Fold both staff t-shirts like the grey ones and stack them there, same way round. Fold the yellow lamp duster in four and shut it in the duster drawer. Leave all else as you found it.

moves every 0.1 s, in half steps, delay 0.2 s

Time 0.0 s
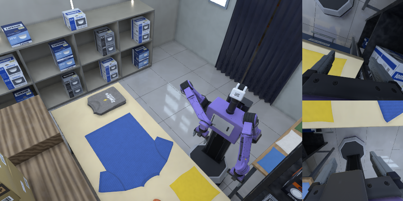C547 R615869489500600500427500569094e585793565 L670890412500600500573500431094e685786479

hold
Le520492489
Le548482471
Le574476455
Le588478446
Le591484444
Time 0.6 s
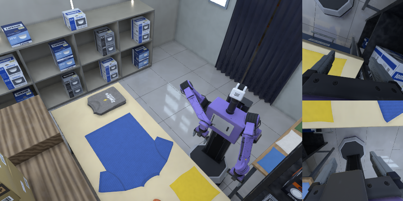C547 R615869489500600500427500569094e585793565 L670890412500600500573500431094e692783475

Le591492444
Le590500442
Le588508441
Le587516439
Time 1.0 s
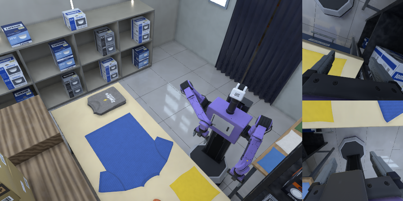C547 R615869489500600500427500569094e585793565 L670890412500600500573500431094e708781465

Le589524438
Le588534436
Le586544435
Le585554433
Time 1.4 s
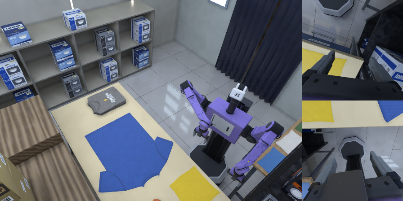C547 R615869489500600500427500569094e585793565 L670890412500600500573500431094e723785454

Le582564433
L500500500e578574434
Le572584436
Le564592440
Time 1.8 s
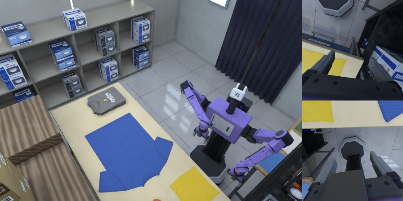C547 R615869489500600500427500569094e585793565 L670890412500600500573500431094e738795442

L504502492500500500500
hold
hold
L500498497
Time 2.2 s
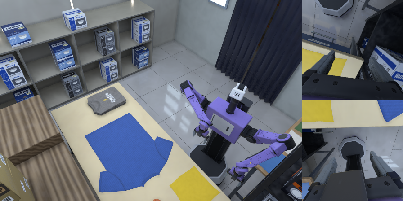C547 R615869490500600500427500569094e585793565 L670890413500600500573500431094e739797441

hold
hold
Le484484513
Le467466527
Le453456538
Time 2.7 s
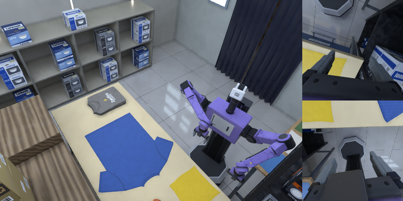C547 R615869489500600500427500569094e585793565 L670889412500600500573500431094e739796442

Le449456542
Le455464537
hold
hold
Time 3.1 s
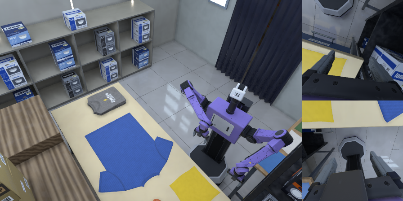C547 R615869489500600500427500569094e585792565 L670890412500600500573500431094e731789448

hold
hold
hold
R483488511498504501500
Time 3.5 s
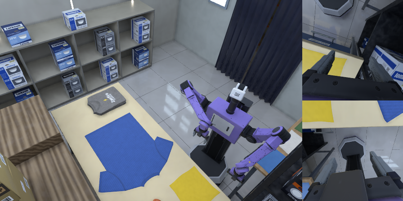C547 R615869489500600500427500569094e585792565 L670889412500600500573500431094e729788449

R465476521498508504500
R442460537497512505500
R425450548498516507500e482516576
R415444554496518508500e463538582
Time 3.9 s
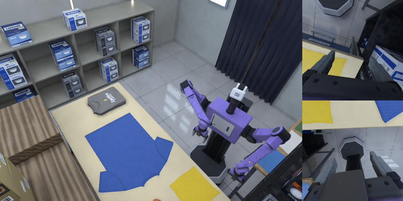C547 R611866491499600499429500571094e584792570 L670890412500600500573500431094e729788449

R411442555498520510500e459550577
R411442555498520510500e463552572
R411442555498520510500e471552565
R411440555498520510500e470554558
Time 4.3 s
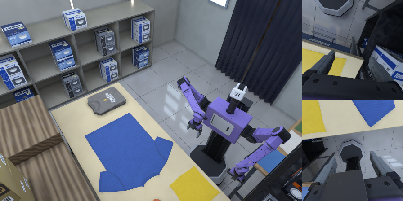C547 R597857501494600497437499578094e578800585 L670889412500600500573500431094e729788450

R411442555499520511500e478548552
R409440556497520513500e484544547
R409442556497520513500e490536542
R411440555498520510500e499526540
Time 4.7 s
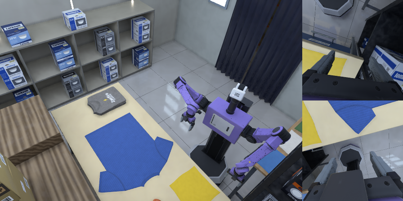C547 R581847510488599496447498585094e574809595 L670889412500600500573500431094e729788450

R411440555498520510500e505516535
R412440556498520510500e510510531
R410440558498520510500e510506528
R410440558498520510500e511502522
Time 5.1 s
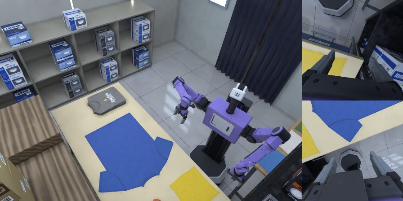C547 R566836520482598495458497591094e574813601 L670889412500600500573500431094e729788449

R409440556496520511500e511498517
R411440555496522511500e509496511
R411440555499520511500e509492505
R412440556499520511500e507490499
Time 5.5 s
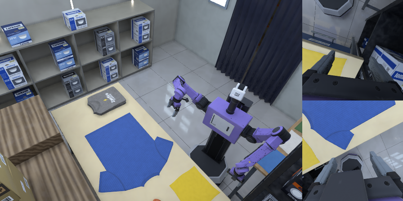C547 R550826530477597495469498595094e575813605 L670889412500600500573500431094e729788450

R412440556498520510500e505490496
R410440558496520511500e505486493
R410438558496520511500
R410440558497520513500
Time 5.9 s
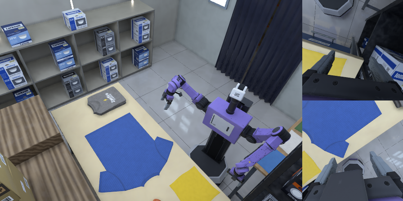C547 R535816539471596496481498598094e576811604 L670889412500600500573500431094e729788450

R413440555496520511500
R429450545498518510500
R445462534498514507500
R470478520
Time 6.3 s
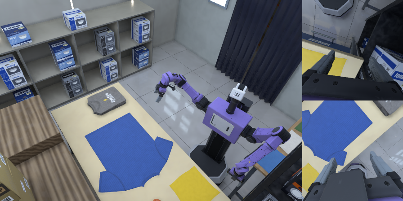C547 R519805549465594497493500600094e577808601 L670889412500600500573500431094e729788450

R485490510
hold
R500498500501500502500
hold
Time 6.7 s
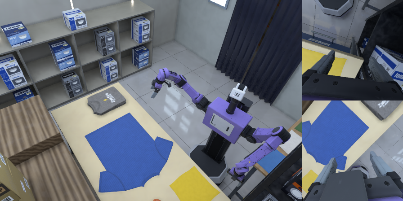C547 R514802553463593498497501600094e577807599 L670889412500600500573500431094e729788450

hold
B500500496
B500500489
B500500480
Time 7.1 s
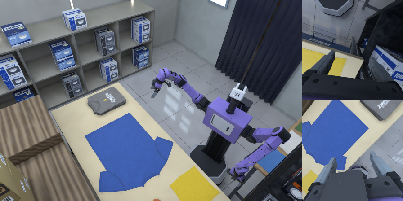C547 R514802553463593499497500600094e577807599 L670889412500600500573500431094e729788449

B500500472
R498500504 B500500464
L498500501 B500500456
R500500503 B500500450
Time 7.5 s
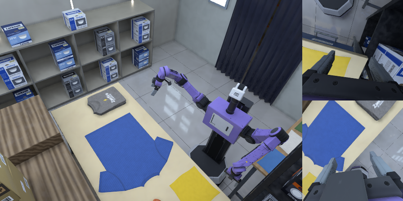C547 R515802564463593501504500600094e582807607 L662889414500600500568500427094e722788446

B500500444
R501500502 L498498501 B500500438
R501500502 B500500432
B500500427
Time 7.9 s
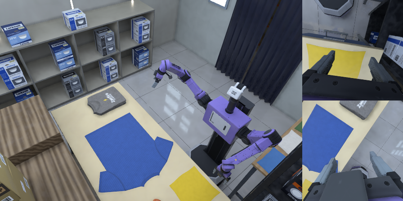C547 R520802590464593507519500598094e594807624 L642890419500600500556500417094e705788442

R503500503 B500500423
B500500420
R501500502 L500500500 B500500418
B500500417
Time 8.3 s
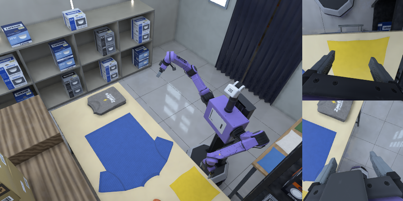C547 R535802626466593515540500592094e615807643 L615889432500600500536500407094e682788441

L500500500500502500500 B500500416
B500500416
B500500416
B500500418
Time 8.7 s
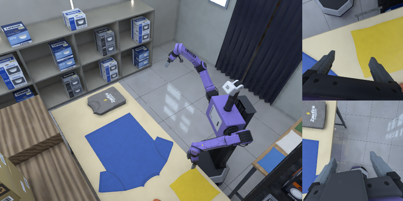C547 R560802661471593523562500579094e642807658 L590889453500600500512500401094e656788445

B500500420
B500500424
B500500428
B500500433
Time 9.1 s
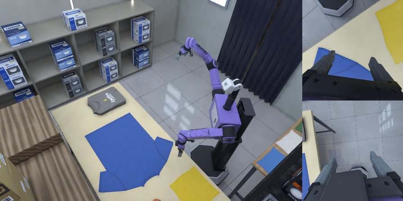C547 R592802688477593529579500562094e670807665 L571889479500600500487500401094e634788455

B500500438
L502500499 B500500444
B500500450
R499498498 B500500457
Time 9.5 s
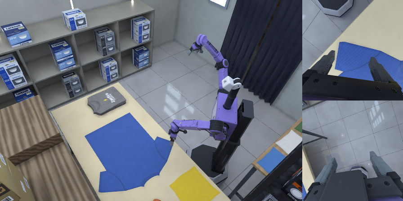C547 R623802704483593533589500545094e693807666 L561889503500600500468500405094e618788467

B500500465
L500500497 B500500473
R496500498 L500500497500498500500 B500500481
B500500489
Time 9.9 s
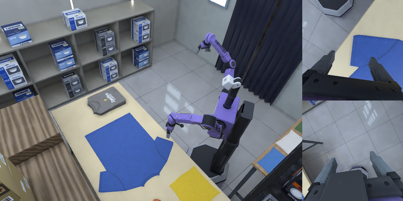C547 R642802711487593535594500534094e707807665 L557889519500600500457500410094e610788474

R496500498 L499500498 B501500497
B507500500
B516500501
B526500500
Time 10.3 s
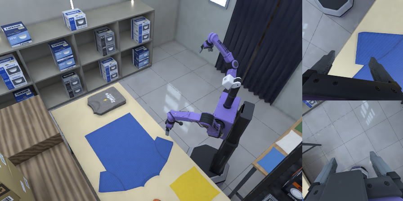C547 R647802712488593535595500531094e708807665 L556889522500600500455500411094e608788476

L494504502 B534500500
B543500500
B550500501
B557500500
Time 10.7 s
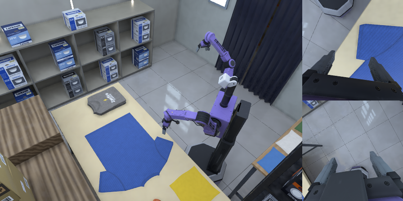C547 R636802717488593535595500531094e695807671 L546889527500600500455500411094e596788483

B562500500
B566500500
B569500500
B570500500
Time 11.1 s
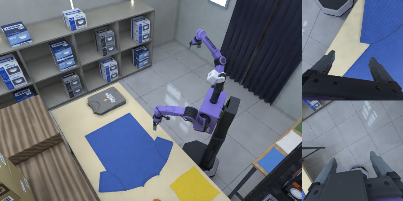C547 R613801728488593535595500531094e672807683 L523889539500600500455500411094e573788494

B570500500
B569500500
B567500500
B562500500
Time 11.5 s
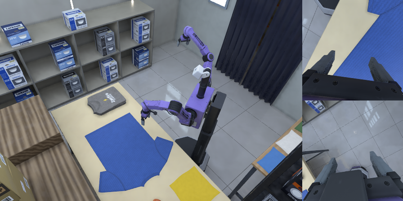C547 R586802742488593535595500531094e645807696 L496889552500600500455500411094e546788508

B557500500
B551500500
B544500500
B536500500
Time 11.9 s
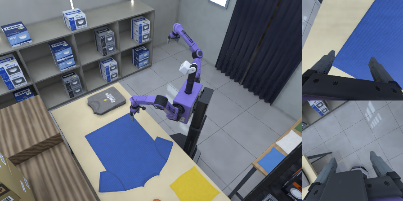C547 R562802754489593535595500531094e623807708 L473890564500600500455500411094e523788519

B527500500
B518500500
hold
B502500503
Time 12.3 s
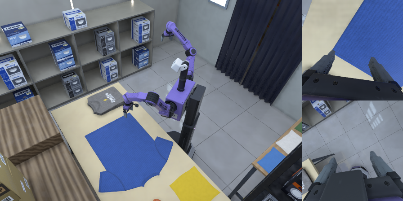C547 R549802760489593535595500531094e612806713 L460890571500600499455500411094e512788525

B500500510
B500500520
R494500499 B499500529
L499502498 B500500537
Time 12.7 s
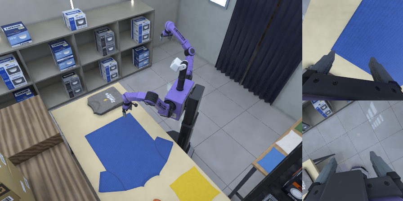C547 R547801760487593535594500533094e608807714 L460889568500600500457500410094e514788523

R497498497 L500500497 B500500545
B500500552
R499500498 L500500497 B500500559
B500500565
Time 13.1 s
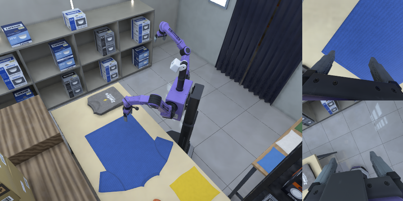C547 R526802753484593533590500544094e592806715 L464889553500600500467500405094e524788513

B500500571
B500500575
R500498497 B500500578
L502498499 B500500581
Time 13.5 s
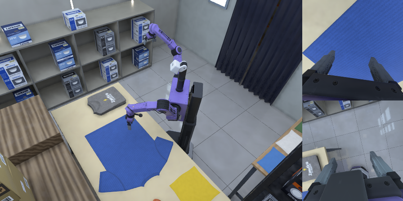C547 R495802738477593529579500561094e566806713 L474890529500600500487500401094e541788501

B500500583
L502500499 B500500584
B500500583
B500500582
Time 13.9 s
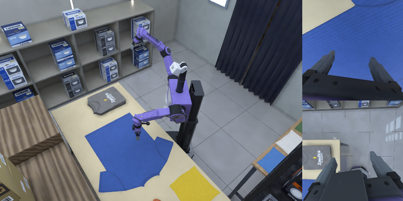C547 R463802710471593523562500578094e538806704 L493889503500600500511500401094e565788492

R500500500 B500500580
B500500577
B500500573
B500500568
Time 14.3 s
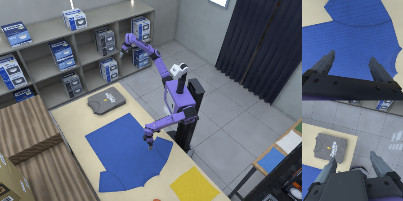C547 R438802676466593515542500591094e513806688 L517890482500600500535500406094e590788489

R501500502 B500500562
B500500555
L498498501 B500500548
R501500504 B500500541
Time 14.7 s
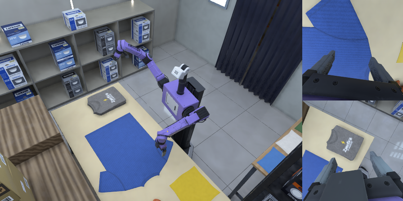C547 R425802645464593509523500597094e496806672 L540890470500600500553500415094e609788491

B500500533
L498500501 B500500525
B500500516
R501500504 L497500503
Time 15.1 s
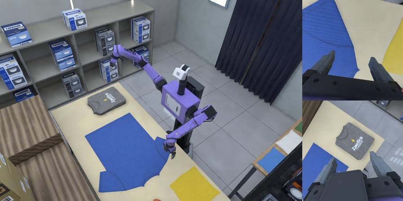C547 R420802626463593504512500599094e488806662 L555889465500600500562500422094e619788494

hold
hold
hold
L502500499
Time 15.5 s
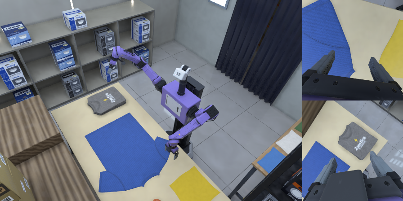C547 R419802623463593504510500600094e487807661 L557889464500600500564500423094e620788494

hold
hold
hold
R508520494500496497500 L500502510
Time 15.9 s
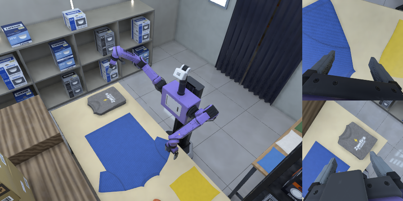C547 R419802623463593504510500600094e488807661 L557889464500600500564500423094e620788494

R519542485502492496493 L501506520500500500493
R529572476502486493500 L501510533
R537592472502480490496 L500514541500502500496
R542604469503478487500e486564540 L499516547
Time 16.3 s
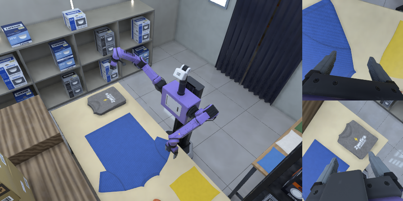C547 R422808621465593503506499600087e487810665 L557890467500600500563500423087e620787495

R545606466503478487495 L499516550500502500495
R545606463503478487500 L499516547
R545606463503478487496 L499516547500500500496
R546608465503478487500 L501516548
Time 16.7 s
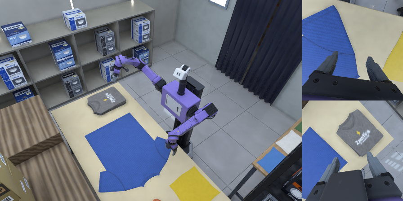C547 R429826615470595500492497600078e485821672 L556893476500600499563499422078e618785498

R546608465503478487495 L501516548500500500495
R545608466503478487500 L499516550501502502500
R545608466503478487496 L499516547501502502496
R546606465503478487500 L499516547
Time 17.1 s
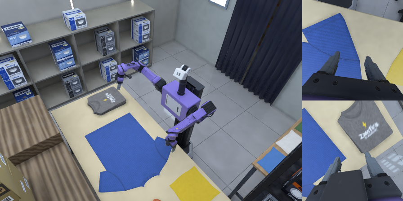C547 R437845609477597499479496598069e484831675 L556896484500600499563499422069e616784501

R546606465503476487495 L501514548502500499495
R546606465503476487500 L501514548e486496509
R545606466503478487496 L501516548502502499496
R545606466503478487500 L499516547
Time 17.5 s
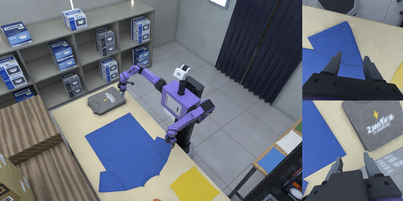C547 R445864603484599498465496594060e484838677 L556899492500600500562499422060e613783504

R545606466503478487495 L501516548501502502495
R545606466501478489500 L501516548
R546604468501478489495 L501516548500500500495
R546604468501478489500e487506487 L501516548500500500500
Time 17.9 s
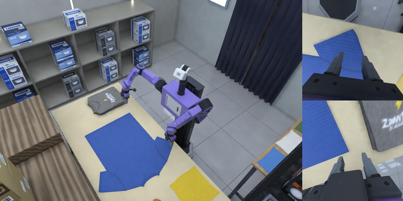C547 R453883597492600499453497588051e483840676 L556902501500600500561500421051e610782506

R543602467501478489500e482500478 L499516547
R536586471502482490500e481496477 L499512540
R526564479502486493500 L497510528
R516536487 L497504515
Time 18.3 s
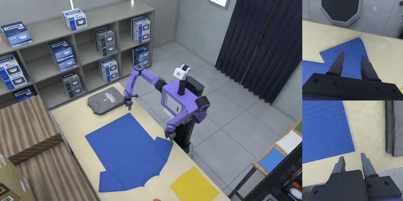C547 R460900591498600500442499581046e480840673 L556904509500600499561499421046e605781510

R508514494499496498500 L501502507
hold
hold
hold
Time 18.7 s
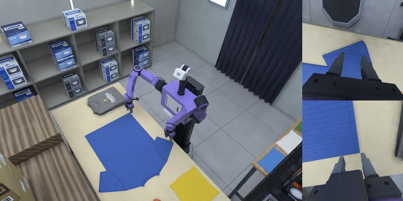C547 R462905590500600500439500579046e479840671 L556905511500600500561500421046e604781511

R500500500
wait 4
R500508500
R502514499
R502514499
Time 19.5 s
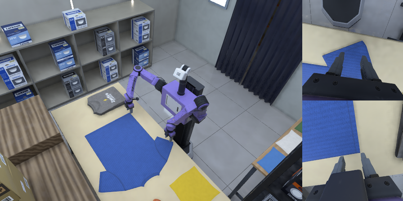C547 R462905590500600500439500579046e479840671 L556905511500600500561500421046e604781511

hold
hold
hold
R502506499 L505506496503502497500
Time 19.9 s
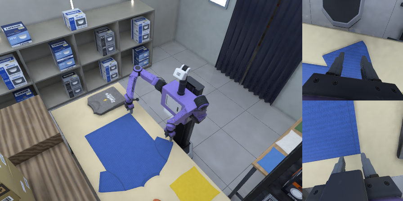C547 R463907590500600500439500579046e478840671 L556905511500600500561500421046e604781511

R502514499 L509514495503502495500
R500524497 L514526491506500492500
R502530496 L517534489508500491500
R500534497 L517538489508500491500
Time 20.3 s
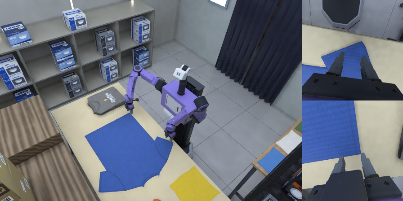C547 R463909589500600500439500579046e478840670 L557907510503600502561500421046e602782508

R503534497 L515540493507500489500
R502534499 L512540496507500489500
R500534500 L507540499506500492500
R500530500 L503534500505500493500
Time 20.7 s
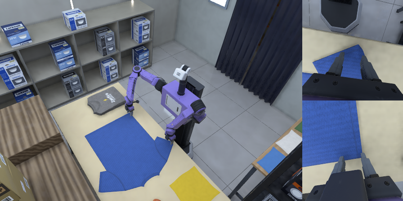C547 R463915589500600500439500579046e477840669 L560914509509599507561500421046e596786503

R500522500 L502526499
L502516499
R500506500500502500497 L501506502500500500497
R500506500500502500496
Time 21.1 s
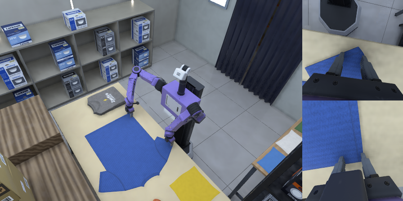C547 R463919589500600500439500579046e476840668 L560918509512599509561500421046e591789500

L500506500
hold
hold
hold
R500506500500500497496 L500506500500500500494
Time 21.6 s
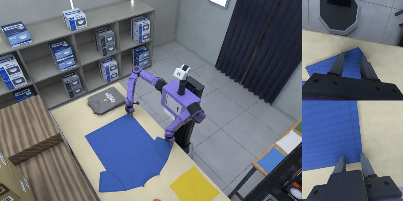C547 R463919589499600500439500580042e476840668 L560919509511599509561500421043e591789501

hold
R500506500500500497497
R500506500500500500500
R500506500500500500496 L502506499502500499494
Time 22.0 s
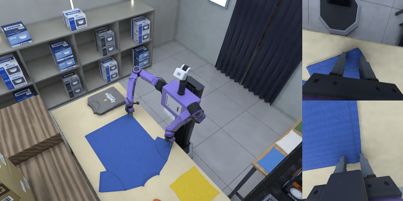C547 R463919589500600500439500580036e476840668 L560919509511599508561500421037e591789501

hold
R500506500500500497497
hold
R500506500502500499496 L500506500500500500493
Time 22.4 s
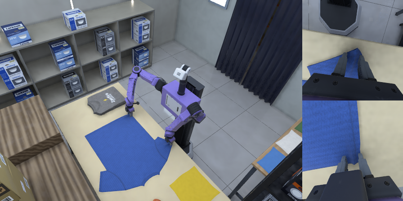C547 R463919589499600500439500580029e477841668 L560919509511599509561500421031e591789500

hold
R500504500500500500497
hold
hold
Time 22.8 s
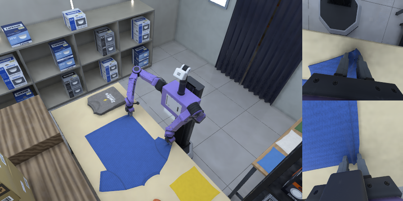C547 R463919589499600500439500580023e476840668 L560919509511599508561500420025e591789501

hold
R500504500502500499496 L500504500502500499494
hold
hold
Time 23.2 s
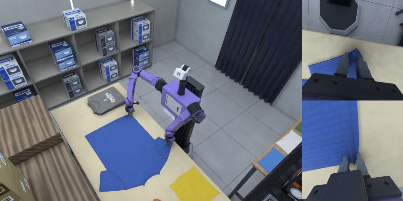C547 R463919589499600500439500580019e476841668 L560918509511599508561500420021e591789501

hold
R498504501499500498493 L500504500500500500493
hold
hold
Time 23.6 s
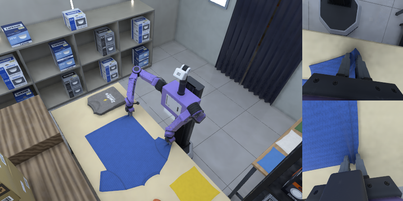C547 R463919589500600500439500580013e476840668 L560918509511599509561500420012e591789500

hold
R500504500500500500496 L502504499502500499496
hold
R500504500502500499497
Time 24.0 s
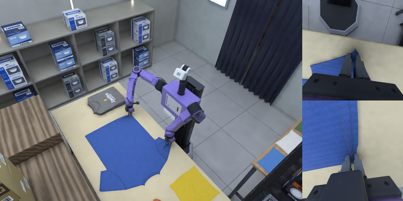C547 R463919589500600499439500579008e477841669 L560918509511599509560500420007e591789500

hold
R500504500502500499503
hold
R500504500500500500495 L500504500499500498495
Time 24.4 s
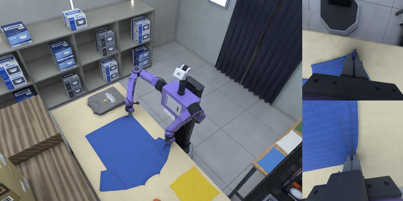C547 R463919589500600500439500579007e477840668 L560918509511599509560501420007e591789500

hold
hold
hold
hold
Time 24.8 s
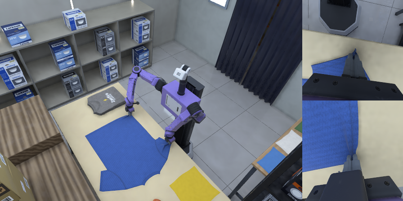C547 R463919589500600500439500579004e477841668 L560918509511599508560500420004e591789501

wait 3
R500496500502500499500 L500488500
R499488498503500497500 L499468498502500499500
R497476497505500496500 L495442494e560482498
R496464495503500495500 L491426492502500499500
R495460494503500495500 L483418485
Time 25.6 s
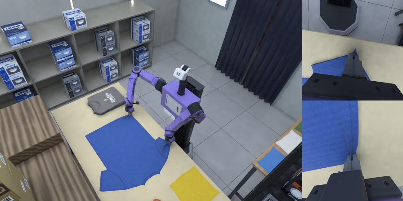C547 R463918589501600501439500579004e476840668 L560915509512599509560500420004e596787501

R491460492505500493500 L475418482502500496500
R486462489505500493500 L466420474
R481464487505500493500 L460424470502500496500
R479466484505500493500e489482473 L454430465
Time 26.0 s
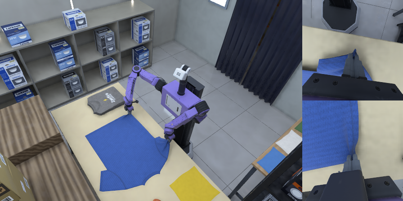C547 R462911588504600503439500580004e475836665 L557901506512599510560500420004e606784502

R479470484505500493500 L451434462503500497500
R478474482505500493500 L446442459
R474476480505500493500 L443448456e479510486
R472478479 L439454454500500497500e469514487
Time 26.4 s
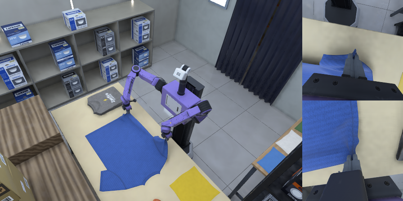C547 R458905585508599506439500580004e473833660 L549889500514598511560500420004e607784501

R472480479505500496500 L437458451
R471482477505500496500 L434466451502500499500
R470484478505500493500 L433472449502500499500
R468488477505500493500 L431478448
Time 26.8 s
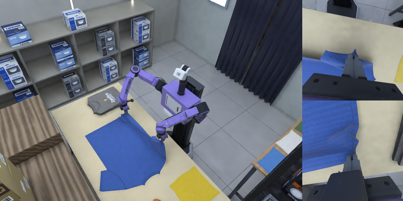C547 R453901581512599509439500580004e472829654 L538881492515598512561500420004e601787499

R470490476503500495500 L431484448500500497500
R475494479 L442490457
R480496485502500499500 L456494469
R489498493502500499500 L476496483
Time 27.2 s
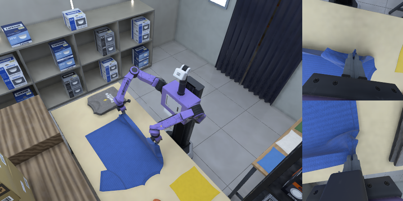C547 R448899577515598512439500580004e470827646 L526877483517598513561500420004e590792496

L491498492
hold
R500500500
hold
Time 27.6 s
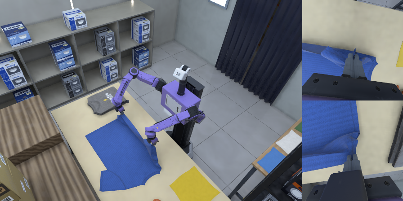C547 R446899576516598512439500579004e470826644 L522876479517598513561500420004e588793496

hold
R501500502 L501500502
R503500503 L503500503 B501500500
R505500503 L507500505 B503500500
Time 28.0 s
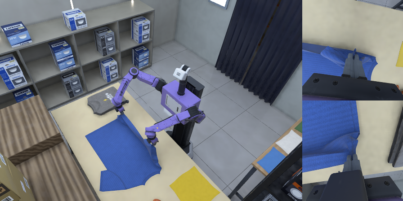C547 R446899575516598512439500579004e469826644 L522876479517598513561500420004e588793496

R507500505 L508500506 B505500500
R509500505 L509500505 B506500499
R513500510 L512500508 B507500499
R516500513 L514498511 B508500499
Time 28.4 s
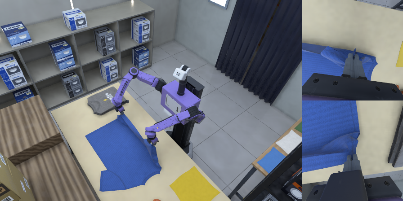C547 R446899575516598512439500579004e468826644 L522876479517598513560500420004e587792495

R517500515 L517498515 B509500499
R517500515 L520500515e522492498 B510500499
R521500516502498499500 L524500517 B512500499
R524500517e505508525 L525500518 B513500498
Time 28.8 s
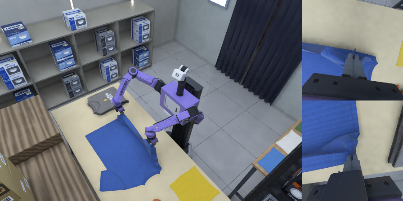C547 R446899576516598512440500580004e466826645 L521876479517598513560500420004e587791493

R525500518 L528500518 B514500498
R526500520 L529500520 B514500498
R528498521 L530500522500498500500 B515500499
R529498520 L533500522 B516500498
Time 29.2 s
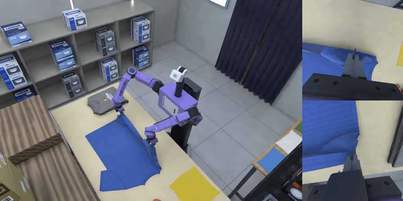C547 R445899576516598513439500580004e463828646 L521876479517598513560500420004e586789490

R531500519 L533500522 B516500498
R532500520 L533500522 B516500498
R533500522500498500500 L535498523 B517500498
R532500523 L536498525 B517500498
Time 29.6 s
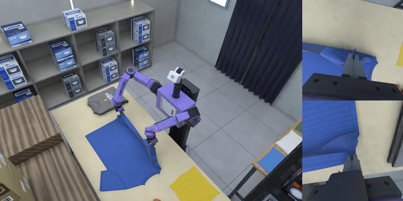C547 R445899576516598513440500580004e460829648 L521876479517598513560500420004e586786488

R532500523 L536500525 B517500498
R532500523 L535500523502498499500 B517500499
R533500522 L535500523 B517500499
R532500520 L535500523 B517500498
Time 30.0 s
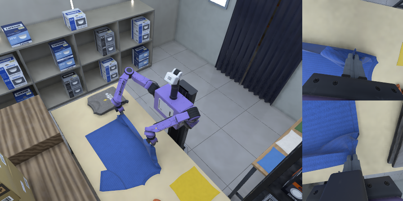C547 R445899576516598512440500580004e457831649 L521876479517598512560500420004e585784485

R529500520e511524527 L535500523 B516500498
R529500520 L532500523e532496505 B515500498
R529500520502498499500 L530500522e533500499 B515500498
R528498518 L529498520e536506484 B514500498
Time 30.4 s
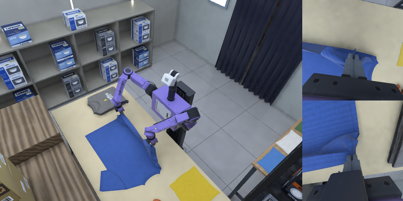C547 R445899575516598512440500580004e454834650 L521876479517598513560500420004e585783482

R527500517 L530500517e540514470 B513500499
R525500515 L527500517500498500500e541520462 B512500499
R523500515500498500500 L525500515e538522461 B512500499
R519500513 L523500515e532522466 B511500499
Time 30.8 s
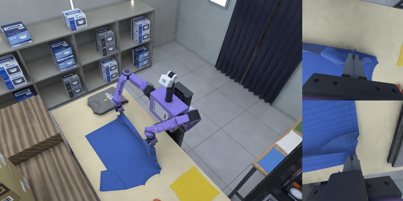C547 R445899576516598513440500580004e452838651 L521876479517598513560500420004e586785475

R517500512 L521500514e527520473 B509500499
R516500510 L517498512e522518477 B507500499
R515498509 L516498510e518514480 B506500500
R511498507 L513498507e514512486 B506500500
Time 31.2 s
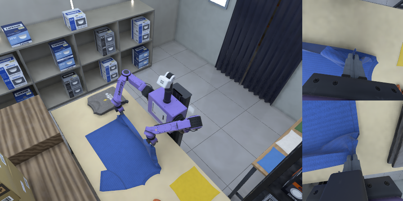C547 R445899575516598513439500580004e451840651 L521877479517598513560500420004e588788467

R507500505 L509500505e510510490 B504500500
L505502503e506506492 B502500500
R504500502 Le502504496
hold
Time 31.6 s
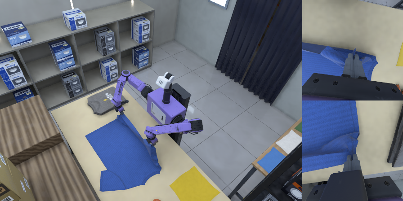C547 R445899575516598513439500580004e450842651 L521876479517598513560500420004e589790464

hold
hold
hold
hold
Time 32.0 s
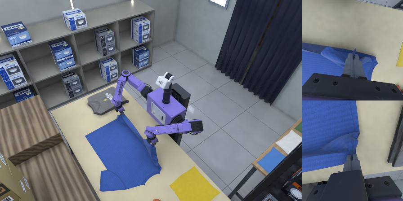C547 R446899576516598513439500580004e450842651 L521876479517598513560500420004e589790463

hold
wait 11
R495500497502500499500 L487500490502500499500e487510484
R488500492502500496500 L472500479e475520469
R477500485505500493500 L454502463503500495500e458532454
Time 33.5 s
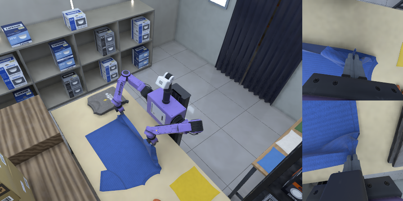C547 R446899575516598513439500580004e450841651 L521876479517598513560500420004e589791463

R471500480508500491500 L442504451503498495500e443530459
R470504478510498490500 L434510448505498493500e431524469
R470506478507498489500 L431514448505498493500e424520479
R471510480507500489500 L433524449505500493500
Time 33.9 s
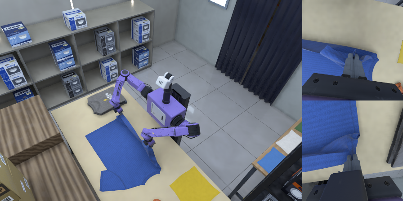C547 R442899573521596516439500579004e446835645 L513877473520597515561500421004e579795456

R471512480507500489500 L434530451505500493500
R472514479507500489500 L438538452505500493500
R472518479510500490500 L441544453505500493500
R474520480510500490500 L443552456505500493500
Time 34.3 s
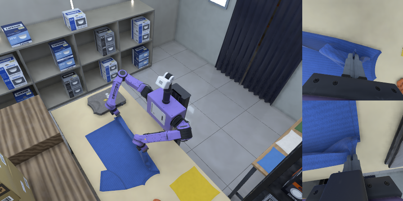C547 R437901569527594521439500579004e442830636 L502881464525595519561500421004e565800454

R476524483510500490500 L447556461505500493500
R479526484507500489500 L451564462505500493500
R480528485508500488500 L457568466505500493500
R484530487508500488500 L463574471505500493500
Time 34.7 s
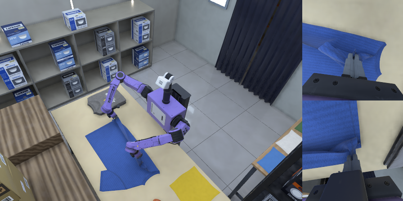C547 R432904566534590526439500579004e438828626 L492890456529593523561500421004e551807452

R486532489508500488500 L467578475505500493500
R488536492508500488500 L475582482505500493500
R491536495508500488500e486522460 L481582487505500493500
R496532498508500491500 L490570490503500495500
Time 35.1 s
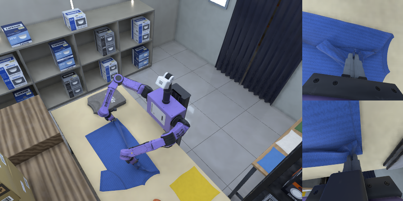C547 R429910563540586531439500579004e435829617 L485903451534590526561500421004e540819452

R499522498505500493500 L493552495502500496500
R500512500503500497500 L499530498
L500512500
hold
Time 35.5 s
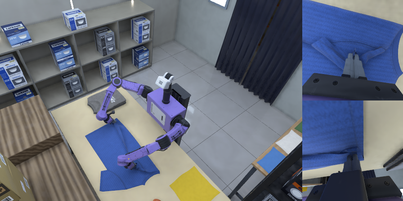C547 R428915563545582535439500579004e433832613 L483914450537588529561500421004e535826452

hold
R500502500
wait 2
L497500500
hold
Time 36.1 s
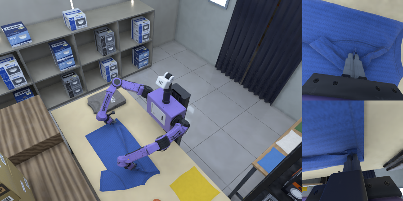C547 R428915563545582535439500579004e433832612 L483915450537589528561500421004e535826452

hold
L500502500
hold
hold
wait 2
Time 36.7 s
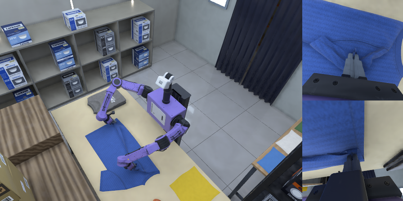C547 R428915563545582535439500579004e433832612 L483915450537589528561500421004e534827452

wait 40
R503494503502500496500 L504484502503500497500
R507484505505500493500 L508464506505500493500
R510474510508500488500 L516440513510500490500e510482500
R514466511511500486500 L522426518511500486500
R517464512513500484500 L530418522513500484500
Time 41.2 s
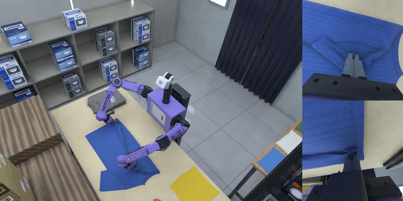C547 R429913564548580537439500579004e434831612 L484910451539587531561500421004e535825452

R517464512513500484500 L535416523513500481500
R519468513513498484500 L540418530513500481500
R520470515513500484500 L542422533515502480500
R520472515512500483500 L547424536515502480500
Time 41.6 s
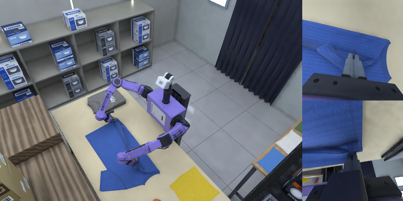C547 R432907566555572542439500579004e434828609 L490896455547580537561500421004e539818453

R520474515513500481500 L552428538516500479500e522466505
R521476514513500481500 L557434541516500479500e528464503
R523478515513500484500e501494489 L559440544516500479500e529464504
R524480517513500484500 L564446546515500480500e532464508
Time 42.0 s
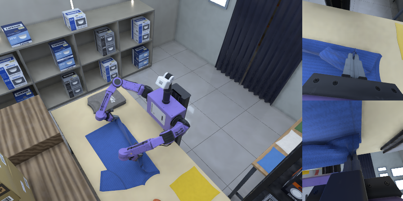C547 R436902568562562548439500579004e435826607 L498883462556571543561500421004e543811454

R525482518513500484500 L566452552514500479500e533466509
R528484521513500484500 L570462554513500481500
R533488525511500486500 L570470554512500483500
R537490527510500487500 L573478554511500486500
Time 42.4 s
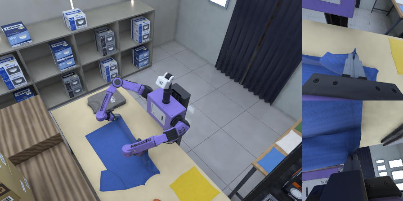C547 R440899571568552552439500580004e435825606 L510875470563560549561500421004e549805455

R537492529508500488500 L570484554510500487500
R531494526507500489500 L561490546507500489500e537486495
R524496519 L545494533506500492500
R513498510 L525498518
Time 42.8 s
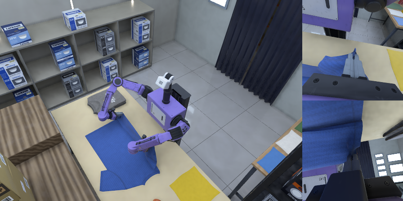C547 R446897576571544554439500580004e436823607 L522872479568552552561500421004e557801456

R505500503502500499500
hold
hold
hold
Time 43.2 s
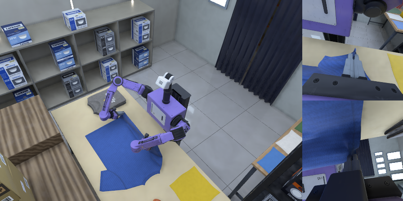C547 R448897577572543555439500580004e436823608 L525871482569550553561500421004e559800455

hold
hold
R496500495 L488500492
R491500492 L475500482
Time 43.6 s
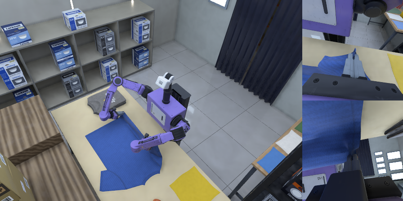C547 R448897577572543555439500580004e436823608 L525871482569550553561500421004e559800455

R484502487e496506485 L458504467
R480502485e495508481 L445510457
R477504485e497506477 L438514452
R476506483e497508474 L438518452
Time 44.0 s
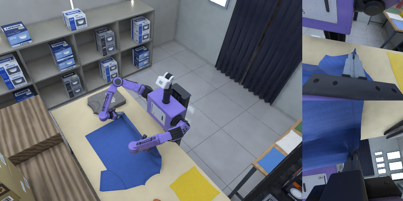C547 R446897576572542555439500580004e435824606 L518872477569550553561501421004e553802456

R478508482500498500500 L439524454498500501500
R479510484 L442530454497500503500
R480512485 L443538456
R480514485 L445544457497500503500
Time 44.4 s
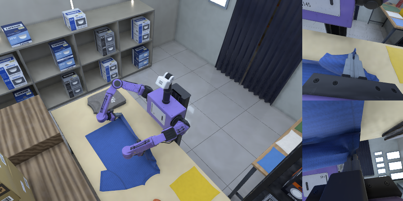C547 R442899573572542555439500579004e435825601 L508876469568550553561500421004e542809457

R482516484 L447550461497500503500
R483518485 L451554462495500504500
R483520488 L455560464497500505500
R484520490 L458564467497500505500
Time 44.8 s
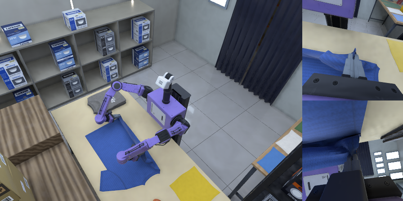C547 R438901570572542555439500579004e434827596 L498884461568552552561500421004e532819458

R485522491 L463568471497500505500
R488524492 L467572475495500504500
R489528493498500504500 L472576479495500507500e477578498
R491528495495500507500 L476576483495500507500
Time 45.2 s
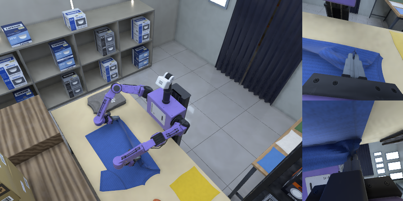C547 R436905568572542556439500579004e434831592 L491895456566555551561500421004e525832459

R493524495495500507500e494520515 L484566487495500507500
R496518498495500507500e496512514 L490550490
Re496510511 L495528494497500503500
R500504500
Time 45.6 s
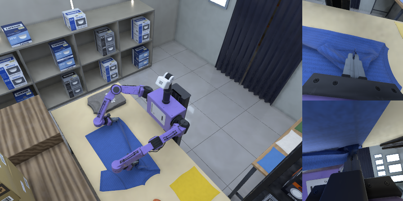C547 R434910567570546554439500579004e433834593 L488907454565558550561500421004e523843459

L500504500
R500500500
hold
hold
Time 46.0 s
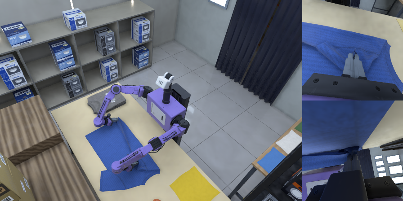C547 R434910567570547554439500579004e433835594 L488909453564559549561500421004e522844460

hold
R500500500500500500510 L500500500500500500510
hold
L500500500
hold
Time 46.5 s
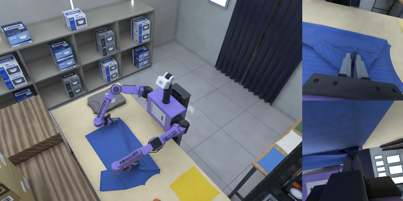C547 R434910567570547554439500579014e433835594 L488909453564559549561500421014e522844460

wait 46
R500500500500500500516 L500498500500500500516
hold
hold
L500500500
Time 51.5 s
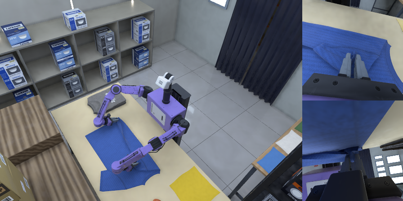C547 R434910567570547554439500579031e433835594 L488909453564559549561500421029e522844460

R500498500500500500504 L500500500498500501505
R493488495494500505500 L495488497495500507500
R486476489489500512506 L491474492492500512505
R476464481482498520500 L486458489486502521500
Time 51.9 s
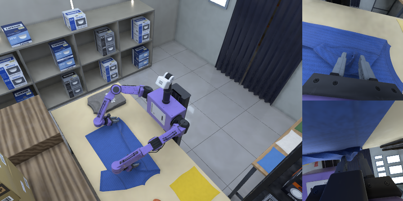C547 R434910567570547554439500579034e433834594 L488909453564559549561500421035e523843459

R470454476478496523500 L483448485486506527500
R465450477472488523500 L483446483487516531500
R465450479470480517500 L486448483492524532500
R468454482469474512500 L490450485496528529500
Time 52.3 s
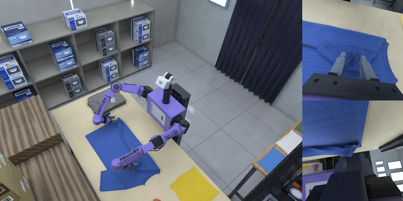C547 R430904564563560549438501578040e434828599 L485902451557570543559501419040e527831458

R469456484469472510500 L491452486498530530500
R472458484469470510500e502494534 L493454485498530530500
R473458486469470510500 L493456488497530531500
R473460486469470510500 L493458488496530529500
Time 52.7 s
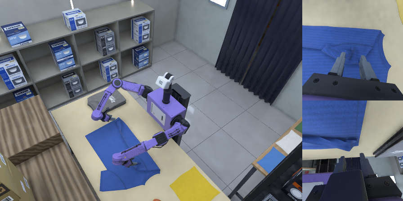C547 R424896561550574545426510567040e435825605 L483893449549581532544509410040e532820457

R471460487469472510500 L493460488497530528500
R473462486469472510500 L493462488497530528500e547470485
R474464487469472510500 L494464487498530530500
R476468486469470510500 L496466488498530530500
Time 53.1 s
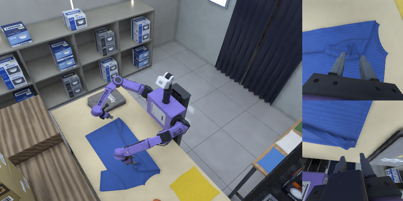C547 R419889558538584538415516550040e436825611 L482886446539590522524513404040e540813455

R475468485468470508500 L496468488498530530500
R472470484468470508500 L493472488496530529500
R472472484469472510500 L491474486497532528500
R473474483474468509500 L491476486497534525500
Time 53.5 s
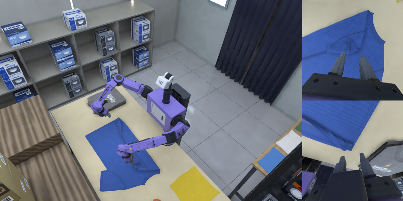C547 R414883556527592526407519530040e436826617 L481880444525596515504514401040e549809452

R472476482478466508500 L494478487498536520500
R470476483482462507500 L494480487499538514500
R469478484485460507500e495510494 L494482487499540511500
R469478484488460507500e494514492 L494482487498540510500
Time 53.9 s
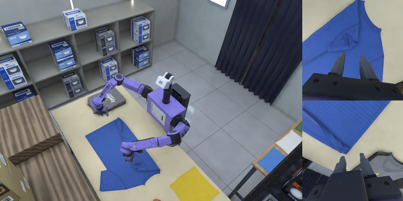C547 R410878552519597516402518508040e436827619 L480876442513599509481512402040e555809450

R468480482488460507500e495512491 L496482485498540510500
R469478481488460507500e496510493 L495484484496540508500
R469480481488458507500 L495486484498540510500
R468480480486458509500 L495486484498542510500
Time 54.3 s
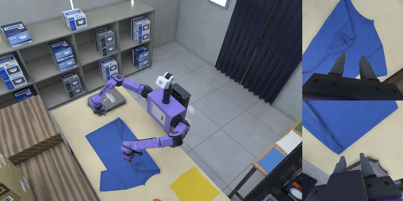C547 R404874550511599512402513482040e435829617 L479873439509599505457509410040e557810448

R468484480486458509500 L495488484498542510500e513514484
R468484480486460509500 L495490484496542508500e511516486
R468488480488460507500 L495492484496540508500
R472490482491466508500 L496494485498534507500
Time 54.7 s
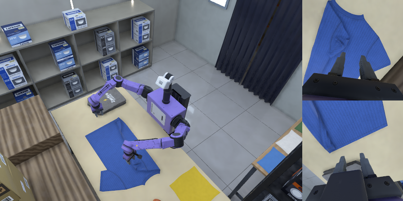C547 R398871546505600506410507457040e434831616 L478870436504600502435504424040e559812446

R479494486494474505500 L497496490499526506500
R488496492495486504500
hold
L500500500498502501500
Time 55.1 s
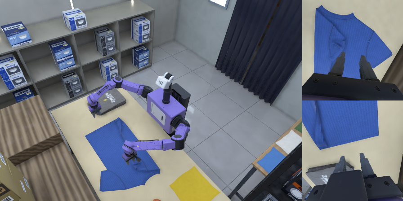C547 R394869543500600501420501440040e434832614 L477869434501600500422501438040e560814445

hold
hold
R519508505500500500497 L503510510500500500497
R540520508500500500491 L508524522500500500491
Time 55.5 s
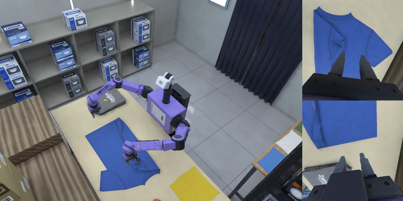C547 R393869543500600500421500439040e434832614 L477869434500600500420500439040e560814444

R565534514 L513542538
R582544515500500500494e508522551 L518554550500500500494
R592552518 L521562555
R595558518500500497494 L521564555500500500494e516516487
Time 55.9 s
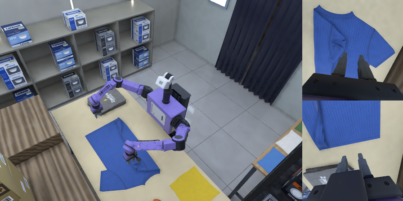C547 R401873544499600500421500439025e435834621 L478874438500600500420500439025e562814444

R593560519 L523564554
R592562521500500497494 L525566552503500500493
R592564521 L526566551
R590566522500500500495 L528566550500500500496
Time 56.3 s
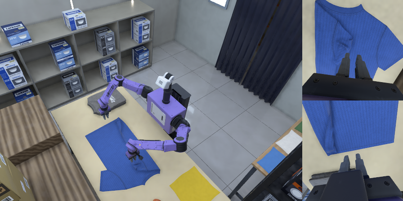C547 R417883547500600500421500439013e437838629 L482886448500600499421500439012e565817442

R589568520 L529566548500500500500
R587570522 L531568547e505520491
R589568523 L534566547e507522489
R587566525500500497494 L537564545500500500494
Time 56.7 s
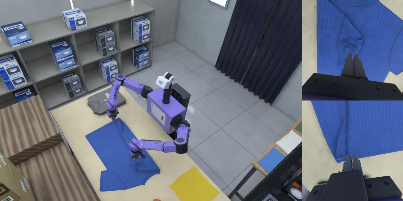C547 R432895551499600500421499439007e439842635 L487897456500600500421500439006e566819440

R580570522 L534566542
R568574520 L529566536
R540570514e501526504 L515560521
R513558507e498524501 L505548506
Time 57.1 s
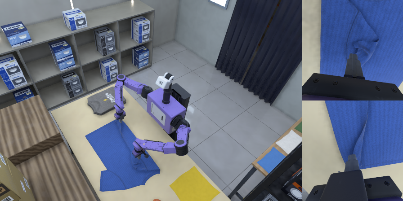C547 R447907555500600500421500439000e440846638 L493909464500600500421500439000e566822439

R485536504 L488530489
R467518504 L477514475
R447504505 L460504460e483514498
R433502506 L451500450e476522499
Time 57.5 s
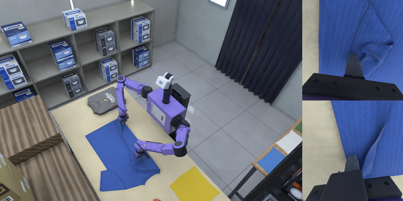C547 R449917557500600500421500439000e441849639 L493917465500600500420500439000e563825439

R425500507 L444500440
R421502505 L444500437
R420500503 L444500437
R422500499 L444500437
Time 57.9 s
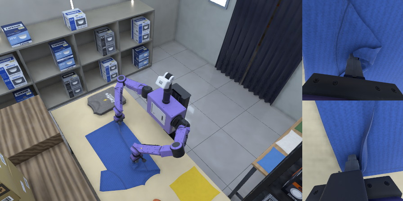C547 R438917558501600500421501439000e441849640 L484917456500600500421500439000e558828439

R422500494 L445500436
R423500485 L443500436
R425500478 L443500436e459530510
R429496470e480502462 L444498437
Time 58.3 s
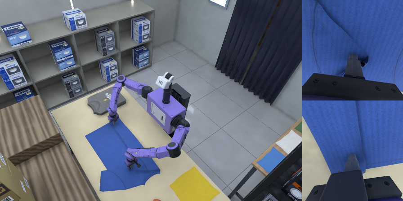C547 R424917557501600500421501439000e440848637 L475917445501600500421501439000e551831440

R435486468e481502461 L445488442
R443476464 L447478451
R458470470 L455470464
R470468476500500503510 L468468477498500501510
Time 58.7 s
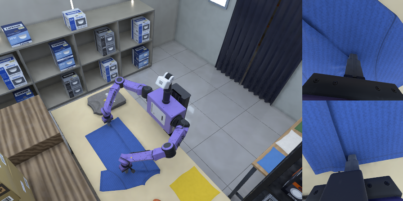C547 R411916552501600500421501439000e436848630 L465916434500600500421501439000e543836443

R476466481498500501507 L483464485498500501507
R472458479498500501503 L492456491500500500508
R463442473 L499440493
R454428465500500500509 L502426493500500500517
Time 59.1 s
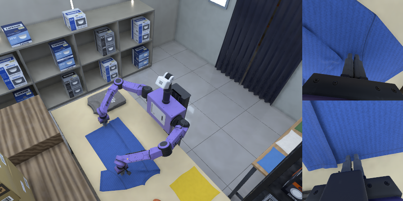C547 R406911548500600500421500439004e435846625 L460911430500600500420500439004e540835446

R448416462 L502418493
R447414461501500502509e489472439 L502416493500500500509
R447414461e491474435 L502416493
R447418461500500500504 L502418493500500500505
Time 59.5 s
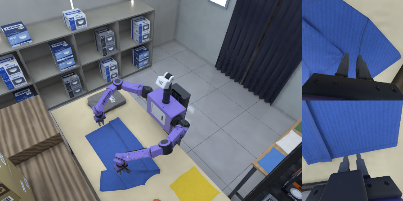C547 R398898542501600500421500439032e433841617 L460898429500600500421500439032e541829446

R456432469 L502430493
R467448475 L501448494
R481470487 L500470497
hold
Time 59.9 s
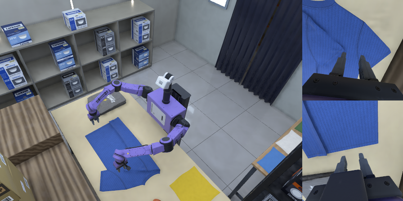C547 R389884536501600500421501439036e432837606 L460884427500600500420500439037e541824448

hold
hold
hold
B505500500
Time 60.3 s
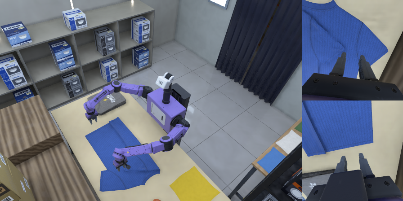C547 R387882534500600500421500439036e432836604 L460882427500600500421500439037e541824448

B516500500
B528500500
B532500500
B525500500
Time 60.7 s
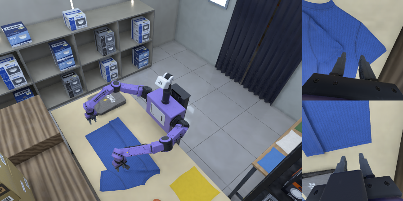C547 R383881531500600500421500439036e427836601 L456881424499600500421499439037e536824445

hold
hold
hold
hold
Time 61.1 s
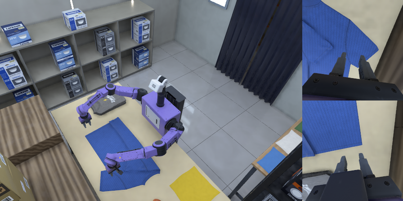C547 R376883526501600501421501439036e422836597 L449883419501600500421501439037e531824440

hold
hold
hold
hold
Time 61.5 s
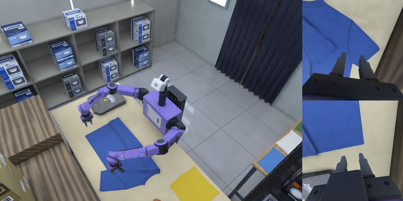C547 R377882527501600500421501439036e422836597 L450882419500600500421500439037e531824441

hold
hold
hold
hold
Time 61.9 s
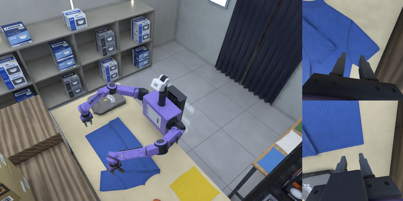C547 R378882527500600500421500439036e422836597 L450882420500600500420500439037e531824441

R496512495 L494512499
R491524492 L489524499
R484546487 L479544496
R479558481 L471560493
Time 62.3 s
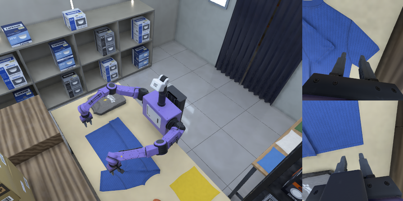C547 R377883526500600500420500439036e422837596 L449883420500600500421500439037e530825441

R479568481 L471568493
R480568482 L474568493
R483570485 L478568492
R483570485e501540479 L479570494
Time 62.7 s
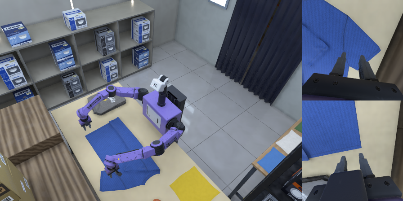C547 R373894523501600500421501439036e422841591 L444895418500600500421500439037e524831443

R484572487 L482572494
R486574489 L484574493
R490574490 L488572492
R492570494 L492570494
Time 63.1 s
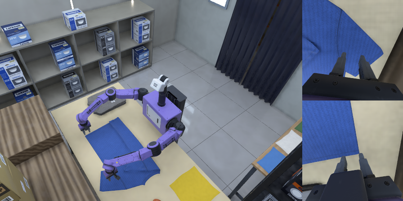C547 R370907521501600500421501439036e422847587 L441907417500600500420500439037e519839446

R496558495 L495558497
R499544498 L499544498
R500524500 L500526500
hold
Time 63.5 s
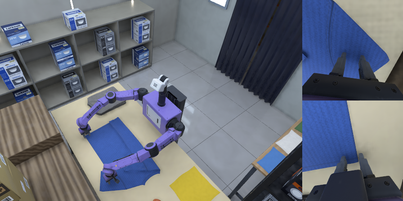C547 R369918520501600500421501439036e422852584 L440918416500600500420500439037e516846448

L500504500
R500506500
hold
R500506500500500500494 L500504500500500500493
R501506502
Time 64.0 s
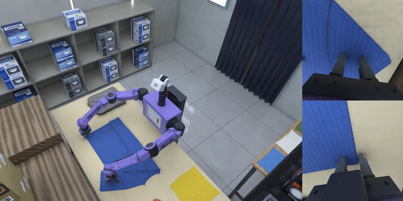C547 R369919520500600500421500439036e422852584 L440919416500600500420500439037e516847448

R503506503500500500494 L503504503502498499490
R504506505 L505504503
R504506505500500500494 L505504503500500500496
R507506505 L505504503
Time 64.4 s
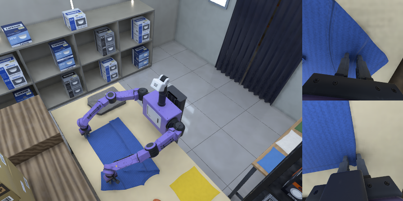C547 R370919520500600500421500439024e422852584 L440919417500600500421500439022e516846448

R507506505500500500494 L505504503500500500493
R507504505 L507504505
R504506505500500500497 L507504505502500499497
R504506505 L507504505e508500491
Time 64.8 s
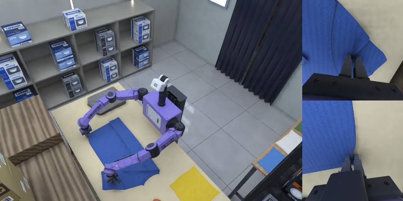C547 R371919521500600500421500439011e422851586 L441919417499600500421499439012e518845446

R504504505500500500495 L507504505502500499495e508502491
R507504505 L507504505
R507506505 L505504503
hold
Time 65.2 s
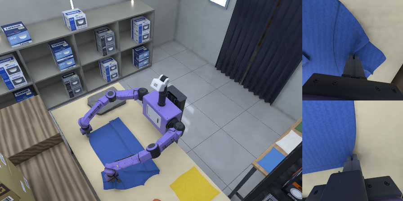C547 R372919522500600500421500439004e421851588 L442919418500600500421500439004e520844444

hold
hold
hold
R503494503 L503490503
R504484505 L505476506
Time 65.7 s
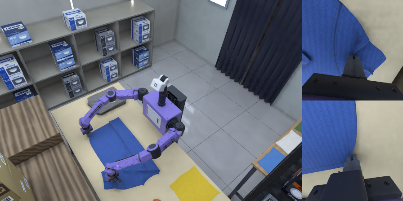C547 R372919522500600500421500439004e421851589 L443919418500600500421500439004e520844444

R508468506e500490518 L510456510
R513454510e499488527 L517442512498500501500
R520450515495500504500e500482544 L524438517497500503500
R525454521494500508500 L529440520495500504500
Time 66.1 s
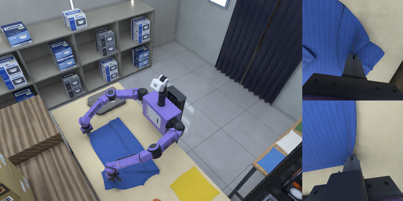C547 R373914523500600500421500439004e421849592 L444913420500600500421500439004e523839442

R529462523492500512500 L533446525495500507500
R533470525490500513500 L536450528492500509500
R536476528487500516500 L541458531492500512500e572452475
R536480528484500518500 L545466533489500514500
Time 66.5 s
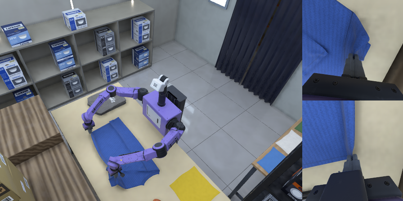C547 R378907527493600495421492439004e422846603 L449903424496600496421494439004e533828438

R536486528484500521500 L547474536487500519500
R534492526484500521500 L549480538485500520500
R532498523484498521500 L549488538484500521500
R528502521484500521500 L549494538482500522500
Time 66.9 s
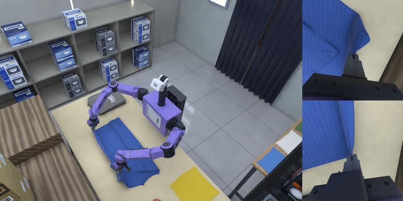C547 R384905531481597486423476441004e425845617 L457898430485598488422481440004e546821434

R526506520484500521500 L549504538482500525500e569488490
R525508518484500521500 L547514536482500525500e565496491
R524510517482498522500 L545522536482500525500e556504490
R521514516482498522500 L542526533480502526500
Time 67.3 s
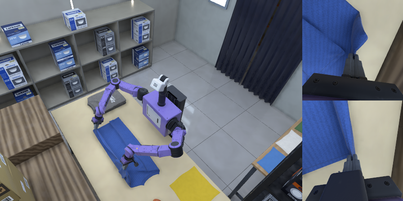C547 R389905535469592476427461444004e429847628 L466898436471593477426463443004e559818433

R521518516482500522500 L539532532480502526500
R521522516484500521500 L537540529481500524500
R520526515484500521500 L531548526482500522500
R519528513484500521500 L525550521484500521500
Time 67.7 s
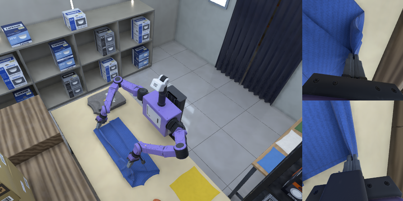C547 R393908538457584467434446449004e434850637 L473904442457584467433446449004e566820431

R514528511485500517500 L517544515487500519500
R512524508490500513500 L510534510491500515500
R507516505494500508500 L507520505495500509500
hold
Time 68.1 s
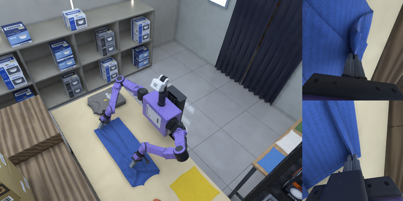C547 R395913540448576460440435454004e438851642 L477911445449576460440435454004e565825429

hold
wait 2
R504500502 L504502502
R508502506 L509502508
R513506510 L516506513
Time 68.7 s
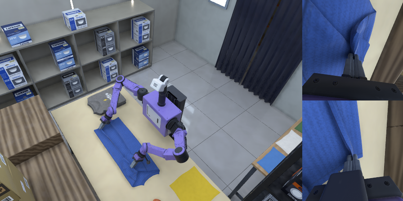C547 R396914540447574459441433455004e439852643 L477913445447575459441433454004e565826429

R516508513 L521506516
R514508511 L520506515
R512506508500500500510 L514504511500500500510
R507504505500500500508 L508504506500500500509
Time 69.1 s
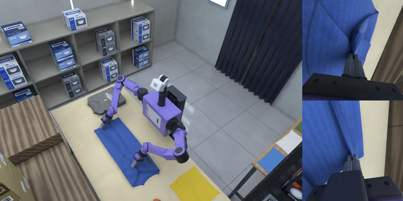C547 R398915542447574459441433455004e441852645 L480914447447574459441433454004e566827428

hold
hold
R500500500500500500510 L500500500500500500509
hold
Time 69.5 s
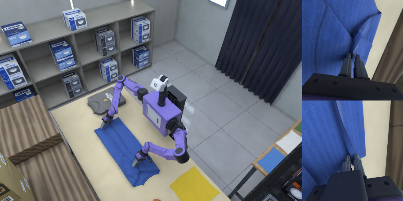C547 R399916543447574459441433455012e441852645 L481914448447574459441433454013e567827428

hold
L500500500
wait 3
R512490508503500495500 L510488510502500496500
R521478516506500492500 L521474516505500491500
R522458518511500486500 L525454515510500484500e539472510
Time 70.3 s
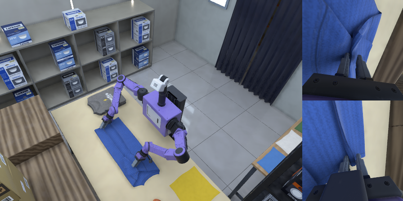C547 R399915543447574459441433455022e441852645 L482914448447574459441433454022e567827428

R518448516515500480497 L525444508515500480500
R511444507519500476500 L515438496518500475500
R503448497520500474500 L506440488520500474497
R495450491520500474500 L496442480521500472500
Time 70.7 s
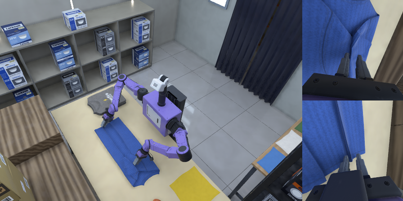C547 R403908546454581464435442451019e442850647 L486906451454581464435442450022e574821430

R491452489520500474500 L493444475521500472500
R489452486520500474500 L489446470521500472500
R486452483520500474497e458484442 L486448470521500472500
R484452480520500474500 L482452468523500474500
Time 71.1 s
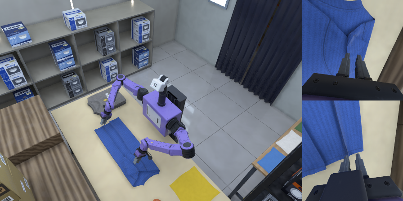C547 R402900545467591475428459445019e436847640 L486896447469592475427460444019e576816433

R482454478520498474500 L475452466523500474497
R479450471521498475500 L466454458521500475500
R474446462519500476500 L456454453518500478500
R470446450518500478500 L447460445516500479500e423496506
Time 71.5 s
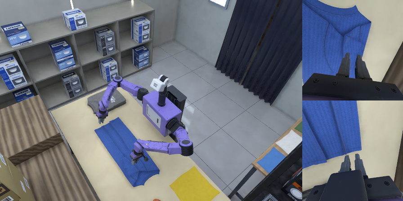C547 R399891542483598486423478441016e429844628 L482888441484598488422480440016e570812435

R467450444516500479500 L443466443513500481500e418504507
R471460449513500484500 L450476451511500486500
R477470459510500490500 L461484465508500491500
R487482477 L479490481
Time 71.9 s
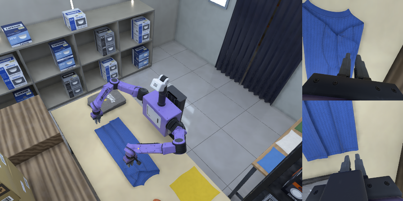C547 R394882533497600497421496439016e424837611 L473881432497600497421496439016e556812436

hold
hold
hold
L499500498
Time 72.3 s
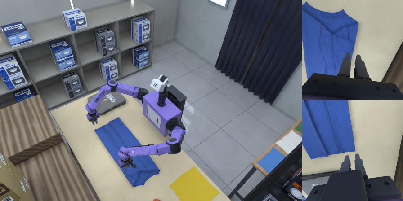C547 R392879529500600500421500439016e423835606 L469879428500600500421500439016e552812437

hold
hold
hold
B499500494
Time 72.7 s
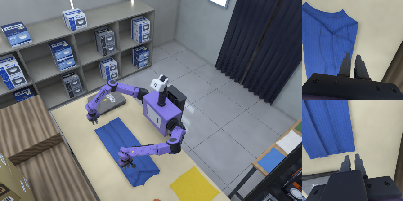C547 R391879529500600500421500439016e423835606 L469879428500600500421500439016e552812437

B498500483
B496500469
L498498504 B495500458
R499500506 B494500448
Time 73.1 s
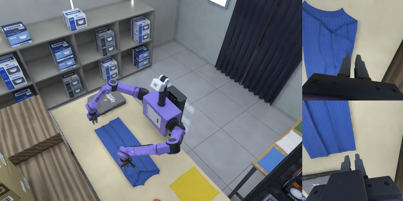C547 R391879534500600500419500441016e426835612 L466879430500600500419500442016e547812437

L498498504 B493500439
B491501431
R503498503 B491501426
B491501423
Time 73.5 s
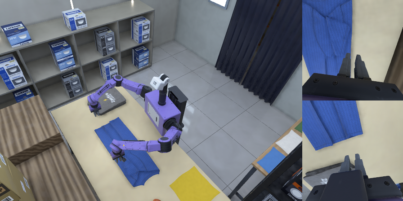C547 R392879561500600500411500455016e440835634 L448879447500600500410500456016e529812441

B490501423
R500500500 L500500500 B490501423
B491501426
B492501431
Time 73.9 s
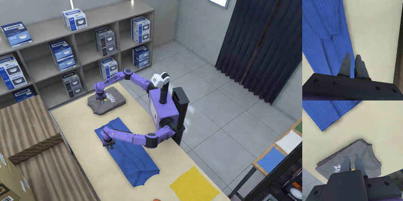C547 R401879599500600500403500477016e465835658 L429879474500600500403500477016e506812450

B492500438
B493500446
R500500497 B495500456
R499500496 L502500496 B496500467
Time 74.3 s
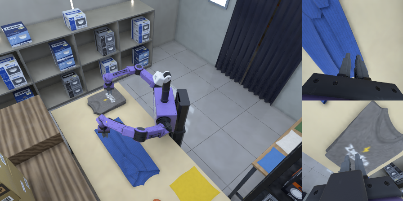C547 R415879629500600500400500497016e488835674 L418879501500600500400500497016e489812461

B497500480
B499500491
R499498496 L501500494
hold
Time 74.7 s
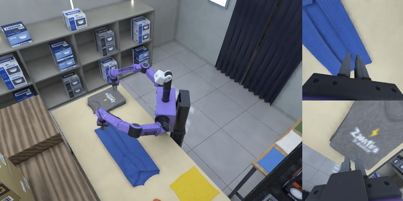C547 R423879640500600500400500505016e497835678 L415879513500600500400500506016e484812466

hold
hold
L501500502
hold
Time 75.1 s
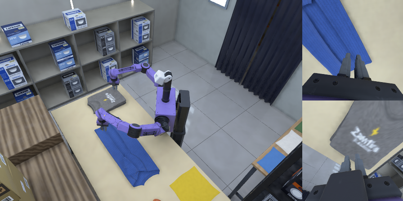C547 R422879640500600500400500505016e497835678 L415879513500600500400500506016e484812465

hold
R503506482500506500500 L492506506500506500503
R507514461500514500505 L486514514500514500506
R509526436500524500500 L476524525500524500500
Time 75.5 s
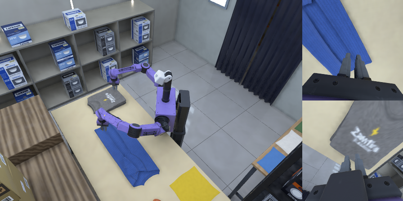C547 R422879639500600500400500506016e496835677 L415879513500600500400500507016e484813466

R511532419500530500503 L468532531500530500503
R514536406500534500500e473498473 L464536535500534500500
R514536403500534500504e470500470 L462538536500534500503
R516536402500534500500e467502465 L462538536501534502500
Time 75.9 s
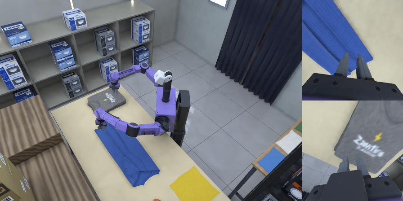C547 R424884626500600501403500523024e493834674 L410884518500600500403500523025e478816471

R514536403500534500503 L462538536501534502503
R516538402497536500500 L463538538501536502500
R514538403497536500503 L462538536501536502503
R514536403498536501500e464500449 L462536536500536503500
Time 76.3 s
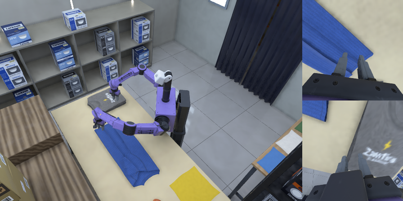C547 R427891609500600501410500543031e487834667 L403891524501600500410501543031e472822478

R514536403500534500503 L462536536500534503504
R516536402500534500500 L461536537500534503500
R516536402498534501503 L461538537500534500503
R514538403498534501500e470502434 L462538536500536500500
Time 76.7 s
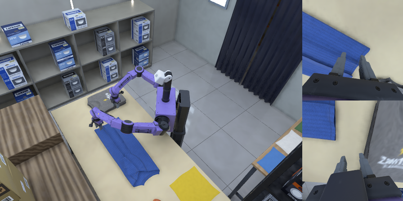C547 R429898592500600501421500561037e481833657 L397897530500600500421500561038e467829487

R514536406498534501500e471506433 L464536535501534502500
R512530423499528498500e476506439 L470530530500528503500
R509520441500522500500e485504456 L478522523500520503500
R506512467e491502474 L487512513500512503500
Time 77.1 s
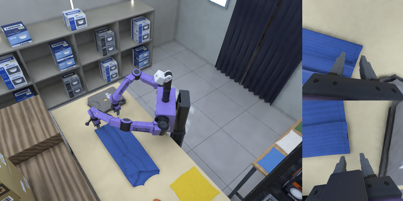C547 R432904576500600501435500576040e475833645 L391904536501600500435500576041e464838498

R503506485498506501503
L497500503
hold
hold
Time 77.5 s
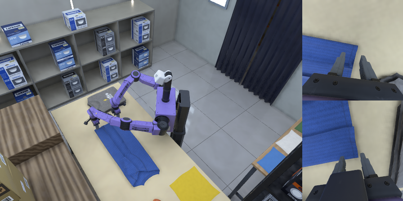C547 R432906572500600500439500580043e474834642 L389905538500600500439500579041e464840501

L500500500
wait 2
R500508503 L498508501
R498520504 L497520503
R497534505 L495536504
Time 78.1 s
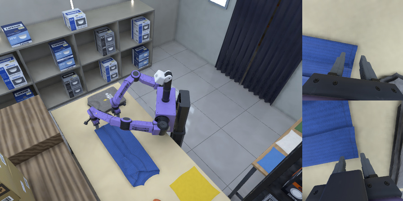C547 R432906572500600500439500579043e474834642 L389906538499600500439500579041e464840501

R497544505 L494546502
R497550503e496530501 L494550502
R498550501 L496550501
R498542501 L498542501
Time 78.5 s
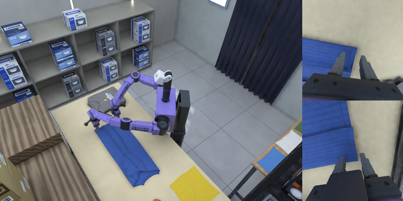C547 R432913572500600500439500579043e474837642 L388913539500600500439500579041e464845504

R498532501 L500532500
R501518502 L500518500
hold
hold
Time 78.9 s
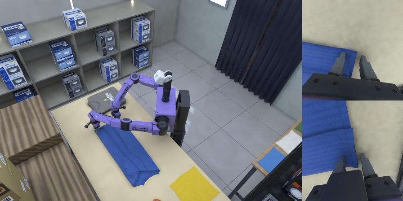C547 R432918572500600500439500579043e473840642 L388918539499600500439500579041e464848506

R498508501
hold
R500508500502500499493 L500506500502500499496
L502508499
R502508499501500502491 L503508497502500499493
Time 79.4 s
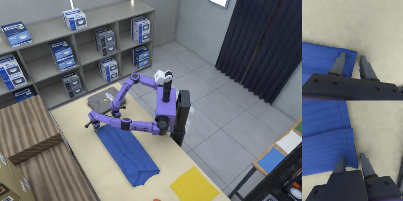C547 R432918572500600499439501579039e473841642 L388918539499600500439500579037e464849506

R502508496501500502500 L502508496
R502508496501500502494 L502508496500500500493
R503508495 L503506495
R503508495502500499493 L503508495500500500494
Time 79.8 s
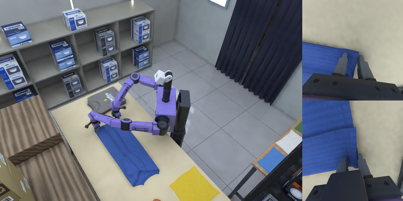C547 R432918572500600499439500579024e473840641 L388918538500600500439500579023e464848505

R503508495 L503508495
R503508495502500499495 L503508495502500499494
R503508495 L502506493
R503508495500500500496 L502508493502500499496
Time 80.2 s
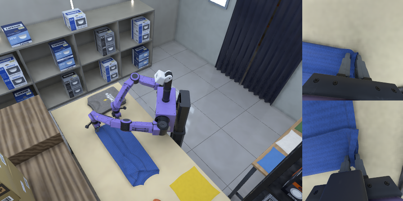C547 R433918571500600500439500579013e473840641 L389918537499600500439500579012e463847502

R505508493 L504508492
R505508493 L505508493500500500495
R505508493 L504508492
R505508493 L504508492
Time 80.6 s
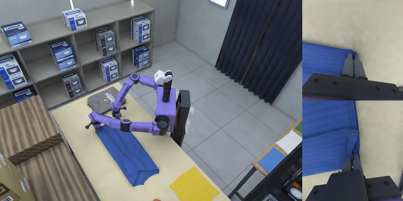C547 R434918570500600499439500580008e473840640 L390918536500600500439500579004e463846500

hold
hold
hold
hold
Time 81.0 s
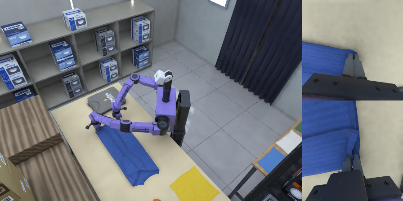C547 R434918569500600499439500580008e473840640 L390918536499600500439499579004e463845499

R505488496 L503486495e498494488
R508464491 L507464489e503478475
R513434481500500500495e505466496 L512432480e506458459
R520410474e506454492 L520408474
R526400469e507448484 L528398467
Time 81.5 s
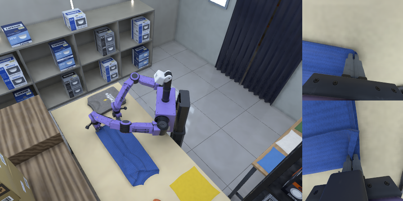C547 R435913568500600499439500579003e473837640 L391914534500600500439500579004e464842495

R529398463e509444480 L531398465
R533402458e510446474 L533402458
R535406454e512446470 L536404453
R539410450e512450464 L541408449
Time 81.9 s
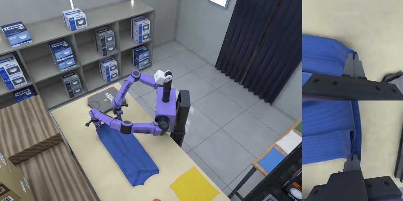C547 R440896562500600499439500579003e475827637 L396896528499600500439499579004e468830485

R542412447e514450460 L544410446
R544414443e516452456 L544412443
R546416442e518452452 L544414441
R546420439e520454448 L548418438
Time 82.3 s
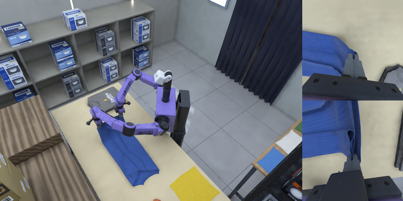C547 R447880553500600500439500580003e477818631 L403880519499600500439499579004e474822474

R549422437e523456445 L551422436
R552426434e524460441 L554426433
R554430433e526464440 L554430430
R556436429e528468436 L557434428
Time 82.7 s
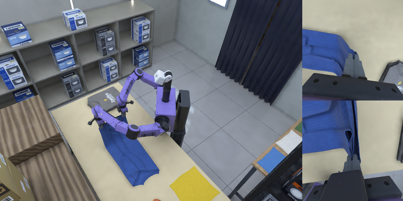C547 R455866542500600500439500580003e481810622 L411866508499600500439499579004e483816463

R557442425e530472432 L557440425
R561450422e533474427 L561446422
R561456422e533480427 L561454422
R551466436e529486438 L552464431
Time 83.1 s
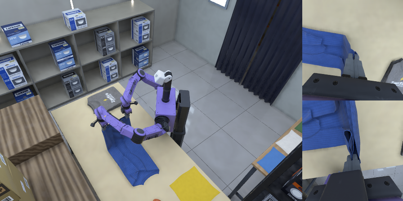C547 R465855529500600500439500580003e487805610 L421856495499600501439499579004e494814453

R539476450500500500500e523494453 L539476447
R520488474 L523486471
hold
R502498499 L502498499
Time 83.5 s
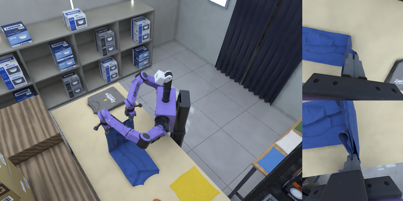C547 R473850519500600500439500580003e491803601 L429851485499600501439499579004e501815446

hold
hold
hold
hold
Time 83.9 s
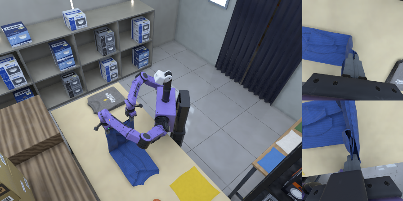C547 R473850519500600500439500580003e491803600 L429850485500600500439500579004e501814446

hold
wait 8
R500500503 L500500503
L498500504500502500500 B500500502
B500500504
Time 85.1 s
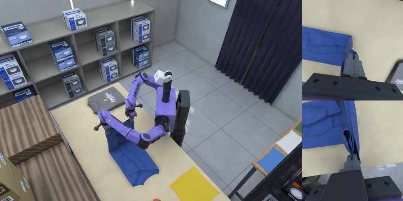C547 R473850519500600500439500580003e491803600 L429850485500600500439500579004e501814446

R500500503 L498498504 B501500506
R500500503 L499498506 B501500507
R499500506500502500500 L498500510500502500500 B501500508
R499500508500504500500 L496500514 B501500509
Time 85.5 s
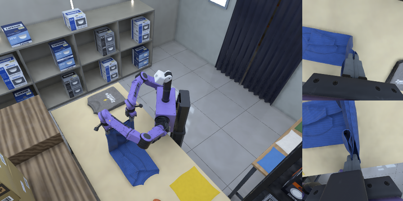C547 R473850518500600500438500579003e490803600 L430850484500600500438500579004e502814446

R499498511500504500500 L494498518500504500500 B501500510
R497500513500504500500 L492498519500504500500 B501500512
R497500515500504500500 L491500520500506500500 B501500513
R495500517500506500500 L489500522500506500500 B502500514
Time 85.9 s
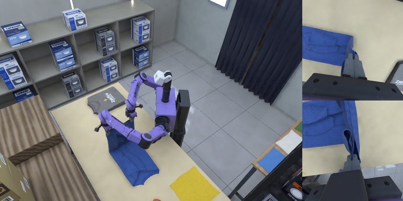C547 R474850517500600500438500578003e489802599 L431850483500600500438500578004e504813446

R494500518500506500500 L487500526500506500500 B502500514
R494500521500506500500 L486500530500506500500 B502500516
R494500521500506500500 L485500533498508501500 B502500517
R495500522500508500500 L487498534498508501500 B502500518
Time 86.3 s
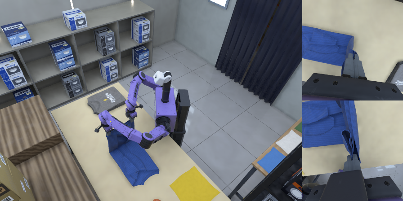C547 R474850517500600500437500578003e486801600 L431850482500600500437500578004e505812446

R493498523502508499500 L485498535500508500500 B502500519
R493498526502508499500 L483500537500508500500 B502500520
R492498528500508500500 L482500541500508500500 B502500521
R492500528500510500500e492496528 L480500542500508500500 B502500521
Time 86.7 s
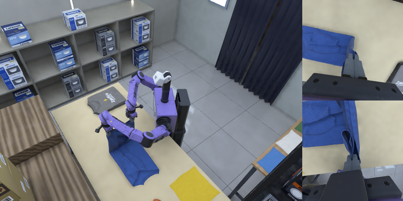C547 R474850516500600500436500577003e482800599 L432850481500600500436500577004e507811447

R493500529500510500500e492498528 L480500545500510500500 B503500522
R491500530500510500500e493496529 L478500546501512502500 B503500523
R490500532500510500500e496494529 L477500547501512502500 B503500523
R490500532500512500500e497492531 L477498547500510500500 B502500523
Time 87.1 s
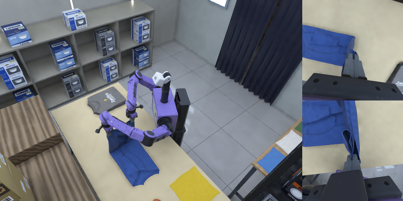C547 R475850516500600500436500577003e477799599 L432850480500600500436500577004e509809449

R491500533500512500500e497492531 L476498550500510500500 B502500524
R489498534500512500500e497494531 L478498552498512501500 B503500525
R489498534502512499500e495494532 L476500553500512500500 B503500525
R487500534502512499500e495494532 L473502553500512500500 B503500525
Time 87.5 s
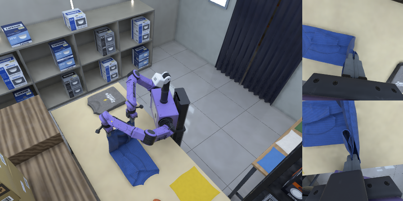C547 R475850515500600499436500577003e473798599 L433850480500600500436500576004e510808451

R489500534500512500500e497494534 L473500553500512500500 B503500525
R489500534501512502500e498494535 L475500554501512502500 B503500525
R489498537501512502500 L475498554501512502500 B503500525
R488498536500512500500 L475498554500512500500 B503500525
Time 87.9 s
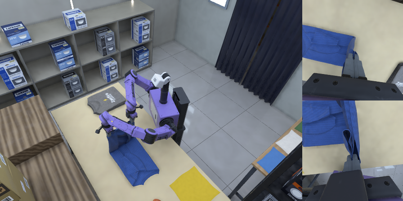C547 R475850515500600500436500577003e468797599 L432850479500600500436500576004e511808453

R488500536500512500500 L472500554500512500500 B503500525
R488500536502512499500 L472500554498512501500 B502500525
R488500536502512499500 L473500556498512501500e467506532 B502500525
R489500534500512500500 L476500553500512500500 B503500524
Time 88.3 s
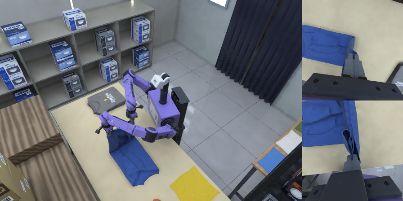C547 R475850515500600500436500577003e463796598 L432850479500600500436500576004e512808456

R489500534500512500500 L475500551500512500500 B503500524
R487500534500512500500e495500535 L472500551501512502500 B503500523
R488500536500512500500e494502533 L473500553501512502500 B503500523
R489498534500512500500 L476500553500512500500 B502500522
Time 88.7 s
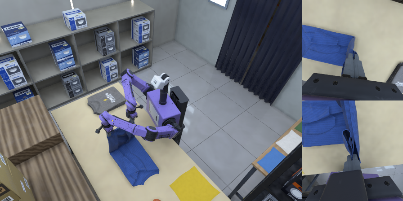C547 R475850515500600500436500577003e459795598 L432850480500600500436500577004e512809459

R488498533501510502500 L476500550500512500500 B502500522
R490498532501510502500 L478500549500510500500 B502500521
R490500532500510500500 L477500547500510500500 B502500520
R490500529502510499500 L477500545500510500500 B502500518
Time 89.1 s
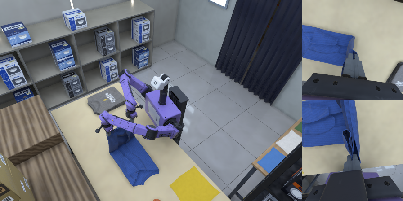C547 R474850516500600500436500577003e455795597 L432850481500600500436500577004e513810462

R490500529502510499500 L477498545498510501500 B502500518
R492500528500510500500 L479498543498510501500 B502500517
R493500526500510500500e494504528 L480500539500510500500 B502500516
R492500525500510500500 L482500538501508502500 B502500515
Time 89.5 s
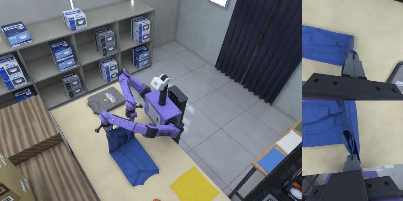C547 R474850517500600500437500577003e452795597 L431850481500600500437500577004e512811466

R491500523500508500500 L482500535501508502500 B502500514
R492500522500508500500 L482500532500508500500 B502500512
R494498521500506500500 L484500531500508500500 B501500511
R495498519501506502500 L487500529500506500500 B501500510
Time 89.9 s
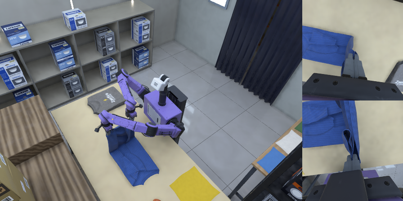C547 R473850517500600500438500578003e448795597 L430850483500600500437500578004e512812469

R495498517501506502500 L490500526498506501500 B501500509
R496500514 L491500523 B501500508
R494500512500504500500 L490500519500504500500 B501500507
R496500511500504500500 L491500518500504500500 B501500505
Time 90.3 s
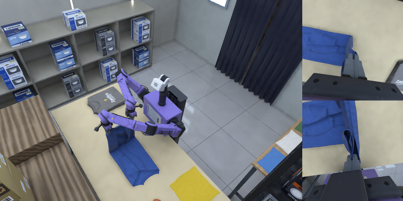C547 R473850518500600500438500579003e447795597 L430850484500600500438500579004e511813472

R496500511 L491500515500504500500 B500500503
R496500508500504500500 L493498513 B500500502
R498500507 L495498509500502500500
R498500504 L495498507500502500500
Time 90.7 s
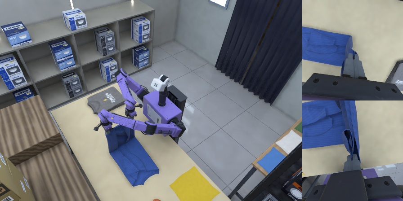C547 R473850519500600500439500579003e447795598 L429850485500600500439500579004e510814475

L497500505
R500500503 L498500504
hold
hold
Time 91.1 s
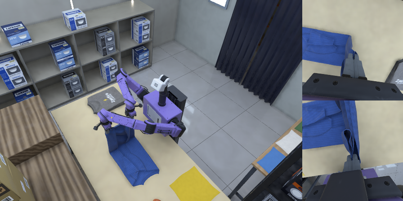C547 R472850519500600500440500580003e446795599 L428850486500600500440500580004e510814476

hold
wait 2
Re492508496
Re481518492
Re474524490
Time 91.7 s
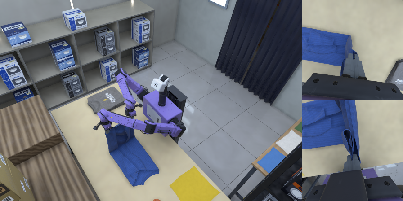C547 R473850520500600500440500580003e446795599 L428850486500600500440500580004e510814476

R507496489 L508494491
R519488476e499500467 L520488474
R537482454e517486448 L538482451
R553480436500498500500e526482430 L554480433500498500500
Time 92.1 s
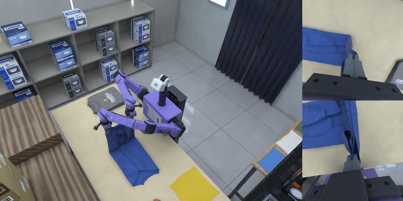C547 R473850518500600500440500580003e444798596 L429850485500600500440500580004e511813474

R561488422499498498500e532482419 L562486421503498500500
R562498418497498497500e531488418 L564496417504498502500
R561512419495500497500e530496419 L562512418507500502500
R561522419493500495500e529502422 L559522421505500503500
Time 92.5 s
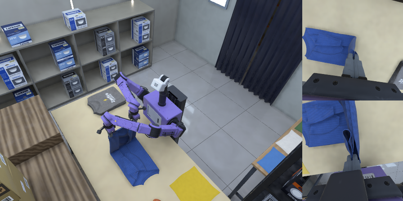C547 R483847506500600500439500579003e449795583 L439847472499600501439498579004e521809461

R559530421493500495500e528508423 L561530422505500503500
R561534422493500495500e529514425 L559534424507500505500
R559542424491500495500e527518429 L557540425509500505500
R557548425491500495500e525524433 L556546426509500505500
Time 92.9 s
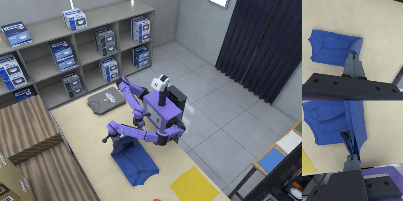C547 R493852492503600498439504579003e454796568 L449852458496600504439494579004e534811447

R553554429489500493500e522526435 L554552430509500505500
R551560433491500495500e522530438 L549558434508500506500
R548566438491500495500e519534441 L548566438508500506500
R546570439491500495500 L546570439508500506500
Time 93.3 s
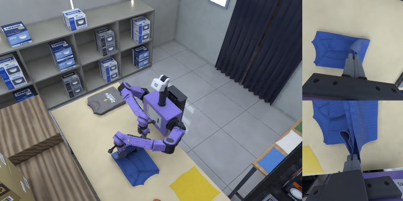C547 R503861480506600493439509579003e459800556 L459861446492599510439487578004e546817437

R544574441491500492500 L544572441511500507500
R543576442491500492500e513552446 L541574443511500507500
R540578444489500493500e511554450 L540576444512500508500
R538580446489500493500e513554453 L538580448510500510500
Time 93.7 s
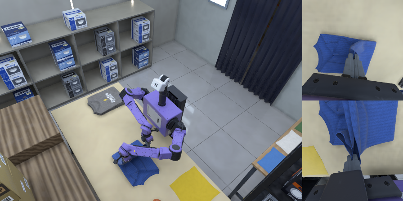C547 R511874469509599489440515578003e463807546 L467873435488598516440480577004e557826430

R535584451489500493500e517550458 L538582451510500510500
R535586454489500493500e517550460 L536584455509500508500
R531588456489500493500e515554465 L533586455509500508500
R528590459489500493500e507570464 L528588459511500507500
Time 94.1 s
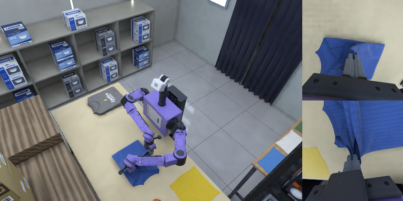C547 R518888460513598484440521578003e466816538 L474888426483596522441472576004e566835427

R525592464489500493500e498582468 L527592463509500508500
R522594470491500495500e490594475 L523594468509500508500
R515584477493500495500e492592478 L518584478
R510568487e494574487 L511566486
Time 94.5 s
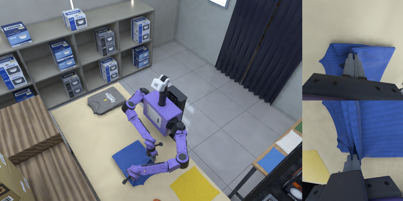C547 R522904453517596479441527576003e467830532 L478904420479594528443465574004e571843425

R505542493e495550494 L505542493501500502500
R502520499
R500506500
hold
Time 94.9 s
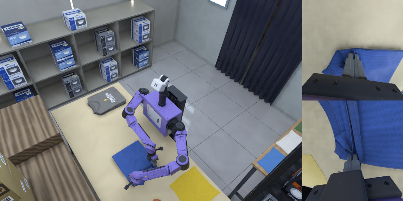C547 R524913451518596477442529576003e466840530 L480913418477593530443463574004e571846425

hold
L500500500
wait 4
R500500500500500500510 L500500500500500500510
R500500500500500500509 L500500500500500500508
hold
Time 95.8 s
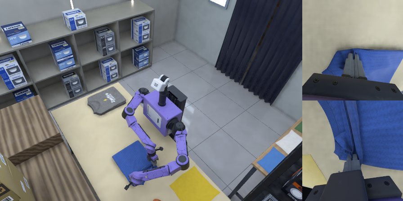C547 R524913451518596477442529576013e466841530 L480913418477593530443463574004e571846425

hold
hold
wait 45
R500500500500500500512 L500498500500500500512
hold
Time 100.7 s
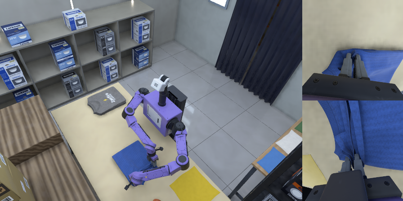C547 R524913451518596477442529576012e466841530 L480913418477593530443463574012e571846425

R500500500500500500497
R500500500500500500490
hold
R500500500498500501510
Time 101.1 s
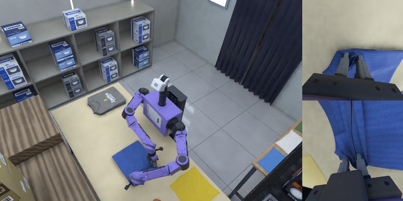C547 R524913451518596477442529576014e466841530 L480913418477593530443463574024e571846425

hold
hold
R501494502499500498500 L502494499
R500478500 L506480492
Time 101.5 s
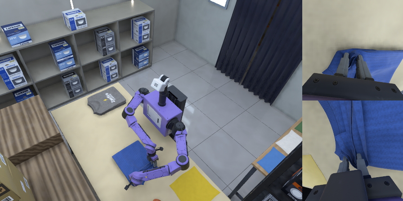C547 R524913451517596477441529576024e466840530 L480913418477593530443463574024e571846425

R500458500497500497500 L510460487499500498503
R500438500e492476506 L510438487495500497500
R497424505500500500504 L503422495489500493500
R491420515504500502500 L492414512486500489500
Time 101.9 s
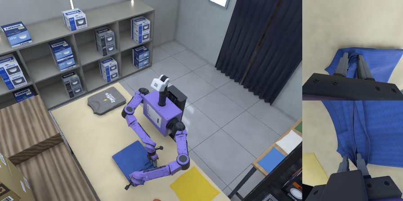C547 R524907451519595476442531575024e465837531 L481907416478593529443464574027e573844425

R485422525507500505500 L480416526483500485505e473462504
R477426535509500508503 L471422537482500484500
R470432542511500507506e483454524 L463430543480500485503
R468436549512500508500e477458529 L458436550480500485500
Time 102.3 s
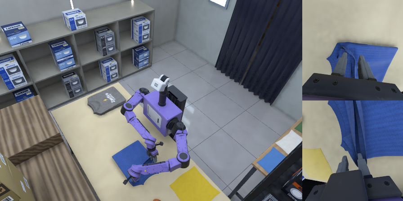C547 R522894455516596478441527576031e463830534 L479893419485597520441475577032e569837426

R465442555512500508504e474460531 L455444555481500487505
R460450561513500510500e475460533 L451454560484500487500
R455458565514500511505e475460536 L448462566486500489504
R453466569517500512500e476462537 L446470570490500490500
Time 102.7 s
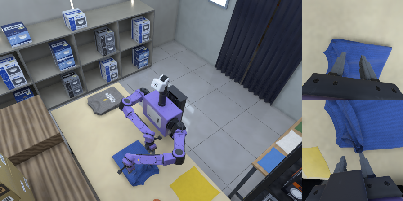C547 R516883464511598485440519578038e459822539 L471882428493599509439489579040e559829429

R452472570517500512505e478462539 L444474571492500494504
R450480572517500512500e476468540 L446482573493500495500
R453486569516500510500e475474539 L449486570493500495500
R461492557513500510500e480480532 L457492558495500497500
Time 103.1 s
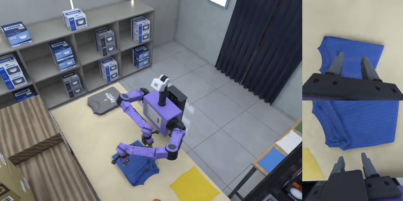C547 R507878476505600494439508579048e454815546 L461878440498600503439497579048e546824434

R472498541 L470496540496500498500
R484500521505500503500 L485500520
L495500507500500500503
hold
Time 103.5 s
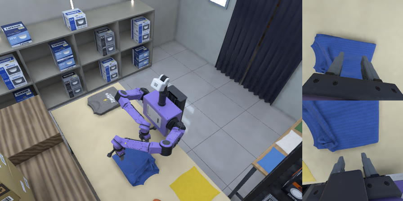C547 R502877484501600499439501579048e451813551 L455877448500600500439500579048e539821438

hold
hold
hold
hold
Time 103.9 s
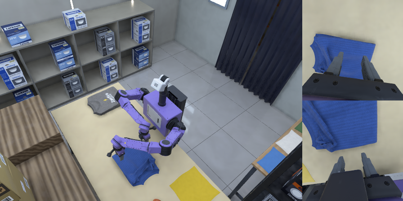C547 R502877484500600500439500579048e451813551 L455877448500600500439500579051e538821438

R493502511500500500503 L521504506500500500494
R485504523 L543510514500500500483
R472506538 L569520524
R465506549e464500542 L586528530500500500489
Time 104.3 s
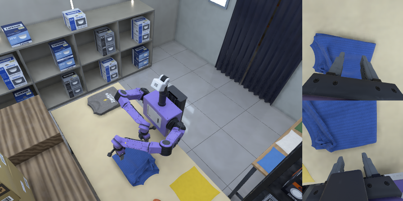C547 R500877486501600500439501579051e450812552 L458877449500600500439500579034e541821437

R461506553e460504548 L596536535
R459508554e459506551 L597542537500500500489
R457508555e463504553 L596548538
R457508555501500502503e465504555 L594552539502500499496
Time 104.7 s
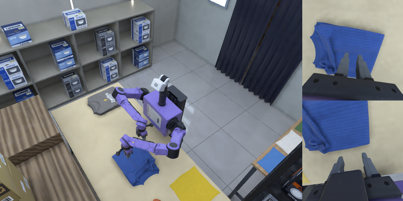C547 R494878494501600499439501579051e443813561 L473883455499600500439500579012e554822432

R457508555e467506558 L590556540
R457508555e468508559 L587562543
R457508555e469508564 L581568542
R457508555e472510561 L575572542500500497494
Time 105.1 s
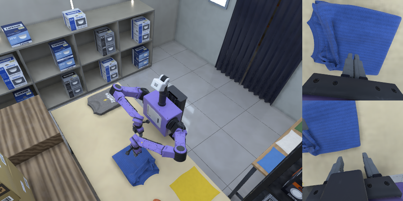C547 R487880504500600499439501579054e437814571 L489893462499600500439500579006e566826429

R459508554e473510566 L568582532
R461508553e478512562 L559586524
R466506543e483512552 L543578514
R475504533 L528560503
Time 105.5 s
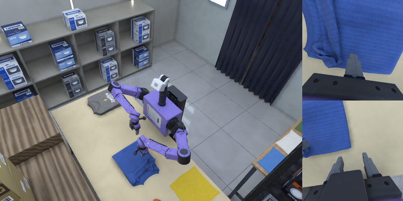C547 R479881514500600499439501579054e432816582 L501907468500600500439500579000e572832427

R485502520 L521536491
L525516480
L533504468e562526501
L543502457
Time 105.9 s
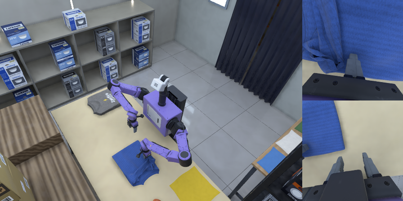C547 R476882518500600500439500579054e430817588 L506915467500600500439500579000e576836426

L546502452
L548502451
L548502451
L548502451
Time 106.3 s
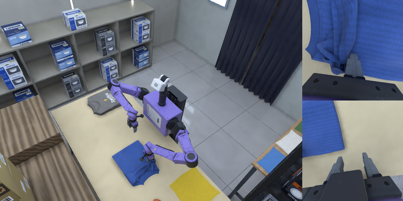C547 R476882518500600500439500579054e430817588 L514915459500600500439500579000e590842428

R500500500 L548502451
L546502449
L546502449
L546502449
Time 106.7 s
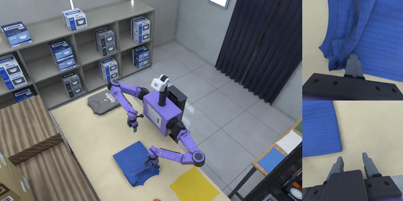C547 R476882518500600500439500579054e430817588 L522915451500600500439500579000e604848433

L545502448
L544500446
L534488447
L524476450
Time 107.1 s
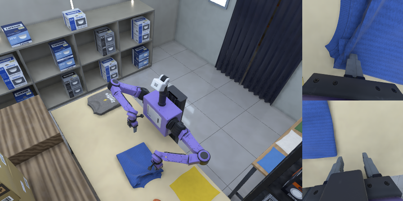C547 R476882518500600500439500579054e430817588 L530916442500600500439500579000e614854440

L511470457
L503470469500500500510
L494464477500500500507
L482454478
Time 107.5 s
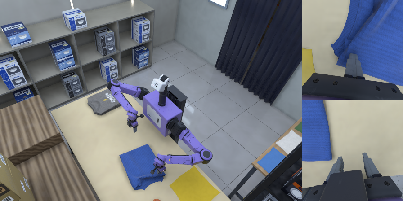C547 R476882518500600500439500579054e430817588 L533911434500600500439500579010e617856443

L467436475499500498505
L453422474499500498511
L441414476
L433414478500500500509
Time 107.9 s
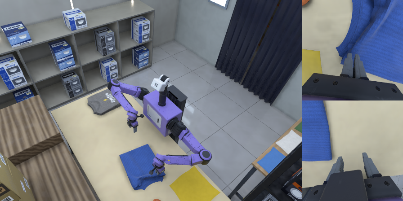C547 R476882518500600500439500579054e430817588 L529901430500600500439500579015e612852438

L424422479
L414434483500500500509
L404446490
L396454499498500501507
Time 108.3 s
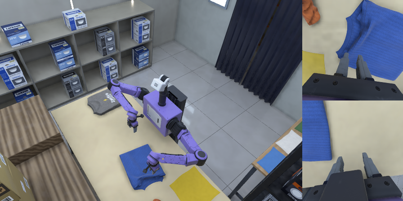C547 R476882518500600500439500579054e430817588 L516887426501600500439500579033e599841432

L394462509500500503500e402450484
L393470518500500503507e399460490
L394476525
L393482530500500500506
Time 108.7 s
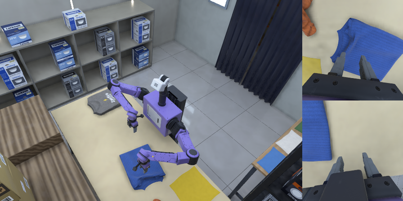C547 R476882518500600500439500579054e430817588 L497880426501600500439500579047e581831428

L393486533
L397490535498500501503
L414496531500500503500
L436498523
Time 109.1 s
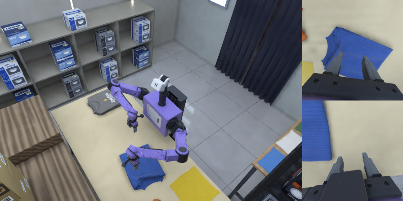C547 R476882518500600500439500579054e430817588 L479877432501600500439501579056e562825430

L465500513
hold
hold
L500500500
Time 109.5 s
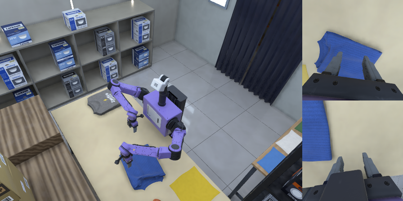C547 R476882518500600500439500579054e430817588 L470877435501600500439500579056e554823432

hold
R502502499 L500502503
R508508494499502498500 L494510515499502498500
R520516486497504497500 L488520530496504498497
R531526478496508498500 L480532552496508498500e471506506
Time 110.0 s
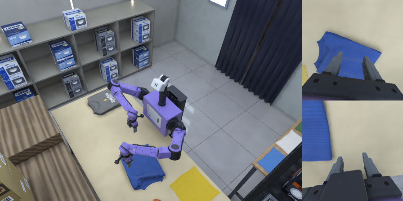C547 R476882518500600500439500579054e430817587 L470877436500600500439500579056e554823432

R541534472495510497500 L475542567495510497500e461510509
R547538466495512497500 L471548575495510497500e450510512
R549538465493512495497 L469550579495512497500e446508516
R549538465492510496500 L469550579493512498500e444506520
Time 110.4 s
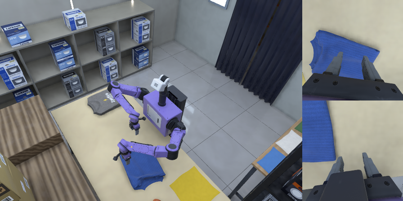C547 R483888513502600497444503583054e431818580 L466884446502600497443504582053e547824433

R550540467491510495500 L470550581493512498497e441506525
R552540465492510496500 L470550581493512498500e437512528
R552540465492512496497 L469548579495512497500
R551540464493512495500e517520445 L469548579495510497500
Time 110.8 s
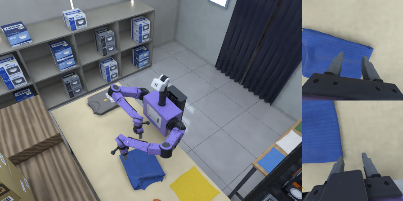C547 R491895507504600493449508586051e434820570 L461893460504600492450509586050e537826437

R547538466492512494500 L471548575495510497500
R540532473493510495500 L475540564495510497500
R530524480495506497500 L481530549496508498497
R518514488 L490516529497504500497
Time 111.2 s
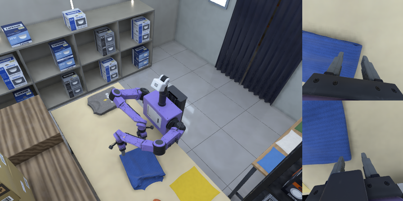C547 R500901501506599489456512589048e437822561 L455901473506599488456513589050e526828444

hold
R503500497
hold
hold
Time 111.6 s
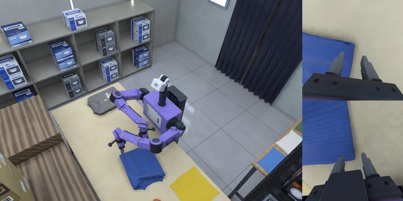C547 R502903499506599488457514589048e438823559 L454903477506599487457514589047e523828446

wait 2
R503510497 L502510499
R503524495500502500500 L503524497
R505540491e502524480 L503540495500502500500
R505550491500502500500e502530477 L503550495e498532491
R504556492500502500500e502534477 L503556495500504500500
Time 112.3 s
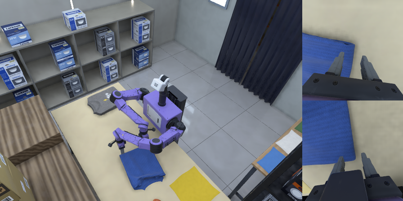C547 R502905499506599488457514589048e439825557 L454905476506599487457514589047e523830446

R502556496498502501500e503528482 L502558499
R502548499e501524486 L502548499
R503536500 L500536500
R500520500 L500520500
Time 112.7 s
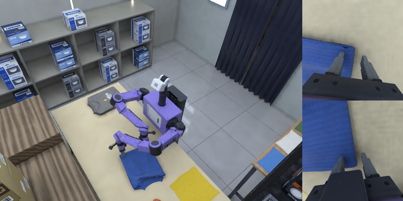C547 R503915498506599488458514590048e439830553 L455915476506599487459514590047e522836445

hold
hold
hold
R500504497502500499494 L500504497503500500495
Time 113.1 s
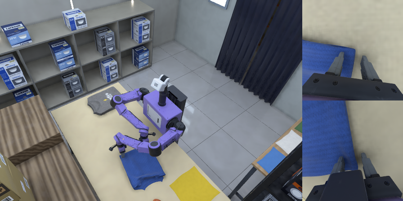C547 R503918498506599487459514590048e439831553 L455918476506599487459515590047e521837445

R502504496502500499488 L502504496503500500489
R503504495 L503504495
R502506496501500502493 L503504495500500500494
R501506494 L502506493
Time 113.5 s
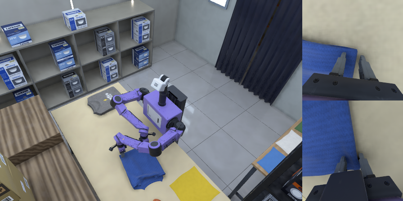C547 R503918497506599487459515590036e439831553 L455918475506599487459514590036e522837444

R501506494501500502494 L502506493500500500493
R502506493 L504506492
R502508493502500499493 L504508492502500499493
R502508493 L504508492
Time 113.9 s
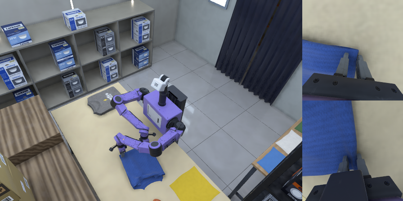C547 R504918496506599487459515590025e440831552 L455918474506599487459514590025e522837444

R502508493503500500490 L504508492502500499492
R502508493501500502490 L504508492
R502510490501500502493 L504510489502500499493
R502510490 L504510489
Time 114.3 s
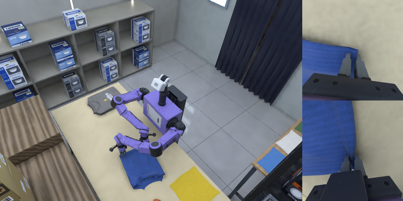C547 R504918496506599487459514590015e441831551 L456918474506599487459514590014e523837443

R504512492502500499495 L505510491502500499495
R503508495502500499495 L505510491500500500495
R503508495 L505512491
hold
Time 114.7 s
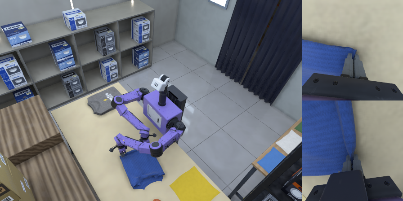C547 R504918494506599487459515590008e441831550 L456917473506599487459514590006e524837443

hold
hold
hold
hold
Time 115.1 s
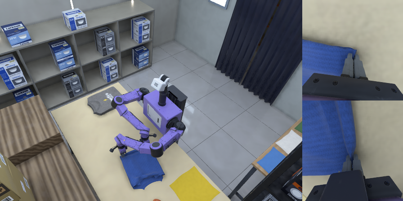C547 R505918494506599487459515590008e442831550 L456917472505599487459514590006e524837442

R502490493504500502500 L504492492503500500500
R504466489507500502500e511486494 L506468488506500501500
R505434483511500504500e516470495 L506438479510498502500
R503410482512498506500e520458496 L505412478512496506500
R502394483513496507500e527448496 L505394478513496507500
R499392486515494506500e530446499 L502392477515494506500
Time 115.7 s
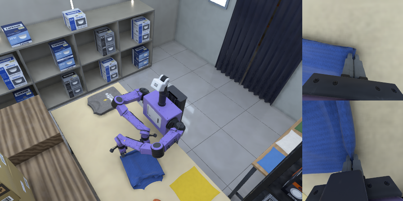C547 R505911492504599491458510590008e444827549 L457911470504599491458510590006e529833440

R496390488512490506500e525448505 L501392476511492504500
R492392494508488504500e517454512 L500392474508488504500
R487390500505484503500e509456521 L498392476504484502500
R482392507503482500500e503460526 L497392477503482500500
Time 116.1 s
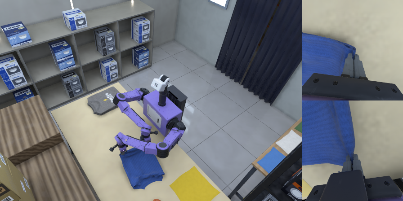C547 R505892489501600498454502589008e448818550 L458892465500600499454501589006e536826438

R479392509501480502500e500462531 L495392478500480500500
R473394511500480500500e497466534 L495392478500480500500
R470396514501478502500e499468534 L496394480500476500500
R465398518504474502500e501468533 L496394483501474502500
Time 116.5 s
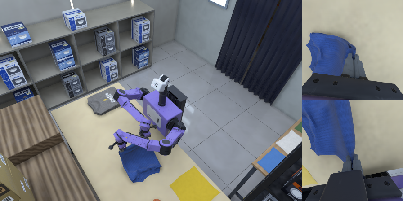C547 R502872490500600499445501583008e448811556 L457873461500600500445500584006e538817440

R461402524505468503500e501470533 L496398485503468503500
R453404528505466506500e499470534 L496400485504466505500
R448408532505464506500e498474538 L497406487504464505500
R444412535505464506500e497474541 L496408488505462506500
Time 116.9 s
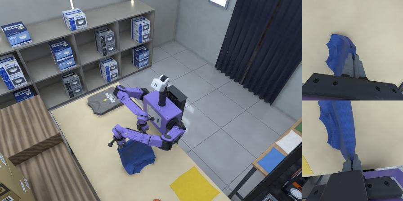C547 R495854493499600501432499573008e447806562 L456855458498600501432498573006e540809445

R439418536505462506500e497478541 L497416490505462506500
R439424536506462508500e498480538 L498424491505462506500
R441434532506462508500e498484533 L501434494502462506500
R442442527505462509500e497486531 L503442495504462507500
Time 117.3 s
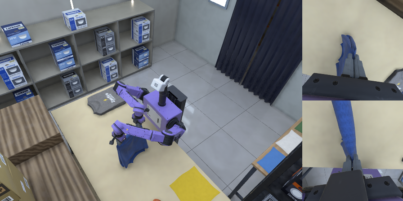C547 R486839499495600502417495556008e446802569 L456839456494600504417493556006e540803450

R442450524503462510500e496490529 L506450498502464509500
R441454522502462512500e498488533 L507454499502464509500
R442458521502464512500e502484534 L508456501500464510500
R441458520502464512500e505482535 L510460502502462509500
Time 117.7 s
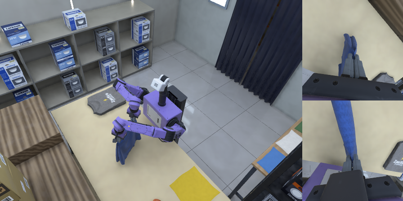C547 R475829504490599503407489536008e446800575 L456829455489599503407488536005e543799453

R443462518502464509500e504486533 L514462504502462509500
R443464516502462509500e502488532 L515464506502462509500
R443468513500462510500e500492528 L515466506500464510500
R445470511502462512500e499494524 L515470509500464510500
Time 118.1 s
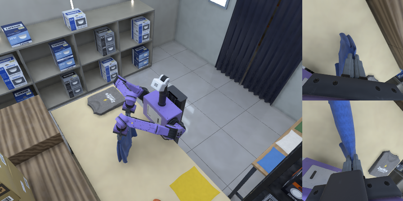C547 R465822508484599501402484514007e446797581 L458822456483599501402483514005e547795455

R446472510502462512500e496498521 L515474509502464509500
R448474506502462512500e495500519 L514474511502462509500
R451476504500464510500e493504516 L514476511500462510500
R452478501499464511500e490508516 L513478513498464510500
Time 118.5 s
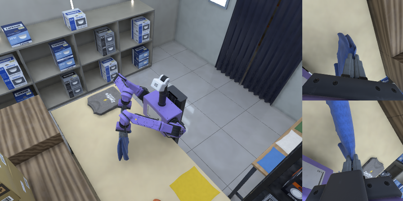C547 R455817509478597497403477491007e446797585 L461817457477597497403477492005e552791457

R455480498497464513500e486512514 L513480513496464511500
R456482497494464512500e483514514 L514482514494464512500
R457484494493464513500e481516515 L515484516494464512500
R458484493493464513500e480518514 L518484519493466513500e531488513
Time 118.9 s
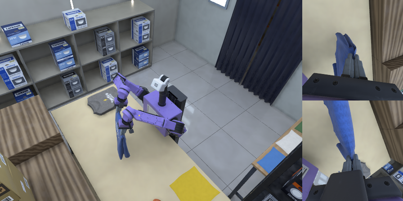C547 R447813509473596491409471471007e443799587 L463813459472596490409471471005e558788460

R458486490493464513500e480522511 L519486520494466512500e526492507
R461488488493466513500 L519486520494466512500e524496504
R469492487494472512500 L517492515496470511500e518496503
R477494491495478509500 L513494513496478508500e513498503
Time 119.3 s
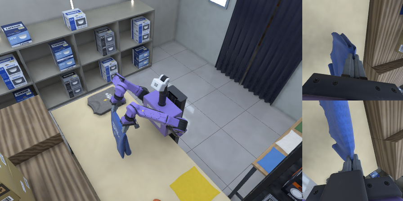C547 R439810508469593481420463453007e440802589 L466810462468593480420462454005e563786462

R488496494 Le506500501
R496498498500494503500 L504498505498494501500
hold
hold
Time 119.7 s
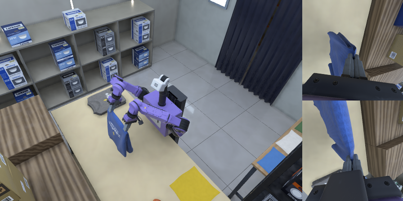C547 R436809507467591474428458445007e437805589 L468809464467591475428458445005e564786462

hold
hold
hold
L501498502
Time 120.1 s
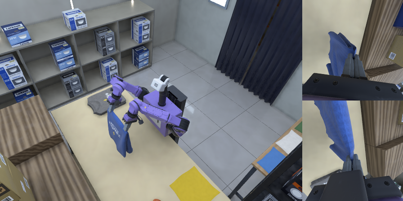C547 R436809506467591474428458445007e438805589 L468809464467591474428458445005e564786463

hold
hold
hold
hold
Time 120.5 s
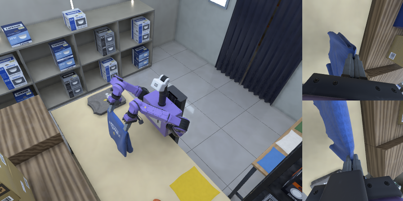C547 R436809506467591474428458445007e438805589 L468809465467591474428458445005e564786463

hold
hold
hold
hold
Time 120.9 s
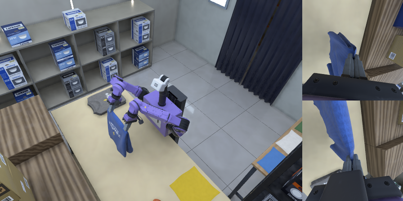C547 R436809506467591474428458445007e438805589 L468809465467591474428458445005e564786463

hold
R500496500 L502496499
R500486500e500486500 L502484499e500486497
R500468500e498468501 L500468500e500470497
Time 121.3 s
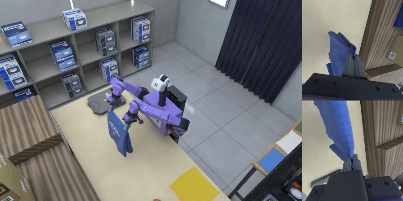C547 R436809506467591474428458445007e438805589 L468809465467591474428458445005e564786463

R501450502e500452500 L501450502e500454500
R501436502e504442499 L501438502e498446504
R501436502e504442499 L501438502e500446503
R500442500e503444500 L500442500e500446503
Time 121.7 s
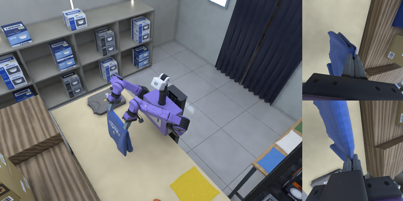C547 R436803506467591474428458445007e438798589 L468803465467591474428458445005e564779463

R502448499e500448500 L500448500e502448499
R502448499e500448500 L500448500e502448499
R500450500e498450501 L500450500e503448497
R501460502e494456502 L501460502e503450495
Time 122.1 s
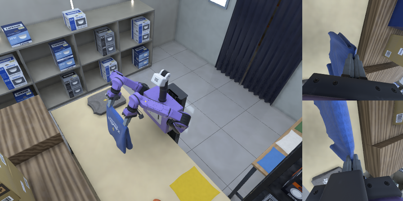C547 R436793506467591474428458445007e438788589 L468793465467591474428458445005e564770463

R501476502 Le503468495
L500492500
hold
hold
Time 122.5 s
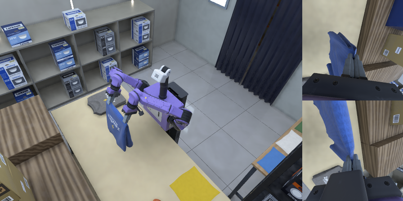C547 R436787507467591474428458445007e437783589 L468787465467591474428458445005e564763462

hold
hold
hold
B500500502
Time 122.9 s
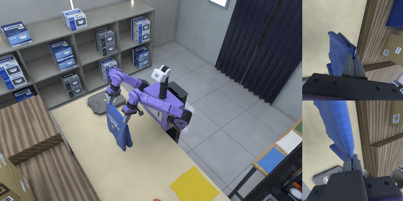C547 R436787506467591475428458445007e438783589 L468787464467591474428458445005e564763462

B499500507
B497500515
B495500524
R504498499 B493500532
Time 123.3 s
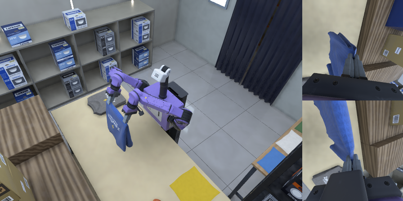C547 R436787505467591474428458444007e437783587 L469787464467591474429458444005e567763463

L507498499 B492500539
B490500547
R502500499 B489499554
R502500499500498500500 B488499560
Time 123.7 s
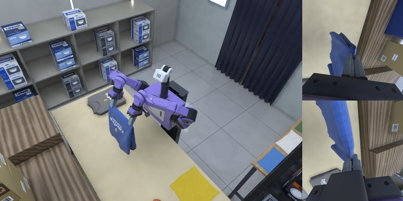C547 R445787496470591471435458437007e437783577 L482787458470591470435458437005e580763468

L503498500 B486499565
R503498500 B485499570
B485499575
B484499578
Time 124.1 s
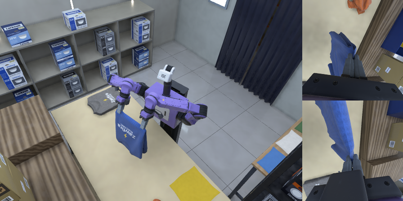C547 R462787482476591466448458426007e440783559 L505787452476591466447458426005e601763480

B483499581
L501498502 B483499583
R501498502 B483499584
L501498502 B482499584
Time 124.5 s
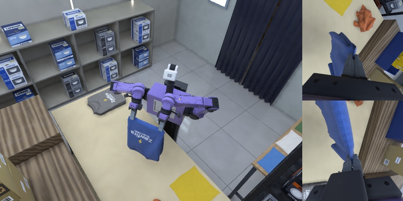C547 R487787469485591461466458416007e448783539 L536787450485591461466458416005e623763500

B482499584
B483499583
B484499580
B484499577
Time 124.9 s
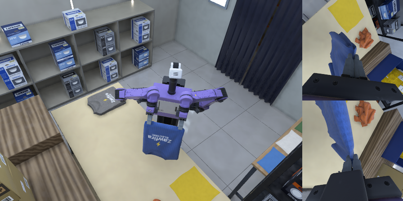C547 R516787462495591458488458410007e461783520 L569787456495591458488458410005e640763526

B485499573
B486499568
B487499562
B488499556
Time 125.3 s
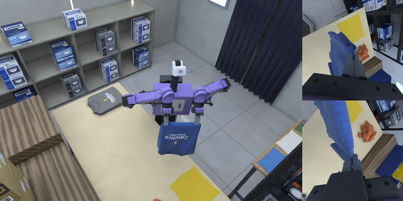C547 R543787463504591458509458410007e476783507 L596787468504591458509458410005e649763552

R496500501 B489499550
L497500500 B491499542
B493499534
B495499526
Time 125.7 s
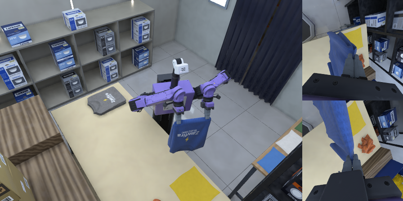C547 R562787467511591459524458412007e488783500 L613787481511591459523458412005e653763571

L497500497 B496500519
B498500510
R497498500 B498500503
B493500500
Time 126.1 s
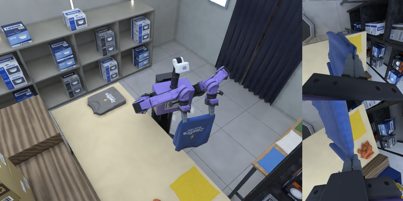C547 R570787470514591460530458414007e493783497 L620787487514591460530458414005e653763578

L497498500 B485500500
R497498505 B477500499
B470500499
L498496510 B462500499
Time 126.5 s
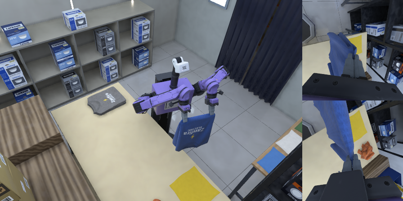C547 R569787472514591461530458414007e491783503 L619787490514591461530458414005e651763583

B455500499
B449500499
B443500499
B438500499
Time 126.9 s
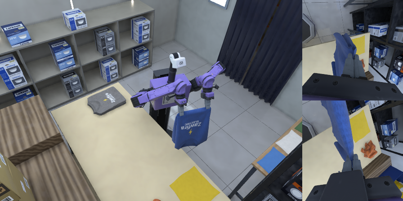C547 R563787489514591461530458414007e485783520 L613787507514591461530458414005e645763601

B434500499
B432500499
B430500499
B428500499
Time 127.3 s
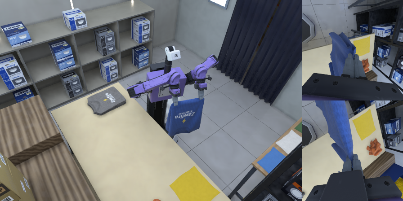C547 R554787515514591461530458414007e475783547 L604787533514591460530458414005e636763627

B428500499
B429500500
B430500500
B433500500
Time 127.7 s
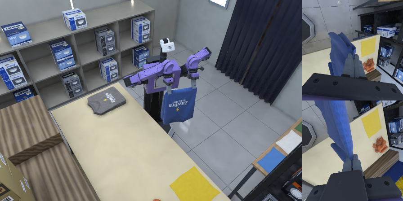C547 R544787544514591460530458414007e465783576 L594787562514591460529458414005e626763656

B437500499
B442500499
B447500499
B453500500
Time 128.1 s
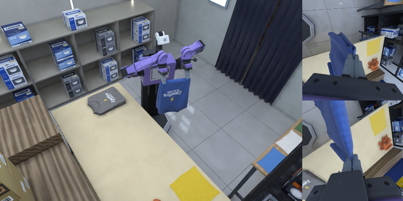C547 R535787572514591460529458414007e457783602 L585786589514591460529458414005e617763682

B459500500
B466500500
B474500500
B483500500
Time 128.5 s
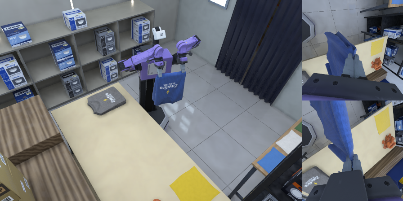C547 R529787590514591460529458414007e451783619 L579786608514591460529458414005e611763699

B491500500
B497500498
B500500493
B501500486
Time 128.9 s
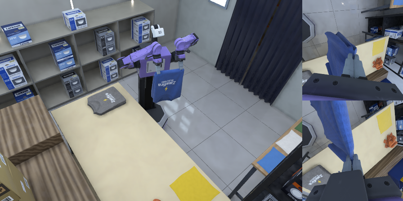C547 R526787596514591460529458414007e449783624 L576786614514591460529458414005e610763703

B500500477
L496498501 B500500468
B500500460
R496498501 B500500453
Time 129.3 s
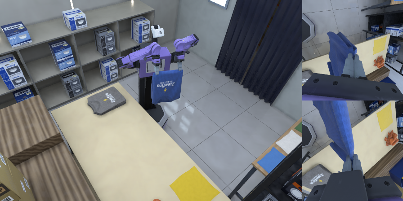C547 R521787595512591460525458413007e443783629 L572787610512591460525458413005e609763697

B500500447
B500500441
R498500501500502500500 B500500435
L497498503 B500500430
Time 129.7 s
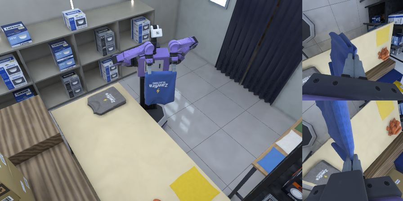C547 R502787595506591458512458410007e430783641 L555787602506591458512458410005e604763682

B500500426
R498498501 L497500500500502500500 B500500422
R498498501 L498500501 B500500419
B500500417
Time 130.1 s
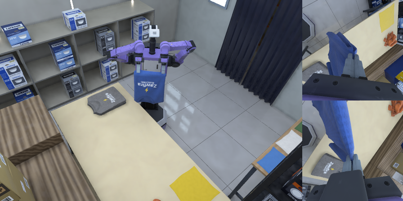C547 R477787601496591458492458410007e416783661 L530787596497591458493458410005e595763664

B500500416
B500500415
B500500416
B500500417
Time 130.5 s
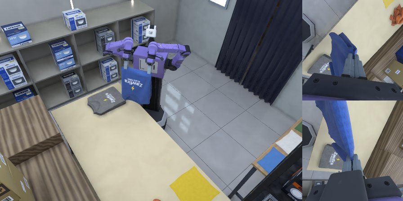C547 R449787613486591460470458414007e405783687 L499787596486591460470458414005e579763645

B500500419
B500500422
B500500426
B500500430
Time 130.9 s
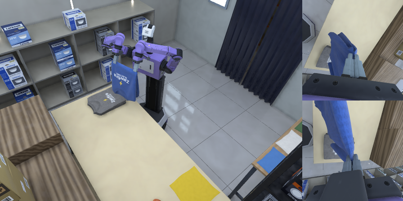C547 R426787632477591465450458424007e401783714 L470787603477591465450458424005e560763632

B500500435
B500500441
L502498499 B500500448
B500500454
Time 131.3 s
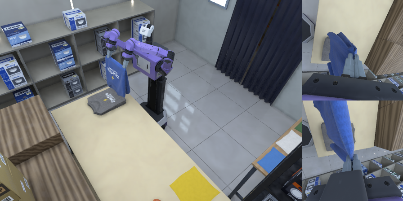C547 R411787652470591470436458436007e402783736 L448787615470591470436458436005e542763624

B500500461
R502500499 L503500497 B500500469
B500500477
R503500497 B500500485
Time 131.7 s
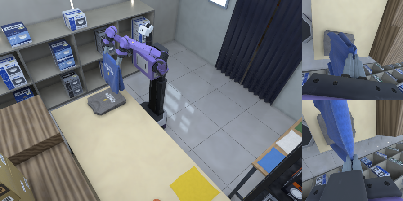C547 R403787666467591474428458445007e406783750 L435787624467591474428458445005e531763622

L503500497 B500500493
R503498497
hold
hold
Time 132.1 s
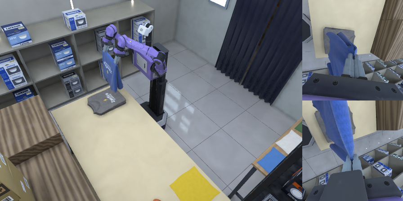C547 R401787670466591476426458448007e407783753 L432787627466591476426458448005e528763621

L501498502
hold
hold
hold
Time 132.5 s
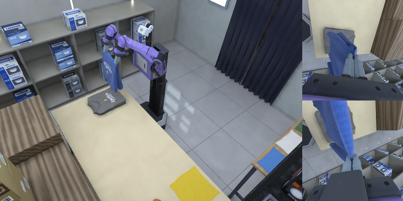C547 R401787670466591476426458448007e407782752 L432787627466591476426458448005e528763621

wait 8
R486504489497500503500 L486504489497500503500e490508488
R469510474495500507500 L470510476495500507500e478518476
R446518456492498512500 L447518458492498512500e469522471
R430522443489498514500 L432524445490498516500e466522474
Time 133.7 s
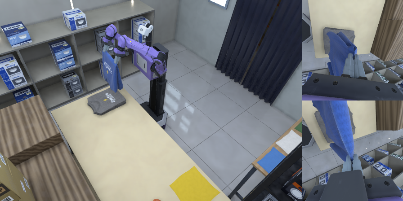C547 R400787669465590475426457448007e406784751 L431787626465590475426457448005e527764619

R423526437487498516500 L423528437488498517500e465522477
R420528436487498516500 L421530438487498519500e465522479
R421530438487498519500 L424530441487498519500e465522482
R422530439487498519500 L424530441485498520500e466522484
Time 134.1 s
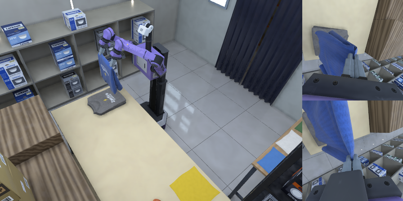C547 R389791659459586469431448450007e401793744 L420791616458586469431448450005e520768615

R424532438485498520500 L425534440485498520500e467520488
R424534438485498520500 L425534440485498520500e467518494
R424536438487498519500 L425536440488498517500e462520495
R424536441489498514500 L425536443490498516500e457524494
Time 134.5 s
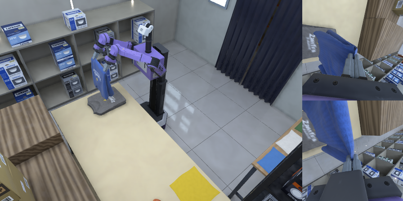C547 R375797649451579463437438453007e399803737 L406797606450578462438437453005e514772613

R425536443490498513500 L426538444492500512500e451530494
R425538443490500513500 L426538444492500512500e449534495
R426540441490500513500 L426540444492500512500e448536496
R428542443489500512500 L429542444492500512500e448538496
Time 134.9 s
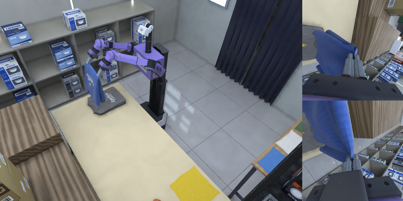C547 R361803638445572458443431456007e399810731 L393804596445572457443430456005e505777612

R430546446492500512500 L430546446492500512500e449542498
R431552448492500512500 L433550449492500512500
R437560451492500512500 L438558452492500512500
R443566456492500509500 L443566459492502509500
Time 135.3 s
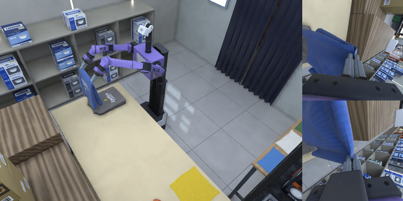C547 R349811628441567455447426460007e401813725 L381812586441566454447425459004e496784612

R454576463 L453576464
R460580470495500504500e508536481 L462580472
R472570479 L472570479
R483554485 L481554487
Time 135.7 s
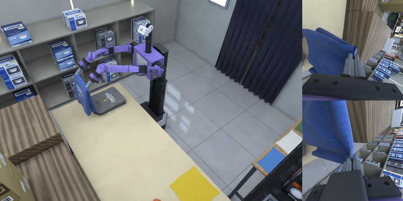C547 R339824621438563453450422462007e403818720 L371824579438562452450422462004e488792612

R492530491 L492530494
hold
hold
R501498502
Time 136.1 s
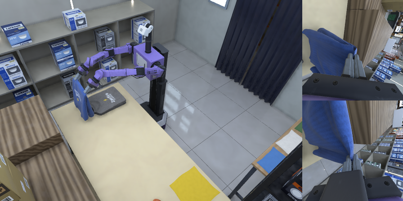C547 R335833618438562452450422463007e403821718 L368833576438562452451421463004e486796613

hold
hold
hold
hold
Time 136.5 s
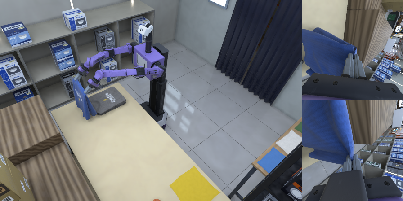C547 R336833618438562452451421463007e403821718 L368833576438562452451421463004e486796612

hold
hold
hold
hold
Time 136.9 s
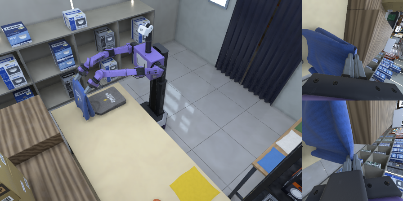C547 R336833618438562452451421463007e403821718 L368833576437562452451421463004e486796612

hold
R511508507 L509510508
R521520516 L520520515
R536532528 L536532528e533478481
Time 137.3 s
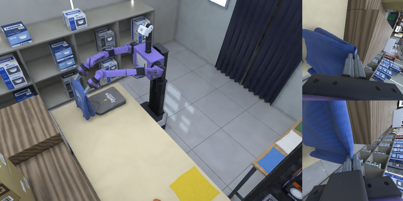C547 R336833618438562452451421463007e403821719 L368833576437562452451421463004e486796612

R546538537500498500500e468538562 L547536536e540472480
R555536543e469536564 L557536544502500499500e545468482
R561534546502500499500e475532561 L561534546503498497500e544466487
R562532548503500497500e480526555 L562534548
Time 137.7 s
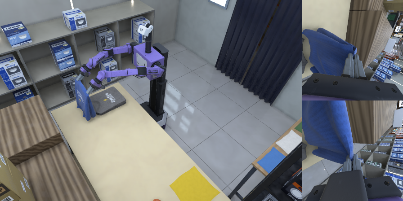C547 R342839623438562452451421463007e397827729 L374839581437561452451421463004e493791609

R562534548 L561534546502500496500
R561536546502500496500 L561536546502500496500
R559536547502500496500 L561536546503500495500
R559536547503500495500e493522545 L561536546
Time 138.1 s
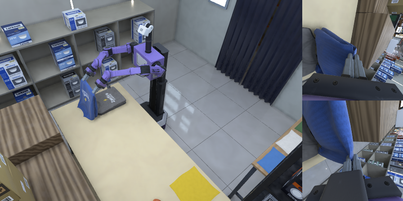C547 R352844631438563452450422462007e394831739 L384845589438563453450422462004e499786608

R559538547 L559538544503500495500e529486494
R559540544505500496500 L559540544e525490493
R558542543505500496500 L558544543503500495500
R557544541503500495500 L555544543
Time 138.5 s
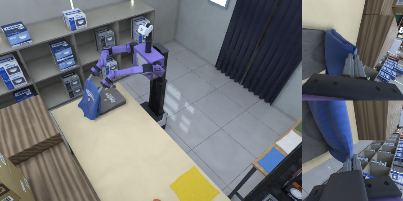C547 R363851639440565453449424461007e393835747 L395851597440565454448424460004e505782607

R555548543 L554546541503500495500
R554550541503500495500 L554548541
R554550541e501518530 L554548541503500495500e507500496
R553550539505500496500e503520529 L554550541e505504496
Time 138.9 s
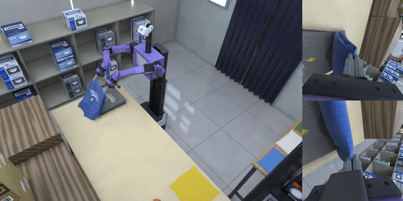C547 R373859647441567454447426459007e392837754 L405859605441567455447426459004e507781607

R551552541505502496500e504522527 L553552539503500495500e502504496
R553550539e504518527 L553552539e496504498
R551552541503500495500e506518526 L553552539503500495500e493506498
R553552539e506518526 L551552541
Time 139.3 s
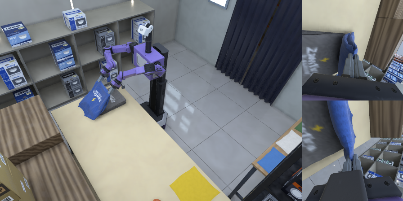C547 R382868654443569456445428458007e393841759 L414868612443569456445428458004e508781606

R550554539503500495500e506520523 L550554539505500496500
R549554538e508522522 L549556538505500496500
R549556538505500496500e508522519 L550556536503498495500
R549558538505500496500e508522519 L549558538503500495500
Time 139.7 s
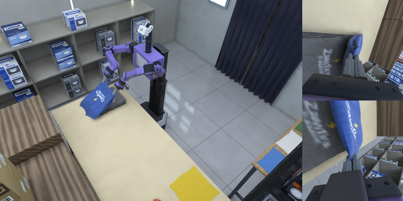C547 R391877661445571457443430457007e394844764 L423877619444571458443430457004e506783606

R547560536505500493500e508522516 L547558536503500495500
R547562536505500493500e510524515 L547560536503500495500
R546562535505500493500e510524515 L546562535505500493500
R542564533505500493500e511524514 L542566533506500492500
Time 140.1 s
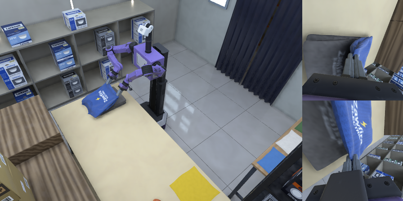C547 R399887667447574459442432455007e396848767 L431887625447574459441433455004e501787606

R540564530506500492500e510524512 L538566531506500492500
R530556524506500492500 L532556523505500493500
R522544518505500493500 L524542517503500495500
R513526510 L513524510
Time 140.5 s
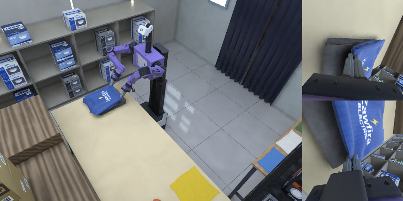C547 R406899672450577461439436453007e397852769 L439899631450577461439437453004e495793606

hold
L501502502502500499500
L500500500
hold
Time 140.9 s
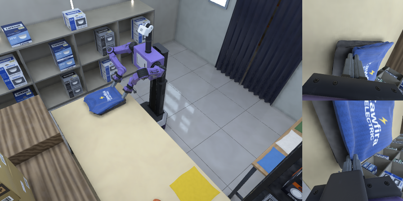C547 R408903674451579462438438452007e398853770 L441903632451579462438438452004e493795606

hold
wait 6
R505500503 L505500503
R510500510 L511502507
R517502515 L519502513
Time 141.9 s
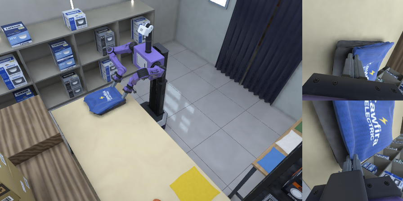C547 R408903674451579462438438452007e398853770 L441903632451579463437439452004e493795606

R521502516 L521502516
R520502515 L520502518
R517502512500500500507 L516502513500500500510
hold
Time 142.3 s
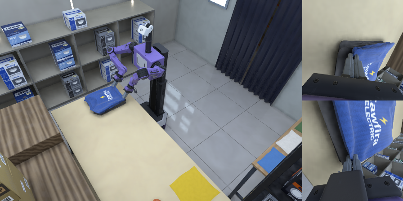C547 R411903676451579462438438452007e398854771 L444903634451579463437439452004e492795607

hold
hold
hold
hold
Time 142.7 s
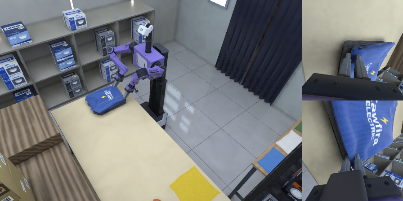C547 R413904677451579462438438452014e398854771 L445904636451579463437439452014e492795607

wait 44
R500500500500500500510 L500500500500500500510
hold
hold
hold
hold
hold
R514486511 L514486511
R525468521502500499505e502500509 L526468520500500500504
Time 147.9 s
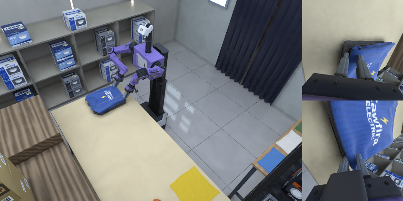C547 R413904677451579462438438452024e398854771 L445904636451579463437439452024e492795607

R525438524505500493500 L531440516503500495500
R511414520508500488509 L524416501508500488506e585432487
R491400515513500484500 L513400481512500483500e620428477
R473394511515500483505 L506394469513500481505e639440474
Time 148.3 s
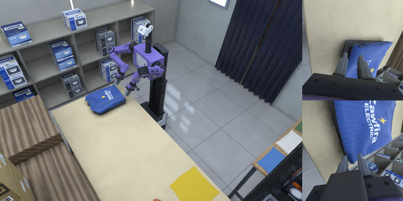C547 R416895681454581464436441451035e397851772 L449895638454581464436441451034e498788607

R462394510516500482500 L500394462515500480500e636458477
R455396508516500479505 L494394461518500480505e623478480
R450398505518500478500 L486396457519500479500e600494480
R442402498518500478505 L478402451518500478505e571506483
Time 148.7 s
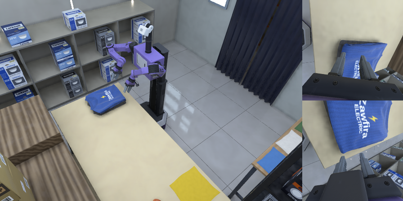C547 R411877683463588471430453446045e395840773 L450877632464588471430453446044e522779603

R434408489518500478500 L470410442518500478500
R428414481517500476504 L464416437518500478505
R424420474515500477500e490456456 L456422433518500478500
R420426472516500479505e493460447 L452426431516500479504e484498500
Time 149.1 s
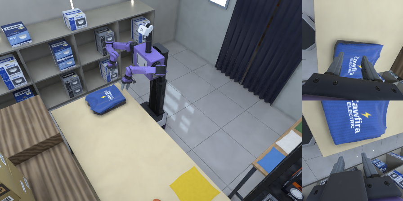C547 R400860682476595481425470442054e393830770 L446860622476595481425469442054e532781600

R417434467515500480500e493460438 L446434428515500480500e456504503
R417442465515502483500e497460433 L443442427513500481500e447508505
R429454467511502486500 L449454438511500486500
R446468475508500491500 L462468453508500488500
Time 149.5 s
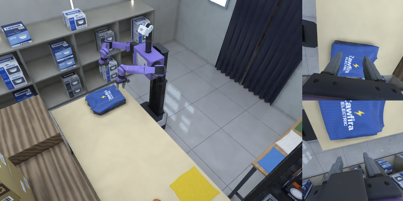C547 R386848676489599491422485439059e392822760 L437848610488599491422485440058e525781600

R469484487 L479482474
R486492496502500499500
hold
hold
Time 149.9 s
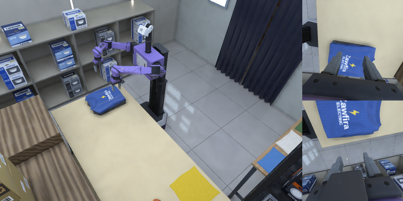C547 R378844673494600495421492439059e392819754 L432844604493600495421492439058e519782601

hold
R502502499
hold
B500500501
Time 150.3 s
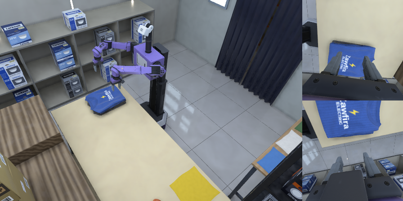C547 R379844673493600495421492439059e392819754 L432844604493600495421491439058e519782601

B500500506
B500500514
B500500523
L503500497 B500500530
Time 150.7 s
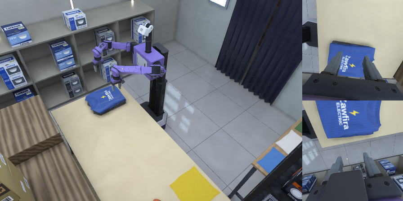C547 R379844671494600494422491438059e391819752 L434844603493600494422491438058e521782601

B500500537
R502498499 B500500544
R502498499 L502500499 B500500550
B500500556
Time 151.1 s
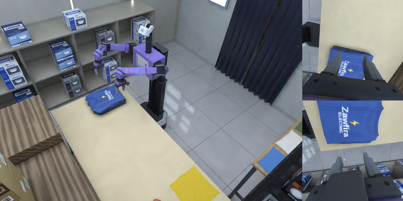C547 R385844656494600494429492430059e388819738 L447844594494600494429491430058e534782603

B500500561
R502500499 L503500500 B500500567
R502500499 B500500571
L503498500 B500500575
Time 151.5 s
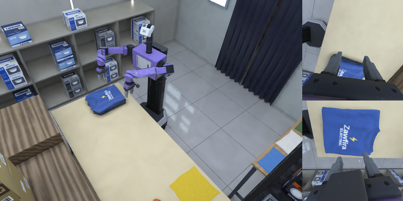C547 R398844634495600493443492418059e387819715 L470844584495600493443491418058e554782608

B500500578
B500500581
B500500583
R503500500 L501500502 B500500584
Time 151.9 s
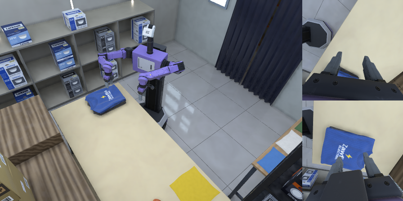C547 R420844609497600492463492407059e390819686 L502844578497600492463491407058e578782620

B500500585
B500500585
B500500585
B500500583
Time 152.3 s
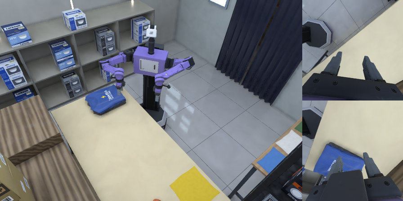C547 R451844589499600492488492401059e402819656 L537844579499600491488491401058e600782640

B500500581
R498498501 B500500578
B500500574
B500500570
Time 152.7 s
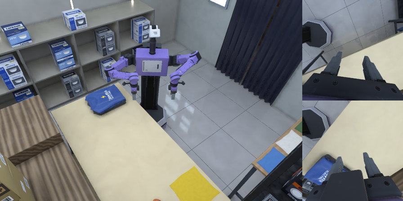C547 R483844578501600492512492401059e420819631 L570844589501600491512491401058e616782663

B500500566
B500500561
B500500554
R497500500 B500500548
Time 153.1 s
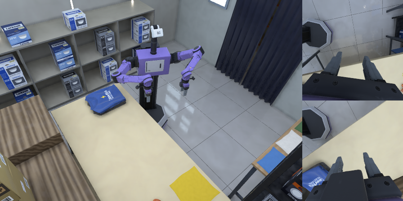C547 R511844575503600492531492405059e439818614 L594844602503600492531491405058e625782684

L497500500 B500500542
B500500536
B500500528
L499498498 B500500521
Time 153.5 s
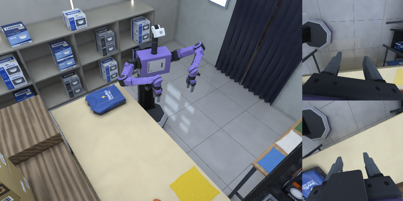C547 R530844575504600492543492410059e453819605 L608844614504600492543491410058e628782699

R497500500 B500500513
L497498497
L496500498 B503500501
R497500500 B509500500
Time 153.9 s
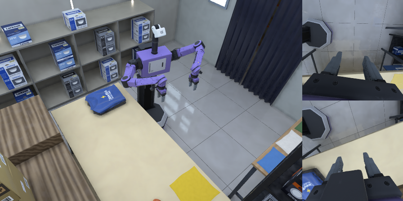C547 R536844576504600493547492412059e458819602 L613844618504600492547491412058e629782703

B515500499
B522500499
B529500500
B535500500
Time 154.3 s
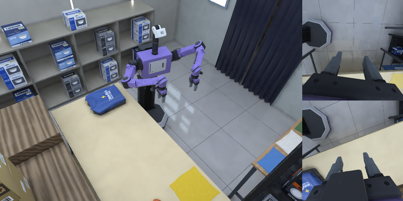C547 R538844571504600492547491412059e460819597 L614844613504600492547491412058e631782698

B541500500
B546500500
B551500500
B556500500
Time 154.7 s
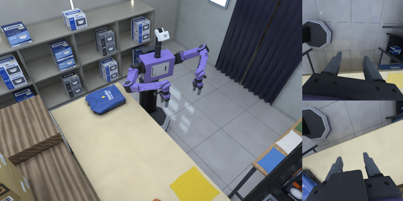C547 R545844556504600492547491412059e468819582 L622844597504600492547491412058e639782682

B561500500
B564500499
B567500499
B570500500
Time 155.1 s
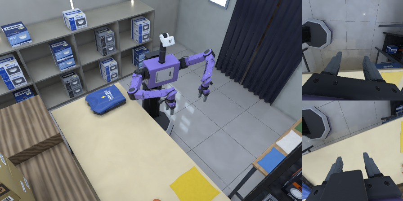C547 R556844532504600492547491412059e479819559 L633844574504600492547491412058e650782659

B572500500
B573500500
B574500500
B574500500
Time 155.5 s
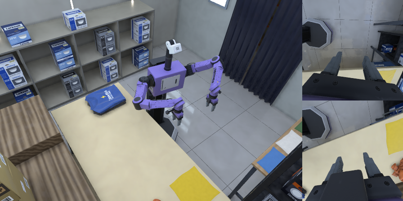C547 R569844505504600493547491412059e492819531 L646844546504600492547491412058e663782632

B573500500
B572500500
B570500500
B568500500
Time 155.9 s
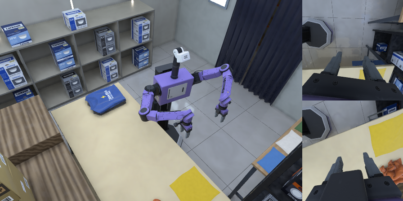C547 R583844476504600493547492412059e505819503 L660844517504600492547491412058e677782603

B565500500
B561500500
B557500499
B553500499
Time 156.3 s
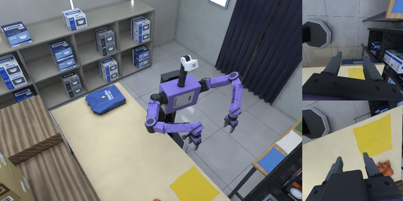C547 R595844451504600493547492412059e518819477 L672844492504600492547491412058e689782578

B548500500
B542500500
B536500500
B530500500
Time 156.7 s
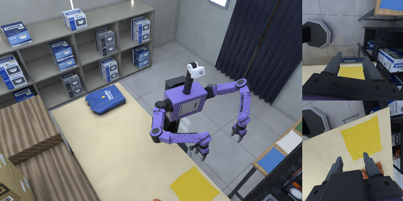C547 R604844432504600493547492412059e526819459 L681844473504600493547491412058e698782559

B524500500
B517500500
B510500500
hold
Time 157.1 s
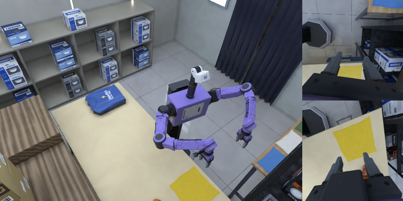C547 R609844422504600493547492412059e531819449 L686844463504600493547491412058e702782549

B501500496
B502500489
B503500480
R499502496 B504500472
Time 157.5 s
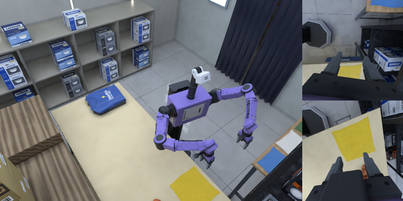C547 R607844421504600492546491412059e530819448 L685844462504600492546491411058e703782546

B506500464
L497500497 B508500457
R497500500 B508500451
R497500500 B509499445
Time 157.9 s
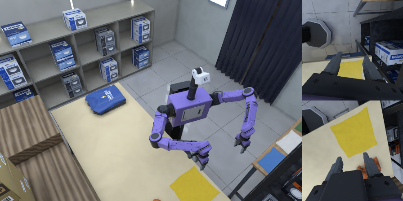C547 R594844417503600492537492407059e520819453 L675844449503600492536491407058e702782533

L497500500 B510499439
B511499434
R497500500 B512499429
B513499425
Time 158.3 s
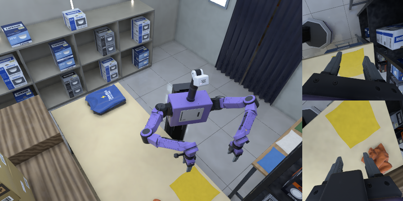C547 R569844415502600492520492402059e503819463 L655844432502600491519491402058e696782509

B513499422
B513499419
L498498501 B514499417
B514499416
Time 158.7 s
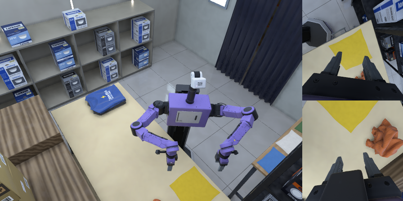C547 R537844418500600492496492400059e484819480 L625844414500600491496491400058e682782480

R498500501 B514499416
B514499416
B514499416
B514499418
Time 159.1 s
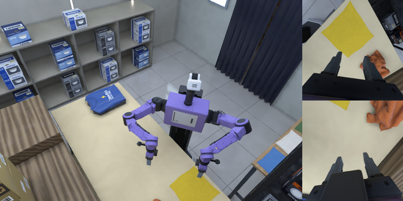C547 R505844429498600492472492404059e468819503 L588844404498600492472491405058e661782453

B513499421
B513499425
B512499428
B511499433
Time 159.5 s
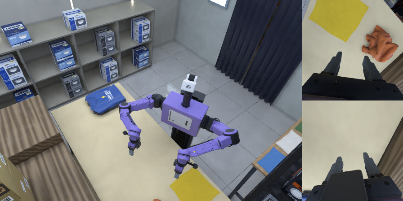C547 R477844448496600493450492414059e460819528 L553844403496600492450491414058e635782434

B510499438
B510499444
L503500500 B509499450
R502500499 B507499456
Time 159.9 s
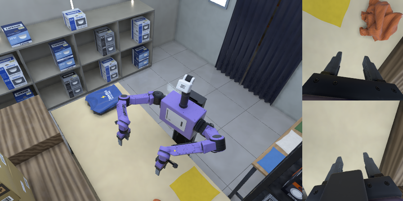C547 R459844466495600493435492425059e457819548 L525844409494600493434491425058e611782423

B506499463
R503498497 B505499471
L503498500 B504499479
B502499487
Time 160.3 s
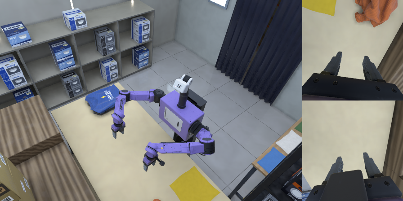C547 R450844479494600494426492433059e457819561 L509844414494600494426491433058e596782419

R503500497 L503500497 B501500494
hold
hold
hold
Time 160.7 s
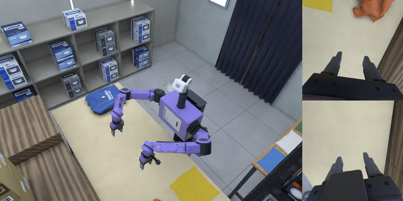C547 R449844481494600494425492435059e458819563 L506844415494600494425491435058e593782418

hold
L505502493500492500500
L514504486501484502500
L525508474503474503500
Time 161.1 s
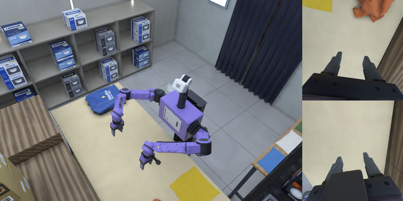C547 R449844481494600494425492435059e458819563 L506844415494600494425491434058e593782418

L532510466503468503500
L534512462503462503500
L534514462503460503500
L534512462503460503500
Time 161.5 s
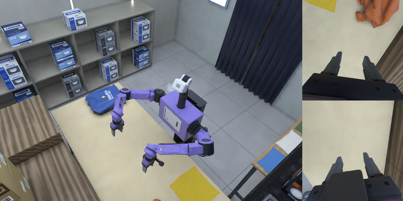C547 R449844481494600494425492435059e458819563 L511846410493600494438491422058e598782417

L534512462504460505500
L535512461504462505500e534510491
L535514461503462503500e534510491
L535514461503460503500
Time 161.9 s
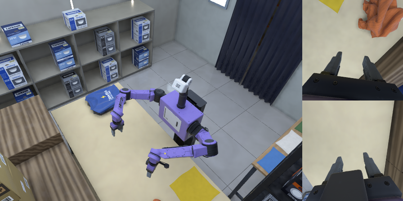C547 R449844481494600494425492435059e458819563 L517848403491599494460491409058e604782416

L534512462503460503500
L534512462503460503500
L535512461503462503500
L535512461503462503500
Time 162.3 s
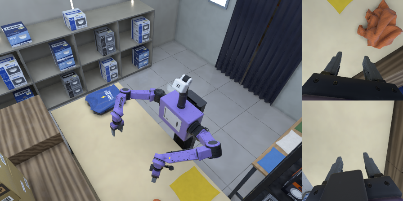C547 R449844481494600494425492435059e458818563 L523851396491599494483492402058e610783415

L535512461501460504500
L535512461501460504500e529510497
L534512462503460503500
L534512462503462503500
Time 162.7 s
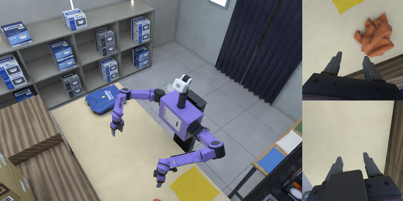C547 R449844481494600494425492435059e458818563 L529853389490599493507493400058e615784415

L535512461503462503500
L535514461503460503500
L534512462503462503500
L529510469503468503500
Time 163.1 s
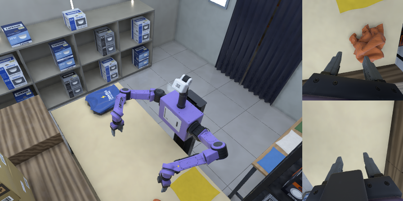C547 R449844481494600494425492435059e458818563 L535855383489599492531496405058e619786415

L519508476501476502500
L513504487501486502500
hold
L502500499
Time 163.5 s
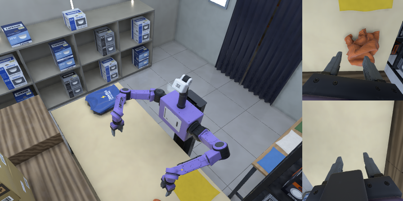C547 R449844481494600494425492435059e458818563 L539857378489599492546498411058e621786415

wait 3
L515510496498498501500e517514496
L531520488498496501496e533524493
L552536475500492503500
L563548467498492504496
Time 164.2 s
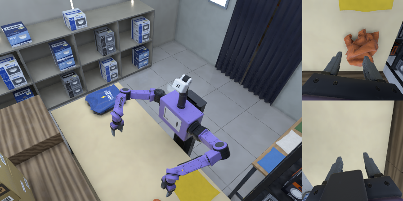C547 R449844481494600494425492435059e458819563 L541858377489599491547498412058e624788415

L569560462498490504500
L565564460498490504496
L560566459498488504500e546560493
L557570459498488504496
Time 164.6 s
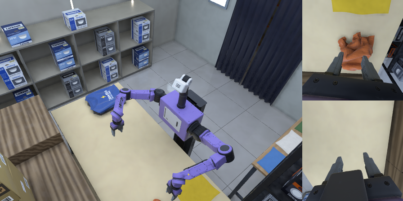C547 R449844481494600494425492435059e458818563 L551866371487599490551498414046e633796414

L551574458498488504500e529544497
L548578458499488506500e512520498
L543580457500490503500
L537582457498492501500
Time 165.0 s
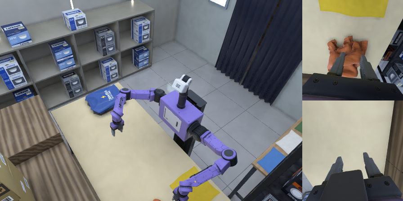C547 R449844481494600494425491435059e458819563 L561879364484598488557499418042e639804413

L526582453498496501500
L518582446498498501497
L510584446498500501497
L501586450
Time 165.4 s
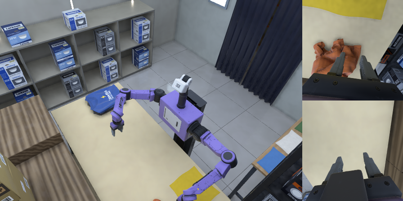C547 R449844481494600494425491435059e458819563 L567893356484598488561500421040e637810410

L490590462
L484590474
L487580487
L492560494
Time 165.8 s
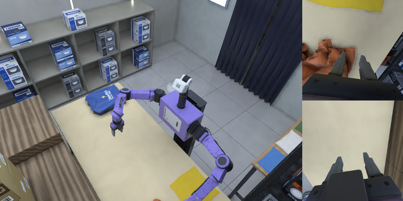C547 R449844481494600494425491435059e458818563 L567909348484598488561500421039e627813405

L496534498
hold
hold
hold
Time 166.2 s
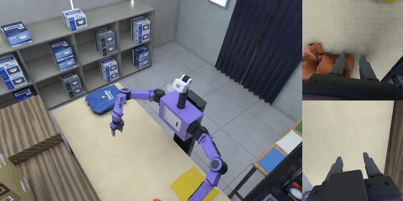C547 R449844481494600494425491435059e458818563 L566919347484598487561500421039e622816404

hold
hold
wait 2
L498502501
hold
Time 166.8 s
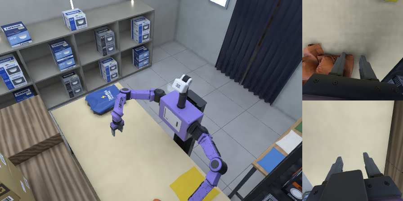C547 R449844481494600494425491435059e458818563 L566919347483598487561500421039e622816404

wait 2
L500494500
L497488500
L490484500e503500500
L484486503
L483498504
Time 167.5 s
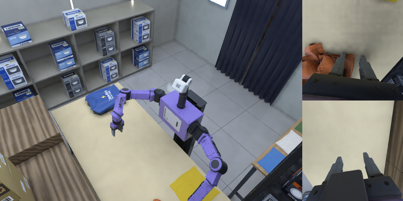C547 R449844481494600494425492435059e458819563 L565917347483598487561500420039e622815404

L486510501
L492518499
L496516498
hold
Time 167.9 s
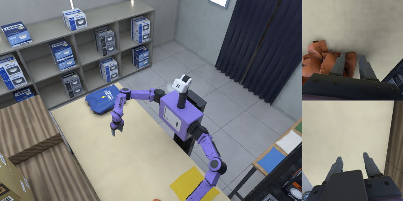C547 R449844481494600494425491435059e458819563 L563918347483598487561500421039e620816403

L501506502
hold
hold
L500506503502500499495
L498506504502500499488
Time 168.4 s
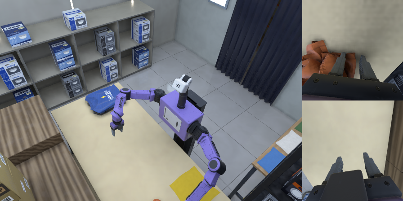C547 R449844481494600494425491435059e458819563 L563919347483598487561500421039e620816403

L498506504
L498506504499500498493
L498506504
L498506504500500500493
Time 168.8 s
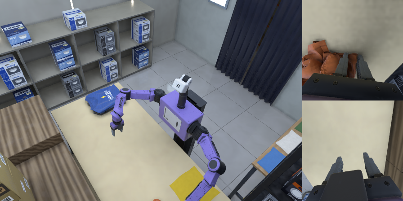C547 R449844481494600494425491435059e458819563 L562919348483598487561500421020e619816403

L498506504
L498506504500500500496
L498506507
L498506507500500500495
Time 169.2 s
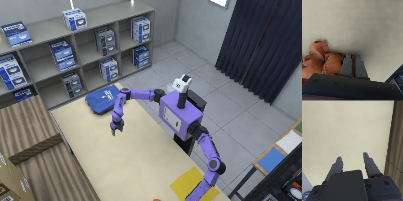C547 R449844482494600494425491435059e458819563 L562919349483598487561500421007e619815403

L497506505
L498506504
L498506504
hold
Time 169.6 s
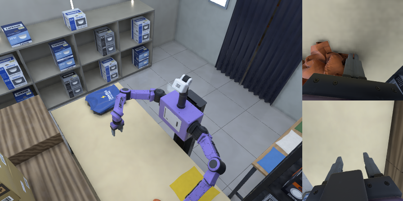C547 R449844481494600494425491435059e458819563 L561919349483598487561500421003e619815403

hold
hold
R498498510497498503500 L498484501
R494498521494496505500 L497460500
R489494537489494509500 L492426499
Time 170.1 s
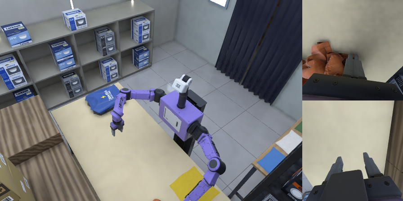C547 R449844481494600494425491435059e458819563 L561919350483598487561500421003e619815403

R487492547486492511497 L487402500e526468513
R485492554484490513500 L481390502497506500500e530468514
R487494554484488513500 L478386502494512502500
R486492553484488513500 L474388503491516502500
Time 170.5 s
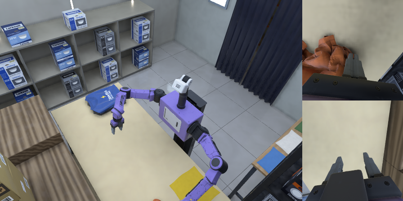C547 R447843488488598487428483433056e457822574 L559906349483598487561500421003e624809405

R486492550484490513496e510526572 L471388503490516503500
R486492550484490513500e514524571 L468390505490516503500
R486494550484490513500e520522572 L464388509491516505500
R488492549484490513500e525510578 L463390512493518504500
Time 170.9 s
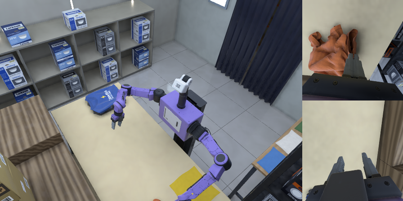C547 R445842497482595476435470430052e459826587 L555886350480596483553497415003e628804408

R490492547484490513497e529500580 L462390513491518505500
R490492547484488513500e536490582 L464392516491518505500
R491492546484488513500e543488581 L465392521489518506500
R490492544484488513500e546488581 L466392525487518506500
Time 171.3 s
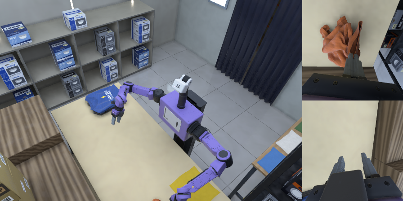C547 R442841505476591466442459430049e463827601 L548867352475595480544493411003e629799411

R491492543484490513496e550486578 L464394529482518507500
R492492540483490511500 L463394533479520506500e510484512
R493492539483490511500 L461396534479520506500e511502504
R493492539483490511500 L459398538479520506500e506518495
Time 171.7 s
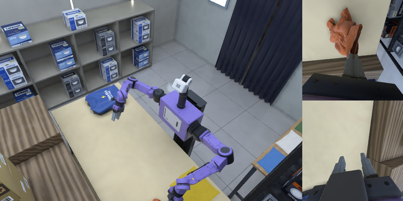C547 R441839513472585456450448431045e472825615 L542848356469592475535487407003e631794413

R495492538484490513496 L459400538481520508500e500520490
R495492535484488513500 L456402541481520508500e494516489
R495492535484488513500 L457402543481520508500e487506490
R497492534482490512500 L454402545481520508500e482492497
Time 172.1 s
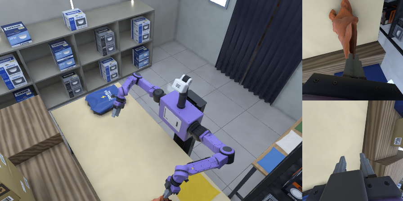C547 R440838519469578446459438434041e482823626 L535830363462587469524476406003e631797412

R498492533480490511500 L454402548481520508500
R500494531481490508500 L452404549481520508500
R498492530482490507500 L454402551479520509500
R500492528481490505500 L452404552478520508500e476468509
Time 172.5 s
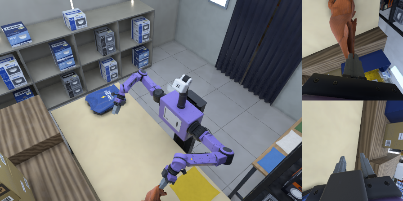C547 R439837525468569436468428438041e494821634 L527813371455581464514466407003e628794413

R500492528479490506500 L453406554478522508500e474476506
R500494528479490506500 L452408555477522506500e472474507
R500492528479488506500 L453410556475522507500e475470513
R501492527480488504500 L454408561475522507500e474464519
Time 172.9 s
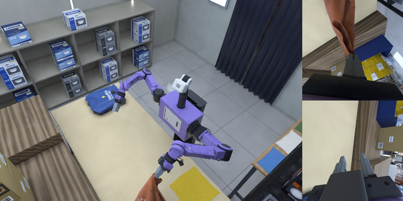C547 R439835530469560426475420445041e504822638 L518796380447574460504455411003e623788414

R501492527480488504500 L455410565475522507500e475464520
R501492527481490505500 L455410568476522509500e474464521
R501492527479490506500 L455412568476522509500e472466523
R502492524479490506500 L455416568476522509500e471466524
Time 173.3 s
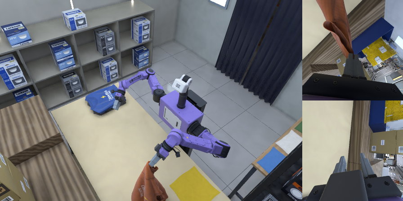C547 R439834535473550417481413454041e510826640 L510781390438566457495442419003e618781418

R502492524479490506500 L456414569475522507500e469468525
R503492523481488505500 L457414571475522507500e467468527
R503494523481488505500 L457414571477520506500e463468528
R503494523481488505500 L457414571476520509500
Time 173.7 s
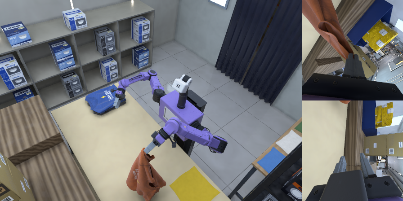C547 R440833539476538411487408464041e515831641 L502765402430557457487431429003e613775422

R503494523478490505500 L458414573476522509500
R505492522478490505500 L460412571479522515500
R505492522479490506500 L461410573481520518500
R507492518481490505500 L463410572482520522500
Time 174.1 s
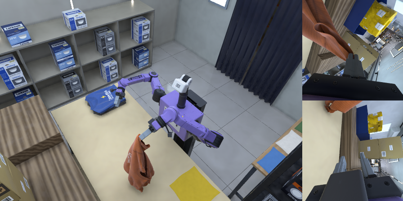C547 R440832543482526405492404475041e518837641 L495751415422548459482421442003e606770428

R507492518481490505500 L463410574482520522500e469484525
R507492518481490505500 L465410575482520522500e467486527
R508494516481488505500 L467414573482518522500e466486528
R506496513484490505500 L474426563485514520500
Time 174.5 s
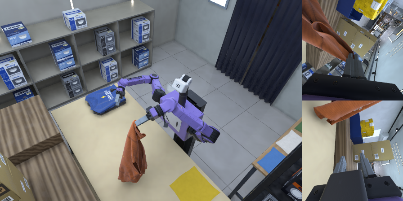C547 R441830547487514402496401486041e520843641 L488735428413534465485413453003e600766433

R505496509487492503500 L480444548490512516500
R504496505493496504500 L490468526
L498486510
hold
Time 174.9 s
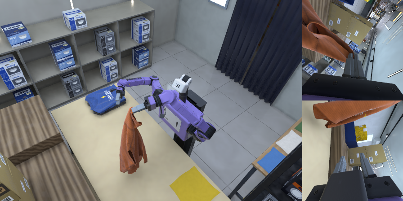C547 R442829549492504400499400496041e520846640 L483723438407522470491408461003e596764437

R502500499500500500500
hold
L498500501498500501500
R500496500 L500496500
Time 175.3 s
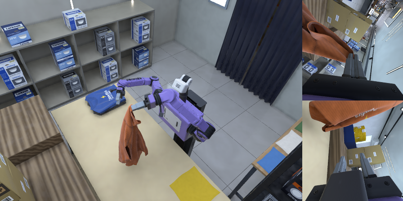C547 R442829549492504400500400496041e520846640 L483722439407521471491408461003e596764437

R500484500e500488500 L502484499e499486498
R502468499e500470500 L502468499e499468498
R500450500e500454500 L501450502e498452501
R500438500e497446500 L501438502e495446507
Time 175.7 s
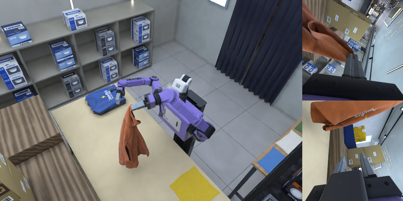C547 R442828549492503400500400497041e520844640 L483720439407521471492408462003e596762437

R500438500e497448500 L501436502e495446507
R500444500e500448500 L500442500e497448503
R500448500e500450500 L502448499e500448500
R500452500e503450500 L502452499e502450499
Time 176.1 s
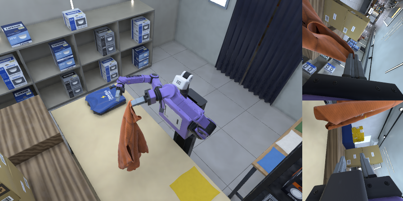C547 R442818549492504400500400496041e519835640 L483710439407521471492408462003e595753438

R502456499e503452500 L502456499e505452496
R503468500e504458499 L502468499e506458492
L500482500e506474492
hold
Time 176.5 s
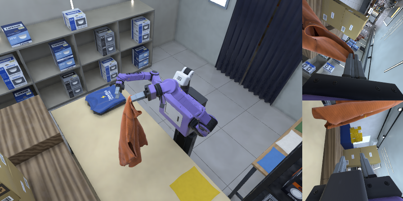C547 R442809549492504400500400496041e520827640 L483702439407521471492408462003e596745437

L500498500
hold
hold
hold
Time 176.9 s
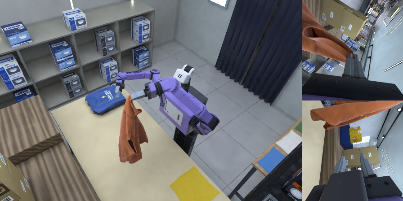C547 R442808549492503400500400497041e520825640 L483701439407521471492408462003e596743437

hold
hold
hold
hold
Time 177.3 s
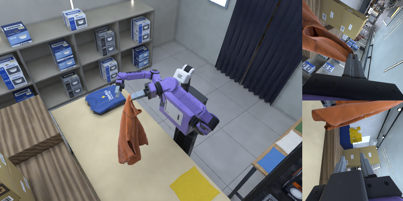C547 R442808549492503400500400497041e520825640 L483701439407521471492408462003e596743437

hold
hold
hold
hold
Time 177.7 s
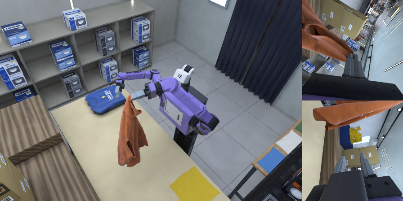C547 R442808549492503400500400496041e520825640 L483701439407521471492408462003e596743437

hold
hold
hold
hold
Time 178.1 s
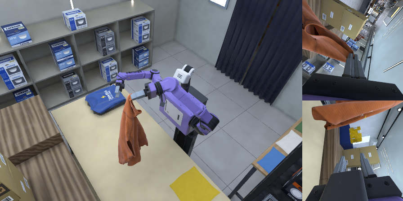C547 R442808549492503400500400496041e520825640 L483701439407521471492408462003e596743437

hold
hold
hold
hold
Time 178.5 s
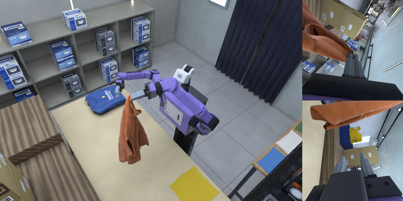C547 R442808549492503400500400497041e520825640 L483701439407521471492408462003e596743437

hold
hold
hold
hold
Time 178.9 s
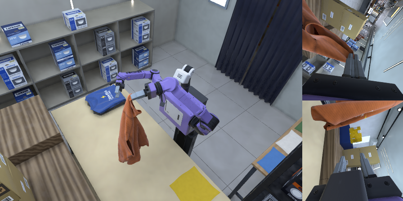C547 R442808549492503400500400497041e520825640 L483701439407521471492408462003e596743437

hold
hold
hold
hold
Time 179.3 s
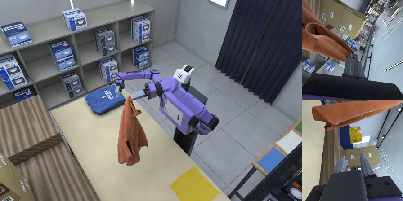C547 R442808549492503400500400497041e520825640 L483701439407521471492408462003e596743437

hold
hold
hold
hold
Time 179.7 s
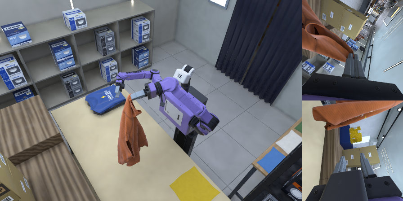C547 R442808549492503400500400497041e520825640 L483701439407521471492408462003e596743437

hold
hold
hold
hold
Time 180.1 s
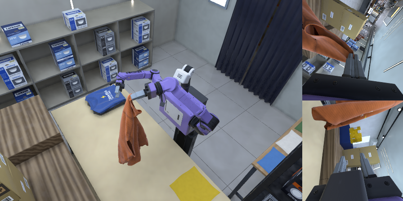C547 R442808549492503400500400497041e520825640 L483701439407521471492408462003e596743437

hold
hold
hold
hold
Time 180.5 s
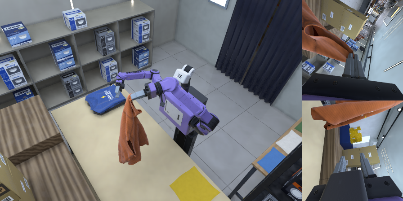C547 R442808549492503400500400497041e520825640 L483701439407521471492408462003e596743437

L501500502493502498500
L501498502483504495500
L501498502472506492500
L502498499464508488500
L502498499460510486500
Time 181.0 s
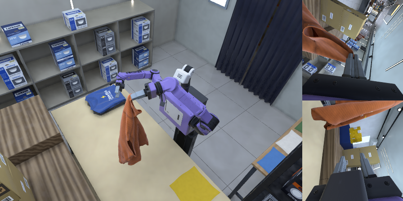C547 R442808549492503400500400497041e520825640 L483701439407521471488405470003e596743437

L502498499457510486500
L501498502457510486500
L501498502457510486500
L501498502457510486500e491506495
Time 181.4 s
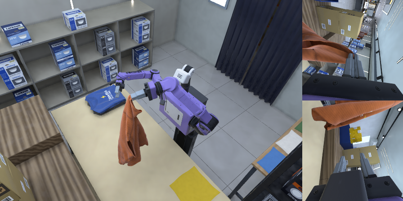C547 R442808549492504400500400496041e520825640 L483700439407522471479402495003e595744437

L500500500457510486500
L500500500457510486500
L502498499459510487500
L502498499459510487500
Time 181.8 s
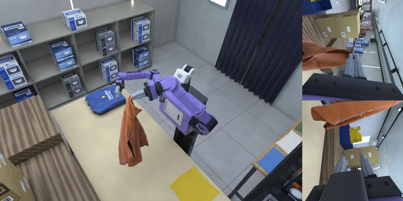C547 R442808549492503400500400497041e520825640 L483700439407523471470407521003e594744436

L503498500457510486500
L502498499457510486500
L500498500457510486500
L500498500459510487500
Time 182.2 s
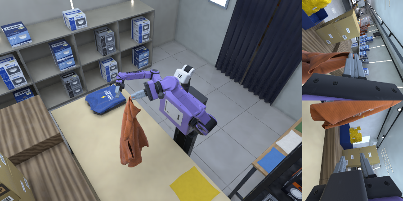C547 R442808549492503400500400497041e520825640 L483700439407524471465418546003e593744436

L500498500459512487500e491506495
L503498500459512487500
L503498500459514487500
L503498500459514487500
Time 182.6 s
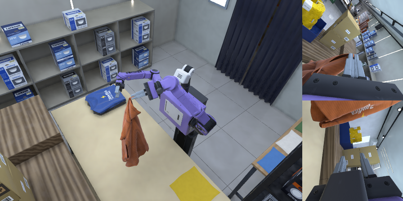C547 R442808549492503400500400497041e520825640 L483700439407524471463436567003e592745435

L500498500459514487500
R500500500 L500498500457514489500
L500498500457514489500
L501498502459516487500
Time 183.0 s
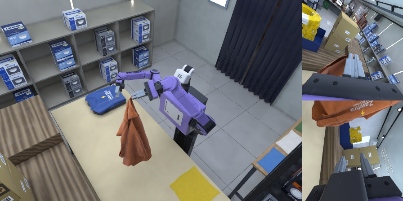C547 R442808549492504400500400496041e520825640 L483700439407524473465458584003e591746435

L502498499459514487500e490508490
L502498499460514489500
L500498500458514490500
L500500500457514489500
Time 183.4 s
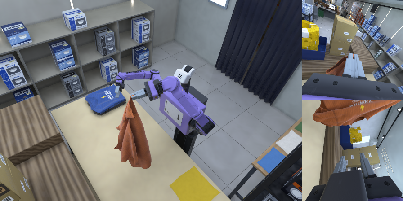C547 R442808549492503400500400497041e520825640 L483700439406525475471484594003e590747433

L500500500459514487500
L501498502459516487500
L501498502459516487500
L500498500459514487500
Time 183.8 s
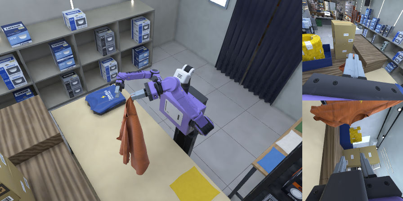C547 R442808549492503400500400497041e520825640 L483700439406526477479510597003e589747433

L502500499460514489500
L502498499467512491500
L500498500475510495500
L500498500485504497500
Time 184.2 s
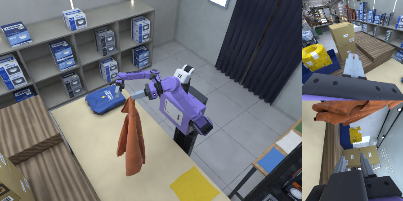C547 R442808549492503400500400497041e520825640 L483700439406527479489534593003e588748433

hold
hold
hold
hold
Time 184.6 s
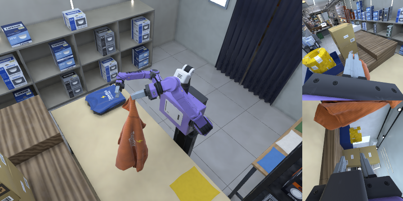C547 R442808549492503400500400497041e520825640 L483699439406527479491541591003e587748433

hold
hold
hold
hold
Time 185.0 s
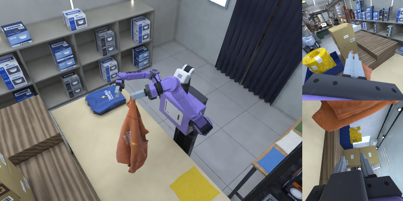C547 R442808549492503400500400496041e520825640 L483699439406527479491541591003e587748433

hold
hold
hold
hold
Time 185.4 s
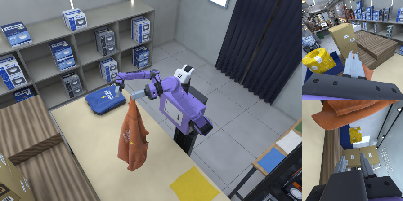C547 R442808549492503400500400497041e520825640 L483699439406527479491541591003e587748433

hold
hold
hold
hold
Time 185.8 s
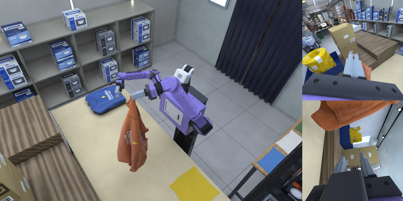C547 R442808549492503400500400497041e520825640 L483699439406527479491541591003e587748433

hold
hold
hold
hold
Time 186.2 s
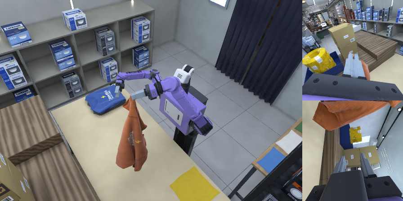C547 R442808549492503400500400497041e520825640 L483700439406527479491541591003e587748433

hold
hold
hold
hold
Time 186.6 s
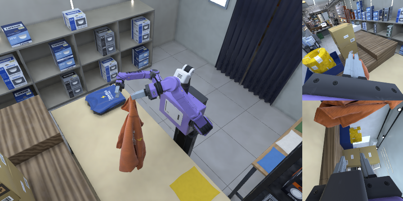C547 R442808549492503400500400497041e520825640 L483699439406527479491541591003e587748433

hold
hold
hold
hold
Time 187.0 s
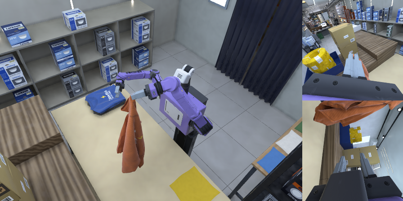C547 R442808549492503400500400497041e520825640 L483699439406527479491541591003e587748433

hold
hold
hold
hold
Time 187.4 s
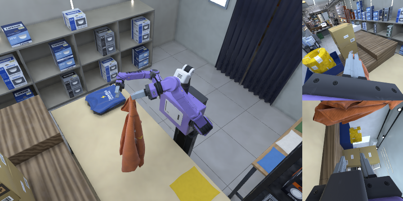C547 R442808549492503400500400497041e520825640 L483699439406527479491541591003e587748433

hold
hold
hold
hold
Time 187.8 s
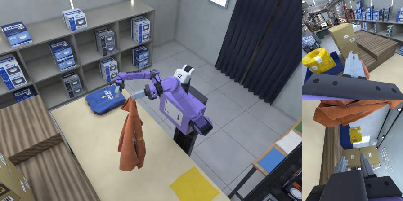C547 R442808549492503400500400497041e520825640 L483699439406527479491541591003e587748433

hold
hold
hold
hold
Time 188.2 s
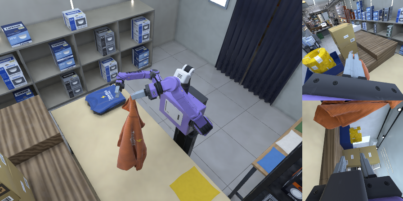C547 R442808549492503400500400497041e520825640 L483700439406527479491541591003e587748433

hold
hold
hold
hold
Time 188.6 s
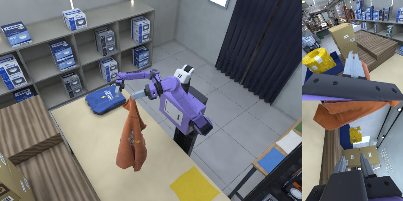C547 R442808549492503400500400497041e520825640 L483699439406527479491541591003e587748433

hold
hold
hold
hold
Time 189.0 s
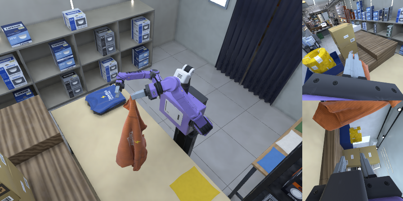C547 R442808549492503400500400497041e520825640 L483700439406527479491541591003e587748433

hold
hold
hold
hold
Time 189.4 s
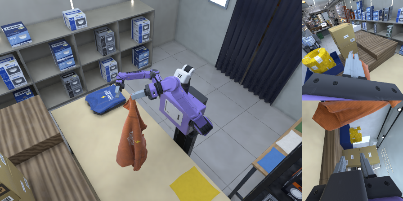C547 R442808549492503400500400497041e520825640 L483699439406527479491541591003e587748433

hold
hold
hold
hold
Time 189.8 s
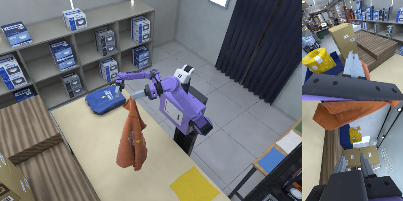C547 R442808549492503400500400497041e520825640 L483699439406527479491541591003e587748433

hold
hold
hold
hold
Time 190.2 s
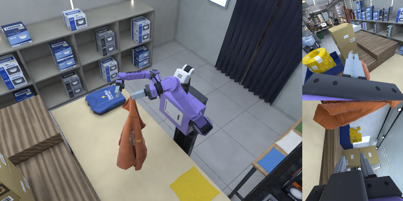C547 R442808549492503400500400497041e520825640 L483699439406527479491541591003e587748433

R497502487501498492500
R491506474502494483504
R486512455503488472500
R482516440504486463500
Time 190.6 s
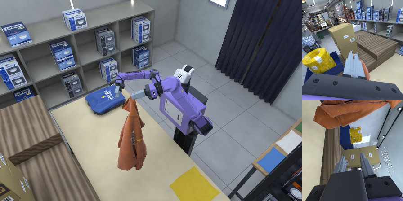C547 R442808547494504400496400496045e518824640 L483699439406527479491541591003e587748433

R483518431503484459500
R485518427504484458505
R490516428504484458500
R493516428506486459500 L503500500
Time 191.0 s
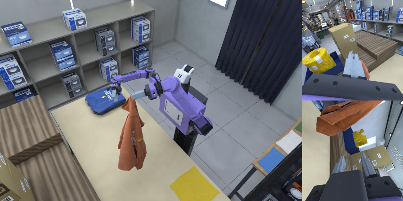C547 R439811536505506400473404493050e505818638 L483700439406527479491541591003e587748433

R495514427504486458500
R495514427504484458505
R496514426504484458500
R499516426504484458500
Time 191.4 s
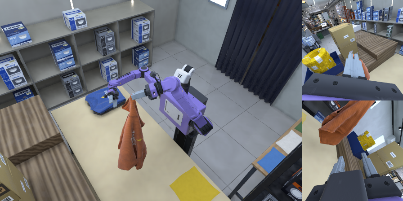C547 R437814523516506402451414486055e492812632 L483700439406527479491541591003e588748433

R502516426507486458500
R503516428508486460503
R507514427512486461500 L503498500500502500500
R509514426515486462500
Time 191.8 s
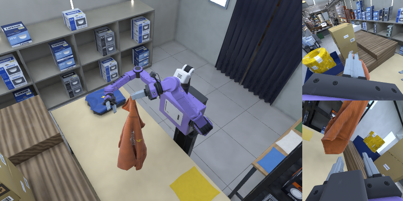C547 R437817510527504404432430478058e480806624 L483700439406527479491541591003e588748433

R512516423517488460500
R514516422518488459503
R517516419520488461500
R520514420518486462500
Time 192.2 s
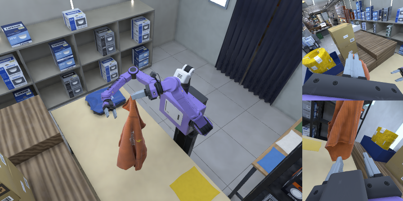C547 R439820497537506407420451466061e470801612 L483700439406527479492540591003e588748433

R524514419518486462500
R525514417517486460503e464494421
R529514415517488460500
R528514418518488462500
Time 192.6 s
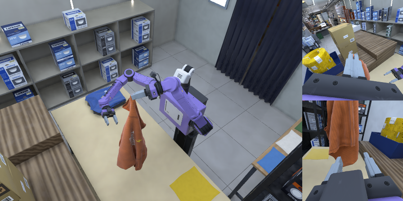C547 R443822482546506412415475454064e463798598 L483700439406527479492540591003e588748433

R527510432515490467500
R521508450511492476500
R513504471
hold
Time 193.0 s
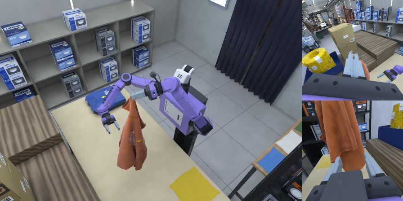C547 R447824470553504416416498446064e459798586 L483700438406528479492540591003e588748433

hold
hold
hold
hold
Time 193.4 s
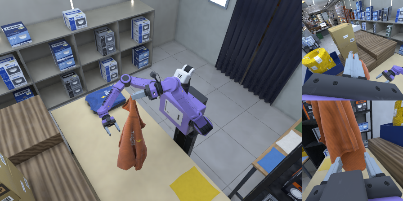C547 R448824468554503416416500446064e458799584 L483700439406527479492540591003e588748433

hold
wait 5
R501500486500496500500
R503500469500492500497
R507500448500486500500
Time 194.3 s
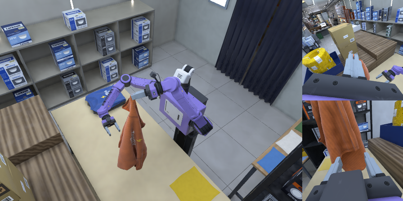C547 R448824468554503416416500446064e458799583 L483700439406527479492540591003e588748433

R512502436500484500500
R520502430500482500500
R530500429500484500500
R537500431500486500500
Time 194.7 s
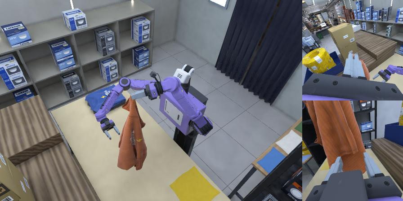C547 R450825458562503422422500438061e457800570 L483700439406528479492540591003e588748433

R542500435500490500500
R548500438500492500500
R547500441500494500500
R543500452500494500500
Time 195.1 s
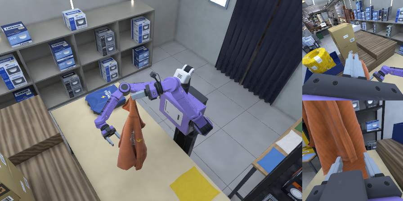C547 R456825446568503427427500432061e458801557 L483700439406527479492540591003e587748433

R532500466
R519500482500498500500
R508500494
hold
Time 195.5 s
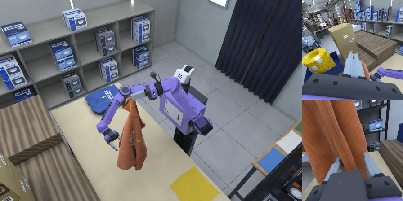C547 R463825439570503429429500430061e459802551 L484700438406527479492540591003e588748433

hold
hold
hold
hold
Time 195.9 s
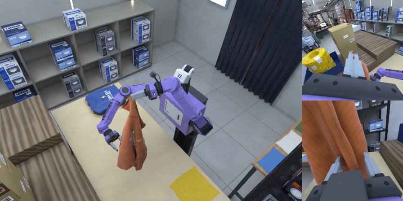C547 R463825439570503429429500430061e459802551 L483700439406527479492540591003e588748433

hold
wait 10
R505498491500500500485
R508496481500500500473
R511496476
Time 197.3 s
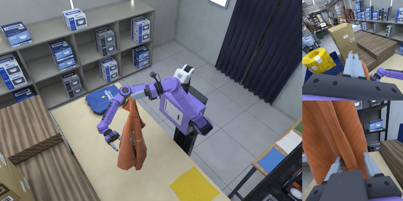C547 R463825438570503429429500430059e459802551 L483700439406527479492540591003e588748433

R511498476500500500487
R512498483
R505498491
R503498497
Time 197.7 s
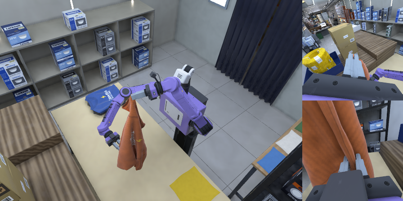C547 R465825434570503429429500430020e461802547 L483700438406527479492540591003e588748433

hold
hold
R500500500500500500490
R500500500500500500490
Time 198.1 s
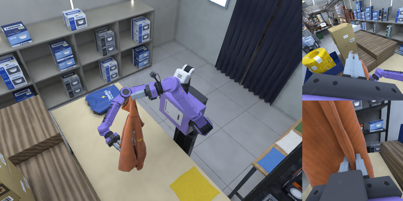C547 R465824434570503429429500430020e461802547 L483700439406527479492540591003e588748433

R500500500500500500494
R500500500500500500495
hold
hold
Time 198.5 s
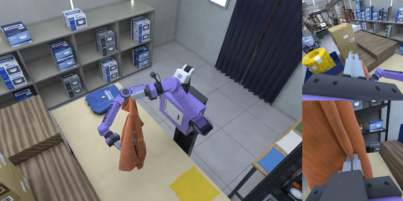C547 R465824434570503429429500430007e461802547 L483700439406527479492540591003e588748433

hold
hold
hold
hold
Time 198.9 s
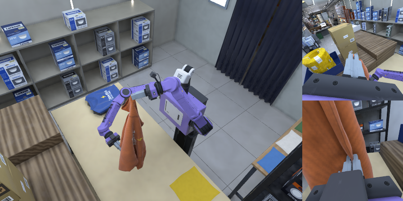C547 R465825434570503429429500430007e461802547 L483700439406527479492540591003e588748433

hold
hold
hold
hold
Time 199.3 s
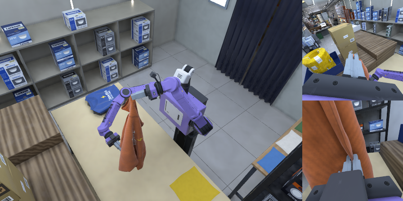C547 R465825434570503429429500430007e461802547 L483700439406527479492540591003e588748433

hold
R491498518501502504500 L500502500
R480498539503506513500 L502504499499500498500
R465496565505510522500 L505508496500500497500
R456494582504512527500 L506510498e501508492
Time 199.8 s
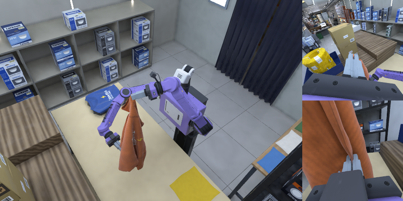C547 R464824435570505428428499430007e460801550 L483700438406527479492540591003e588748433

R449490593507514531500 L507510496500500497500e501508489
R449488596505514532500 L508512494500500497500
R451484594507516533500 L508512491500500497500
R452480593508516535500 L506514492500500497500
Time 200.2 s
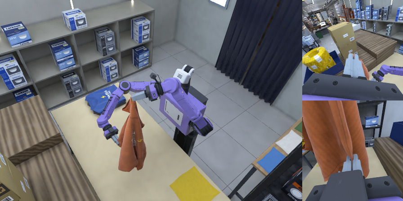C547 R456823449562518423424489436007e458792567 L484702438407529479492540591003e588749431

R452474593508516535500 L506512492500500497500
R451470592508516535500 L508512494500500497500
R452466590508516535500 L508512494500500497500
R452462590508516535500 L506512495500500497500
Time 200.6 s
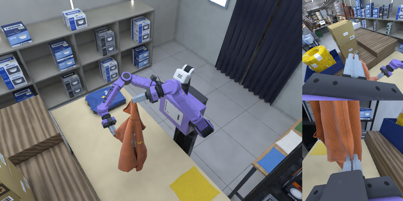C547 R448820465548532419421475443007e461785585 L485704436407531479493540591003e589750429

R456456588508516535500 L506512492502500496500
R456452585508516535500 L506512492
R457446584508516535500 L506512492500500497500
R458442581508516535500 L506512492500500497500
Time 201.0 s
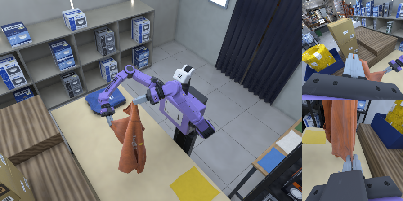C547 R440813481532544416422461450007e467782600 L486706435408533480494540592003e591751428

R461438578508516535500 L506512492500500497500
R464436576509516536500 L506512492500500497500
R467432573509516536500e525526547 L506514492500500497500
R468428572509516536500e519534539 L508514494500500497500
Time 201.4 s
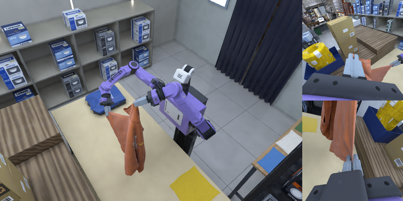C547 R433803495513552416428447456007e474782611 L487709434408534480494539592003e592752426

R469422569508518535500e512538531 L506512492500500497500
R470418568508518535500e509534524 L506512492500500497500
R471414562508518535500e506520513 L506512492499500496500
R471414557508518535500e504512507 L506514492
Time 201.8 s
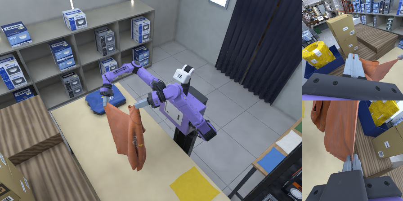C547 R427790508493556418436434460007e477789618 L488711432409536480495539592003e593753425

R474410550508518535500e500500500 L506512492500500497500
R474408544508518535500e499490496 L508512491502500496500
R475406539508518535500e498480491 L506512492
R475404533508518535500e498474488 L506514492
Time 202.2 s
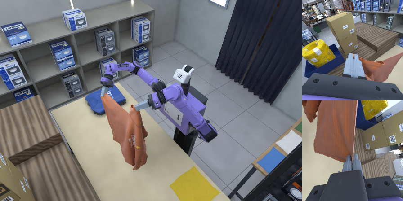C547 R423775517473556422447423463007e477790618 L489713431410538480496539592003e594754424

R476400530506518536500e495474484 L506514492500500497500
R479402525505516535500e497468484 L506512492
R484416518506514529500e497472484 L506510492500500497500
R487436513505512522500e500474487 L505506496500500497500
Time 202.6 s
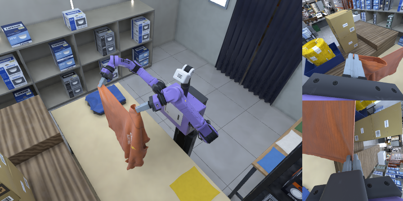C547 R418758523453552428461415464007e476785616 L490716430410539480496539592003e595755422

R494462508e502484493 L503504497
hold
R500494503500500503500
hold
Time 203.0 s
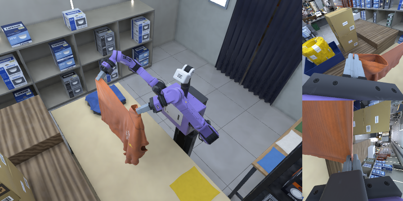C547 R416748525443548433469412464007e477781614 L491717429411541480497538592003e596755422

R500500500
hold
hold
L503498497
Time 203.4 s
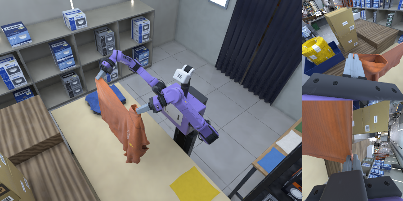C547 R416748526443547433470412464007e477781614 L491717429411541480497538592003e596755422

L504498499
hold
hold
hold
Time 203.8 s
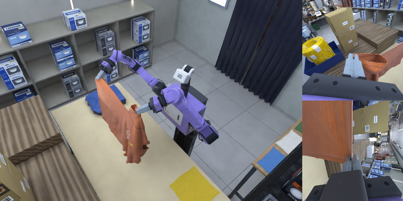C547 R416748526443547433470412464007e477781614 L491717429411541480497538592003e596755422

hold
hold
hold
hold
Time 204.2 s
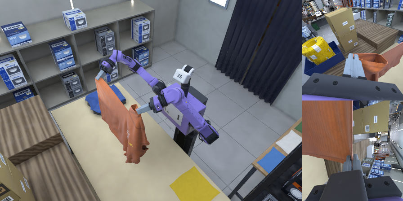C547 R416748526443547432470412464007e477781614 L491717429411541480497538592003e596755422

hold
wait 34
B499500501
B495500508
B489500519
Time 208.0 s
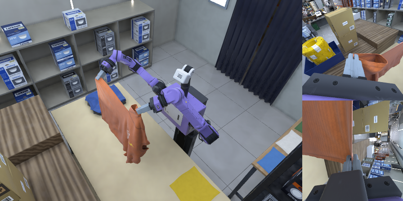C547 R416748526443547432470412464007e477781614 L491717429411541480497538592003e596755422

B481499532
R508496501 L513496500 B474499544
B468498554
R508496501 B463498562
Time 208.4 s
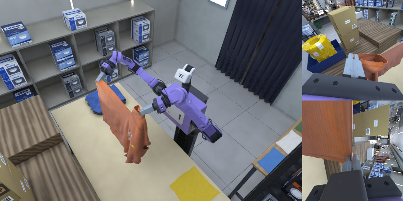C547 R420748518448547429472412462007e476781609 L502717426413541474491538592003e611755429

R506498501 B459497568
R501498502 B456497573
L501498504 B453497577
L503498503 B453497578
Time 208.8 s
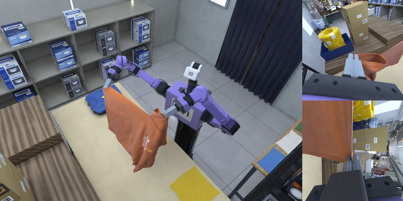C547 R439748498463547420480412457007e475781598 L537717424419541458473538589003e644755449

B453497578
B455497575
L498500501499498498500 B458497569
B463497563
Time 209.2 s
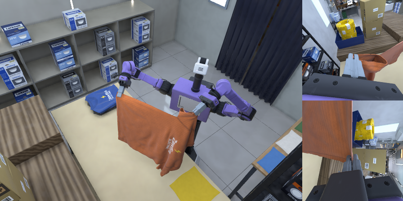C547 R466747481482547414490412454007e477781586 L578717432431541441454538580003e676755479

B468498553
R494502499 L495500497 B473498543
B479499532
B487499521
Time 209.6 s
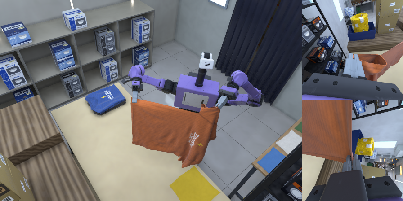C547 R488747472498547412499412453007e480781578 L608717444443541428440539570003e694755506

R496502498 L495502497 B494499508
R493504498 L494502492500500500500 B496499497
L494502492 B492500485
B484500473
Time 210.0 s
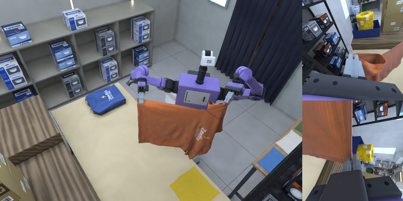C547 R495747471502547412501412453007e481781578 L615717449447541426436539567003e697755513

B477500461
R501492520 L501492520 B471501449
R500494516498502501500 B465502437
L498498507500500500500 B460502429
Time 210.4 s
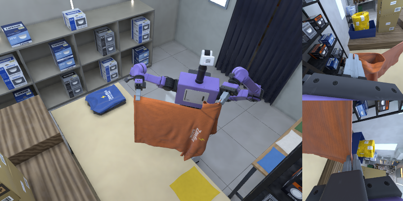C547 R487748487495547412497412453007e482781600 L605717454441541431442539572003e691755513

R497500503 B457503425
B455503420
R504496505 B454504418
B453504418
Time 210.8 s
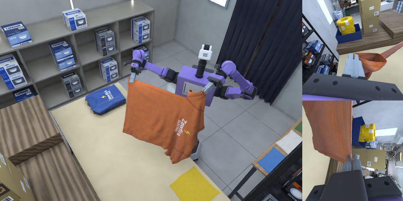C547 R473748533476547415487412455007e493782645 L582717477428541444458538582003e679755516

B454504421
B456503426
B459503431
R502500493 B463503438
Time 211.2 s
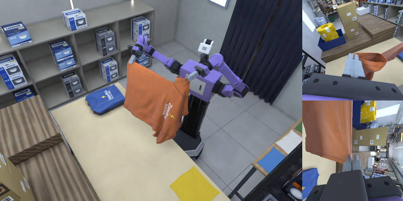C547 R471748587457547423477412459007e516782690 L563717507417541463479539590003e666755521

R502500493 B469502448
B475502460
R498500491 B482501471
L500502490 B489501482
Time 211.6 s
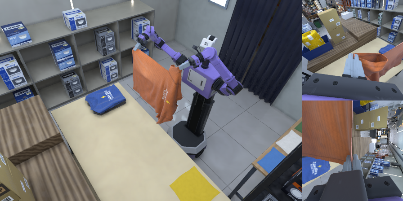C547 R477747626444547431471412464007e537782717 L554717531411541478495539592003e658755527

R496502488
hold
R496502493
hold
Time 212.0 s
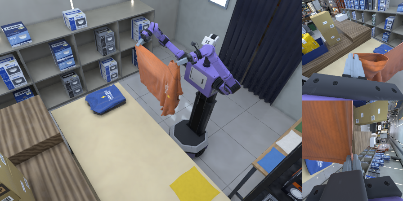C547 R480747636441547434469412465007e542781722 L553717537410541482499539592003e657755528

hold
hold
hold
hold
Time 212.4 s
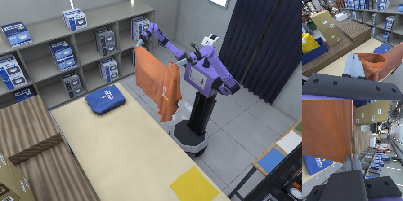C547 R480748635441547434469412465007e542781722 L553717536411541482499538592003e657755528

hold
hold
hold
hold
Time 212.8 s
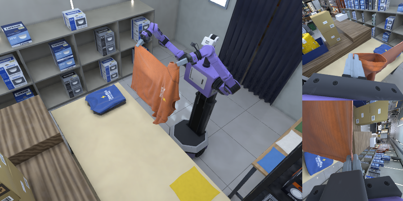C547 R480748635441547434469412465007e542781722 L552717536411541482499538592003e657755528

B500500500
hold
hold
R513498500 L516502500
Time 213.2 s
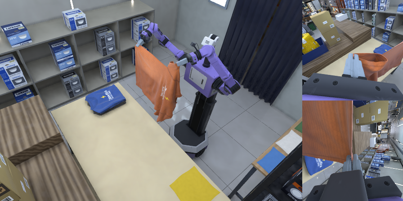C547 R480748635441547434469412465007e542781722 L553717537411541482499539592003e657755528

R531496503e501506504 L535508502499498498500
R556494506502500499500e502512509 L565516504497496497500
R579494508503502497500e503512510 L589524508497494497500
R589494508e505508509 L603536506499494496500
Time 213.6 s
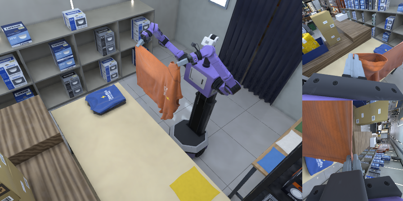C547 R482747635441547434469412465007e542782723 L555718537411541481498539592003e661756526

R589496505503502497500e505508509 L602548502498494494500
R581502498505502496500e503500503 L593564494497494490500
R571512492508504494500e499492496 L577578486496494485500
R558528486510504490500e498492494 L564592481496494480500
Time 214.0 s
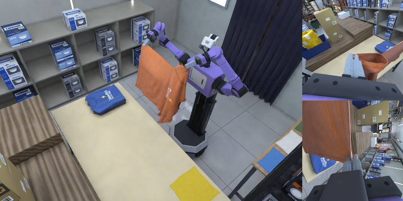C547 R497747636441548436467413464007e543784724 L573724538412542477496540591003e675761522

R549544484511504488500 L553600480498494478500
R540562486511506488500 L546604481497496477500
R534572488511506488500 L539606481497496477500
R529580492511506488500 L531610488495496478500
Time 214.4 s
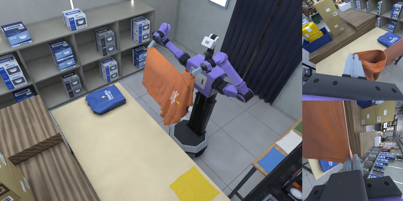C547 R508752634442555440462416461007e543783724 L584740535418550473496543590003e685769518

R523582494511506488500 L524612488496496480500
R515586496513506487500 L516614492498496478500
R510586497513504487500 L511614494501498476500
R506590498514504486500 L509614498503500475500
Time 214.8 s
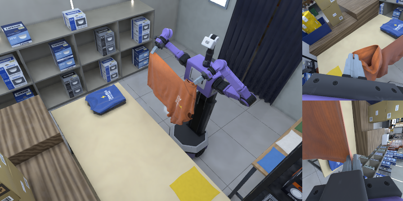C547 R513766632444562446455422457007e543786726 L589760532425559470500545589003e692777516

R507592499513504484500 L506614501504500476500e504534489
R506594501513504484500 L506614501504500476500
R506596501513504484500 L504614499504500476500
R504598499513506484500 L506612498505500478500
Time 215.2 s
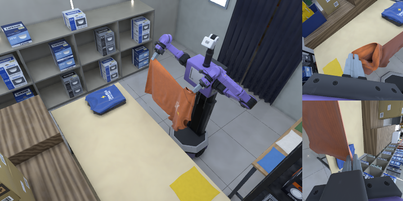C547 R514782632448571452447429453007e543791727 L591780532434569471505543590003e693783515

R504602499515506483500 L506612498505500478500
R504606499513504484500 L506614498505500478500
R504608499513504484500 L503614497502500477500
R502610499513504484500 L502612496502502477500
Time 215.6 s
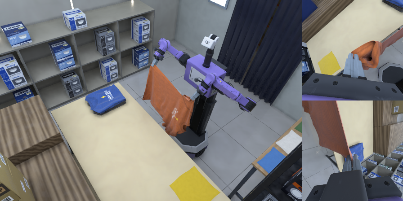C547 R515799631454579460439439449007e543795728 L591800531444578473511539591003e694787513

R499610498514504486500 L502610496504502479500
R499612498513504487500 L502608496504500479500
R497610497511504486500 L501606494504500479500
R499596498510504487500 L501590494503500482500
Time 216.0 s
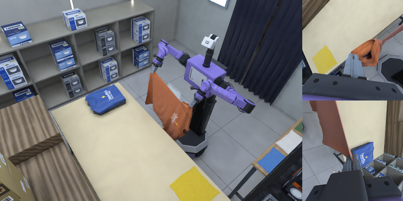C547 R515819631460586468433449446007e542798728 L591820531454586475517536592003e692790512

R499576498508504491500 L499570496503500487500
R499546498 L500542497501500492500
hold
R501504502502500499500
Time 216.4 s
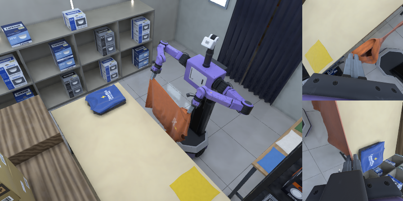C547 R514835630466590474428457445007e541799727 L591835530463590477520532593003e689792511

hold
hold
hold
R500500500 L500500500
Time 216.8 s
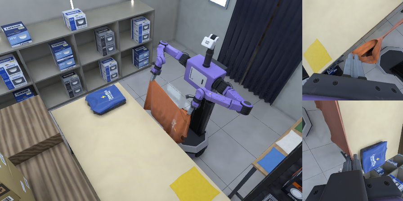C547 R514837630466591475428458445007e541799727 L592837530465591477520532593003e688791511

R500506500e500508500 L500506500e500514497
R500518500e501520502 L500518500e500526497
R500532500e501536502 L500534500e500540497
R500546500e501548502 L500546500e503550500
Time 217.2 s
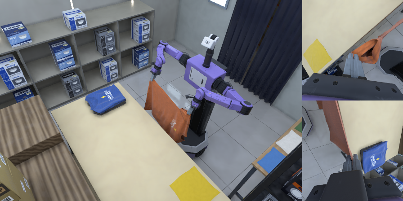C547 R514837630467591475428458445007e541800727 L591837530465591477520532593003e688793510

R500560500500500500500e501556502 L500560500e503556500
R500570500e501562502 L502570499e503562500
R500568500e501562502 L502568499e503560500
R500560500e501560502 L500560500e503558500
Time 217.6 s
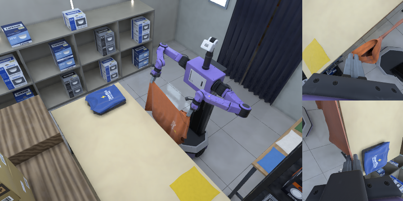C547 R514846630466591474428458445007e541809727 L591846530464591477520532593003e688803510

R500556500e501556502 L500556500e502556499
R501554502e501556502 L500554500e500556500
R501556502e501556502 L500556500e503558500
R500556500e501558502 L500556500e503558500
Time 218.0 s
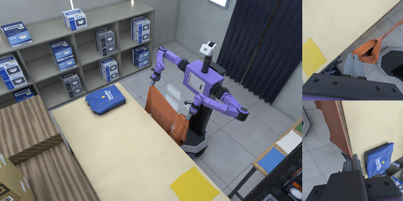C547 R514857630466591474428458445007e541820727 L591857530464591477520532593003e688813510

R500554500e500556500 L502556499e503556500
R500554500e500556500 L502554499e503556500
R500554500e501556502 L501554502e503556500
R498554501e500556500 L501552502e500556500
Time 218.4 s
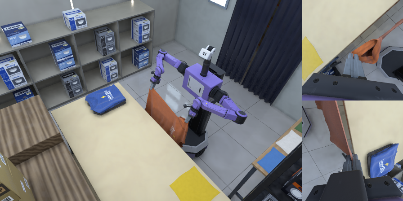C547 R514867630466591474428458445007e541829727 L591867530464591477520532593003e688823510

R498546501e500556500 L500546500e500554500
R500534500e500546500 L500536500e502544499
R500520500 Le500526500
hold
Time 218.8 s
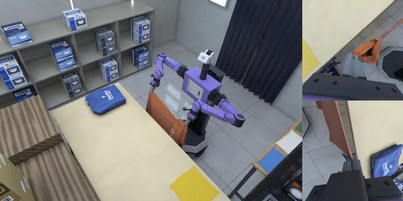C547 R514876630466591474428458445007e541839727 L591876530464591477520532593003e688832510

R501502502
hold
hold
hold
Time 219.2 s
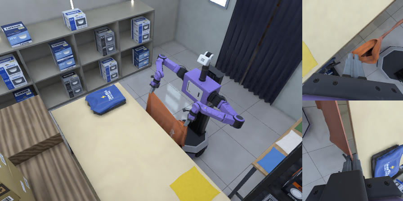C547 R514878630466591474428458445007e541840727 L591878530464591477520532593003e688833510

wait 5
R487508490502500499500 L488508489502498499500
R471514480503500495500 L474516477503496495500
R451526465506500492500 L454526463506492492500
R438532455508500488500 L440532451508490488500
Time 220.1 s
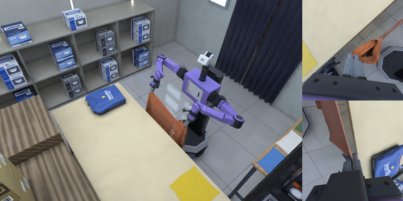C547 R512879629467591475428459445007e540839725 L590879529466591477520531593003e686833510

R430536449510500487500 L432536445508490488500
R429534447510500487500 L430536443510492487500
R430534446510500487500 L432534445510494487500
R430532446508500488500 L432532445510496487500e421506498
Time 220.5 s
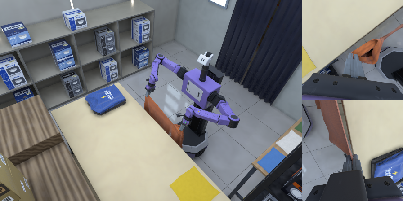C547 R501885621475595481425468442007e532832713 L579885520474595481516524596003e674830508

R430532446508500488500 L430532446510498487500
R431530448508500488500 L431532448508500488500
R442526454507500489500 L441526456508500491500
R457518466506500492500e484508439 L457520466505500493500
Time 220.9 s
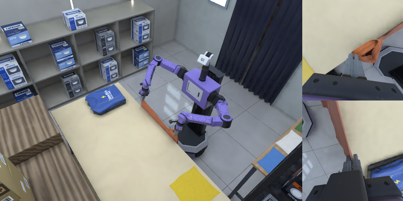C547 R489891611483598487423478441007e526828697 L567891510483598487516516597003e659831509

R475508482e491506464 L476510481
R489502493e496506485
hold
hold
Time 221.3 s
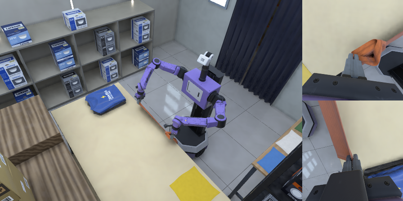C547 R483893607486599490422483440007e524828689 L561893506486598489517513598003e652832510

hold
hold
B503500500
B510500500
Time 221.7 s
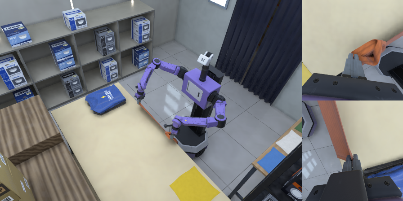C547 R483893607486598490422483440007e524829689 L561893506486598489517513598003e652832510

L499500498 B522500500
B533500500
B544500500
R495504497 B552500501
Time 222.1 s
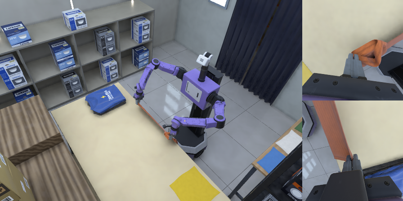C547 R477893602486598489422482440007e517829684 L555893501485598489516514598003e646832504

B559500501
B564500501
B567500501
B567500502
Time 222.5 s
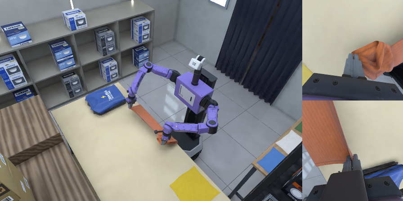C547 R457893586486598489422482440007e498829668 L535893486486598489516513598003e627832490

B565500502
B561500502
B555500501
B547500501
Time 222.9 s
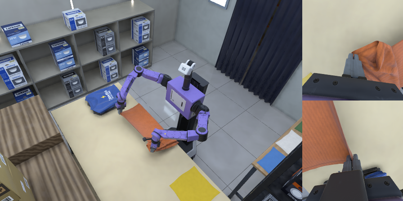C547 R435893568486599490422483439007e476829651 L513893468486598489516513598003e605832473

B538500501
B528500501
B516500500
hold
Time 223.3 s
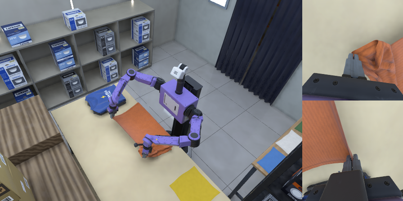C547 R421894557487599490423483439007e462829640 L500894457486598489516513598003e592832462

hold
hold
hold
hold
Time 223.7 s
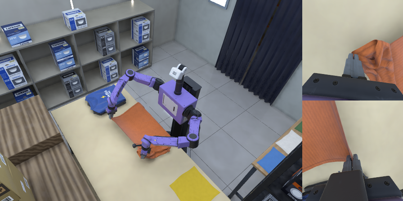C547 R421893557486598489423482439007e461829639 L500893457486598489516514598003e591832461

hold
hold
hold
hold
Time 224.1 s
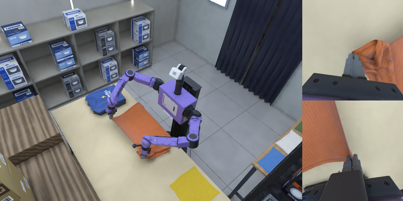C547 R421893557486598489423483439007e461829639 L499893457486598489516513598003e591832461

hold
hold
hold
hold
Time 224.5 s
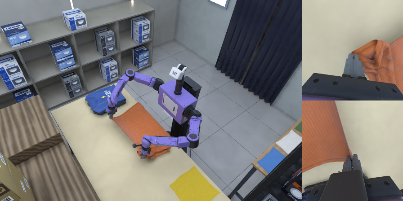C547 R421893557486598489423483439007e461829639 L500893457486598489516513598003e591832461

hold
hold
hold
hold
hold
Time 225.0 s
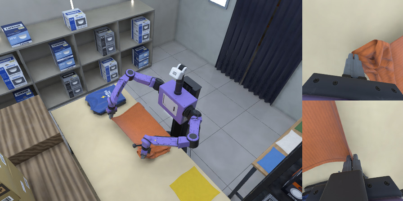C547 R421893557486598489423483439007e461829639 L500893457486598489516513598003e591832462

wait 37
R501508502502500499500 L489504493498498501500
R503520503503500495500 L479510486498498504500
R504534505506502492500 L463518476497496505500
R505542506508502491500 L455524470495496507500
R505538506506502492500 L456522471495496507500
R505530506505500493500 L467516478495496507500
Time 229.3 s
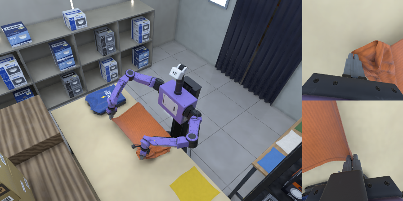C547 R421897557489599492422486439007e460830637 L495895454484598488514515598003e587833462

L481508487
hold
R500500500 L499500498
hold
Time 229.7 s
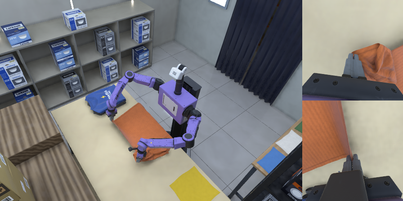C547 R422902558493600495421491439007e460831636 L490898451481597485511517598003e583835463

hold
B501500500
B508500500
B521500500
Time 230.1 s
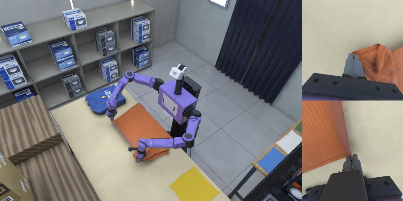C547 R422902558493600495421491439007e460831636 L490898451481597485511517598003e583835463

B536500500
L492508494502500499500 B548500500
B556500500
B559500499
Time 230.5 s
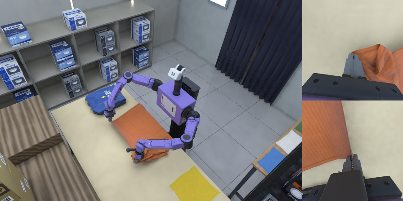C547 R414901552492600494421490439007e449831627 L482897444481597485511518598003e572835455

B558500499
B552500500
B542500500
B529500500
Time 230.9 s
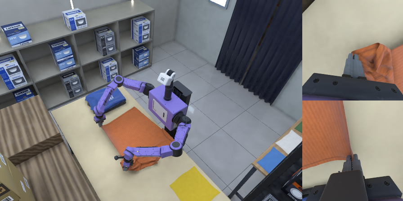C547 R394902536493600495421491439007e430831613 L461898429481597485511517598003e553835440

B514500500
hold
hold
hold
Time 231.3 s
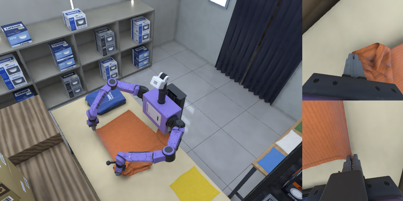C547 R385902530493600495421492439007e424831608 L452899422482597486511517598003e547835435

hold
hold
hold
hold
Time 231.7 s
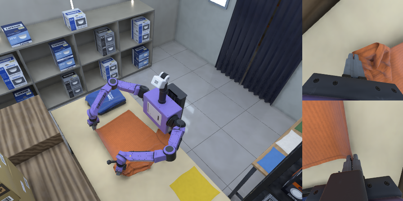C547 R386902530493600495421491439007e424831608 L453898422481597485511517598003e547835435

hold
hold
hold
R495504497502500499500 L488504492500498503500
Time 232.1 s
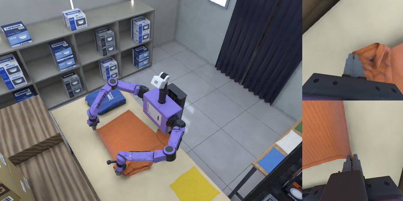C547 R386902530493600495421491439007e424831608 L453898423481597485511517598003e547835435

R488510492503500495500 L475510482497494505500
R480518488506500492500 L458518470495490509500
R473524483508500491500 L446524462493488513500
R472528482508500491500 L437526458493488516500
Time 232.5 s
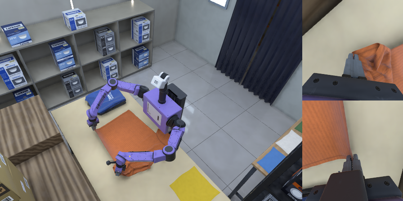C547 R385903529494600496421493439007e423832604 L451899421480597484509518598003e544836436

R475528482507500489500 L436526457492488519500
R479528481506500492500 L435528458491488520500e460534517
R480528482505500493500 L436528459491486520500
R486524486503500495500 L447524466491488518500
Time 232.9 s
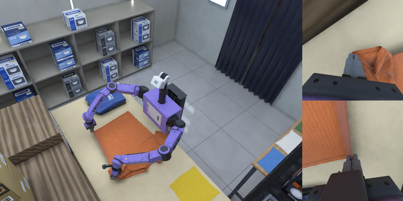C547 R380908526501600501421501439007e423835594 L440904414473594479500522598003e536840439

R490518490 L459516474494492515500
R493510495502500499500 L477508485495496509500
hold
R500500500
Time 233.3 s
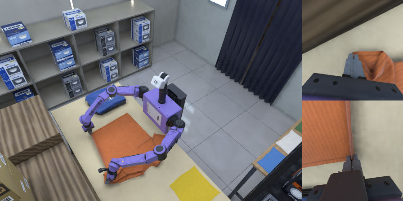C547 R377912524504600503421505439007e423838588 L431908408465590473491525596003e531844442

hold
hold
R497502500 L496506498
R496506498 L492516494
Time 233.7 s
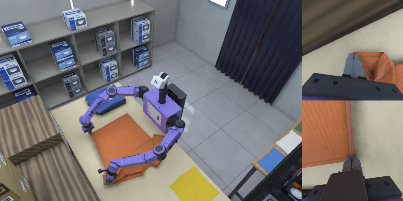C547 R377912524504600503421505439007e423838588 L431908408464589472491526596003e531844442

R493512495 L488528489
R492514494 L487534484
R493514495 L489532486
R495510497 L491524489500500500510
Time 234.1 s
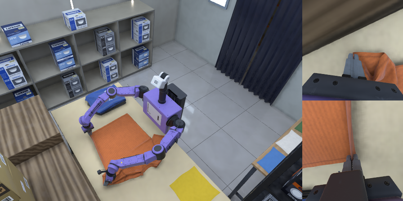C547 R376913523504600503421505439007e424840586 L429912406464589472491526596003e528847444

L495514494
hold
hold
L500500500498500501511
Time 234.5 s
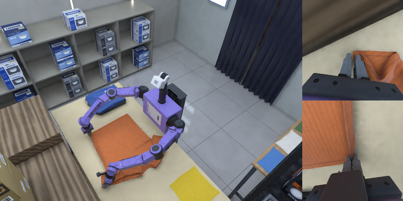C547 R376915522504600503421505439007e424841585 L428915405465589473491526596013e525849446

hold
L500496500
L499478496
L498456488500498500500
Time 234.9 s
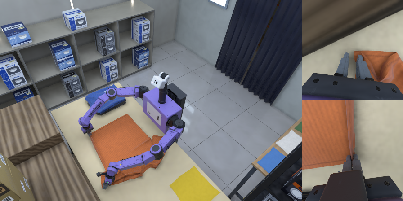C547 R376915522504600503421505439007e424840585 L428915405464589472491526596024e526849445

L503430482504492499500
L512418483508484501497
L523414487513474500500e509466492
L534420491516466500500
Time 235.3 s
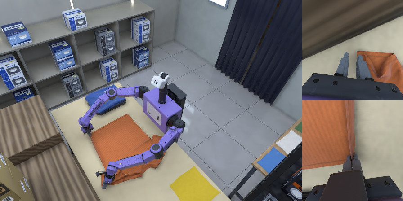C547 R376915522504600503421505439007e424840585 L428905402465590472487524596021e526845445

L543426496519460498500
R500500500 L550428501519460498496
L556434506519460498500
L562438509519460498500
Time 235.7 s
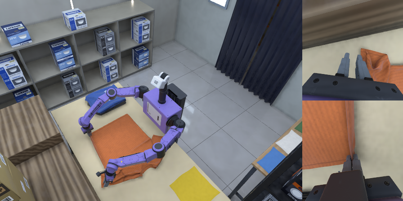C547 R376915522504600503421505439007e424841585 L435892401471592475466515593017e530838443

L564442512520458499500
L567446515520458499496
L568450517520458496500e550470485
L568454520520460496500e548472486
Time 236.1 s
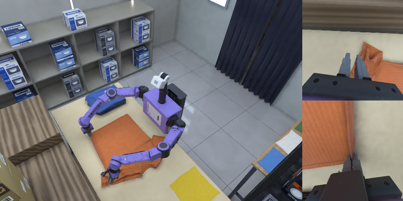C547 R376915522504600503421505439007e424841585 L446881403477595479444505583013e539830439

L563458521520460496500e545476489
L560462523519458498497
L557466523516458497500
L556468524512456498500
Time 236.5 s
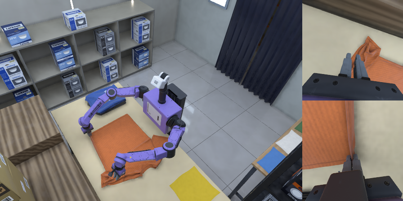C547 R376915522504600503421505439007e424841585 L457873406482597485425497567009e547826437

L556470524507456496500
L554470525506454498500
L556470527505456496500
L556470527505456496503
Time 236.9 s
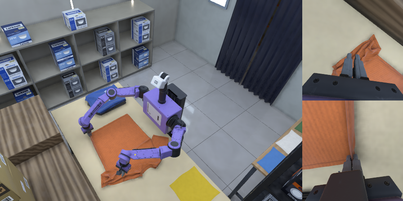C547 R376915522504600503421505439007e424841585 L466868411487598486411494544009e555821437

L557472529506456495503e539478504
L558474530506454495497e539480504
L558474533506454498500
L559476534505454496500
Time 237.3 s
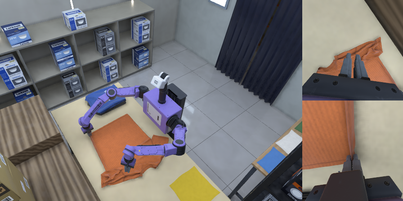C547 R376915522504600503421505439007e424841585 L476862416492599486402495519005e563816437

L559476537505454496500
L560480539506456495500
L558482540506456498500
L558484540506456498495
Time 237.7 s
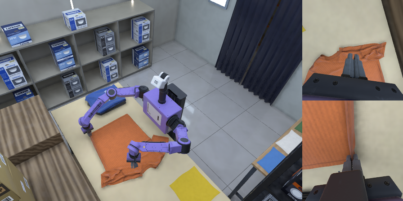C547 R376915522504600503421505439007e424841585 L486858422497599486400496491005e571812439

L558484543505454496500
L559486544506454495500e541488513
L559490547506454495500
L558494549505456496500
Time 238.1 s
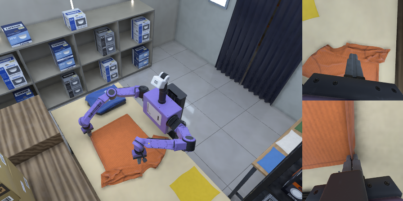C547 R376915522504600503421505439007e424841585 L496855429501599489406497465000e579809441

L548498540505464496500
L537500532503472497500
L521500519503484497500
hold
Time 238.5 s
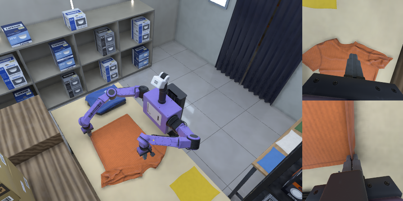C547 R376915522504600503421505439007e424841585 L505854436504600492417499445000e586808443

hold
hold
hold
hold
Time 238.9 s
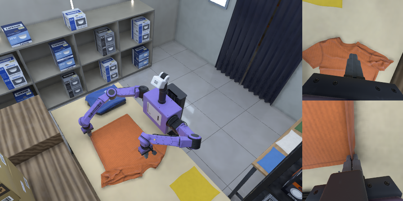C547 R376915522504600503421505439007e424841585 L506854437505600493419500442000e587808444

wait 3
L487512497
L474528493501498502500
L453548487
L441562484503498503500
L434570482503498503500e442518480
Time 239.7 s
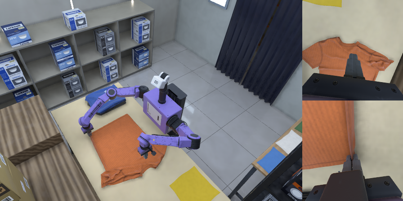C547 R376915522504600503421505439007e424841585 L503857437505600493419500442000e583808443

L434574482504498505500
L435576481504498505500
L438578481504500505500
L438580481504498505500
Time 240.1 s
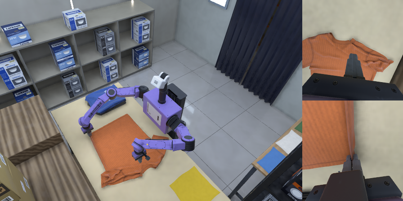C547 R376915522504600503421505439007e424841585 L492869433504600496420501441000e572811440

L438580481
L441582481502498506500
L442582480e443542490
L445584480504498505500
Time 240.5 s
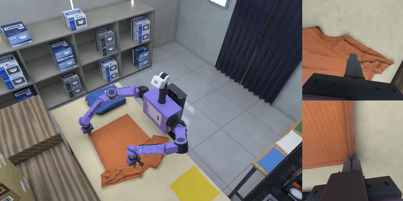C547 R376915522504600503421505439007e424841585 L481883430503600498420501440000e561815438

L445584480
L445584480
L445584480500500503500
L451586481
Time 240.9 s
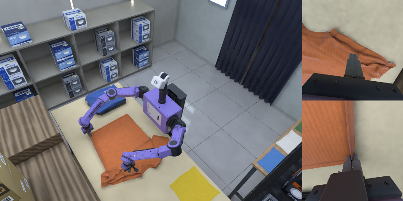C547 R376915522504600503421505439007e424841585 L472898427502600500421501439000e550823437

L460588483
L476576486e468546502
L488558492e486538499
L498534488e497524497
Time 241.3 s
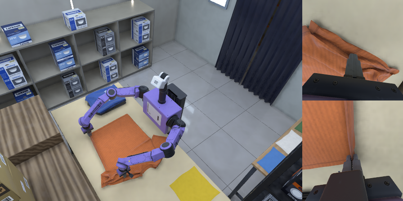C547 R376915522504600503421505439007e424841585 L464913423501600500421501439000e540831439

L505516483
L510504474
L513502469
L515502465
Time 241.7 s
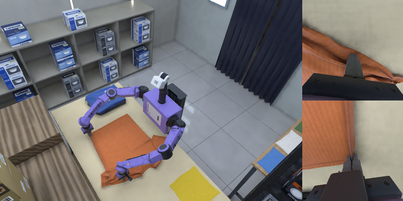C547 R376915522504600503421505439007e424841585 L463919421501600500421500439000e540835438

L515500462
L515500462
L515502462
L515502462
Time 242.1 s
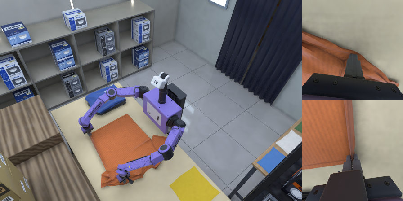C547 R376915522504600503421505439007e424841585 L466919415500600500421500439000e541835437

L515502462
L514502460
L515502462
L513502469
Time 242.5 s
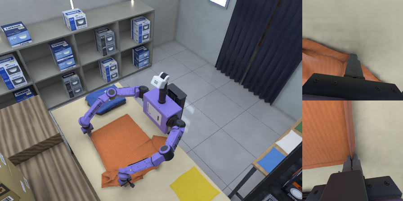C547 R376915522504600503421505439007e424841585 L468919408500600500421500439000e542837437

L509498477
L504480486
L505456493
L512430506502500499500e525470495
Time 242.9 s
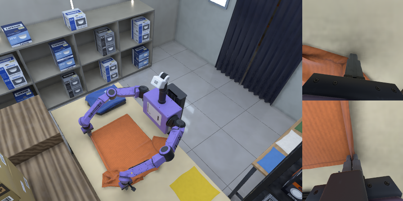C547 R376915522504600503421505439007e424841585 L470919403501600500421501439000e543837436

L526418520503500495500
L546424540506500492500
L562440560508500491500
L575458573508500491500
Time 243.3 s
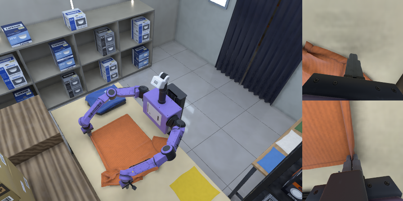C547 R376915522504600503421505439007e424841585 L473907405502600501421502439000e549831435

L580470579508500491500e582470493
L583476582508500491500e583480494
L583482582508500491500e580488497
L583486582508500491500e575490501
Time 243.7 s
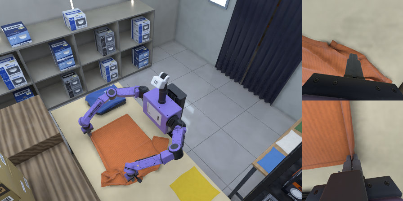C547 R376915522504600503421505439007e424841585 L486900417506600505421508439000e563825434

L584488584507500489500e575494503
L584492584507500489500e571502504
L584498584508500488500
L585506583510500487500
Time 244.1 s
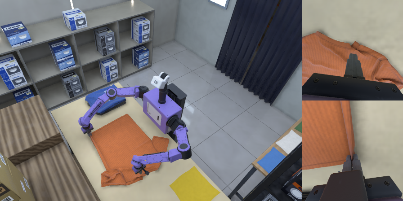C547 R376915522504600503421505439007e424841585 L500897431511599508422514440000e577824434

L587512581511500486500
L586520580511500486500
L586528577510500487500e556538506
L583538574510500487500
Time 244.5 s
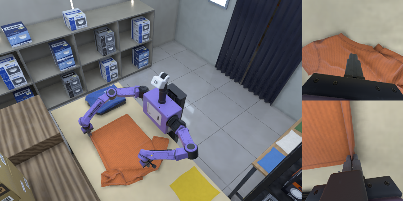C547 R376915522504600503421505439007e424841585 L515898445518598513423522440000e588826436

L579546572511500486500
L569562562511500486500
L555574551510500487500
L533574535508500491500
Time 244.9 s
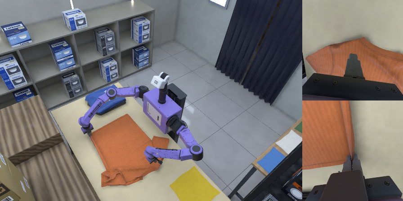C547 R376915522504600503421505439007e424841585 L529905458525595519425531442000e596834437

L517560517
L510536502
L512516490
L518504480
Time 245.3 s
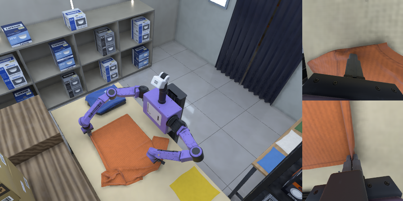C547 R376915522504600503421505439007e424841585 L535917463530593523426538444000e595836436

L523502471
L526502469
L528502467
L528502467
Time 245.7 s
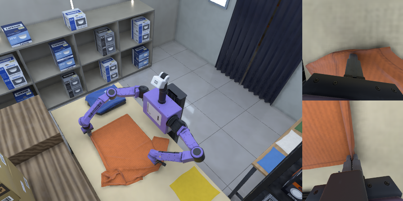C547 R376915522504600503421505439007e424841585 L538918460529593523426537443000e601841438

L528502467
L523502474
L518498480
L511480486
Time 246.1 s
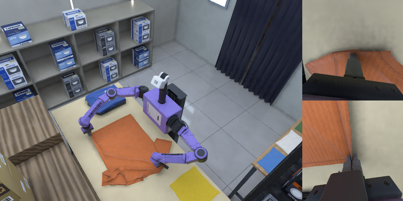C547 R376915522504600503421505439007e424841585 L542918454529593523426537444000e609848441

L505458491
L499428493497500503500
L492406494497500505500
L482394491493500511500
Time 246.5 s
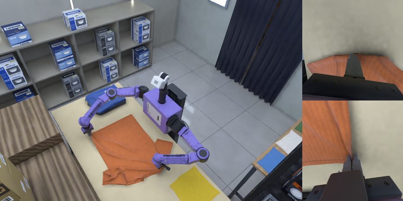C547 R376915522504600503421505439007e424841585 L544914452529593523426537443000e611852444

L473394489490500513500
L461396488490500516500
L451398488490500516500
L441402488491500515500
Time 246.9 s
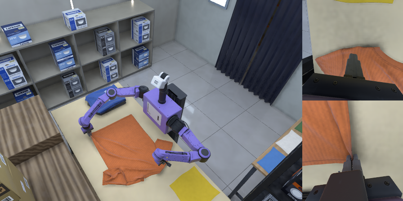C547 R376915522504600503421505439007e424841585 L541896450522596519424529442000e611851443

L434408489491500515500
L426414488491500515500
L426422488493498516500
L447446492
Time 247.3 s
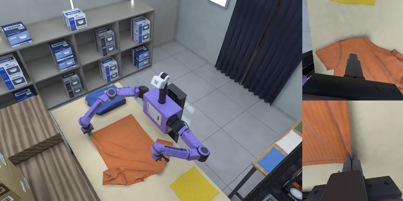C547 R376915522504600503421505439007e424841585 L530879448513598513422519440000e605838440

L473472496498500507500
hold
hold
hold
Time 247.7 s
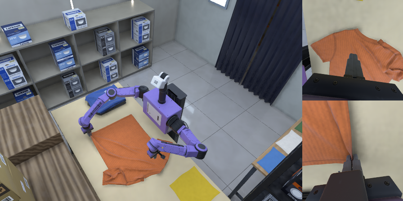C547 R376915522504600503421505439007e424841585 L522870446508599510421512440000e601831439

hold
hold
L498500501
hold
L498502501
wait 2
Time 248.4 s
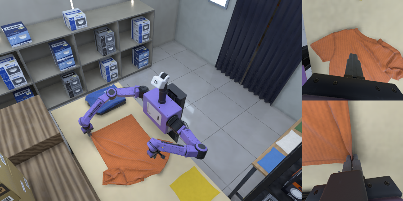C547 R376915522504600503421505439007e424841585 L522870446507599510421512440000e600831439

hold
L471476496497500505500
L438452491495500509500
L412436487492500512500
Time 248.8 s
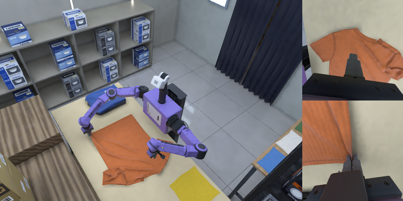C547 R376915522504600503421505439007e424841585 L521870446507599510421511440000e600830439

L406438489493500513500e433440497
L420450490493500513500
L440464492
L465480495
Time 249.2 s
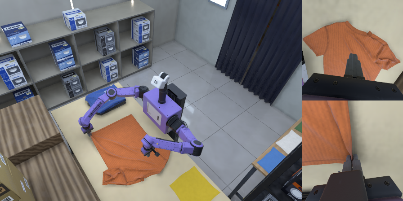C547 R375915522504600503421505439007e424841585 L506859444500600506421503439000e589819439

L485492497498500504500
hold
hold
L501498502
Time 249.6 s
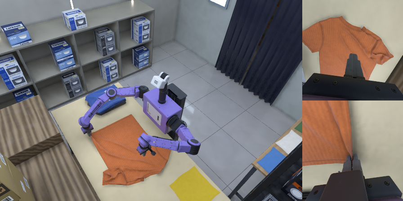C547 R376915522504600503421505439007e424841585 L501857443497600504421500439000e586816439

L497500500500500500510
L485508497500500500507
L468520490
L448534483499500498500
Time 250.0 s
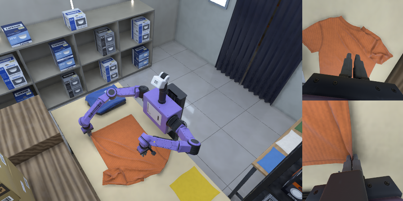C547 R376915522504600503421505439007e424841585 L501857443497600504421500439010e585816439

L433544478497498497511
L426552475
L423554475497500500507e427508493
L424556474e427516493
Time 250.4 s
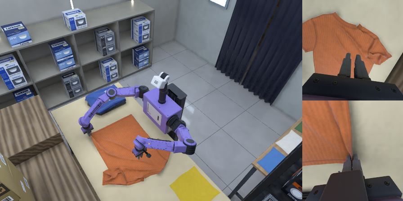C547 R376915522504600503421505439007e424841585 L490864440499600503421501439015e575815438

L426556473497500500506e425518497
L426558473497500500500
L426560473497500500506
L428560471496500501500
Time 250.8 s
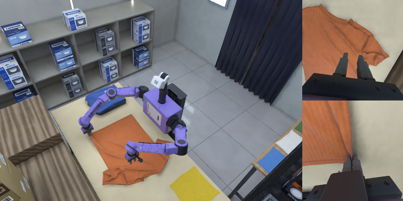C547 R376915522504600503421505439007e424841585 L477874435500600502421501439028e561817437

L429562470
L429562470496500501500
L429562470
L429562470e420546516
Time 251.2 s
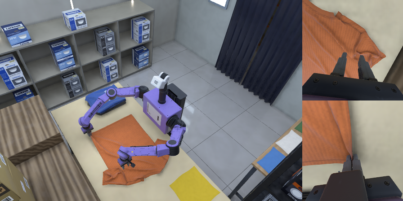C547 R376915522504600503421505439007e424841585 L465885430500600501421501439034e548822439

L429560470498500501503e421552520
L431562469
L432564468
L436570469
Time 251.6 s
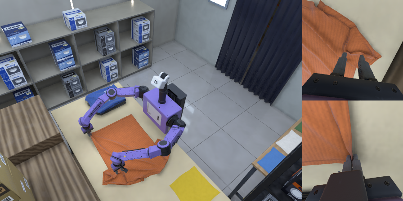C547 R376915522504600503421505439007e424840585 L452895425501600500421501439037e533830442

L443574471
L455582477
L468586480
L483576488
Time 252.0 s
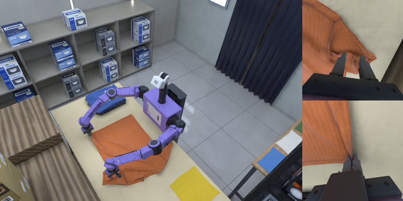C547 R376915522504600503421505439007e424840585 L442908420501600501421501439037e519842451

L492558494
L497532497
hold
L499508498500500500497
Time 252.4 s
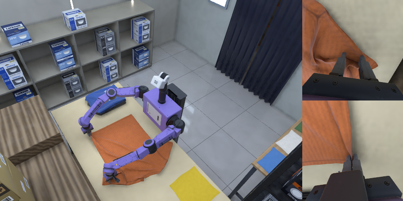C547 R376915522504600503421505439007e424841585 L440919418500600500421500439037e513851458

L499508498500500500490
hold
L500508500500500500509
hold
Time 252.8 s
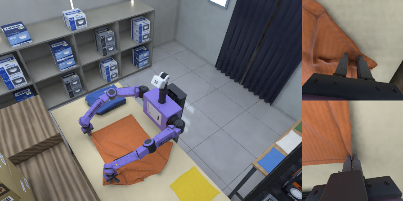C547 R376915523504600503421505439007e424841585 L440919418500600500421500439027e512852459

hold
hold
L503508500499500498494
L504508502499500498490
L504508502
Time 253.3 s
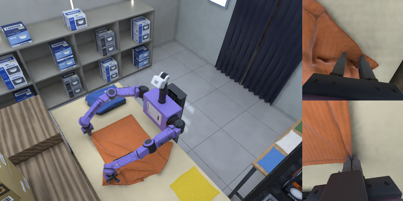C547 R376915523504600503421505439007e424841585 L440919418500600500421500439030e513852459

L505508503500500500492
L505508503
L505508503500500500494
L508508504
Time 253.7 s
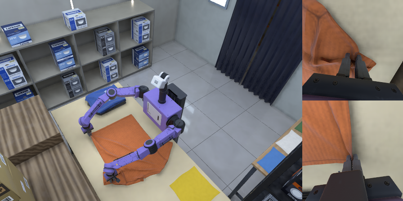C547 R376915523504600503421505439007e424841585 L441919419500600500421499439018e515849456

L508508504502500499496
hold
L505508503502500499495
L507508505
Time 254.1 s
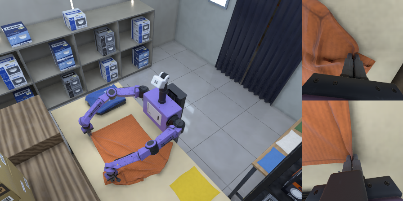C547 R376915523504600503421505439007e424841585 L442919420499600500421500439008e517848453

L507508505
L505508503499500498500
hold
hold
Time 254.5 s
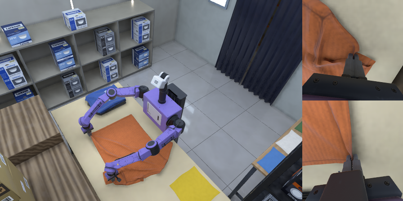C547 R376915522504600503421505439007e424841585 L442919420499600500421500439004e518847452

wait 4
R500494500 L504494499
R501488502498500501500 L506478501
R503480503497500505500 L510456502e519474482
R506472508495500507500 L512438506
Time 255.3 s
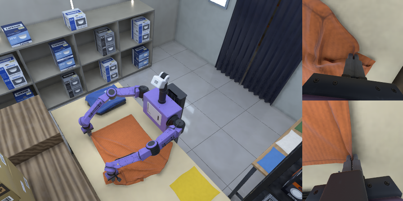C547 R376914522504600503421505439007e424840585 L442918420500600500421500439004e519846451

R512466511495500507500 L519430510
R514460511494500508500 L523428515500500503500
R517460515494500508500 L530434517
R521460516494500508500e500478557 L536440522498500504500
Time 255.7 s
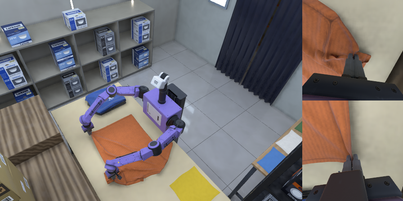C547 R377909524500600500421500439007e423836592 L445908421500600499421499439004e525838447

R526464520494500508500 L543446527497500505500e564450468
R529466523492500509500 L548452530497500505500e570458469
R531472526492500512500 L551460534495500507500
R534476526492500512500 L553466537494500508500
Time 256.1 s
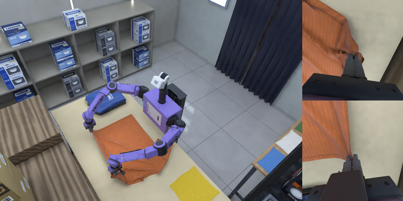C547 R381903527495600496421494439007e423832602 L451898425496600497421495439004e536829441

R537482529490500513500 L554472538492500509500
R537484529490500513500 L556478540493500511500
R540488530490500513500 L557484541493500511500
R541492531490500513500 L558490543493500511500e574490486
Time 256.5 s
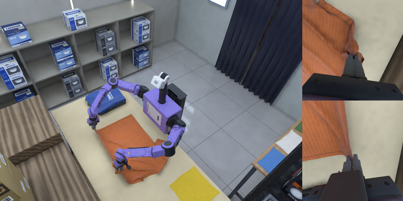C547 R387899531487599490422484440007e425829615 L460892431491599493421488440004e549822438

R541498531489500514500 L557500541492500509500e568496488
R541504531487500516500 L555506543492500509500e564502489
R541510531485500517500 L555514543492500509500
R541514531487500516500 L554518541493500511500
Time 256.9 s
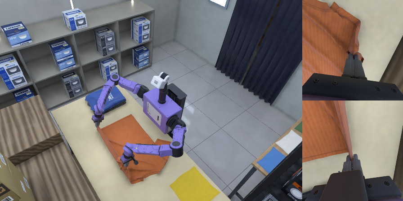C547 R394897537478596484424473441007e429831627 L470890439484598488422480440004e562821435

R540518530487500516500 L554524541493500511500
R538520528487500516500 L551526541492500512500
R537526527487500516500 L549534538492500509500
R534528526488500517500 L545540536492500509500
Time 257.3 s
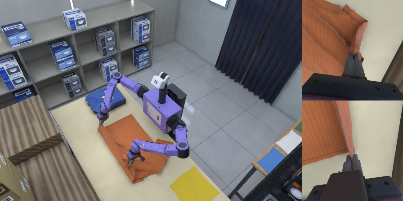C547 R401900542469592476427460444007e433836638 L479894446478596483424472442004e572823434

R531534526489500514500 L542548533494500508500e531530493
R528536521489500514500 L538554528494500508500
R525542518490500513500 L533558525494500508500
R524544517492500512500 L528560521494500508500
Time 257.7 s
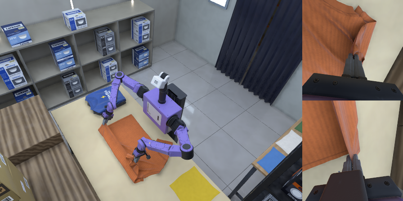C547 R407905547460586469432449448007e438843646 L487901452473594479425465443003e578827433

R519538513494500508500 L520552515495500507500
R512530508495500507500 L512540511
R505516503 L507524505
R504508502
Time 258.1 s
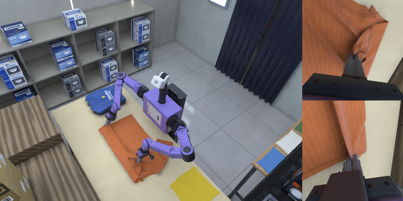C547 R410912549454582465435442450007e441846650 L492911456468592476427460444003e579831433

R501502502
hold
hold
hold
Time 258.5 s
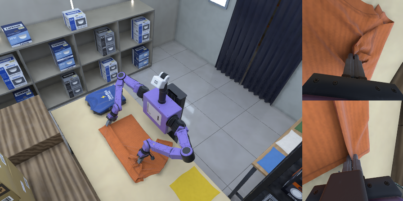C547 R411914550453581464436441451007e441847650 L492913456468592476427460444003e578831432

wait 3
R500502500 L505502506502500499500
R500504500 L513504510503500495500
R501508502 L521508516508500491500
R501510502 L526508520510500487500
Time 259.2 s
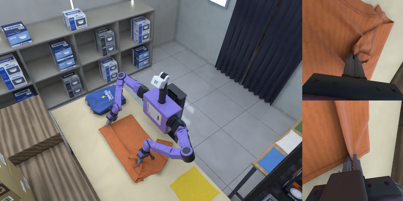C547 R411914550453581464436441451007e441847650 L493913456469592476427460444003e579831432

R503508503 L525508518510500487500
R501506502500500500506 L520506515507500489510
L512504508505500493509
hold
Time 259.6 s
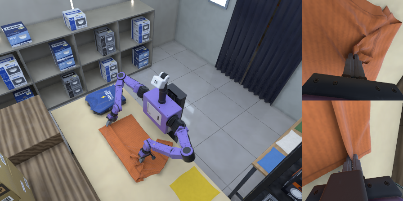C547 R411915550453581464436441451007e441847650 L497914459475595481425469442003e579831433

hold
hold
hold
hold
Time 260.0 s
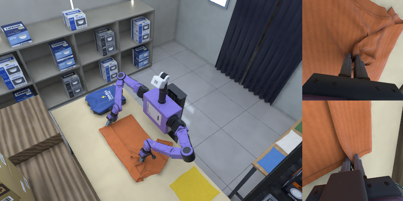C547 R411916550453581464436441451013e441847650 L498915460477596482424471442013e579831433

hold
hold
hold
hold
hold
hold
hold
hold
hold
hold
hold
hold
hold
hold
hold
hold
hold
hold
hold
hold
hold
hold
hold
hold
hold
hold
hold
hold
hold
hold
hold
hold
hold
hold
hold
hold
hold
hold
hold
hold
hold
hold
hold
R500500500500500500510 L500500500500500500510
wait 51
R511488507502500496500 L508484506502500496500e507500502
R520472515505500491503 L516466513506500492500
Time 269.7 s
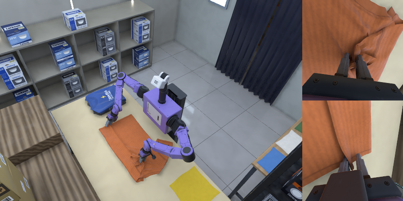C547 R411916550453581464436441451022e441847650 L498915460477596482424471442023e579831433

R522450518511500486500 L520444515510500487500
R520434515516500479504 L519430510511500486505
R516426507521500475500 L514422501511500486500
R511424501523500471503 L509422495510500487506
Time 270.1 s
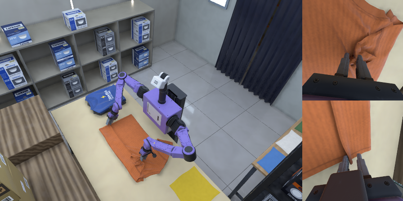C547 R415909553459586469432449448028e443848652 L501907462483598487423478441024e582828434

R509424498523500471500 L508424494510500487500
R507424496523500471503 L506426492508500488504e505478509
R505424496523498471500 L506426492508500488500e506478508
R503424495523498471503 L506430488508500488503e504480507
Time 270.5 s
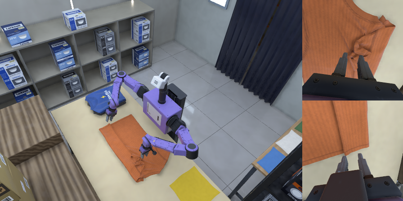C547 R416896553475595481424468443034e439841647 L502893462490599493421488440034e585824436

R498424491523500471500 L504434486508500488500
R497428490521500472500e476446442 L502440483508500488500
R494440489517500476500e481456448 L500450484506500492500
R495454491513500481500e487468462 L500464487505500493500
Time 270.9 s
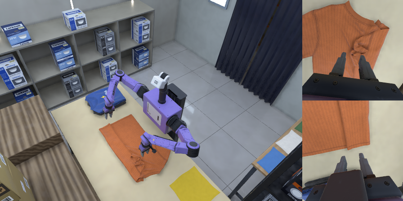C547 R416883552492599494421490439037e434830638 L503881459497600498421496439037e585820437

R498474494 L499480493
hold
R499496498502500499500
hold
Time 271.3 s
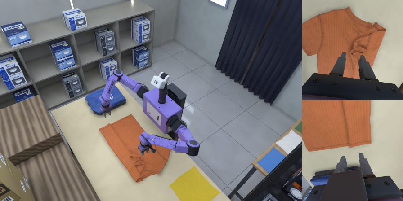C547 R416877551500600500421500439037e433826633 L503877457500600500421500439037e585818438

R500500500
L499502498500500500495
L485514491
L468528482500500500490
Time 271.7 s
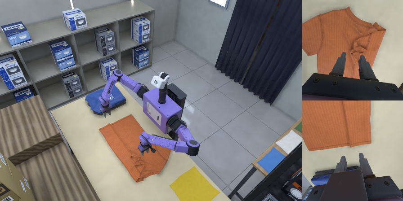C547 R416877551500600500421500439037e433826632 L503877457500600500421500439032e585818438

L448548470
L433562462500500500489
L427576458e427518487
L427584461498500501496e425526487
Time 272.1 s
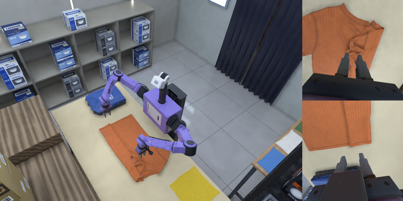C547 R416877551500600500421500439037e433826633 L495884453501600500421501439011e577818437

L434590466
L438594471500500503495
L444598476
L452600482
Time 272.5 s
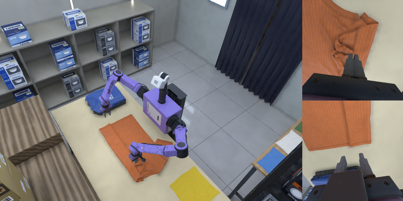C547 R416877551500600500421500439037e433826633 L484899447501600500421501439000e563823435

L471588493e461540496
L493568504e481534495
L511538514
L525516524
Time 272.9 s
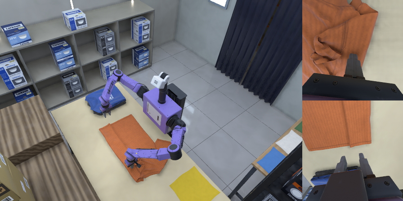C547 R416877551500600500421500439037e433826633 L477915445501600500421501439000e555829434

L538504537
L549502545
L556500550
L557500551e536500497
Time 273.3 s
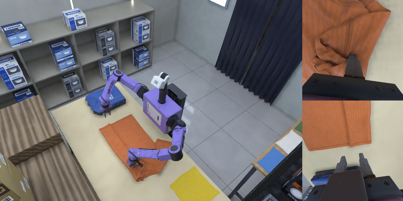C547 R416877551500600500421500439037e433826633 L483917451500600500421500439000e559829433

L559500553503500495500
L561502553505500491500
L563502552508500488500
L564502551508500488500
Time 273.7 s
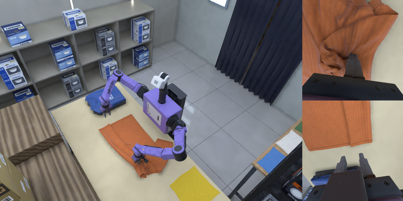C547 R416877551500600500421500439037e433826633 L493917460501600501421502439000e565828433

L564504551510500487500e526504497
L564504551511500486500
L566504552515500483500
L566500549515500480500
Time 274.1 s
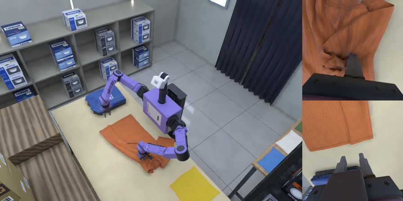C547 R416877551500600500421500439037e433826632 L505917469509599507421511439000e569828433

L559486544513500481500
L552470535512500483500
L537462524
L523462512505500493510e521496504
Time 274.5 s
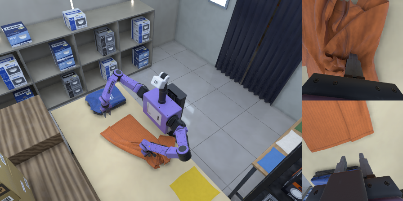C547 R416877551500600500421500439037e433826632 L515915477519597514423524441000e573827433

L504462499500500500509
L491458486495500507518
L483446475489500514500
L476432468484500521513
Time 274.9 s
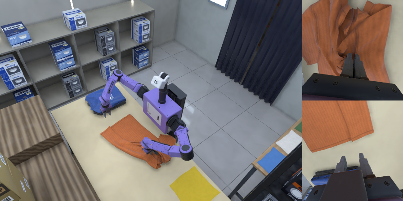C547 R416877551500600500421500439037e433826633 L517908477520597515423525441021e577826434

L475422463482500522500
L475422463482500522507
L478434469485500520500
L483452475489500514500
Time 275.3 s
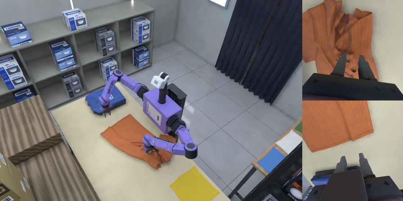C547 R416877551500600500421500439037e433826633 L513896471507600505421509439041e585823436

L490472485
L495488494497500503500
hold
hold
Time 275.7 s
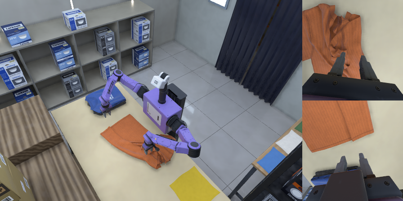C547 R416877551500600500421500439037e433826633 L511889468500600500421500439041e588822437

hold
hold
B493500500
B482500500
B469500500
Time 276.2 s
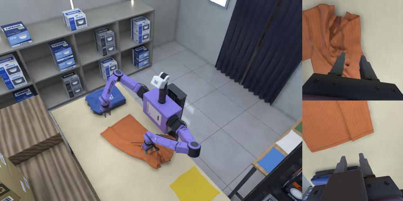C547 R416877551500600500421500439037e433826633 L511889468500600500421500439041e588822438

B458500500
B448500500
B441500501
B437500501
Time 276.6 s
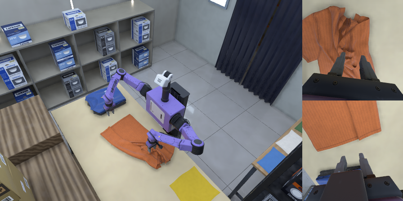C547 R427877559500600500421500439037e447826643 L522889477500600500421500439041e602822448

B436500501
B437500501
B441500501
B449500500
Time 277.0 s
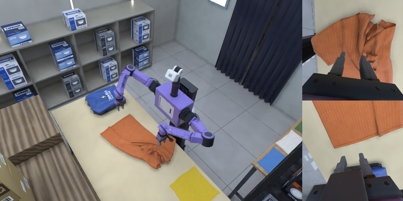C547 R449877576500600500421500439037e468826660 L544889494500600500421500439041e624822465

B458500500
B469500500
B482500501
hold
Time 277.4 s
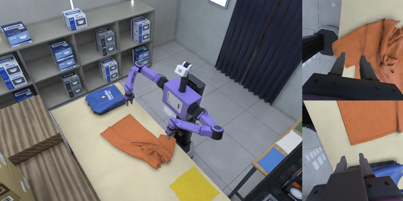C547 R465876589500600500421500439037e482826671 L561889507500600500421500438041e638822476

hold
hold
hold
hold
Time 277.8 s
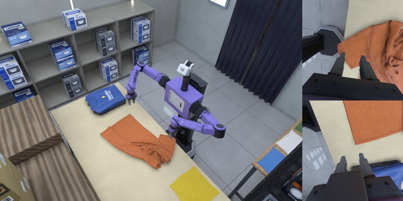C547 R467877590500600500421500439037e484826672 L562889508500600500421500438041e640822477

hold
hold
hold
hold
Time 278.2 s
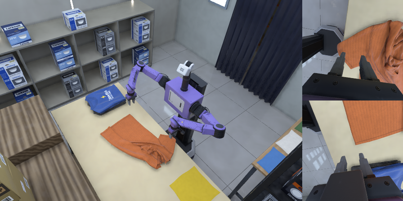C547 R467877590500600500421500439037e484826672 L563889508500600500421500438041e640822477

hold
R500520497500500500503 L503510500
R498544494 L503524500
R497574490 L506542501
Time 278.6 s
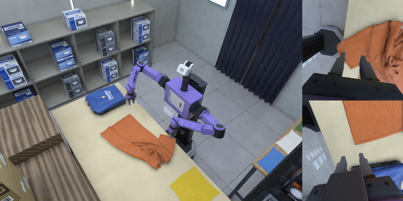C547 R467877590500600500421500439038e483826672 L563889508500600500421500438041e640822477

R497592487 L506552501
R496602485 L507558502500502500500
R496604485 L508558501
R497588487498502501503e486528483 L507548502
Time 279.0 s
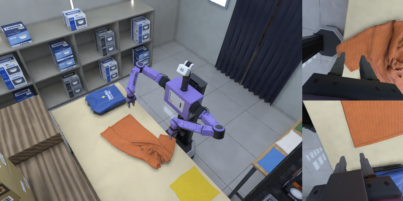C547 R467890588500600501421501439040e481829669 L564897508500600500421500438041e639825476

R498566491 L506536501
R499538496 L504520502
hold
hold
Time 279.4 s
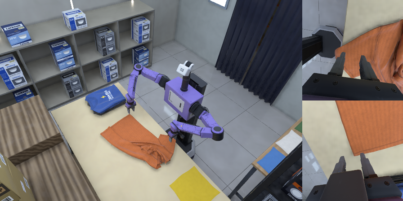C547 R466904586500600501421500439043e479833667 L565905508501600500421501439041e638827475

hold
hold
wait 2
L490488488
L480474472
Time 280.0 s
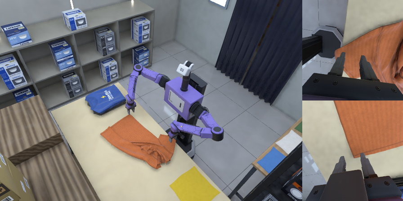C547 R466905586500600500421500439043e479833667 L565905508500600500421500439041e638827475

L466458453497500500500
L459448440e487484503
L453440433e480480504
L452438431499500498500e477478503
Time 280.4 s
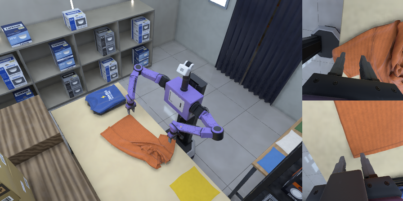C547 R466905586500600500421500439043e479833667 L561901503500600500421500439041e637825476

L450438430e473474504
L452438431e468474505
L452438431497500500500e465472505
L452438431e461472506
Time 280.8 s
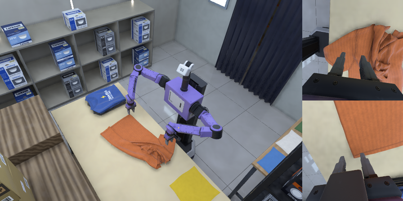C547 R466905586500600500421500439043e479834667 L553890491501600499421500439041e633821476

L452438431497500500500e457474507
L452438431e455476508
L452438431497500500500e451478509
L452438431496500498500e446478510
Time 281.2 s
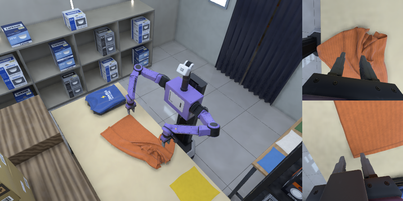C547 R466905586500600500421500439043e479833667 L544879479502600498421500439041e626816477

L452438431
L453440433
L462450444
L470462457497500500500
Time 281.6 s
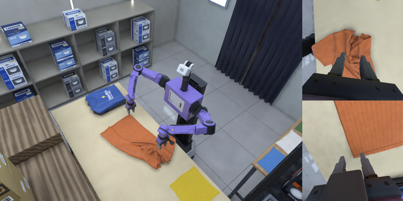C547 R466905586500600500421500439043e479833667 L536868466503600497421500439041e616812479

L484478477
hold
L499498498
hold
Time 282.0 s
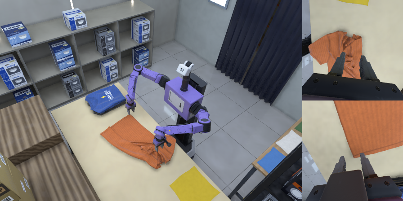C547 R466905586500600500421500439043e479833667 L531862459503600496421500439041e611811481

hold
R514494486497506497497 L497508500500500500497
R530488468498512494500 L496514498500500503494
R551482448496522488496 L493526498
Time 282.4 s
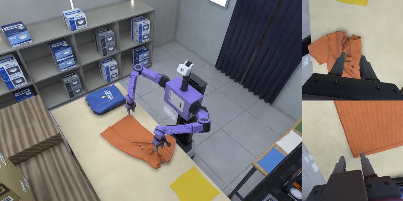C547 R467905585500600500420500440040e479833667 L530862459503600496421500439038e610811481

R564480433493528485492 L492532496499500506496
R573478425492534484500e490482449 L490538498499500506500
R575480421492534484496e490484446 L487538497498500507496
R578482421490536482500e493482444 L489538499
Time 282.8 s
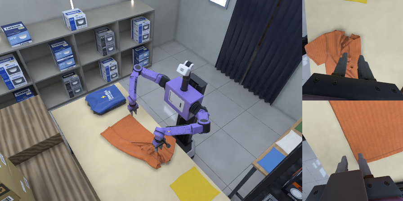C547 R476902575507600496412505453032e478829659 L529867459501600495421498439031e611813480

R576484420490536482496e494484443 L489538499497500505496
R576486420490536482500e496486441 L489540499498500507500
R576488420492536481495e496490441 L489538499498500507496
R575490418490536482500e499490442 L489538499499500506500
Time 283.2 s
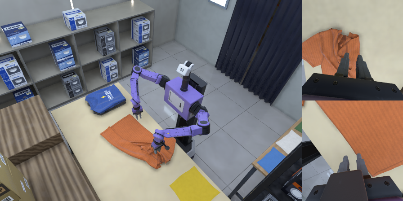C547 R490899561516598488405512473024e476826649 L527874459498600494421494439023e611816478

R575492418490536482496e500490440 L490540498499500506496
R575494418489536480500e503492441 L490540498499500506500
R575494418489536480496e505492439 L490540498497500505496
R574494419489538480500e508494440 L490540498497500505500
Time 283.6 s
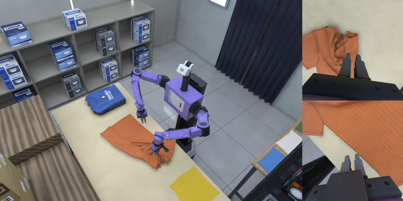C547 R503898547523595480403522493015e476824638 L525881458494600493421491439015e611818477

R572496421490538482500e511492437 L489540499498500507500
R572498421490538482500e513492437 L490540498
R572498421490536482497e518490434 L490538498498500507497
R572498421494534479500e521494431 L490540498e499522493
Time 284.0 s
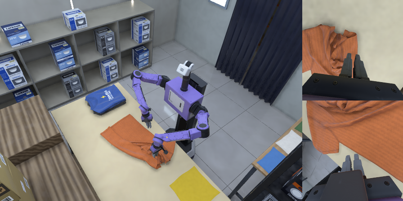C547 R516897533527591469406532513011e478822626 L523888458491599492421488439011e610821476

R572502421497534477500e524498429 L490538498
R574506419498532476500e528504423 L490536498500500503500
R574512419500530474500e531510424 L490534498
R575516421500530474500e533514424 L490532498498500501500
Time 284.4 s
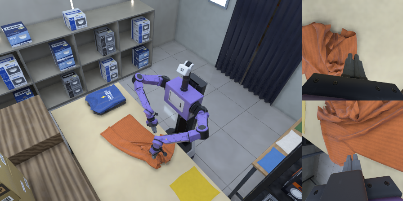C547 R529897519531587461416544531005e483822613 L521895457489599491422486439005e609825475

R573522422500530474495 L492532496497500503495
R572526423500530474500 L493534498
R569532426500532474500 L493538498
R564536430500532474500 L493542498498500501500
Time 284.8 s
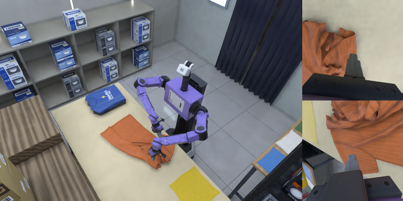C547 R542901505537582456431556545000e489824600 L520901457488599490422484439000e608827475

R558542435500532474500 L494546499
R547552441498526478500e538540448 L497554500
R538562451497520484500 L498562501500500503500
R525562467 L499558498
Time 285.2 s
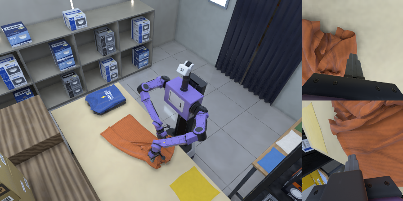C547 R553908493540576450449565557000e497829589 L519909457487599490422484440000e605830474

R514552479 L500548500
R507534489 L500528500
hold
R498506501500500500500
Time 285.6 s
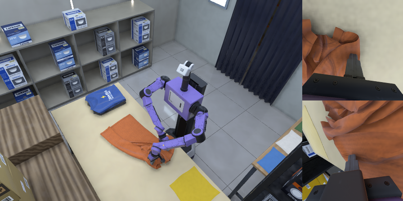C547 R556917488541574447455567559000e501836583 L519918456486599490422483439000e604833474

hold
hold
L492500494498500501500
L486500486497500503500e494512499
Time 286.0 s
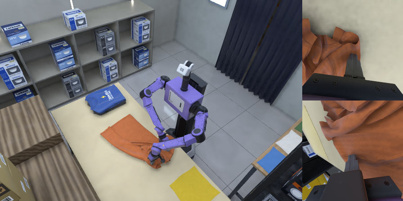C547 R556917488541574446455567558000e501836583 L519918457486598489422483440000e604833474

L475502476495500507500e487514500
L471502467494500508500e486514501
L465502464492500509500
L464502462492500509500
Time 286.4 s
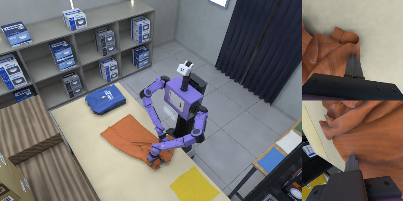C547 R556917488541574446455567558000e501836583 L516918453483598487423479440000e602835474

L465502464494500508500
L464502462493500511500
L464502462493500511500
L464502462493500511500
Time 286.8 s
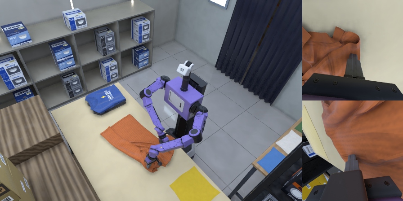C547 R556917488541574446455568558000e501836583 L510918447478596483424473441000e598837475

L464500462492500509500
L464502462492500509500
L464502462492500509500
L465500464492500509500
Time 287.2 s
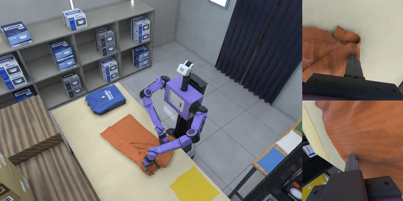C547 R556917488541574446455567558000e501836583 L503918440473594479426466443000e594839476

L470502470494500508500
L477502478495500507500
hold
L494502492
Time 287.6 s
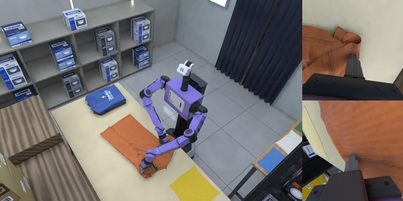C547 R556917488541574446455568558000e501836583 L498918435469592476427460444000e590842478

hold
hold
hold
hold
hold
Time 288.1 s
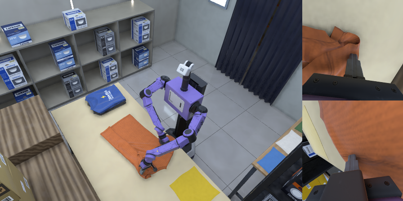C547 R556917488541574446455568558000e501836583 L498917434468591475428459444000e589842478

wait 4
R493506495 L492502494498500504500
R487506490 L484502490494500508500e499512498
R478506482 L475502482490500513500
R471506477 L468502477489500514500
R467506475 L464502475488500517500
R466506474 L463500473487500519500
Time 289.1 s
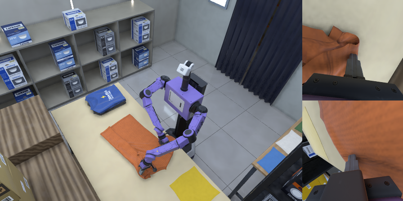C547 R554917486541574447455567558000e500839584 L495917432463589472430454446000e589844478

R464506475 L462500472485500520500
R467506475 L463500473484500518500
R472506479 L470502478487500516500
R479506484 L478502482490500510500
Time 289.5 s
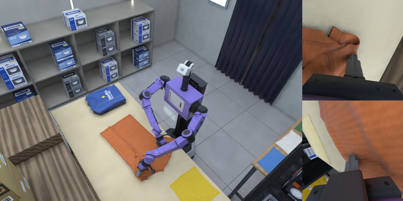C547 R549917482541574447455567558000e500844584 L489917428454582465435442450000e586846480

R487506490 L487502490495500507500
hold
hold
hold
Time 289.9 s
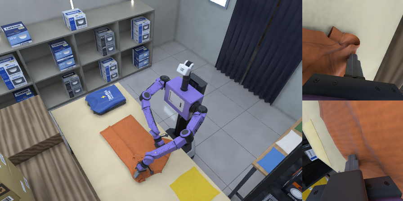C547 R546917480541574447455567558000e500846583 L485917426449577461439436453000e585847481

hold
R494486502e494494505 L499486498502500499500
R491464505e487478513 L501468502
R486436511501498502500e483460517 L505444503503500495500
R486420521501494504510e478452523 L509426508505500493500
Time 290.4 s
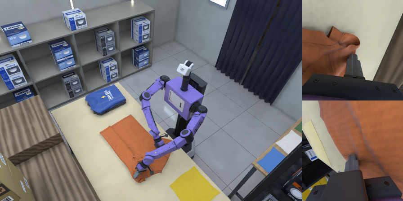C547 R545916480541574447455567559000e499845584 L485916425449577461439436453000e585846480

R481424531500482510507e476458527 L513424513507500489500
R478436536501472514500e478472523 L516430513508500488500
R472450538502464519505e479482525 L517440512509500485500
R470456542504462520506 L517442512510500487510
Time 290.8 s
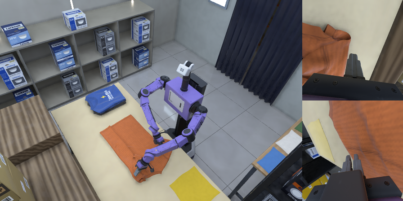C547 R543904484541576449449565556004e495837588 L487904427453580463436440451000e588840479

R467460548504462520500 L519442513510500484506
R463460553504460520504 L521442516510500484500
R460462558504460520500 L521440516509500485500
R456464559504460520503 L524444517510500487505
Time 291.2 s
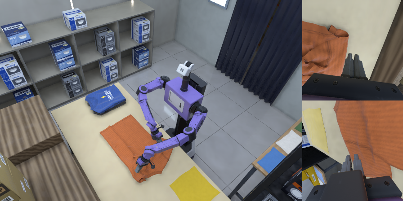C547 R537896491542581460431557544014e492834593 L490894429460586468432449448002e588834480

R452466565505460522500e478480536 L524446517510500487500
R449468567505462522503e476482540 L527448517510498484500
R444468574504462520500e474482544 L528450518510498484500
R442470578504462520503e475480549 L529452520509500485504
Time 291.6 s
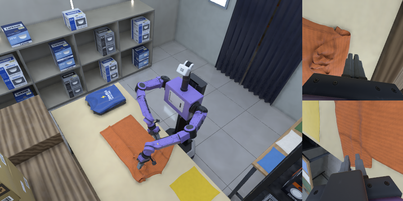C547 R529889502539587471416547526020e488830599 L494884432467591473428458445004e589829481

R438472582504460520500e475482554 L531454519509500485500
R436474583505460522503e476484556 L532456520509500485500
R433478586505462519500 L532460520510500487500
R431480587505464519503 L532462520510500487500
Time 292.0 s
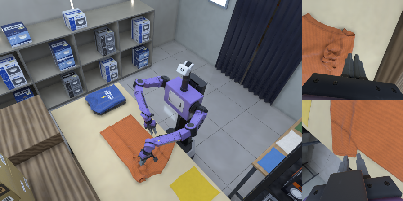C547 R519884515533592480407535507026e483827609 L499875435476594478425467443006e589825482

R430482588505464519500 L532466520510498487500
R431484590505464519503e482490569 L532468520509498485503
R431486590504466517500e483496571 L533474522507500487500
R430488588504468517500e484500572 L533476522508500488500
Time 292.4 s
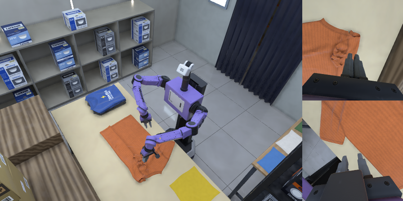C547 R508880530526596489404524486032e479824620 L505869439483597483423476441006e591822482

R430490588504470517500e487500573 L532480520508500488500
R430492588504470517505e490502573 L532482520508500488500e509492498
R430494588504470515500e492504576 L532484520507500489500e513494497
R430494588504470515500e497506575 L532488520507500489500
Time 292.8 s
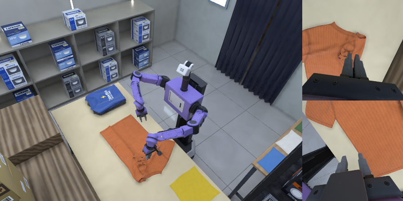C547 R496878545517598494406514469037e477824634 L511865442490599488421485440008e593819482

R430494588504472515500e498512577 L532490520507500489500
R430496588504474515504 L532490520507500489500
R430498588504474515500 L533492522507498489500
R432498584503474513500 L532496520507498489505
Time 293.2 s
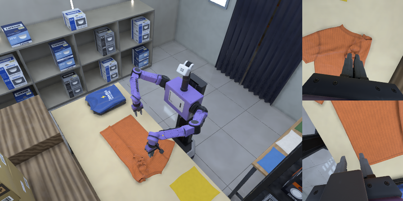C547 R483877560509600497412507453041e476826647 L516863446497600491421492440008e596818482

R442498571502478512500 L527498517506500492500
R456500554502484509500 L520498512505500493500
R475502533
hold
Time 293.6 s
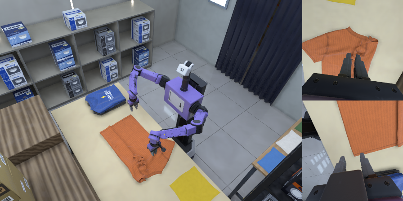C547 R472876574502600499419500441041e478828659 L521862449502600495421498439013e598816481

L502500499500500500497
hold
hold
hold
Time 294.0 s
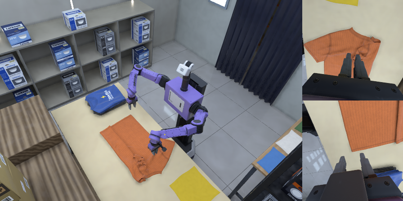C547 R470877577500600500421500439041e478829660 L522862450503600496421500439010e599816481

hold
R498500501 L511504517
R497500503 L524510532500500500505
R495504507 L543516553e563498482
R496506508 L554520567503500500504
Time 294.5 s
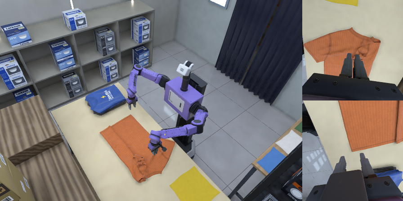C547 R470877577500600500421500439041e478829660 L523862451503600496421500439012e602815481

R496512511 L558526574
R495514509 L559532576503500500504
R495520509e499516508 L559538576503500500500
R495524509e499518508 L559540576504500502504
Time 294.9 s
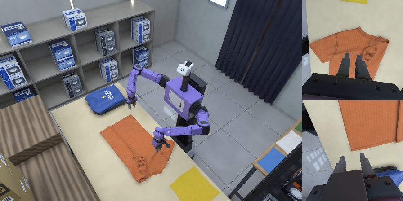C547 R469878578500600500421500439041e478830662 L532866462502600496421499439023e615815478

R495528509e499518508 L558544574
R495530509e500514510 L557546573503500500504
R495532509e500514510 L555550571503500500500
R496536511e500518510 L554554569503500500504
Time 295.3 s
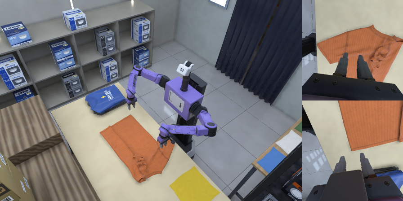C547 R468882580500600500421500439041e478833663 L542873475501600497421499439031e627818476

R498540510 L553556568
R496542508 L552558566503500500504
R495544509 L550562565
R495546509 L549564563503500500503
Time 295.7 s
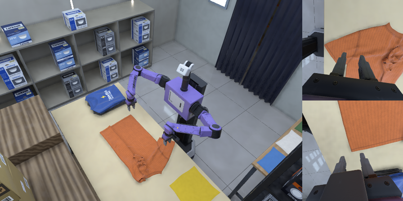C547 R467889582500600500421500439041e478836665 L551882487500600498421499439039e635823476

R498548510 L548566562503500500500e530538496
R496550508 L546568560
R496554508 L545570559503500500500
R496558508 L543572556
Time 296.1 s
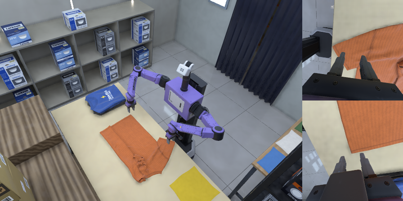C547 R467897583500600500421500439041e478839666 L560894498500600499421499439042e640829475

R498566510 L539578548
R498570507 L532582539
R498566504 L519572523
R498554501e497522497 L509556511
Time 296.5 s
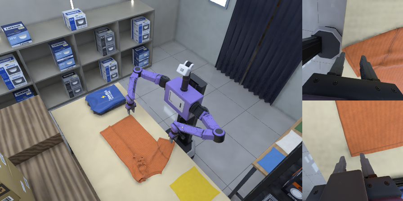C547 R466908585500600500421500439041e478842667 L567907507500600500421500439042e642834475

R500532500 L503534503
hold
R501502502
hold
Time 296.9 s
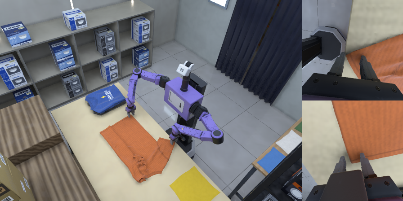C547 R466917585500600500421500439041e478845666 L569917510500600500421500439042e640836474

R500500500
hold
R500506500 L499504498
R500510500 L500510500
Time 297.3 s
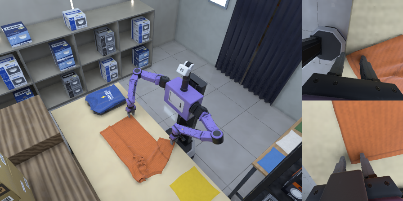C547 R466917585500600500421500439041e478845666 L569917510500600500421500439042e640836474

R500514500 L500514500
R500514500500500500495 L500514500500500500494
R499510498 L499510498
R497504497500500500494 L497504497500500500490
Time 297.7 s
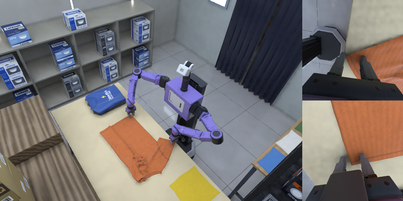C547 R466919585500600500421500439036e478846666 L569919510500600500421500439041e639836474

R495504497 L495502497
R495504497500500500494 L495502497500500500493
R495504497 L493502495
R495504497502500499494 L493502495500500500494
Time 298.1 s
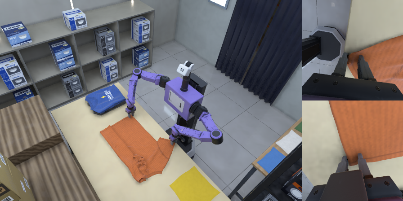C547 R465919584500600500421500439024e477846665 L568919509500600500421500439024e639836473

R495504497 L493502495
R495504497502500499494 L493502495502500499494
R493504495500500500500 L493502495
R495504497500500500496 L493502495500500500497
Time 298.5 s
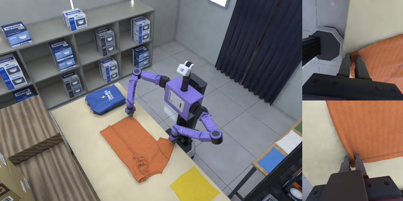C547 R465919584500600500421500439012e477845664 L567919508500600500421500439012e638836473

R493504495 L493502495
R495504497 L493502495500500500495
R493504495
R495504497 L496502495
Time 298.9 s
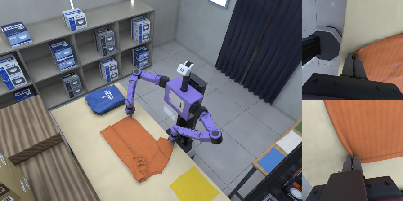C547 R464919583500600500421500439007e477845664 L566919508500600500421500439004e637835473

R495504497500500500495 L496502495
hold
hold
hold
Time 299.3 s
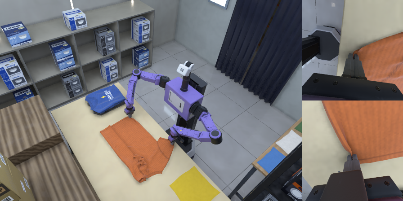C547 R463919582500600500421500439003e477845663 L566919507500600500421500439004e637835473

hold
R498496501 L499486498
R497488500 L496466498
R496476498 L495442497e512488506
R495468497502500499500e499494498 L491424495e512482506
R495466497 L486416489502500496500e504474505
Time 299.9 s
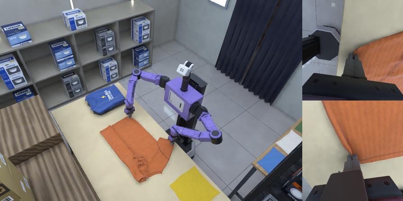C547 R463918582500600500421500439003e477845663 L565916507500600500421500439004e638834474

R493470495502500496500 L479418484503500495500
R490472490503500495500 L472420479505502493500
R487472490505500493500 L467422475505502493500
R486474489506500492500 L462426472505500493500
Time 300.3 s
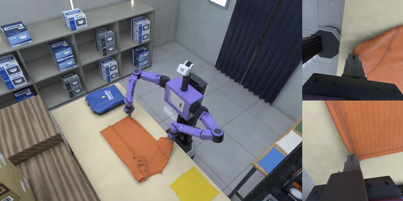C547 R462912582501600501421501439003e476843662 L563901505501600501421502439004e638829475

R486476489506500492500 L458432467505500493500
R483478488506500492500 L453436464506500492500
R481480487506500492500 L447442461506500492500
R479482484506500492500 L445446457506500492500e443472506
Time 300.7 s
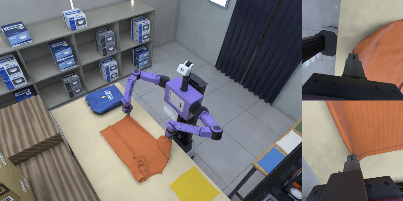C547 R459907580506600504421507439003e475841657 L556888500505600504421507439004e632822476

R478482482506500492500 L441452456506500492500e440476505
R475484482505500493500 L439460454506500492500e435480506
R476486481505500493500 L438464452505500493500e431480510
R475490482505500493500 L437472451505500493500e428486513
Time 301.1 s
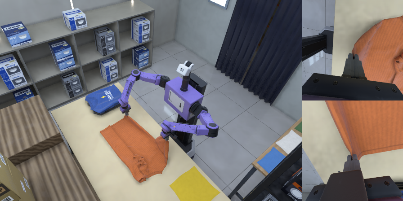C547 R455904577511599508421514440003e474840651 L546879492511599509422514440004e622817477

R475492482506500492500 L436476449505500493500e422492515
R476494481506500492500 L433482449505500493500e417498516
R478494482506500492500 L433486449505500493500e417502519
R482496484 L445492457503500495500e426506517
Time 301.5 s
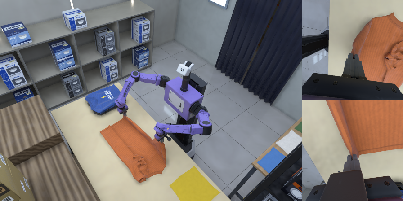C547 R451902574515598512422519440003e473839644 L535874483515598512422520440004e608815479

R486498489505500496500 L459494469502500496500
L478498482
hold
hold
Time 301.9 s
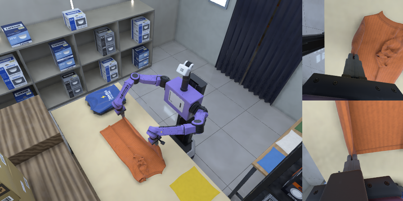C547 R448902571519597515423524441003e473839638 L525872476519597515423524441003e597816482

hold
hold
hold
R500500500499500498500
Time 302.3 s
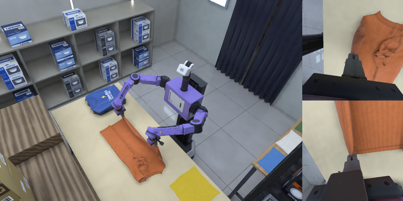C547 R448902571519597515423524441003e473839638 L525872476519597514423524441003e597816482

hold
hold
R501500502 L501498502 B501500500
R503500503 L504500502 B502500500
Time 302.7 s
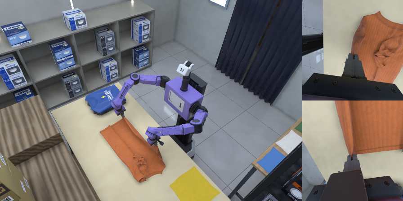C547 R448902571519597515423524441003e473839638 L525872476519597514423524441003e597816482

R505500503 L505500503502500499500 B503500500
R508500506 L507500505 B504500500
R509500508 L509500508 B505500500
R510500510 L510500510 B506500500
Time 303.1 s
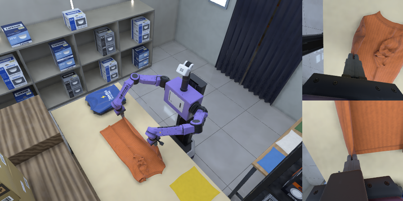C547 R448902571519597514423524441003e472839638 L525872475519597515423524441003e597816481

R510500510 L513500510 B506500500
R513500510 L513500510 B507500500
R516498513 L517500512 B509500500
R519498513 L517500515 B510500500
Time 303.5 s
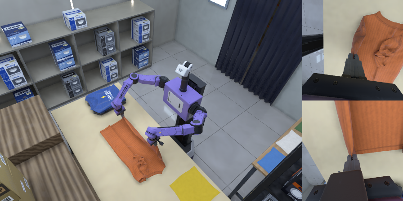C547 R447902571519597514423524441003e470839639 L525872475519597515423524441003e597815479

R520500515 L519500513 B510500500
R521500516 L520500515 B511500500
R522500518 L522498518 B512500500
R522500518 L524498519 B512500500
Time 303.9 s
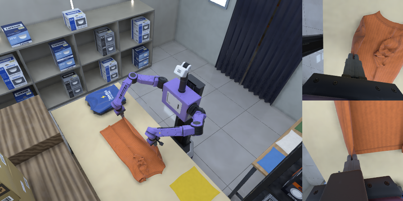C547 R447902571519597514423524441003e467838640 L524872475519597515423524441003e597814476

R524500519 L525500518 B513500500
R526498520e503502526 L526500520 B514500500
R528500521e504504530 L528500521 B514500499
R528500521e504506527 L528500521e528502493 B515500499
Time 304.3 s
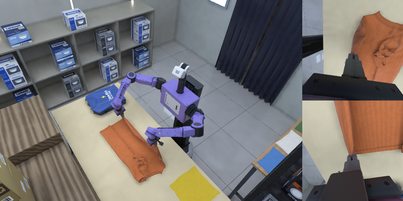C547 R447902570519597514423524441003e463838641 L524872475519597515423524441003e597813471

R529500523 L529500523e528504493 B516500500
R530500524 L529500523 B516500500
R530500524 L530500524 B516500500
R531500526 L531498526 B516500500
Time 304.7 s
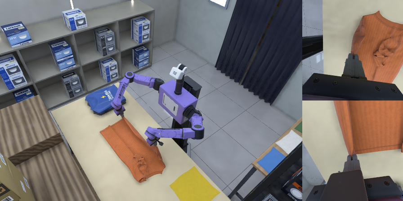C547 R447902570519597514423524441003e459838643 L524872475519597515423524441003e597814466

R531500526 L533498528 B517500500
R533500525 L533500525 B517500500
R533500525 L533500525 B517500500
R534500526 L533500525 B518500500
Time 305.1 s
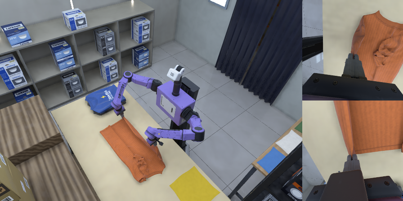C547 R447902570519597514423524441003e455838644 L524872475519597515423524441003e597813462

R534500526 L534500526 B518500500
R531500526 L534500526 B518500500
R531498526 L534500526 B517500500
R533498528 L534498526e529508497 B517500500
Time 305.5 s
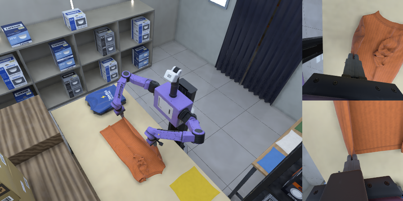C547 R447902570519597514423524441003e450838644 L524872475519597515423524441003e596813457

R534500526 L533500528 B517500499
R533500525 L531500526 B517500499
R532500523 L530500524 B517500500
R530500524 L532500523 B517500500
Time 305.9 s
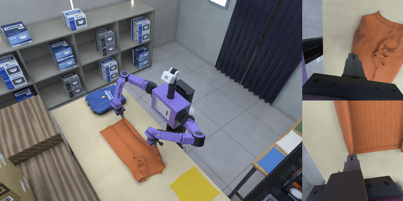C547 R447902570519597514423524441003e447839645 L523872475519597515423524441003e595814452

R531500526 L532500523 B516500500
R530500524 L532500523 B515500500
R530500524 L530500524 B515500500
R529500523 L529498523 B515500500
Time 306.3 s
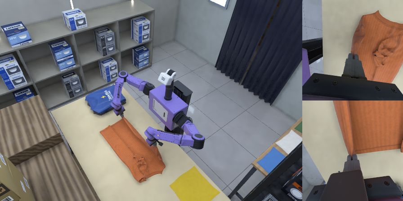C547 R446902570519597514423524441003e444840646 L523872475519597515423524441003e595815448

R528500521 L525500521 B514500500
R526500520 L524500519 B514500500
R525498518 L526500520 B513500500
R522498518 L525498518 B512500500
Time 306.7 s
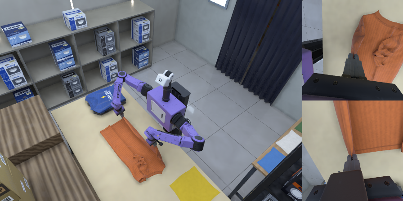C547 R446902570519597514423524441003e441841646 L523872475519597515423524441003e594816445

R521500516 L522498518 B511500500
R521500516 L521500516 B511500500
R520500515 L519500513 B510500500
R517500515 L517500512 B509500500
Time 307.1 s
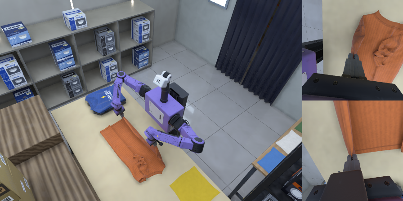C547 R446902570519597514423524441003e440842646 L523872475519597515423524441003e593817442

R516500513 L516500513e510510500 B508500500
R514500511 L516500513e510510500 B507500500
R513500510 L512500511e507508499 B506500500
R512500508 L509500508e507506499 B505500500
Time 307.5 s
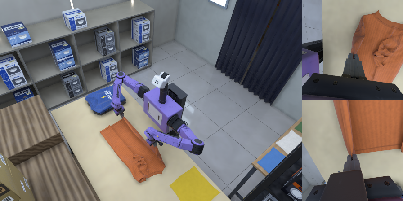C547 R446902570519597514423524441003e438843646 L523872475519597515423524441003e592819440

R509500508 L508500506 B504500500
R507500505 L508500506 B504500500
R505498503
L504500502
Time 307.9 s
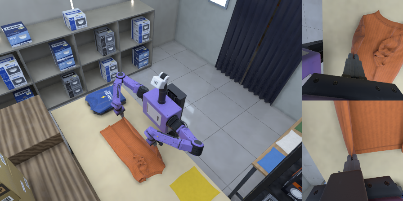C547 R447902571519597514423524441003e438844646 L523872475519597515423524441003e592820439

R501500502
R501500502
hold
hold
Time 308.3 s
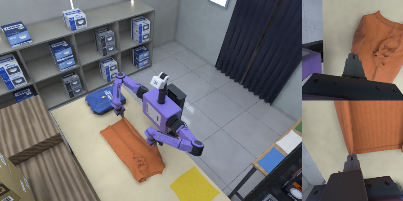C547 R447902571519597514423524441003e438844646 L524872475519597515423524441003e592820439

hold
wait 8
L499500498
R496500495503500497500 L487500490502500499500
R491502492503500495500 L474502480503500495500
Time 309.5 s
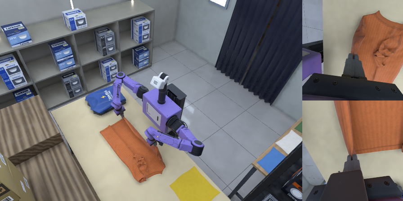C547 R447902571519597514423524441003e438844646 L524872475519597515423524441003e592820439

R486504489506500492500 L455506464506500492500
R480506485507500489500 L442512454507500489500
R479506484508500488500 L436516449508500488500
R478506482510500487500 L436520449508500488500
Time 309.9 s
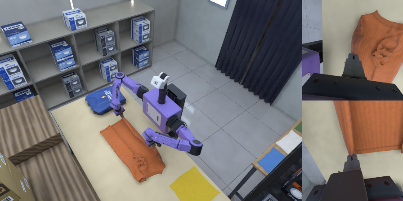C547 R445902569522596517424528442003e435842643 L519873471523596518424529442003e585817438

R480508482510500487500 L437526451510500490500e424498492
R480510482511500488500 L438532452510500490500e424506492
R482514484510500487500 L439540454510500490500e422512494
R480514485510500487500 L443546456510500487500e419516496
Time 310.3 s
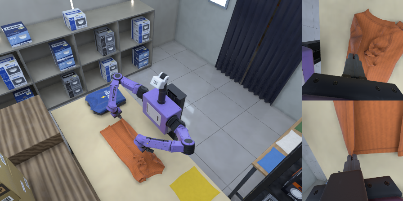C547 R442903566530593523426538444003e431840636 L507877462530593523427538444003e571815437

R480516485510500487500 L446552459508500488500
R481518487510500487500 L448556462508498488500
R484520487510500487500 L453560464510500490500
R486522489510500487500 L457564466510500490500
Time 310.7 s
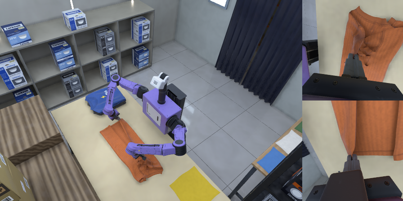C547 R438906563537588528430547446003e427839628 L497885455537588528430547446003e557818436

R486522489511500486500 L459568469510500490500
R487522490511500486500 L462572472507500489500
R487524490511500486500 L467576475507500489500e437560508
R489524493511500486500 L474576480507500489500
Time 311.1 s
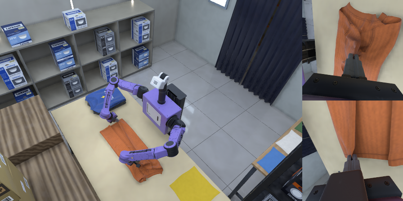C547 R435910561545583534434556450003e424840621 L490896449544583534434555449003e544825438

R493522495510500487500 L483566485
R497516497507500489500 L491552492505500496500
R499510498505500493500 L497530497
L500514500
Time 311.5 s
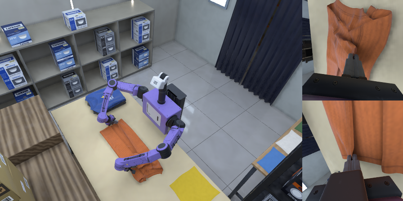C547 R434914560552576540440565454003e422841614 L485909445548579537437561452003e535834439

hold
L500500500
hold
hold
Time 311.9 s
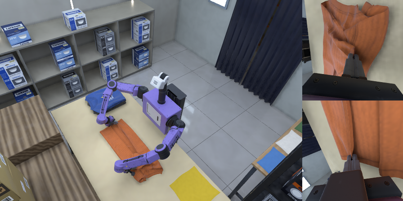C547 R434915560553574541441567455003e422842613 L485911445548579538437561452003e535836439

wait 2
R500502500502500499500 L500506500502500496500
R500504500503500497510 L499510498505500493510
L497512500503500495509
R500502500502500499509 L499508498502500496510
hold
R500502500 L500500500
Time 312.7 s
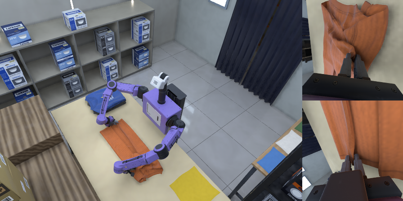C547 R433915560554573542442568456021e422842612 L485913445551577539439564453012e532838440

hold
R496500498 L496498498
R486490489498500501500 L486490489500500503500
R472478479495500504503 L472480479497500505500
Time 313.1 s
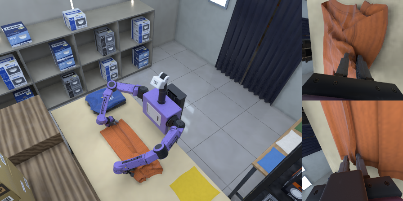C547 R433915560554573542442568456022e422842612 L485913445551576539439564453024e532838441

R460460470489500512500 L462460472492500512500
R459444469485500520503e504476512 L460444473487500519503
R466430474480500526500e507474525 L466428481482500525500
R476424481480502529503e512472540 L475420492480502526500
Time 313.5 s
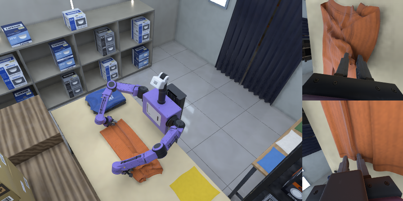C547 R428911556551577539439564453026e422839611 L480909441548580537437561452024e530835442

R487420487480506532500 L482416507482506528503
R495420491481512531503 L485412520483510530506e554442490
R503418495484514531500 L489410534484514528500e556446493
R509420495486516530503 L493410545486516527500
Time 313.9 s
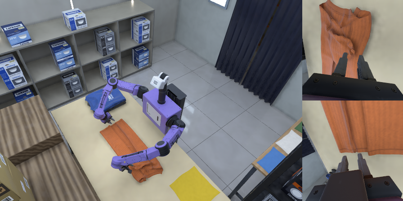C547 R424897553537589528428546448032e425833619 L475895440535590527427544447033e538824440

R513420497486516530500 L495412553487516526500
R515422496484516528503 L496412558487516526505
R516424497486518527500 L497414559487518526500
R519428498486520524503 L499416562486522524503
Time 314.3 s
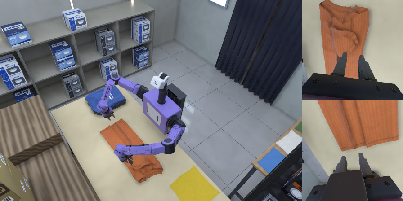C547 R426883552521596516416527452038e428829627 L474879448521597515417526451038e547815441

R524432498486524524500 L502418566486524524500e533466509
R529436497486524521500 L505424566486524521500
R527448499488520517500 L506438557490520516500
R522462498492514512500e509494511 L505456545492516512500
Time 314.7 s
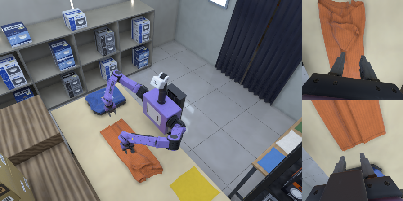C547 R429871551507600505408509462041e432825632 L474864459507600505408508461041e553808442

R512480498495508507500 L502474524
hold
R500498500500502500500
R500500500 L500500500
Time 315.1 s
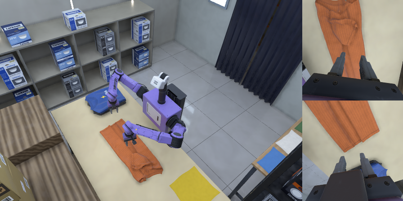C547 R433864551500600500405500469041e433824634 L474857466500600500405500469041e555806444

hold
L501500502500502500500
R501502502500508500500 L496502501500508500500
R501506504500516500500 L490502500500518500500
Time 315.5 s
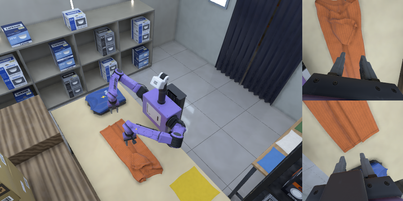C547 R433864551500600500405500470041e433824634 L474857466500600500405500469041e555805444

R504508507500528500500 L483504498500528500500
R505510509500536500500 L477504498500538500500
R506512511500540500500 L475506497500542500500
R506512511500542500500 L475506497501544502500
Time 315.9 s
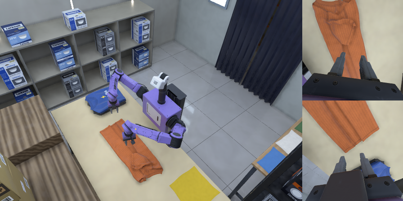C547 R433865552500600500402500481041e434825635 L472857466500600500402500481041e552807444

R506512511500542500500 L476506499501544502500
R503510510500544500500 L476504499500544500500e475522495
R504512512500544500500 L476506499500544500500
R504512512500542500500 L473504499500544500500
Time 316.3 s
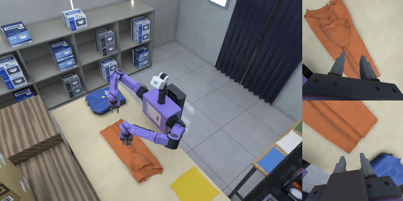C547 R434867554500600500400500506041e435825637 L468858466500600500400500508041e548810443

R506512511502542499500 L473506499500544500500
R506512511502542499500 L475506497498544501500
R506512511500542500500e502514509 L475506497498544501500
R506512511500542500500 L475504497498544501500
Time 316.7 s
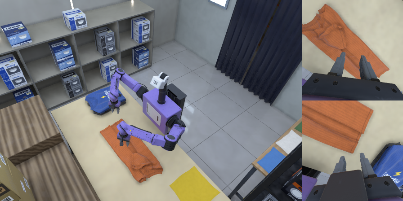C547 R435870556500600500405500532041e436826639 L463859466501600500406500534041e543813443

R506512511500542500500 L474504500500544500500
R504512512500542500500 L476504499501542502500e474524500
R505510509500534500500 L479506499501534502500
R505508506500526500500 L486504499500526500500
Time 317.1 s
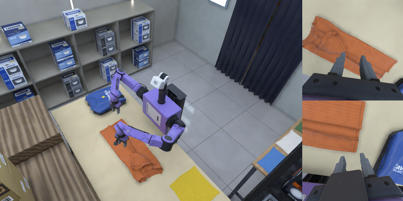C547 R436872558500600500417500556041e437828641 L459860465500600500419500558041e538816444

R503504503 L492502499500516500500
R501502502500506500500
R500500500500502500500
hold
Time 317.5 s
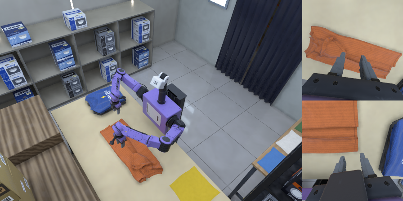C547 R436873559500600500426500567041e437829642 L456861465500600500428500570041e536819444

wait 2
L502500499
R499500498 B500500498
L503500497500498500500 B500500497
R499500496 B500500495
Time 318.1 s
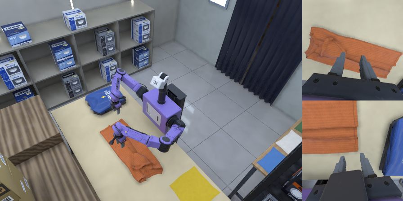C547 R436873559500600500426500568041e437829642 L456861465500600500429500570041e536819444

R501500494500498500500 L503498495 B499500494
R499500493 L505498493 B499500492
R500498490500498500500 L506500492500498500500 B499500491
R498498488500496500500 L510500490500496500500 B499500490
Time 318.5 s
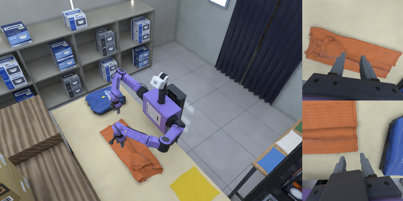C547 R436873560500600500427500568041e438828643 L455861466500600500429500571041e535819444

R497500484 L510500487 B499500489
R498500481500496500500 L513500484500496500500 B499500488
R498500478500496500500 L515500483500496500500 B499500487
R499500477500494500500 L516500479500494500500 B499500486
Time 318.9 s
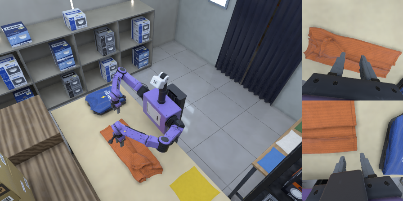C547 R436873561500600500428500569041e440826644 L454860467500600500430500571041e534819443

R498500476500494500500 L518500478500494500500 B498500485
R499500473500494500500 L518500478500492500500 B498500484
R499500473500492500500 L521500478500492500500 B498500483
R498500468498492501500 L521498475500492500500 B499500481
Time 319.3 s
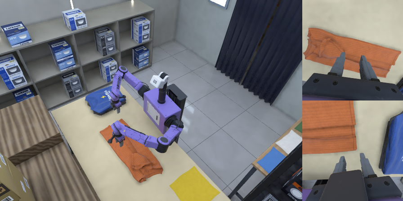C547 R436873562500600501428500570041e443823645 L454861468500600500431500572041e533819442

R496500467498492501500 L521500472500492500500e526506484 B498500480
R497500464500492500500 L524500470500492500500e525510483 B498500480
R497498464500490500500 L528500467500492500500 B498500480
R497498461500490500500 L529500466500490500500 B498500479
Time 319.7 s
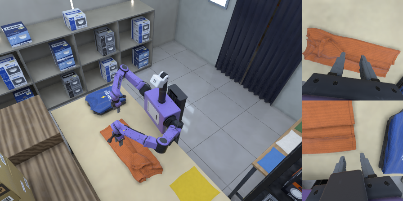C547 R436873563500600500429500570041e446820646 L452861469500600500431499572041e531819441

R496500460498490501500 L528500464499490498500 B498500478
R496500460498490501500 L529500466499490498500 B498500477
R497500458499490498500 L529500466500490500500 B498500476
R496500457500490500500e480492460 L531500465500490500500 B498500476
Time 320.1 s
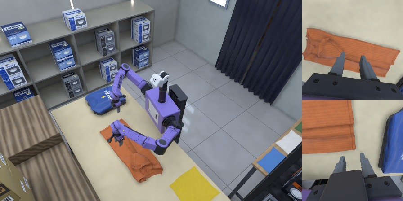C547 R436873564500600501429500571041e449817646 L452861469500600500432500573041e529820439

R496500454500490500500 L531498462500490500500 B498500476
R495500453498488501500 L532498461500488500500 B497500476
R495500453498488501500 L534500459500488500500 B497500475
R496498454498488501500 L534500459499488498500 B498500475
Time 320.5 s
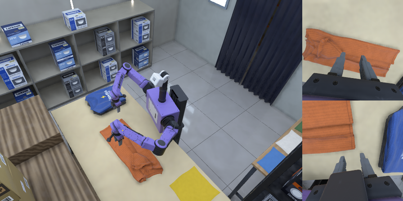C547 R436873564500600501430500571041e453815646 L451860470499600500432500574041e528821437

R498500453500488500500 L534500459499488498500 B498500475
R495502450499488498500 L533500458500488497500 B497500475
R495500450500488500500 L536500458502488499500e540516480 B497500474
R496498451498488501500 L536498458500488500500 B498500474
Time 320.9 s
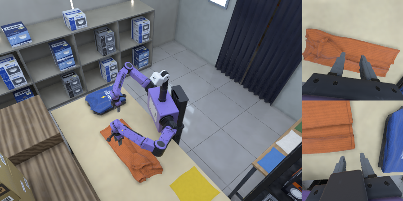C547 R436873565500600501430500571041e457813646 L451861470500600500432500574041e526822436

R496500451498488501500e482502455 L536500458500488500500 B498500475
R494500451500488500500e480504457 L534500457500488500500 B498500475
R495500450500488500500 L534500457500488500500 B497500476
R496500451500488500500 L534500459500488500500 B497500476
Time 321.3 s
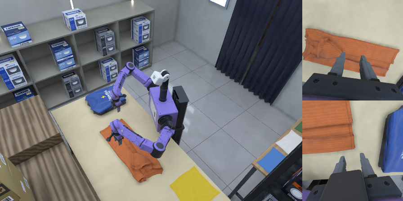C547 R436873565500600500430500572041e461813645 L451860471500600500432500574041e525825435

R496500451498488501500 L537500460499488498500 B498500476
R496500454498488501500 L535500461499488498500 B498500476
R493500454498488501500 L531500462499488498500 B498500477
R496500454500488500500 L531500462500490500500 B498500478
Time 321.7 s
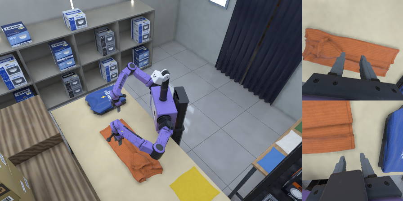C547 R436873565500600501430500571041e465812644 L451860471499600500432499574041e524827434

R496500454500490500500e484506459 L532500461500490500500 B498500479
R497500456500490500500 L532500461500490500500 B498500479
R496500457500490500500 L531500462500490500500 B498500480
R496500460498490501500 L529500466499490498500 B498500481
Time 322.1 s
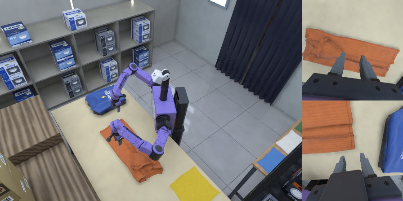C547 R436873565500600501430500571041e468813642 L451861470499600500432499574041e523830433

R497500461498490501500 L529500466499490498500 B498500482
R497500461498490501500 L528500467499490498500 B498500482
R498500463500492500500 L526498469500490500500 B498500483
R497500464500492500500 L526500471500492500500 B499500484
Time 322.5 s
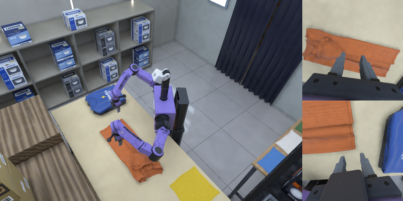C547 R436873564500600500429500571041e471813640 L452861470500600500432500573041e522834432

R498500466500492500500e490510472 L524500473500492500500 B499500486
R498500468500492500500 L523500474502492499500 B499500487
R497500471500492500500 L521500475500492497500 B499500488
R499500473 L519500476499494498500 B499500489
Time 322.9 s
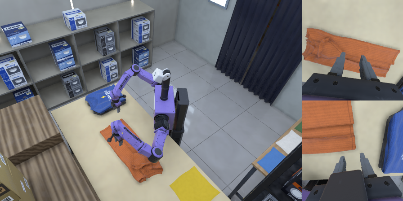C547 R436873563500600500429500570041e473814638 L452861469499600500431499573041e522837432

R498500476498494501500 L519500479499494498500 B499500490
R499500477498494501500 L516500482500494500500 B499500492
R499498480498494501500 L515500483 B499500493
R499498483500496500500 L513500484500496500500 B499500494
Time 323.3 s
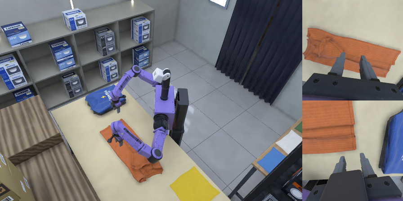C547 R436873562500600500429500570041e475814636 L453861468500600500431500572041e521840432

R500500484500496500500 L513500487500496500500 B500500495
R500500487 L510500490 B500500497
R500500490500498500500 L506500492 B500500498
R501500492500498500500 L508498494500498500500
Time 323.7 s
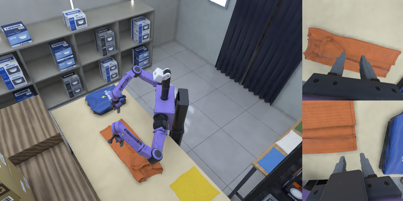C547 R436873561500600500428500569041e476815635 L454861467500600500430499571041e522842432

R501500494 L506498495
R501500494500498500500 L506498495
L503500497
hold
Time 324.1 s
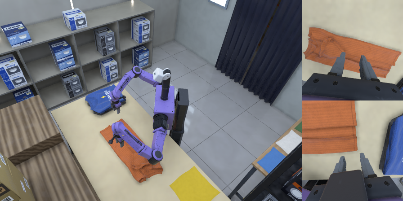C547 R436873560500600500427500569041e476815634 L455860466500600500429499571041e522843432

hold
R503508503 L487506516
R504516505500502500500 L474512534500502500500
R504528507500504500500 L457522555500504500500
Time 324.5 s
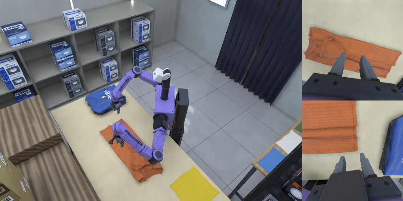C547 R436873560500600500427500568041e476815634 L455861466500600500429499571041e522843432

R503534510500506500500 L446528570500506500500
R506538511500506500500 L438534579500506500500
R506540511500506500500 L435538581500506500500
R508540509500506500500e494518515 L438542582501506502500
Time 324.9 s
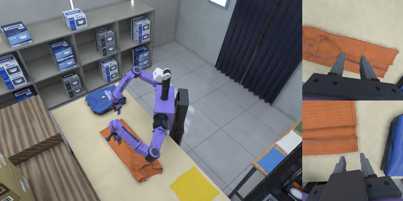C547 R437879561500600501429500570041e475816635 L446865477501600500431500573041e514836435

R505540509500506500500 L436544580501506502500
R505542509499506498500 L439544581501506502500
R505540509500506500500 L438546579500506503500
R506542511498506501500 L438548579500506503500e425492548
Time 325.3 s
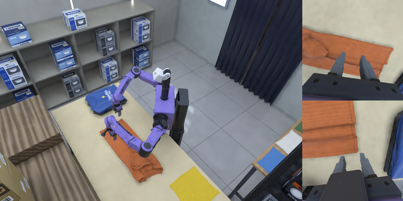C547 R438886563500600500431500573041e474819637 L435872491501600500434501575041e501829441

R506540511498506501500 L438550579501506502500
R505538509 L438550579
R502536509500506500500 L439550578501504502500
R502536509e495518507 L439552578
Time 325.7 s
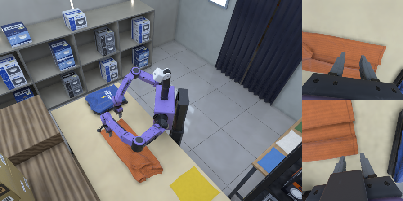C547 R439893564500600500434500575041e473821639 L425881505501600499436501577041e488827450

R505536509500506500500e495520507 L441554576
R505538509500506500500 L443558575501502502500
R504538507500506500500 L443562572
R504542507500504500500 L448568569501504502500
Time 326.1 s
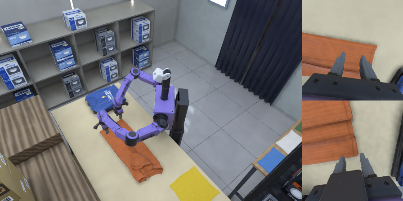C547 R439900566500600500437500577041e473824640 L414890518501600499438501578041e476829463

R504546507500504500500 L451576563
R502552506e493528504 L457584555e461546560
R504556505 L465588546e469550554
R503550503 L474578534e479546540
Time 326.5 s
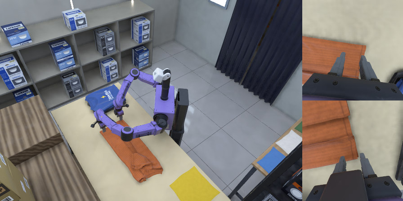C547 R440908567500600500439500579041e472827640 L405903529501600500439501579041e467835475

R501538502 L482562522
R500520500 L490536510
hold
hold
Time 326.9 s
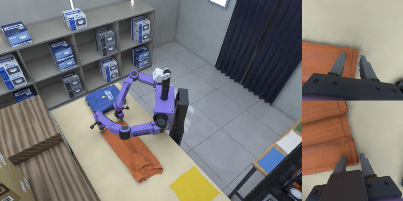C547 R440915567500600500439500579041e471832640 L402915534501600500439501579041e464841481

L501500502
hold
R500500500
R501508502 L500508500
R501516502 L500516500
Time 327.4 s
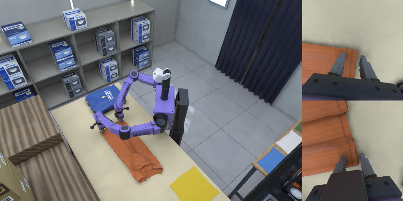C547 R440915567500600500439500579041e471832640 L402915534500600500439500579041e464842481

R503522500 L500522500
R502522499500500500495 L500522500500500500495
L502516499
R503508497500500500494 L503508497501500502494
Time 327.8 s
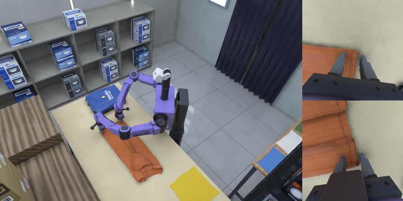C547 R440918567500600500439500579036e470833640 L402918534501600500439500579036e464843482

R503508497 L503508495
R503508495500500500494 L502508493500500500494
R503508495 L504508492
R503508495502500499494 L504508492500500500494
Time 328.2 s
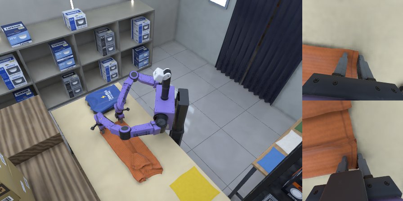C547 R441918567500600499439500579024e470833639 L402918534500600500439500579024e464843481

R503508495 L504506492
R503508495502500499494 L504508492502500499494
R505508493 L504508492
R503508495500500500495 L503508495499500498496
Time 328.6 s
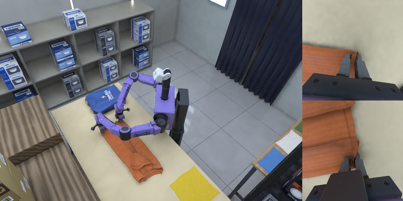C547 R442918566500600500439500579013e470833639 L403918532499600500439500579012e465843480

R505508493 L505506493
R503508495 L505508493500500500500
R505508493 L504508492
R505508493 L504506492
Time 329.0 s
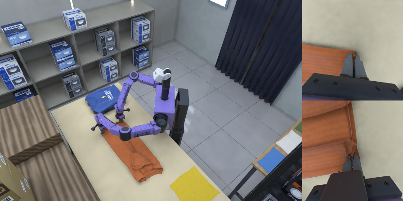C547 R442918565500600499439500579007e470833638 L404918532500600500439500579008e465842479

hold
hold
R502508499
hold
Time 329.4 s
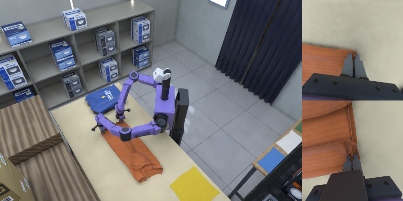C547 R443918564500600499439500579007e470833638 L404918531499600500439500579008e465842478

hold
Re497522505
R502508499e494552515
Re496572527
Re497586525
R500508500e502592522
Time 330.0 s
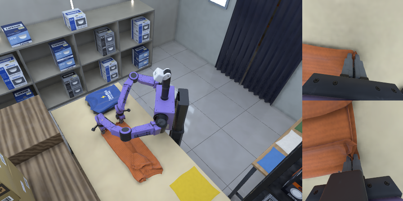C547 R443918564500600500439500579007e469839640 L404918531499600500439500579008e465842478

Re505594516
R502498499e506576508 L502498496
R503480495e503536500 L504480492
R507454489e498492494 L509454485
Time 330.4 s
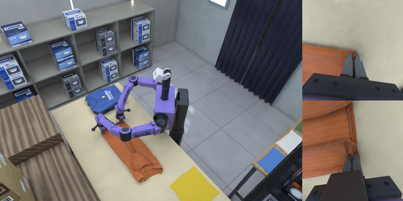C547 R443918564500600499439501579007e470853643 L404918531500600500439500579008e466842477

R515424480e495462491 L515424480
R523404474500500500495e491444486 L523404474501500502500e526462456
R529400466e495438478 L529398469e532460451
R531402462e496438473 L531402462503500500500
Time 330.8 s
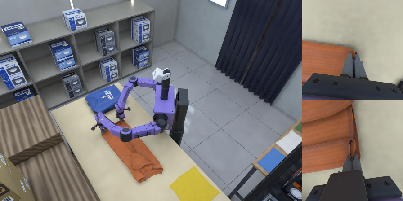C547 R445907561500600499439500579006e469850642 L406907528499600500439499579008e468837472

R533404458499500498500e498440468 L533404458503500500500
R537408454e501438466 L537408454504500502500
R542410450e503438459 L540410452
R544414446499500498500e506440457 L544412446503500500500
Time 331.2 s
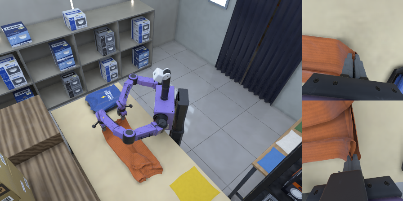C547 R451890554500600499439501579004e469839637 L412891521498600502439497579008e475830463

R546416442e508442450 L545416445503500500500
R546420442e511444447 L547420441504500502500
R549424440499500498500e514448445 L549422440
R552426437e519450441 L552426437504500502500
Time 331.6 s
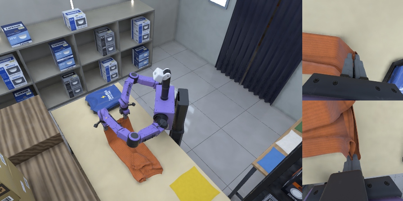C547 R459875544501600498439502579004e470828628 L420876512496600505439494579008e485826454

R554430433499500498500 L553430436504500502500
R555434432499500498500 L555434432504500502500
R559440426496500498500 L558440429504500502500
R560446425e530466429 L561446427504500502500
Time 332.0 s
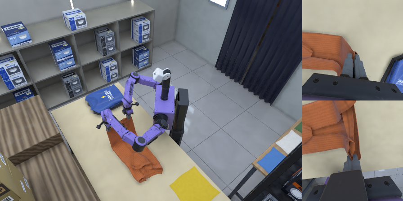C547 R468863533502600498439503579004e474819617 L429863500494600507439490579008e496826445

R562452424e533474427 L563452425504500502500
R558460429499500498500e534480431 L558460429504500502500
R547470441499500498500e529488443 L547472441
R533482458e517500460 L533482458
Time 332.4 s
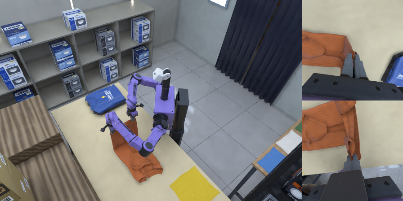C547 R478854520503600497439504579004e480813604 L439855488492599510439487578008e509830438

L516492479500500500500
hold
R501498502
hold
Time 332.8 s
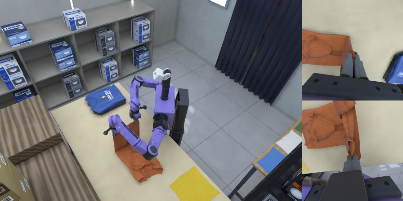C547 R483852514503600496439505579004e482813599 L444852482491599511439486578008e513833435

hold
R500500500
hold
hold
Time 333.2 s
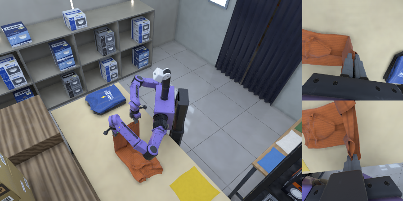C547 R483851514503600496439505579004e482813599 L444852482491599511439486578008e513833435

hold
hold
hold
hold
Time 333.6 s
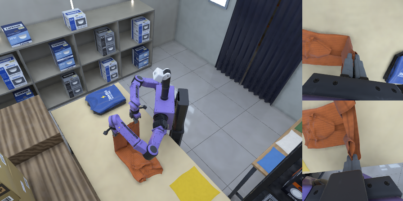C547 R483851514503600496439505579004e482813599 L444852482491599511439486578008e513833435

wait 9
R500500503 L500498503 B500500501
B500500502
L498498504500502500500 B500500504
R500500503499502498500 L498500504 B500500505
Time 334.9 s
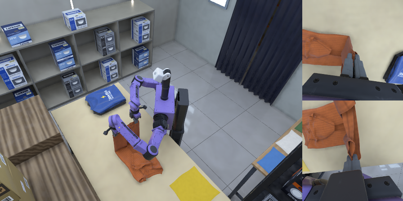C547 R483851514503600496439505579004e482813599 L444852482491599511439486578008e513833435

R500500503 L498500504 B501500506
R498500504 L498500507500502500500 B501500507
R498500507500502500500 L495500509 B501500508
R496498508500504500500 L492500512500502500500 B500500508
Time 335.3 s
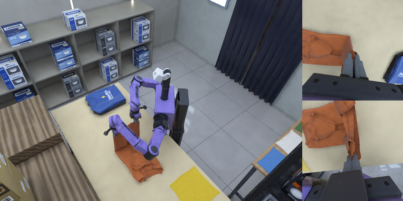C547 R483851514504600496438506578004e481813598 L444852481491599511439486578008e515832435

R496498511 L491498515500504500500 B500500509
R496498511500504500500 L491498518 B501500511
R496500511500504500500 L491498518500504500500 B501500512
R493500511500504500500 L488500517500504500500 B501500512
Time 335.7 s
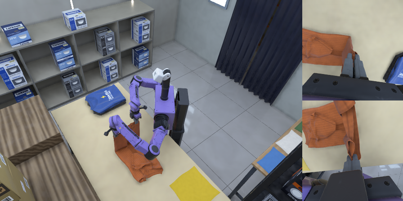C547 R484851513503600496438506578004e479813598 L445852480491599511438486577008e516831435

R493500513500506500500 L488500520500506500500 B501500513
R491498515500506500500 L488500523500506500500 B501500514
R493500516500506500500 L485500525500506500500 B501500515
R493500516500506500500 L483498527500506500500 B501500516
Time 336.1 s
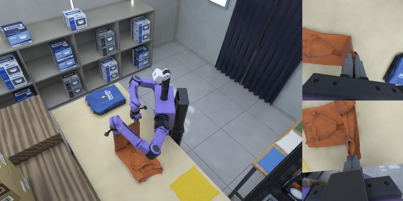C547 R484851513503600496437506578004e477812597 L446852479492599511438486577008e518829435

R491500518500508500500 L483498527501508502500 B502500517
R490500519500508500500e491502518 L482498528501508502500 B502500518
R488500520500508500500 L480500529500508500500 B501500518
R489498522500508500500 L480500532500508500500 B501500519
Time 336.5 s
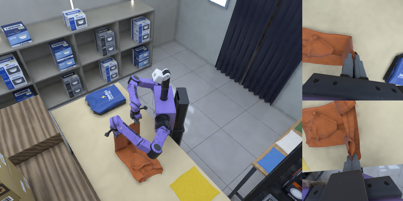C547 R484851512503600496437505577004e473811597 L446852479491599511437486576008e520826435

R491498523500508500500 L479498535500508500500 B502500520
R488498523500508500500 L478498536501508502500 B502500521
R486500524502510499500 L475500536500510500500 B501500521
R486500524500510500500 L476502537500510500500 B501500521
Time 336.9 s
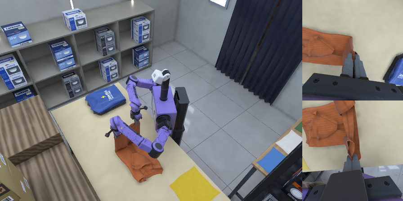C547 R485851512503600496436506577004e469811596 L447852478491599511436486576008e522823435

R487500526500510500500 L476500537498510501500 B502500522
R486500527500510500500e489500524 L476500540500510503500 B502500523
R485500525500510500500e489502524 L473500540501510502500 B502500523
R485500525500510500500e489500527 L472500541500512500500 B502500523
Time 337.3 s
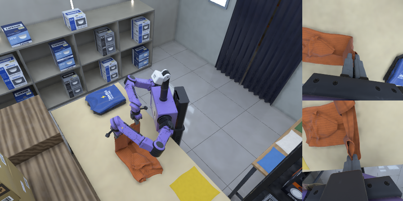C547 R485851512503600496436506576004e465810595 L447852478491599510436486576008e525821436

R486500527500512500500e490496529 L472498541500512500500 B502500524
R484498528502512499500e490496529 L471498544500512500500 B502500525
R483498530502512499500 L471500544501510502500 B502500525
R483500530500510500500 L470500545501510502500 B502500525
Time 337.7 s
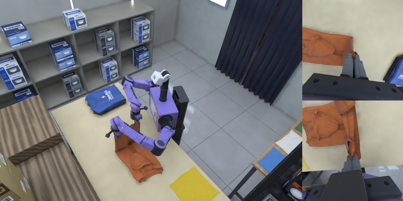C547 R485851511504600496436506576004e460810593 L448852477491599510436486576008e526818437

R483500530500512500500 L470500545500512500500e458496521 B501500525
R483500530500512500500 L468500547500512500500 B502500525
R484498531500512500500 L470498548500512500500 B502500525
R483500530500512500500 L468500547501512502500 B502500525
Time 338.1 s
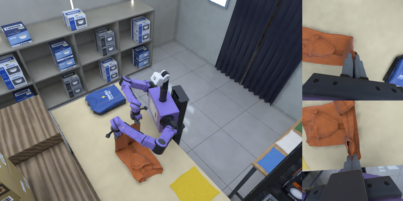C547 R485851511504600496435506576004e455809592 L448852477491599510436486575008e528817439

R483500530501512502500e490498532 L468500547501512502500 B502500526
R484500531501512502500 L470498545500512500500 B502500526
R483498530500512500500 L470500545500512500500 B502500526
R481500531502512499500 L468500547500512500500 B502500525
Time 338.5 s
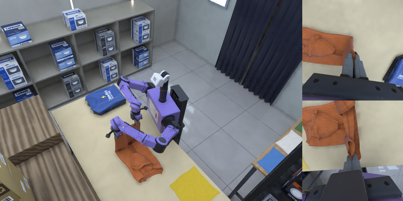C547 R485851511503600496435505576004e450809589 L448852477491599511435486575008e529816441

R482500532502512499500 L468500549500512503500 B502500525
R482500532500512500500 L467500548500514503500 B502500525
R484498531500512500500e488500533 L468498547500514500500e458500524 B502500525
R483498530500512500500 L470498545500512500500e458502524 B502500525
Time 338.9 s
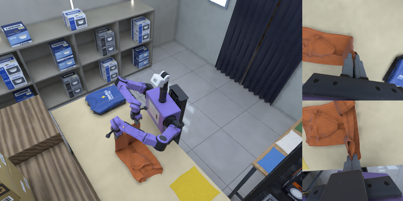C547 R485851511504600496435505576004e446808588 L448852477491599510435486575008e531814444

R483500530500512500500 L470500545500512500500 B502500525
R482500528500512500500 L468500547500512500500 B502500524
R484500528500512500500 L468500547501512502500 B501500523
R484500528502512499500 L470500545501512502500 B501500523
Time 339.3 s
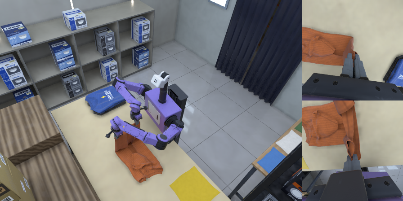C547 R485851511503600496435506576004e441808585 L448852477491599510436486575008e531814446

R484500528500512500500 L471500544500512500500 B502500523
R484500528501512502500e491500530 L472500541500510500500 B502500523
R483500527500512500500 L472500541500510500500 B502500522
R484500528500510500500 L472500541498510501500 B502500521
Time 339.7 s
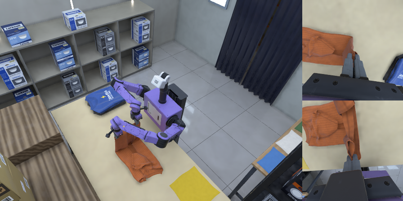C547 R485851511503600496435506576004e438807583 L448852477491599511436486575008e532814450

R486498527500510500500 L473498543498510501500 B502500520
R486498527500510500500 L472500541500510500500 B501500520
R486498524500510500500 L475500539501510502500e468508521 B501500520
R486500524501510502500 L475500536501510502500 B501500519
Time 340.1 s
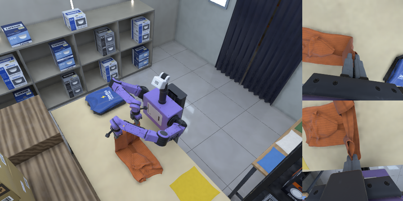C547 R485851512504600495436506576004e434807582 L447852478491599510436487576008e532813453

R485500523501510502500 L477500535501510502500 B502500518
R486500521502510499500 L477500535500510500500 B502500517
R486500521502508499500e491506523 L477498535500510500500 B501500516
R489500522500508500500e492506522 L477498535500508500500 B501500515
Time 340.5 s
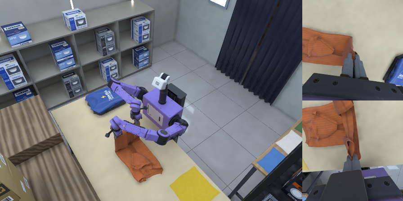C547 R484851512503600496436505577004e432807580 L447852478491599511436486576008e532815456

R489500522500508500500e492506522 L480498532498508501500 B501500514
R490498519500508500500 L480500529498508501500 B501500514
R490498516500508500500 L482500525 B501500513
R490500516500506500500 L483500527500506500500 B501500512
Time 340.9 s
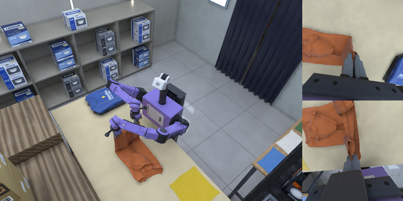C547 R484851512504600496437505577004e429808579 L446852479491599510437486577008e532815459

R491500515500506500500 L483500524501506502500 B501500511
R491500515500506500500 L486500524500506500500 B501500510
R493500513500506500500 L485500520500506500500 B500500509
R493500513 L487500519500506500500 B500500508
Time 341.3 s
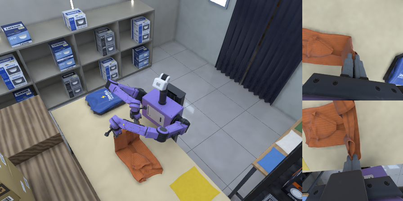C547 R484851513503600496437506577004e428808578 L446852479491599511437486577008e532815461

R494498512500504500500 L488500517 B501500507
R495500509500504500500 L490500516500504500500 B501500506
R494500508500504500500 L490500513500504500500 B500500505
R495500507500504500500 L493498511 B500500504
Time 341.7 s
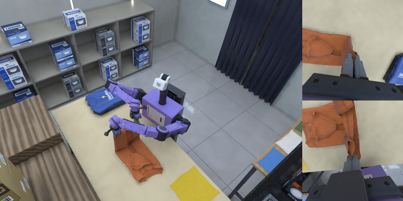C547 R483851513503600496437506578004e427808578 L445852480491599511438486577008e531815464

R496498508 L494498512
L495500509500502500500 B500500501
R498500504500502500500 L495500507
L495500504500502500500
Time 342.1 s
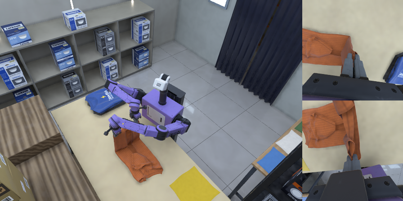C547 R483851514503600495438506578004e426808579 L444852481491599511439486578008e531815465

R500500503
hold
L500500503
hold
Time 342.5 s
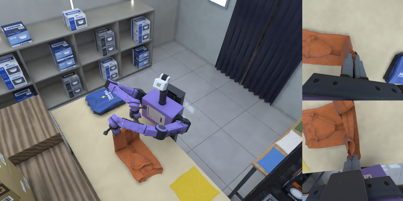C547 R483851514503600496439506579004e426808579 L444852482492599511439486578008e530815466

hold
hold
hold
R511498486 L511496488501500502500
R526496469 L523494474503500503500
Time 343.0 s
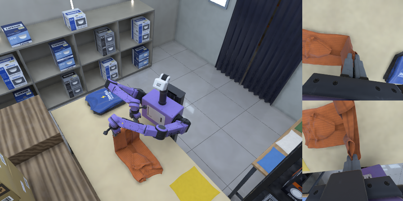C547 R483851514503600495439506579004e426808579 L444852482492599511439486578008e530815466

R544496446e527480434 L537494454505500503500
R557498430e537480418 L550496438507500505500
R563506423e540486410 L558504429507500505500
R564514420499502498500e543494413 L560512428507500505500
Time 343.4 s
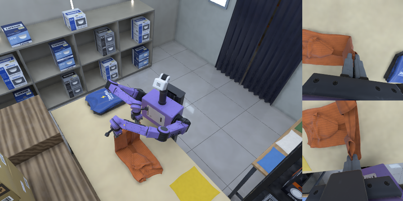C547 R489851507503600496439505579004e430805570 L449851476490599513440483578008e536815459

R562524421497502497500e543502416 L560522428505502503500
R559530424e542508419 L557530428505502503500
R559538426495500497500e541514423 L557536428505500503500
R557544428495500497500e539520427 L556544429507500502500
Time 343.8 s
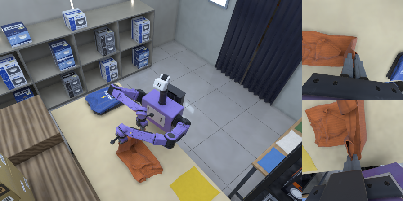C547 R499854493504600496439505579004e438804555 L459855463486598517441479578008e549819449

R556552429493500495500e537528431 L552550431507500502500
R554558433493500495500e535532435 L551558436505500503500
R551564436493500495500e535538438 L548562438505500503500
R549566440493500495500e534540444 L546566442505500503500
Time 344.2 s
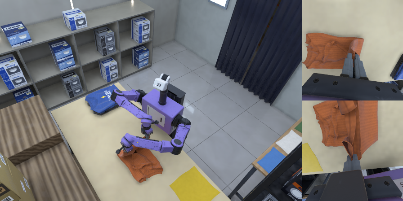C547 R509863481506600494439508579004e445808542 L469863451484597520441474577008e560825441

R547570441493500495500e534542447 L545568445505500503500
R546572442493500495500e534546449 L544570446505500503500
R543574445492500496500e533548452 L542574447505500503500
R542578447492500496500e534550457 L539576450505500503500
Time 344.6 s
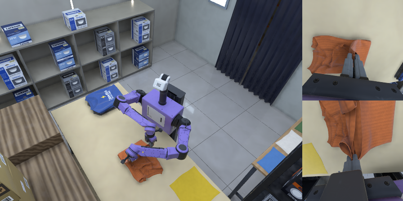C547 R518875470508599491440512579004e452815532 L477875441482595524442470576008e570833437

R539580450493500495500e534550459 L539580453504500505500
R538582451493500495500e534554462 L536580455504500505500
R537584454e536554465 L534582457505500503500
R534586457495500497500e537558467 L533584458505500503500
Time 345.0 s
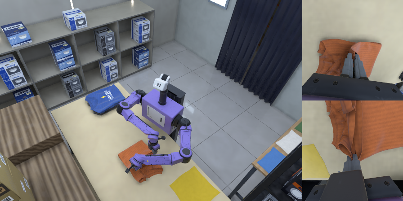C547 R525888461510599488440516578004e459824524 L484889432480594527443466575008e577841435

R532588461e540558470 L531588465
R529588463495500497500e537556475 L526588471503498503500
R524574473e533544481 L519574479
R516556482e521536488 L513554487501500502500
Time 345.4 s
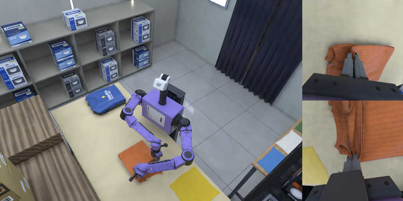C547 R531904454511598486440518578004e466834519 L489904426478593529443463574008e581849435

R508532491 L506530495
hold
R500504500 L501504502
hold
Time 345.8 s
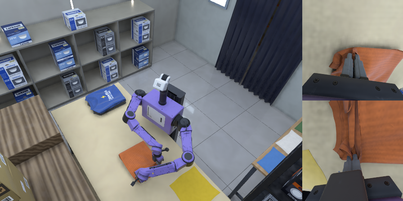C547 R533911451512598485440519578004e469838517 L491912424477593530444462574008e582852435

hold
hold
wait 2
R502508499497500497500 L500506500
R503514497495500497510 L500512497500500500506
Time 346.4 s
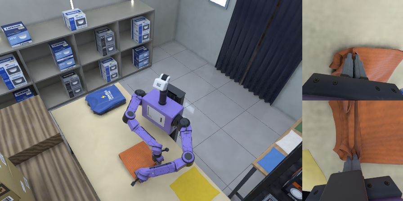C547 R533911451512598485440519578004e469838517 L491912424477593530444463574008e582852435

R503516495495500497508 L502514496
R505510493496500498516 L503508495500500500514
R506506492 L505502493
R508502491 L506498492
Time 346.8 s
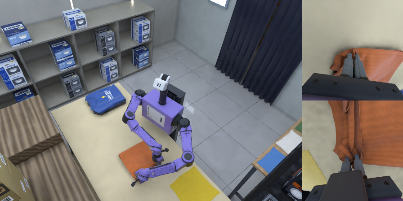C547 R533913450513598482440522577014e468839517 L491914423477593530444463574010e582853435

hold
R502498496 L503496497
R500486500497500497500 L503488495
R500472500495500497500 L508474491
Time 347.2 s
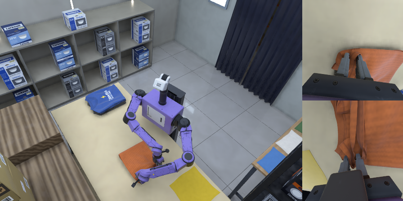C547 R534914449514597482440522577020e470840517 L492913422477593530444463574022e583852435

R500454500493500495500e481478508 L511456486497500497500
R500440500493500495503e481476508 L513442484495500497503
R498434501e484474508 L510432487491500492500
R497430505500500500503e492464509 L506430492488500492500
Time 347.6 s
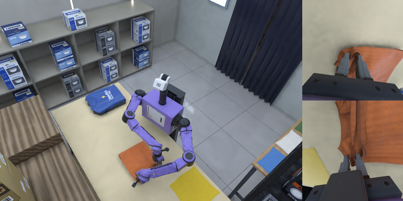C547 R534907449516596479441526576023e467837518 L494907420478593528443464574025e584849435

R492430512505500503500e496464508 L500430500487500490500
R485432520508500506503 L494434508486500489504
R480438526511500507500 L482438520486500489500
R476444530511500507500 L476442527487500490500e471468503
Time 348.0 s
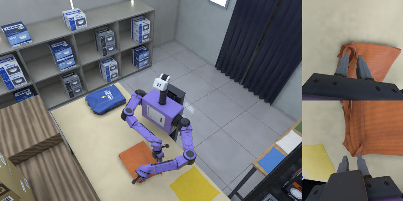C547 R533895451515597480441525577029e465830520 L494895420483596521441473576029e583843435

R477456529509500505500 L476454527490500490500e471478503
R482468522507500505500 L482468522492500494500e476486502
R490484513 L489484512e486490501
R497492505
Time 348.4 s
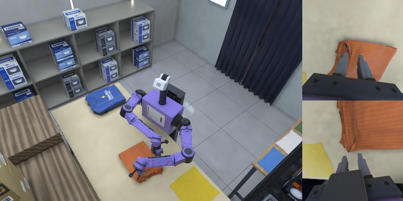C547 R529886456512598485440519578029e463824522 L490886424489598514440482578029e578838435

R498498501501500502500 L498498501
R500500500
hold
hold
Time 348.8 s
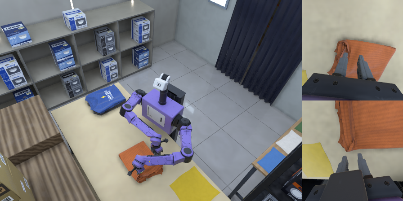C547 R529885456511598486440517578029e463824522 L490885424489598514440483578029e577838435

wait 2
R490500516500500500503 L490500516497500497503
R477500532500500500506e465494518 L477500532492500494506
R459500554501502502500e444490530 L459502554487500490500
R449502570501502502503e434488539 L447504571481500487503
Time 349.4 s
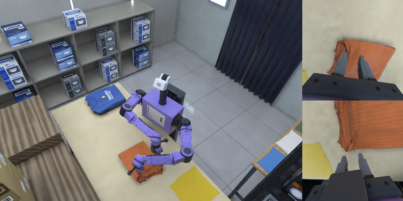C547 R527886458510599486440517578035e461823524 L488885427491599512440485578035e575837435

R442504578504502502500e430482547 L441504579480502485500
R442508581504502502503e431482551 L440506582480502485503
R442510581e433486554 L442508581480502485500
R442512581504502502500e436490557 L444510580480502485500
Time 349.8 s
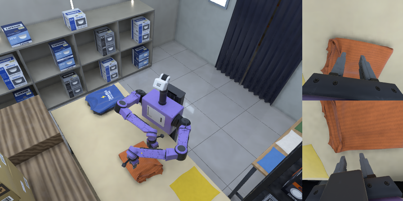C547 R518886471510599487441516579041e449820531 L478886439499600501440499580041e563833438

R440512582e438494561 L442510581483502488500
R442514581504502502504e440496562 L440512582487502490504
R445520581e441504564 L440518585
R445528578 L442526584
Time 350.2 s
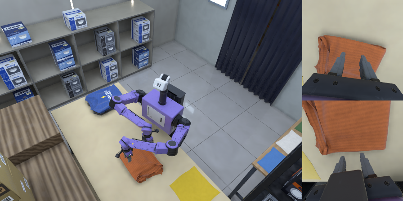C547 R508888485509599488441515580045e438819542 L468888453507599490441512580045e547829445

R447536577 L443534582
R449542573501502502503e452518565 L445542578498502501503
R455554565e457526555 L450554572
R463564556e464536542 L458566563
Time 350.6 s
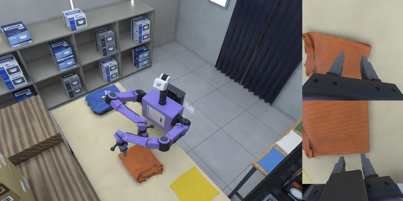C547 R498894498508599488442514580048e428821553 L458894468509599489442514580048e534831454

R473562540e475534526 L471564544
R485552525 L483554527
R493530511 L493532511
hold
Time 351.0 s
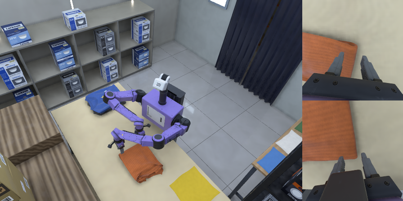C547 R493904506508599489442514580048e423827559 L452904477509599488442515580048e527837460

L500504500
hold
R500500500
R500502500
R500510500 L500508500
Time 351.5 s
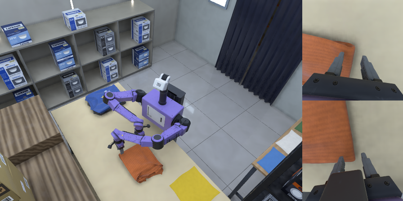C547 R493906507508599489442514580048e423827559 L452906477508599488442514580048e527838460

R502518499500502500500 L502518499500502500500
R503530497 L502530499
R502538496 L502540499e500526497
R503544497500502500500 L500546500500502500500e499534498
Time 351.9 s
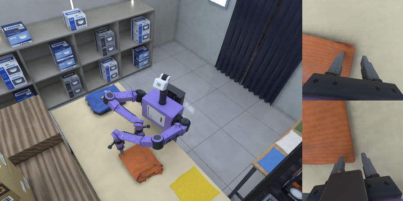C547 R493909506508599489443514581048e423828558 L452909477508599488443514581048e526839460

R503544497 L500544500e496530501
R503538497 L500538500500502500500
R503528497500502500493e498524491 L502528499500502500494
R502516496e499518496 L502516499
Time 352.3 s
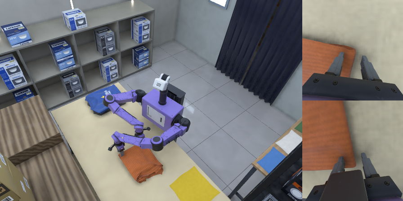C547 R493917506508599489443513581048e423833555 L452917477508599488444514581048e526844460

R502508496500500500488e500510497 L502508496500500500493
R503506495500500500500 L503506495
R503506495500500500493 L505506493503500500492
R503506495 L505506493
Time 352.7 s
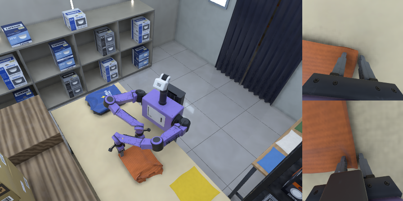C547 R494918505508599488444514581035e424835554 L452918477508599488444515581035e526845460

R503508495502500499492 L505506493501500502492
R504508492 L504508492
R503508495503500500491 L504508492500500500492
R505508493 L504508492
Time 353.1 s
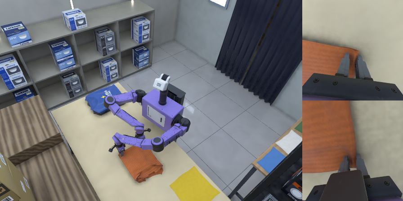C547 R495918504508599488444515581022e424835554 L453918476507599488444514582021e527845458

R504508492501500502492 L505508491502500499492
R504508492 L507508489
R504510492502500499493 L507510489502500499495
R504510492502500499493 L507510489502500499495
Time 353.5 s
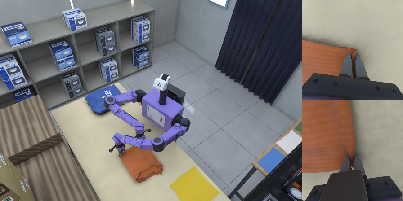C547 R495918503508599488444514582013e425834552 L454918475507599488444514582011e528844458

R504510492503500500495 L505510491502500499495
R502510493501500502495 L504510492502498499495
R501510494501500502495 L502510493500500500495
L502512493500500500500
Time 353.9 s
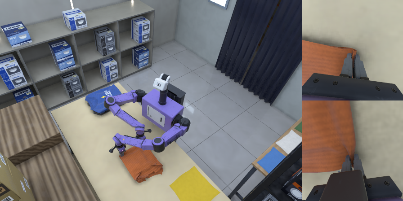C547 R496918502508599488444514582011e425834551 L454917474508599488444514582009e528844457

hold
hold
hold
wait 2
R502490496 L503490495
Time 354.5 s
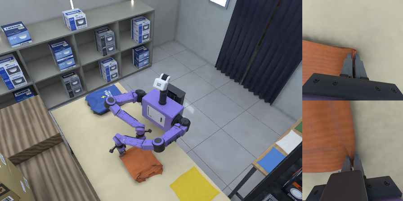C547 R496918502508599488444514582011e426834551 L454917474507599488444514582009e529844457

R502466493503498500500e503482500 L504466492503500500500
R507434489504498502500e507462502 L507434489
R508410488505498503500e513446503 L510410487504498502500
R511394488507498505500e521434501 L513394487505498503500
R513390484507498505500e526434497 L515388483507496505500
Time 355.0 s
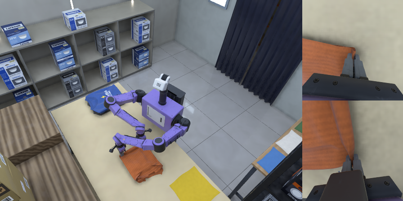C547 R497911501507599489443513581009e427828551 L455910472507599489444513582007e531839455

R513392481509496505500e529438494 L515390477509496505500
R512392480509496505500e532440495 L515392475509496505500
R510392484509494505500e533442499 L515392475509494505500
R507390487508492506500e533444502 L514390476509492505500
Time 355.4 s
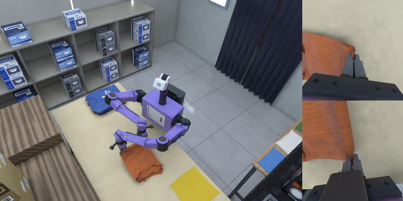C547 R499891498504600494442508581009e431817551 L457891469504600494442507581007e537829452

R504390492508490506500e532448505 L514390476507490505500
R499390493508488506500e532450508 L514390476507488505500
R499390493508486506500e533452509 L513392474507488505500
R498390494508484506500e538452508 L511392473507486505500
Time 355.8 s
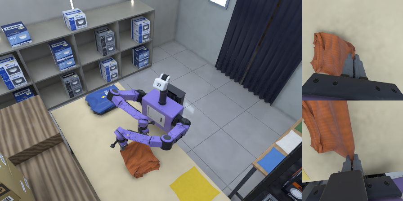C547 R500872496501600499438502578009e437808552 L460872465501600499438501578007e543821451

R496392493509484508500e539454507 L514394473508484506500
R493396495509480508500e541456506 L517396473508482506500
R489408496508476509500e534464503 L518408475506478508500
R485424497505470509500e525474505 L519422476506472508500
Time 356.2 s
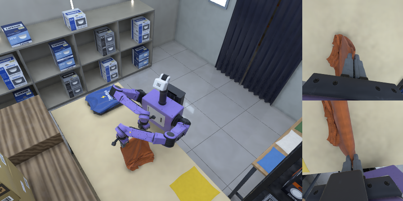C547 R499853495497600503431496572009e443800553 L462853460497600503431496573007e547813452

R478436502505468509500e516482507 L519434476506468508500
R471442506505466509500 L519442476505466506500
R466446509505466509500 L519444476504464507500
R462450510504466507500 L521448478504464507500
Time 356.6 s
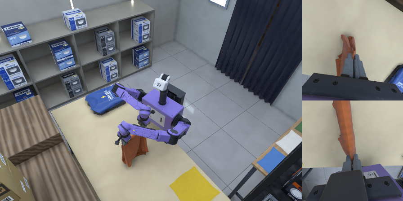C547 R496839495491599506420490559008e447796555 L466840456491599506421489560007e552808453

R459454513504466507500 L519452479504464507500
R458458511504466507500 L519456479504466507500
R458462511505466509500 L516460482504466507500
R459464510505466509500 L515464483504466507500
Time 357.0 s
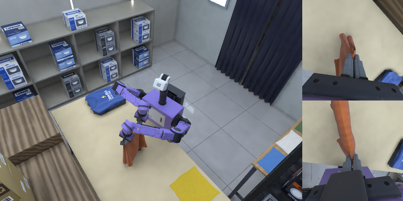C547 R489830496486599505410485540008e447794558 L469831452485599506410484541007e557803454

R461468506505466509500 L513466484504464507500e523488499
R463470505502466509500e501488523 L514470486502464506500e523490499
R460474502501466507500e500488526 L514472489501466507500
R459474500499466508500e500490528 L516474492499466508500
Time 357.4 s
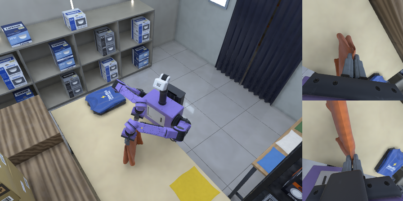C547 R482824498480598504404479520008e446792562 L472824449480598504404479521007e561801454

R459476500499466508500e496494524 L519474495499466508500
R459476497499466508500e492496522 L520476496498464507500
R458478496499464508500e491500520 L522478498499464506500
R457480494499464508500e490502519 L521480501499466506500
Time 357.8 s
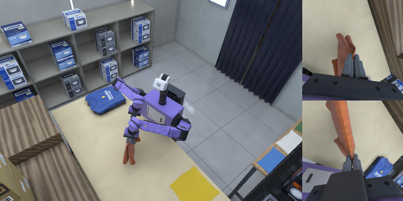C547 R475820498475597499403475500008e445791566 L475820447475597499403475501006e566798455

R457480494499466508500e487504519 L521480504499466508500
R458480493498466507500e487504516 L521480506499466508500
R460482492498466507500e486508514 L522482508499464508500
R461484490499466508500e484512508 L520482509501464507500
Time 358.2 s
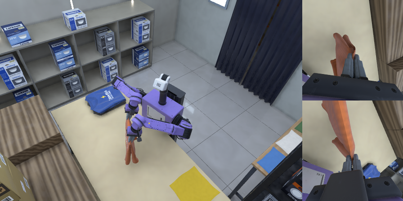C547 R467816497471596493407470480008e443792569 L478816447471596493406471481006e572795457

R463484486499466508500e481514505 L518484509498466507500
R465486485498466507500e480514504 L516486510498466507500
R466486484497464505500 L516486510497466505500
R466488484495464507500 L516486513497464505500
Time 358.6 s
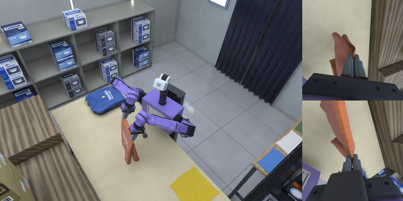C547 R461813495469594486414466461008e440794571 L482813449469594486414466462006e577792459

R468488482495466507500 L515486516497464505500
R468490482495466507500 L517488517497466505500
R468490480495466507500e479524496 L517490517497466505500
R471490477495466507500 L518490519497466505500
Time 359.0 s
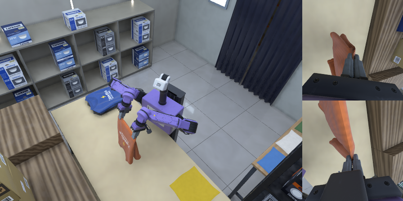C547 R455811492470593477425462445008e435799570 L484811451470593477426462445006e580788464

R476492481497472505500 L515492516495470504500e511486522
R483494485497480503500 L511494514497478503500e506492513
R489496493497488503500 Le503498503
L503498503
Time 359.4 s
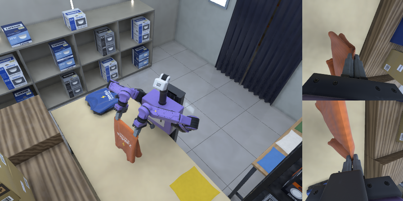C547 R450810488472591470438459433007e432803569 L487809454472591469439459433006e582786468

hold
hold
hold
hold
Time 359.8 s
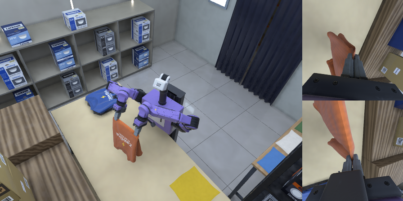C547 R449809487473591468441458431007e431803569 L487809455473591468441458431006e582785468

hold
R500492500e502492499 L500492500e502494499
R502478499e502478499 L500478500e502480499
R503460500e502460499 L500460500e501462502
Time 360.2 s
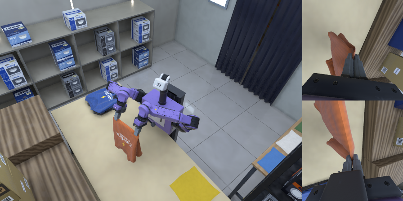C547 R449809487473591468441458431007e432803569 L487809455473591468441458431006e582785468

R501444502e504446499 L501444502498498501500e500450503
R501436502e507440499 L501436502e499446506
R501440502e504444499 L501440502e500448503
R500446500e502448499 L502446499500500500500e501448502
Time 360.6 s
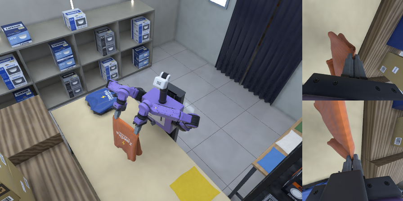C547 R449802487473591468441458431007e432795569 L487802455473591468441458431006e582778468

R500448500e500448500 L502448499e500448500
R499448498e500448500 L500448500e500448500
R498450501e500450500 L500450500e500448500
R500450503e500450500 L501450502e500450500
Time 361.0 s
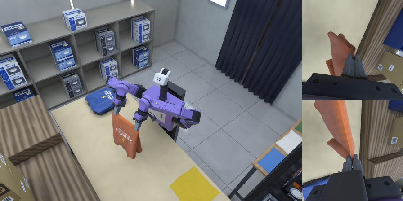C547 R449792487473591468441458431007e433786569 L488792454473591468441458431006e582768469

R501454502e497452500 L500454500e502452499
R500462500e494458499 L500462500e503452495
R500478500 L500478500
hold
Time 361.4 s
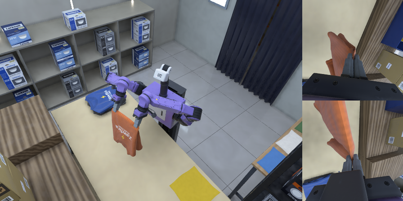C547 R449784487473591468441457431007e432777569 L488783455473591468441458431006e582760468

hold
hold
hold
hold
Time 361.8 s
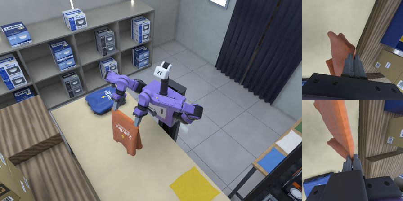C547 R449782487473591468441458431007e432776569 L488782455473591468441458431006e582758468

hold
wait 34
B499500504
B497500513
B494500524
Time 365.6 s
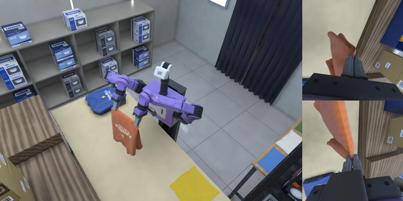C547 R449782487473591468441458431007e432776569 L488782455473591468441458431006e583758468

R504498499 B491500533
R507498499 L507498499 B489500542
B487499551
B485499559
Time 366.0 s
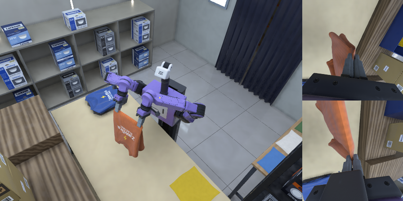C547 R456782482475591466446458427007e434776561 L497782453476591466447458427006e593758475

R503498500 B483499565
B482499570
R503498503500498500500 L503498503 B481499575
B480498579
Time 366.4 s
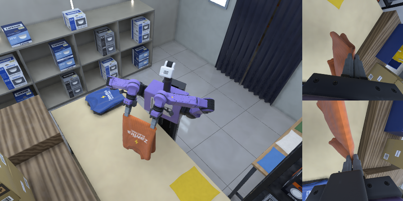C547 R476782473482591462460458419007e440776545 L522782451482591462461458418006e613758491

R501500502 B479498582
B478498582
R501498502 B478498580
B479498579
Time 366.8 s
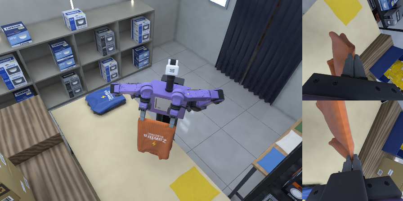C547 R504782466492591459482458411007e452776528 L554782456491591459481458411006e632758517

B480498576
B481499572
R497500500 B483499567
B485499562
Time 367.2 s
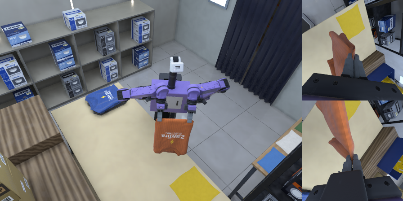C547 R533782467502591458503458409007e467776514 L583782469501591458502458409006e645758545

B486499555
B488499546
B490499538
L497500500 B493499528
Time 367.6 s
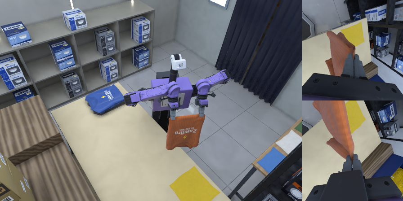C547 R553782471509591459519458411007e479776507 L603782482509591459518458411006e650758567

R496500498 B495499518
L497500497 B498499508
R495500497 L496500495 B496499503
B490499500
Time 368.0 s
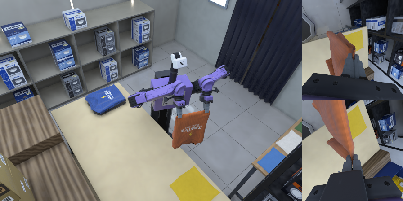C547 R561782475512591459525458413007e483776505 L610782489512591459525458413006e651758575

B482500499
B473500497
B465500497
B458500497
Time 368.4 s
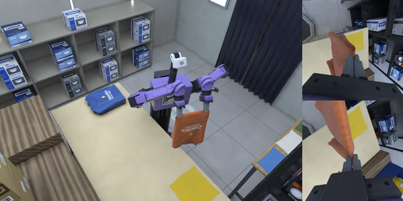C547 R560782478512591460526458413007e482776511 L609782492512591460525458413006e648758582

B451500497
B445500498
B439500498
B435500498
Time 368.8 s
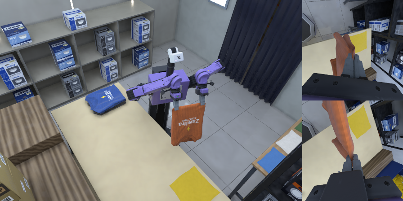C547 R554782497512591460526458413007e476776531 L603782511512591460525458413006e643758601

B432500498
B430500498
B428500498
B428501498
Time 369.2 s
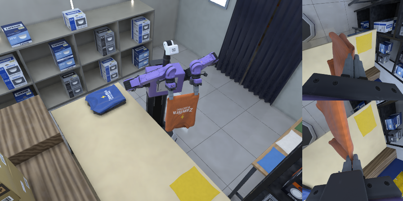C547 R546782525512591459525458413007e468776559 L595782539512591459525458413006e635758629

B429501498
B431501499
B434500501
B438500501
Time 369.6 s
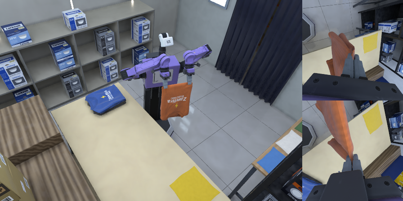C547 R537782555512591459525458413007e459776589 L586782568512591459525458413006e626758658

B442500500
B448500499
B455500499
B462500499
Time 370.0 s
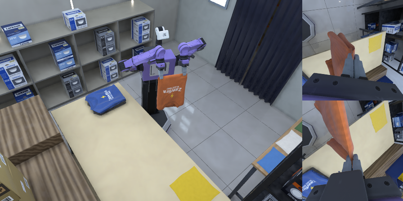C547 R530782580512591459525458413007e452776613 L579782594512591459525458413006e619758682

B469500500
L502502496 B477500500
B486500500
hold
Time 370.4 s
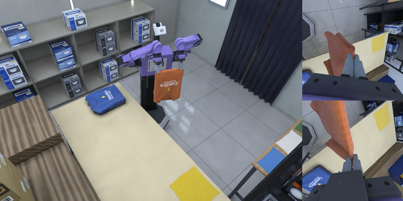C547 R525782595512590459525457413007e448776626 L574781609512591459524457413006e616758695

B499500497
B500500490
B500500481
B501500472
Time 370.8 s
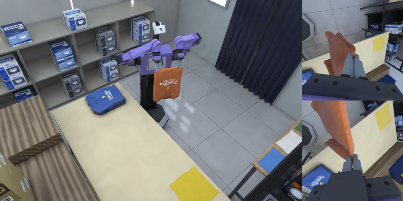C547 R524782597512591459524458413007e446776629 L573782610511591459524458413006e615758695

R497498505500502500500 L495498504 B500500464
R496498501 B500500456
R497500500 B500500449
L499500498 B500500443
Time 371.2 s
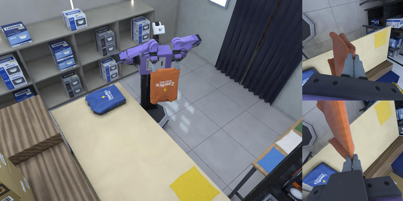C547 R513782597507591458515458411007e438776637 L563782606508591458516458411006e612758685

B500500437
L497498503 B500500432
R497498503 L497498503 B500500427
L497498503500502500500 B500500423
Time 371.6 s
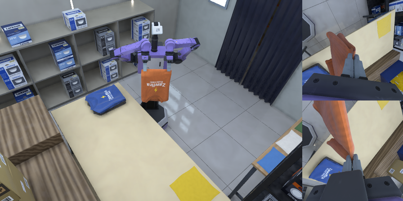C547 R492782599500591458499458409007e424776653 L542782599500591458500458409006e604758668

L498498501 B500500420
R498500501 B500500418
B500500416
B500500416
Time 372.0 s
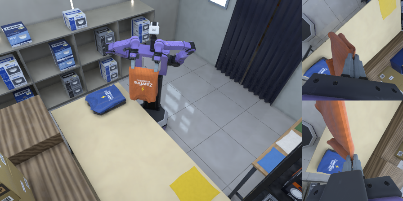C547 R465782609490591459479458412007e411776677 L514782597490591459479458412006e590758649

B499500416
B499500417
B500500419
B500500423
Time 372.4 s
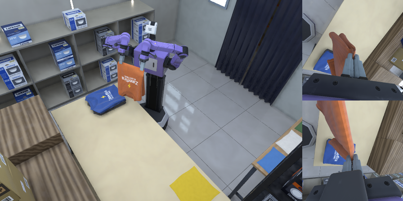C547 R439782625480591463457458420007e405776705 L484782601480591463457458420006e571758634

B500500427
B500500431
B500500436
R503498500 B500500442
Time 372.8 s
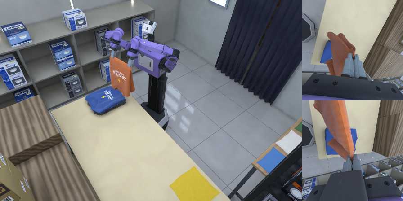C547 R420782645473591468440458432007e404776730 L459782612472591468440458432006e551758624

B500500448
B500500455
L503500497 B500500463
B500500471
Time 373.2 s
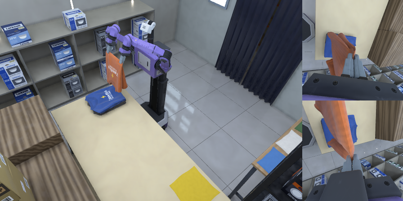C547 R410782663468591473430458443007e408776748 L442782624467591473430458443006e536758620

R503500497 B500500479
B500500487
R502500496 L503500497
hold
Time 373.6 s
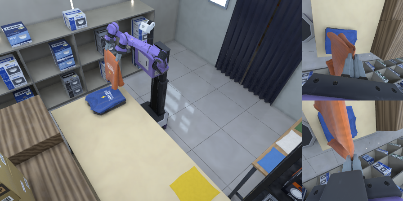C547 R406782672465591476425458449007e410776755 L435782630465591476425458449006e529758619

hold
hold
hold
hold
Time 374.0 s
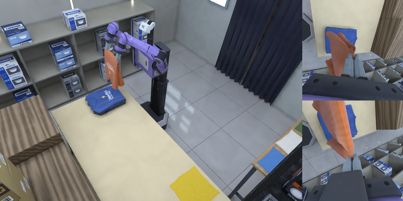C547 R406782672465591476425458449007e410776755 L435782630465591476425458449006e529758618

hold
hold
hold
hold
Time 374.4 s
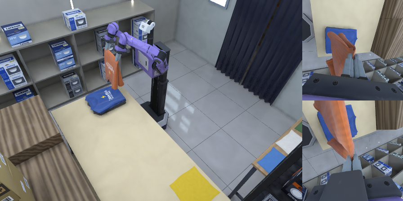C547 R406782672465591476425458449007e410776755 L435782630465591476425458449006e530758618

hold
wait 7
R484504490497500503500 L486504489497500503500
R467508475495498507500 L468508477495498507500
R443514459493498511500 L444514460493498511500
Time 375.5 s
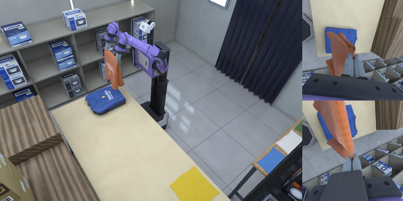C547 R406782672465591476425458449007e410776755 L434782630465591476425458449006e529758618

R426518447490498513500e474546462 L427518449490498513500
R416522442489498514500e472556456 L419524442490498516500
R414526439487496516500 L416526442488496517500
R415528440488496517500 L418528440487496519500e457524486
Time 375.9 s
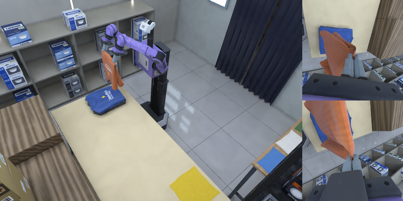C547 R396784664460587472429451450007e406783749 L425784623461588472428452450006e523760617

R418528440488496517500 L419528442487496519500e457526486
R419528442488498517500 L422530442487498519500e459526487
R419532439485498517500 L422532442487496519500e458526490
R419534439485498517500 L424534441487498519500
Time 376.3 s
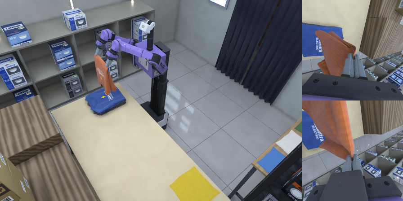C547 R381789654454582465434442451007e403792741 L410789613453581465435442452006e515765615

R421534441485498517500 L422534442488498517500
R422534442488498517500e498538468 L425536443488500517500
R422536442488498517500e500536469 L425536443489500514500
R424538441489500514500e505534468 L426538444489500514500
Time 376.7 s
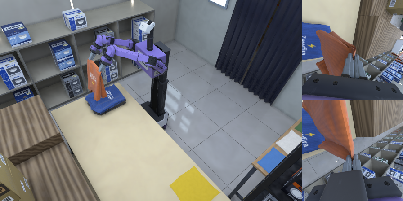C547 R367795643447574459440433455007e402800736 L397796603446574459441432455005e508769614

R425542443489500514500e506530469 L426540441489500514500
R428546443489500514500e508530468 L429544444489500514500
R430550446488500517500 L431550448490500516500
R436558449489500514500 L438558452490500513500
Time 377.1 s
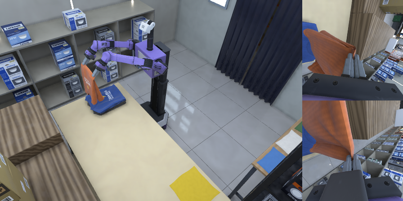C547 R354803633441567455446426459007e403805729 L384803592441567454447425460005e499776614

R442564454490500513500 L445566457490500513500
R451576462492500509500 L454576463
R459580469494500508500e505538481 L460580470495500507500e466550497
R471572477e504534489 L472570479
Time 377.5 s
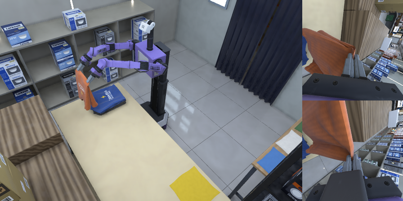C547 R342813624437560452452420463007e405810724 L373813584437560451453420464005e491784614

R482556484e504530489 L481554487
R492532494e501516494 L492532494
hold
hold
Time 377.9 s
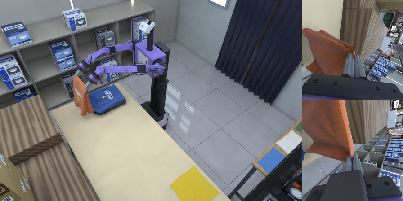C547 R337826620435558451454418465007e406815722 L368825580436558450454418465005e487790614

R501498502
hold
hold
hold
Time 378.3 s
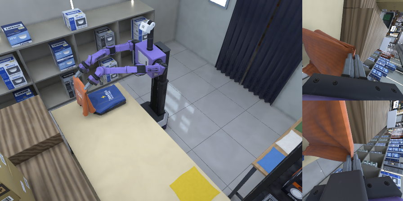C547 R337826620435558450454418465007e406815722 L368826580435558450454418465005e487791614

hold
hold
hold
hold
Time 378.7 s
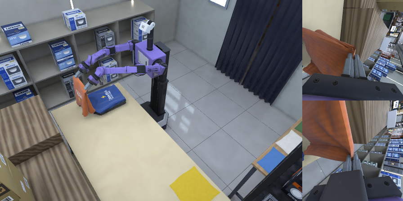C547 R337826620435558450454418465007e406815722 L368826580436558450454418465005e487791614

hold
hold
L500498500
hold
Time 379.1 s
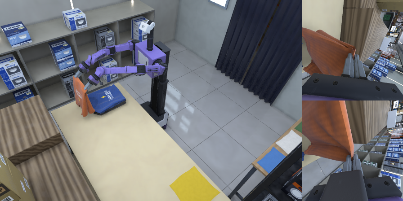C547 R337826620435558450454418465007e406815722 L368826580436558450454418465005e487791614

hold
hold
hold
hold
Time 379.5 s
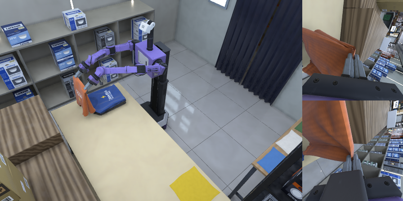C547 R337826620435558450454418465007e406815722 L368826580436558450454418465005e487791614

hold
hold
hold
hold
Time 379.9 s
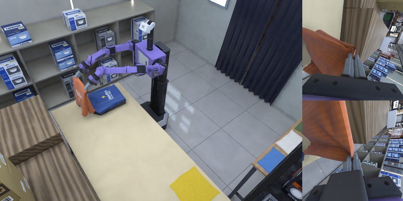C547 R337826620435558450454418465007e406815722 L368826580436558450454418465005e487791614

hold
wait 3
R501500502 L503500500
R508512506 L508512506
R517524515502500499500 L516524513502500499500
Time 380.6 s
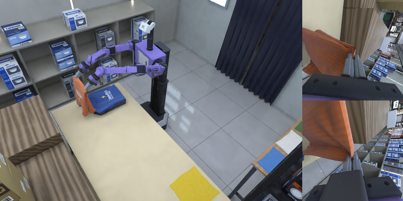C547 R337826620435558450454418465007e405815722 L368826580436558450454418465005e487791614

R531534526 L531534526
R544534539503500497500 L546534537503500497500
R558534546 L558532546
R563528549502500496500 L563528549502500496500
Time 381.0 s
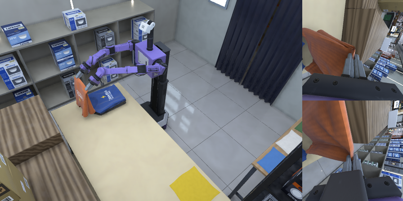C547 R340831623435558451454419465007e402818729 L371831583436558450454419464005e491787612

R565530548e481530559 L566528549502500496500e541468484
R562532548502500496500e486532555 L565532548e540474486
R561536546e489530553 L561536546503500497500e535480487
R558538546e490522552 L559538544
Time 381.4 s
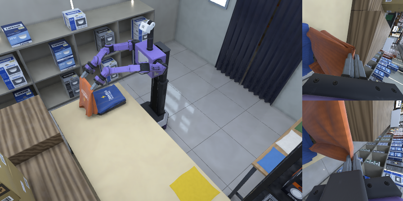C547 R351836631436560451452420464007e398823740 L382836591437560451452420464005e499781609

R558540546503500497500e494522549 L558540546
R558540546 L558542546500500497500
R558544543503500497500 L557542544502500496500
R557546541502500496500 L557546541
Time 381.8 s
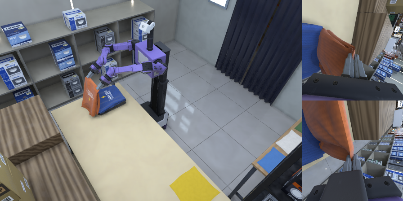C547 R361843639437561452452421463007e397826749 L392843599437561452452421463005e504778608

R554550541502500496500e500522538 L554548541
R554550541e502524537 L554550541503500497500
R554552541503500497500e502522534 L553552539
R553552539503500497500e502518532 L553552539502500496500
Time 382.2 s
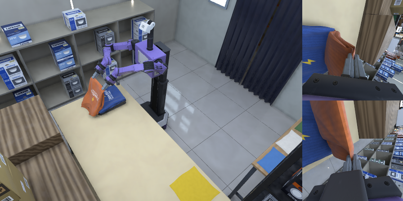C547 R371851647438562452450422462007e397830756 L402851607438562452451422462005e506776608

R551554541505500496500e504520530 L551554541502500496500
R550554539503500495500 L551554541503500495500
R550556539503500495500 L550554539503500495500
R550556539503500495500 L552556538503500495500e489512496
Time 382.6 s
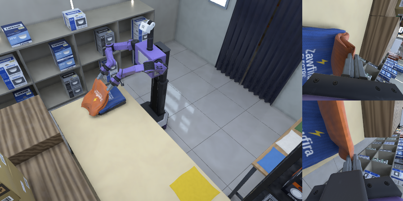C547 R380860654439564453449423461007e397833762 L411860614439564453449423461005e506777608

R552558538505500493500 L550556536503500495500e486516496
R549556538505500493500 L549558538505500493500e485518497
R550560536505500493500 L549560538505500493500e480518501
R547560536505500493500 L547560536505500493500e477520501
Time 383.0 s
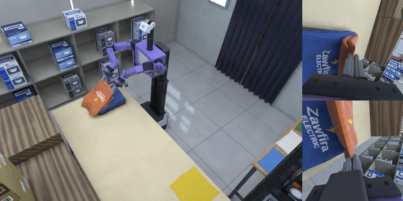C547 R389870661441567454447426459007e398836767 L420870620441567455447426460005e504779607

R547562536505500493500 L547560536505500493500e476522502
R546562535506500492500 L546562535506500492500e474528500
R546564535506500492500 L546566535508500491500
R543566534508500491500 L545566533508500491500
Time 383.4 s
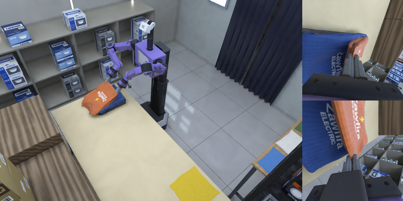C547 R398881667444570456444429457007e400840770 L428880627444570457444429457005e499783607

R543566534510500490500e512526511 L543568534510500490500
R542564533510500487500 L542564533508500488500
R540548530508500488500 L538548531507500489500
R533530525 L533528525505500493500
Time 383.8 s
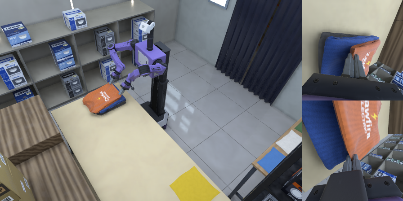C547 R405892673448575460440434454007e402844772 L436892633448575460440434454005e494789608

R521512516 L521512516
R511504507502500499500 L511504507503500497500
hold
hold
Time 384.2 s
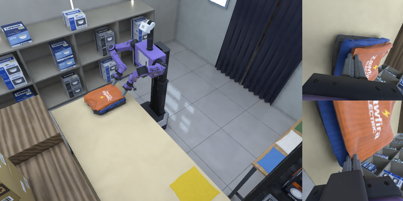C547 R410897677451578462438438452007e402845773 L441897637451578462438438452005e492791608

hold
hold
hold
hold
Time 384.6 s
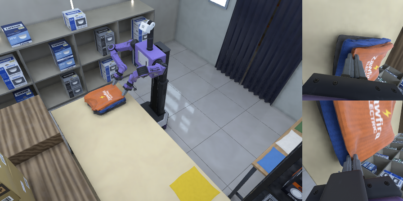C547 R410897677451579462437438452007e402845773 L441897637451579463437439452005e493791608

hold
R503508503498500504500 L504508502497500503500
R504514505497500505509 L505514503495500507511
R507514505497500505500 L507514505
R503508503497500503514 L503508503497500503515
hold
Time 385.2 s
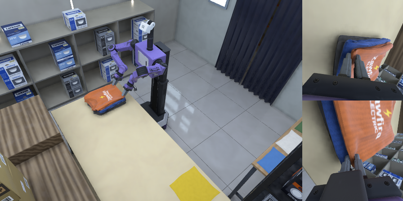C547 R411899677449577461439436453016e403846774 L442899637449577461439436453016e491793609

R500502500 L500502500
hold
R503498500 L501498502
R512490508502500499500 L510490510502500499500
R524476517503500497503 L522476518503500497503
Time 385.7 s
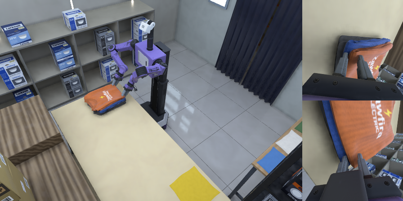C547 R411900677449576461439436453029e403847774 L442900637449577461439436453028e490793609

R533456528506500492500e499490511 L534456526506500492500
R537440532510500487506 L540440527508500488503e545448492
R531426529513500484500 L536426522511500486500e564440487
R522418521515500483500 L529418513513500481500e579438482
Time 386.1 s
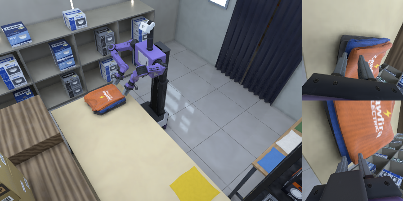C547 R415895680451579462437439452035e403845775 L446895640451579463437439452034e494787609

R507412512513500484500 L517414499513500481500e587442480
R492410506513500484505 L508412488513500484505e594452480
R481410505511500486500 L502412480511500486500e595466477
R473412504511500486500 L497414474511500486500e590480478
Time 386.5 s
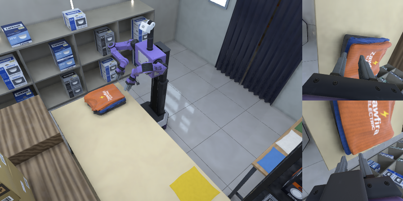C547 R418881684459586468432449448040e400837775 L450880642460586469432449448040e509777606

R466414502511500486500 L492414471510500487500e579488480
R463416499511500486500 L486416467510500487500e567494484
R459418494510500487500 L482418465510500487500e552498488
R458420490510500487503 L477420465510500487503e539500491
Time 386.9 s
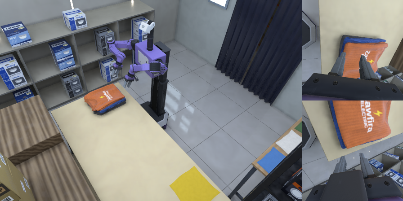C547 R414865685467591474428458444040e398828774 L450865638467591475428458445039e523774602

R455422485508500488500 L471422462510500487500e523500494
R451426481510500490500 L469426458508498488500e510500497
R447432476510502490500 L463432455508498488500
R447438473508500491500 L461438455508500491500
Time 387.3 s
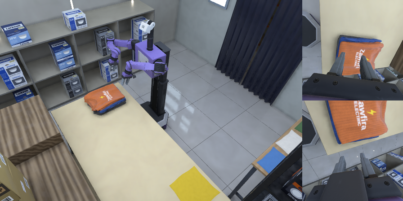C547 R406851683475595480425467442043e397820771 L446851631474595480425467443042e529774601

R454450475506500492500 L464450459506500492500
R464462481503500495500 L472464469505500493500
R478478489 L485478481
hold
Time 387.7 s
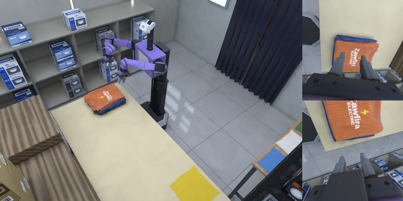C547 R397841679480597485423475441043e396814765 L440841624480597485423475441042e527774601

R497498500500500500500
hold
R502500499
hold
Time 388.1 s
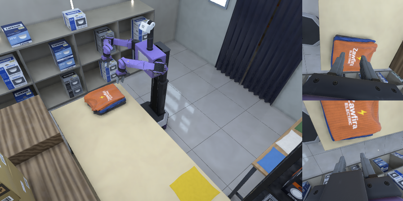C547 R395839678481597485423476441043e396814764 L438839622481597485423476441042e527774601

B500500503
B500500508
B500500515
B500500522
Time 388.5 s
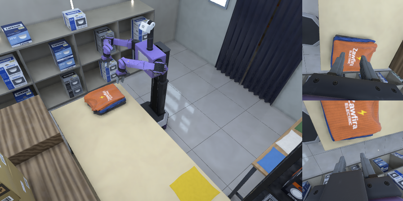C547 R396839677481597485423476440043e396814763 L439839622481597485423476440042e528774601

B500500528
B500500533
B500500539
B500500545
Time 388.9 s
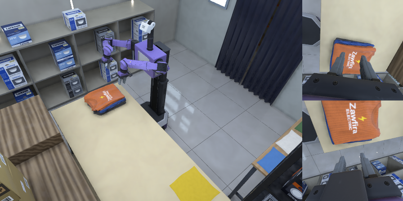C547 R399839669482597484428476435043e393814753 L445839617482597484428476435042e537774603

R502500499 L503500500 B500500550
B500500555
B500500559
L502500499 B500500564
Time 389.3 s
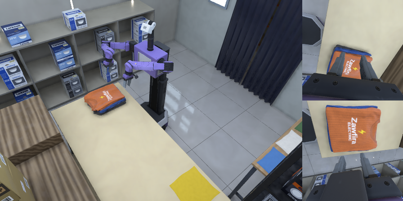C547 R407839653485597481437476426043e389814735 L460839608484597482437476426042e554774606

B500500568
R502498499 B500500572
B500500575
B500500578
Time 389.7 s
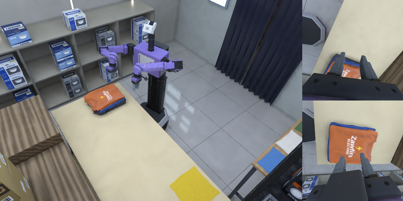C547 R421839632489597479453476415043e388814708 L483839598488597479453476415042e575774616

B500500580
B500500583
B500500585
B500500586
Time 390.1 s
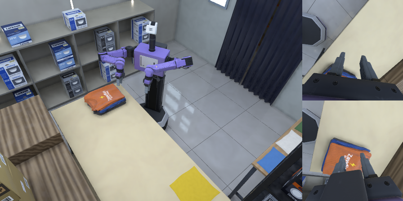C547 R444839612494597477474476406043e394814678 L512839593493597477474476406042e598774632

B500500586
L501500502 B500500587
B500500587
B500500586
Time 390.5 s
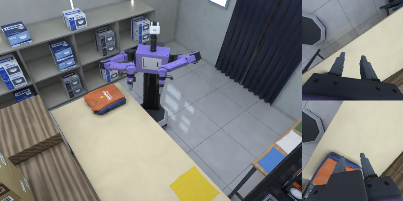C547 R474839597500597476499476403043e408814647 L543839596500597476499476403042e617774656

L501498502 B500500585
B500500584
B500500582
B500500580
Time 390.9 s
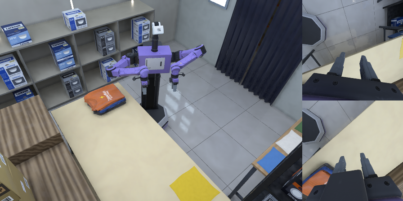C547 R506839589506597477523476406043e430814622 L574839607506597477523476406042e629774683

B500500577
B500500573
R498500501 B500500569
L497500500 B500500566
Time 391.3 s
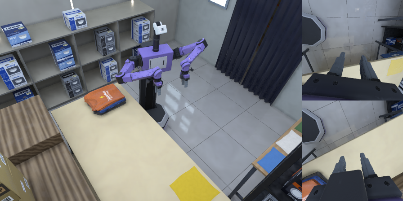C547 R536839590511597479545476414043e454814604 L598839623511597479545476414042e634774709

B500500562
B500500557
B500500551
B500500546
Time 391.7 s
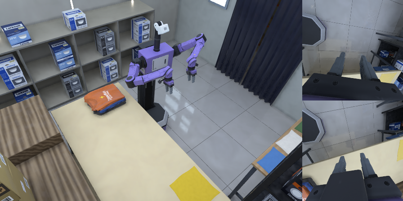C547 R560839596515597481561476424043e476814594 L615839640515597481561476424042e634774731

B500500541
R497500500 L499500498 B500500536
B500500530
B500500524
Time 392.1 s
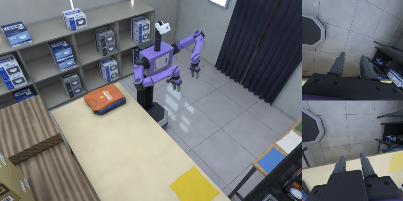C547 R576839603517597483570476433043e492814590 L624839654517597483570476433042e631774746

R499500498 B500500518
R497500497 L497498497 B500500511
B500500505
B503500501
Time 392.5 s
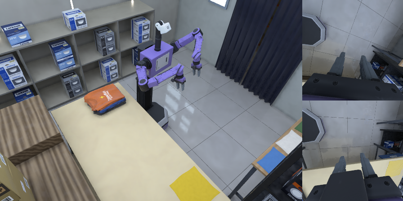C547 R584839607519597485575476438043e499814589 L628839661518597484575476438042e629774752

L500500500 B508500500
B514500499
B521500499
B528500500
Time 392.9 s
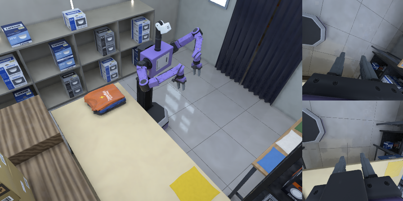C547 R585839606519597485575476438043e501814586 L629839660519597484575476438042e632774750

B534500500
B540500500
R502500499 B546500500
B551500500
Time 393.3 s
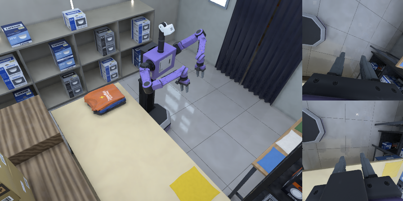C547 R594839597519597485575476438043e512814577 L639839651519597484575476438042e642774740

B555500500
B560500500
B564500500
B567500500
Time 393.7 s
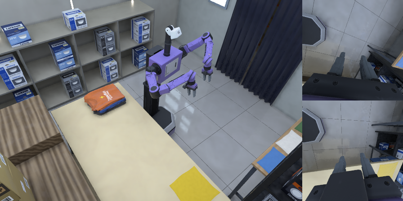C547 R611839582519597485575476438043e529814561 L656839636519597485575476438042e659774724

B569500500
B572500500
B573500500
B574500500
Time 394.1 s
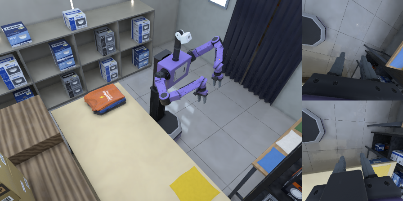C547 R632839562519597485575476438043e551814541 L677839616519597485575476438042e681774704

B574500500
B574500500
B573500500
B571500500
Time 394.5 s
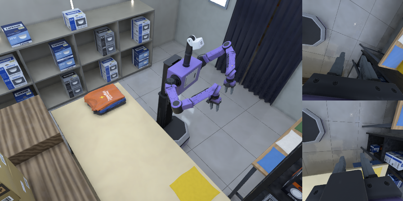C547 R656839540519597485575476438043e574814519 L701839594519597485575476438042e704774683

B569500500
B566500500
B562500500
B558500500
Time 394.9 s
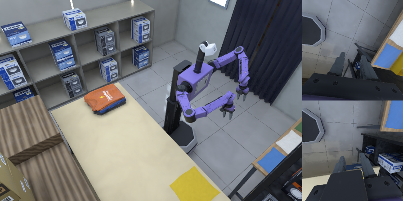C547 R678839520519597485575476438043e596814499 L723839574518597485575476438042e726774662

B554500500
B550500500
B545500500
B539500500
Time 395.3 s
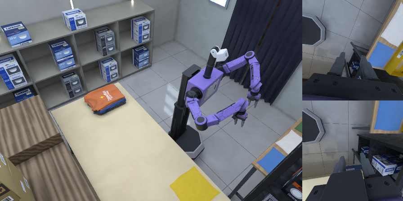C547 R696839503519597485575476438043e613814483 L741839557518597485575476438042e744774646

B532500500
B526500500
B519500500
B513500500
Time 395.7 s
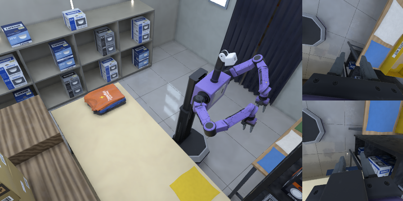C547 R708840492519597485575476438043e624814473 L753839546518597485575476438042e754774636

B506500500
B502500498
B501500493
B502500486
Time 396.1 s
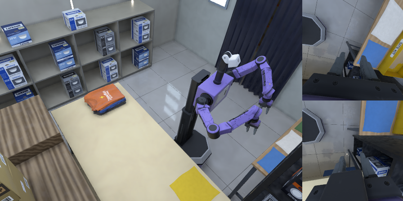C547 R712839489519597485575476438043e627814471 L756839543518597485575476438042e757774634

B504500480
L499502496 B506500474
B507500467
R499500498 B507500461
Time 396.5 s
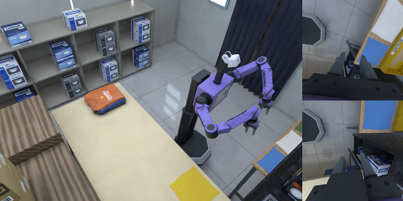C547 R707839486518597484572476435043e621814471 L754839538518597484572476435042e760774627

L497498500 B508500455
L497498500 B510500450
R497500500 B511499445
B512499440
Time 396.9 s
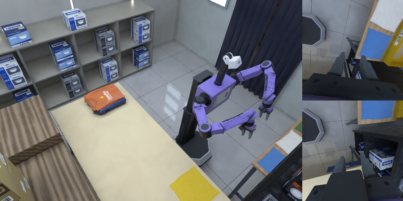C547 R695839477516597482563476427043e607814473 L748839522516597482564476427042e765774609

B513499436
B514499432
R497500500 B515499428
B515499425
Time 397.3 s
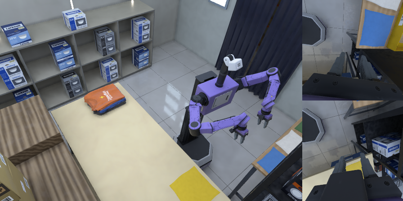C547 R675839466512597479549476416043e587814478 L736839501512597479549476416042e768774582

R499500498500502500500 L499500498 B516499422
B517499419
B517499417
B517499415
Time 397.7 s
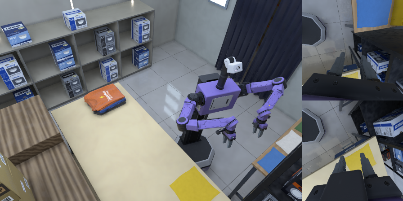C547 R648839457507597477528476407043e565814490 L715839478507597477529476407042e765774549

B517498414
B517498413
B517498414
L498498501 B517498415
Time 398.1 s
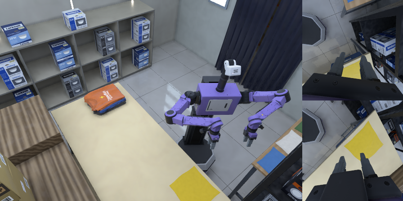C547 R617839455501597476503476403043e544813509 L687839458501597476504476403042e753774514

B517498416
B517498417
B517498419
B516499422
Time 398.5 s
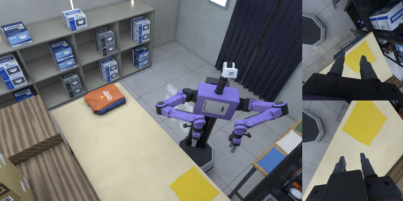C547 R586839462495597476479476405043e529814532 L654839447495597477480476405042e732773484

B515499425
B515499427
B514499430
B513499434
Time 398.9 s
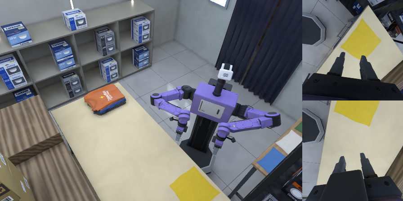C547 R560839474490597478457476413043e521814555 L623839444490597478458476412042e708773463

B512499438
B511499443
L503500500 B510499449
B509499455
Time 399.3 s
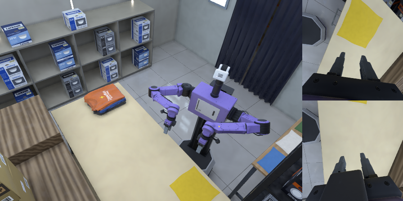C547 R541839489486597481441476423043e518814575 L596839447486597481442476422042e685773449

B508499460
R502500499 B507499466
B506499471
B504499478
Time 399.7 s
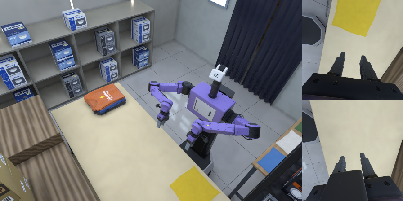C547 R530839501483597483432476431043e519814588 L580839452483597483432476431042e669774443

R502500499500498500500 B503499484
R504498499 L504498499 B502499491
hold
L503500497
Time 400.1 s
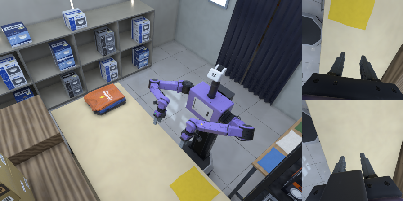C547 R525839507482597484428476435043e519814593 L572839455482597484428476435042e662774441

hold
R500500500
Re499510496
hold
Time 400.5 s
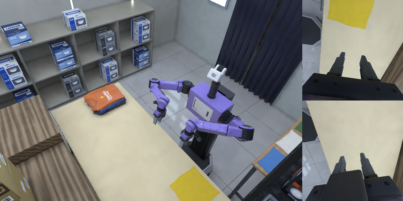C547 R525839507482597484428476435043e519814593 L572839455482597484428476435042e662774441

hold
hold
hold
R491508505502502499500 L505516491502502499503 B500500500
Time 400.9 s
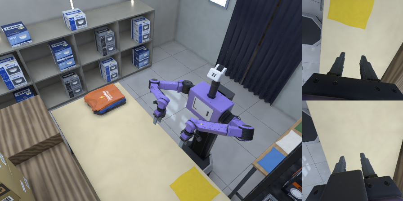C547 R525839507482597484428476435043e519815593 L572839455482597484428476435042e662773441

R480518511 L512536480503502497507
R467530519503504495500 L519562466506504495500
R458538524505506493500 L523578458508506494504
R450542528505506493500 L525588454511508494500e517554463
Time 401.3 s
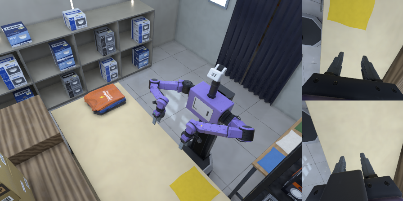C547 R523842508483597485427477435043e519816595 L574844452483598486427478435049e663776439

R449544529506506495500 L526592453511508494505e515558465
R446546529506506495500 L526594453509506492500e512558467
R446548529506506495500 L526594456508506494503
R443548531505506493500e504528520 L524594457508506494500
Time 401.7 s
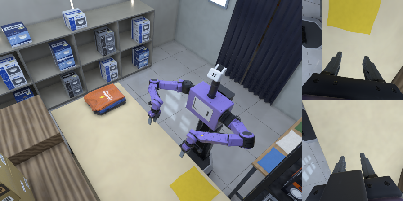C547 R514850513487598489424483437043e519820599 L578860444487599493423485438058e666786432

R443550531505504493500e505532522 L524594457509504495503
R440552534505504493500 L524594457508502494500
R438552532505502493497 L524594457508500494500
R438554532 L523596458506500495500
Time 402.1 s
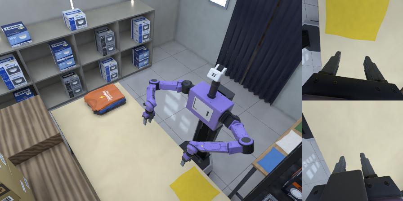C547 R503858518491599492421488439043e520825603 L582877436491600498421491439064e666794429

R437554531505500496500 L521596460507500496505e494552487
R437554531505500496500 L521598465507500496500e493552488
R442552527505500493500 L517600470507500496500e484552490
R448550522505500493500 L514602479505500496500e477548493
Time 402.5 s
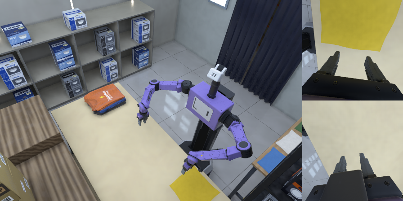C547 R492868524494600495421492439040e521829605 L586894429494600503421497439069e665803426

R455546518506500492500 L510602487503500497500
R466538515506500492500 L505586493
R476526509 L503564497
R488514504 L502542499
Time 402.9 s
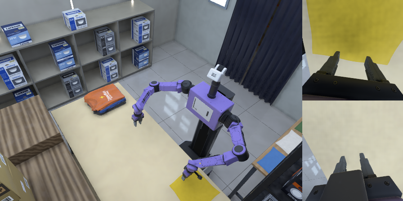C547 R484876527499600499421499439040e521832603 L588912426496600506421501439069e661811425

L500526500
L500520500
L500516500
L500512500
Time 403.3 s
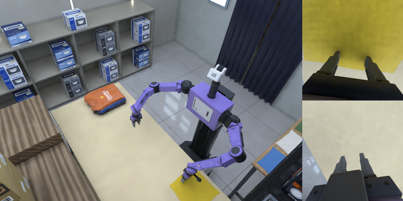C547 R483878528500600499421500439040e521832602 L588918426496600506421500439069e658813425

hold
hold
L492504512
R499500498502500499500 L480504526501500502500
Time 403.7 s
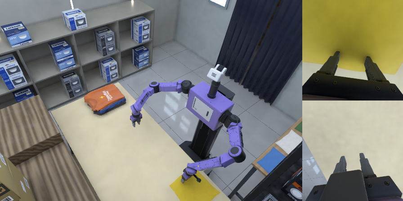C547 R483878528500600499421499439040e521832602 L588919426496600505421500439069e658814425

L465502546503500503500e473508504
L454502558
L449502564505500503500
L449502567
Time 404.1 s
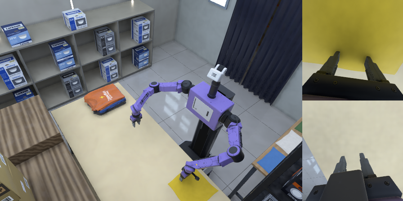C547 R482878528500600500421500439040e521832602 L584919432495600506421500439069e654814426

L448502569505500503500
L448504569504500505500
L448502569505500503500e454510517
L448502569505500503500
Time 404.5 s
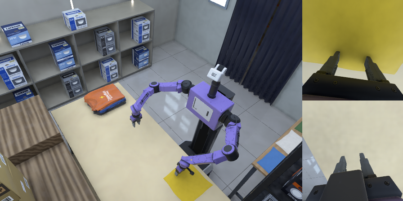C547 R482878528500600500421500439040e521832602 L575919443494599508421500439069e645814429

L448504569505500503500
L448504569504500505500
L448504569
L448504569505500503500e450514528
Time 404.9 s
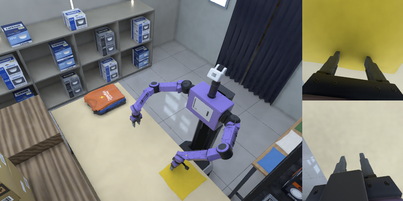C547 R482878528500600500421500439040e521832602 L565919454492599511421500439069e636815432

L448504569e452518529
L448504569505500503500e453520531
L448504569504500505500e454516532
R500500500 L448504569504500505500
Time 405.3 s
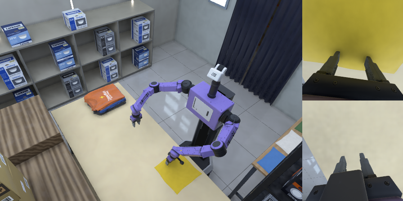C547 R482878528500600500421500439040e521832602 L556919466491599513421500439069e628817438

L448504569505500503500
L449504567
L446504567505500503500
L448504569504500505500e460522543
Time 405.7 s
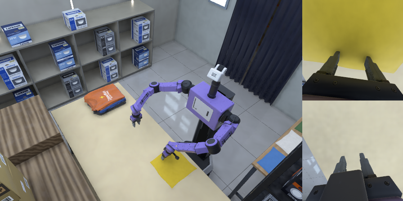C547 R483878528500600500421500439040e521832602 L547919477489598515421500439069e619819444

L448504569
L449504567505500503500
L448504569
L449504567504500505500
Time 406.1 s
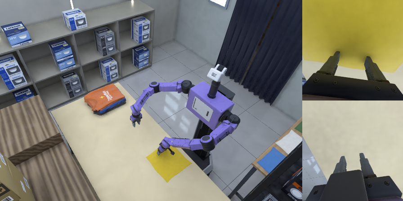C547 R483878528500600500421500439040e521832602 L538919489487598517421500439069e612823452

L457504558
L467504542503500503500
L482504525
hold
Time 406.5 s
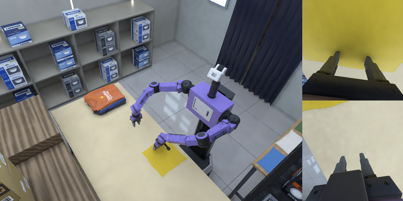C547 R483878528500600500421500439040e521832602 L531918499486597518421500439069e607825460

hold
L498504501
hold
L498502501500500500497
R500502497 L499486498e504498492
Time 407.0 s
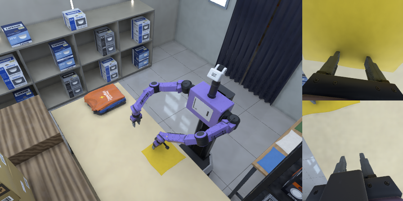C547 R483878528500600500421500439040e521832602 L530918500485597519421500439069e606826462

R501504494 L501464494500500500494
R503508487 L502440477499500498500
R505512478 L504426461495500497495
R511518466 L506430438492500494500
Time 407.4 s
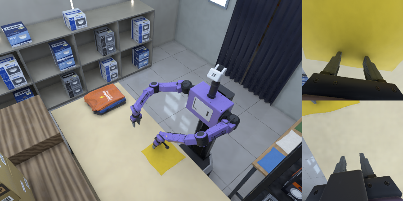C547 R482878527500600500421500439040e521833601 L529915499486597519421500439060e607823459

R511524457500500500497 L508446421491500492496
R517528448e503518456 L511468406491500492500
R522534438e505522449 L513486399491500492497e520496471
R527538432e507524442 L516496396491500492500e523504474
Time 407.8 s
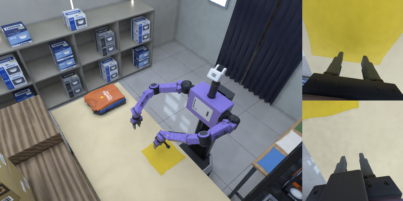C547 R484882522501600500421501439037e521834595 L531904489489598514421500439051e610816455

R530542426 L520502398492500491497e518510475
R532542425500500500500 L519500397494500492500e521506475
R533546424 L519500397494500492496e518508478
R533550424 L519500400492500494500
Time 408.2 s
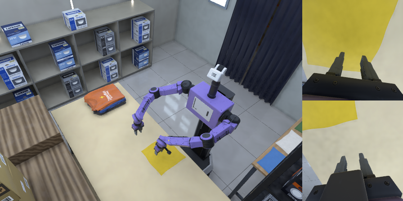C547 R489888509501600500421501439037e522838584 L533903471494599510421501439045e614817450

R535556423500500500500 L516502402491500492497
R534564428502500499500 L514510409492500494500
R532570432e533526427 L510520417494500492500
R529574440e537528431 L506542425495500494500
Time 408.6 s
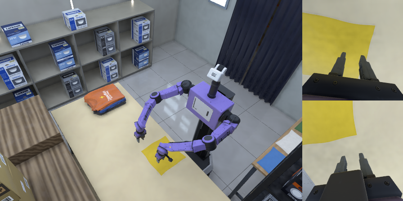C547 R494898496502600501421502439037e526841571 L536903453498600505421502439038e616818448

R527578447500500500500e541526436 L505560437496500495500
R520566461500500500500e535518445 L504560451496500495500
R514552473 L502550467497500497497
R507530487 L500530484
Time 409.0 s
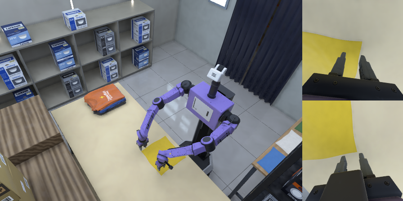C547 R499910486503600502421503439037e533845559 L538911440502600503421503439038e614826451

hold
L499502498
R500500500500500500500
hold
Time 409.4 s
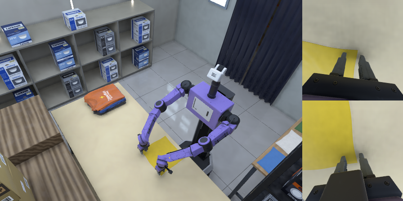C547 R501916483503600502421503439037e535846557 L538916437503600503421504439035e613830453

hold
R500498500
hold
hold
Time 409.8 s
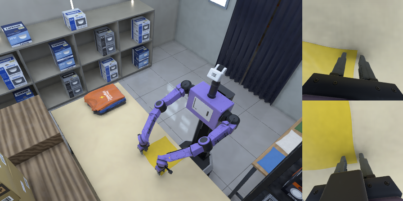C547 R501916483503600502421504439037e535846556 L538916437503600502421504439035e613830453

hold
R500508500 L500508500
R500514500 L500514500
R500520500 L501520502
R500520500500500500494 L500520500500500500495
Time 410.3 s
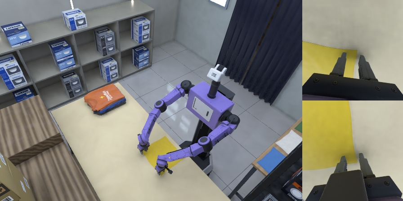C547 R501916483503600502421503439037e535846556 L538916437503600502421504439035e612831454

R503514500 L501514502
R505508503500500500495 L504508502500500500492
L505502503
R505504506500500500495 L505502503500500500495
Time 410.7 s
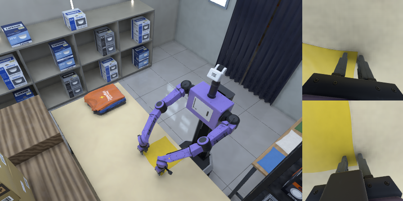C547 R501919483503600502421504439025e536847555 L538919437503600502421504439026e612833455

R505504503 L505502503
R505504503500500500495 L505502503500500500494
R507504505 L505502503
R505504506500500500494 L505502503500500500494
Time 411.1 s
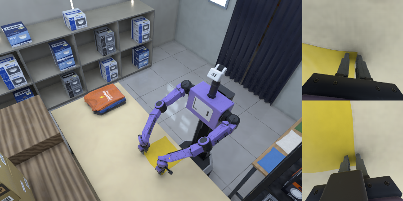C547 R502919484503600502421503439016e535847557 L539919438503600502421504439016e613831453

R505504506 L505502503
R505504506500500500496 L505502503500500500497
L504502502
R504506505 L505504503
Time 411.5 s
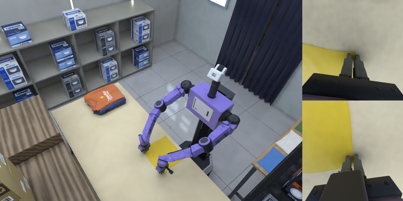C547 R503919484502600502421503439008e534847559 L540919438502600502421503439008e614830451

R504506505502500499500 L505504503
R507506505
L503504503
hold
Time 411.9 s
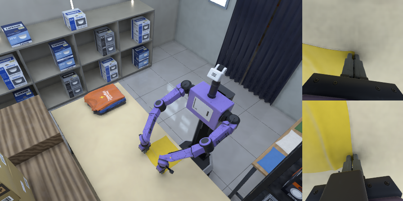C547 R503919485502600502421503439008e534848560 L541919439502600502421503439007e615829450

hold
hold
hold
hold
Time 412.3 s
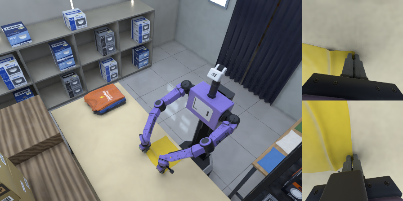C547 R504919485502600502421503439008e534848560 L541919439502600502421503439007e615829450

R500498500498500501506 L500496500498500501503
R501490502497500503519 L501490502497500503519
R503484503495500504500 L505484503
R508482506495500504512e489506527 L509482508498500504512
R516488513 L517488515
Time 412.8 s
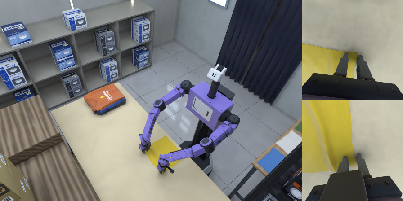C547 R504918485501600501421501439027e532848562 L541918439501600501421502439026e616827449

R521494516 L521494519e521480478
R520500515 L518500516e517490483
R514504511 L513504513500500500500
R508504506
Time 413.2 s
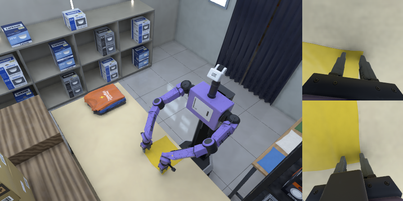C547 R507916488500600499421500439038e531849568 L544916442500600500421500439038e619823445

hold
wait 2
R499506498 L499504498
R496510498 L496510498
R495514497 L495514497
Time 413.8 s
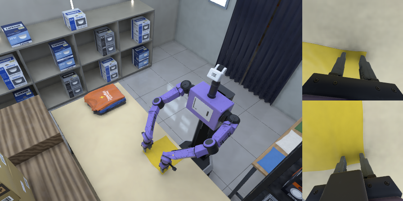C547 R508917488500600500421500439038e530849568 L545917443500600500421500439038e619823444

R495514497500500500495 L493516498500500500495
R499512498 L497510500
R501506502500500500495 L501506502500500500494
R503504503 L504502505
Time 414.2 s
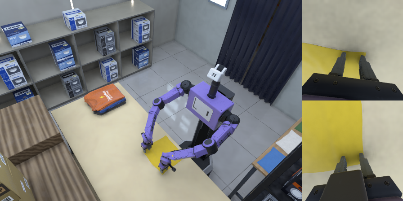C547 R507919488500600500421500439033e531850567 L544919442500600500421500439033e618825446

R504504505500500500495 L504502502500500500495
R505504503 L505502503
R505504503500500500495 L505502503500500500495
R505504506 L505502503
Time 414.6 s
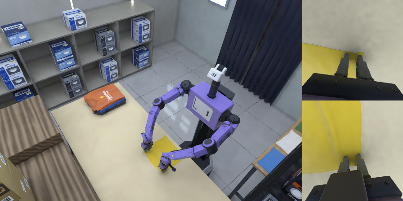C547 R508919488500600499421500439024e531850568 L544919443500600500421500439024e619825445

R505504506502500499495 L505502503500500500495
R505504506 L505502503
R505504503502500499496 L505502503500500500496
R505504503 L504502502
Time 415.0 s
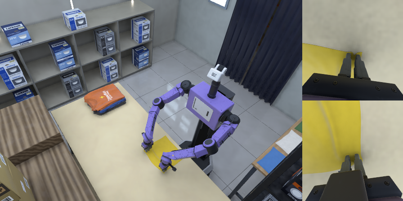C547 R508919489500600500421500439014e531850569 L545919444500600500421500439014e619824445

R505504503500500500497 L504502502500500500497
R505504506 L505502503
R505504506500500500495 L505502503499500498495
R505504506 L505502503
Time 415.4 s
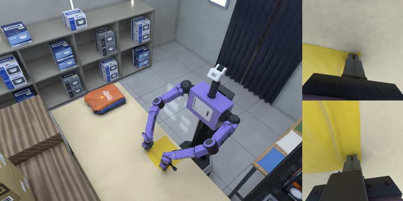C547 R509919489500600500421500439005e530850569 L546919444499600500421500439004e620823444

R504504505 L504502502
hold
hold
hold
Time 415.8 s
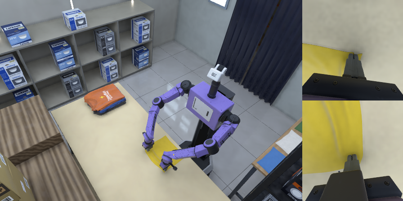C547 R510919490500600499421500439002e530850570 L547919445500600500421500439002e620823444

R503492503500500503500 L503490503500500503500
R504478505497500505500e493500516 L505478503497500505500
R508460506493500511500e488496533 L508458506492500509500
R513448510490500513500e484492544 L515446509490500513500
R520444515488500517500e480488552 L520442515487500516500e535438474
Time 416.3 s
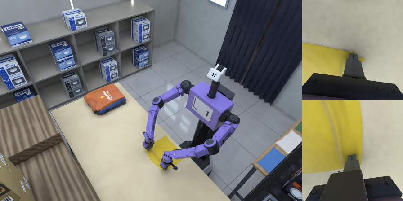C547 R511917490498600498421497439002e529850573 L547917445498600499421497439002e622819442

R524444519487500519500e481486556 L525444518487500519500
R529450523485500520500e484488557 L528450521485500520500
R531454526485500520500e488490559 L533454525484500521500
R536464528484500521500 L537462529484500521500
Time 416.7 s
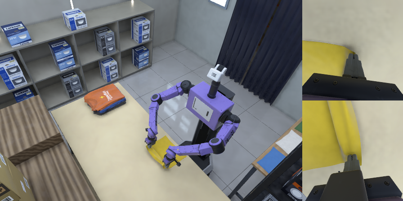C547 R514907493487599490422484440002e526848583 L551907448488599491422484440002e629808438

R538470531483500524500 L541470531482500522500
R542480533482500525500 L545480533482500522500
R543484534482500525500 L546486535481500524500e518466500
R545490536481500524500e506510552 L546490535481500524500e516480497
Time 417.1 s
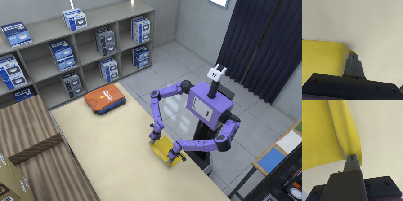C547 R520901498474595480425468442002e524847593 L557901453474595480425467442002e634797437

R545494536481500524500e511514545 L546492535481500524500
R546500535482500525500 L546500535482500525500
R545506536482500525500 L543506534482498525500
R543514534482500525500 L545514533482498525500
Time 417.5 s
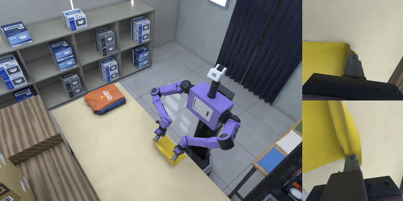C547 R528899504461587469431450447002e526848602 L565899459461587470431451448002e636795437

R542520533482500525500 L542518533482500525500
R541526531483500524500 L542524533482500522500
R541528531484500521500e523532525 L541530531484500521500
R540534530485500520500 L537536529485500520500
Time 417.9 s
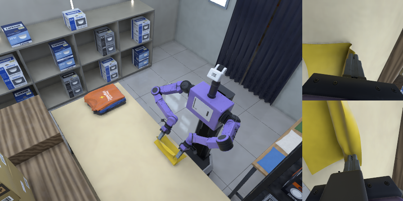C547 R536901510449576460440435453002e528851607 L573901465449576461439435454002e633801437

R536540528487500519500 L534540526487500519500
R533544525487500516500 L533544525488500517500
R529546520489500514500e500506484 L529546523489500514500
R524542517490500510500e484488464 L522542518492500512500
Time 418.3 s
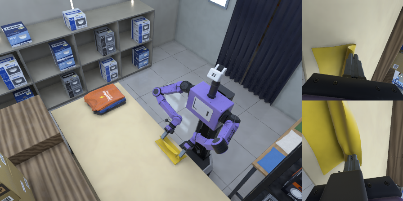C547 R543908515440566454448425460002e532857610 L579907470440566454448425460002e627813438

R513532510494500508500e476476455 L514532511494500508500
R505520506e482480468 L508520504
hold
hold
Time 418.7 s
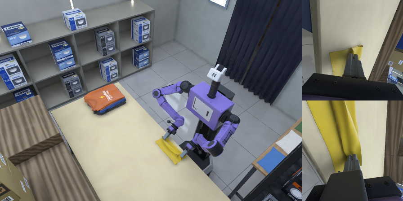C547 R546914517436559450453419464002e530854604 L583914473436559451453420464002e625823440

hold
hold
R500498500501500502510 L499498498500498500510
R499498498501500502516e495494491 L499498498498498501517
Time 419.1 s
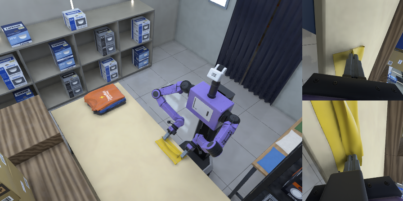C547 R546915518436559450453419464002e529854604 L583915473436559451453419464002e625824440

R497494500e491488486 L497494497
R496492498500500500506e489484486 L496492498500500500506
R496492498e490484488 L496492498
R497492497e491486489 L496492498
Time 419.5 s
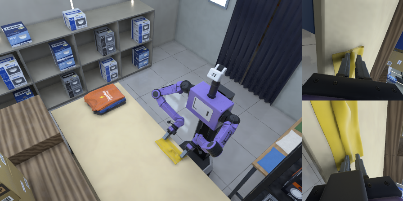C547 R546914517436559451454419464024e528852602 L583914472436559450454419464025e625823440

hold
L501496502
R508498506503500495500 L511498507503500495500
R517494515508500488500e494486499 L519496513508500488500
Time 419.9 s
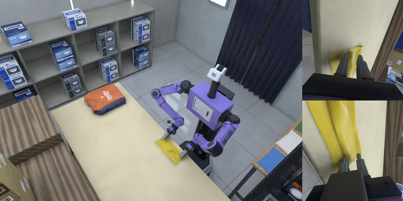C547 R546913517436559451453419464024e527851601 L582913472436559451453419464025e625822440

R528490521513500481500 L528492521513500481500
R534488526519500476500 L533488525519500476500
R536486528521500472500 L534486526521500472500
R533484525523502471503 L533484525523500471503
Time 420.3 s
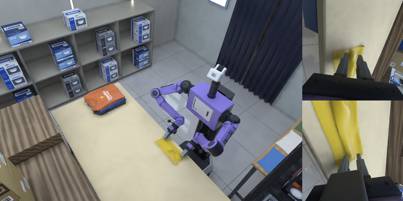C547 R549912520441566454448425460024e526848602 L586912475441566454448425460025e626818439

R525484521523502471500 L528482521523500471500
R519480513523500471500 L520480515523500471500e536446484
R512476508523500471500 L512476508523500471500e540446486
R507472505523500471505 L507472505523500471504e541444490
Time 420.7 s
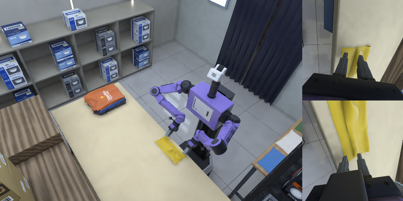C547 R554909524453581464436441451027e524844603 L591909479453581464436441451028e630808437

R504468502523500471500 L503468503523500471500e542444491
R500464500523500471503 L498464501523500471503e542448494
R495462497523500471500 L495462497522500470500e541454493
R488462492523500471500 L488462492523500471500e534460498
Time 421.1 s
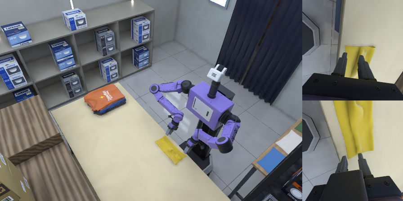C547 R556905525469592476427460444035e522837603 L593905480469592476427460444035e638799435

R479464484520500471500 L479462484521500472500e530470499
R471464477520500474503 L470464478520500474504
R471470477516500479500 L470470478516500479500
R476476481512500483500 L475478485513502484500
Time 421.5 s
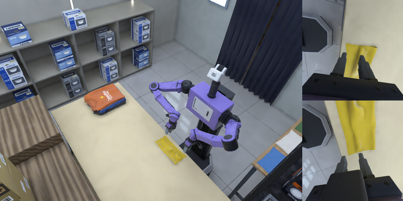C547 R553898523485598489422481440038e521832601 L590898478485598488422481440039e643793434

L487488490508502491500
R495494494
R500498500502500499500
L500498500
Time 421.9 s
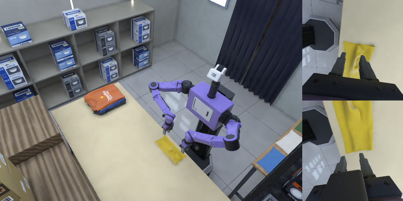C547 R549894520495600495421493439038e520829599 L586894475494600496421493440039e644793434

hold
L497500500500498500497
R496502498 L488504502502498499500
R493504498502500499495 L477508503503500497495
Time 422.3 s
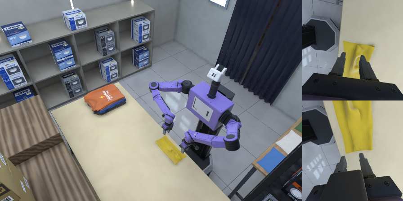C547 R549894520495600496421493439038e520829599 L586894475494600496421493440038e644793434

R489508496 L463514505503500495500
R483512495502500496497 L451520506505500493495
R481514495503500495500 L444526507506500492500
R478514495503500495496e503514497 L444528507506500492494
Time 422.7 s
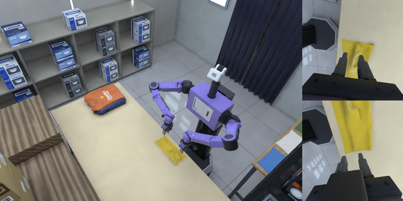C547 R548895520495600497421494439029e520830599 L582896475497600497421496439025e638795436

R478514495503500495500 L447532505506500492500
R476516496503500495496 L448534503506500492497
R473516496501500494500 L450536502506500495500
R472518497499500493497 L449538500505500496497e461548516
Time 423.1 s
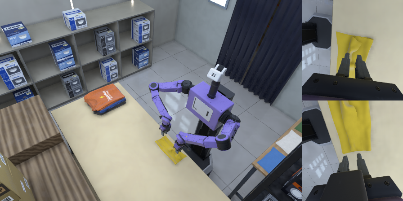C547 R544898519499600499421498439021e520832599 L572901477502600501421502439016e629801439

R472518497497500490500 L450540499505500496500e464552516
R470518498496500488495 L455544498
R471520496494500487500 L467552498503500497500
R469522494496502488500 L480556498
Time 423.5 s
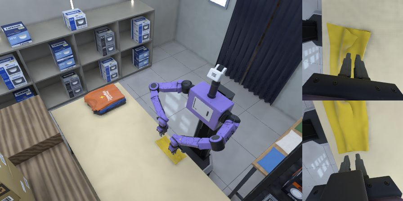C547 R539901518504600498421502439013e521833600 L563908477506600505421507439013e623810442

R475522492497502490500 L492550499
R482516494 L497538500500500500507
R492510496 L504520502
L507508505498500501512
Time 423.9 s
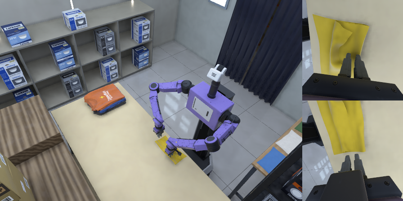C547 R534905517511599496421506439013e521835601 L560917476507600506421509439013e619816445

L508500506
L511502507498500504510
L512500508498500504500
L512502508498500504510
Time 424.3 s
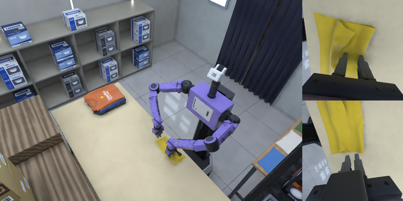C547 R534905517512599496421507439013e521835601 L561919477506600505421508439040e619815445

R500500500 L513500510497500503500e506496495
L512502508497500503511
L513500510
L513500510498500501511
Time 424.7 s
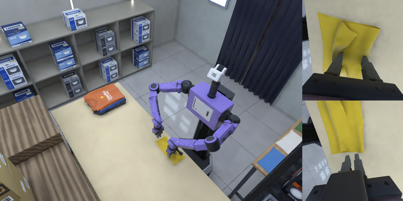C547 R534905517512599496421507439013e521835601 L563919479504600503421505439061e620814444

L513500510
L513500510498500501511
L512500508
L512500508500500500510
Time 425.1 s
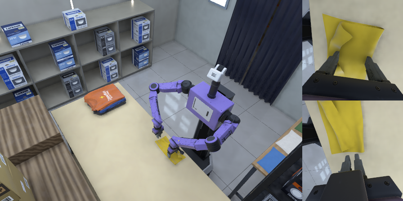C547 R534905517512599496421507439013e521835601 L565919480503600502421504439083e620813444

L510500510
L510500510500500500500
L508500506
hold
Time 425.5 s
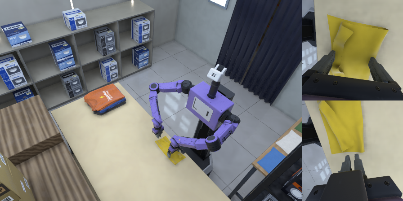C547 R534905517512599496421507439013e521835601 L567919482503600502421503439093e620812444

hold
hold
R502506490 L504490502500500503497
R505512481 L508478504500500503492
R511518466503500500500 L514462504502500506500
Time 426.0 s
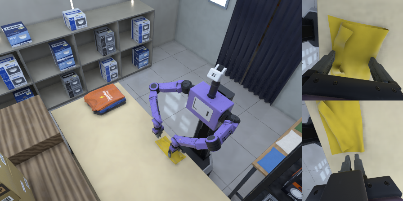C547 R534906517512599496421507439013e521835601 L568919483502600502421503439093e621811444

R515520455504500502500e503518446 L518452500506500508492e537468475
R518520449504498505500 L525448493508500509500e550468467
R519520451504498505500 L527450483508500509492e559474462
R517520458502500506500 L528454472506500508500e563476464
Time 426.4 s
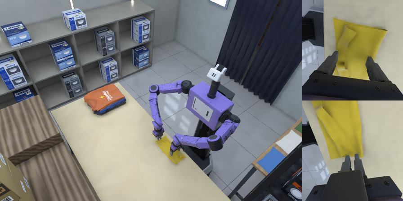C547 R535909511511599498421508439013e522838592 L570912483498600503421501439077e626806440

R513518466502500506500 L525458464508500506494
R513516474 L523466455508500504500
R509514480501500504500 L519472451508500504497
R506512488501500504500 L516482456
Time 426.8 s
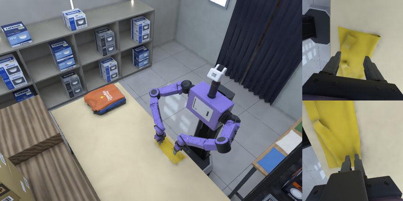C547 R538912503508600500421506439013e523840584 L575904478493599508421499439063e638802434

L511488466
R502504499 L505494481501500502500
hold
R500500500
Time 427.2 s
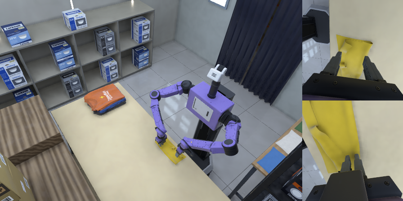C547 R539914501506600500421505439013e523840582 L577901471492599511421500439060e645802431

hold
hold
hold
R495504504500500503500
R490508510501500504500
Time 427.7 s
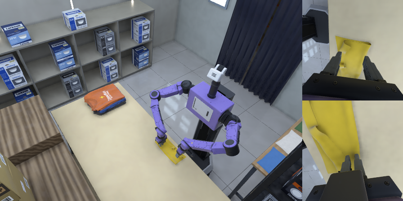C547 R539914501506600500421505439013e523840582 L577900470491599511421500439060e645802431

R486516514502500506500
R485522517502500506500
R489524512
R494520508501500502505
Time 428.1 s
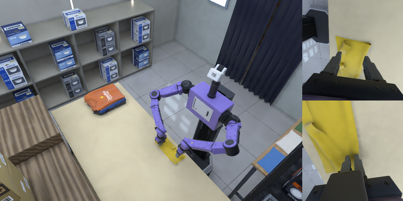C547 R537916503503600501421503439013e523841583 L577900470491599511421500439060e645802431

R501512504
R504506505501500502508
R507502505
R508502506498500501509
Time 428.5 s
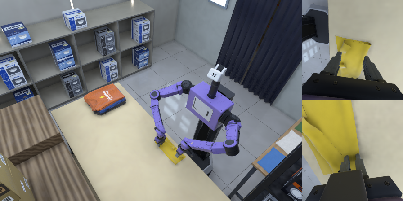C547 R537919504502600501421503439026e523841583 L577900470491599511421500439060e645802431

R509502508e502508512
R510502510498500501509
R510502510
R512502508500500500509
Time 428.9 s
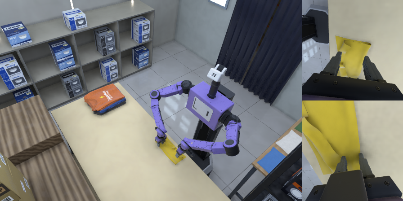C547 R538919505501600501421502439044e523842585 L577900470491599511421500439060e645802431

R512502508
R512502508500500500509
R510502510
R510502510500500500508
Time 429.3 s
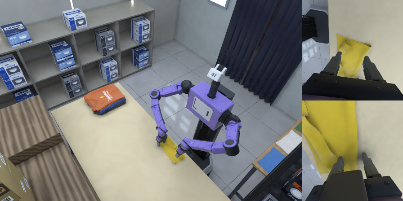C547 R540919507501600501421502439062e523842585 L577901470491599511421500439060e645802431

R510502510
R509502508
R507502505
hold
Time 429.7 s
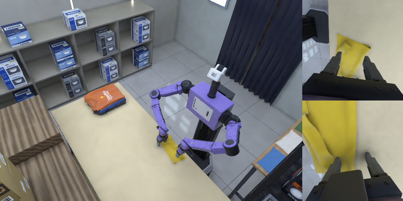C547 R542919508501600501421502439070e523841586 L577900470491599511421500439060e645802431

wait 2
R497502497498500501500
R491500492
R480500485
R474502480
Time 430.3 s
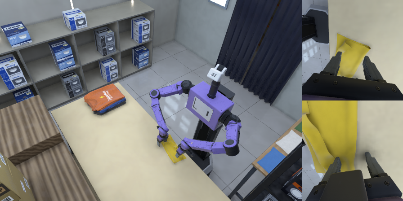C547 R542919508501600501421501439070e523841586 L577900470491599511421500439060e645802431

R470502478498500501500e503506487
R470500478e503506487
R467500478e503506487
R468500477498500504500
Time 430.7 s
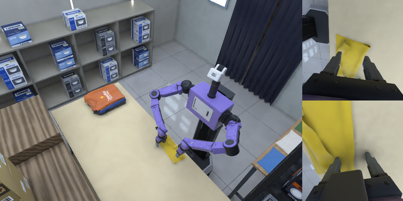C547 R537919505501600501421501439070e523842584 L577900470491599511421500439060e645802431

R475502482
R481500487
R488488492
R495474497500500497488
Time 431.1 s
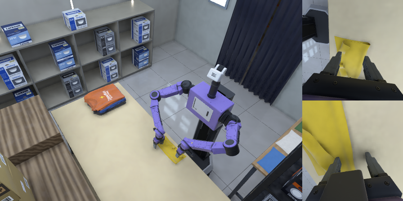C547 R532919501500600500421500439070e524842582 L577900470491599511421500439060e645802431

R498456504507500489500
R503446510515500480484e495478491
R504446512521500472500
R507454512524500470494
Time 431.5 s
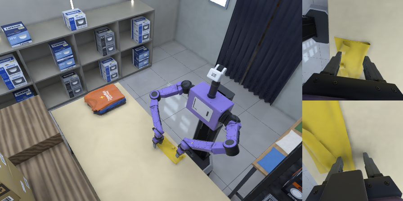C547 R531914501503600502421504439049e523838581 L577900470491599511421500439060e645802431

R508466509524500470500
R508476506523500468495
R510482502523500468500
R510486500523500468500
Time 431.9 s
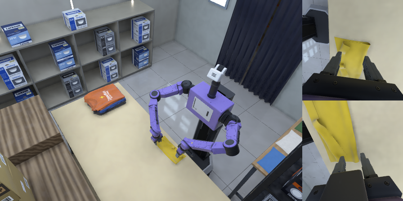C547 R533906503520597516423526441038e523835576 L577900470491599511421500439060e645802431

R509490498520500474500e516506456
R507494496513500481500
R506496498508500491500
R503498500505500496497
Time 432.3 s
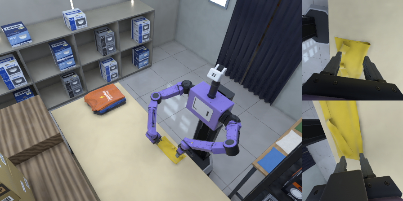C547 R534904503537589528430547446038e525836568 L577901470491599511421500439060e645802431

hold
hold
hold
hold
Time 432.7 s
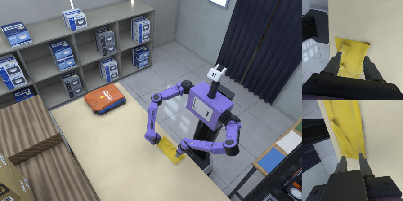C547 R535904503540587530431550447035e526836567 L577900470491599511421500439060e645802431

hold
R501504502497500505496 L493506498499500498492
R501508502490500510488 L483512498495500497476
R501514502485500517500 L475522497493500495500
R500518503482500522492 L469526497492500494487
R503520503480500526500 L469530494492500494500
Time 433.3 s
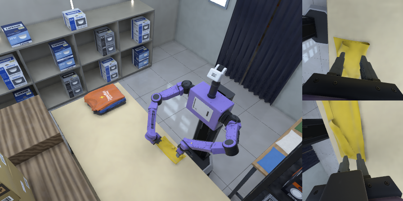C547 R535904503536589528429546446023e525836570 L576902470492599510421500439036e641802432

R503522503480500526495e491510543 L472532494491500495492e455520518
R504522502480500526500e493512542 L475530492491500495500e463522515
R504524502479500528496e494512541 L480530491493500495494e467522514
R504524502479500528500e495510538 L481530490495500497500e472520513
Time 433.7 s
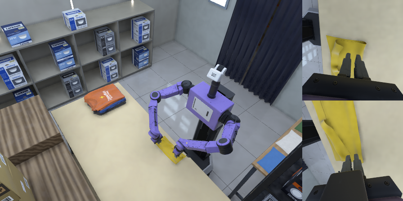C547 R535908504522596517424528442010e523837577 L570907469497600505421500439015e634806435

R503528503480500526500e498512535 L485532491495500497500e476518512
R500532500482500522500 L491536495
R502538499485500517500 L496540495496500498500
R499536498 L497536497
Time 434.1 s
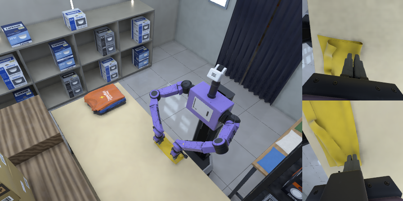C547 R535913504506600505421508439003e523839583 L567913467499600501421500439008e629809437

R500530500 L500528500500500500503
R500518500 L500516500500500500503
L502508499500500500496
L500502500
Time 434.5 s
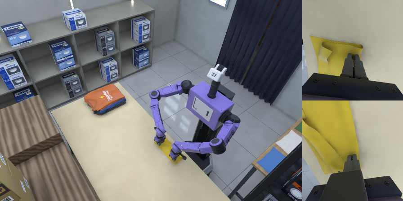C547 R535919504500600500421500439003e523841584 L567919467500600500421500439011e627812438

L500502500500500500497
hold
L500502500500500500507
hold
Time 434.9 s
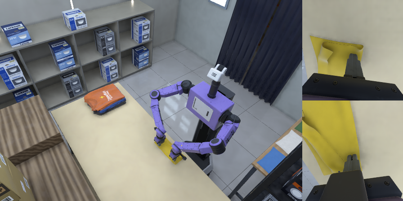C547 R535919504500600500421500439003e523841584 L567919467500600500421500439000e627812439

hold
L500502500500500500497
hold
L500502500500500500507
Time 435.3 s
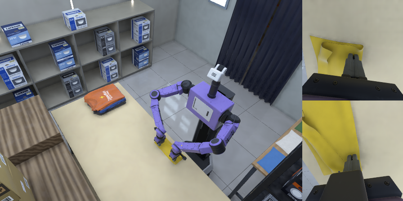C547 R535919504500600500421500439003e523841584 L567919467500600500421500439003e627812439

hold
hold
L500502500500500500497
hold
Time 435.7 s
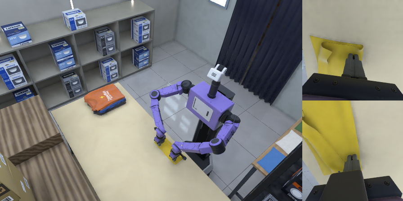C547 R535919504500600500421500439003e523841584 L567919467500600500421500439004e627812439

R505504503 L505502503500500500507
R513504510 L512504508
R524504517 L523504515500500500497
R533504525e500506518 L530504522e509496495
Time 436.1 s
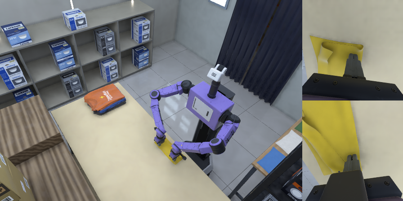C547 R536919504500600500421500439003e523841584 L567919467500600500421500439004e627812439

R537504529e499506521 L534504526502500499507
R539504532e501508523 L536504528
R539504532 L537504529
R539504532 L538504528500500500497
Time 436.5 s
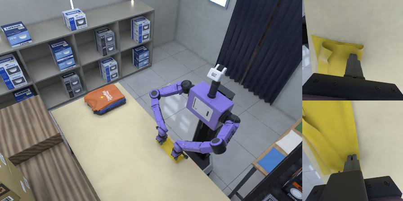C547 R541919508500600499420499439003e523842587 L572919471500600500421500439004e628810438

R539504532 L538504528
R541504531 L538504528500500500507
R541504531 L538504528502500499500
R539504532e501506517 L538504528e503498497
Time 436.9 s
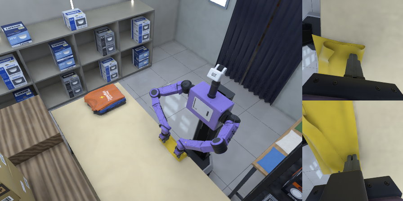C547 R548919513500600499421499439003e523841590 L578919476499600500421499439000e629808438

R539504532e503508516 L538504528502500499497e503500497
R539504532e503508516 L536504528e502500499
R536504528 L532504523500500500507e502498499
R528504521 L525504518
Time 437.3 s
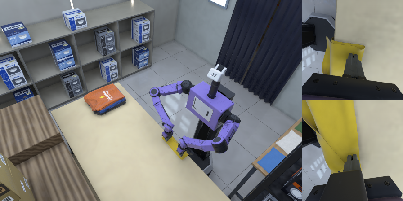C547 R555919518500600499421499439003e523842593 L585919480500600500421500439000e629807438

R518504516 L517504512
hold
R504504505
hold
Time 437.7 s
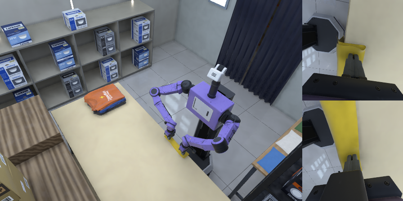C547 R559919522500600500421499439003e523842595 L588919483499600500420499439004e629806438

hold
hold
hold
hold
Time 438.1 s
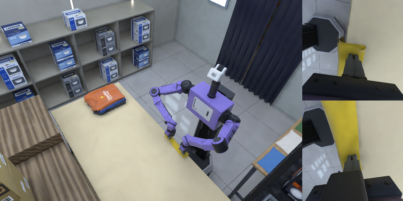C547 R559919522500600500421500439003e523842595 L589919484499600500420499439004e629806438

hold
hold
hold
hold
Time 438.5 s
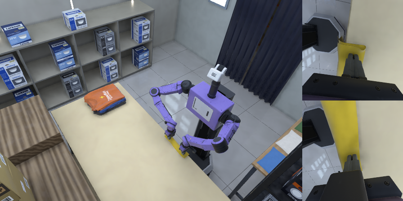C547 R559919522500600500421500439003e523842594 L589919484499600500420499439004e629806438

hold
hold
hold
hold
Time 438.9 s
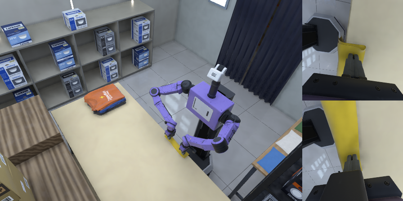C547 R559919522500600500421500439003e523842594 L589919484499600500420499439004e629806438

hold
hold
hold
hold
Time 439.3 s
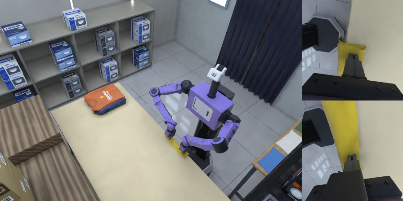C547 R559919522500600500421500439003e523842594 L589919484499600500420499439004e629806438

hold
hold
hold
hold
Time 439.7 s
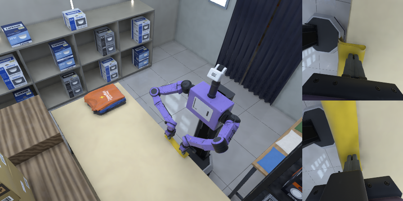C547 R559919522500600500421500439003e523842594 L589919484499600500420499439004e629806438

hold
hold
hold
hold
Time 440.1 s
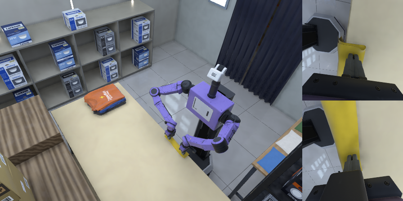C547 R559919522500600500421500439003e523842594 L589919484499600500420499439004e629806438

hold
hold
hold
hold
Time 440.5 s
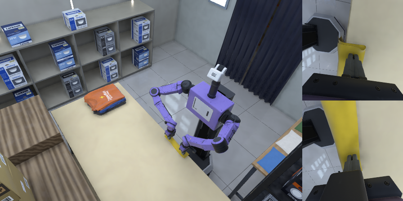C547 R559919522500600500421500439003e523842594 L589919484499600500420499439004e629806438

R493504495 L493504495
R486504489 L486504489
R472504479 L474504480502500499497
R462504472 L464504472
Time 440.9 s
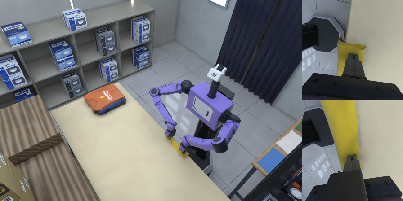C547 R558919521500600500421500439003e523842594 L588919483500600500420499439004e629807438

R456504469e500502487 L458504467500500500507
R455504467e501504486 L458504467
R456504469e501504486 L458504467
R456504469e502502483 L458504467500500500497
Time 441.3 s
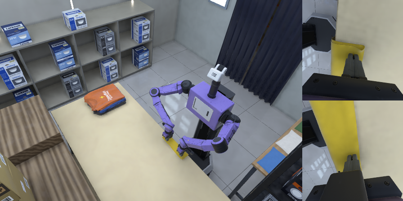C547 R552919516500600500421500439003e523842592 L582919478500600500420500439004e629807438

R456504469 L458504467
R456504469 L459504469500500500505
R455504467 L459504469500500500507e497518500
R457504466 L458504467
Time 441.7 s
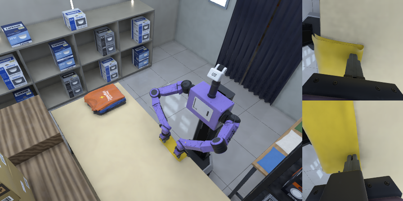C547 R545919511500600500421500439003e523841589 L575919473500600500420500439004e628809438

R458504467 L458504467500500500497
R456504469 L458504467
R456504469e505506478 L458504467501500502507
R456504469 L459504469
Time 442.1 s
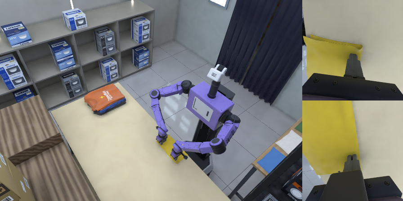C547 R538919505500600500421500439003e523841585 L568919468500600500420500439000e627812439

R466504474 L466504474
R474504480 L474504480498498501497
R483504488 L484504487
L492504494500500500507
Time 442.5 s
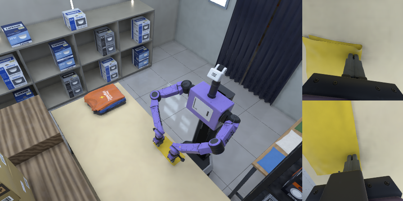C547 R532919501500600500421500439003e524842581 L562919463500600500421500439000e625814439

hold
L500504500500500500497
hold
L500504500500500500507
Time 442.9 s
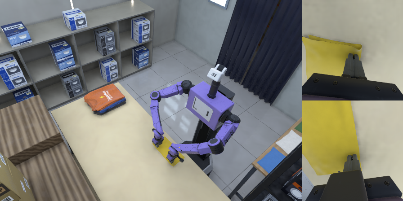C547 R531919500500600500421500439003e524842581 L561919462500600500421500439000e625814440

hold
L500504500500500500497
hold
L500504500500500500505
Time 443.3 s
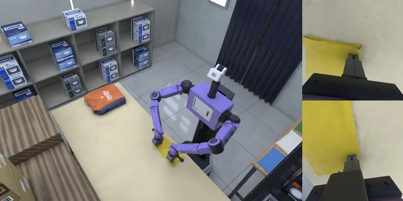C547 R531919500500600500421500439003e524842581 L561919462500600500421500439002e625814440

hold
hold
L500504500502500499497
R498498501 L500498500
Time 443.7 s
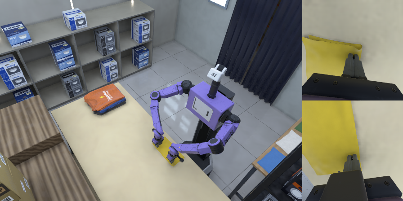C547 R531919500500600500421500439003e524842581 L561919462500600500421499439004e625814440

R500480500 L500480500500500500507e506494495
R502458499500504500507 L502456499500500500510
R509442495500516500500e491472502 L508432491
R519438492500528500513e493474495 L518420478500500500506
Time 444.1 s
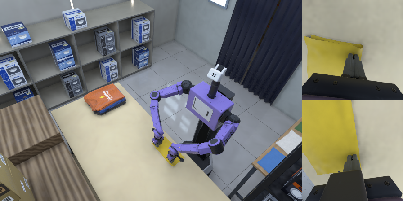C547 R531916500500600500420500440003e523840581 L561916462500600500421500439010e626813439

R535446482500538500500e498480481 L531420462
R543456473500542500518 L538430448500500500505
R547472466502544499500 L541442443
R545484466502546499506 L540454444
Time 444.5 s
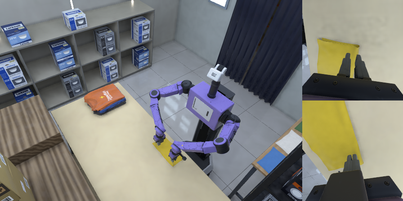C547 R536906498500600499410500457017e522836579 L565903457499600500421499439021e634804435

R544494469502546499500 L536464450
R543498470500546500500e510498461 L534470457502500499505e547492482
R544500469500544500500e512500461 L530474460e544496485
R546500468500544500504e514500460 L528476462e541496487
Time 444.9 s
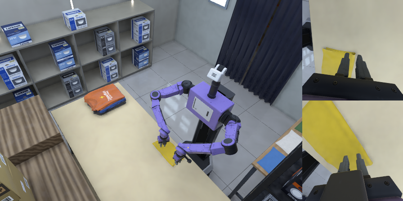C547 R543904492500600500401500484023e524833572 L572895448499600500421500439026e644800431

R546502468500544500500e516496459 L528480462e536494491
R546502468500546500500e517496458 L528482462499500498505e536496491
R546502465500546500500e519496456 L527482463
R548502464500546500505e522496454 L525484464
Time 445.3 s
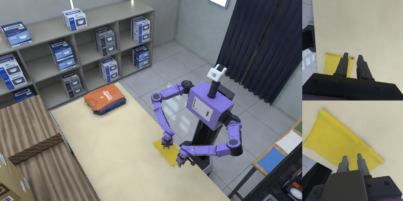C547 R551905486500600500401500511027e526833564 L577892441500600500421500439031e652799429

R548502464500544500500e523498455 L525486464
R549502462498544501500e526498453 L527486463500500500505
R552502463498544501500e527498454 L528484462
R554506461498546501503 L528484459
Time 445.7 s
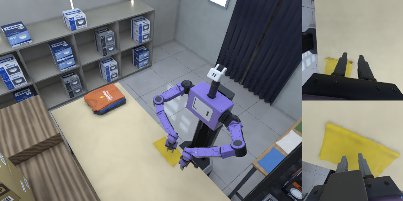C547 R560905480500600501407500538032e530832556 L582889434500600500421500439036e658799428

R555512460499546498500 L530486458
R556522457499546498500 L527486454500500500503
R559538455499544498500e549520450 L529488453
R559550455499542498500e555530450 L527488454
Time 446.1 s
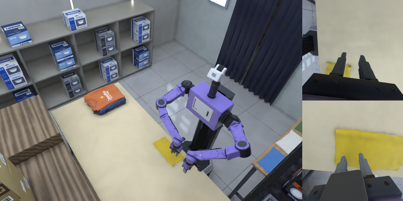C547 R569907473500600500422500562035e537832547 L587886427499600500421500439039e665800427

R549548462499534498500e550530460 L524492463
R537536472498524501500e540522470 L516494472
R520520486498514501500 L509496485
hold
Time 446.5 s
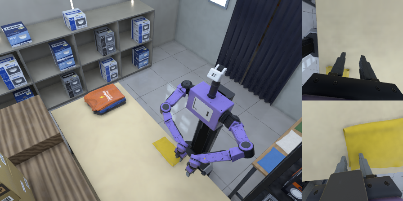C547 R578915466500600500437500578035e545837539 L591885420499600500421500439039e670800427

hold
hold
hold
R498504501
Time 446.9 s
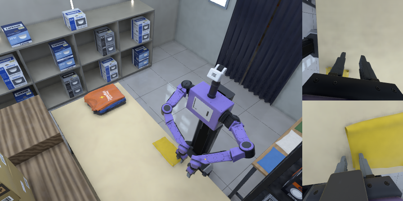C547 R579916465500600500439500579035e547837539 L591884419500600500421500439039e670800427

R497508503500500500503
R492514506
R491516508
R491516508
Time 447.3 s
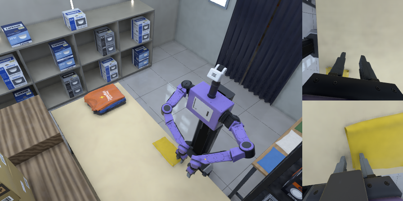C547 R579917465500600500439500579038e546838539 L591884419500600500421500439039e670800427

R495512507500500500494
R497506505
R497504505500498500496
R497504505
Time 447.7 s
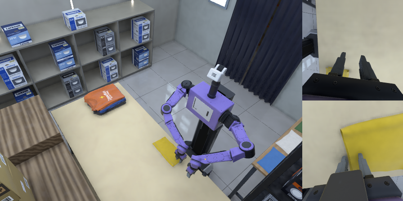C547 R577919466500600500439500580032e546838540 L591884419500600500421500439039e670800427

R495504504500500500495
R495504504
R495504504500500500496
R495504507
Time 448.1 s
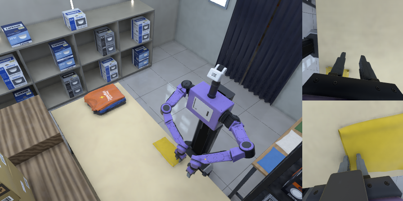C547 R577919467500600500439500579023e545838540 L591884419500600500421500439039e670800427

R495504507500500500495
R495504507
R495504507500500500494
R495504507
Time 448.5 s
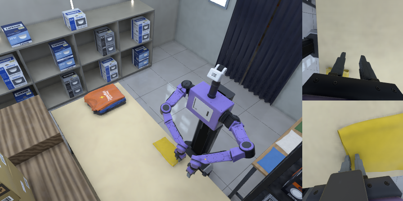C547 R576919468500600499439500579015e544838541 L591884419500600500421500439039e670800427

R495506507500500500497
R494506505
R495506507
R494506508
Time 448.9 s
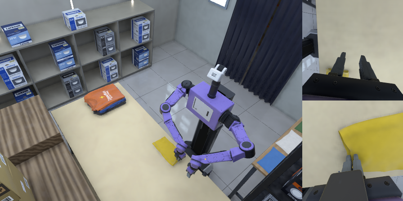C547 R576919469500600499439501579008e543838542 L591884419500600500421500439039e670800427

hold
hold
hold
R497506503
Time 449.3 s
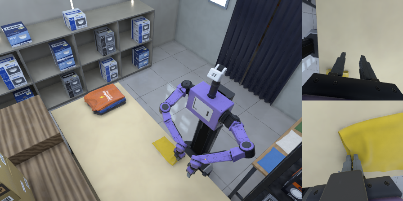C547 R575919469500600499439501579008e543837542 L591884419500600500421500439039e670800427

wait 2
R498498501503500500504
R500490500503500500518e502500499
R500484503
R497482505500500500508
R492486509
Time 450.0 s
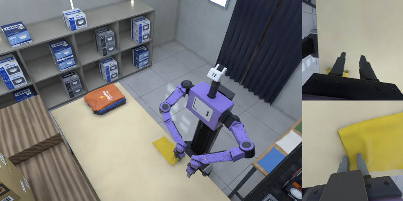C547 R575918469500600500439500579026e542837542 L591884419500600500421500439039e670800427

R490494510
R494498508
R494502505
R497502503
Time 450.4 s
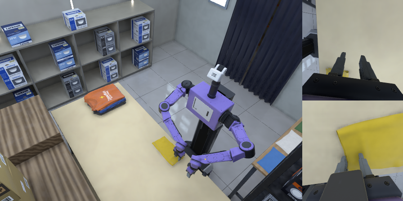C547 R574916471500600500439500579034e541836544 L591884419500600500421500439039e670800427

hold
hold
hold
R500506503
R498514504
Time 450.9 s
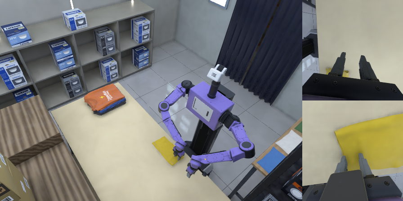C547 R574916471500600500439500579034e540836544 L591884419500600500421500439039e670800427

R495518507
R495518507500500500496
R495512507
R497506505500500500492
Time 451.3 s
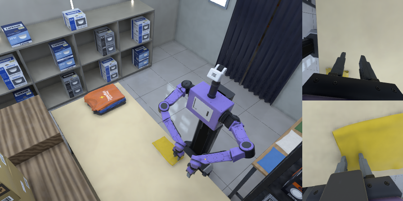C547 R573919472500600500439500579033e540837545 L591884419500600500421500439039e670800427

hold
R495506504500500500496
R494506505
R495506507500500500495
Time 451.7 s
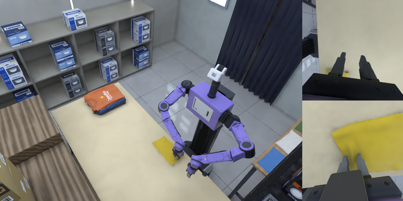C547 R573919473500600500439500579021e540837545 L591884419500600500421500439039e670800427

R495506507e498508504
R495506507501500502496e500508503
R495506507
R495506507501500502496
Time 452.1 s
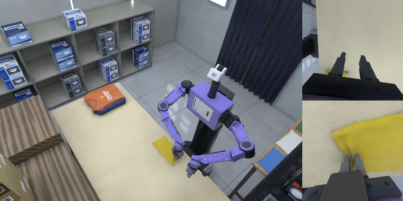C547 R572919473500600499439501579013e539838546 L591884419500600500421500439039e670800427

R495506507
R494506505500500500497
R494506505
R494506505
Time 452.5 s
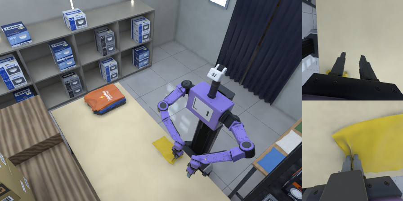C547 R572919474500600499439501579004e538838547 L591884419500600500421500439039e670800427

R495506507503500500500
R495506507
hold
R495506504
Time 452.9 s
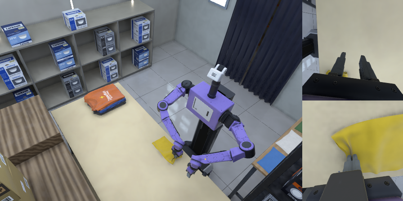C547 R571919475500600500439501579004e538837547 L591884419500600500421500439039e670800427

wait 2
R495494504499500498500
R494480505495500497500
R494460508491500495495e473486530
R492446512487500490500
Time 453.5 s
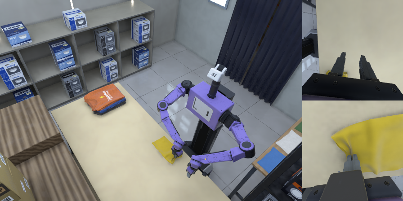C547 R571918475501600499439501579003e537837549 L591884419500600500421500439039e670800427

R488442517484500487500
R482444522483500485500
R479448528480500485500
R477454532480500485500e460498584
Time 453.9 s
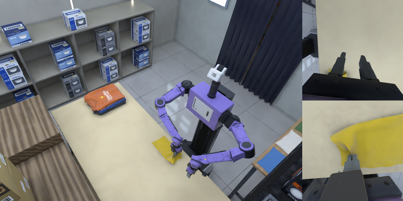C547 R569909477507599491439511579002e530833557 L591884419500600500421500439039e670800427

R475462536479500484500
R472468538478500482500
R468476539476500481500
R467482542476500481500
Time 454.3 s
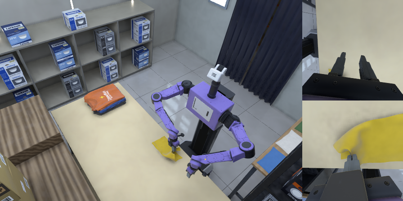C547 R565902483516596478441527576002e523833573 L591884419500600500421500439039e670800427

R467488542476500481500e491520606
R467492542476500481500
R467498542475500479500
R467502542476500481500
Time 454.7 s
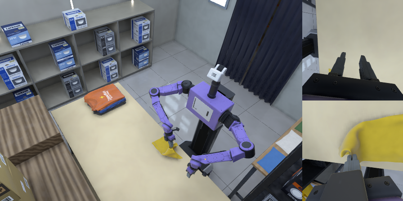C547 R559898490526590465445544571002e521836591 L591884419500600500421500439039e670800427

R473508537479500484500
R480508526484500487500
R489506514
hold
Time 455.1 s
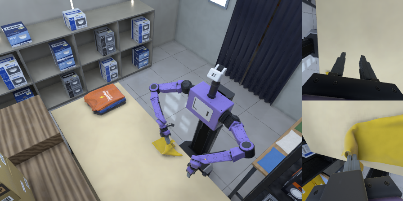C547 R554899497536581453451559564002e523838605 L591884419500600500421500439039e670800427

hold
hold
hold
hold
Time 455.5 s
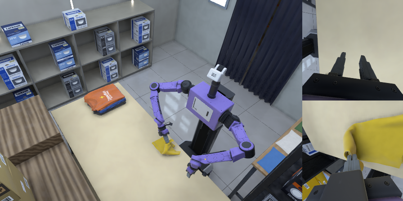C547 R553899498538579451452561563002e523838606 L591884419500600500421500439039e670800427

R506496492503500503500
R512494483508500506500
R521492472516500513500e491496445
R525494464520500518500
R528498462522500518500
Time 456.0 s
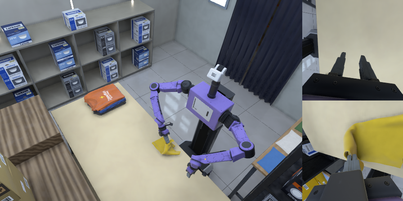C547 R554899497536581454451559564002e522837602 L591884419500600500421500439039e670800427

R530502460522500518500
R528506462524500519500
R529508463524500519500
R528510464524500519500e514486403
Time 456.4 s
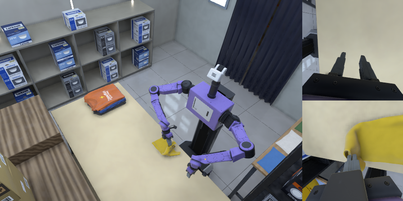C547 R559899490527590465445544571002e521835586 L591884419500600500421500439039e670800427

R528514464524500519500
R528522464522500518500
R528528464522500518500
R528534467522500518500
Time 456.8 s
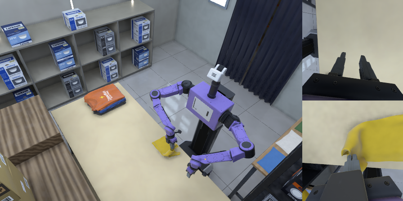C547 R564901484516596479441527576002e524832569 L591884419500600500421500439039e670800427

R526538469521500516500
R524540470518500516500e546510426
R523544471517500515500e549518434
R523544471516500513500
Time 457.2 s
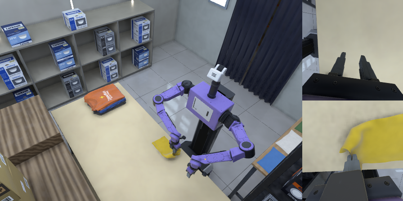C547 R568907478506599492440510579002e532832554 L591884419500600500421500439039e670800427

R521542472514500511500
R519534476513500510500
R515522480509500508500
R510512490
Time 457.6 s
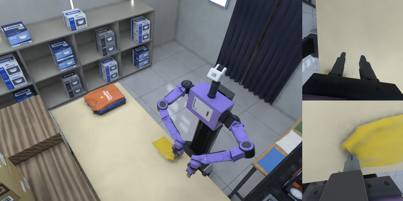C547 R572915473499600502439497579002e541835543 L591884419500600500421500439039e670800427

hold
hold
R500500500
hold
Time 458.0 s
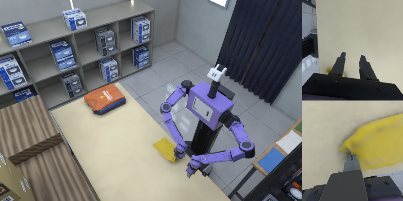C547 R574917471496600505439493579002e544836540 L591884419500600500421500439039e670800427

R500500500500500500512
R500502500497500500500
R499502498495500497523
hold
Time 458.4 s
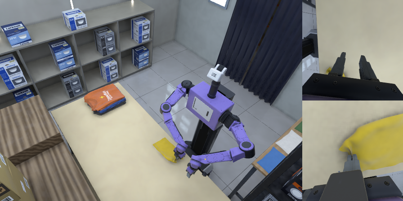C547 R574917471496600505439493579015e544836541 L591884419500600500421500439039e670800427

R500498500497500497506
R501494502
R501488502
R498472501499496498500e488492510
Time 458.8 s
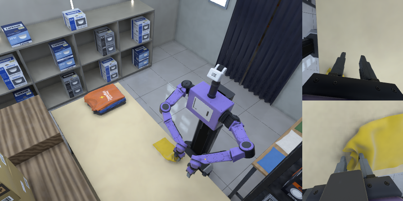C547 R574917470498600503439496579036e543836542 L591884419500600500421500439039e670800427

R495456504496490498500
R490448510495478497500 L499500506
R487448519496468495500 L498500510500500500497
R482456528497462497500 L499504514
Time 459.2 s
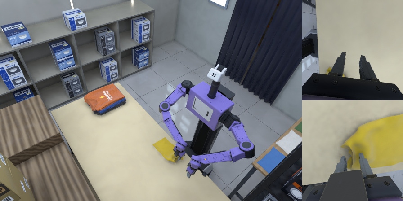C547 R574912471498600501436498577036e540833544 L591884419500600500421500439039e670800427

R478466533499458498500e468490537 L495506517
R475476539500456500500e469498541 L495510522
R473482540501456502497e472502541 L493512526
R471486544503456500500 L491512530
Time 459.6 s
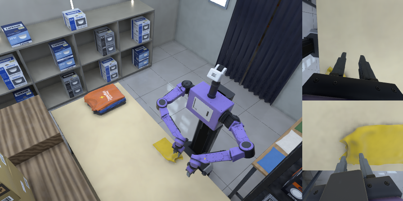C547 R571904476500600499420501560036e534830550 L591885422500600500421500439036e669800427

R471490544503456500500 L491514533
R471494544500456500500 L489514534
R473498543500456500500 L492514538
R473500543500456500500e478508546 L491516543
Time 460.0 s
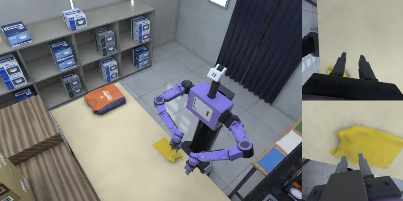C547 R566902483500600500407500537033e529830558 L589887427500600500421500439036e666800427

R474502544502456499500e481512546 L491516546
R474502544500458500500e482512548 L489518553
R474502544500458500500e482506551 L488518559
R473502546501456502500e485504548 L489522563e467506504
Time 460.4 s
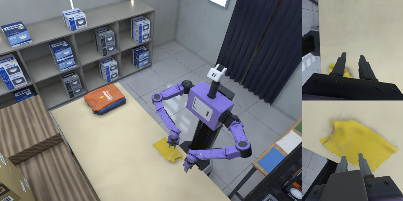C547 R561902491500600500401500510033e525831566 L588890434500600500421500439036e663799427

R472502548501456502500e487504547 L489522566
R474502547501456502500e486504553 L489524569
R474504547500456500500e489506553 L487526570
R474506547502456499500e490504552 L487526573
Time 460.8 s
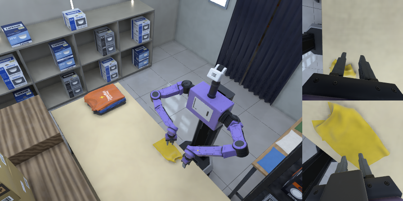C547 R556902499500600500401500484033e522832575 L586894445500600500421500439036e657800428

R474508550502456499500e493506552 L485528574
R474514550500458500500e494506556 L485530577
R476520550500458500500e497512557 L485532577
R480520542500464500500 L489530566
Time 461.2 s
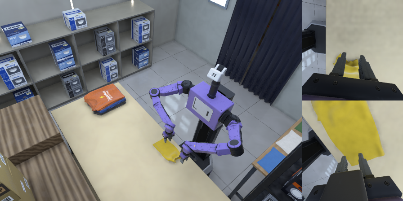C547 R552903507500600500409500458033e521833585 L583899458500600500421500439036e648800430

R485516533501474502500 L492524550
R491510518501486502500 L496514529
R498504507
R500500500500498500500
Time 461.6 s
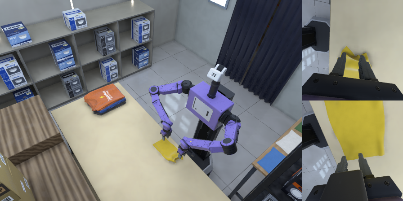C547 R548906514500600500420500440033e521835592 L581904469500600500421500439036e640801433

hold
R500500500
R500500500500502500500
R501500502500508500500 L500500500500494500500
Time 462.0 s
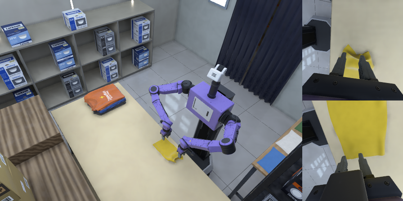C547 R548907514500600500421500439033e521835592 L581904470500600500421500439036e640801433

R501500502500516500500 L501500502500488500497
R504500502500528500500 L501500502500480500500
R503502503500536500500e500500500 L503502503500474500500
R505502503500540500500 L504502505500470500500
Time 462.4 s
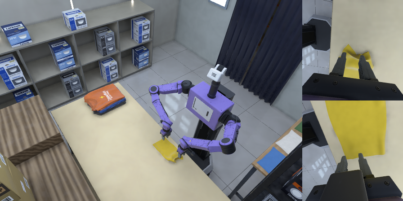C547 R548907515500600500417500444033e521834592 L581904470500600500423500436033e639801433

R504504505500542500500 L502504506500468500500
R505502503500542500500 L504504505500468500500
R505504503500544500500e501502502 L503504503500468500500e495498504
R505504503500542500500 L504506505500470500500
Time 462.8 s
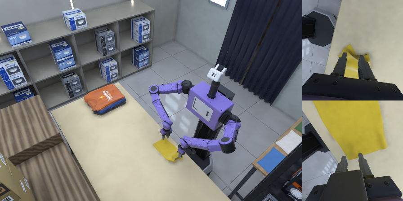C547 R549907515500600500406500466033e520834592 L581905471500600500436500423033e638799434

R505506503500542500500 L504506505500470500500
R504506502500542500500 L504508505500470500500
R504506502500544500500 L502506506500470500500
R504506505500542500500e501504502 L504508505502470499500
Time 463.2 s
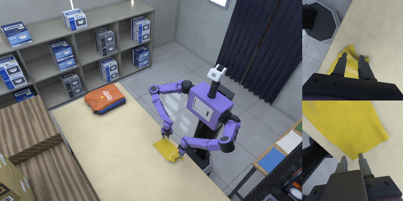C547 R550908516500600500400500491033e521834592 L582906471500600500452500412033e637799435

R504506505500542500500 L504508505502468499500e494500502
R504506505500542500500 L504508505500468500500e494502502
R505506503500542500500 L504508505500468500500
R505508503500542500500 L504510505500470500500
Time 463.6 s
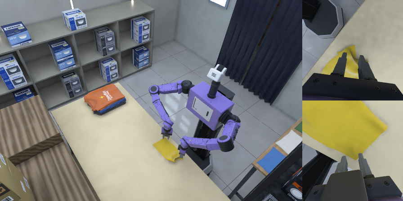C547 R550909516500600500402500517033e521834592 L583907472500600500469500405033e636798436

R505508503500542500497 L504510505500470500497
R505512503500544500500 L504512505500470500497
R505512503500544500500e501508502 L504512505500470500500
R505514503500542500500 L504514505500470500500
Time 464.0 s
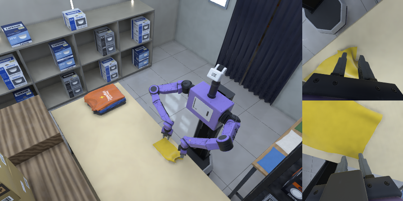C547 R551911517500600500409500542030e521834592 L583909473500600500488500401030e634798437

R505516503500542500500 L504516505500470500500
R504516505500542500500 L505518506500470500500e490508503
R504516505500542500500 L507516505500470500500
R505514503499534498500 L504514505500476500500
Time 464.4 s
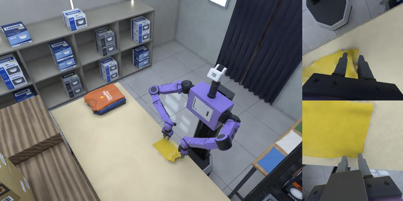C547 R552913518500600500423500564030e521835592 L584912474500600500506500400030e632798438

R504512502499526498500 L503510503500482500500
R501506502500514500500 L501506502500490500500
hold
hold
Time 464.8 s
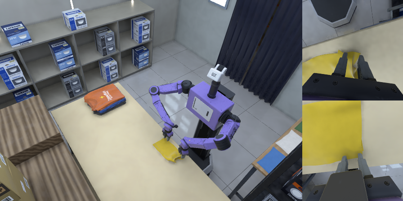C547 R553916518500600500438500578030e521836592 L584914474500600500520500402030e631799439

hold
R502504499 L500506500
R502508499e503512500 L500512503
R502514499 L499520506
R500516497 L498524507
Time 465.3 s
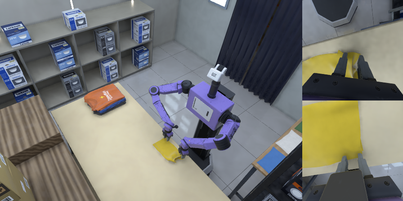C547 R553916518500600500439500579030e521836591 L585915474500600500521500402030e630799439

R500516497 L498524507
R500512497500500500495 L499518506500500500496
R502508499 L498510504
R502504499500500500490 L500504503500500500494
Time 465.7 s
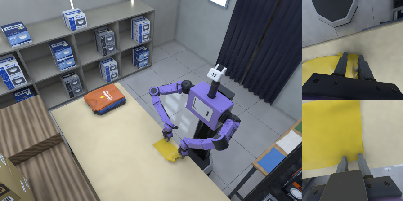C547 R553919518500600500439500579030e522838591 L584919475500600500521500402030e628802440

R503504497 L498504504
R503504495500500500490 L498504504500500500496
R503504495500500500496 L499504506
R503504495499500498493 L499504506500500500496
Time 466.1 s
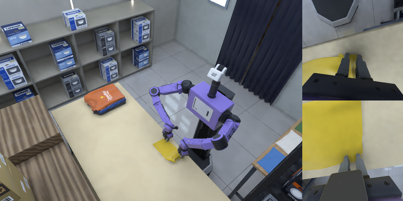C547 R553919517500600500439500579020e522838590 L584919476500600500522500402017e627802440

hold
R505504496500500497496 L499504506502500499497
R505504496502500499500
R505504496500500500497 L499504506500500497497
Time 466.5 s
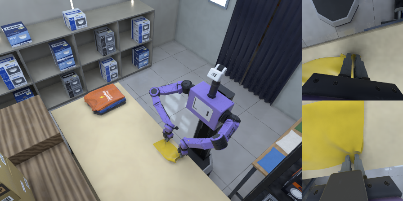C547 R554919517500600499439500579009e522838590 L584919477499600500521500402009e627802440

R502504496500500500500
R502504496 L499506506500500500500
R502504496 L499506506
R503504495 L499506506
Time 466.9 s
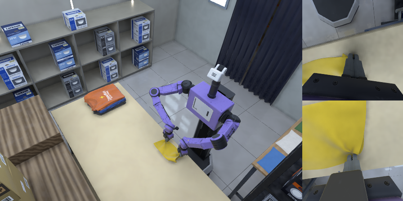C547 R554919516500600500439500579003e522838589 L584919478500600500522500402004e626802441

hold
hold
hold
hold
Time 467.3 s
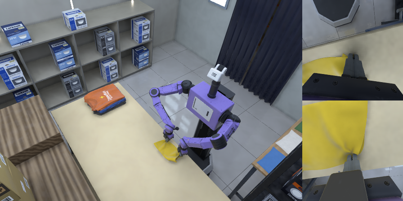C547 R555919515500600500439500579003e522838588 L583919478499600500522500402004e626802441

R500490500 L500490500502496499500
R499474498 L499474498502492499500e513486494
R495450497e494478505 L495450494500486500495e522470495
R493434495e492470506 L492434491500482500500e526458497
R488426492e493466504 L487426487499480498500e527454499
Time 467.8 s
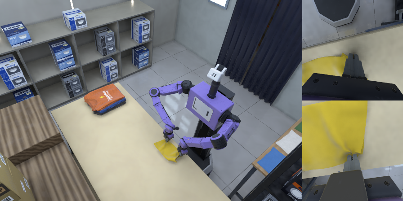C547 R554916515500600500439500579003e521836588 L583916478500600501524501403003e628799440

R481426487e494462499 L483424485499478498500e527454501
R478426482e495462497 L478426482499478498500e527458501
R476428481500498500500e495462494 L476428481500478500500e527462501
R476428481500496500500e495464494 L475428479500478500500e525464503
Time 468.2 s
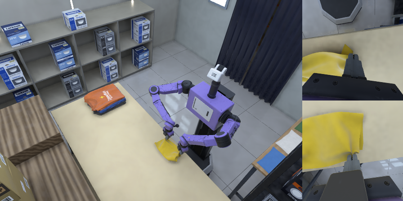C547 R552904513500600499439500579003e520830589 L581903476500600500536500407002e633791441

R475430482502494499500e496466493 L476430481500478500500e523468502
R479440484 L479442484500482500500
R483456488500496500500 L484458487500486500500
R491476492 L491476492
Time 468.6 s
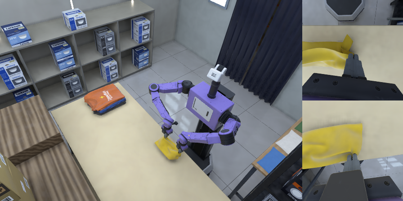C547 R548891510500600500437500578003e519824588 L577891473500600500548500412002e637786441

hold
hold
hold
hold
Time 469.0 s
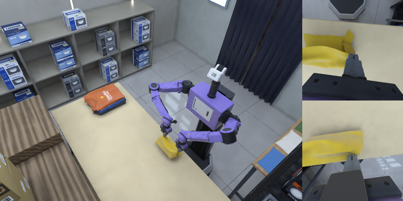C547 R546887509500600499436501577003e519822588 L575887471500600500552500415002e638784441

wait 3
R497484500503500497500 L499486498502498496500
R496468498506500495500 L496468495505498493500
R493446495508500491500e500476490 L493446495507496489500
R493434495511500488500 L495432494510494487500
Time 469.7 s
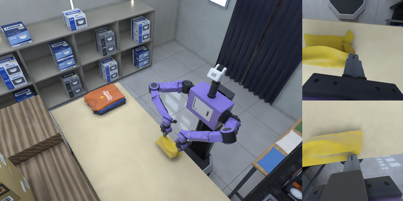C547 R546884509501600501436500577003e519820587 L575884471501600501553500415002e638784441

R495424497511500486500 L496424495510494484500e512484506
R496420498511500486500 L497420497510494484500e511486507
R500420500511500486500 L500420500510494484500e508484509
R501418502511502486500 L501418502510494484500e507478512
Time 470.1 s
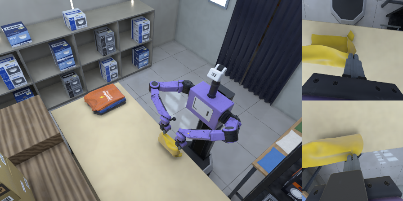C547 R545872508509599507436500577003e519814585 L574872470509599507555501417002e640781442

R504420505513502487500 L504420502509494485500e506478513
R505418506511504488500 L505420503509494485500
R508420506511504488500 L509420505510494487500
R508422506510504487500 L511422507510494487500
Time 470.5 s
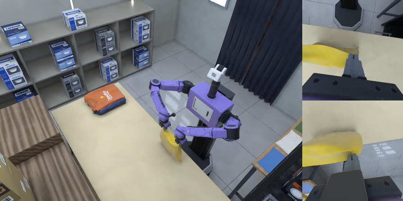C547 R545858509517598514437500578003e521806583 L574858470518598513558500419002e642777444

R508434506508502488500e509464495 L511434507507496489500
R507452505506502492500e507474496 L508452506505498491500
R504472505e503488497 L505472503
hold
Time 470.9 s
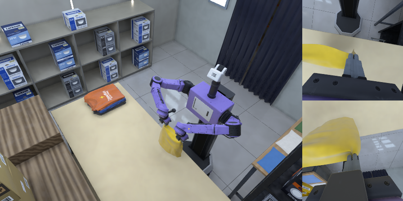C547 R547846510524595518439501579003e522799583 L576846471523596518561500420002e643773447

hold
hold
hold
hold
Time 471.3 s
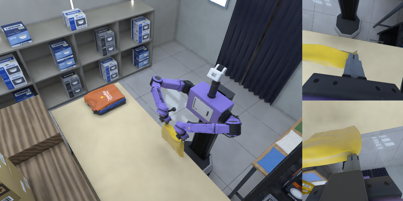C547 R547844510525595519439500579003e523798583 L576844471525595519561500420002e643772447

hold
hold
hold
L500500500
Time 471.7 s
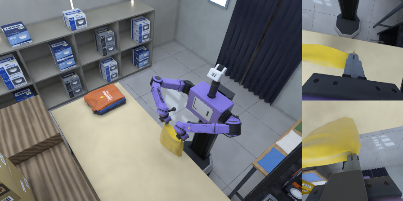C547 R547844510525595519439500579003e523798582 L576844471525595519561500420002e643772447

hold
hold
hold
hold
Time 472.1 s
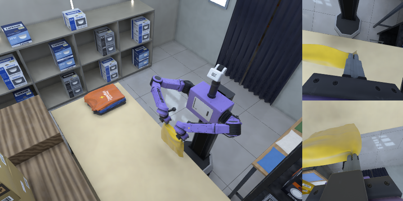C547 R547844510525595519439500579003e523798582 L576844471525595519561500420002e643772447

hold
hold
hold
hold
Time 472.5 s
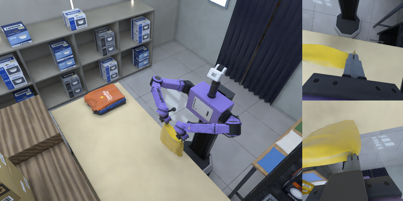C547 R547844510525595519439500579003e523798582 L576844471525595519561500420002e643772447

hold
hold
hold
hold
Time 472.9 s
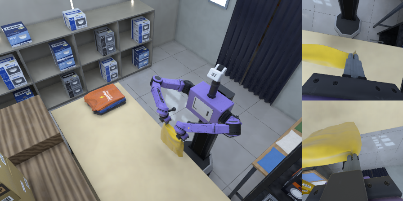C547 R547844510525595519439500579003e522798583 L576844471525595519561500420002e643772447

hold
hold
hold
hold
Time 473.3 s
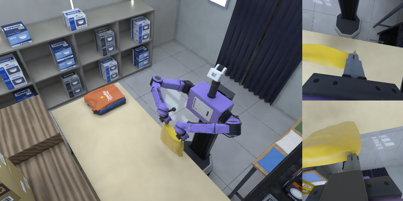C547 R547844510525595519439500579003e522798583 L576844471525595519561500420002e643772447

hold
hold
hold
hold
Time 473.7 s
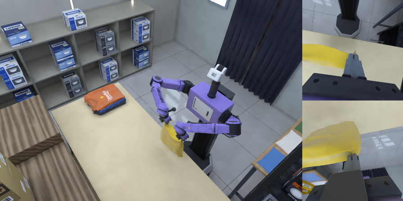C547 R547844510525595519439500579003e523798582 L576844471525595519561500420002e643772447

hold
hold
hold
hold
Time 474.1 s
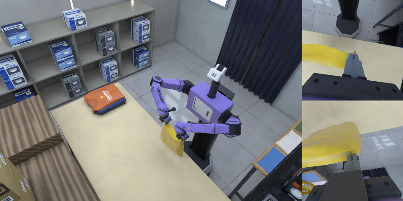C547 R547844510525595519439500579003e523798582 L576844471525595519561500420002e643772447

hold
hold
hold
hold
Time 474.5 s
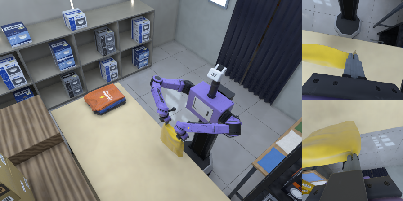C547 R547844510525595519439500579003e523798582 L576844471525595519561500420002e643772447

hold
hold
hold
hold
R509502508 L509502508
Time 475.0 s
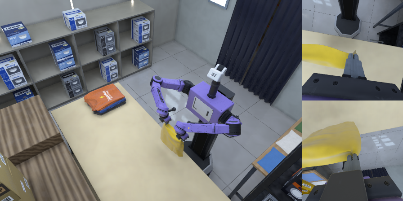C547 R547844510525595519439500579003e523798582 L576844471525595519561500420002e643772447

R520504515498500501500 L518506516498498501500e516500495
R533510528497500503500 L531514526498498504500
R541516534 L541520534498500504500
R543522537498500504500 L545528536498500504500
R542530536497500505500 L543534534495500504500
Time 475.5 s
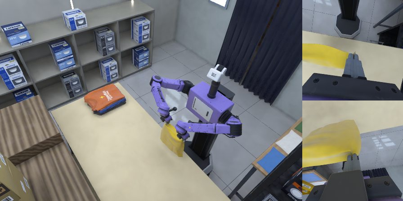C547 R550846513524596518439500579003e522799586 L580846474523596518561500421002e647772446

R537540529497500505500e492524522 L537542529497500505500
R532548523497500505500 L530548524497500505500e511508488
R514554511 L514554511498500504500e497516487
R499558498 L499558498e483522488
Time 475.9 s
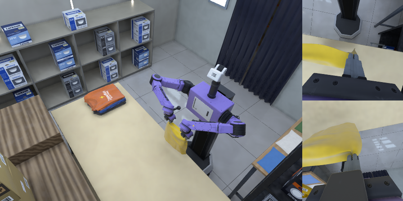C547 R557851519521597516439500579003e521802590 L587852480521597516561500421002e651771445

R481558487 L481556487e471524490
R471554477 L472554479e467528491
R464548472 L464548472498500501500e465528492
R460542470498500501500 L460544470
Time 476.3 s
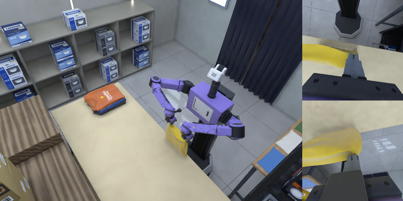C547 R557861518520597515439500579003e520808589 L587862480520597515561500421002e646775443

R460542470 L459540469
R460542470 L459542469
R460544470 L460544470
R462544469 L460546470
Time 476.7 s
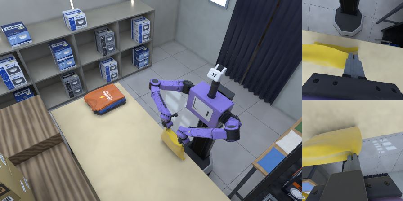C547 R550869513519597515439500579003e520812586 L580870475520597515561500421002e640781443

R460546470e500532482 L462546469
R463546471e502534477 L463546471e469540497
R463546471e502534477 L463544471e469542497
R463546471 L462544472
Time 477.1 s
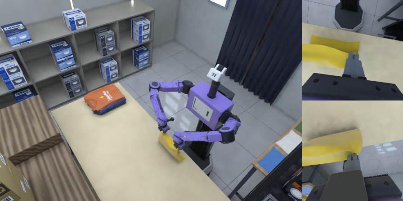C547 R543877508519597515439500579003e520817582 L573878469520597515561500421002e634787442

R463546471 L462546472
R462546472498500501500 L462546472
R460544470497500503500 L460546470498500504500
R462544472495500504500 L462544469497500505500
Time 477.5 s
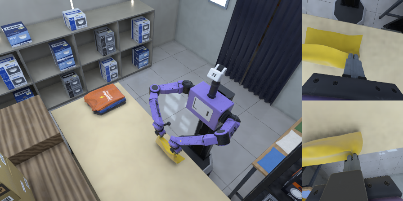C547 R537885503519597515439500579003e521822577 L566886464520597515561500421002e628794443

R469536474497500505500e507526484 L469536474497500505500
R478528482497500505500 L478526482497498505500
R487514490 L487514490
R495506497
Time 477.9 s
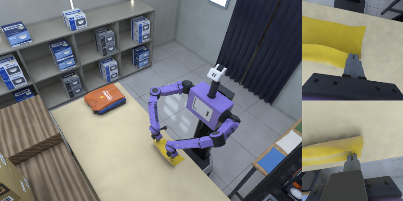C547 R530893498518597514439500579003e522826573 L560893459518597514561500421002e623800444

hold
hold
R507502505498500501500 L508502509498500501500
R513504510497500503500 L515502516e511492494
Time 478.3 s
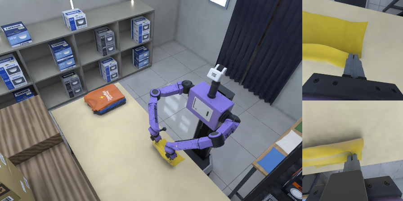C547 R529894497516598513439500579003e522826573 L559895459516598513561500421002e623800444

R522508518495500504500 L527506527495500504500e518486490
R529512526495500507500 L534508532495500507500
R534518529494500508500 L538516534494500508500
R538522531494500508500 L538520531494500508500
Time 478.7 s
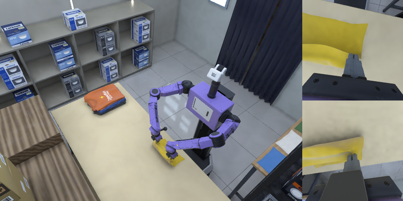C547 R532895499515598511439500579003e521827576 L562895462515598511561500421002e625798443

R538526528494500508500 L538526531495500509500
R538528528494500508500e497514531 L538528528495500509500
R537530529494500508500e498518530 L537530527495500509500
R536532528494500508500e499516527 L537532527494500508500
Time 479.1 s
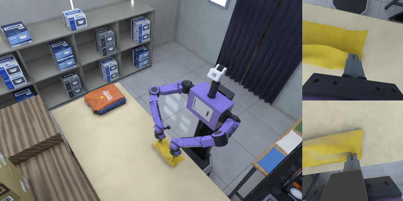C547 R538899504510599507439500579003e520828582 L568899467509599507561500421002e628794442

R534534526494500508500e501518523 L534534526494500508500
R533538525494500508500 L534538526494500508500
R530540524495500507500 L530540524495500507500
R529540523495500507500 L528540521495500507500e483502514
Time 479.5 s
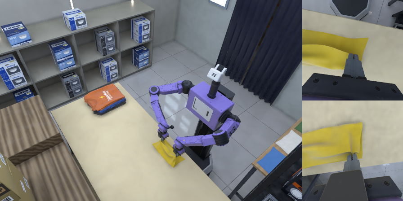C547 R544905509505600503439500579003e520831586 L575905472504600503561500421002e627792444

R524534517 L522534518e486506509
R517526512498500504500 L517526512
R508516506 L511516507498500501500
R504508502
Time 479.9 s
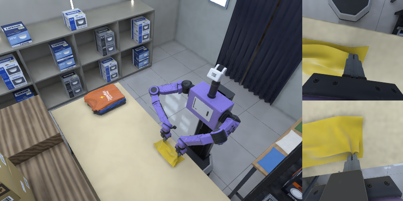C547 R549911513501600500439500579003e521834588 L579912475501600501561500421002e625793446

hold
hold
hold
R503508500 L501506502
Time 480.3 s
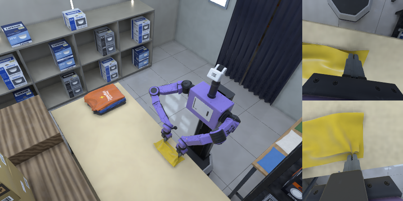C547 R550913513500600500439500579003e521834588 L580913476500600500561500421002e624793446

R507516502 L501514502
R508524501 L501522504
R510524500 L498522507
R507522496 L498520507
R505516496 L497514505
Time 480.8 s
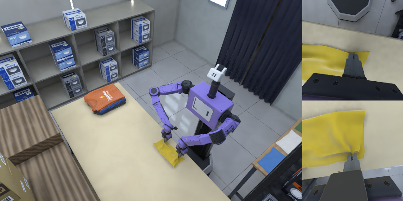C547 R551916513500600500439500579003e521836587 L580916476500600500561500421002e622795447

L498508504
hold
hold
L500500500
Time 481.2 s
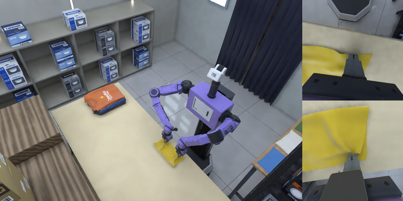C547 R552918513500600500439500579003e522837586 L580918477500600500561500421002e621796448

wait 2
R500504500e502512506 L500504500
R500506500500500500507e503510503 L502506499500500500510
R500506503 L503506497500500500508
R497504505500500500511 L506504495500500500507
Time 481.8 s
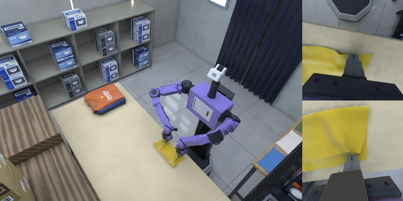C547 R552919513500600500439500579003e522838586 L580919477500600500561500421010e621797448

R495504507 L509502492
R494504508500500500505 L511502491500500500511
R494504508 L511502491
R495504509500500500505 L511502491500500500507e511504488
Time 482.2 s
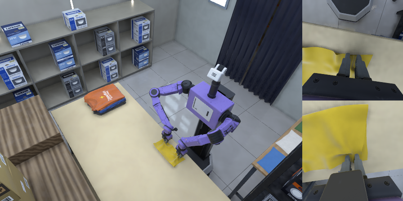C547 R551919513500600500439500579018e522838587 L581919476500600500561500421023e621796447

R495504509 L511502491e511504488
R496504508500500500505 L511502491500500500506e508500494
R494504508 L511502491e506500495
R494504508 L509502492e505498496
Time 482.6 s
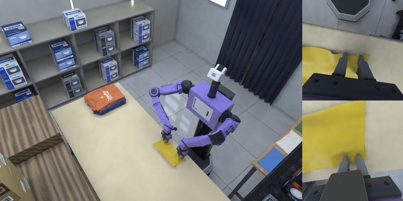C547 R550919514500600499439500579028e522837589 L583919475500600500561501421036e623796446

L508502494
R498500504 L505500496
R500486503 L503486497
R498468501502500499503 L500468497
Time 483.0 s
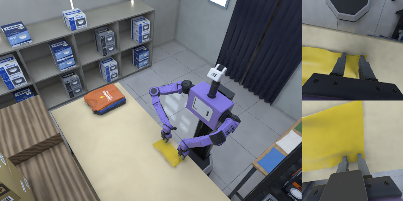C547 R550919515500600499439501579028e521837590 L584919474500600500561501421036e624796445

R497444500e494476508 L499442496
R494426502500500500503 L499424493500500500503
R487418503 L499416486e551454487
R480418504 L499418477e554460484
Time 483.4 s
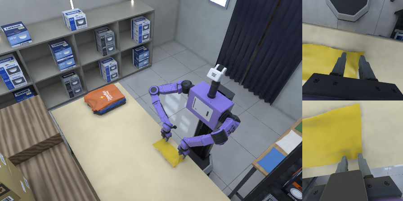C547 R549911516501600500439501579034e520833591 L584910473500600500561501421039e628790445

R478432502 L497434474e547474485
R480452501 L497452477
R488474502 L497474484
R494488502501500502503
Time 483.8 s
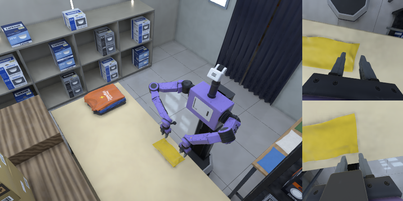C547 R546898516500600499439501579034e519827594 L584898469499600500561501421039e637784442

hold
hold
hold
hold
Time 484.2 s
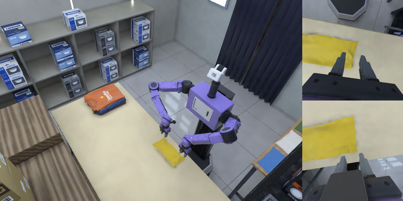C547 R545897516500600500439500579037e519826594 L583897468500600500561500421039e638783442

hold
L498502494496506501500
L497504487490514503497
L495506478485524507500
L494510474481530508500
L497510471481534508500
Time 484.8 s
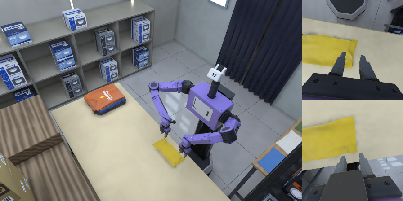C547 R545897516500600500439500579037e519826594 L583897467499600497557498418036e637783443

L500510472479536509495e497496505
L501510473479536509500e500496503
L501510473479536509497
L504512473479536509500
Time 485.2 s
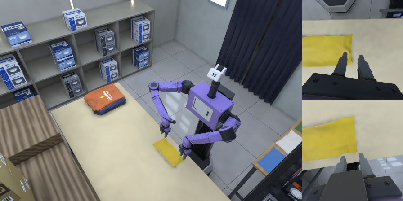C547 R545897516500600500439500579037e519826594 L582899462492599486539490408031e636782444

L507512474478536511500
L509510477478536511500
L511510478478534511496
L514510479476532509500
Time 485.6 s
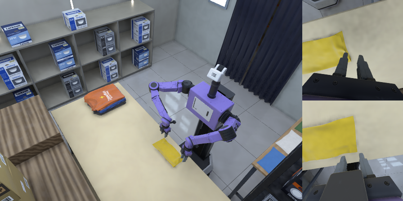C547 R545897516500600500439500579037e519826594 L583901457482595476519480404028e636781444

L515512477475530507500
L518510478471528506500
L519510479465524505500
L523510481464522506500
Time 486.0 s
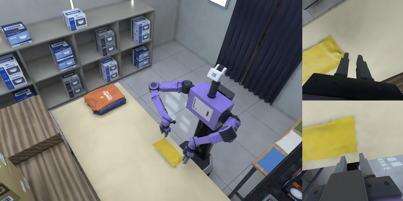C547 R545897516500600500439500579037e519826594 L586903453472590467501466406024e636783443

R500500500 L526508481462520508497
L530508483464520506500
L533508483464520506500
L537510485463522505500
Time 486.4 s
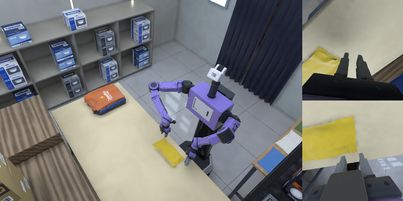C547 R545897516500600500439500579037e519826594 L590905450463580453491447416021e632787443

L538510487463522505500
L542510489463520505500
L544508490464520506500e477568493
L549508491463518505500
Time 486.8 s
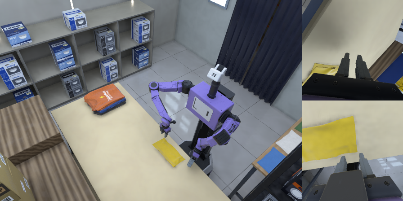C547 R545897516500600500439500579037e519826594 L596906447454567442482429432021e627795443

L555508494461516503500
L570508500462510498500
L584510509460504492500
L596510517458500490500
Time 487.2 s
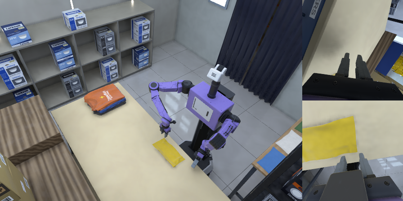C547 R545897516500600500439500579037e519826594 L605908446446552434478416451021e624808441

L601516523460500489504e608648440
L598530528473500489500e648644444
L595548531487500487504e659622458
L584568524500500487500e614594487
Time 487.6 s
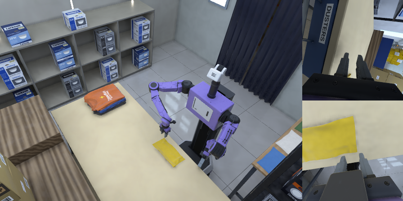C547 R545897516500600500439500579037e519826594 L621910449448539424472408472025e639832432

L571586517507500487505e544570510
L553602508512500483500e463548530
L537610501516500479500e415532544
L522596495515500480500
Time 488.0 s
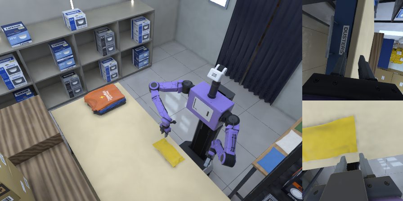C547 R545897516500600500439500579037e519826594 L635922453451542424465410473034e651846432

L513576494512498483500
L507544496508498488500
L504522499505498493503
hold
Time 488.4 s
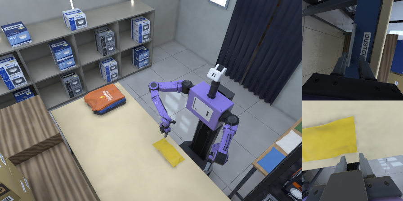C547 R545897516500600500439500579037e519826594 L639938453456553427456417466034e639850439

hold
hold
hold
hold
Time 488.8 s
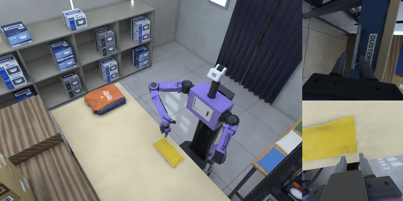C547 R545897516500600500439500579037e519826594 L639940453457555428455418465037e638850439

L498500491500500500497
L496500483500500500492
L492504471
L488508466
L485516466
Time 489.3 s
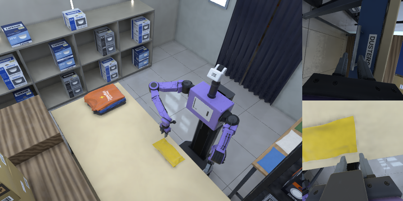C547 R545897516500600500439500579037e519826594 L639940450457555428455418465029e636848439

L482520468500500500497
L484520474
L489516483
hold
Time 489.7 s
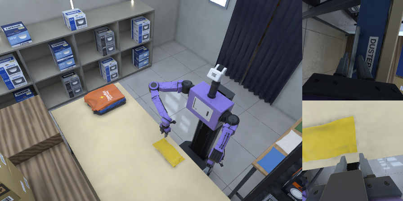C547 R545897516500600500439500579037e519826594 L636943444457554428455418465026e633846441

L497504497
hold
L499500498500500500490
hold
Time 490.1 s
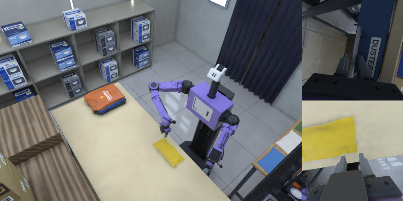C547 R545897516500600500439500579037e519826594 L635944443457555428455418465026e632846441

hold
hold
L500500500500500500492
hold
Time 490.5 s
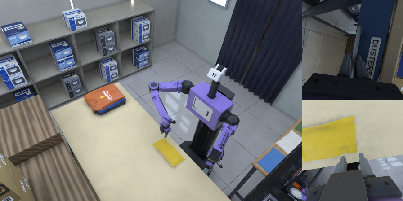C547 R545897516500600500439500579037e519826594 L635944443457555428455418465016e632846441

hold
hold
L501502502502500499495
hold
hold
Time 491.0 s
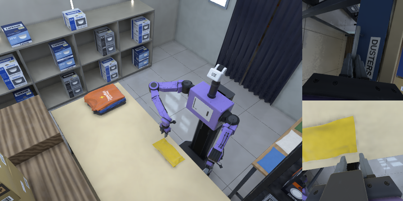C547 R545897516500600500439500579037e519826594 L635944443457554428455418465011e632846441

hold
L512502508
L521502516
L536502528
L543502534
L550502539
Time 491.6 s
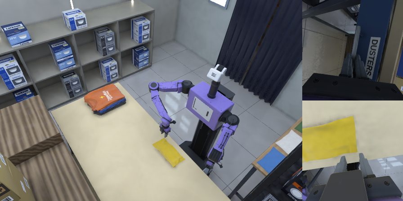C547 R545897516500600500439500579037e519826594 L637944444457554428455418465011e634848441

L553502539
L553502539502500499500
L553502539
L552502538
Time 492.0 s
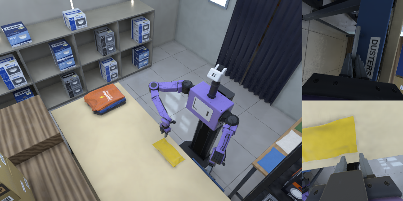C547 R545897516500600500439500579037e519826594 L645944451457554428455418465011e641854440

L553502539
L553502539
L553502539
L552502538
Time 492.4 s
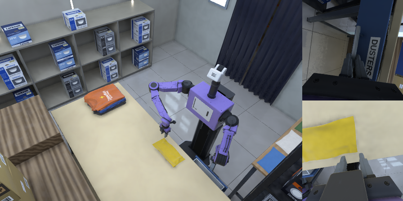C547 R545897516500600500439500579037e519826594 L653944457457554428455418466011e650860440

L552502538
L553502539
L552502538
L544502531
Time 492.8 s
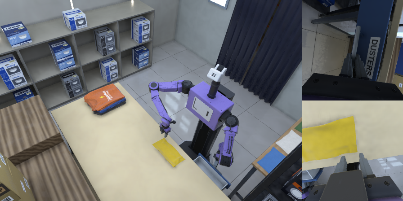C547 R545897516500600500439500579037e519826594 L661944463457554428455418466011e660865441

L533502525
L520502515
L512502508
hold
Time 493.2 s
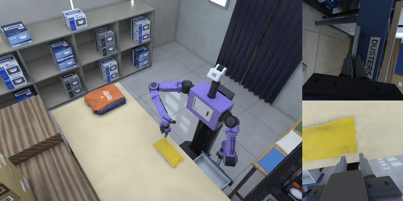C547 R545897516500600500439500579037e519826594 L668944469457554428455418466011e668867443

hold
hold
L507502505502500499506
L512502508
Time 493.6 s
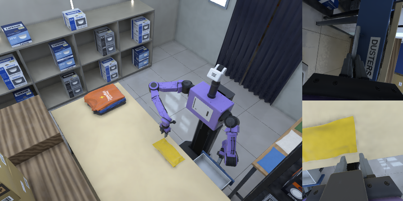C547 R545897516500600500439500579037e519826594 L669944469457554428455418465011e668867443

L520502515
L525502518
L526502520
L529502520
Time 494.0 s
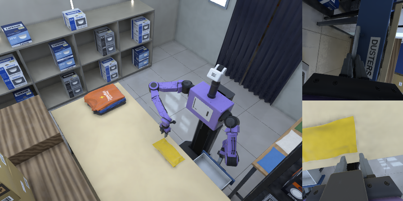C547 R545897516500600500439500579037e519826594 L671944471457554428455418465011e671868444

L528502521
L529502520
L528502521
L528502521
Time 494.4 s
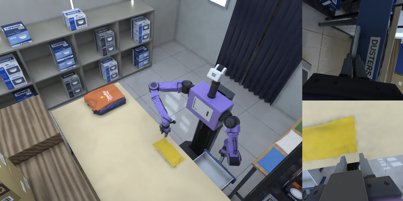C547 R545897516500600500439500579037e519826594 L675944474457554428455418465011e677870446

L524502517
L519502513
hold
hold
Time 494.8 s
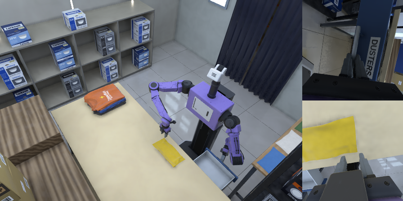C547 R545897516500600500439500579037e519826594 L679944477457554428455418465011e683870448

L504502502
hold
hold
L503502500500500500517
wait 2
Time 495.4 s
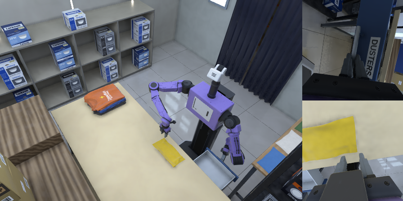C547 R545897516500600500439500579037e519826594 L680944477457554428455418465022e683870448

hold
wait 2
L505494509503500497500
L513486523505500493500
L521470535510498487500
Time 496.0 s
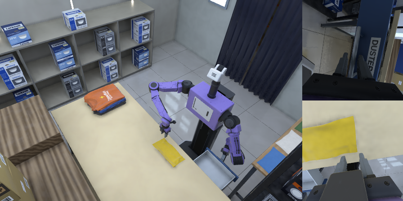C547 R545897516500600500439500579037e519826594 L680944478457555428454418465028e684870448

L523454538511496478500
L518440532511492473500
L513432523512490470500
L498426510508492478497
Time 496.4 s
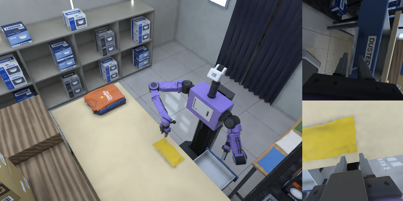C547 R545897516500600500439500579037e519826594 L683937484466564431446426459028e689867447

L478418495501494492500
L455420480492498506500
L439432467487500516500
L426450457484504521500
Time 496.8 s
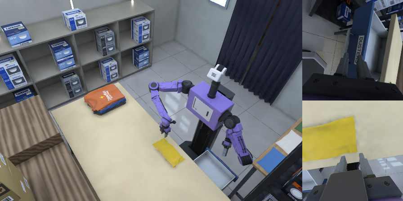C547 R545897516500600500439500579037e519826594 L681923484474568432442432454025e697858443

L417466449480504526500
L410478444480506529500
L408484441481506531500
L417488446485504525500
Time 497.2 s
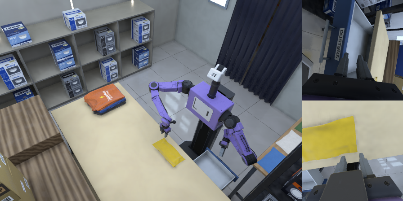C547 R545897516500600500439500579037e519826594 L667916476464556426452421463025e698854440

L435492458488502520500
L456496471492502512500
hold
hold
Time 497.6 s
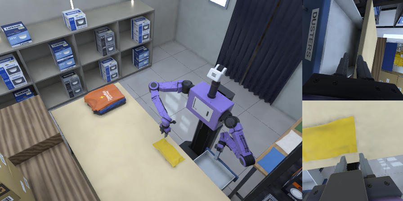C547 R545897516500600500439500579037e519826594 L655915468456545422462412471025e692852437

hold
hold
L483496488500500503500
L461492475498502504497
L433486459496502508500
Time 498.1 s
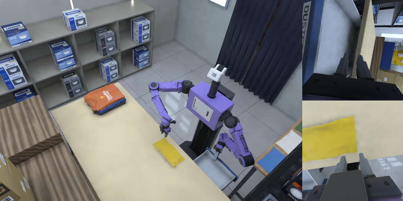C547 R545897516500600500439500579037e519826594 L654915467455544422463412471025e691852436

L414482449495504509500
L400478444495504509500
L396478445495504509500
L396478451502504509500
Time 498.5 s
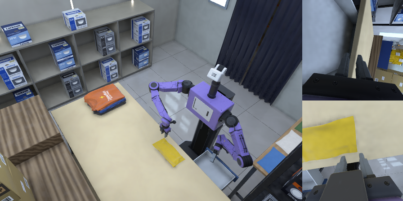C547 R545897516500600500439500579037e519826594 L642912460452540422466409474022e682847431

L394480455511504507500e403428473
L392482462519504505500e380404476
L391484468525506503503e373386490
L393486473530506502500e395380501
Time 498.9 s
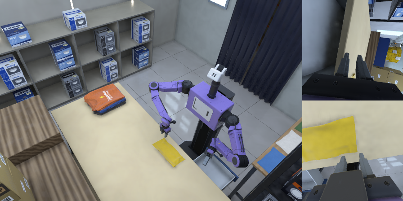C547 R545897516499600500439500579037e519826594 L623909451448539424470408473022e665835426

L401484480530508499500e421380510
L417484490525512487500e446388516
L433484497518516478503e454394522
L446486503512520470500e463402525
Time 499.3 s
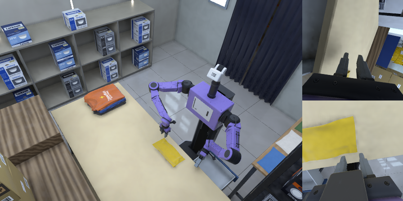C547 R545897516500600500439500579037e519826594 L605907446445551434470414459025e649815427

L453486505510522468500e468406531
L457486507509522467500e475412533
L461484509509522467503
L464486509509522467500
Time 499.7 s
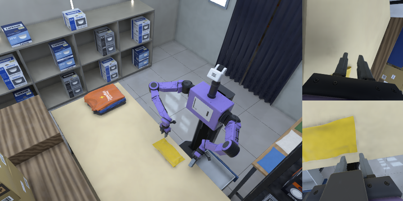C547 R545897516500600500439500579037e519826594 L595904446447565445451424458028e643799432

L466486509510524468500
L469488510510524468500
L472488510509522467504
R505502493498500501500 L473490511509522467500
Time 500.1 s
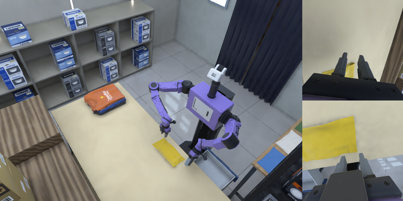C547 R545897516500600500439500579037e519826594 L589902448455577456431438462031e640786439

R511504488497500503504 L472492513509522467500
R518508480497500505500 L470494514510524468500
R521510475494500508503 L469496512510524471504
R524512473494500508500 L467498514510528474500
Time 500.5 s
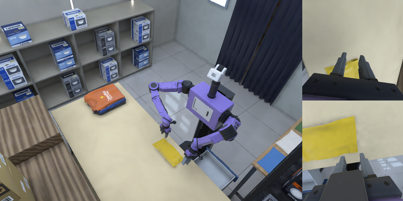C547 R546897515499600499439500579041e519826592 L584900450466587465416455470035e634777449

R526512471492500509504e503512469 L466498512511532478500
R527514470492500509500e505518468 L465498513510534481500
R527514470492500509503 L463498512510534484505
R527514470492500509500 L465498513512534483500
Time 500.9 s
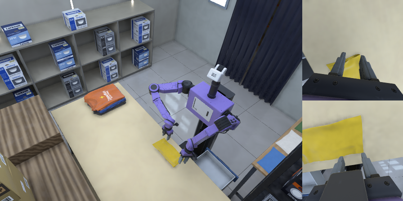C547 R550899510494600495439500579048e520828587 L578900452475594476406471483039e627772460

R527512470492500509503 L466500512512536483500
R527512470494498508500 L470500511513536481500
R527512470494498508504 L470500511512536483504
R526512471492500509500 L470498514512534483500
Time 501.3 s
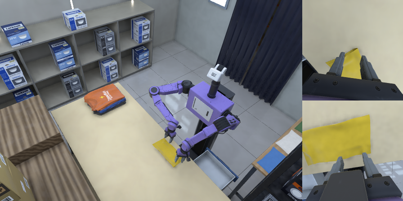C547 R555902505488599491439500579054e521829580 L572900454481597487402481501044e629778452

R527512473492500509503e512516461 L469498515512534483503
R527512473492500509500 L470498517513534481500
R527512470492500509503 L471500518512534483500
R526510469492500509500 L471500521512534483500
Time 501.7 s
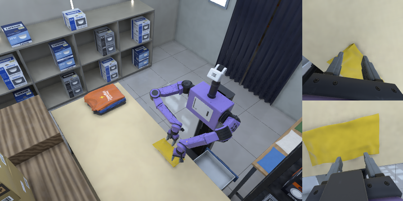C547 R560904500483598486439500579061e523832573 L566899457490599497403491521051e630787444

R526510471494500508500 L469500522510534481504
R521508478495500507500 L469498525510534481500
R516508485497500505500 L470498530512534483503
L469502535511534486500
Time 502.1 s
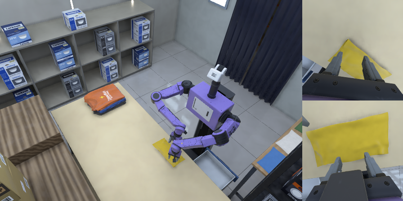C547 R564906495478596483439500579064e525833566 L561899460502600505409500540055e625795444

R505502496498500501503 L468506539514534489504
L466514543515534490500
L464520550518534490503
L463528556518534490500
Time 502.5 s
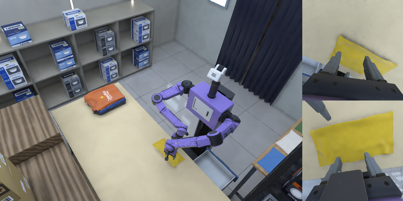C547 R566907493476595481439500579067e526833565 L556900466513599511419504559062e618803448

L464532560516534492500
L470528552513528494500
L477520542509522495500
L488512523506512498500
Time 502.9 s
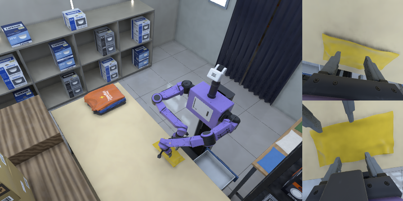C547 R566907493476595481439500579067e526833565 L549905476522596517433501575065e610814455

hold
hold
hold
hold
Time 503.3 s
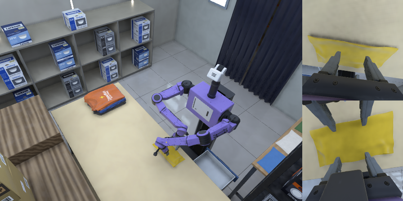C547 R566907493476595481439500579067e526833565 L547907480525595519439500579065e608817458

R500508500e501514504 L500508500498500501503
R497518500502500499500 L500518500497500503500
R497530500503500497500 L500530503495500504500
R496538498503500495503 L501538504497500505500
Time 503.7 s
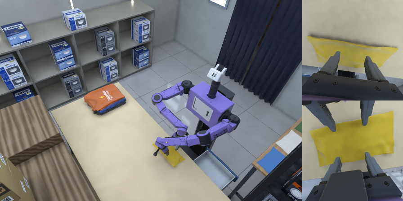C547 R566907493476595481439500579067e526835565 L547907480524595519439500579068e608818458

R497544500505500493500 L503544503497500505500
R497544500505500493500 L503544503495500507500
R497536500 L500536503497500505503
R498526501502500496500 L500528503497500505500
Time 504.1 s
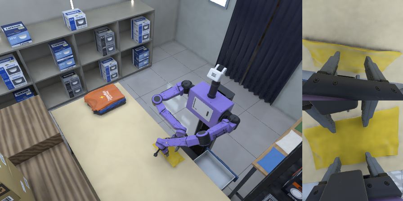C547 R565914493479596484439500579070e527838565 L547914480522596517439500579068e607820459

R498516501
Re501508504 L501506502498500501497
L500504500
hold
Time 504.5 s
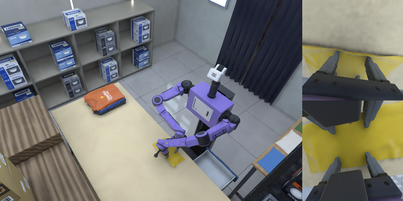C547 R565918493481597485439500579070e528839565 L547918481519597515439500579071e607822459

R500506500500500500493 L499504498500500500495
hold
hold
hold
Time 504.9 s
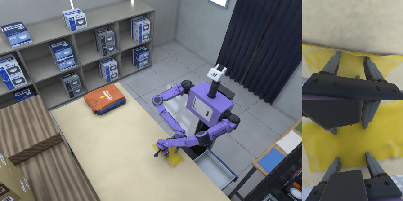C547 R565918493480597485439500579063e528840565 L547918481519597514439500579063e607822459

R498506501502500499494 L500502500502500499494
hold
hold
R498506501500500500500 L500504500500500500500
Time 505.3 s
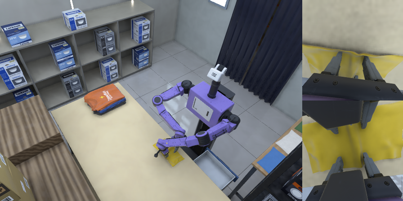C547 R565918493481597485439500579058e528840565 L547918481519597515439500579057e607822459

R498506501500500500493 L500504500500500500493
hold
hold
R500506500500500500494 L500502500500500500494
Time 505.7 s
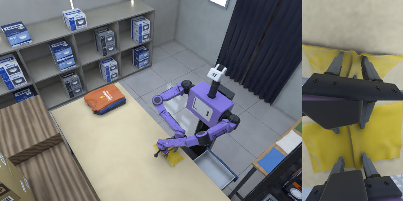C547 R565918493481597485439500579051e528840565 L547918481519597515439500579051e607822459

hold
hold
hold
R500506500500500500493 L500502500502500499493
Le500512497
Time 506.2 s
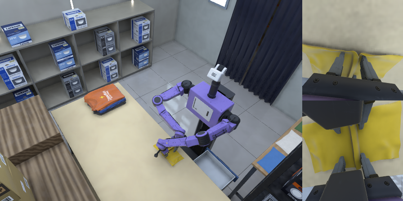C547 R565918493481597485439500579045e528840565 L547918481519597514439500579045e607821459

hold
hold
hold
hold
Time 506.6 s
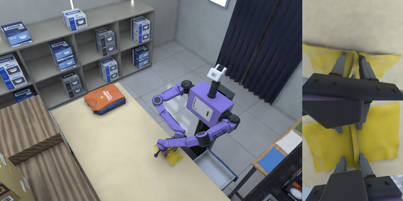C547 R565918493481597485439500579038e528840565 L547918481519597515439500579038e608822459

R498506501500500500494 L500504500500500500494
hold
hold
hold
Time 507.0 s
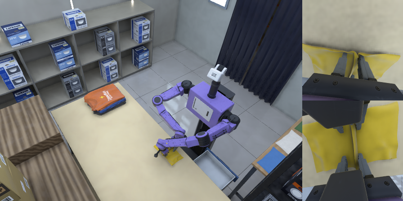C547 R565918493480597485439500579032e528840565 L547918481519597515439500579032e608822459

R498506501502500499493 L500502500500500500493
hold
hold
hold
R500506500500500500494 L500504497502500499494
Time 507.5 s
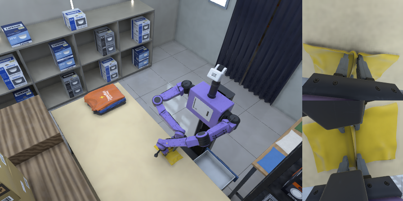C547 R565918493481597485439500579025e528840565 L547918481519597514439500579025e608822459

hold
hold
L499504498500500500500
R498506501500500500493 L499504498500500500493
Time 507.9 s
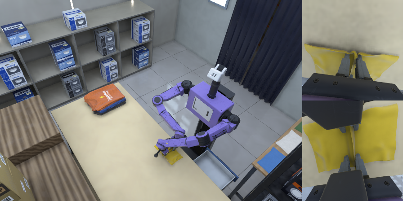C547 R565918493481597485439500579019e528840565 L547918481519597515439500579020e608823459

hold
R498506501500500500495 L500504500500500500495
hold
hold
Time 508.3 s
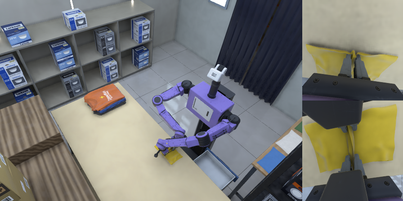C547 R565918493481597485439500579007e528839565 L547918481519597515439500579007e608822459

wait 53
R500498500 L500494497
R500486500 L500484497
R500472500502500499495e497488500 L499470498500500500495
R500458500e494482502 L500458500
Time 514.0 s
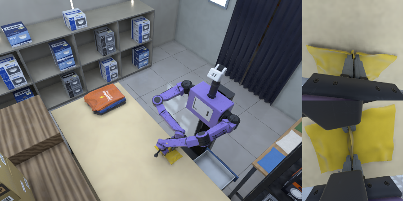C547 R565918493481597485439500579007e527839565 L547918481519597515439500579007e608822458

R501452502e494478502 L501450502
R501450502e493472501 L500448500
R501452502e493472501 L500450500
R500452500e494474499 L499452498
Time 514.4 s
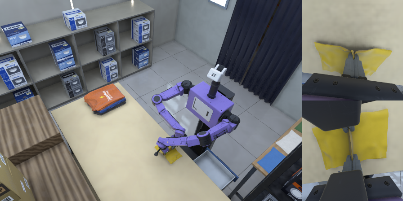C547 R565911493481597485439500579006e526835566 L547911481519597515439500580004e609816457

R502450499e494472499 L500452500
R500450500e496470498 L500452500
R501452502e496474501 L500450500
R500452500 L500450500
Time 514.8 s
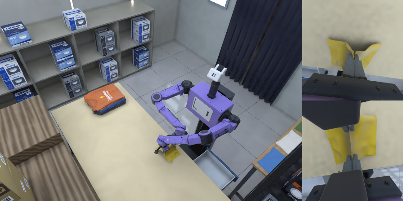C547 R565902493481597485439500579006e525830566 L547902481519597515439500579004e610810456

R500452500 L500452500
R500452500 L500452500
R500452500 L500452500
R500452500e497474503 L500452500
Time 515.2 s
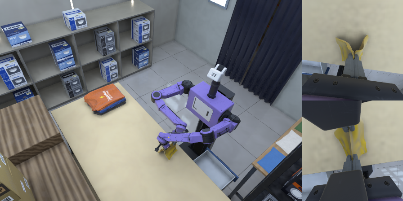C547 R565893493481597485439500579006e524825566 L547893481519597515439500579004e612805455

R501460502e498480501 L501460502
R500470500e498484501 L500470500
R502484499e502492496 L500484500
hold
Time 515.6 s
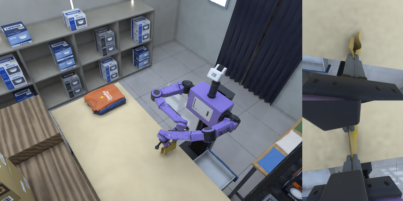C547 R565886493481597485439500579006e524821566 L547886481519597515439500580004e613801455

hold
hold
hold
hold
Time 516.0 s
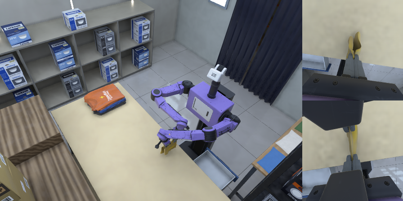C547 R565884493481597485439500579006e524820566 L547884481519597515439500579004e613801455

hold
hold
hold
hold
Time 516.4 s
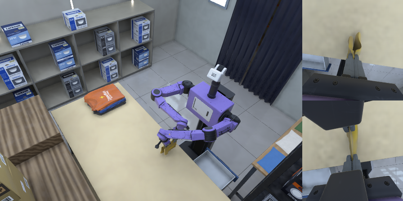C547 R565884493481597485439500579006e524820566 L547884481519597515439500579004e613801455

hold
hold
hold
hold
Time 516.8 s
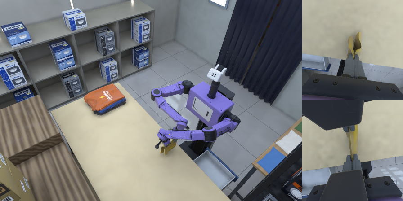C547 R565884493481597485439500579006e524820566 L547884481519597515439500579004e613801455

hold
hold
hold
hold
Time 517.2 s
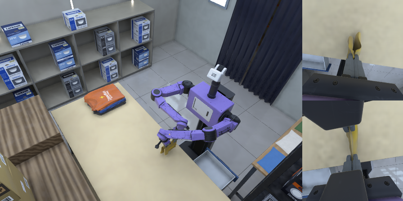C547 R565884493481597485439500579006e524820566 L547884481519597515439500579004e613801455

hold
hold
hold
hold
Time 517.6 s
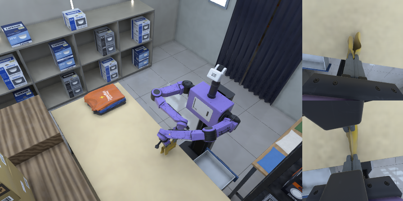C547 R565884493481597485439500579006e524820566 L547884481519597515439500579004e613801455

hold
hold
hold
hold
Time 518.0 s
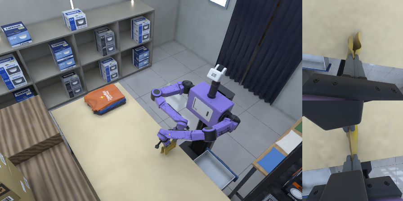C547 R565884493481597485439500579006e524821566 L547884481519597515439500579004e613801455

hold
hold
hold
hold
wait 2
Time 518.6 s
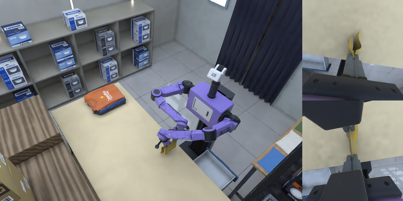C547 R565884493481597485439500579006e524820566 L547884481519597515439500579004e613801455

hold
hold
hold
hold
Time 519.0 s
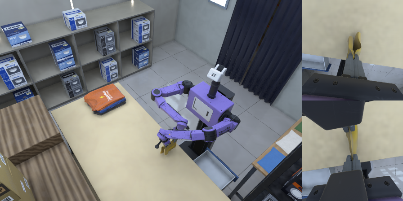C547 R565884493481597486439500579006e524820566 L547884481519597515439500579004e613801455

hold
hold
hold
hold
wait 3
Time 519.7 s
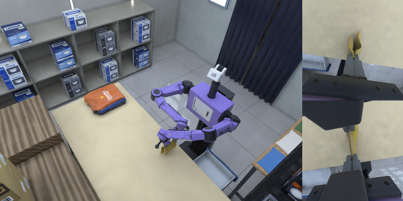C547 R565884493481597485439500579006e524821566 L547884481519597515439500579004e613801455

hold
B498500505
B494500517
R501498502 L502498499 B489500532
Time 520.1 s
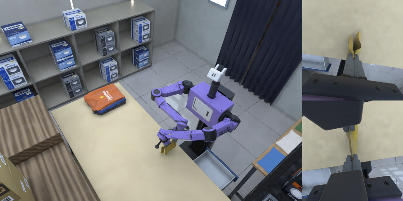C547 R565884493481597485439500579006e524821566 L547884481519597515439500579004e614801455

R506498501 L506496498 B483499547
B479499559
L506498498 B476499567
R503498500 L503500500500498500500 B475498571
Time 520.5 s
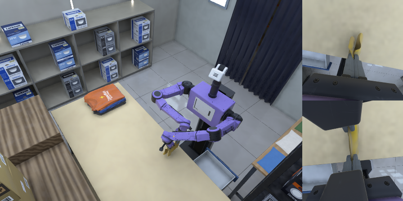C547 R576884488483597483431500572006e529821555 L560884474518597517431500572004e632801456

L500500500 B474498573
B475498569
B477499562
B480499554
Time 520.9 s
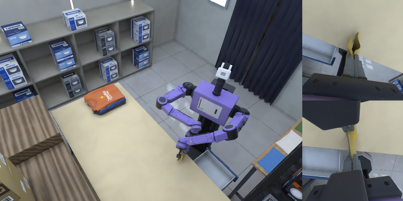C547 R600884483487597480417500556006e539820538 L587884466513597520417500556004e661801463

B484499543
L496500501 B490499529
B495500513
R494502499 L494502499
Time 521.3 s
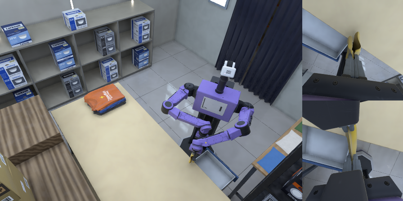C547 R617884483489597478410500543006e548820529 L607884464510597522410500543004e678801471

hold
hold
hold
R503498500
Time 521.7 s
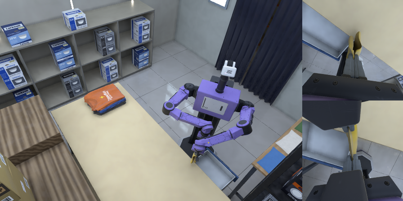C547 R618884483490597478409500542006e548820529 L608884464510597522409500542004e679801472

hold
hold
hold
hold
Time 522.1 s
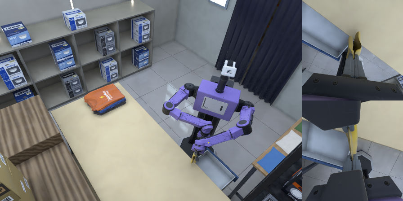C547 R618884483490597478409500542006e548820529 L608884464510597522409500542004e679801472

hold
hold
hold
hold
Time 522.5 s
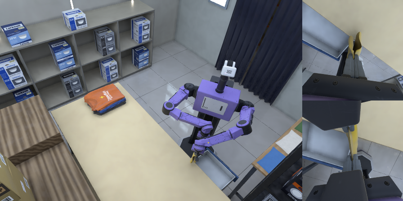C547 R618884483490597478409500542006e548820529 L608884464510597522409500542004e679801472

hold
hold
hold
hold
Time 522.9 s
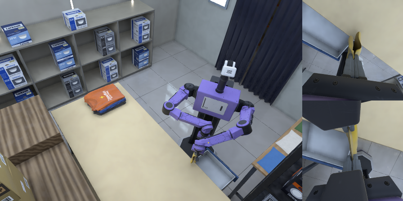C547 R618884483490597478409500542006e548820529 L608884464510597522409500542004e679801472

hold
hold
hold
hold
hold
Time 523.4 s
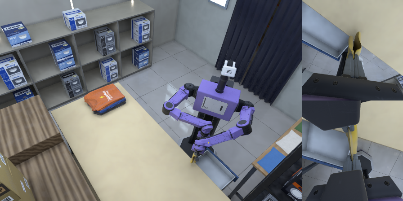C547 R618884483490597478409500542006e548820529 L608884464510597522409500542004e679801472

hold
hold
hold
hold
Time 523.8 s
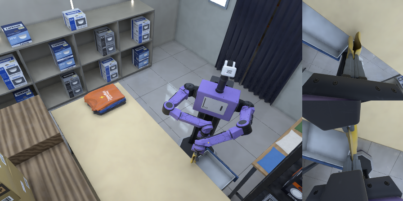C547 R618884483490597478409500542006e548820529 L608884464510597522409500542004e679801472

hold
hold
hold
hold
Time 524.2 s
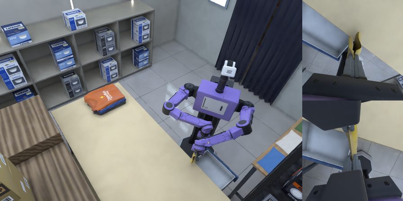C547 R618884483490597478409500542006e548820529 L608884464510597522409500542004e679801472

hold
hold
hold
hold
hold
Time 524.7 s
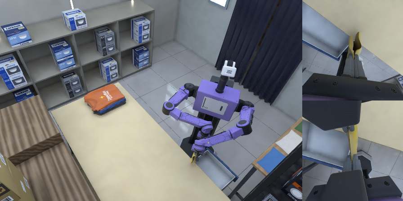C547 R618884483490597478409500542006e548820529 L608884464510597522409500542004e679801472

hold
hold
hold
hold
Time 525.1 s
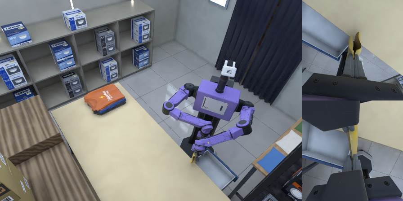C547 R618884483490597478409500542006e548820529 L608884464510597522409500542004e679801472

hold
hold
hold
hold
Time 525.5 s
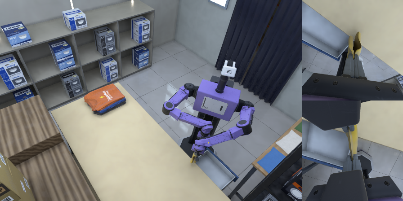C547 R618884483490597478409500542006e548820529 L608884464510597522409500542004e679801472

hold
hold
hold
hold
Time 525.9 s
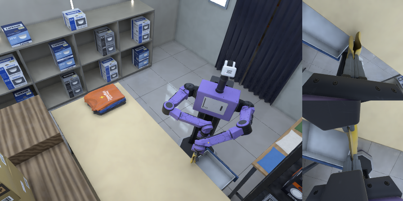C547 R618884483490597478409500542006e548820529 L608884464510597522409500542004e679801472

hold
hold
hold
hold
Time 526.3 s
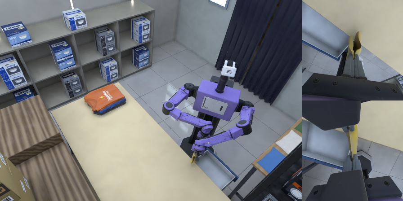C547 R618884483490597478409500542006e548820529 L608884464510597522409500542004e679801472

hold
hold
hold
hold
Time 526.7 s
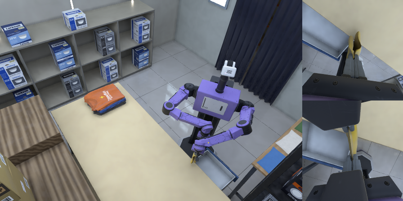C547 R618884483490597478409500542006e548820529 L608884464510597522409500542004e679801472

hold
hold
hold
hold
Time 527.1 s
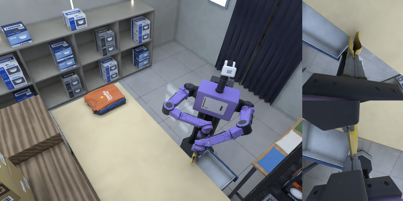C547 R618884483490597478409500542006e548820529 L608884464510597522409500542004e679801472

hold
hold
hold
hold
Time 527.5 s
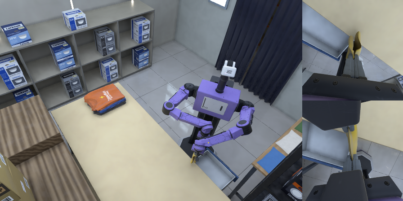C547 R618884483491597478409501542006e548820529 L608884464510597522409500542004e679801472

hold
hold
hold
hold
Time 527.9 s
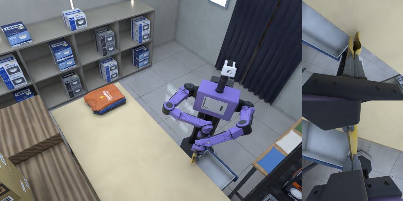C547 R618884483490597478409500542006e548820529 L608884464510597522409500542004e679801472

hold
hold
hold
hold
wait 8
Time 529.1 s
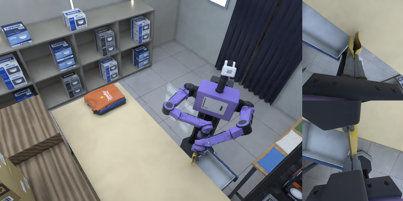C547 R618884483490597478409500542006e548820529 L608884464510597522409500542004e679801472

hold
hold
hold
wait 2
L502500499
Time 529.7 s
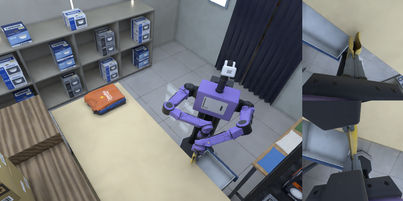C547 R618884483490597478409500542006e548820529 L608884464510597522409500542004e679801472

R503500495501492504500 L509500492500494500500
R507500489501486504500 L519500485500486503500
R513500481499476506500 L532500476501476504500
R517500476499472506500 L542500469502470506500
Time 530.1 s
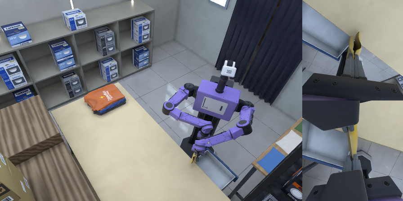C547 R619884482490597478408499539006e549820528 L610884463509597522408500539004e680800471

R518498472499468506500e512516490 L546498465502466506500
R517498470501466504500 L545498463501466504500
R516500472501464504500 L543500465501466504500
R514500470501464504500 L542500466501466504500
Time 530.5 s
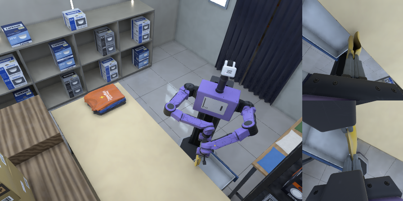C547 R622884478491597477402496521006e551822526 L617884457501597524402496520004e690798468

R516500472499464506500 L540500467501466504500
R516500469499466506500e515514490 L540498467499464506500
R513500469501466507500e517512489 L540500470499464506500
R515500467498466507500e521516488 L539500468499466506500
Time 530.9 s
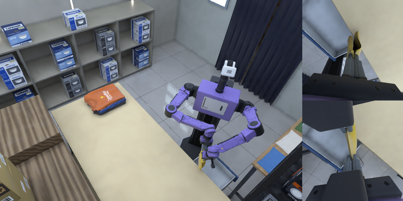C547 R624884472493597475400493499006e554824525 L624884451493597524400493500004e699796467

R512500464498466507500e520516489 L539500468499466506500
R512502464498466507500 L539502468498466507500
R510502461496466508500 L537502470498466507500
R508504462498464510500 L537504472498466507500
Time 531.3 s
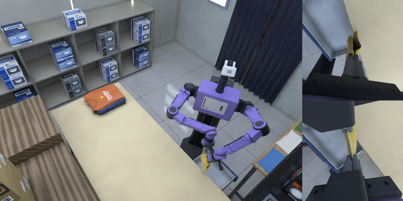C547 R627884466496596473403490479006e557827523 L631884446485597521403489479004e708794467

R510504461498464507500 L536504471498466507500
R507506461496466508500e516520495 L534506472498464507500
R508508462492464509500e516518495 L528508474498464507500e541500506
R506512467495466507500e516520495 L524512475496466508500
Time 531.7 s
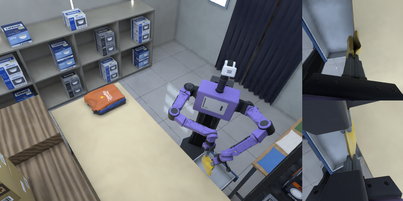C547 R628885459497596472410485459006e560829521 L638885440477596516410485459004e715793468

R506530469496472508500e515520496 L522530477496472508500
R506550472494478508500e519526495 L518550478495478509500
R502570477494486508500e516534500 L512572483494486508500
R500582484494490508500e515540503 L506580488494490508500
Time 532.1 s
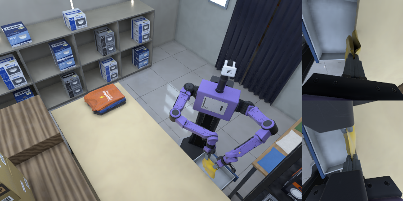C547 R629890453497595469420479444006e563833520 L642890436470595509420480444004e721795468

R499586493e517544505 L502586493
R499586498495498504500e515544506 L500586497495496504500
R498572501e511536507 L499572498
R498556501 L498554501
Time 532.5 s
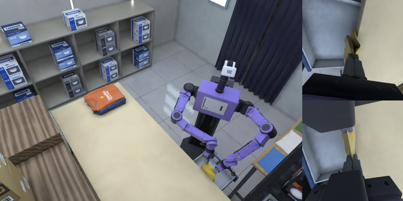C547 R629904451495594466423475441006e566840521 L642905435466594505423475441004e719802465

R498530501 L500530500498500501500
R501514502
hold
R500500500
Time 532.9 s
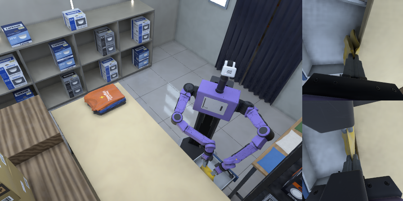C547 R629912451495594465423474441006e567843521 L642912435466594504423474441004e717806464

hold
hold
hold
hold
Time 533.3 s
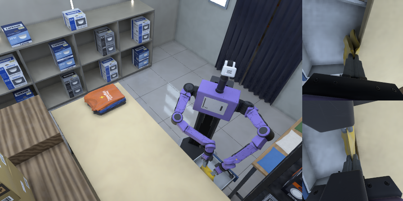C547 R629912451495594466423475441006e568843521 L642912435465594504423474441004e717806464

hold
hold
hold
hold
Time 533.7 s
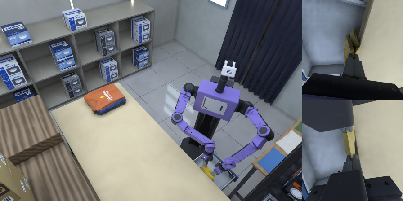C547 R629912451495594465423474441006e568843521 L642912435465594504423474441004e717806464

hold
hold
hold
hold
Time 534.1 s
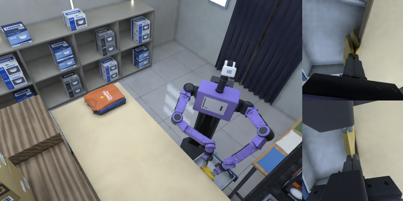C547 R629912451495594465423474441006e568843521 L642912435465594504423474441004e717806464

hold
hold
hold
hold
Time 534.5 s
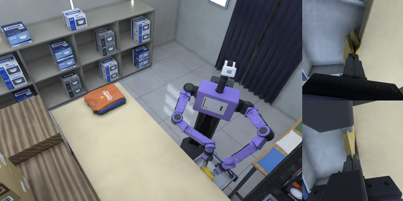C547 R629912451495594465423474441006e568843521 L642912435465594504423474441004e717806464

hold
hold
hold
hold
hold
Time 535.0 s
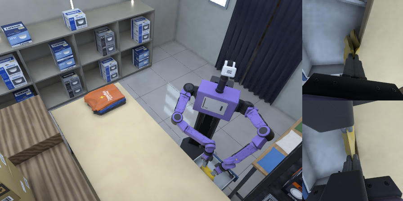C547 R629912451495594465423474441006e568843521 L642912435466594504423474441004e717806464

hold
hold
hold
hold
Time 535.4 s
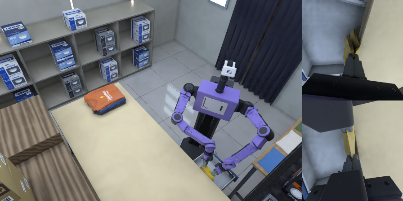C547 R629912451495594465423474441006e568843521 L642912435465594504423474441004e717806464

hold
hold
hold
hold
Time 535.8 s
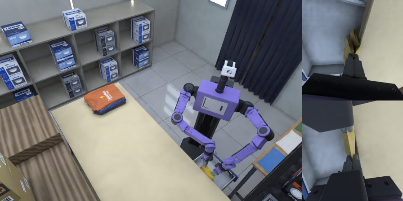C547 R629912451495594466423474441006e568843521 L642912435465594504423474441004e717806464

hold
hold
hold
hold
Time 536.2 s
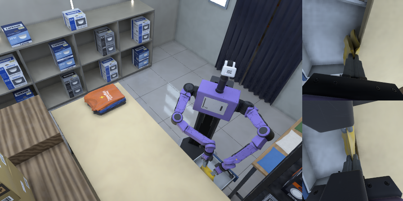C547 R629912451495594465423474441006e568843521 L642912435465594504423474441004e717806464

hold
hold
hold
hold
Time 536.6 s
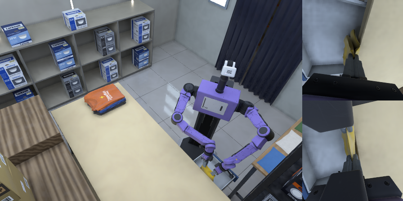C547 R629912451495594465423474441006e568843521 L642912435465594504423474441004e717806464

hold
hold
hold
hold
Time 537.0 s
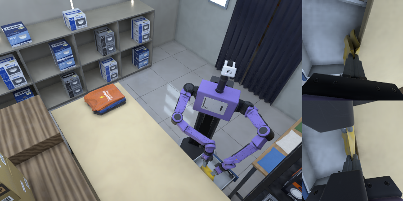C547 R629912451495594465423474441006e568843521 L642912435465594504423474441004e717806464

hold
hold
hold
hold
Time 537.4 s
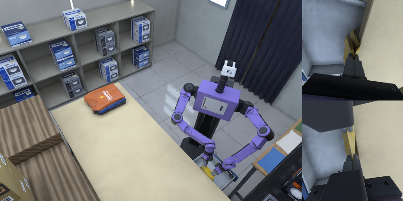C547 R629912451495594465423474441006e568843521 L642912435465594504423474441004e717806464

hold
hold
hold
hold
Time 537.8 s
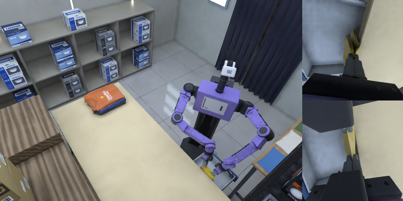C547 R629912451495594465423474441006e568843521 L642912435465594504423474441004e717806464

hold
hold
hold
hold
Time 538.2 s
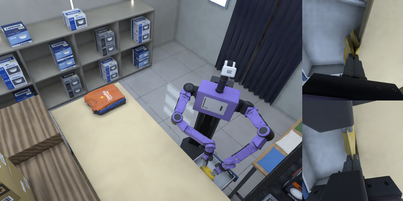C547 R629912451495594466423474441006e568843521 L642912435465594504423474441004e717806464

R501506502 L500506500
R503514503 L503514503
R509522508 L508522506
R514526511 L514526511
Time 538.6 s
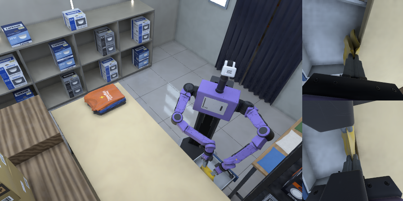C547 R630913451495594465423474441006e568843521 L642913435466594504423474441004e717807464

R521526516 L521524516
R525522521e514516501 L525522521
R528518521e516516500 L528518521
R529516523e516514500 L528516521
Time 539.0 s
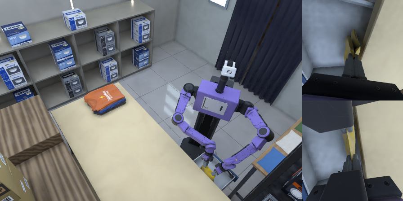C547 R633917454495594466423474441006e570845521 L646917437465594504423474441004e718808464

R528518521e516512500 L528516521
R528518521e516512500 L528518521
R526520520 L528522521
R526522520 L526524520
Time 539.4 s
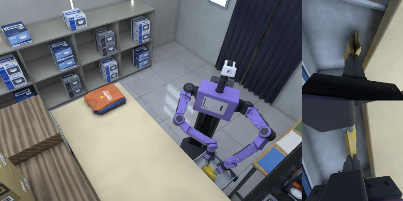C547 R638920458495594466423474441006e573848521 L650920441465594504423474441004e721807465

R524526519 L524526519
R524526519 L522526518
R522526518 L522528518
R521528516 L521526516
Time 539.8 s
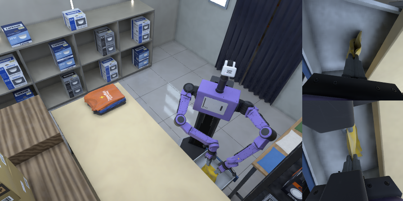C547 R642925461495594465423474441006e576850521 L655925444466594504423474441004e723808465

R521528516 L521528516
R522528518e519520505 L521528516
R522528518e518522506 L521530516
R521528516 L521530516
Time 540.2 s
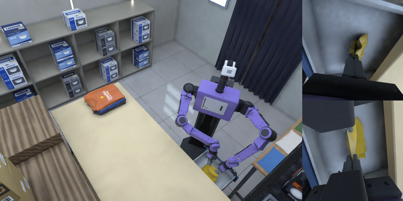C547 R646930464495594466423474441006e579852522 L659929447465594504423474441004e723810465

R520530515 L521530516
R518528516 L520528515
R516526513 L516524513
R513518510 L513518510
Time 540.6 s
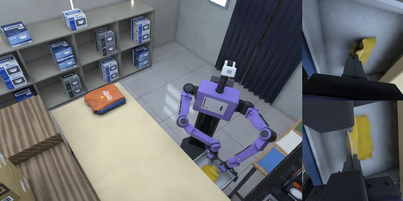C547 R649935467495594465423474441006e582855522 L662935450465594504423474441004e724813465

R507510505
hold
hold
hold
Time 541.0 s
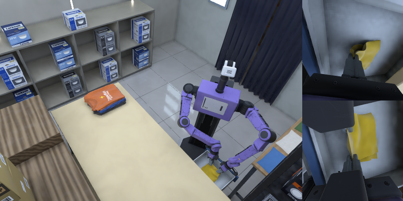C547 R651937468495594465423474441006e584856523 L664937451466594504423474441004e724814464

hold
hold
hold
hold
hold
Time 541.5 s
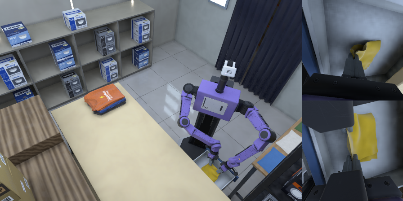C547 R651937468495594465423474441006e584856523 L664937451466594504423474441004e724814464

hold
hold
hold
hold
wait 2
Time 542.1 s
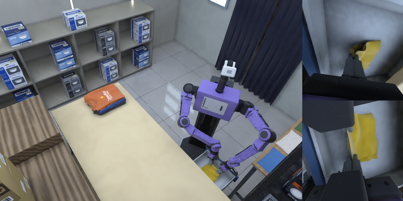C547 R651937468495594465423474441006e584856523 L664937451466594504423474441004e724814464

hold
hold
hold
hold
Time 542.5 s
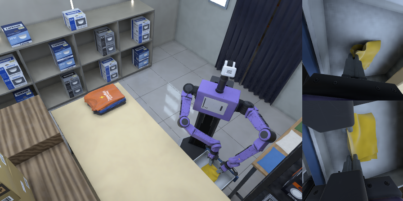C547 R651937468495594465423474441006e584856523 L664937451466594504423474441004e724814464

hold
hold
hold
hold
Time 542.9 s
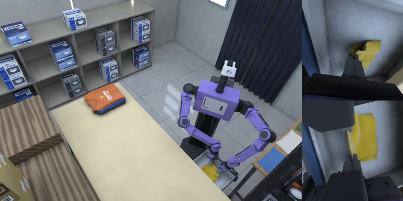C547 R651937468495594465423474441006e584856523 L664937451466594504423474441004e724814464

hold
hold
hold
hold
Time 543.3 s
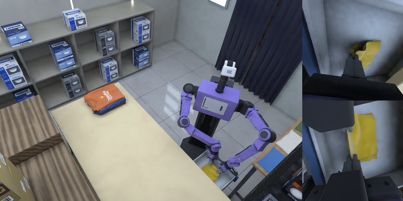C547 R651937468495594466423474441006e584856523 L664937451466594504423474441004e724814464

hold
hold
hold
hold
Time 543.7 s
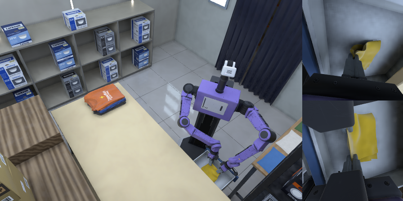C547 R651937468495594465423474441006e584856523 L664937451466594504423474441004e724814464

hold
hold
hold
hold
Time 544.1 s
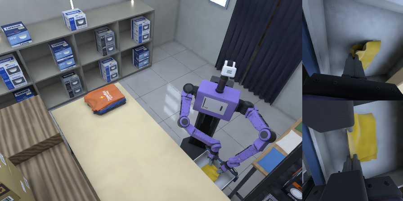C547 R651937468495594465423474441006e584856523 L664937451466594504423474441004e724814464

hold
hold
hold
hold
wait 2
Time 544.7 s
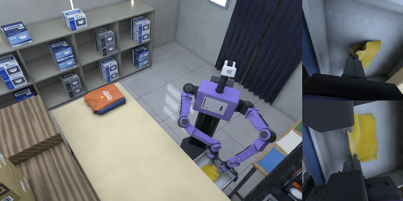C547 R651937468495594465423474441006e584856523 L664937451466594504423474441004e724814464

hold
hold
hold
hold
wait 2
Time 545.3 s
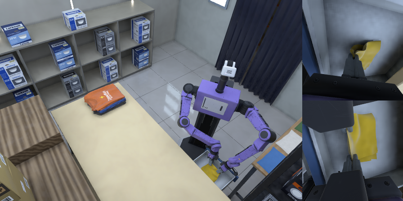C547 R651937468495594465423474441006e584856523 L664937451466594504423474441004e724814464

hold
hold
hold
hold
hold
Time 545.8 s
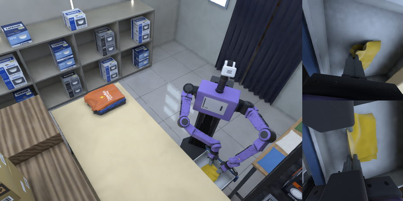C547 R651937468495594465423474441006e584856523 L664937451466594504423474441004e724814464

hold
R503502503502500499500 L503502503502500499500
R507506505503500497500 L507506505505500496500
R510508510505500493500 L509510508506500492500
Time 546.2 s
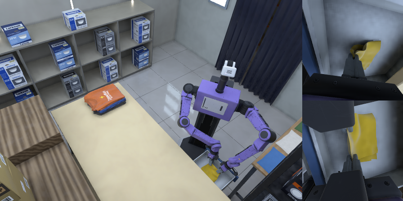C547 R651937468495594465423474441006e584856523 L664937451466594504423474441004e724814464

R513510510507500489500 L513510510508500491500
R510510510507500489500 L512510511506500492500
R508508506506500492500 L509506508505500493500
R504504505 L505504503
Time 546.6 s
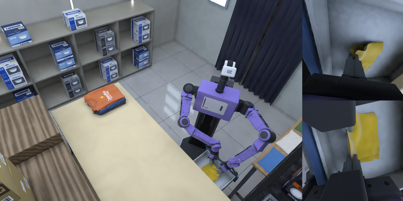C547 R653939469499595468422480440006e584857523 L666939453469595507422480440004e724815464

hold
R501500502
hold
hold
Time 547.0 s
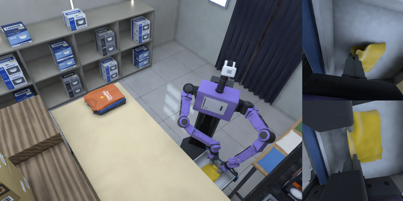C547 R654939470501596471422483440006e584857523 L667939453472595509422482440004e723815464

R500500500500500500510 L500500500500498500511
R500500500500500500508
R500500500500500500508 L500500500500500500510
hold
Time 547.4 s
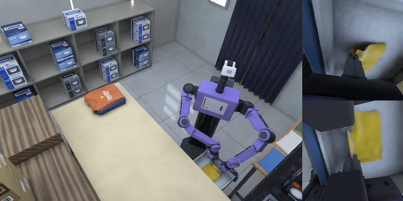C547 R654939470501596471422483440016e584857523 L667939453472595509422482440015e723815464

hold
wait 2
R500494500e498504504 L501494502
R501484502 L503486503
R504472505 L504472505
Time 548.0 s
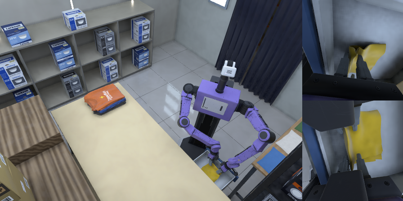C547 R654939470501596471422483440024e584858523 L667939453472595509422482440024e723815464

R505462506 L505462506
R508456506 L506456508
R508454506e492486494 L509454508
R511452507e494486492 L509452508
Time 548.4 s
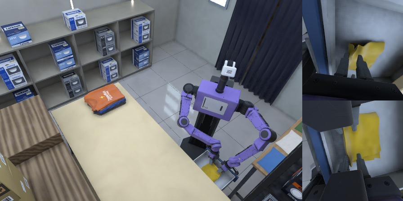C547 R654934471501596471422483440024e582856523 L667934454471595509422482440024e725810465

R511452507e495486494 L509452508
R509452508e495484491 L509452508
R508452506e495482491 L509452508
R509454508e495482491 L509454508
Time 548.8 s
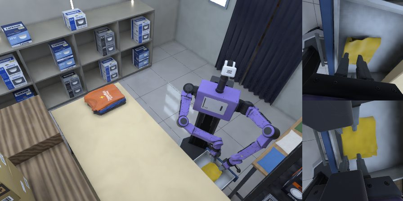C547 R656926472502596471422483440024e581853521 L669926455471595509422482440024e729803467

R508454506e498480491 L508452506
R507458505e499484493 L507458505
R507466505 L505466503
R503478503 L503480503
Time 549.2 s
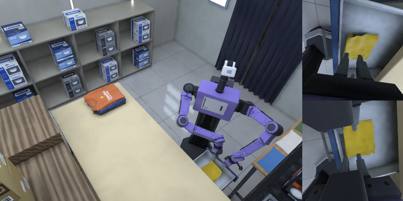C547 R658918473501596470422483440024e580850520 L671918456471595509422482440024e733797470

R501490502 L501490502
hold
R500500500
hold
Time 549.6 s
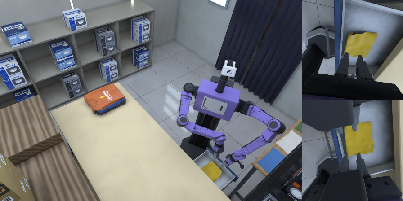C547 R658914474501596471422483440024e580849519 L671914457472595509422482440024e734795472

R500500500500500500504 L500500500500500500497
R492494506502502499500 L506500508496498501500
R480486516503506497507 L515502516490496503496
R469478525505510496500 L523502525484494505500
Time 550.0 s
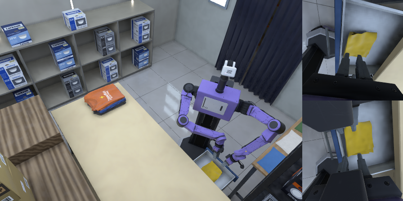C547 R658914474501596471422483440028e580849519 L672914457471595508422482440021e734795472

R464474529506512498500e459488507 L524504529482494507500
R464474529506512498500e461490509 L524504529485494507500
R463476528506512498507e460492512 L526504528485494507495
R455476534507516496500e452486514 L527504527482492510500
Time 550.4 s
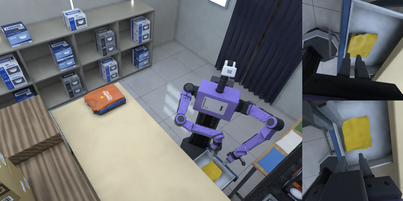C547 R652910478501596473418486445035e573847521 L676915462468595498425473439017e722785473

R442470542509520495507e440482521 L530508527473490511497
R428466548512526496500e431476526 L531512526467488514500
R422464550512528498506e429472530 L530518527464488516500
R418468549513532500500e430468531 L524524527465486518500
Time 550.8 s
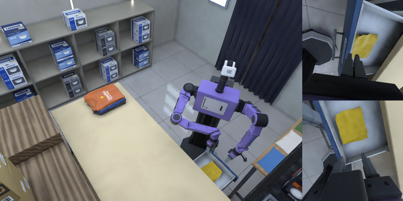C547 R643905485502597478412491454049e563844524 L680916467462591484430460440008e696783474

R417470547513532500506e429466537 L520530528467486519493
R413472545513532500500e432468543 L512536524468486521500
R412472544511532501507e431468548 L502540519468486521500
R410476542511532501500e433470554 L492546512467486519500
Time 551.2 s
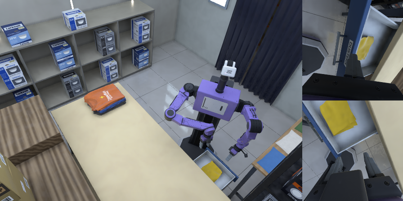C547 R628899493499599484404495471061e550838530 L684921472454581463440441445000e695798467

R409478541511532501500e436470560 L485550510468484518500
R417482534511528501500e446474557 L484548505471484516500
R433486526510522500500e460480548 L484542503477486513500
R457492517507514499500 L487528500485490510500
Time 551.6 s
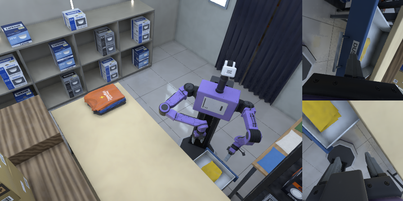C547 R613895501497600491401496489068e539833541 L682930473450567445452426453000e699820463

R479496509503508500503
R494500502
hold
hold
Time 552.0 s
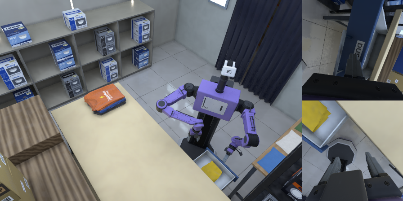C547 R608894503497600493400496496071e535832545 L681933473450561438457421456000e700828464

hold
hold
L492500494
L484500487
L476500483
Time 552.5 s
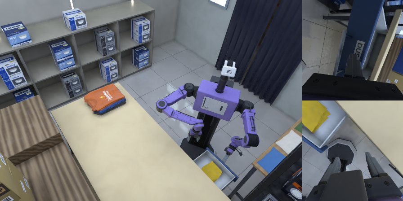C547 R608894503496600494400496496071e536832545 L680933473450561439457421456000e700828464

L474500480
L468500477
L460500470
L453498464
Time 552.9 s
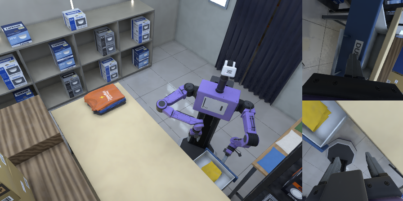C547 R608894503496600493400496496071e536832545 L676933470450561439457421456000e698826464

L447498461
L442498457
L441498456
L439498454
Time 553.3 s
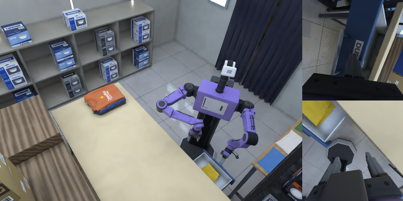C547 R608894503496600494400496496071e536832545 L668934464451562439457421456000e695823464

L438498452e493484501
L438498452
L439498454
L442498454
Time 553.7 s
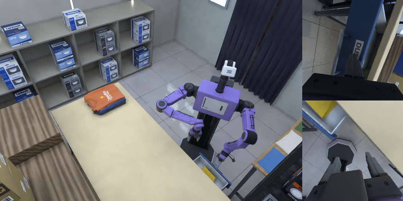C547 R608894503496600493400496496071e536832545 L657934456451562439457421456000e693820464

L443498456
L446498459
L447498461
L453498464
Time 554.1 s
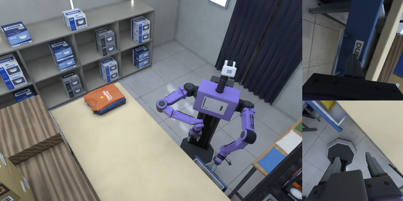C547 R608894503496600494400496496071e536832545 L648934448451562439457421456000e690819465

L455498467e493500501
L460498470
L466498474
L471498477
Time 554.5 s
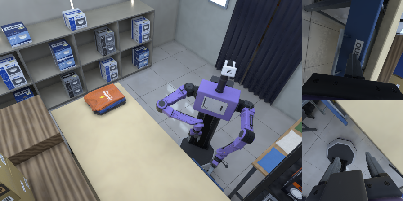C547 R608894503496600494400496496071e536832545 L640933442451562439457421456000e688819466

L475500482
L479500484
L481500487
L486500489
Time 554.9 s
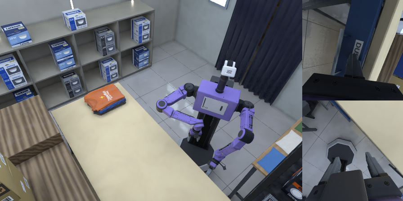C547 R608894503496600493400496496071e536832545 L635933439450561439457421456000e687819466

L487500490
hold
hold
hold
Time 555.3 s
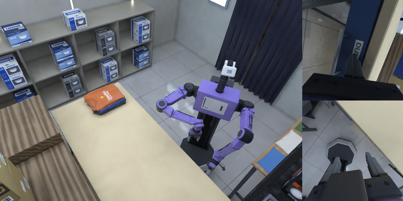C547 R608894503496600493400496496071e536832545 L634933438450562439457421456000e686820466

L505494506
L523488522500500500510e515488496
L545476543502500499507
L565466561506500498512
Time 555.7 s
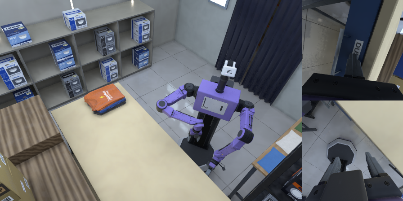C547 R607894502496600494400496496071e536832545 L635933439450562439457421456010e686818466

L567456567514500491500
L562448566524498485526e534414503
L545442559529496482500
L532438549533496481516
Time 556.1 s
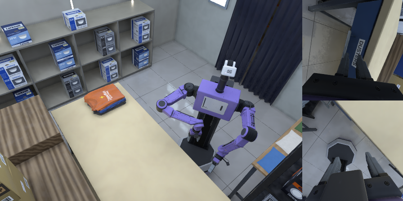C547 R608894503496600494400496496071e536832545 L646926449453568443454427450041e691808466

L518436535532494479500
L508436522531490478516
L501438517531488478500
L497440515531486478507
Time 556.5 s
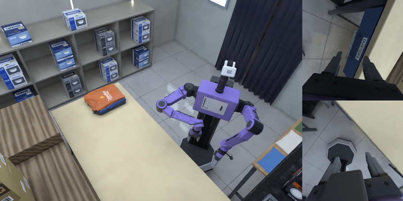C547 R608894503496600494400496496071e536832545 L650915456464582456448443436073e693789471

L496450514526488481500
L496460511519490485500e454442564
L498476507e470468540
L498488501505498496500
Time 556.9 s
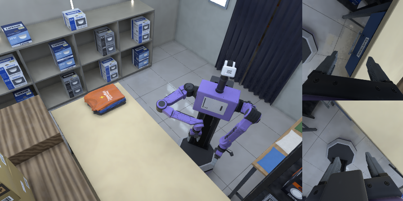C547 R607894503496600494400496496071e536832545 L649906459477592467447460425080e685775483

L500498500
hold
hold
hold
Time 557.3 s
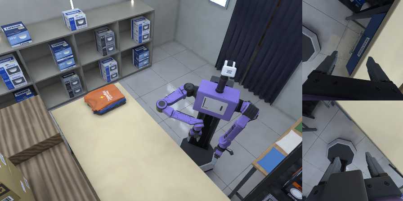C547 R608894503496600494400496496071e536832545 L649904459479593469448462424080e684773485

hold
hold
hold
hold
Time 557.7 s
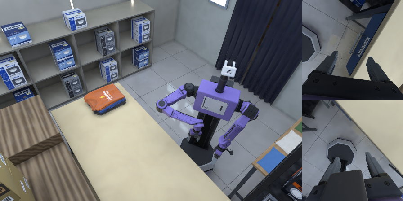C547 R608894503496600494400496496071e536832545 L649904459479593469447462424080e684773485

hold
hold
hold
hold
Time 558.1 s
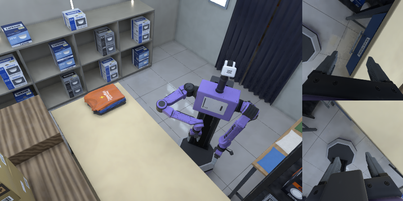C547 R608894503496600494400496496071e536832545 L649904459479593469447462424080e684773485

done
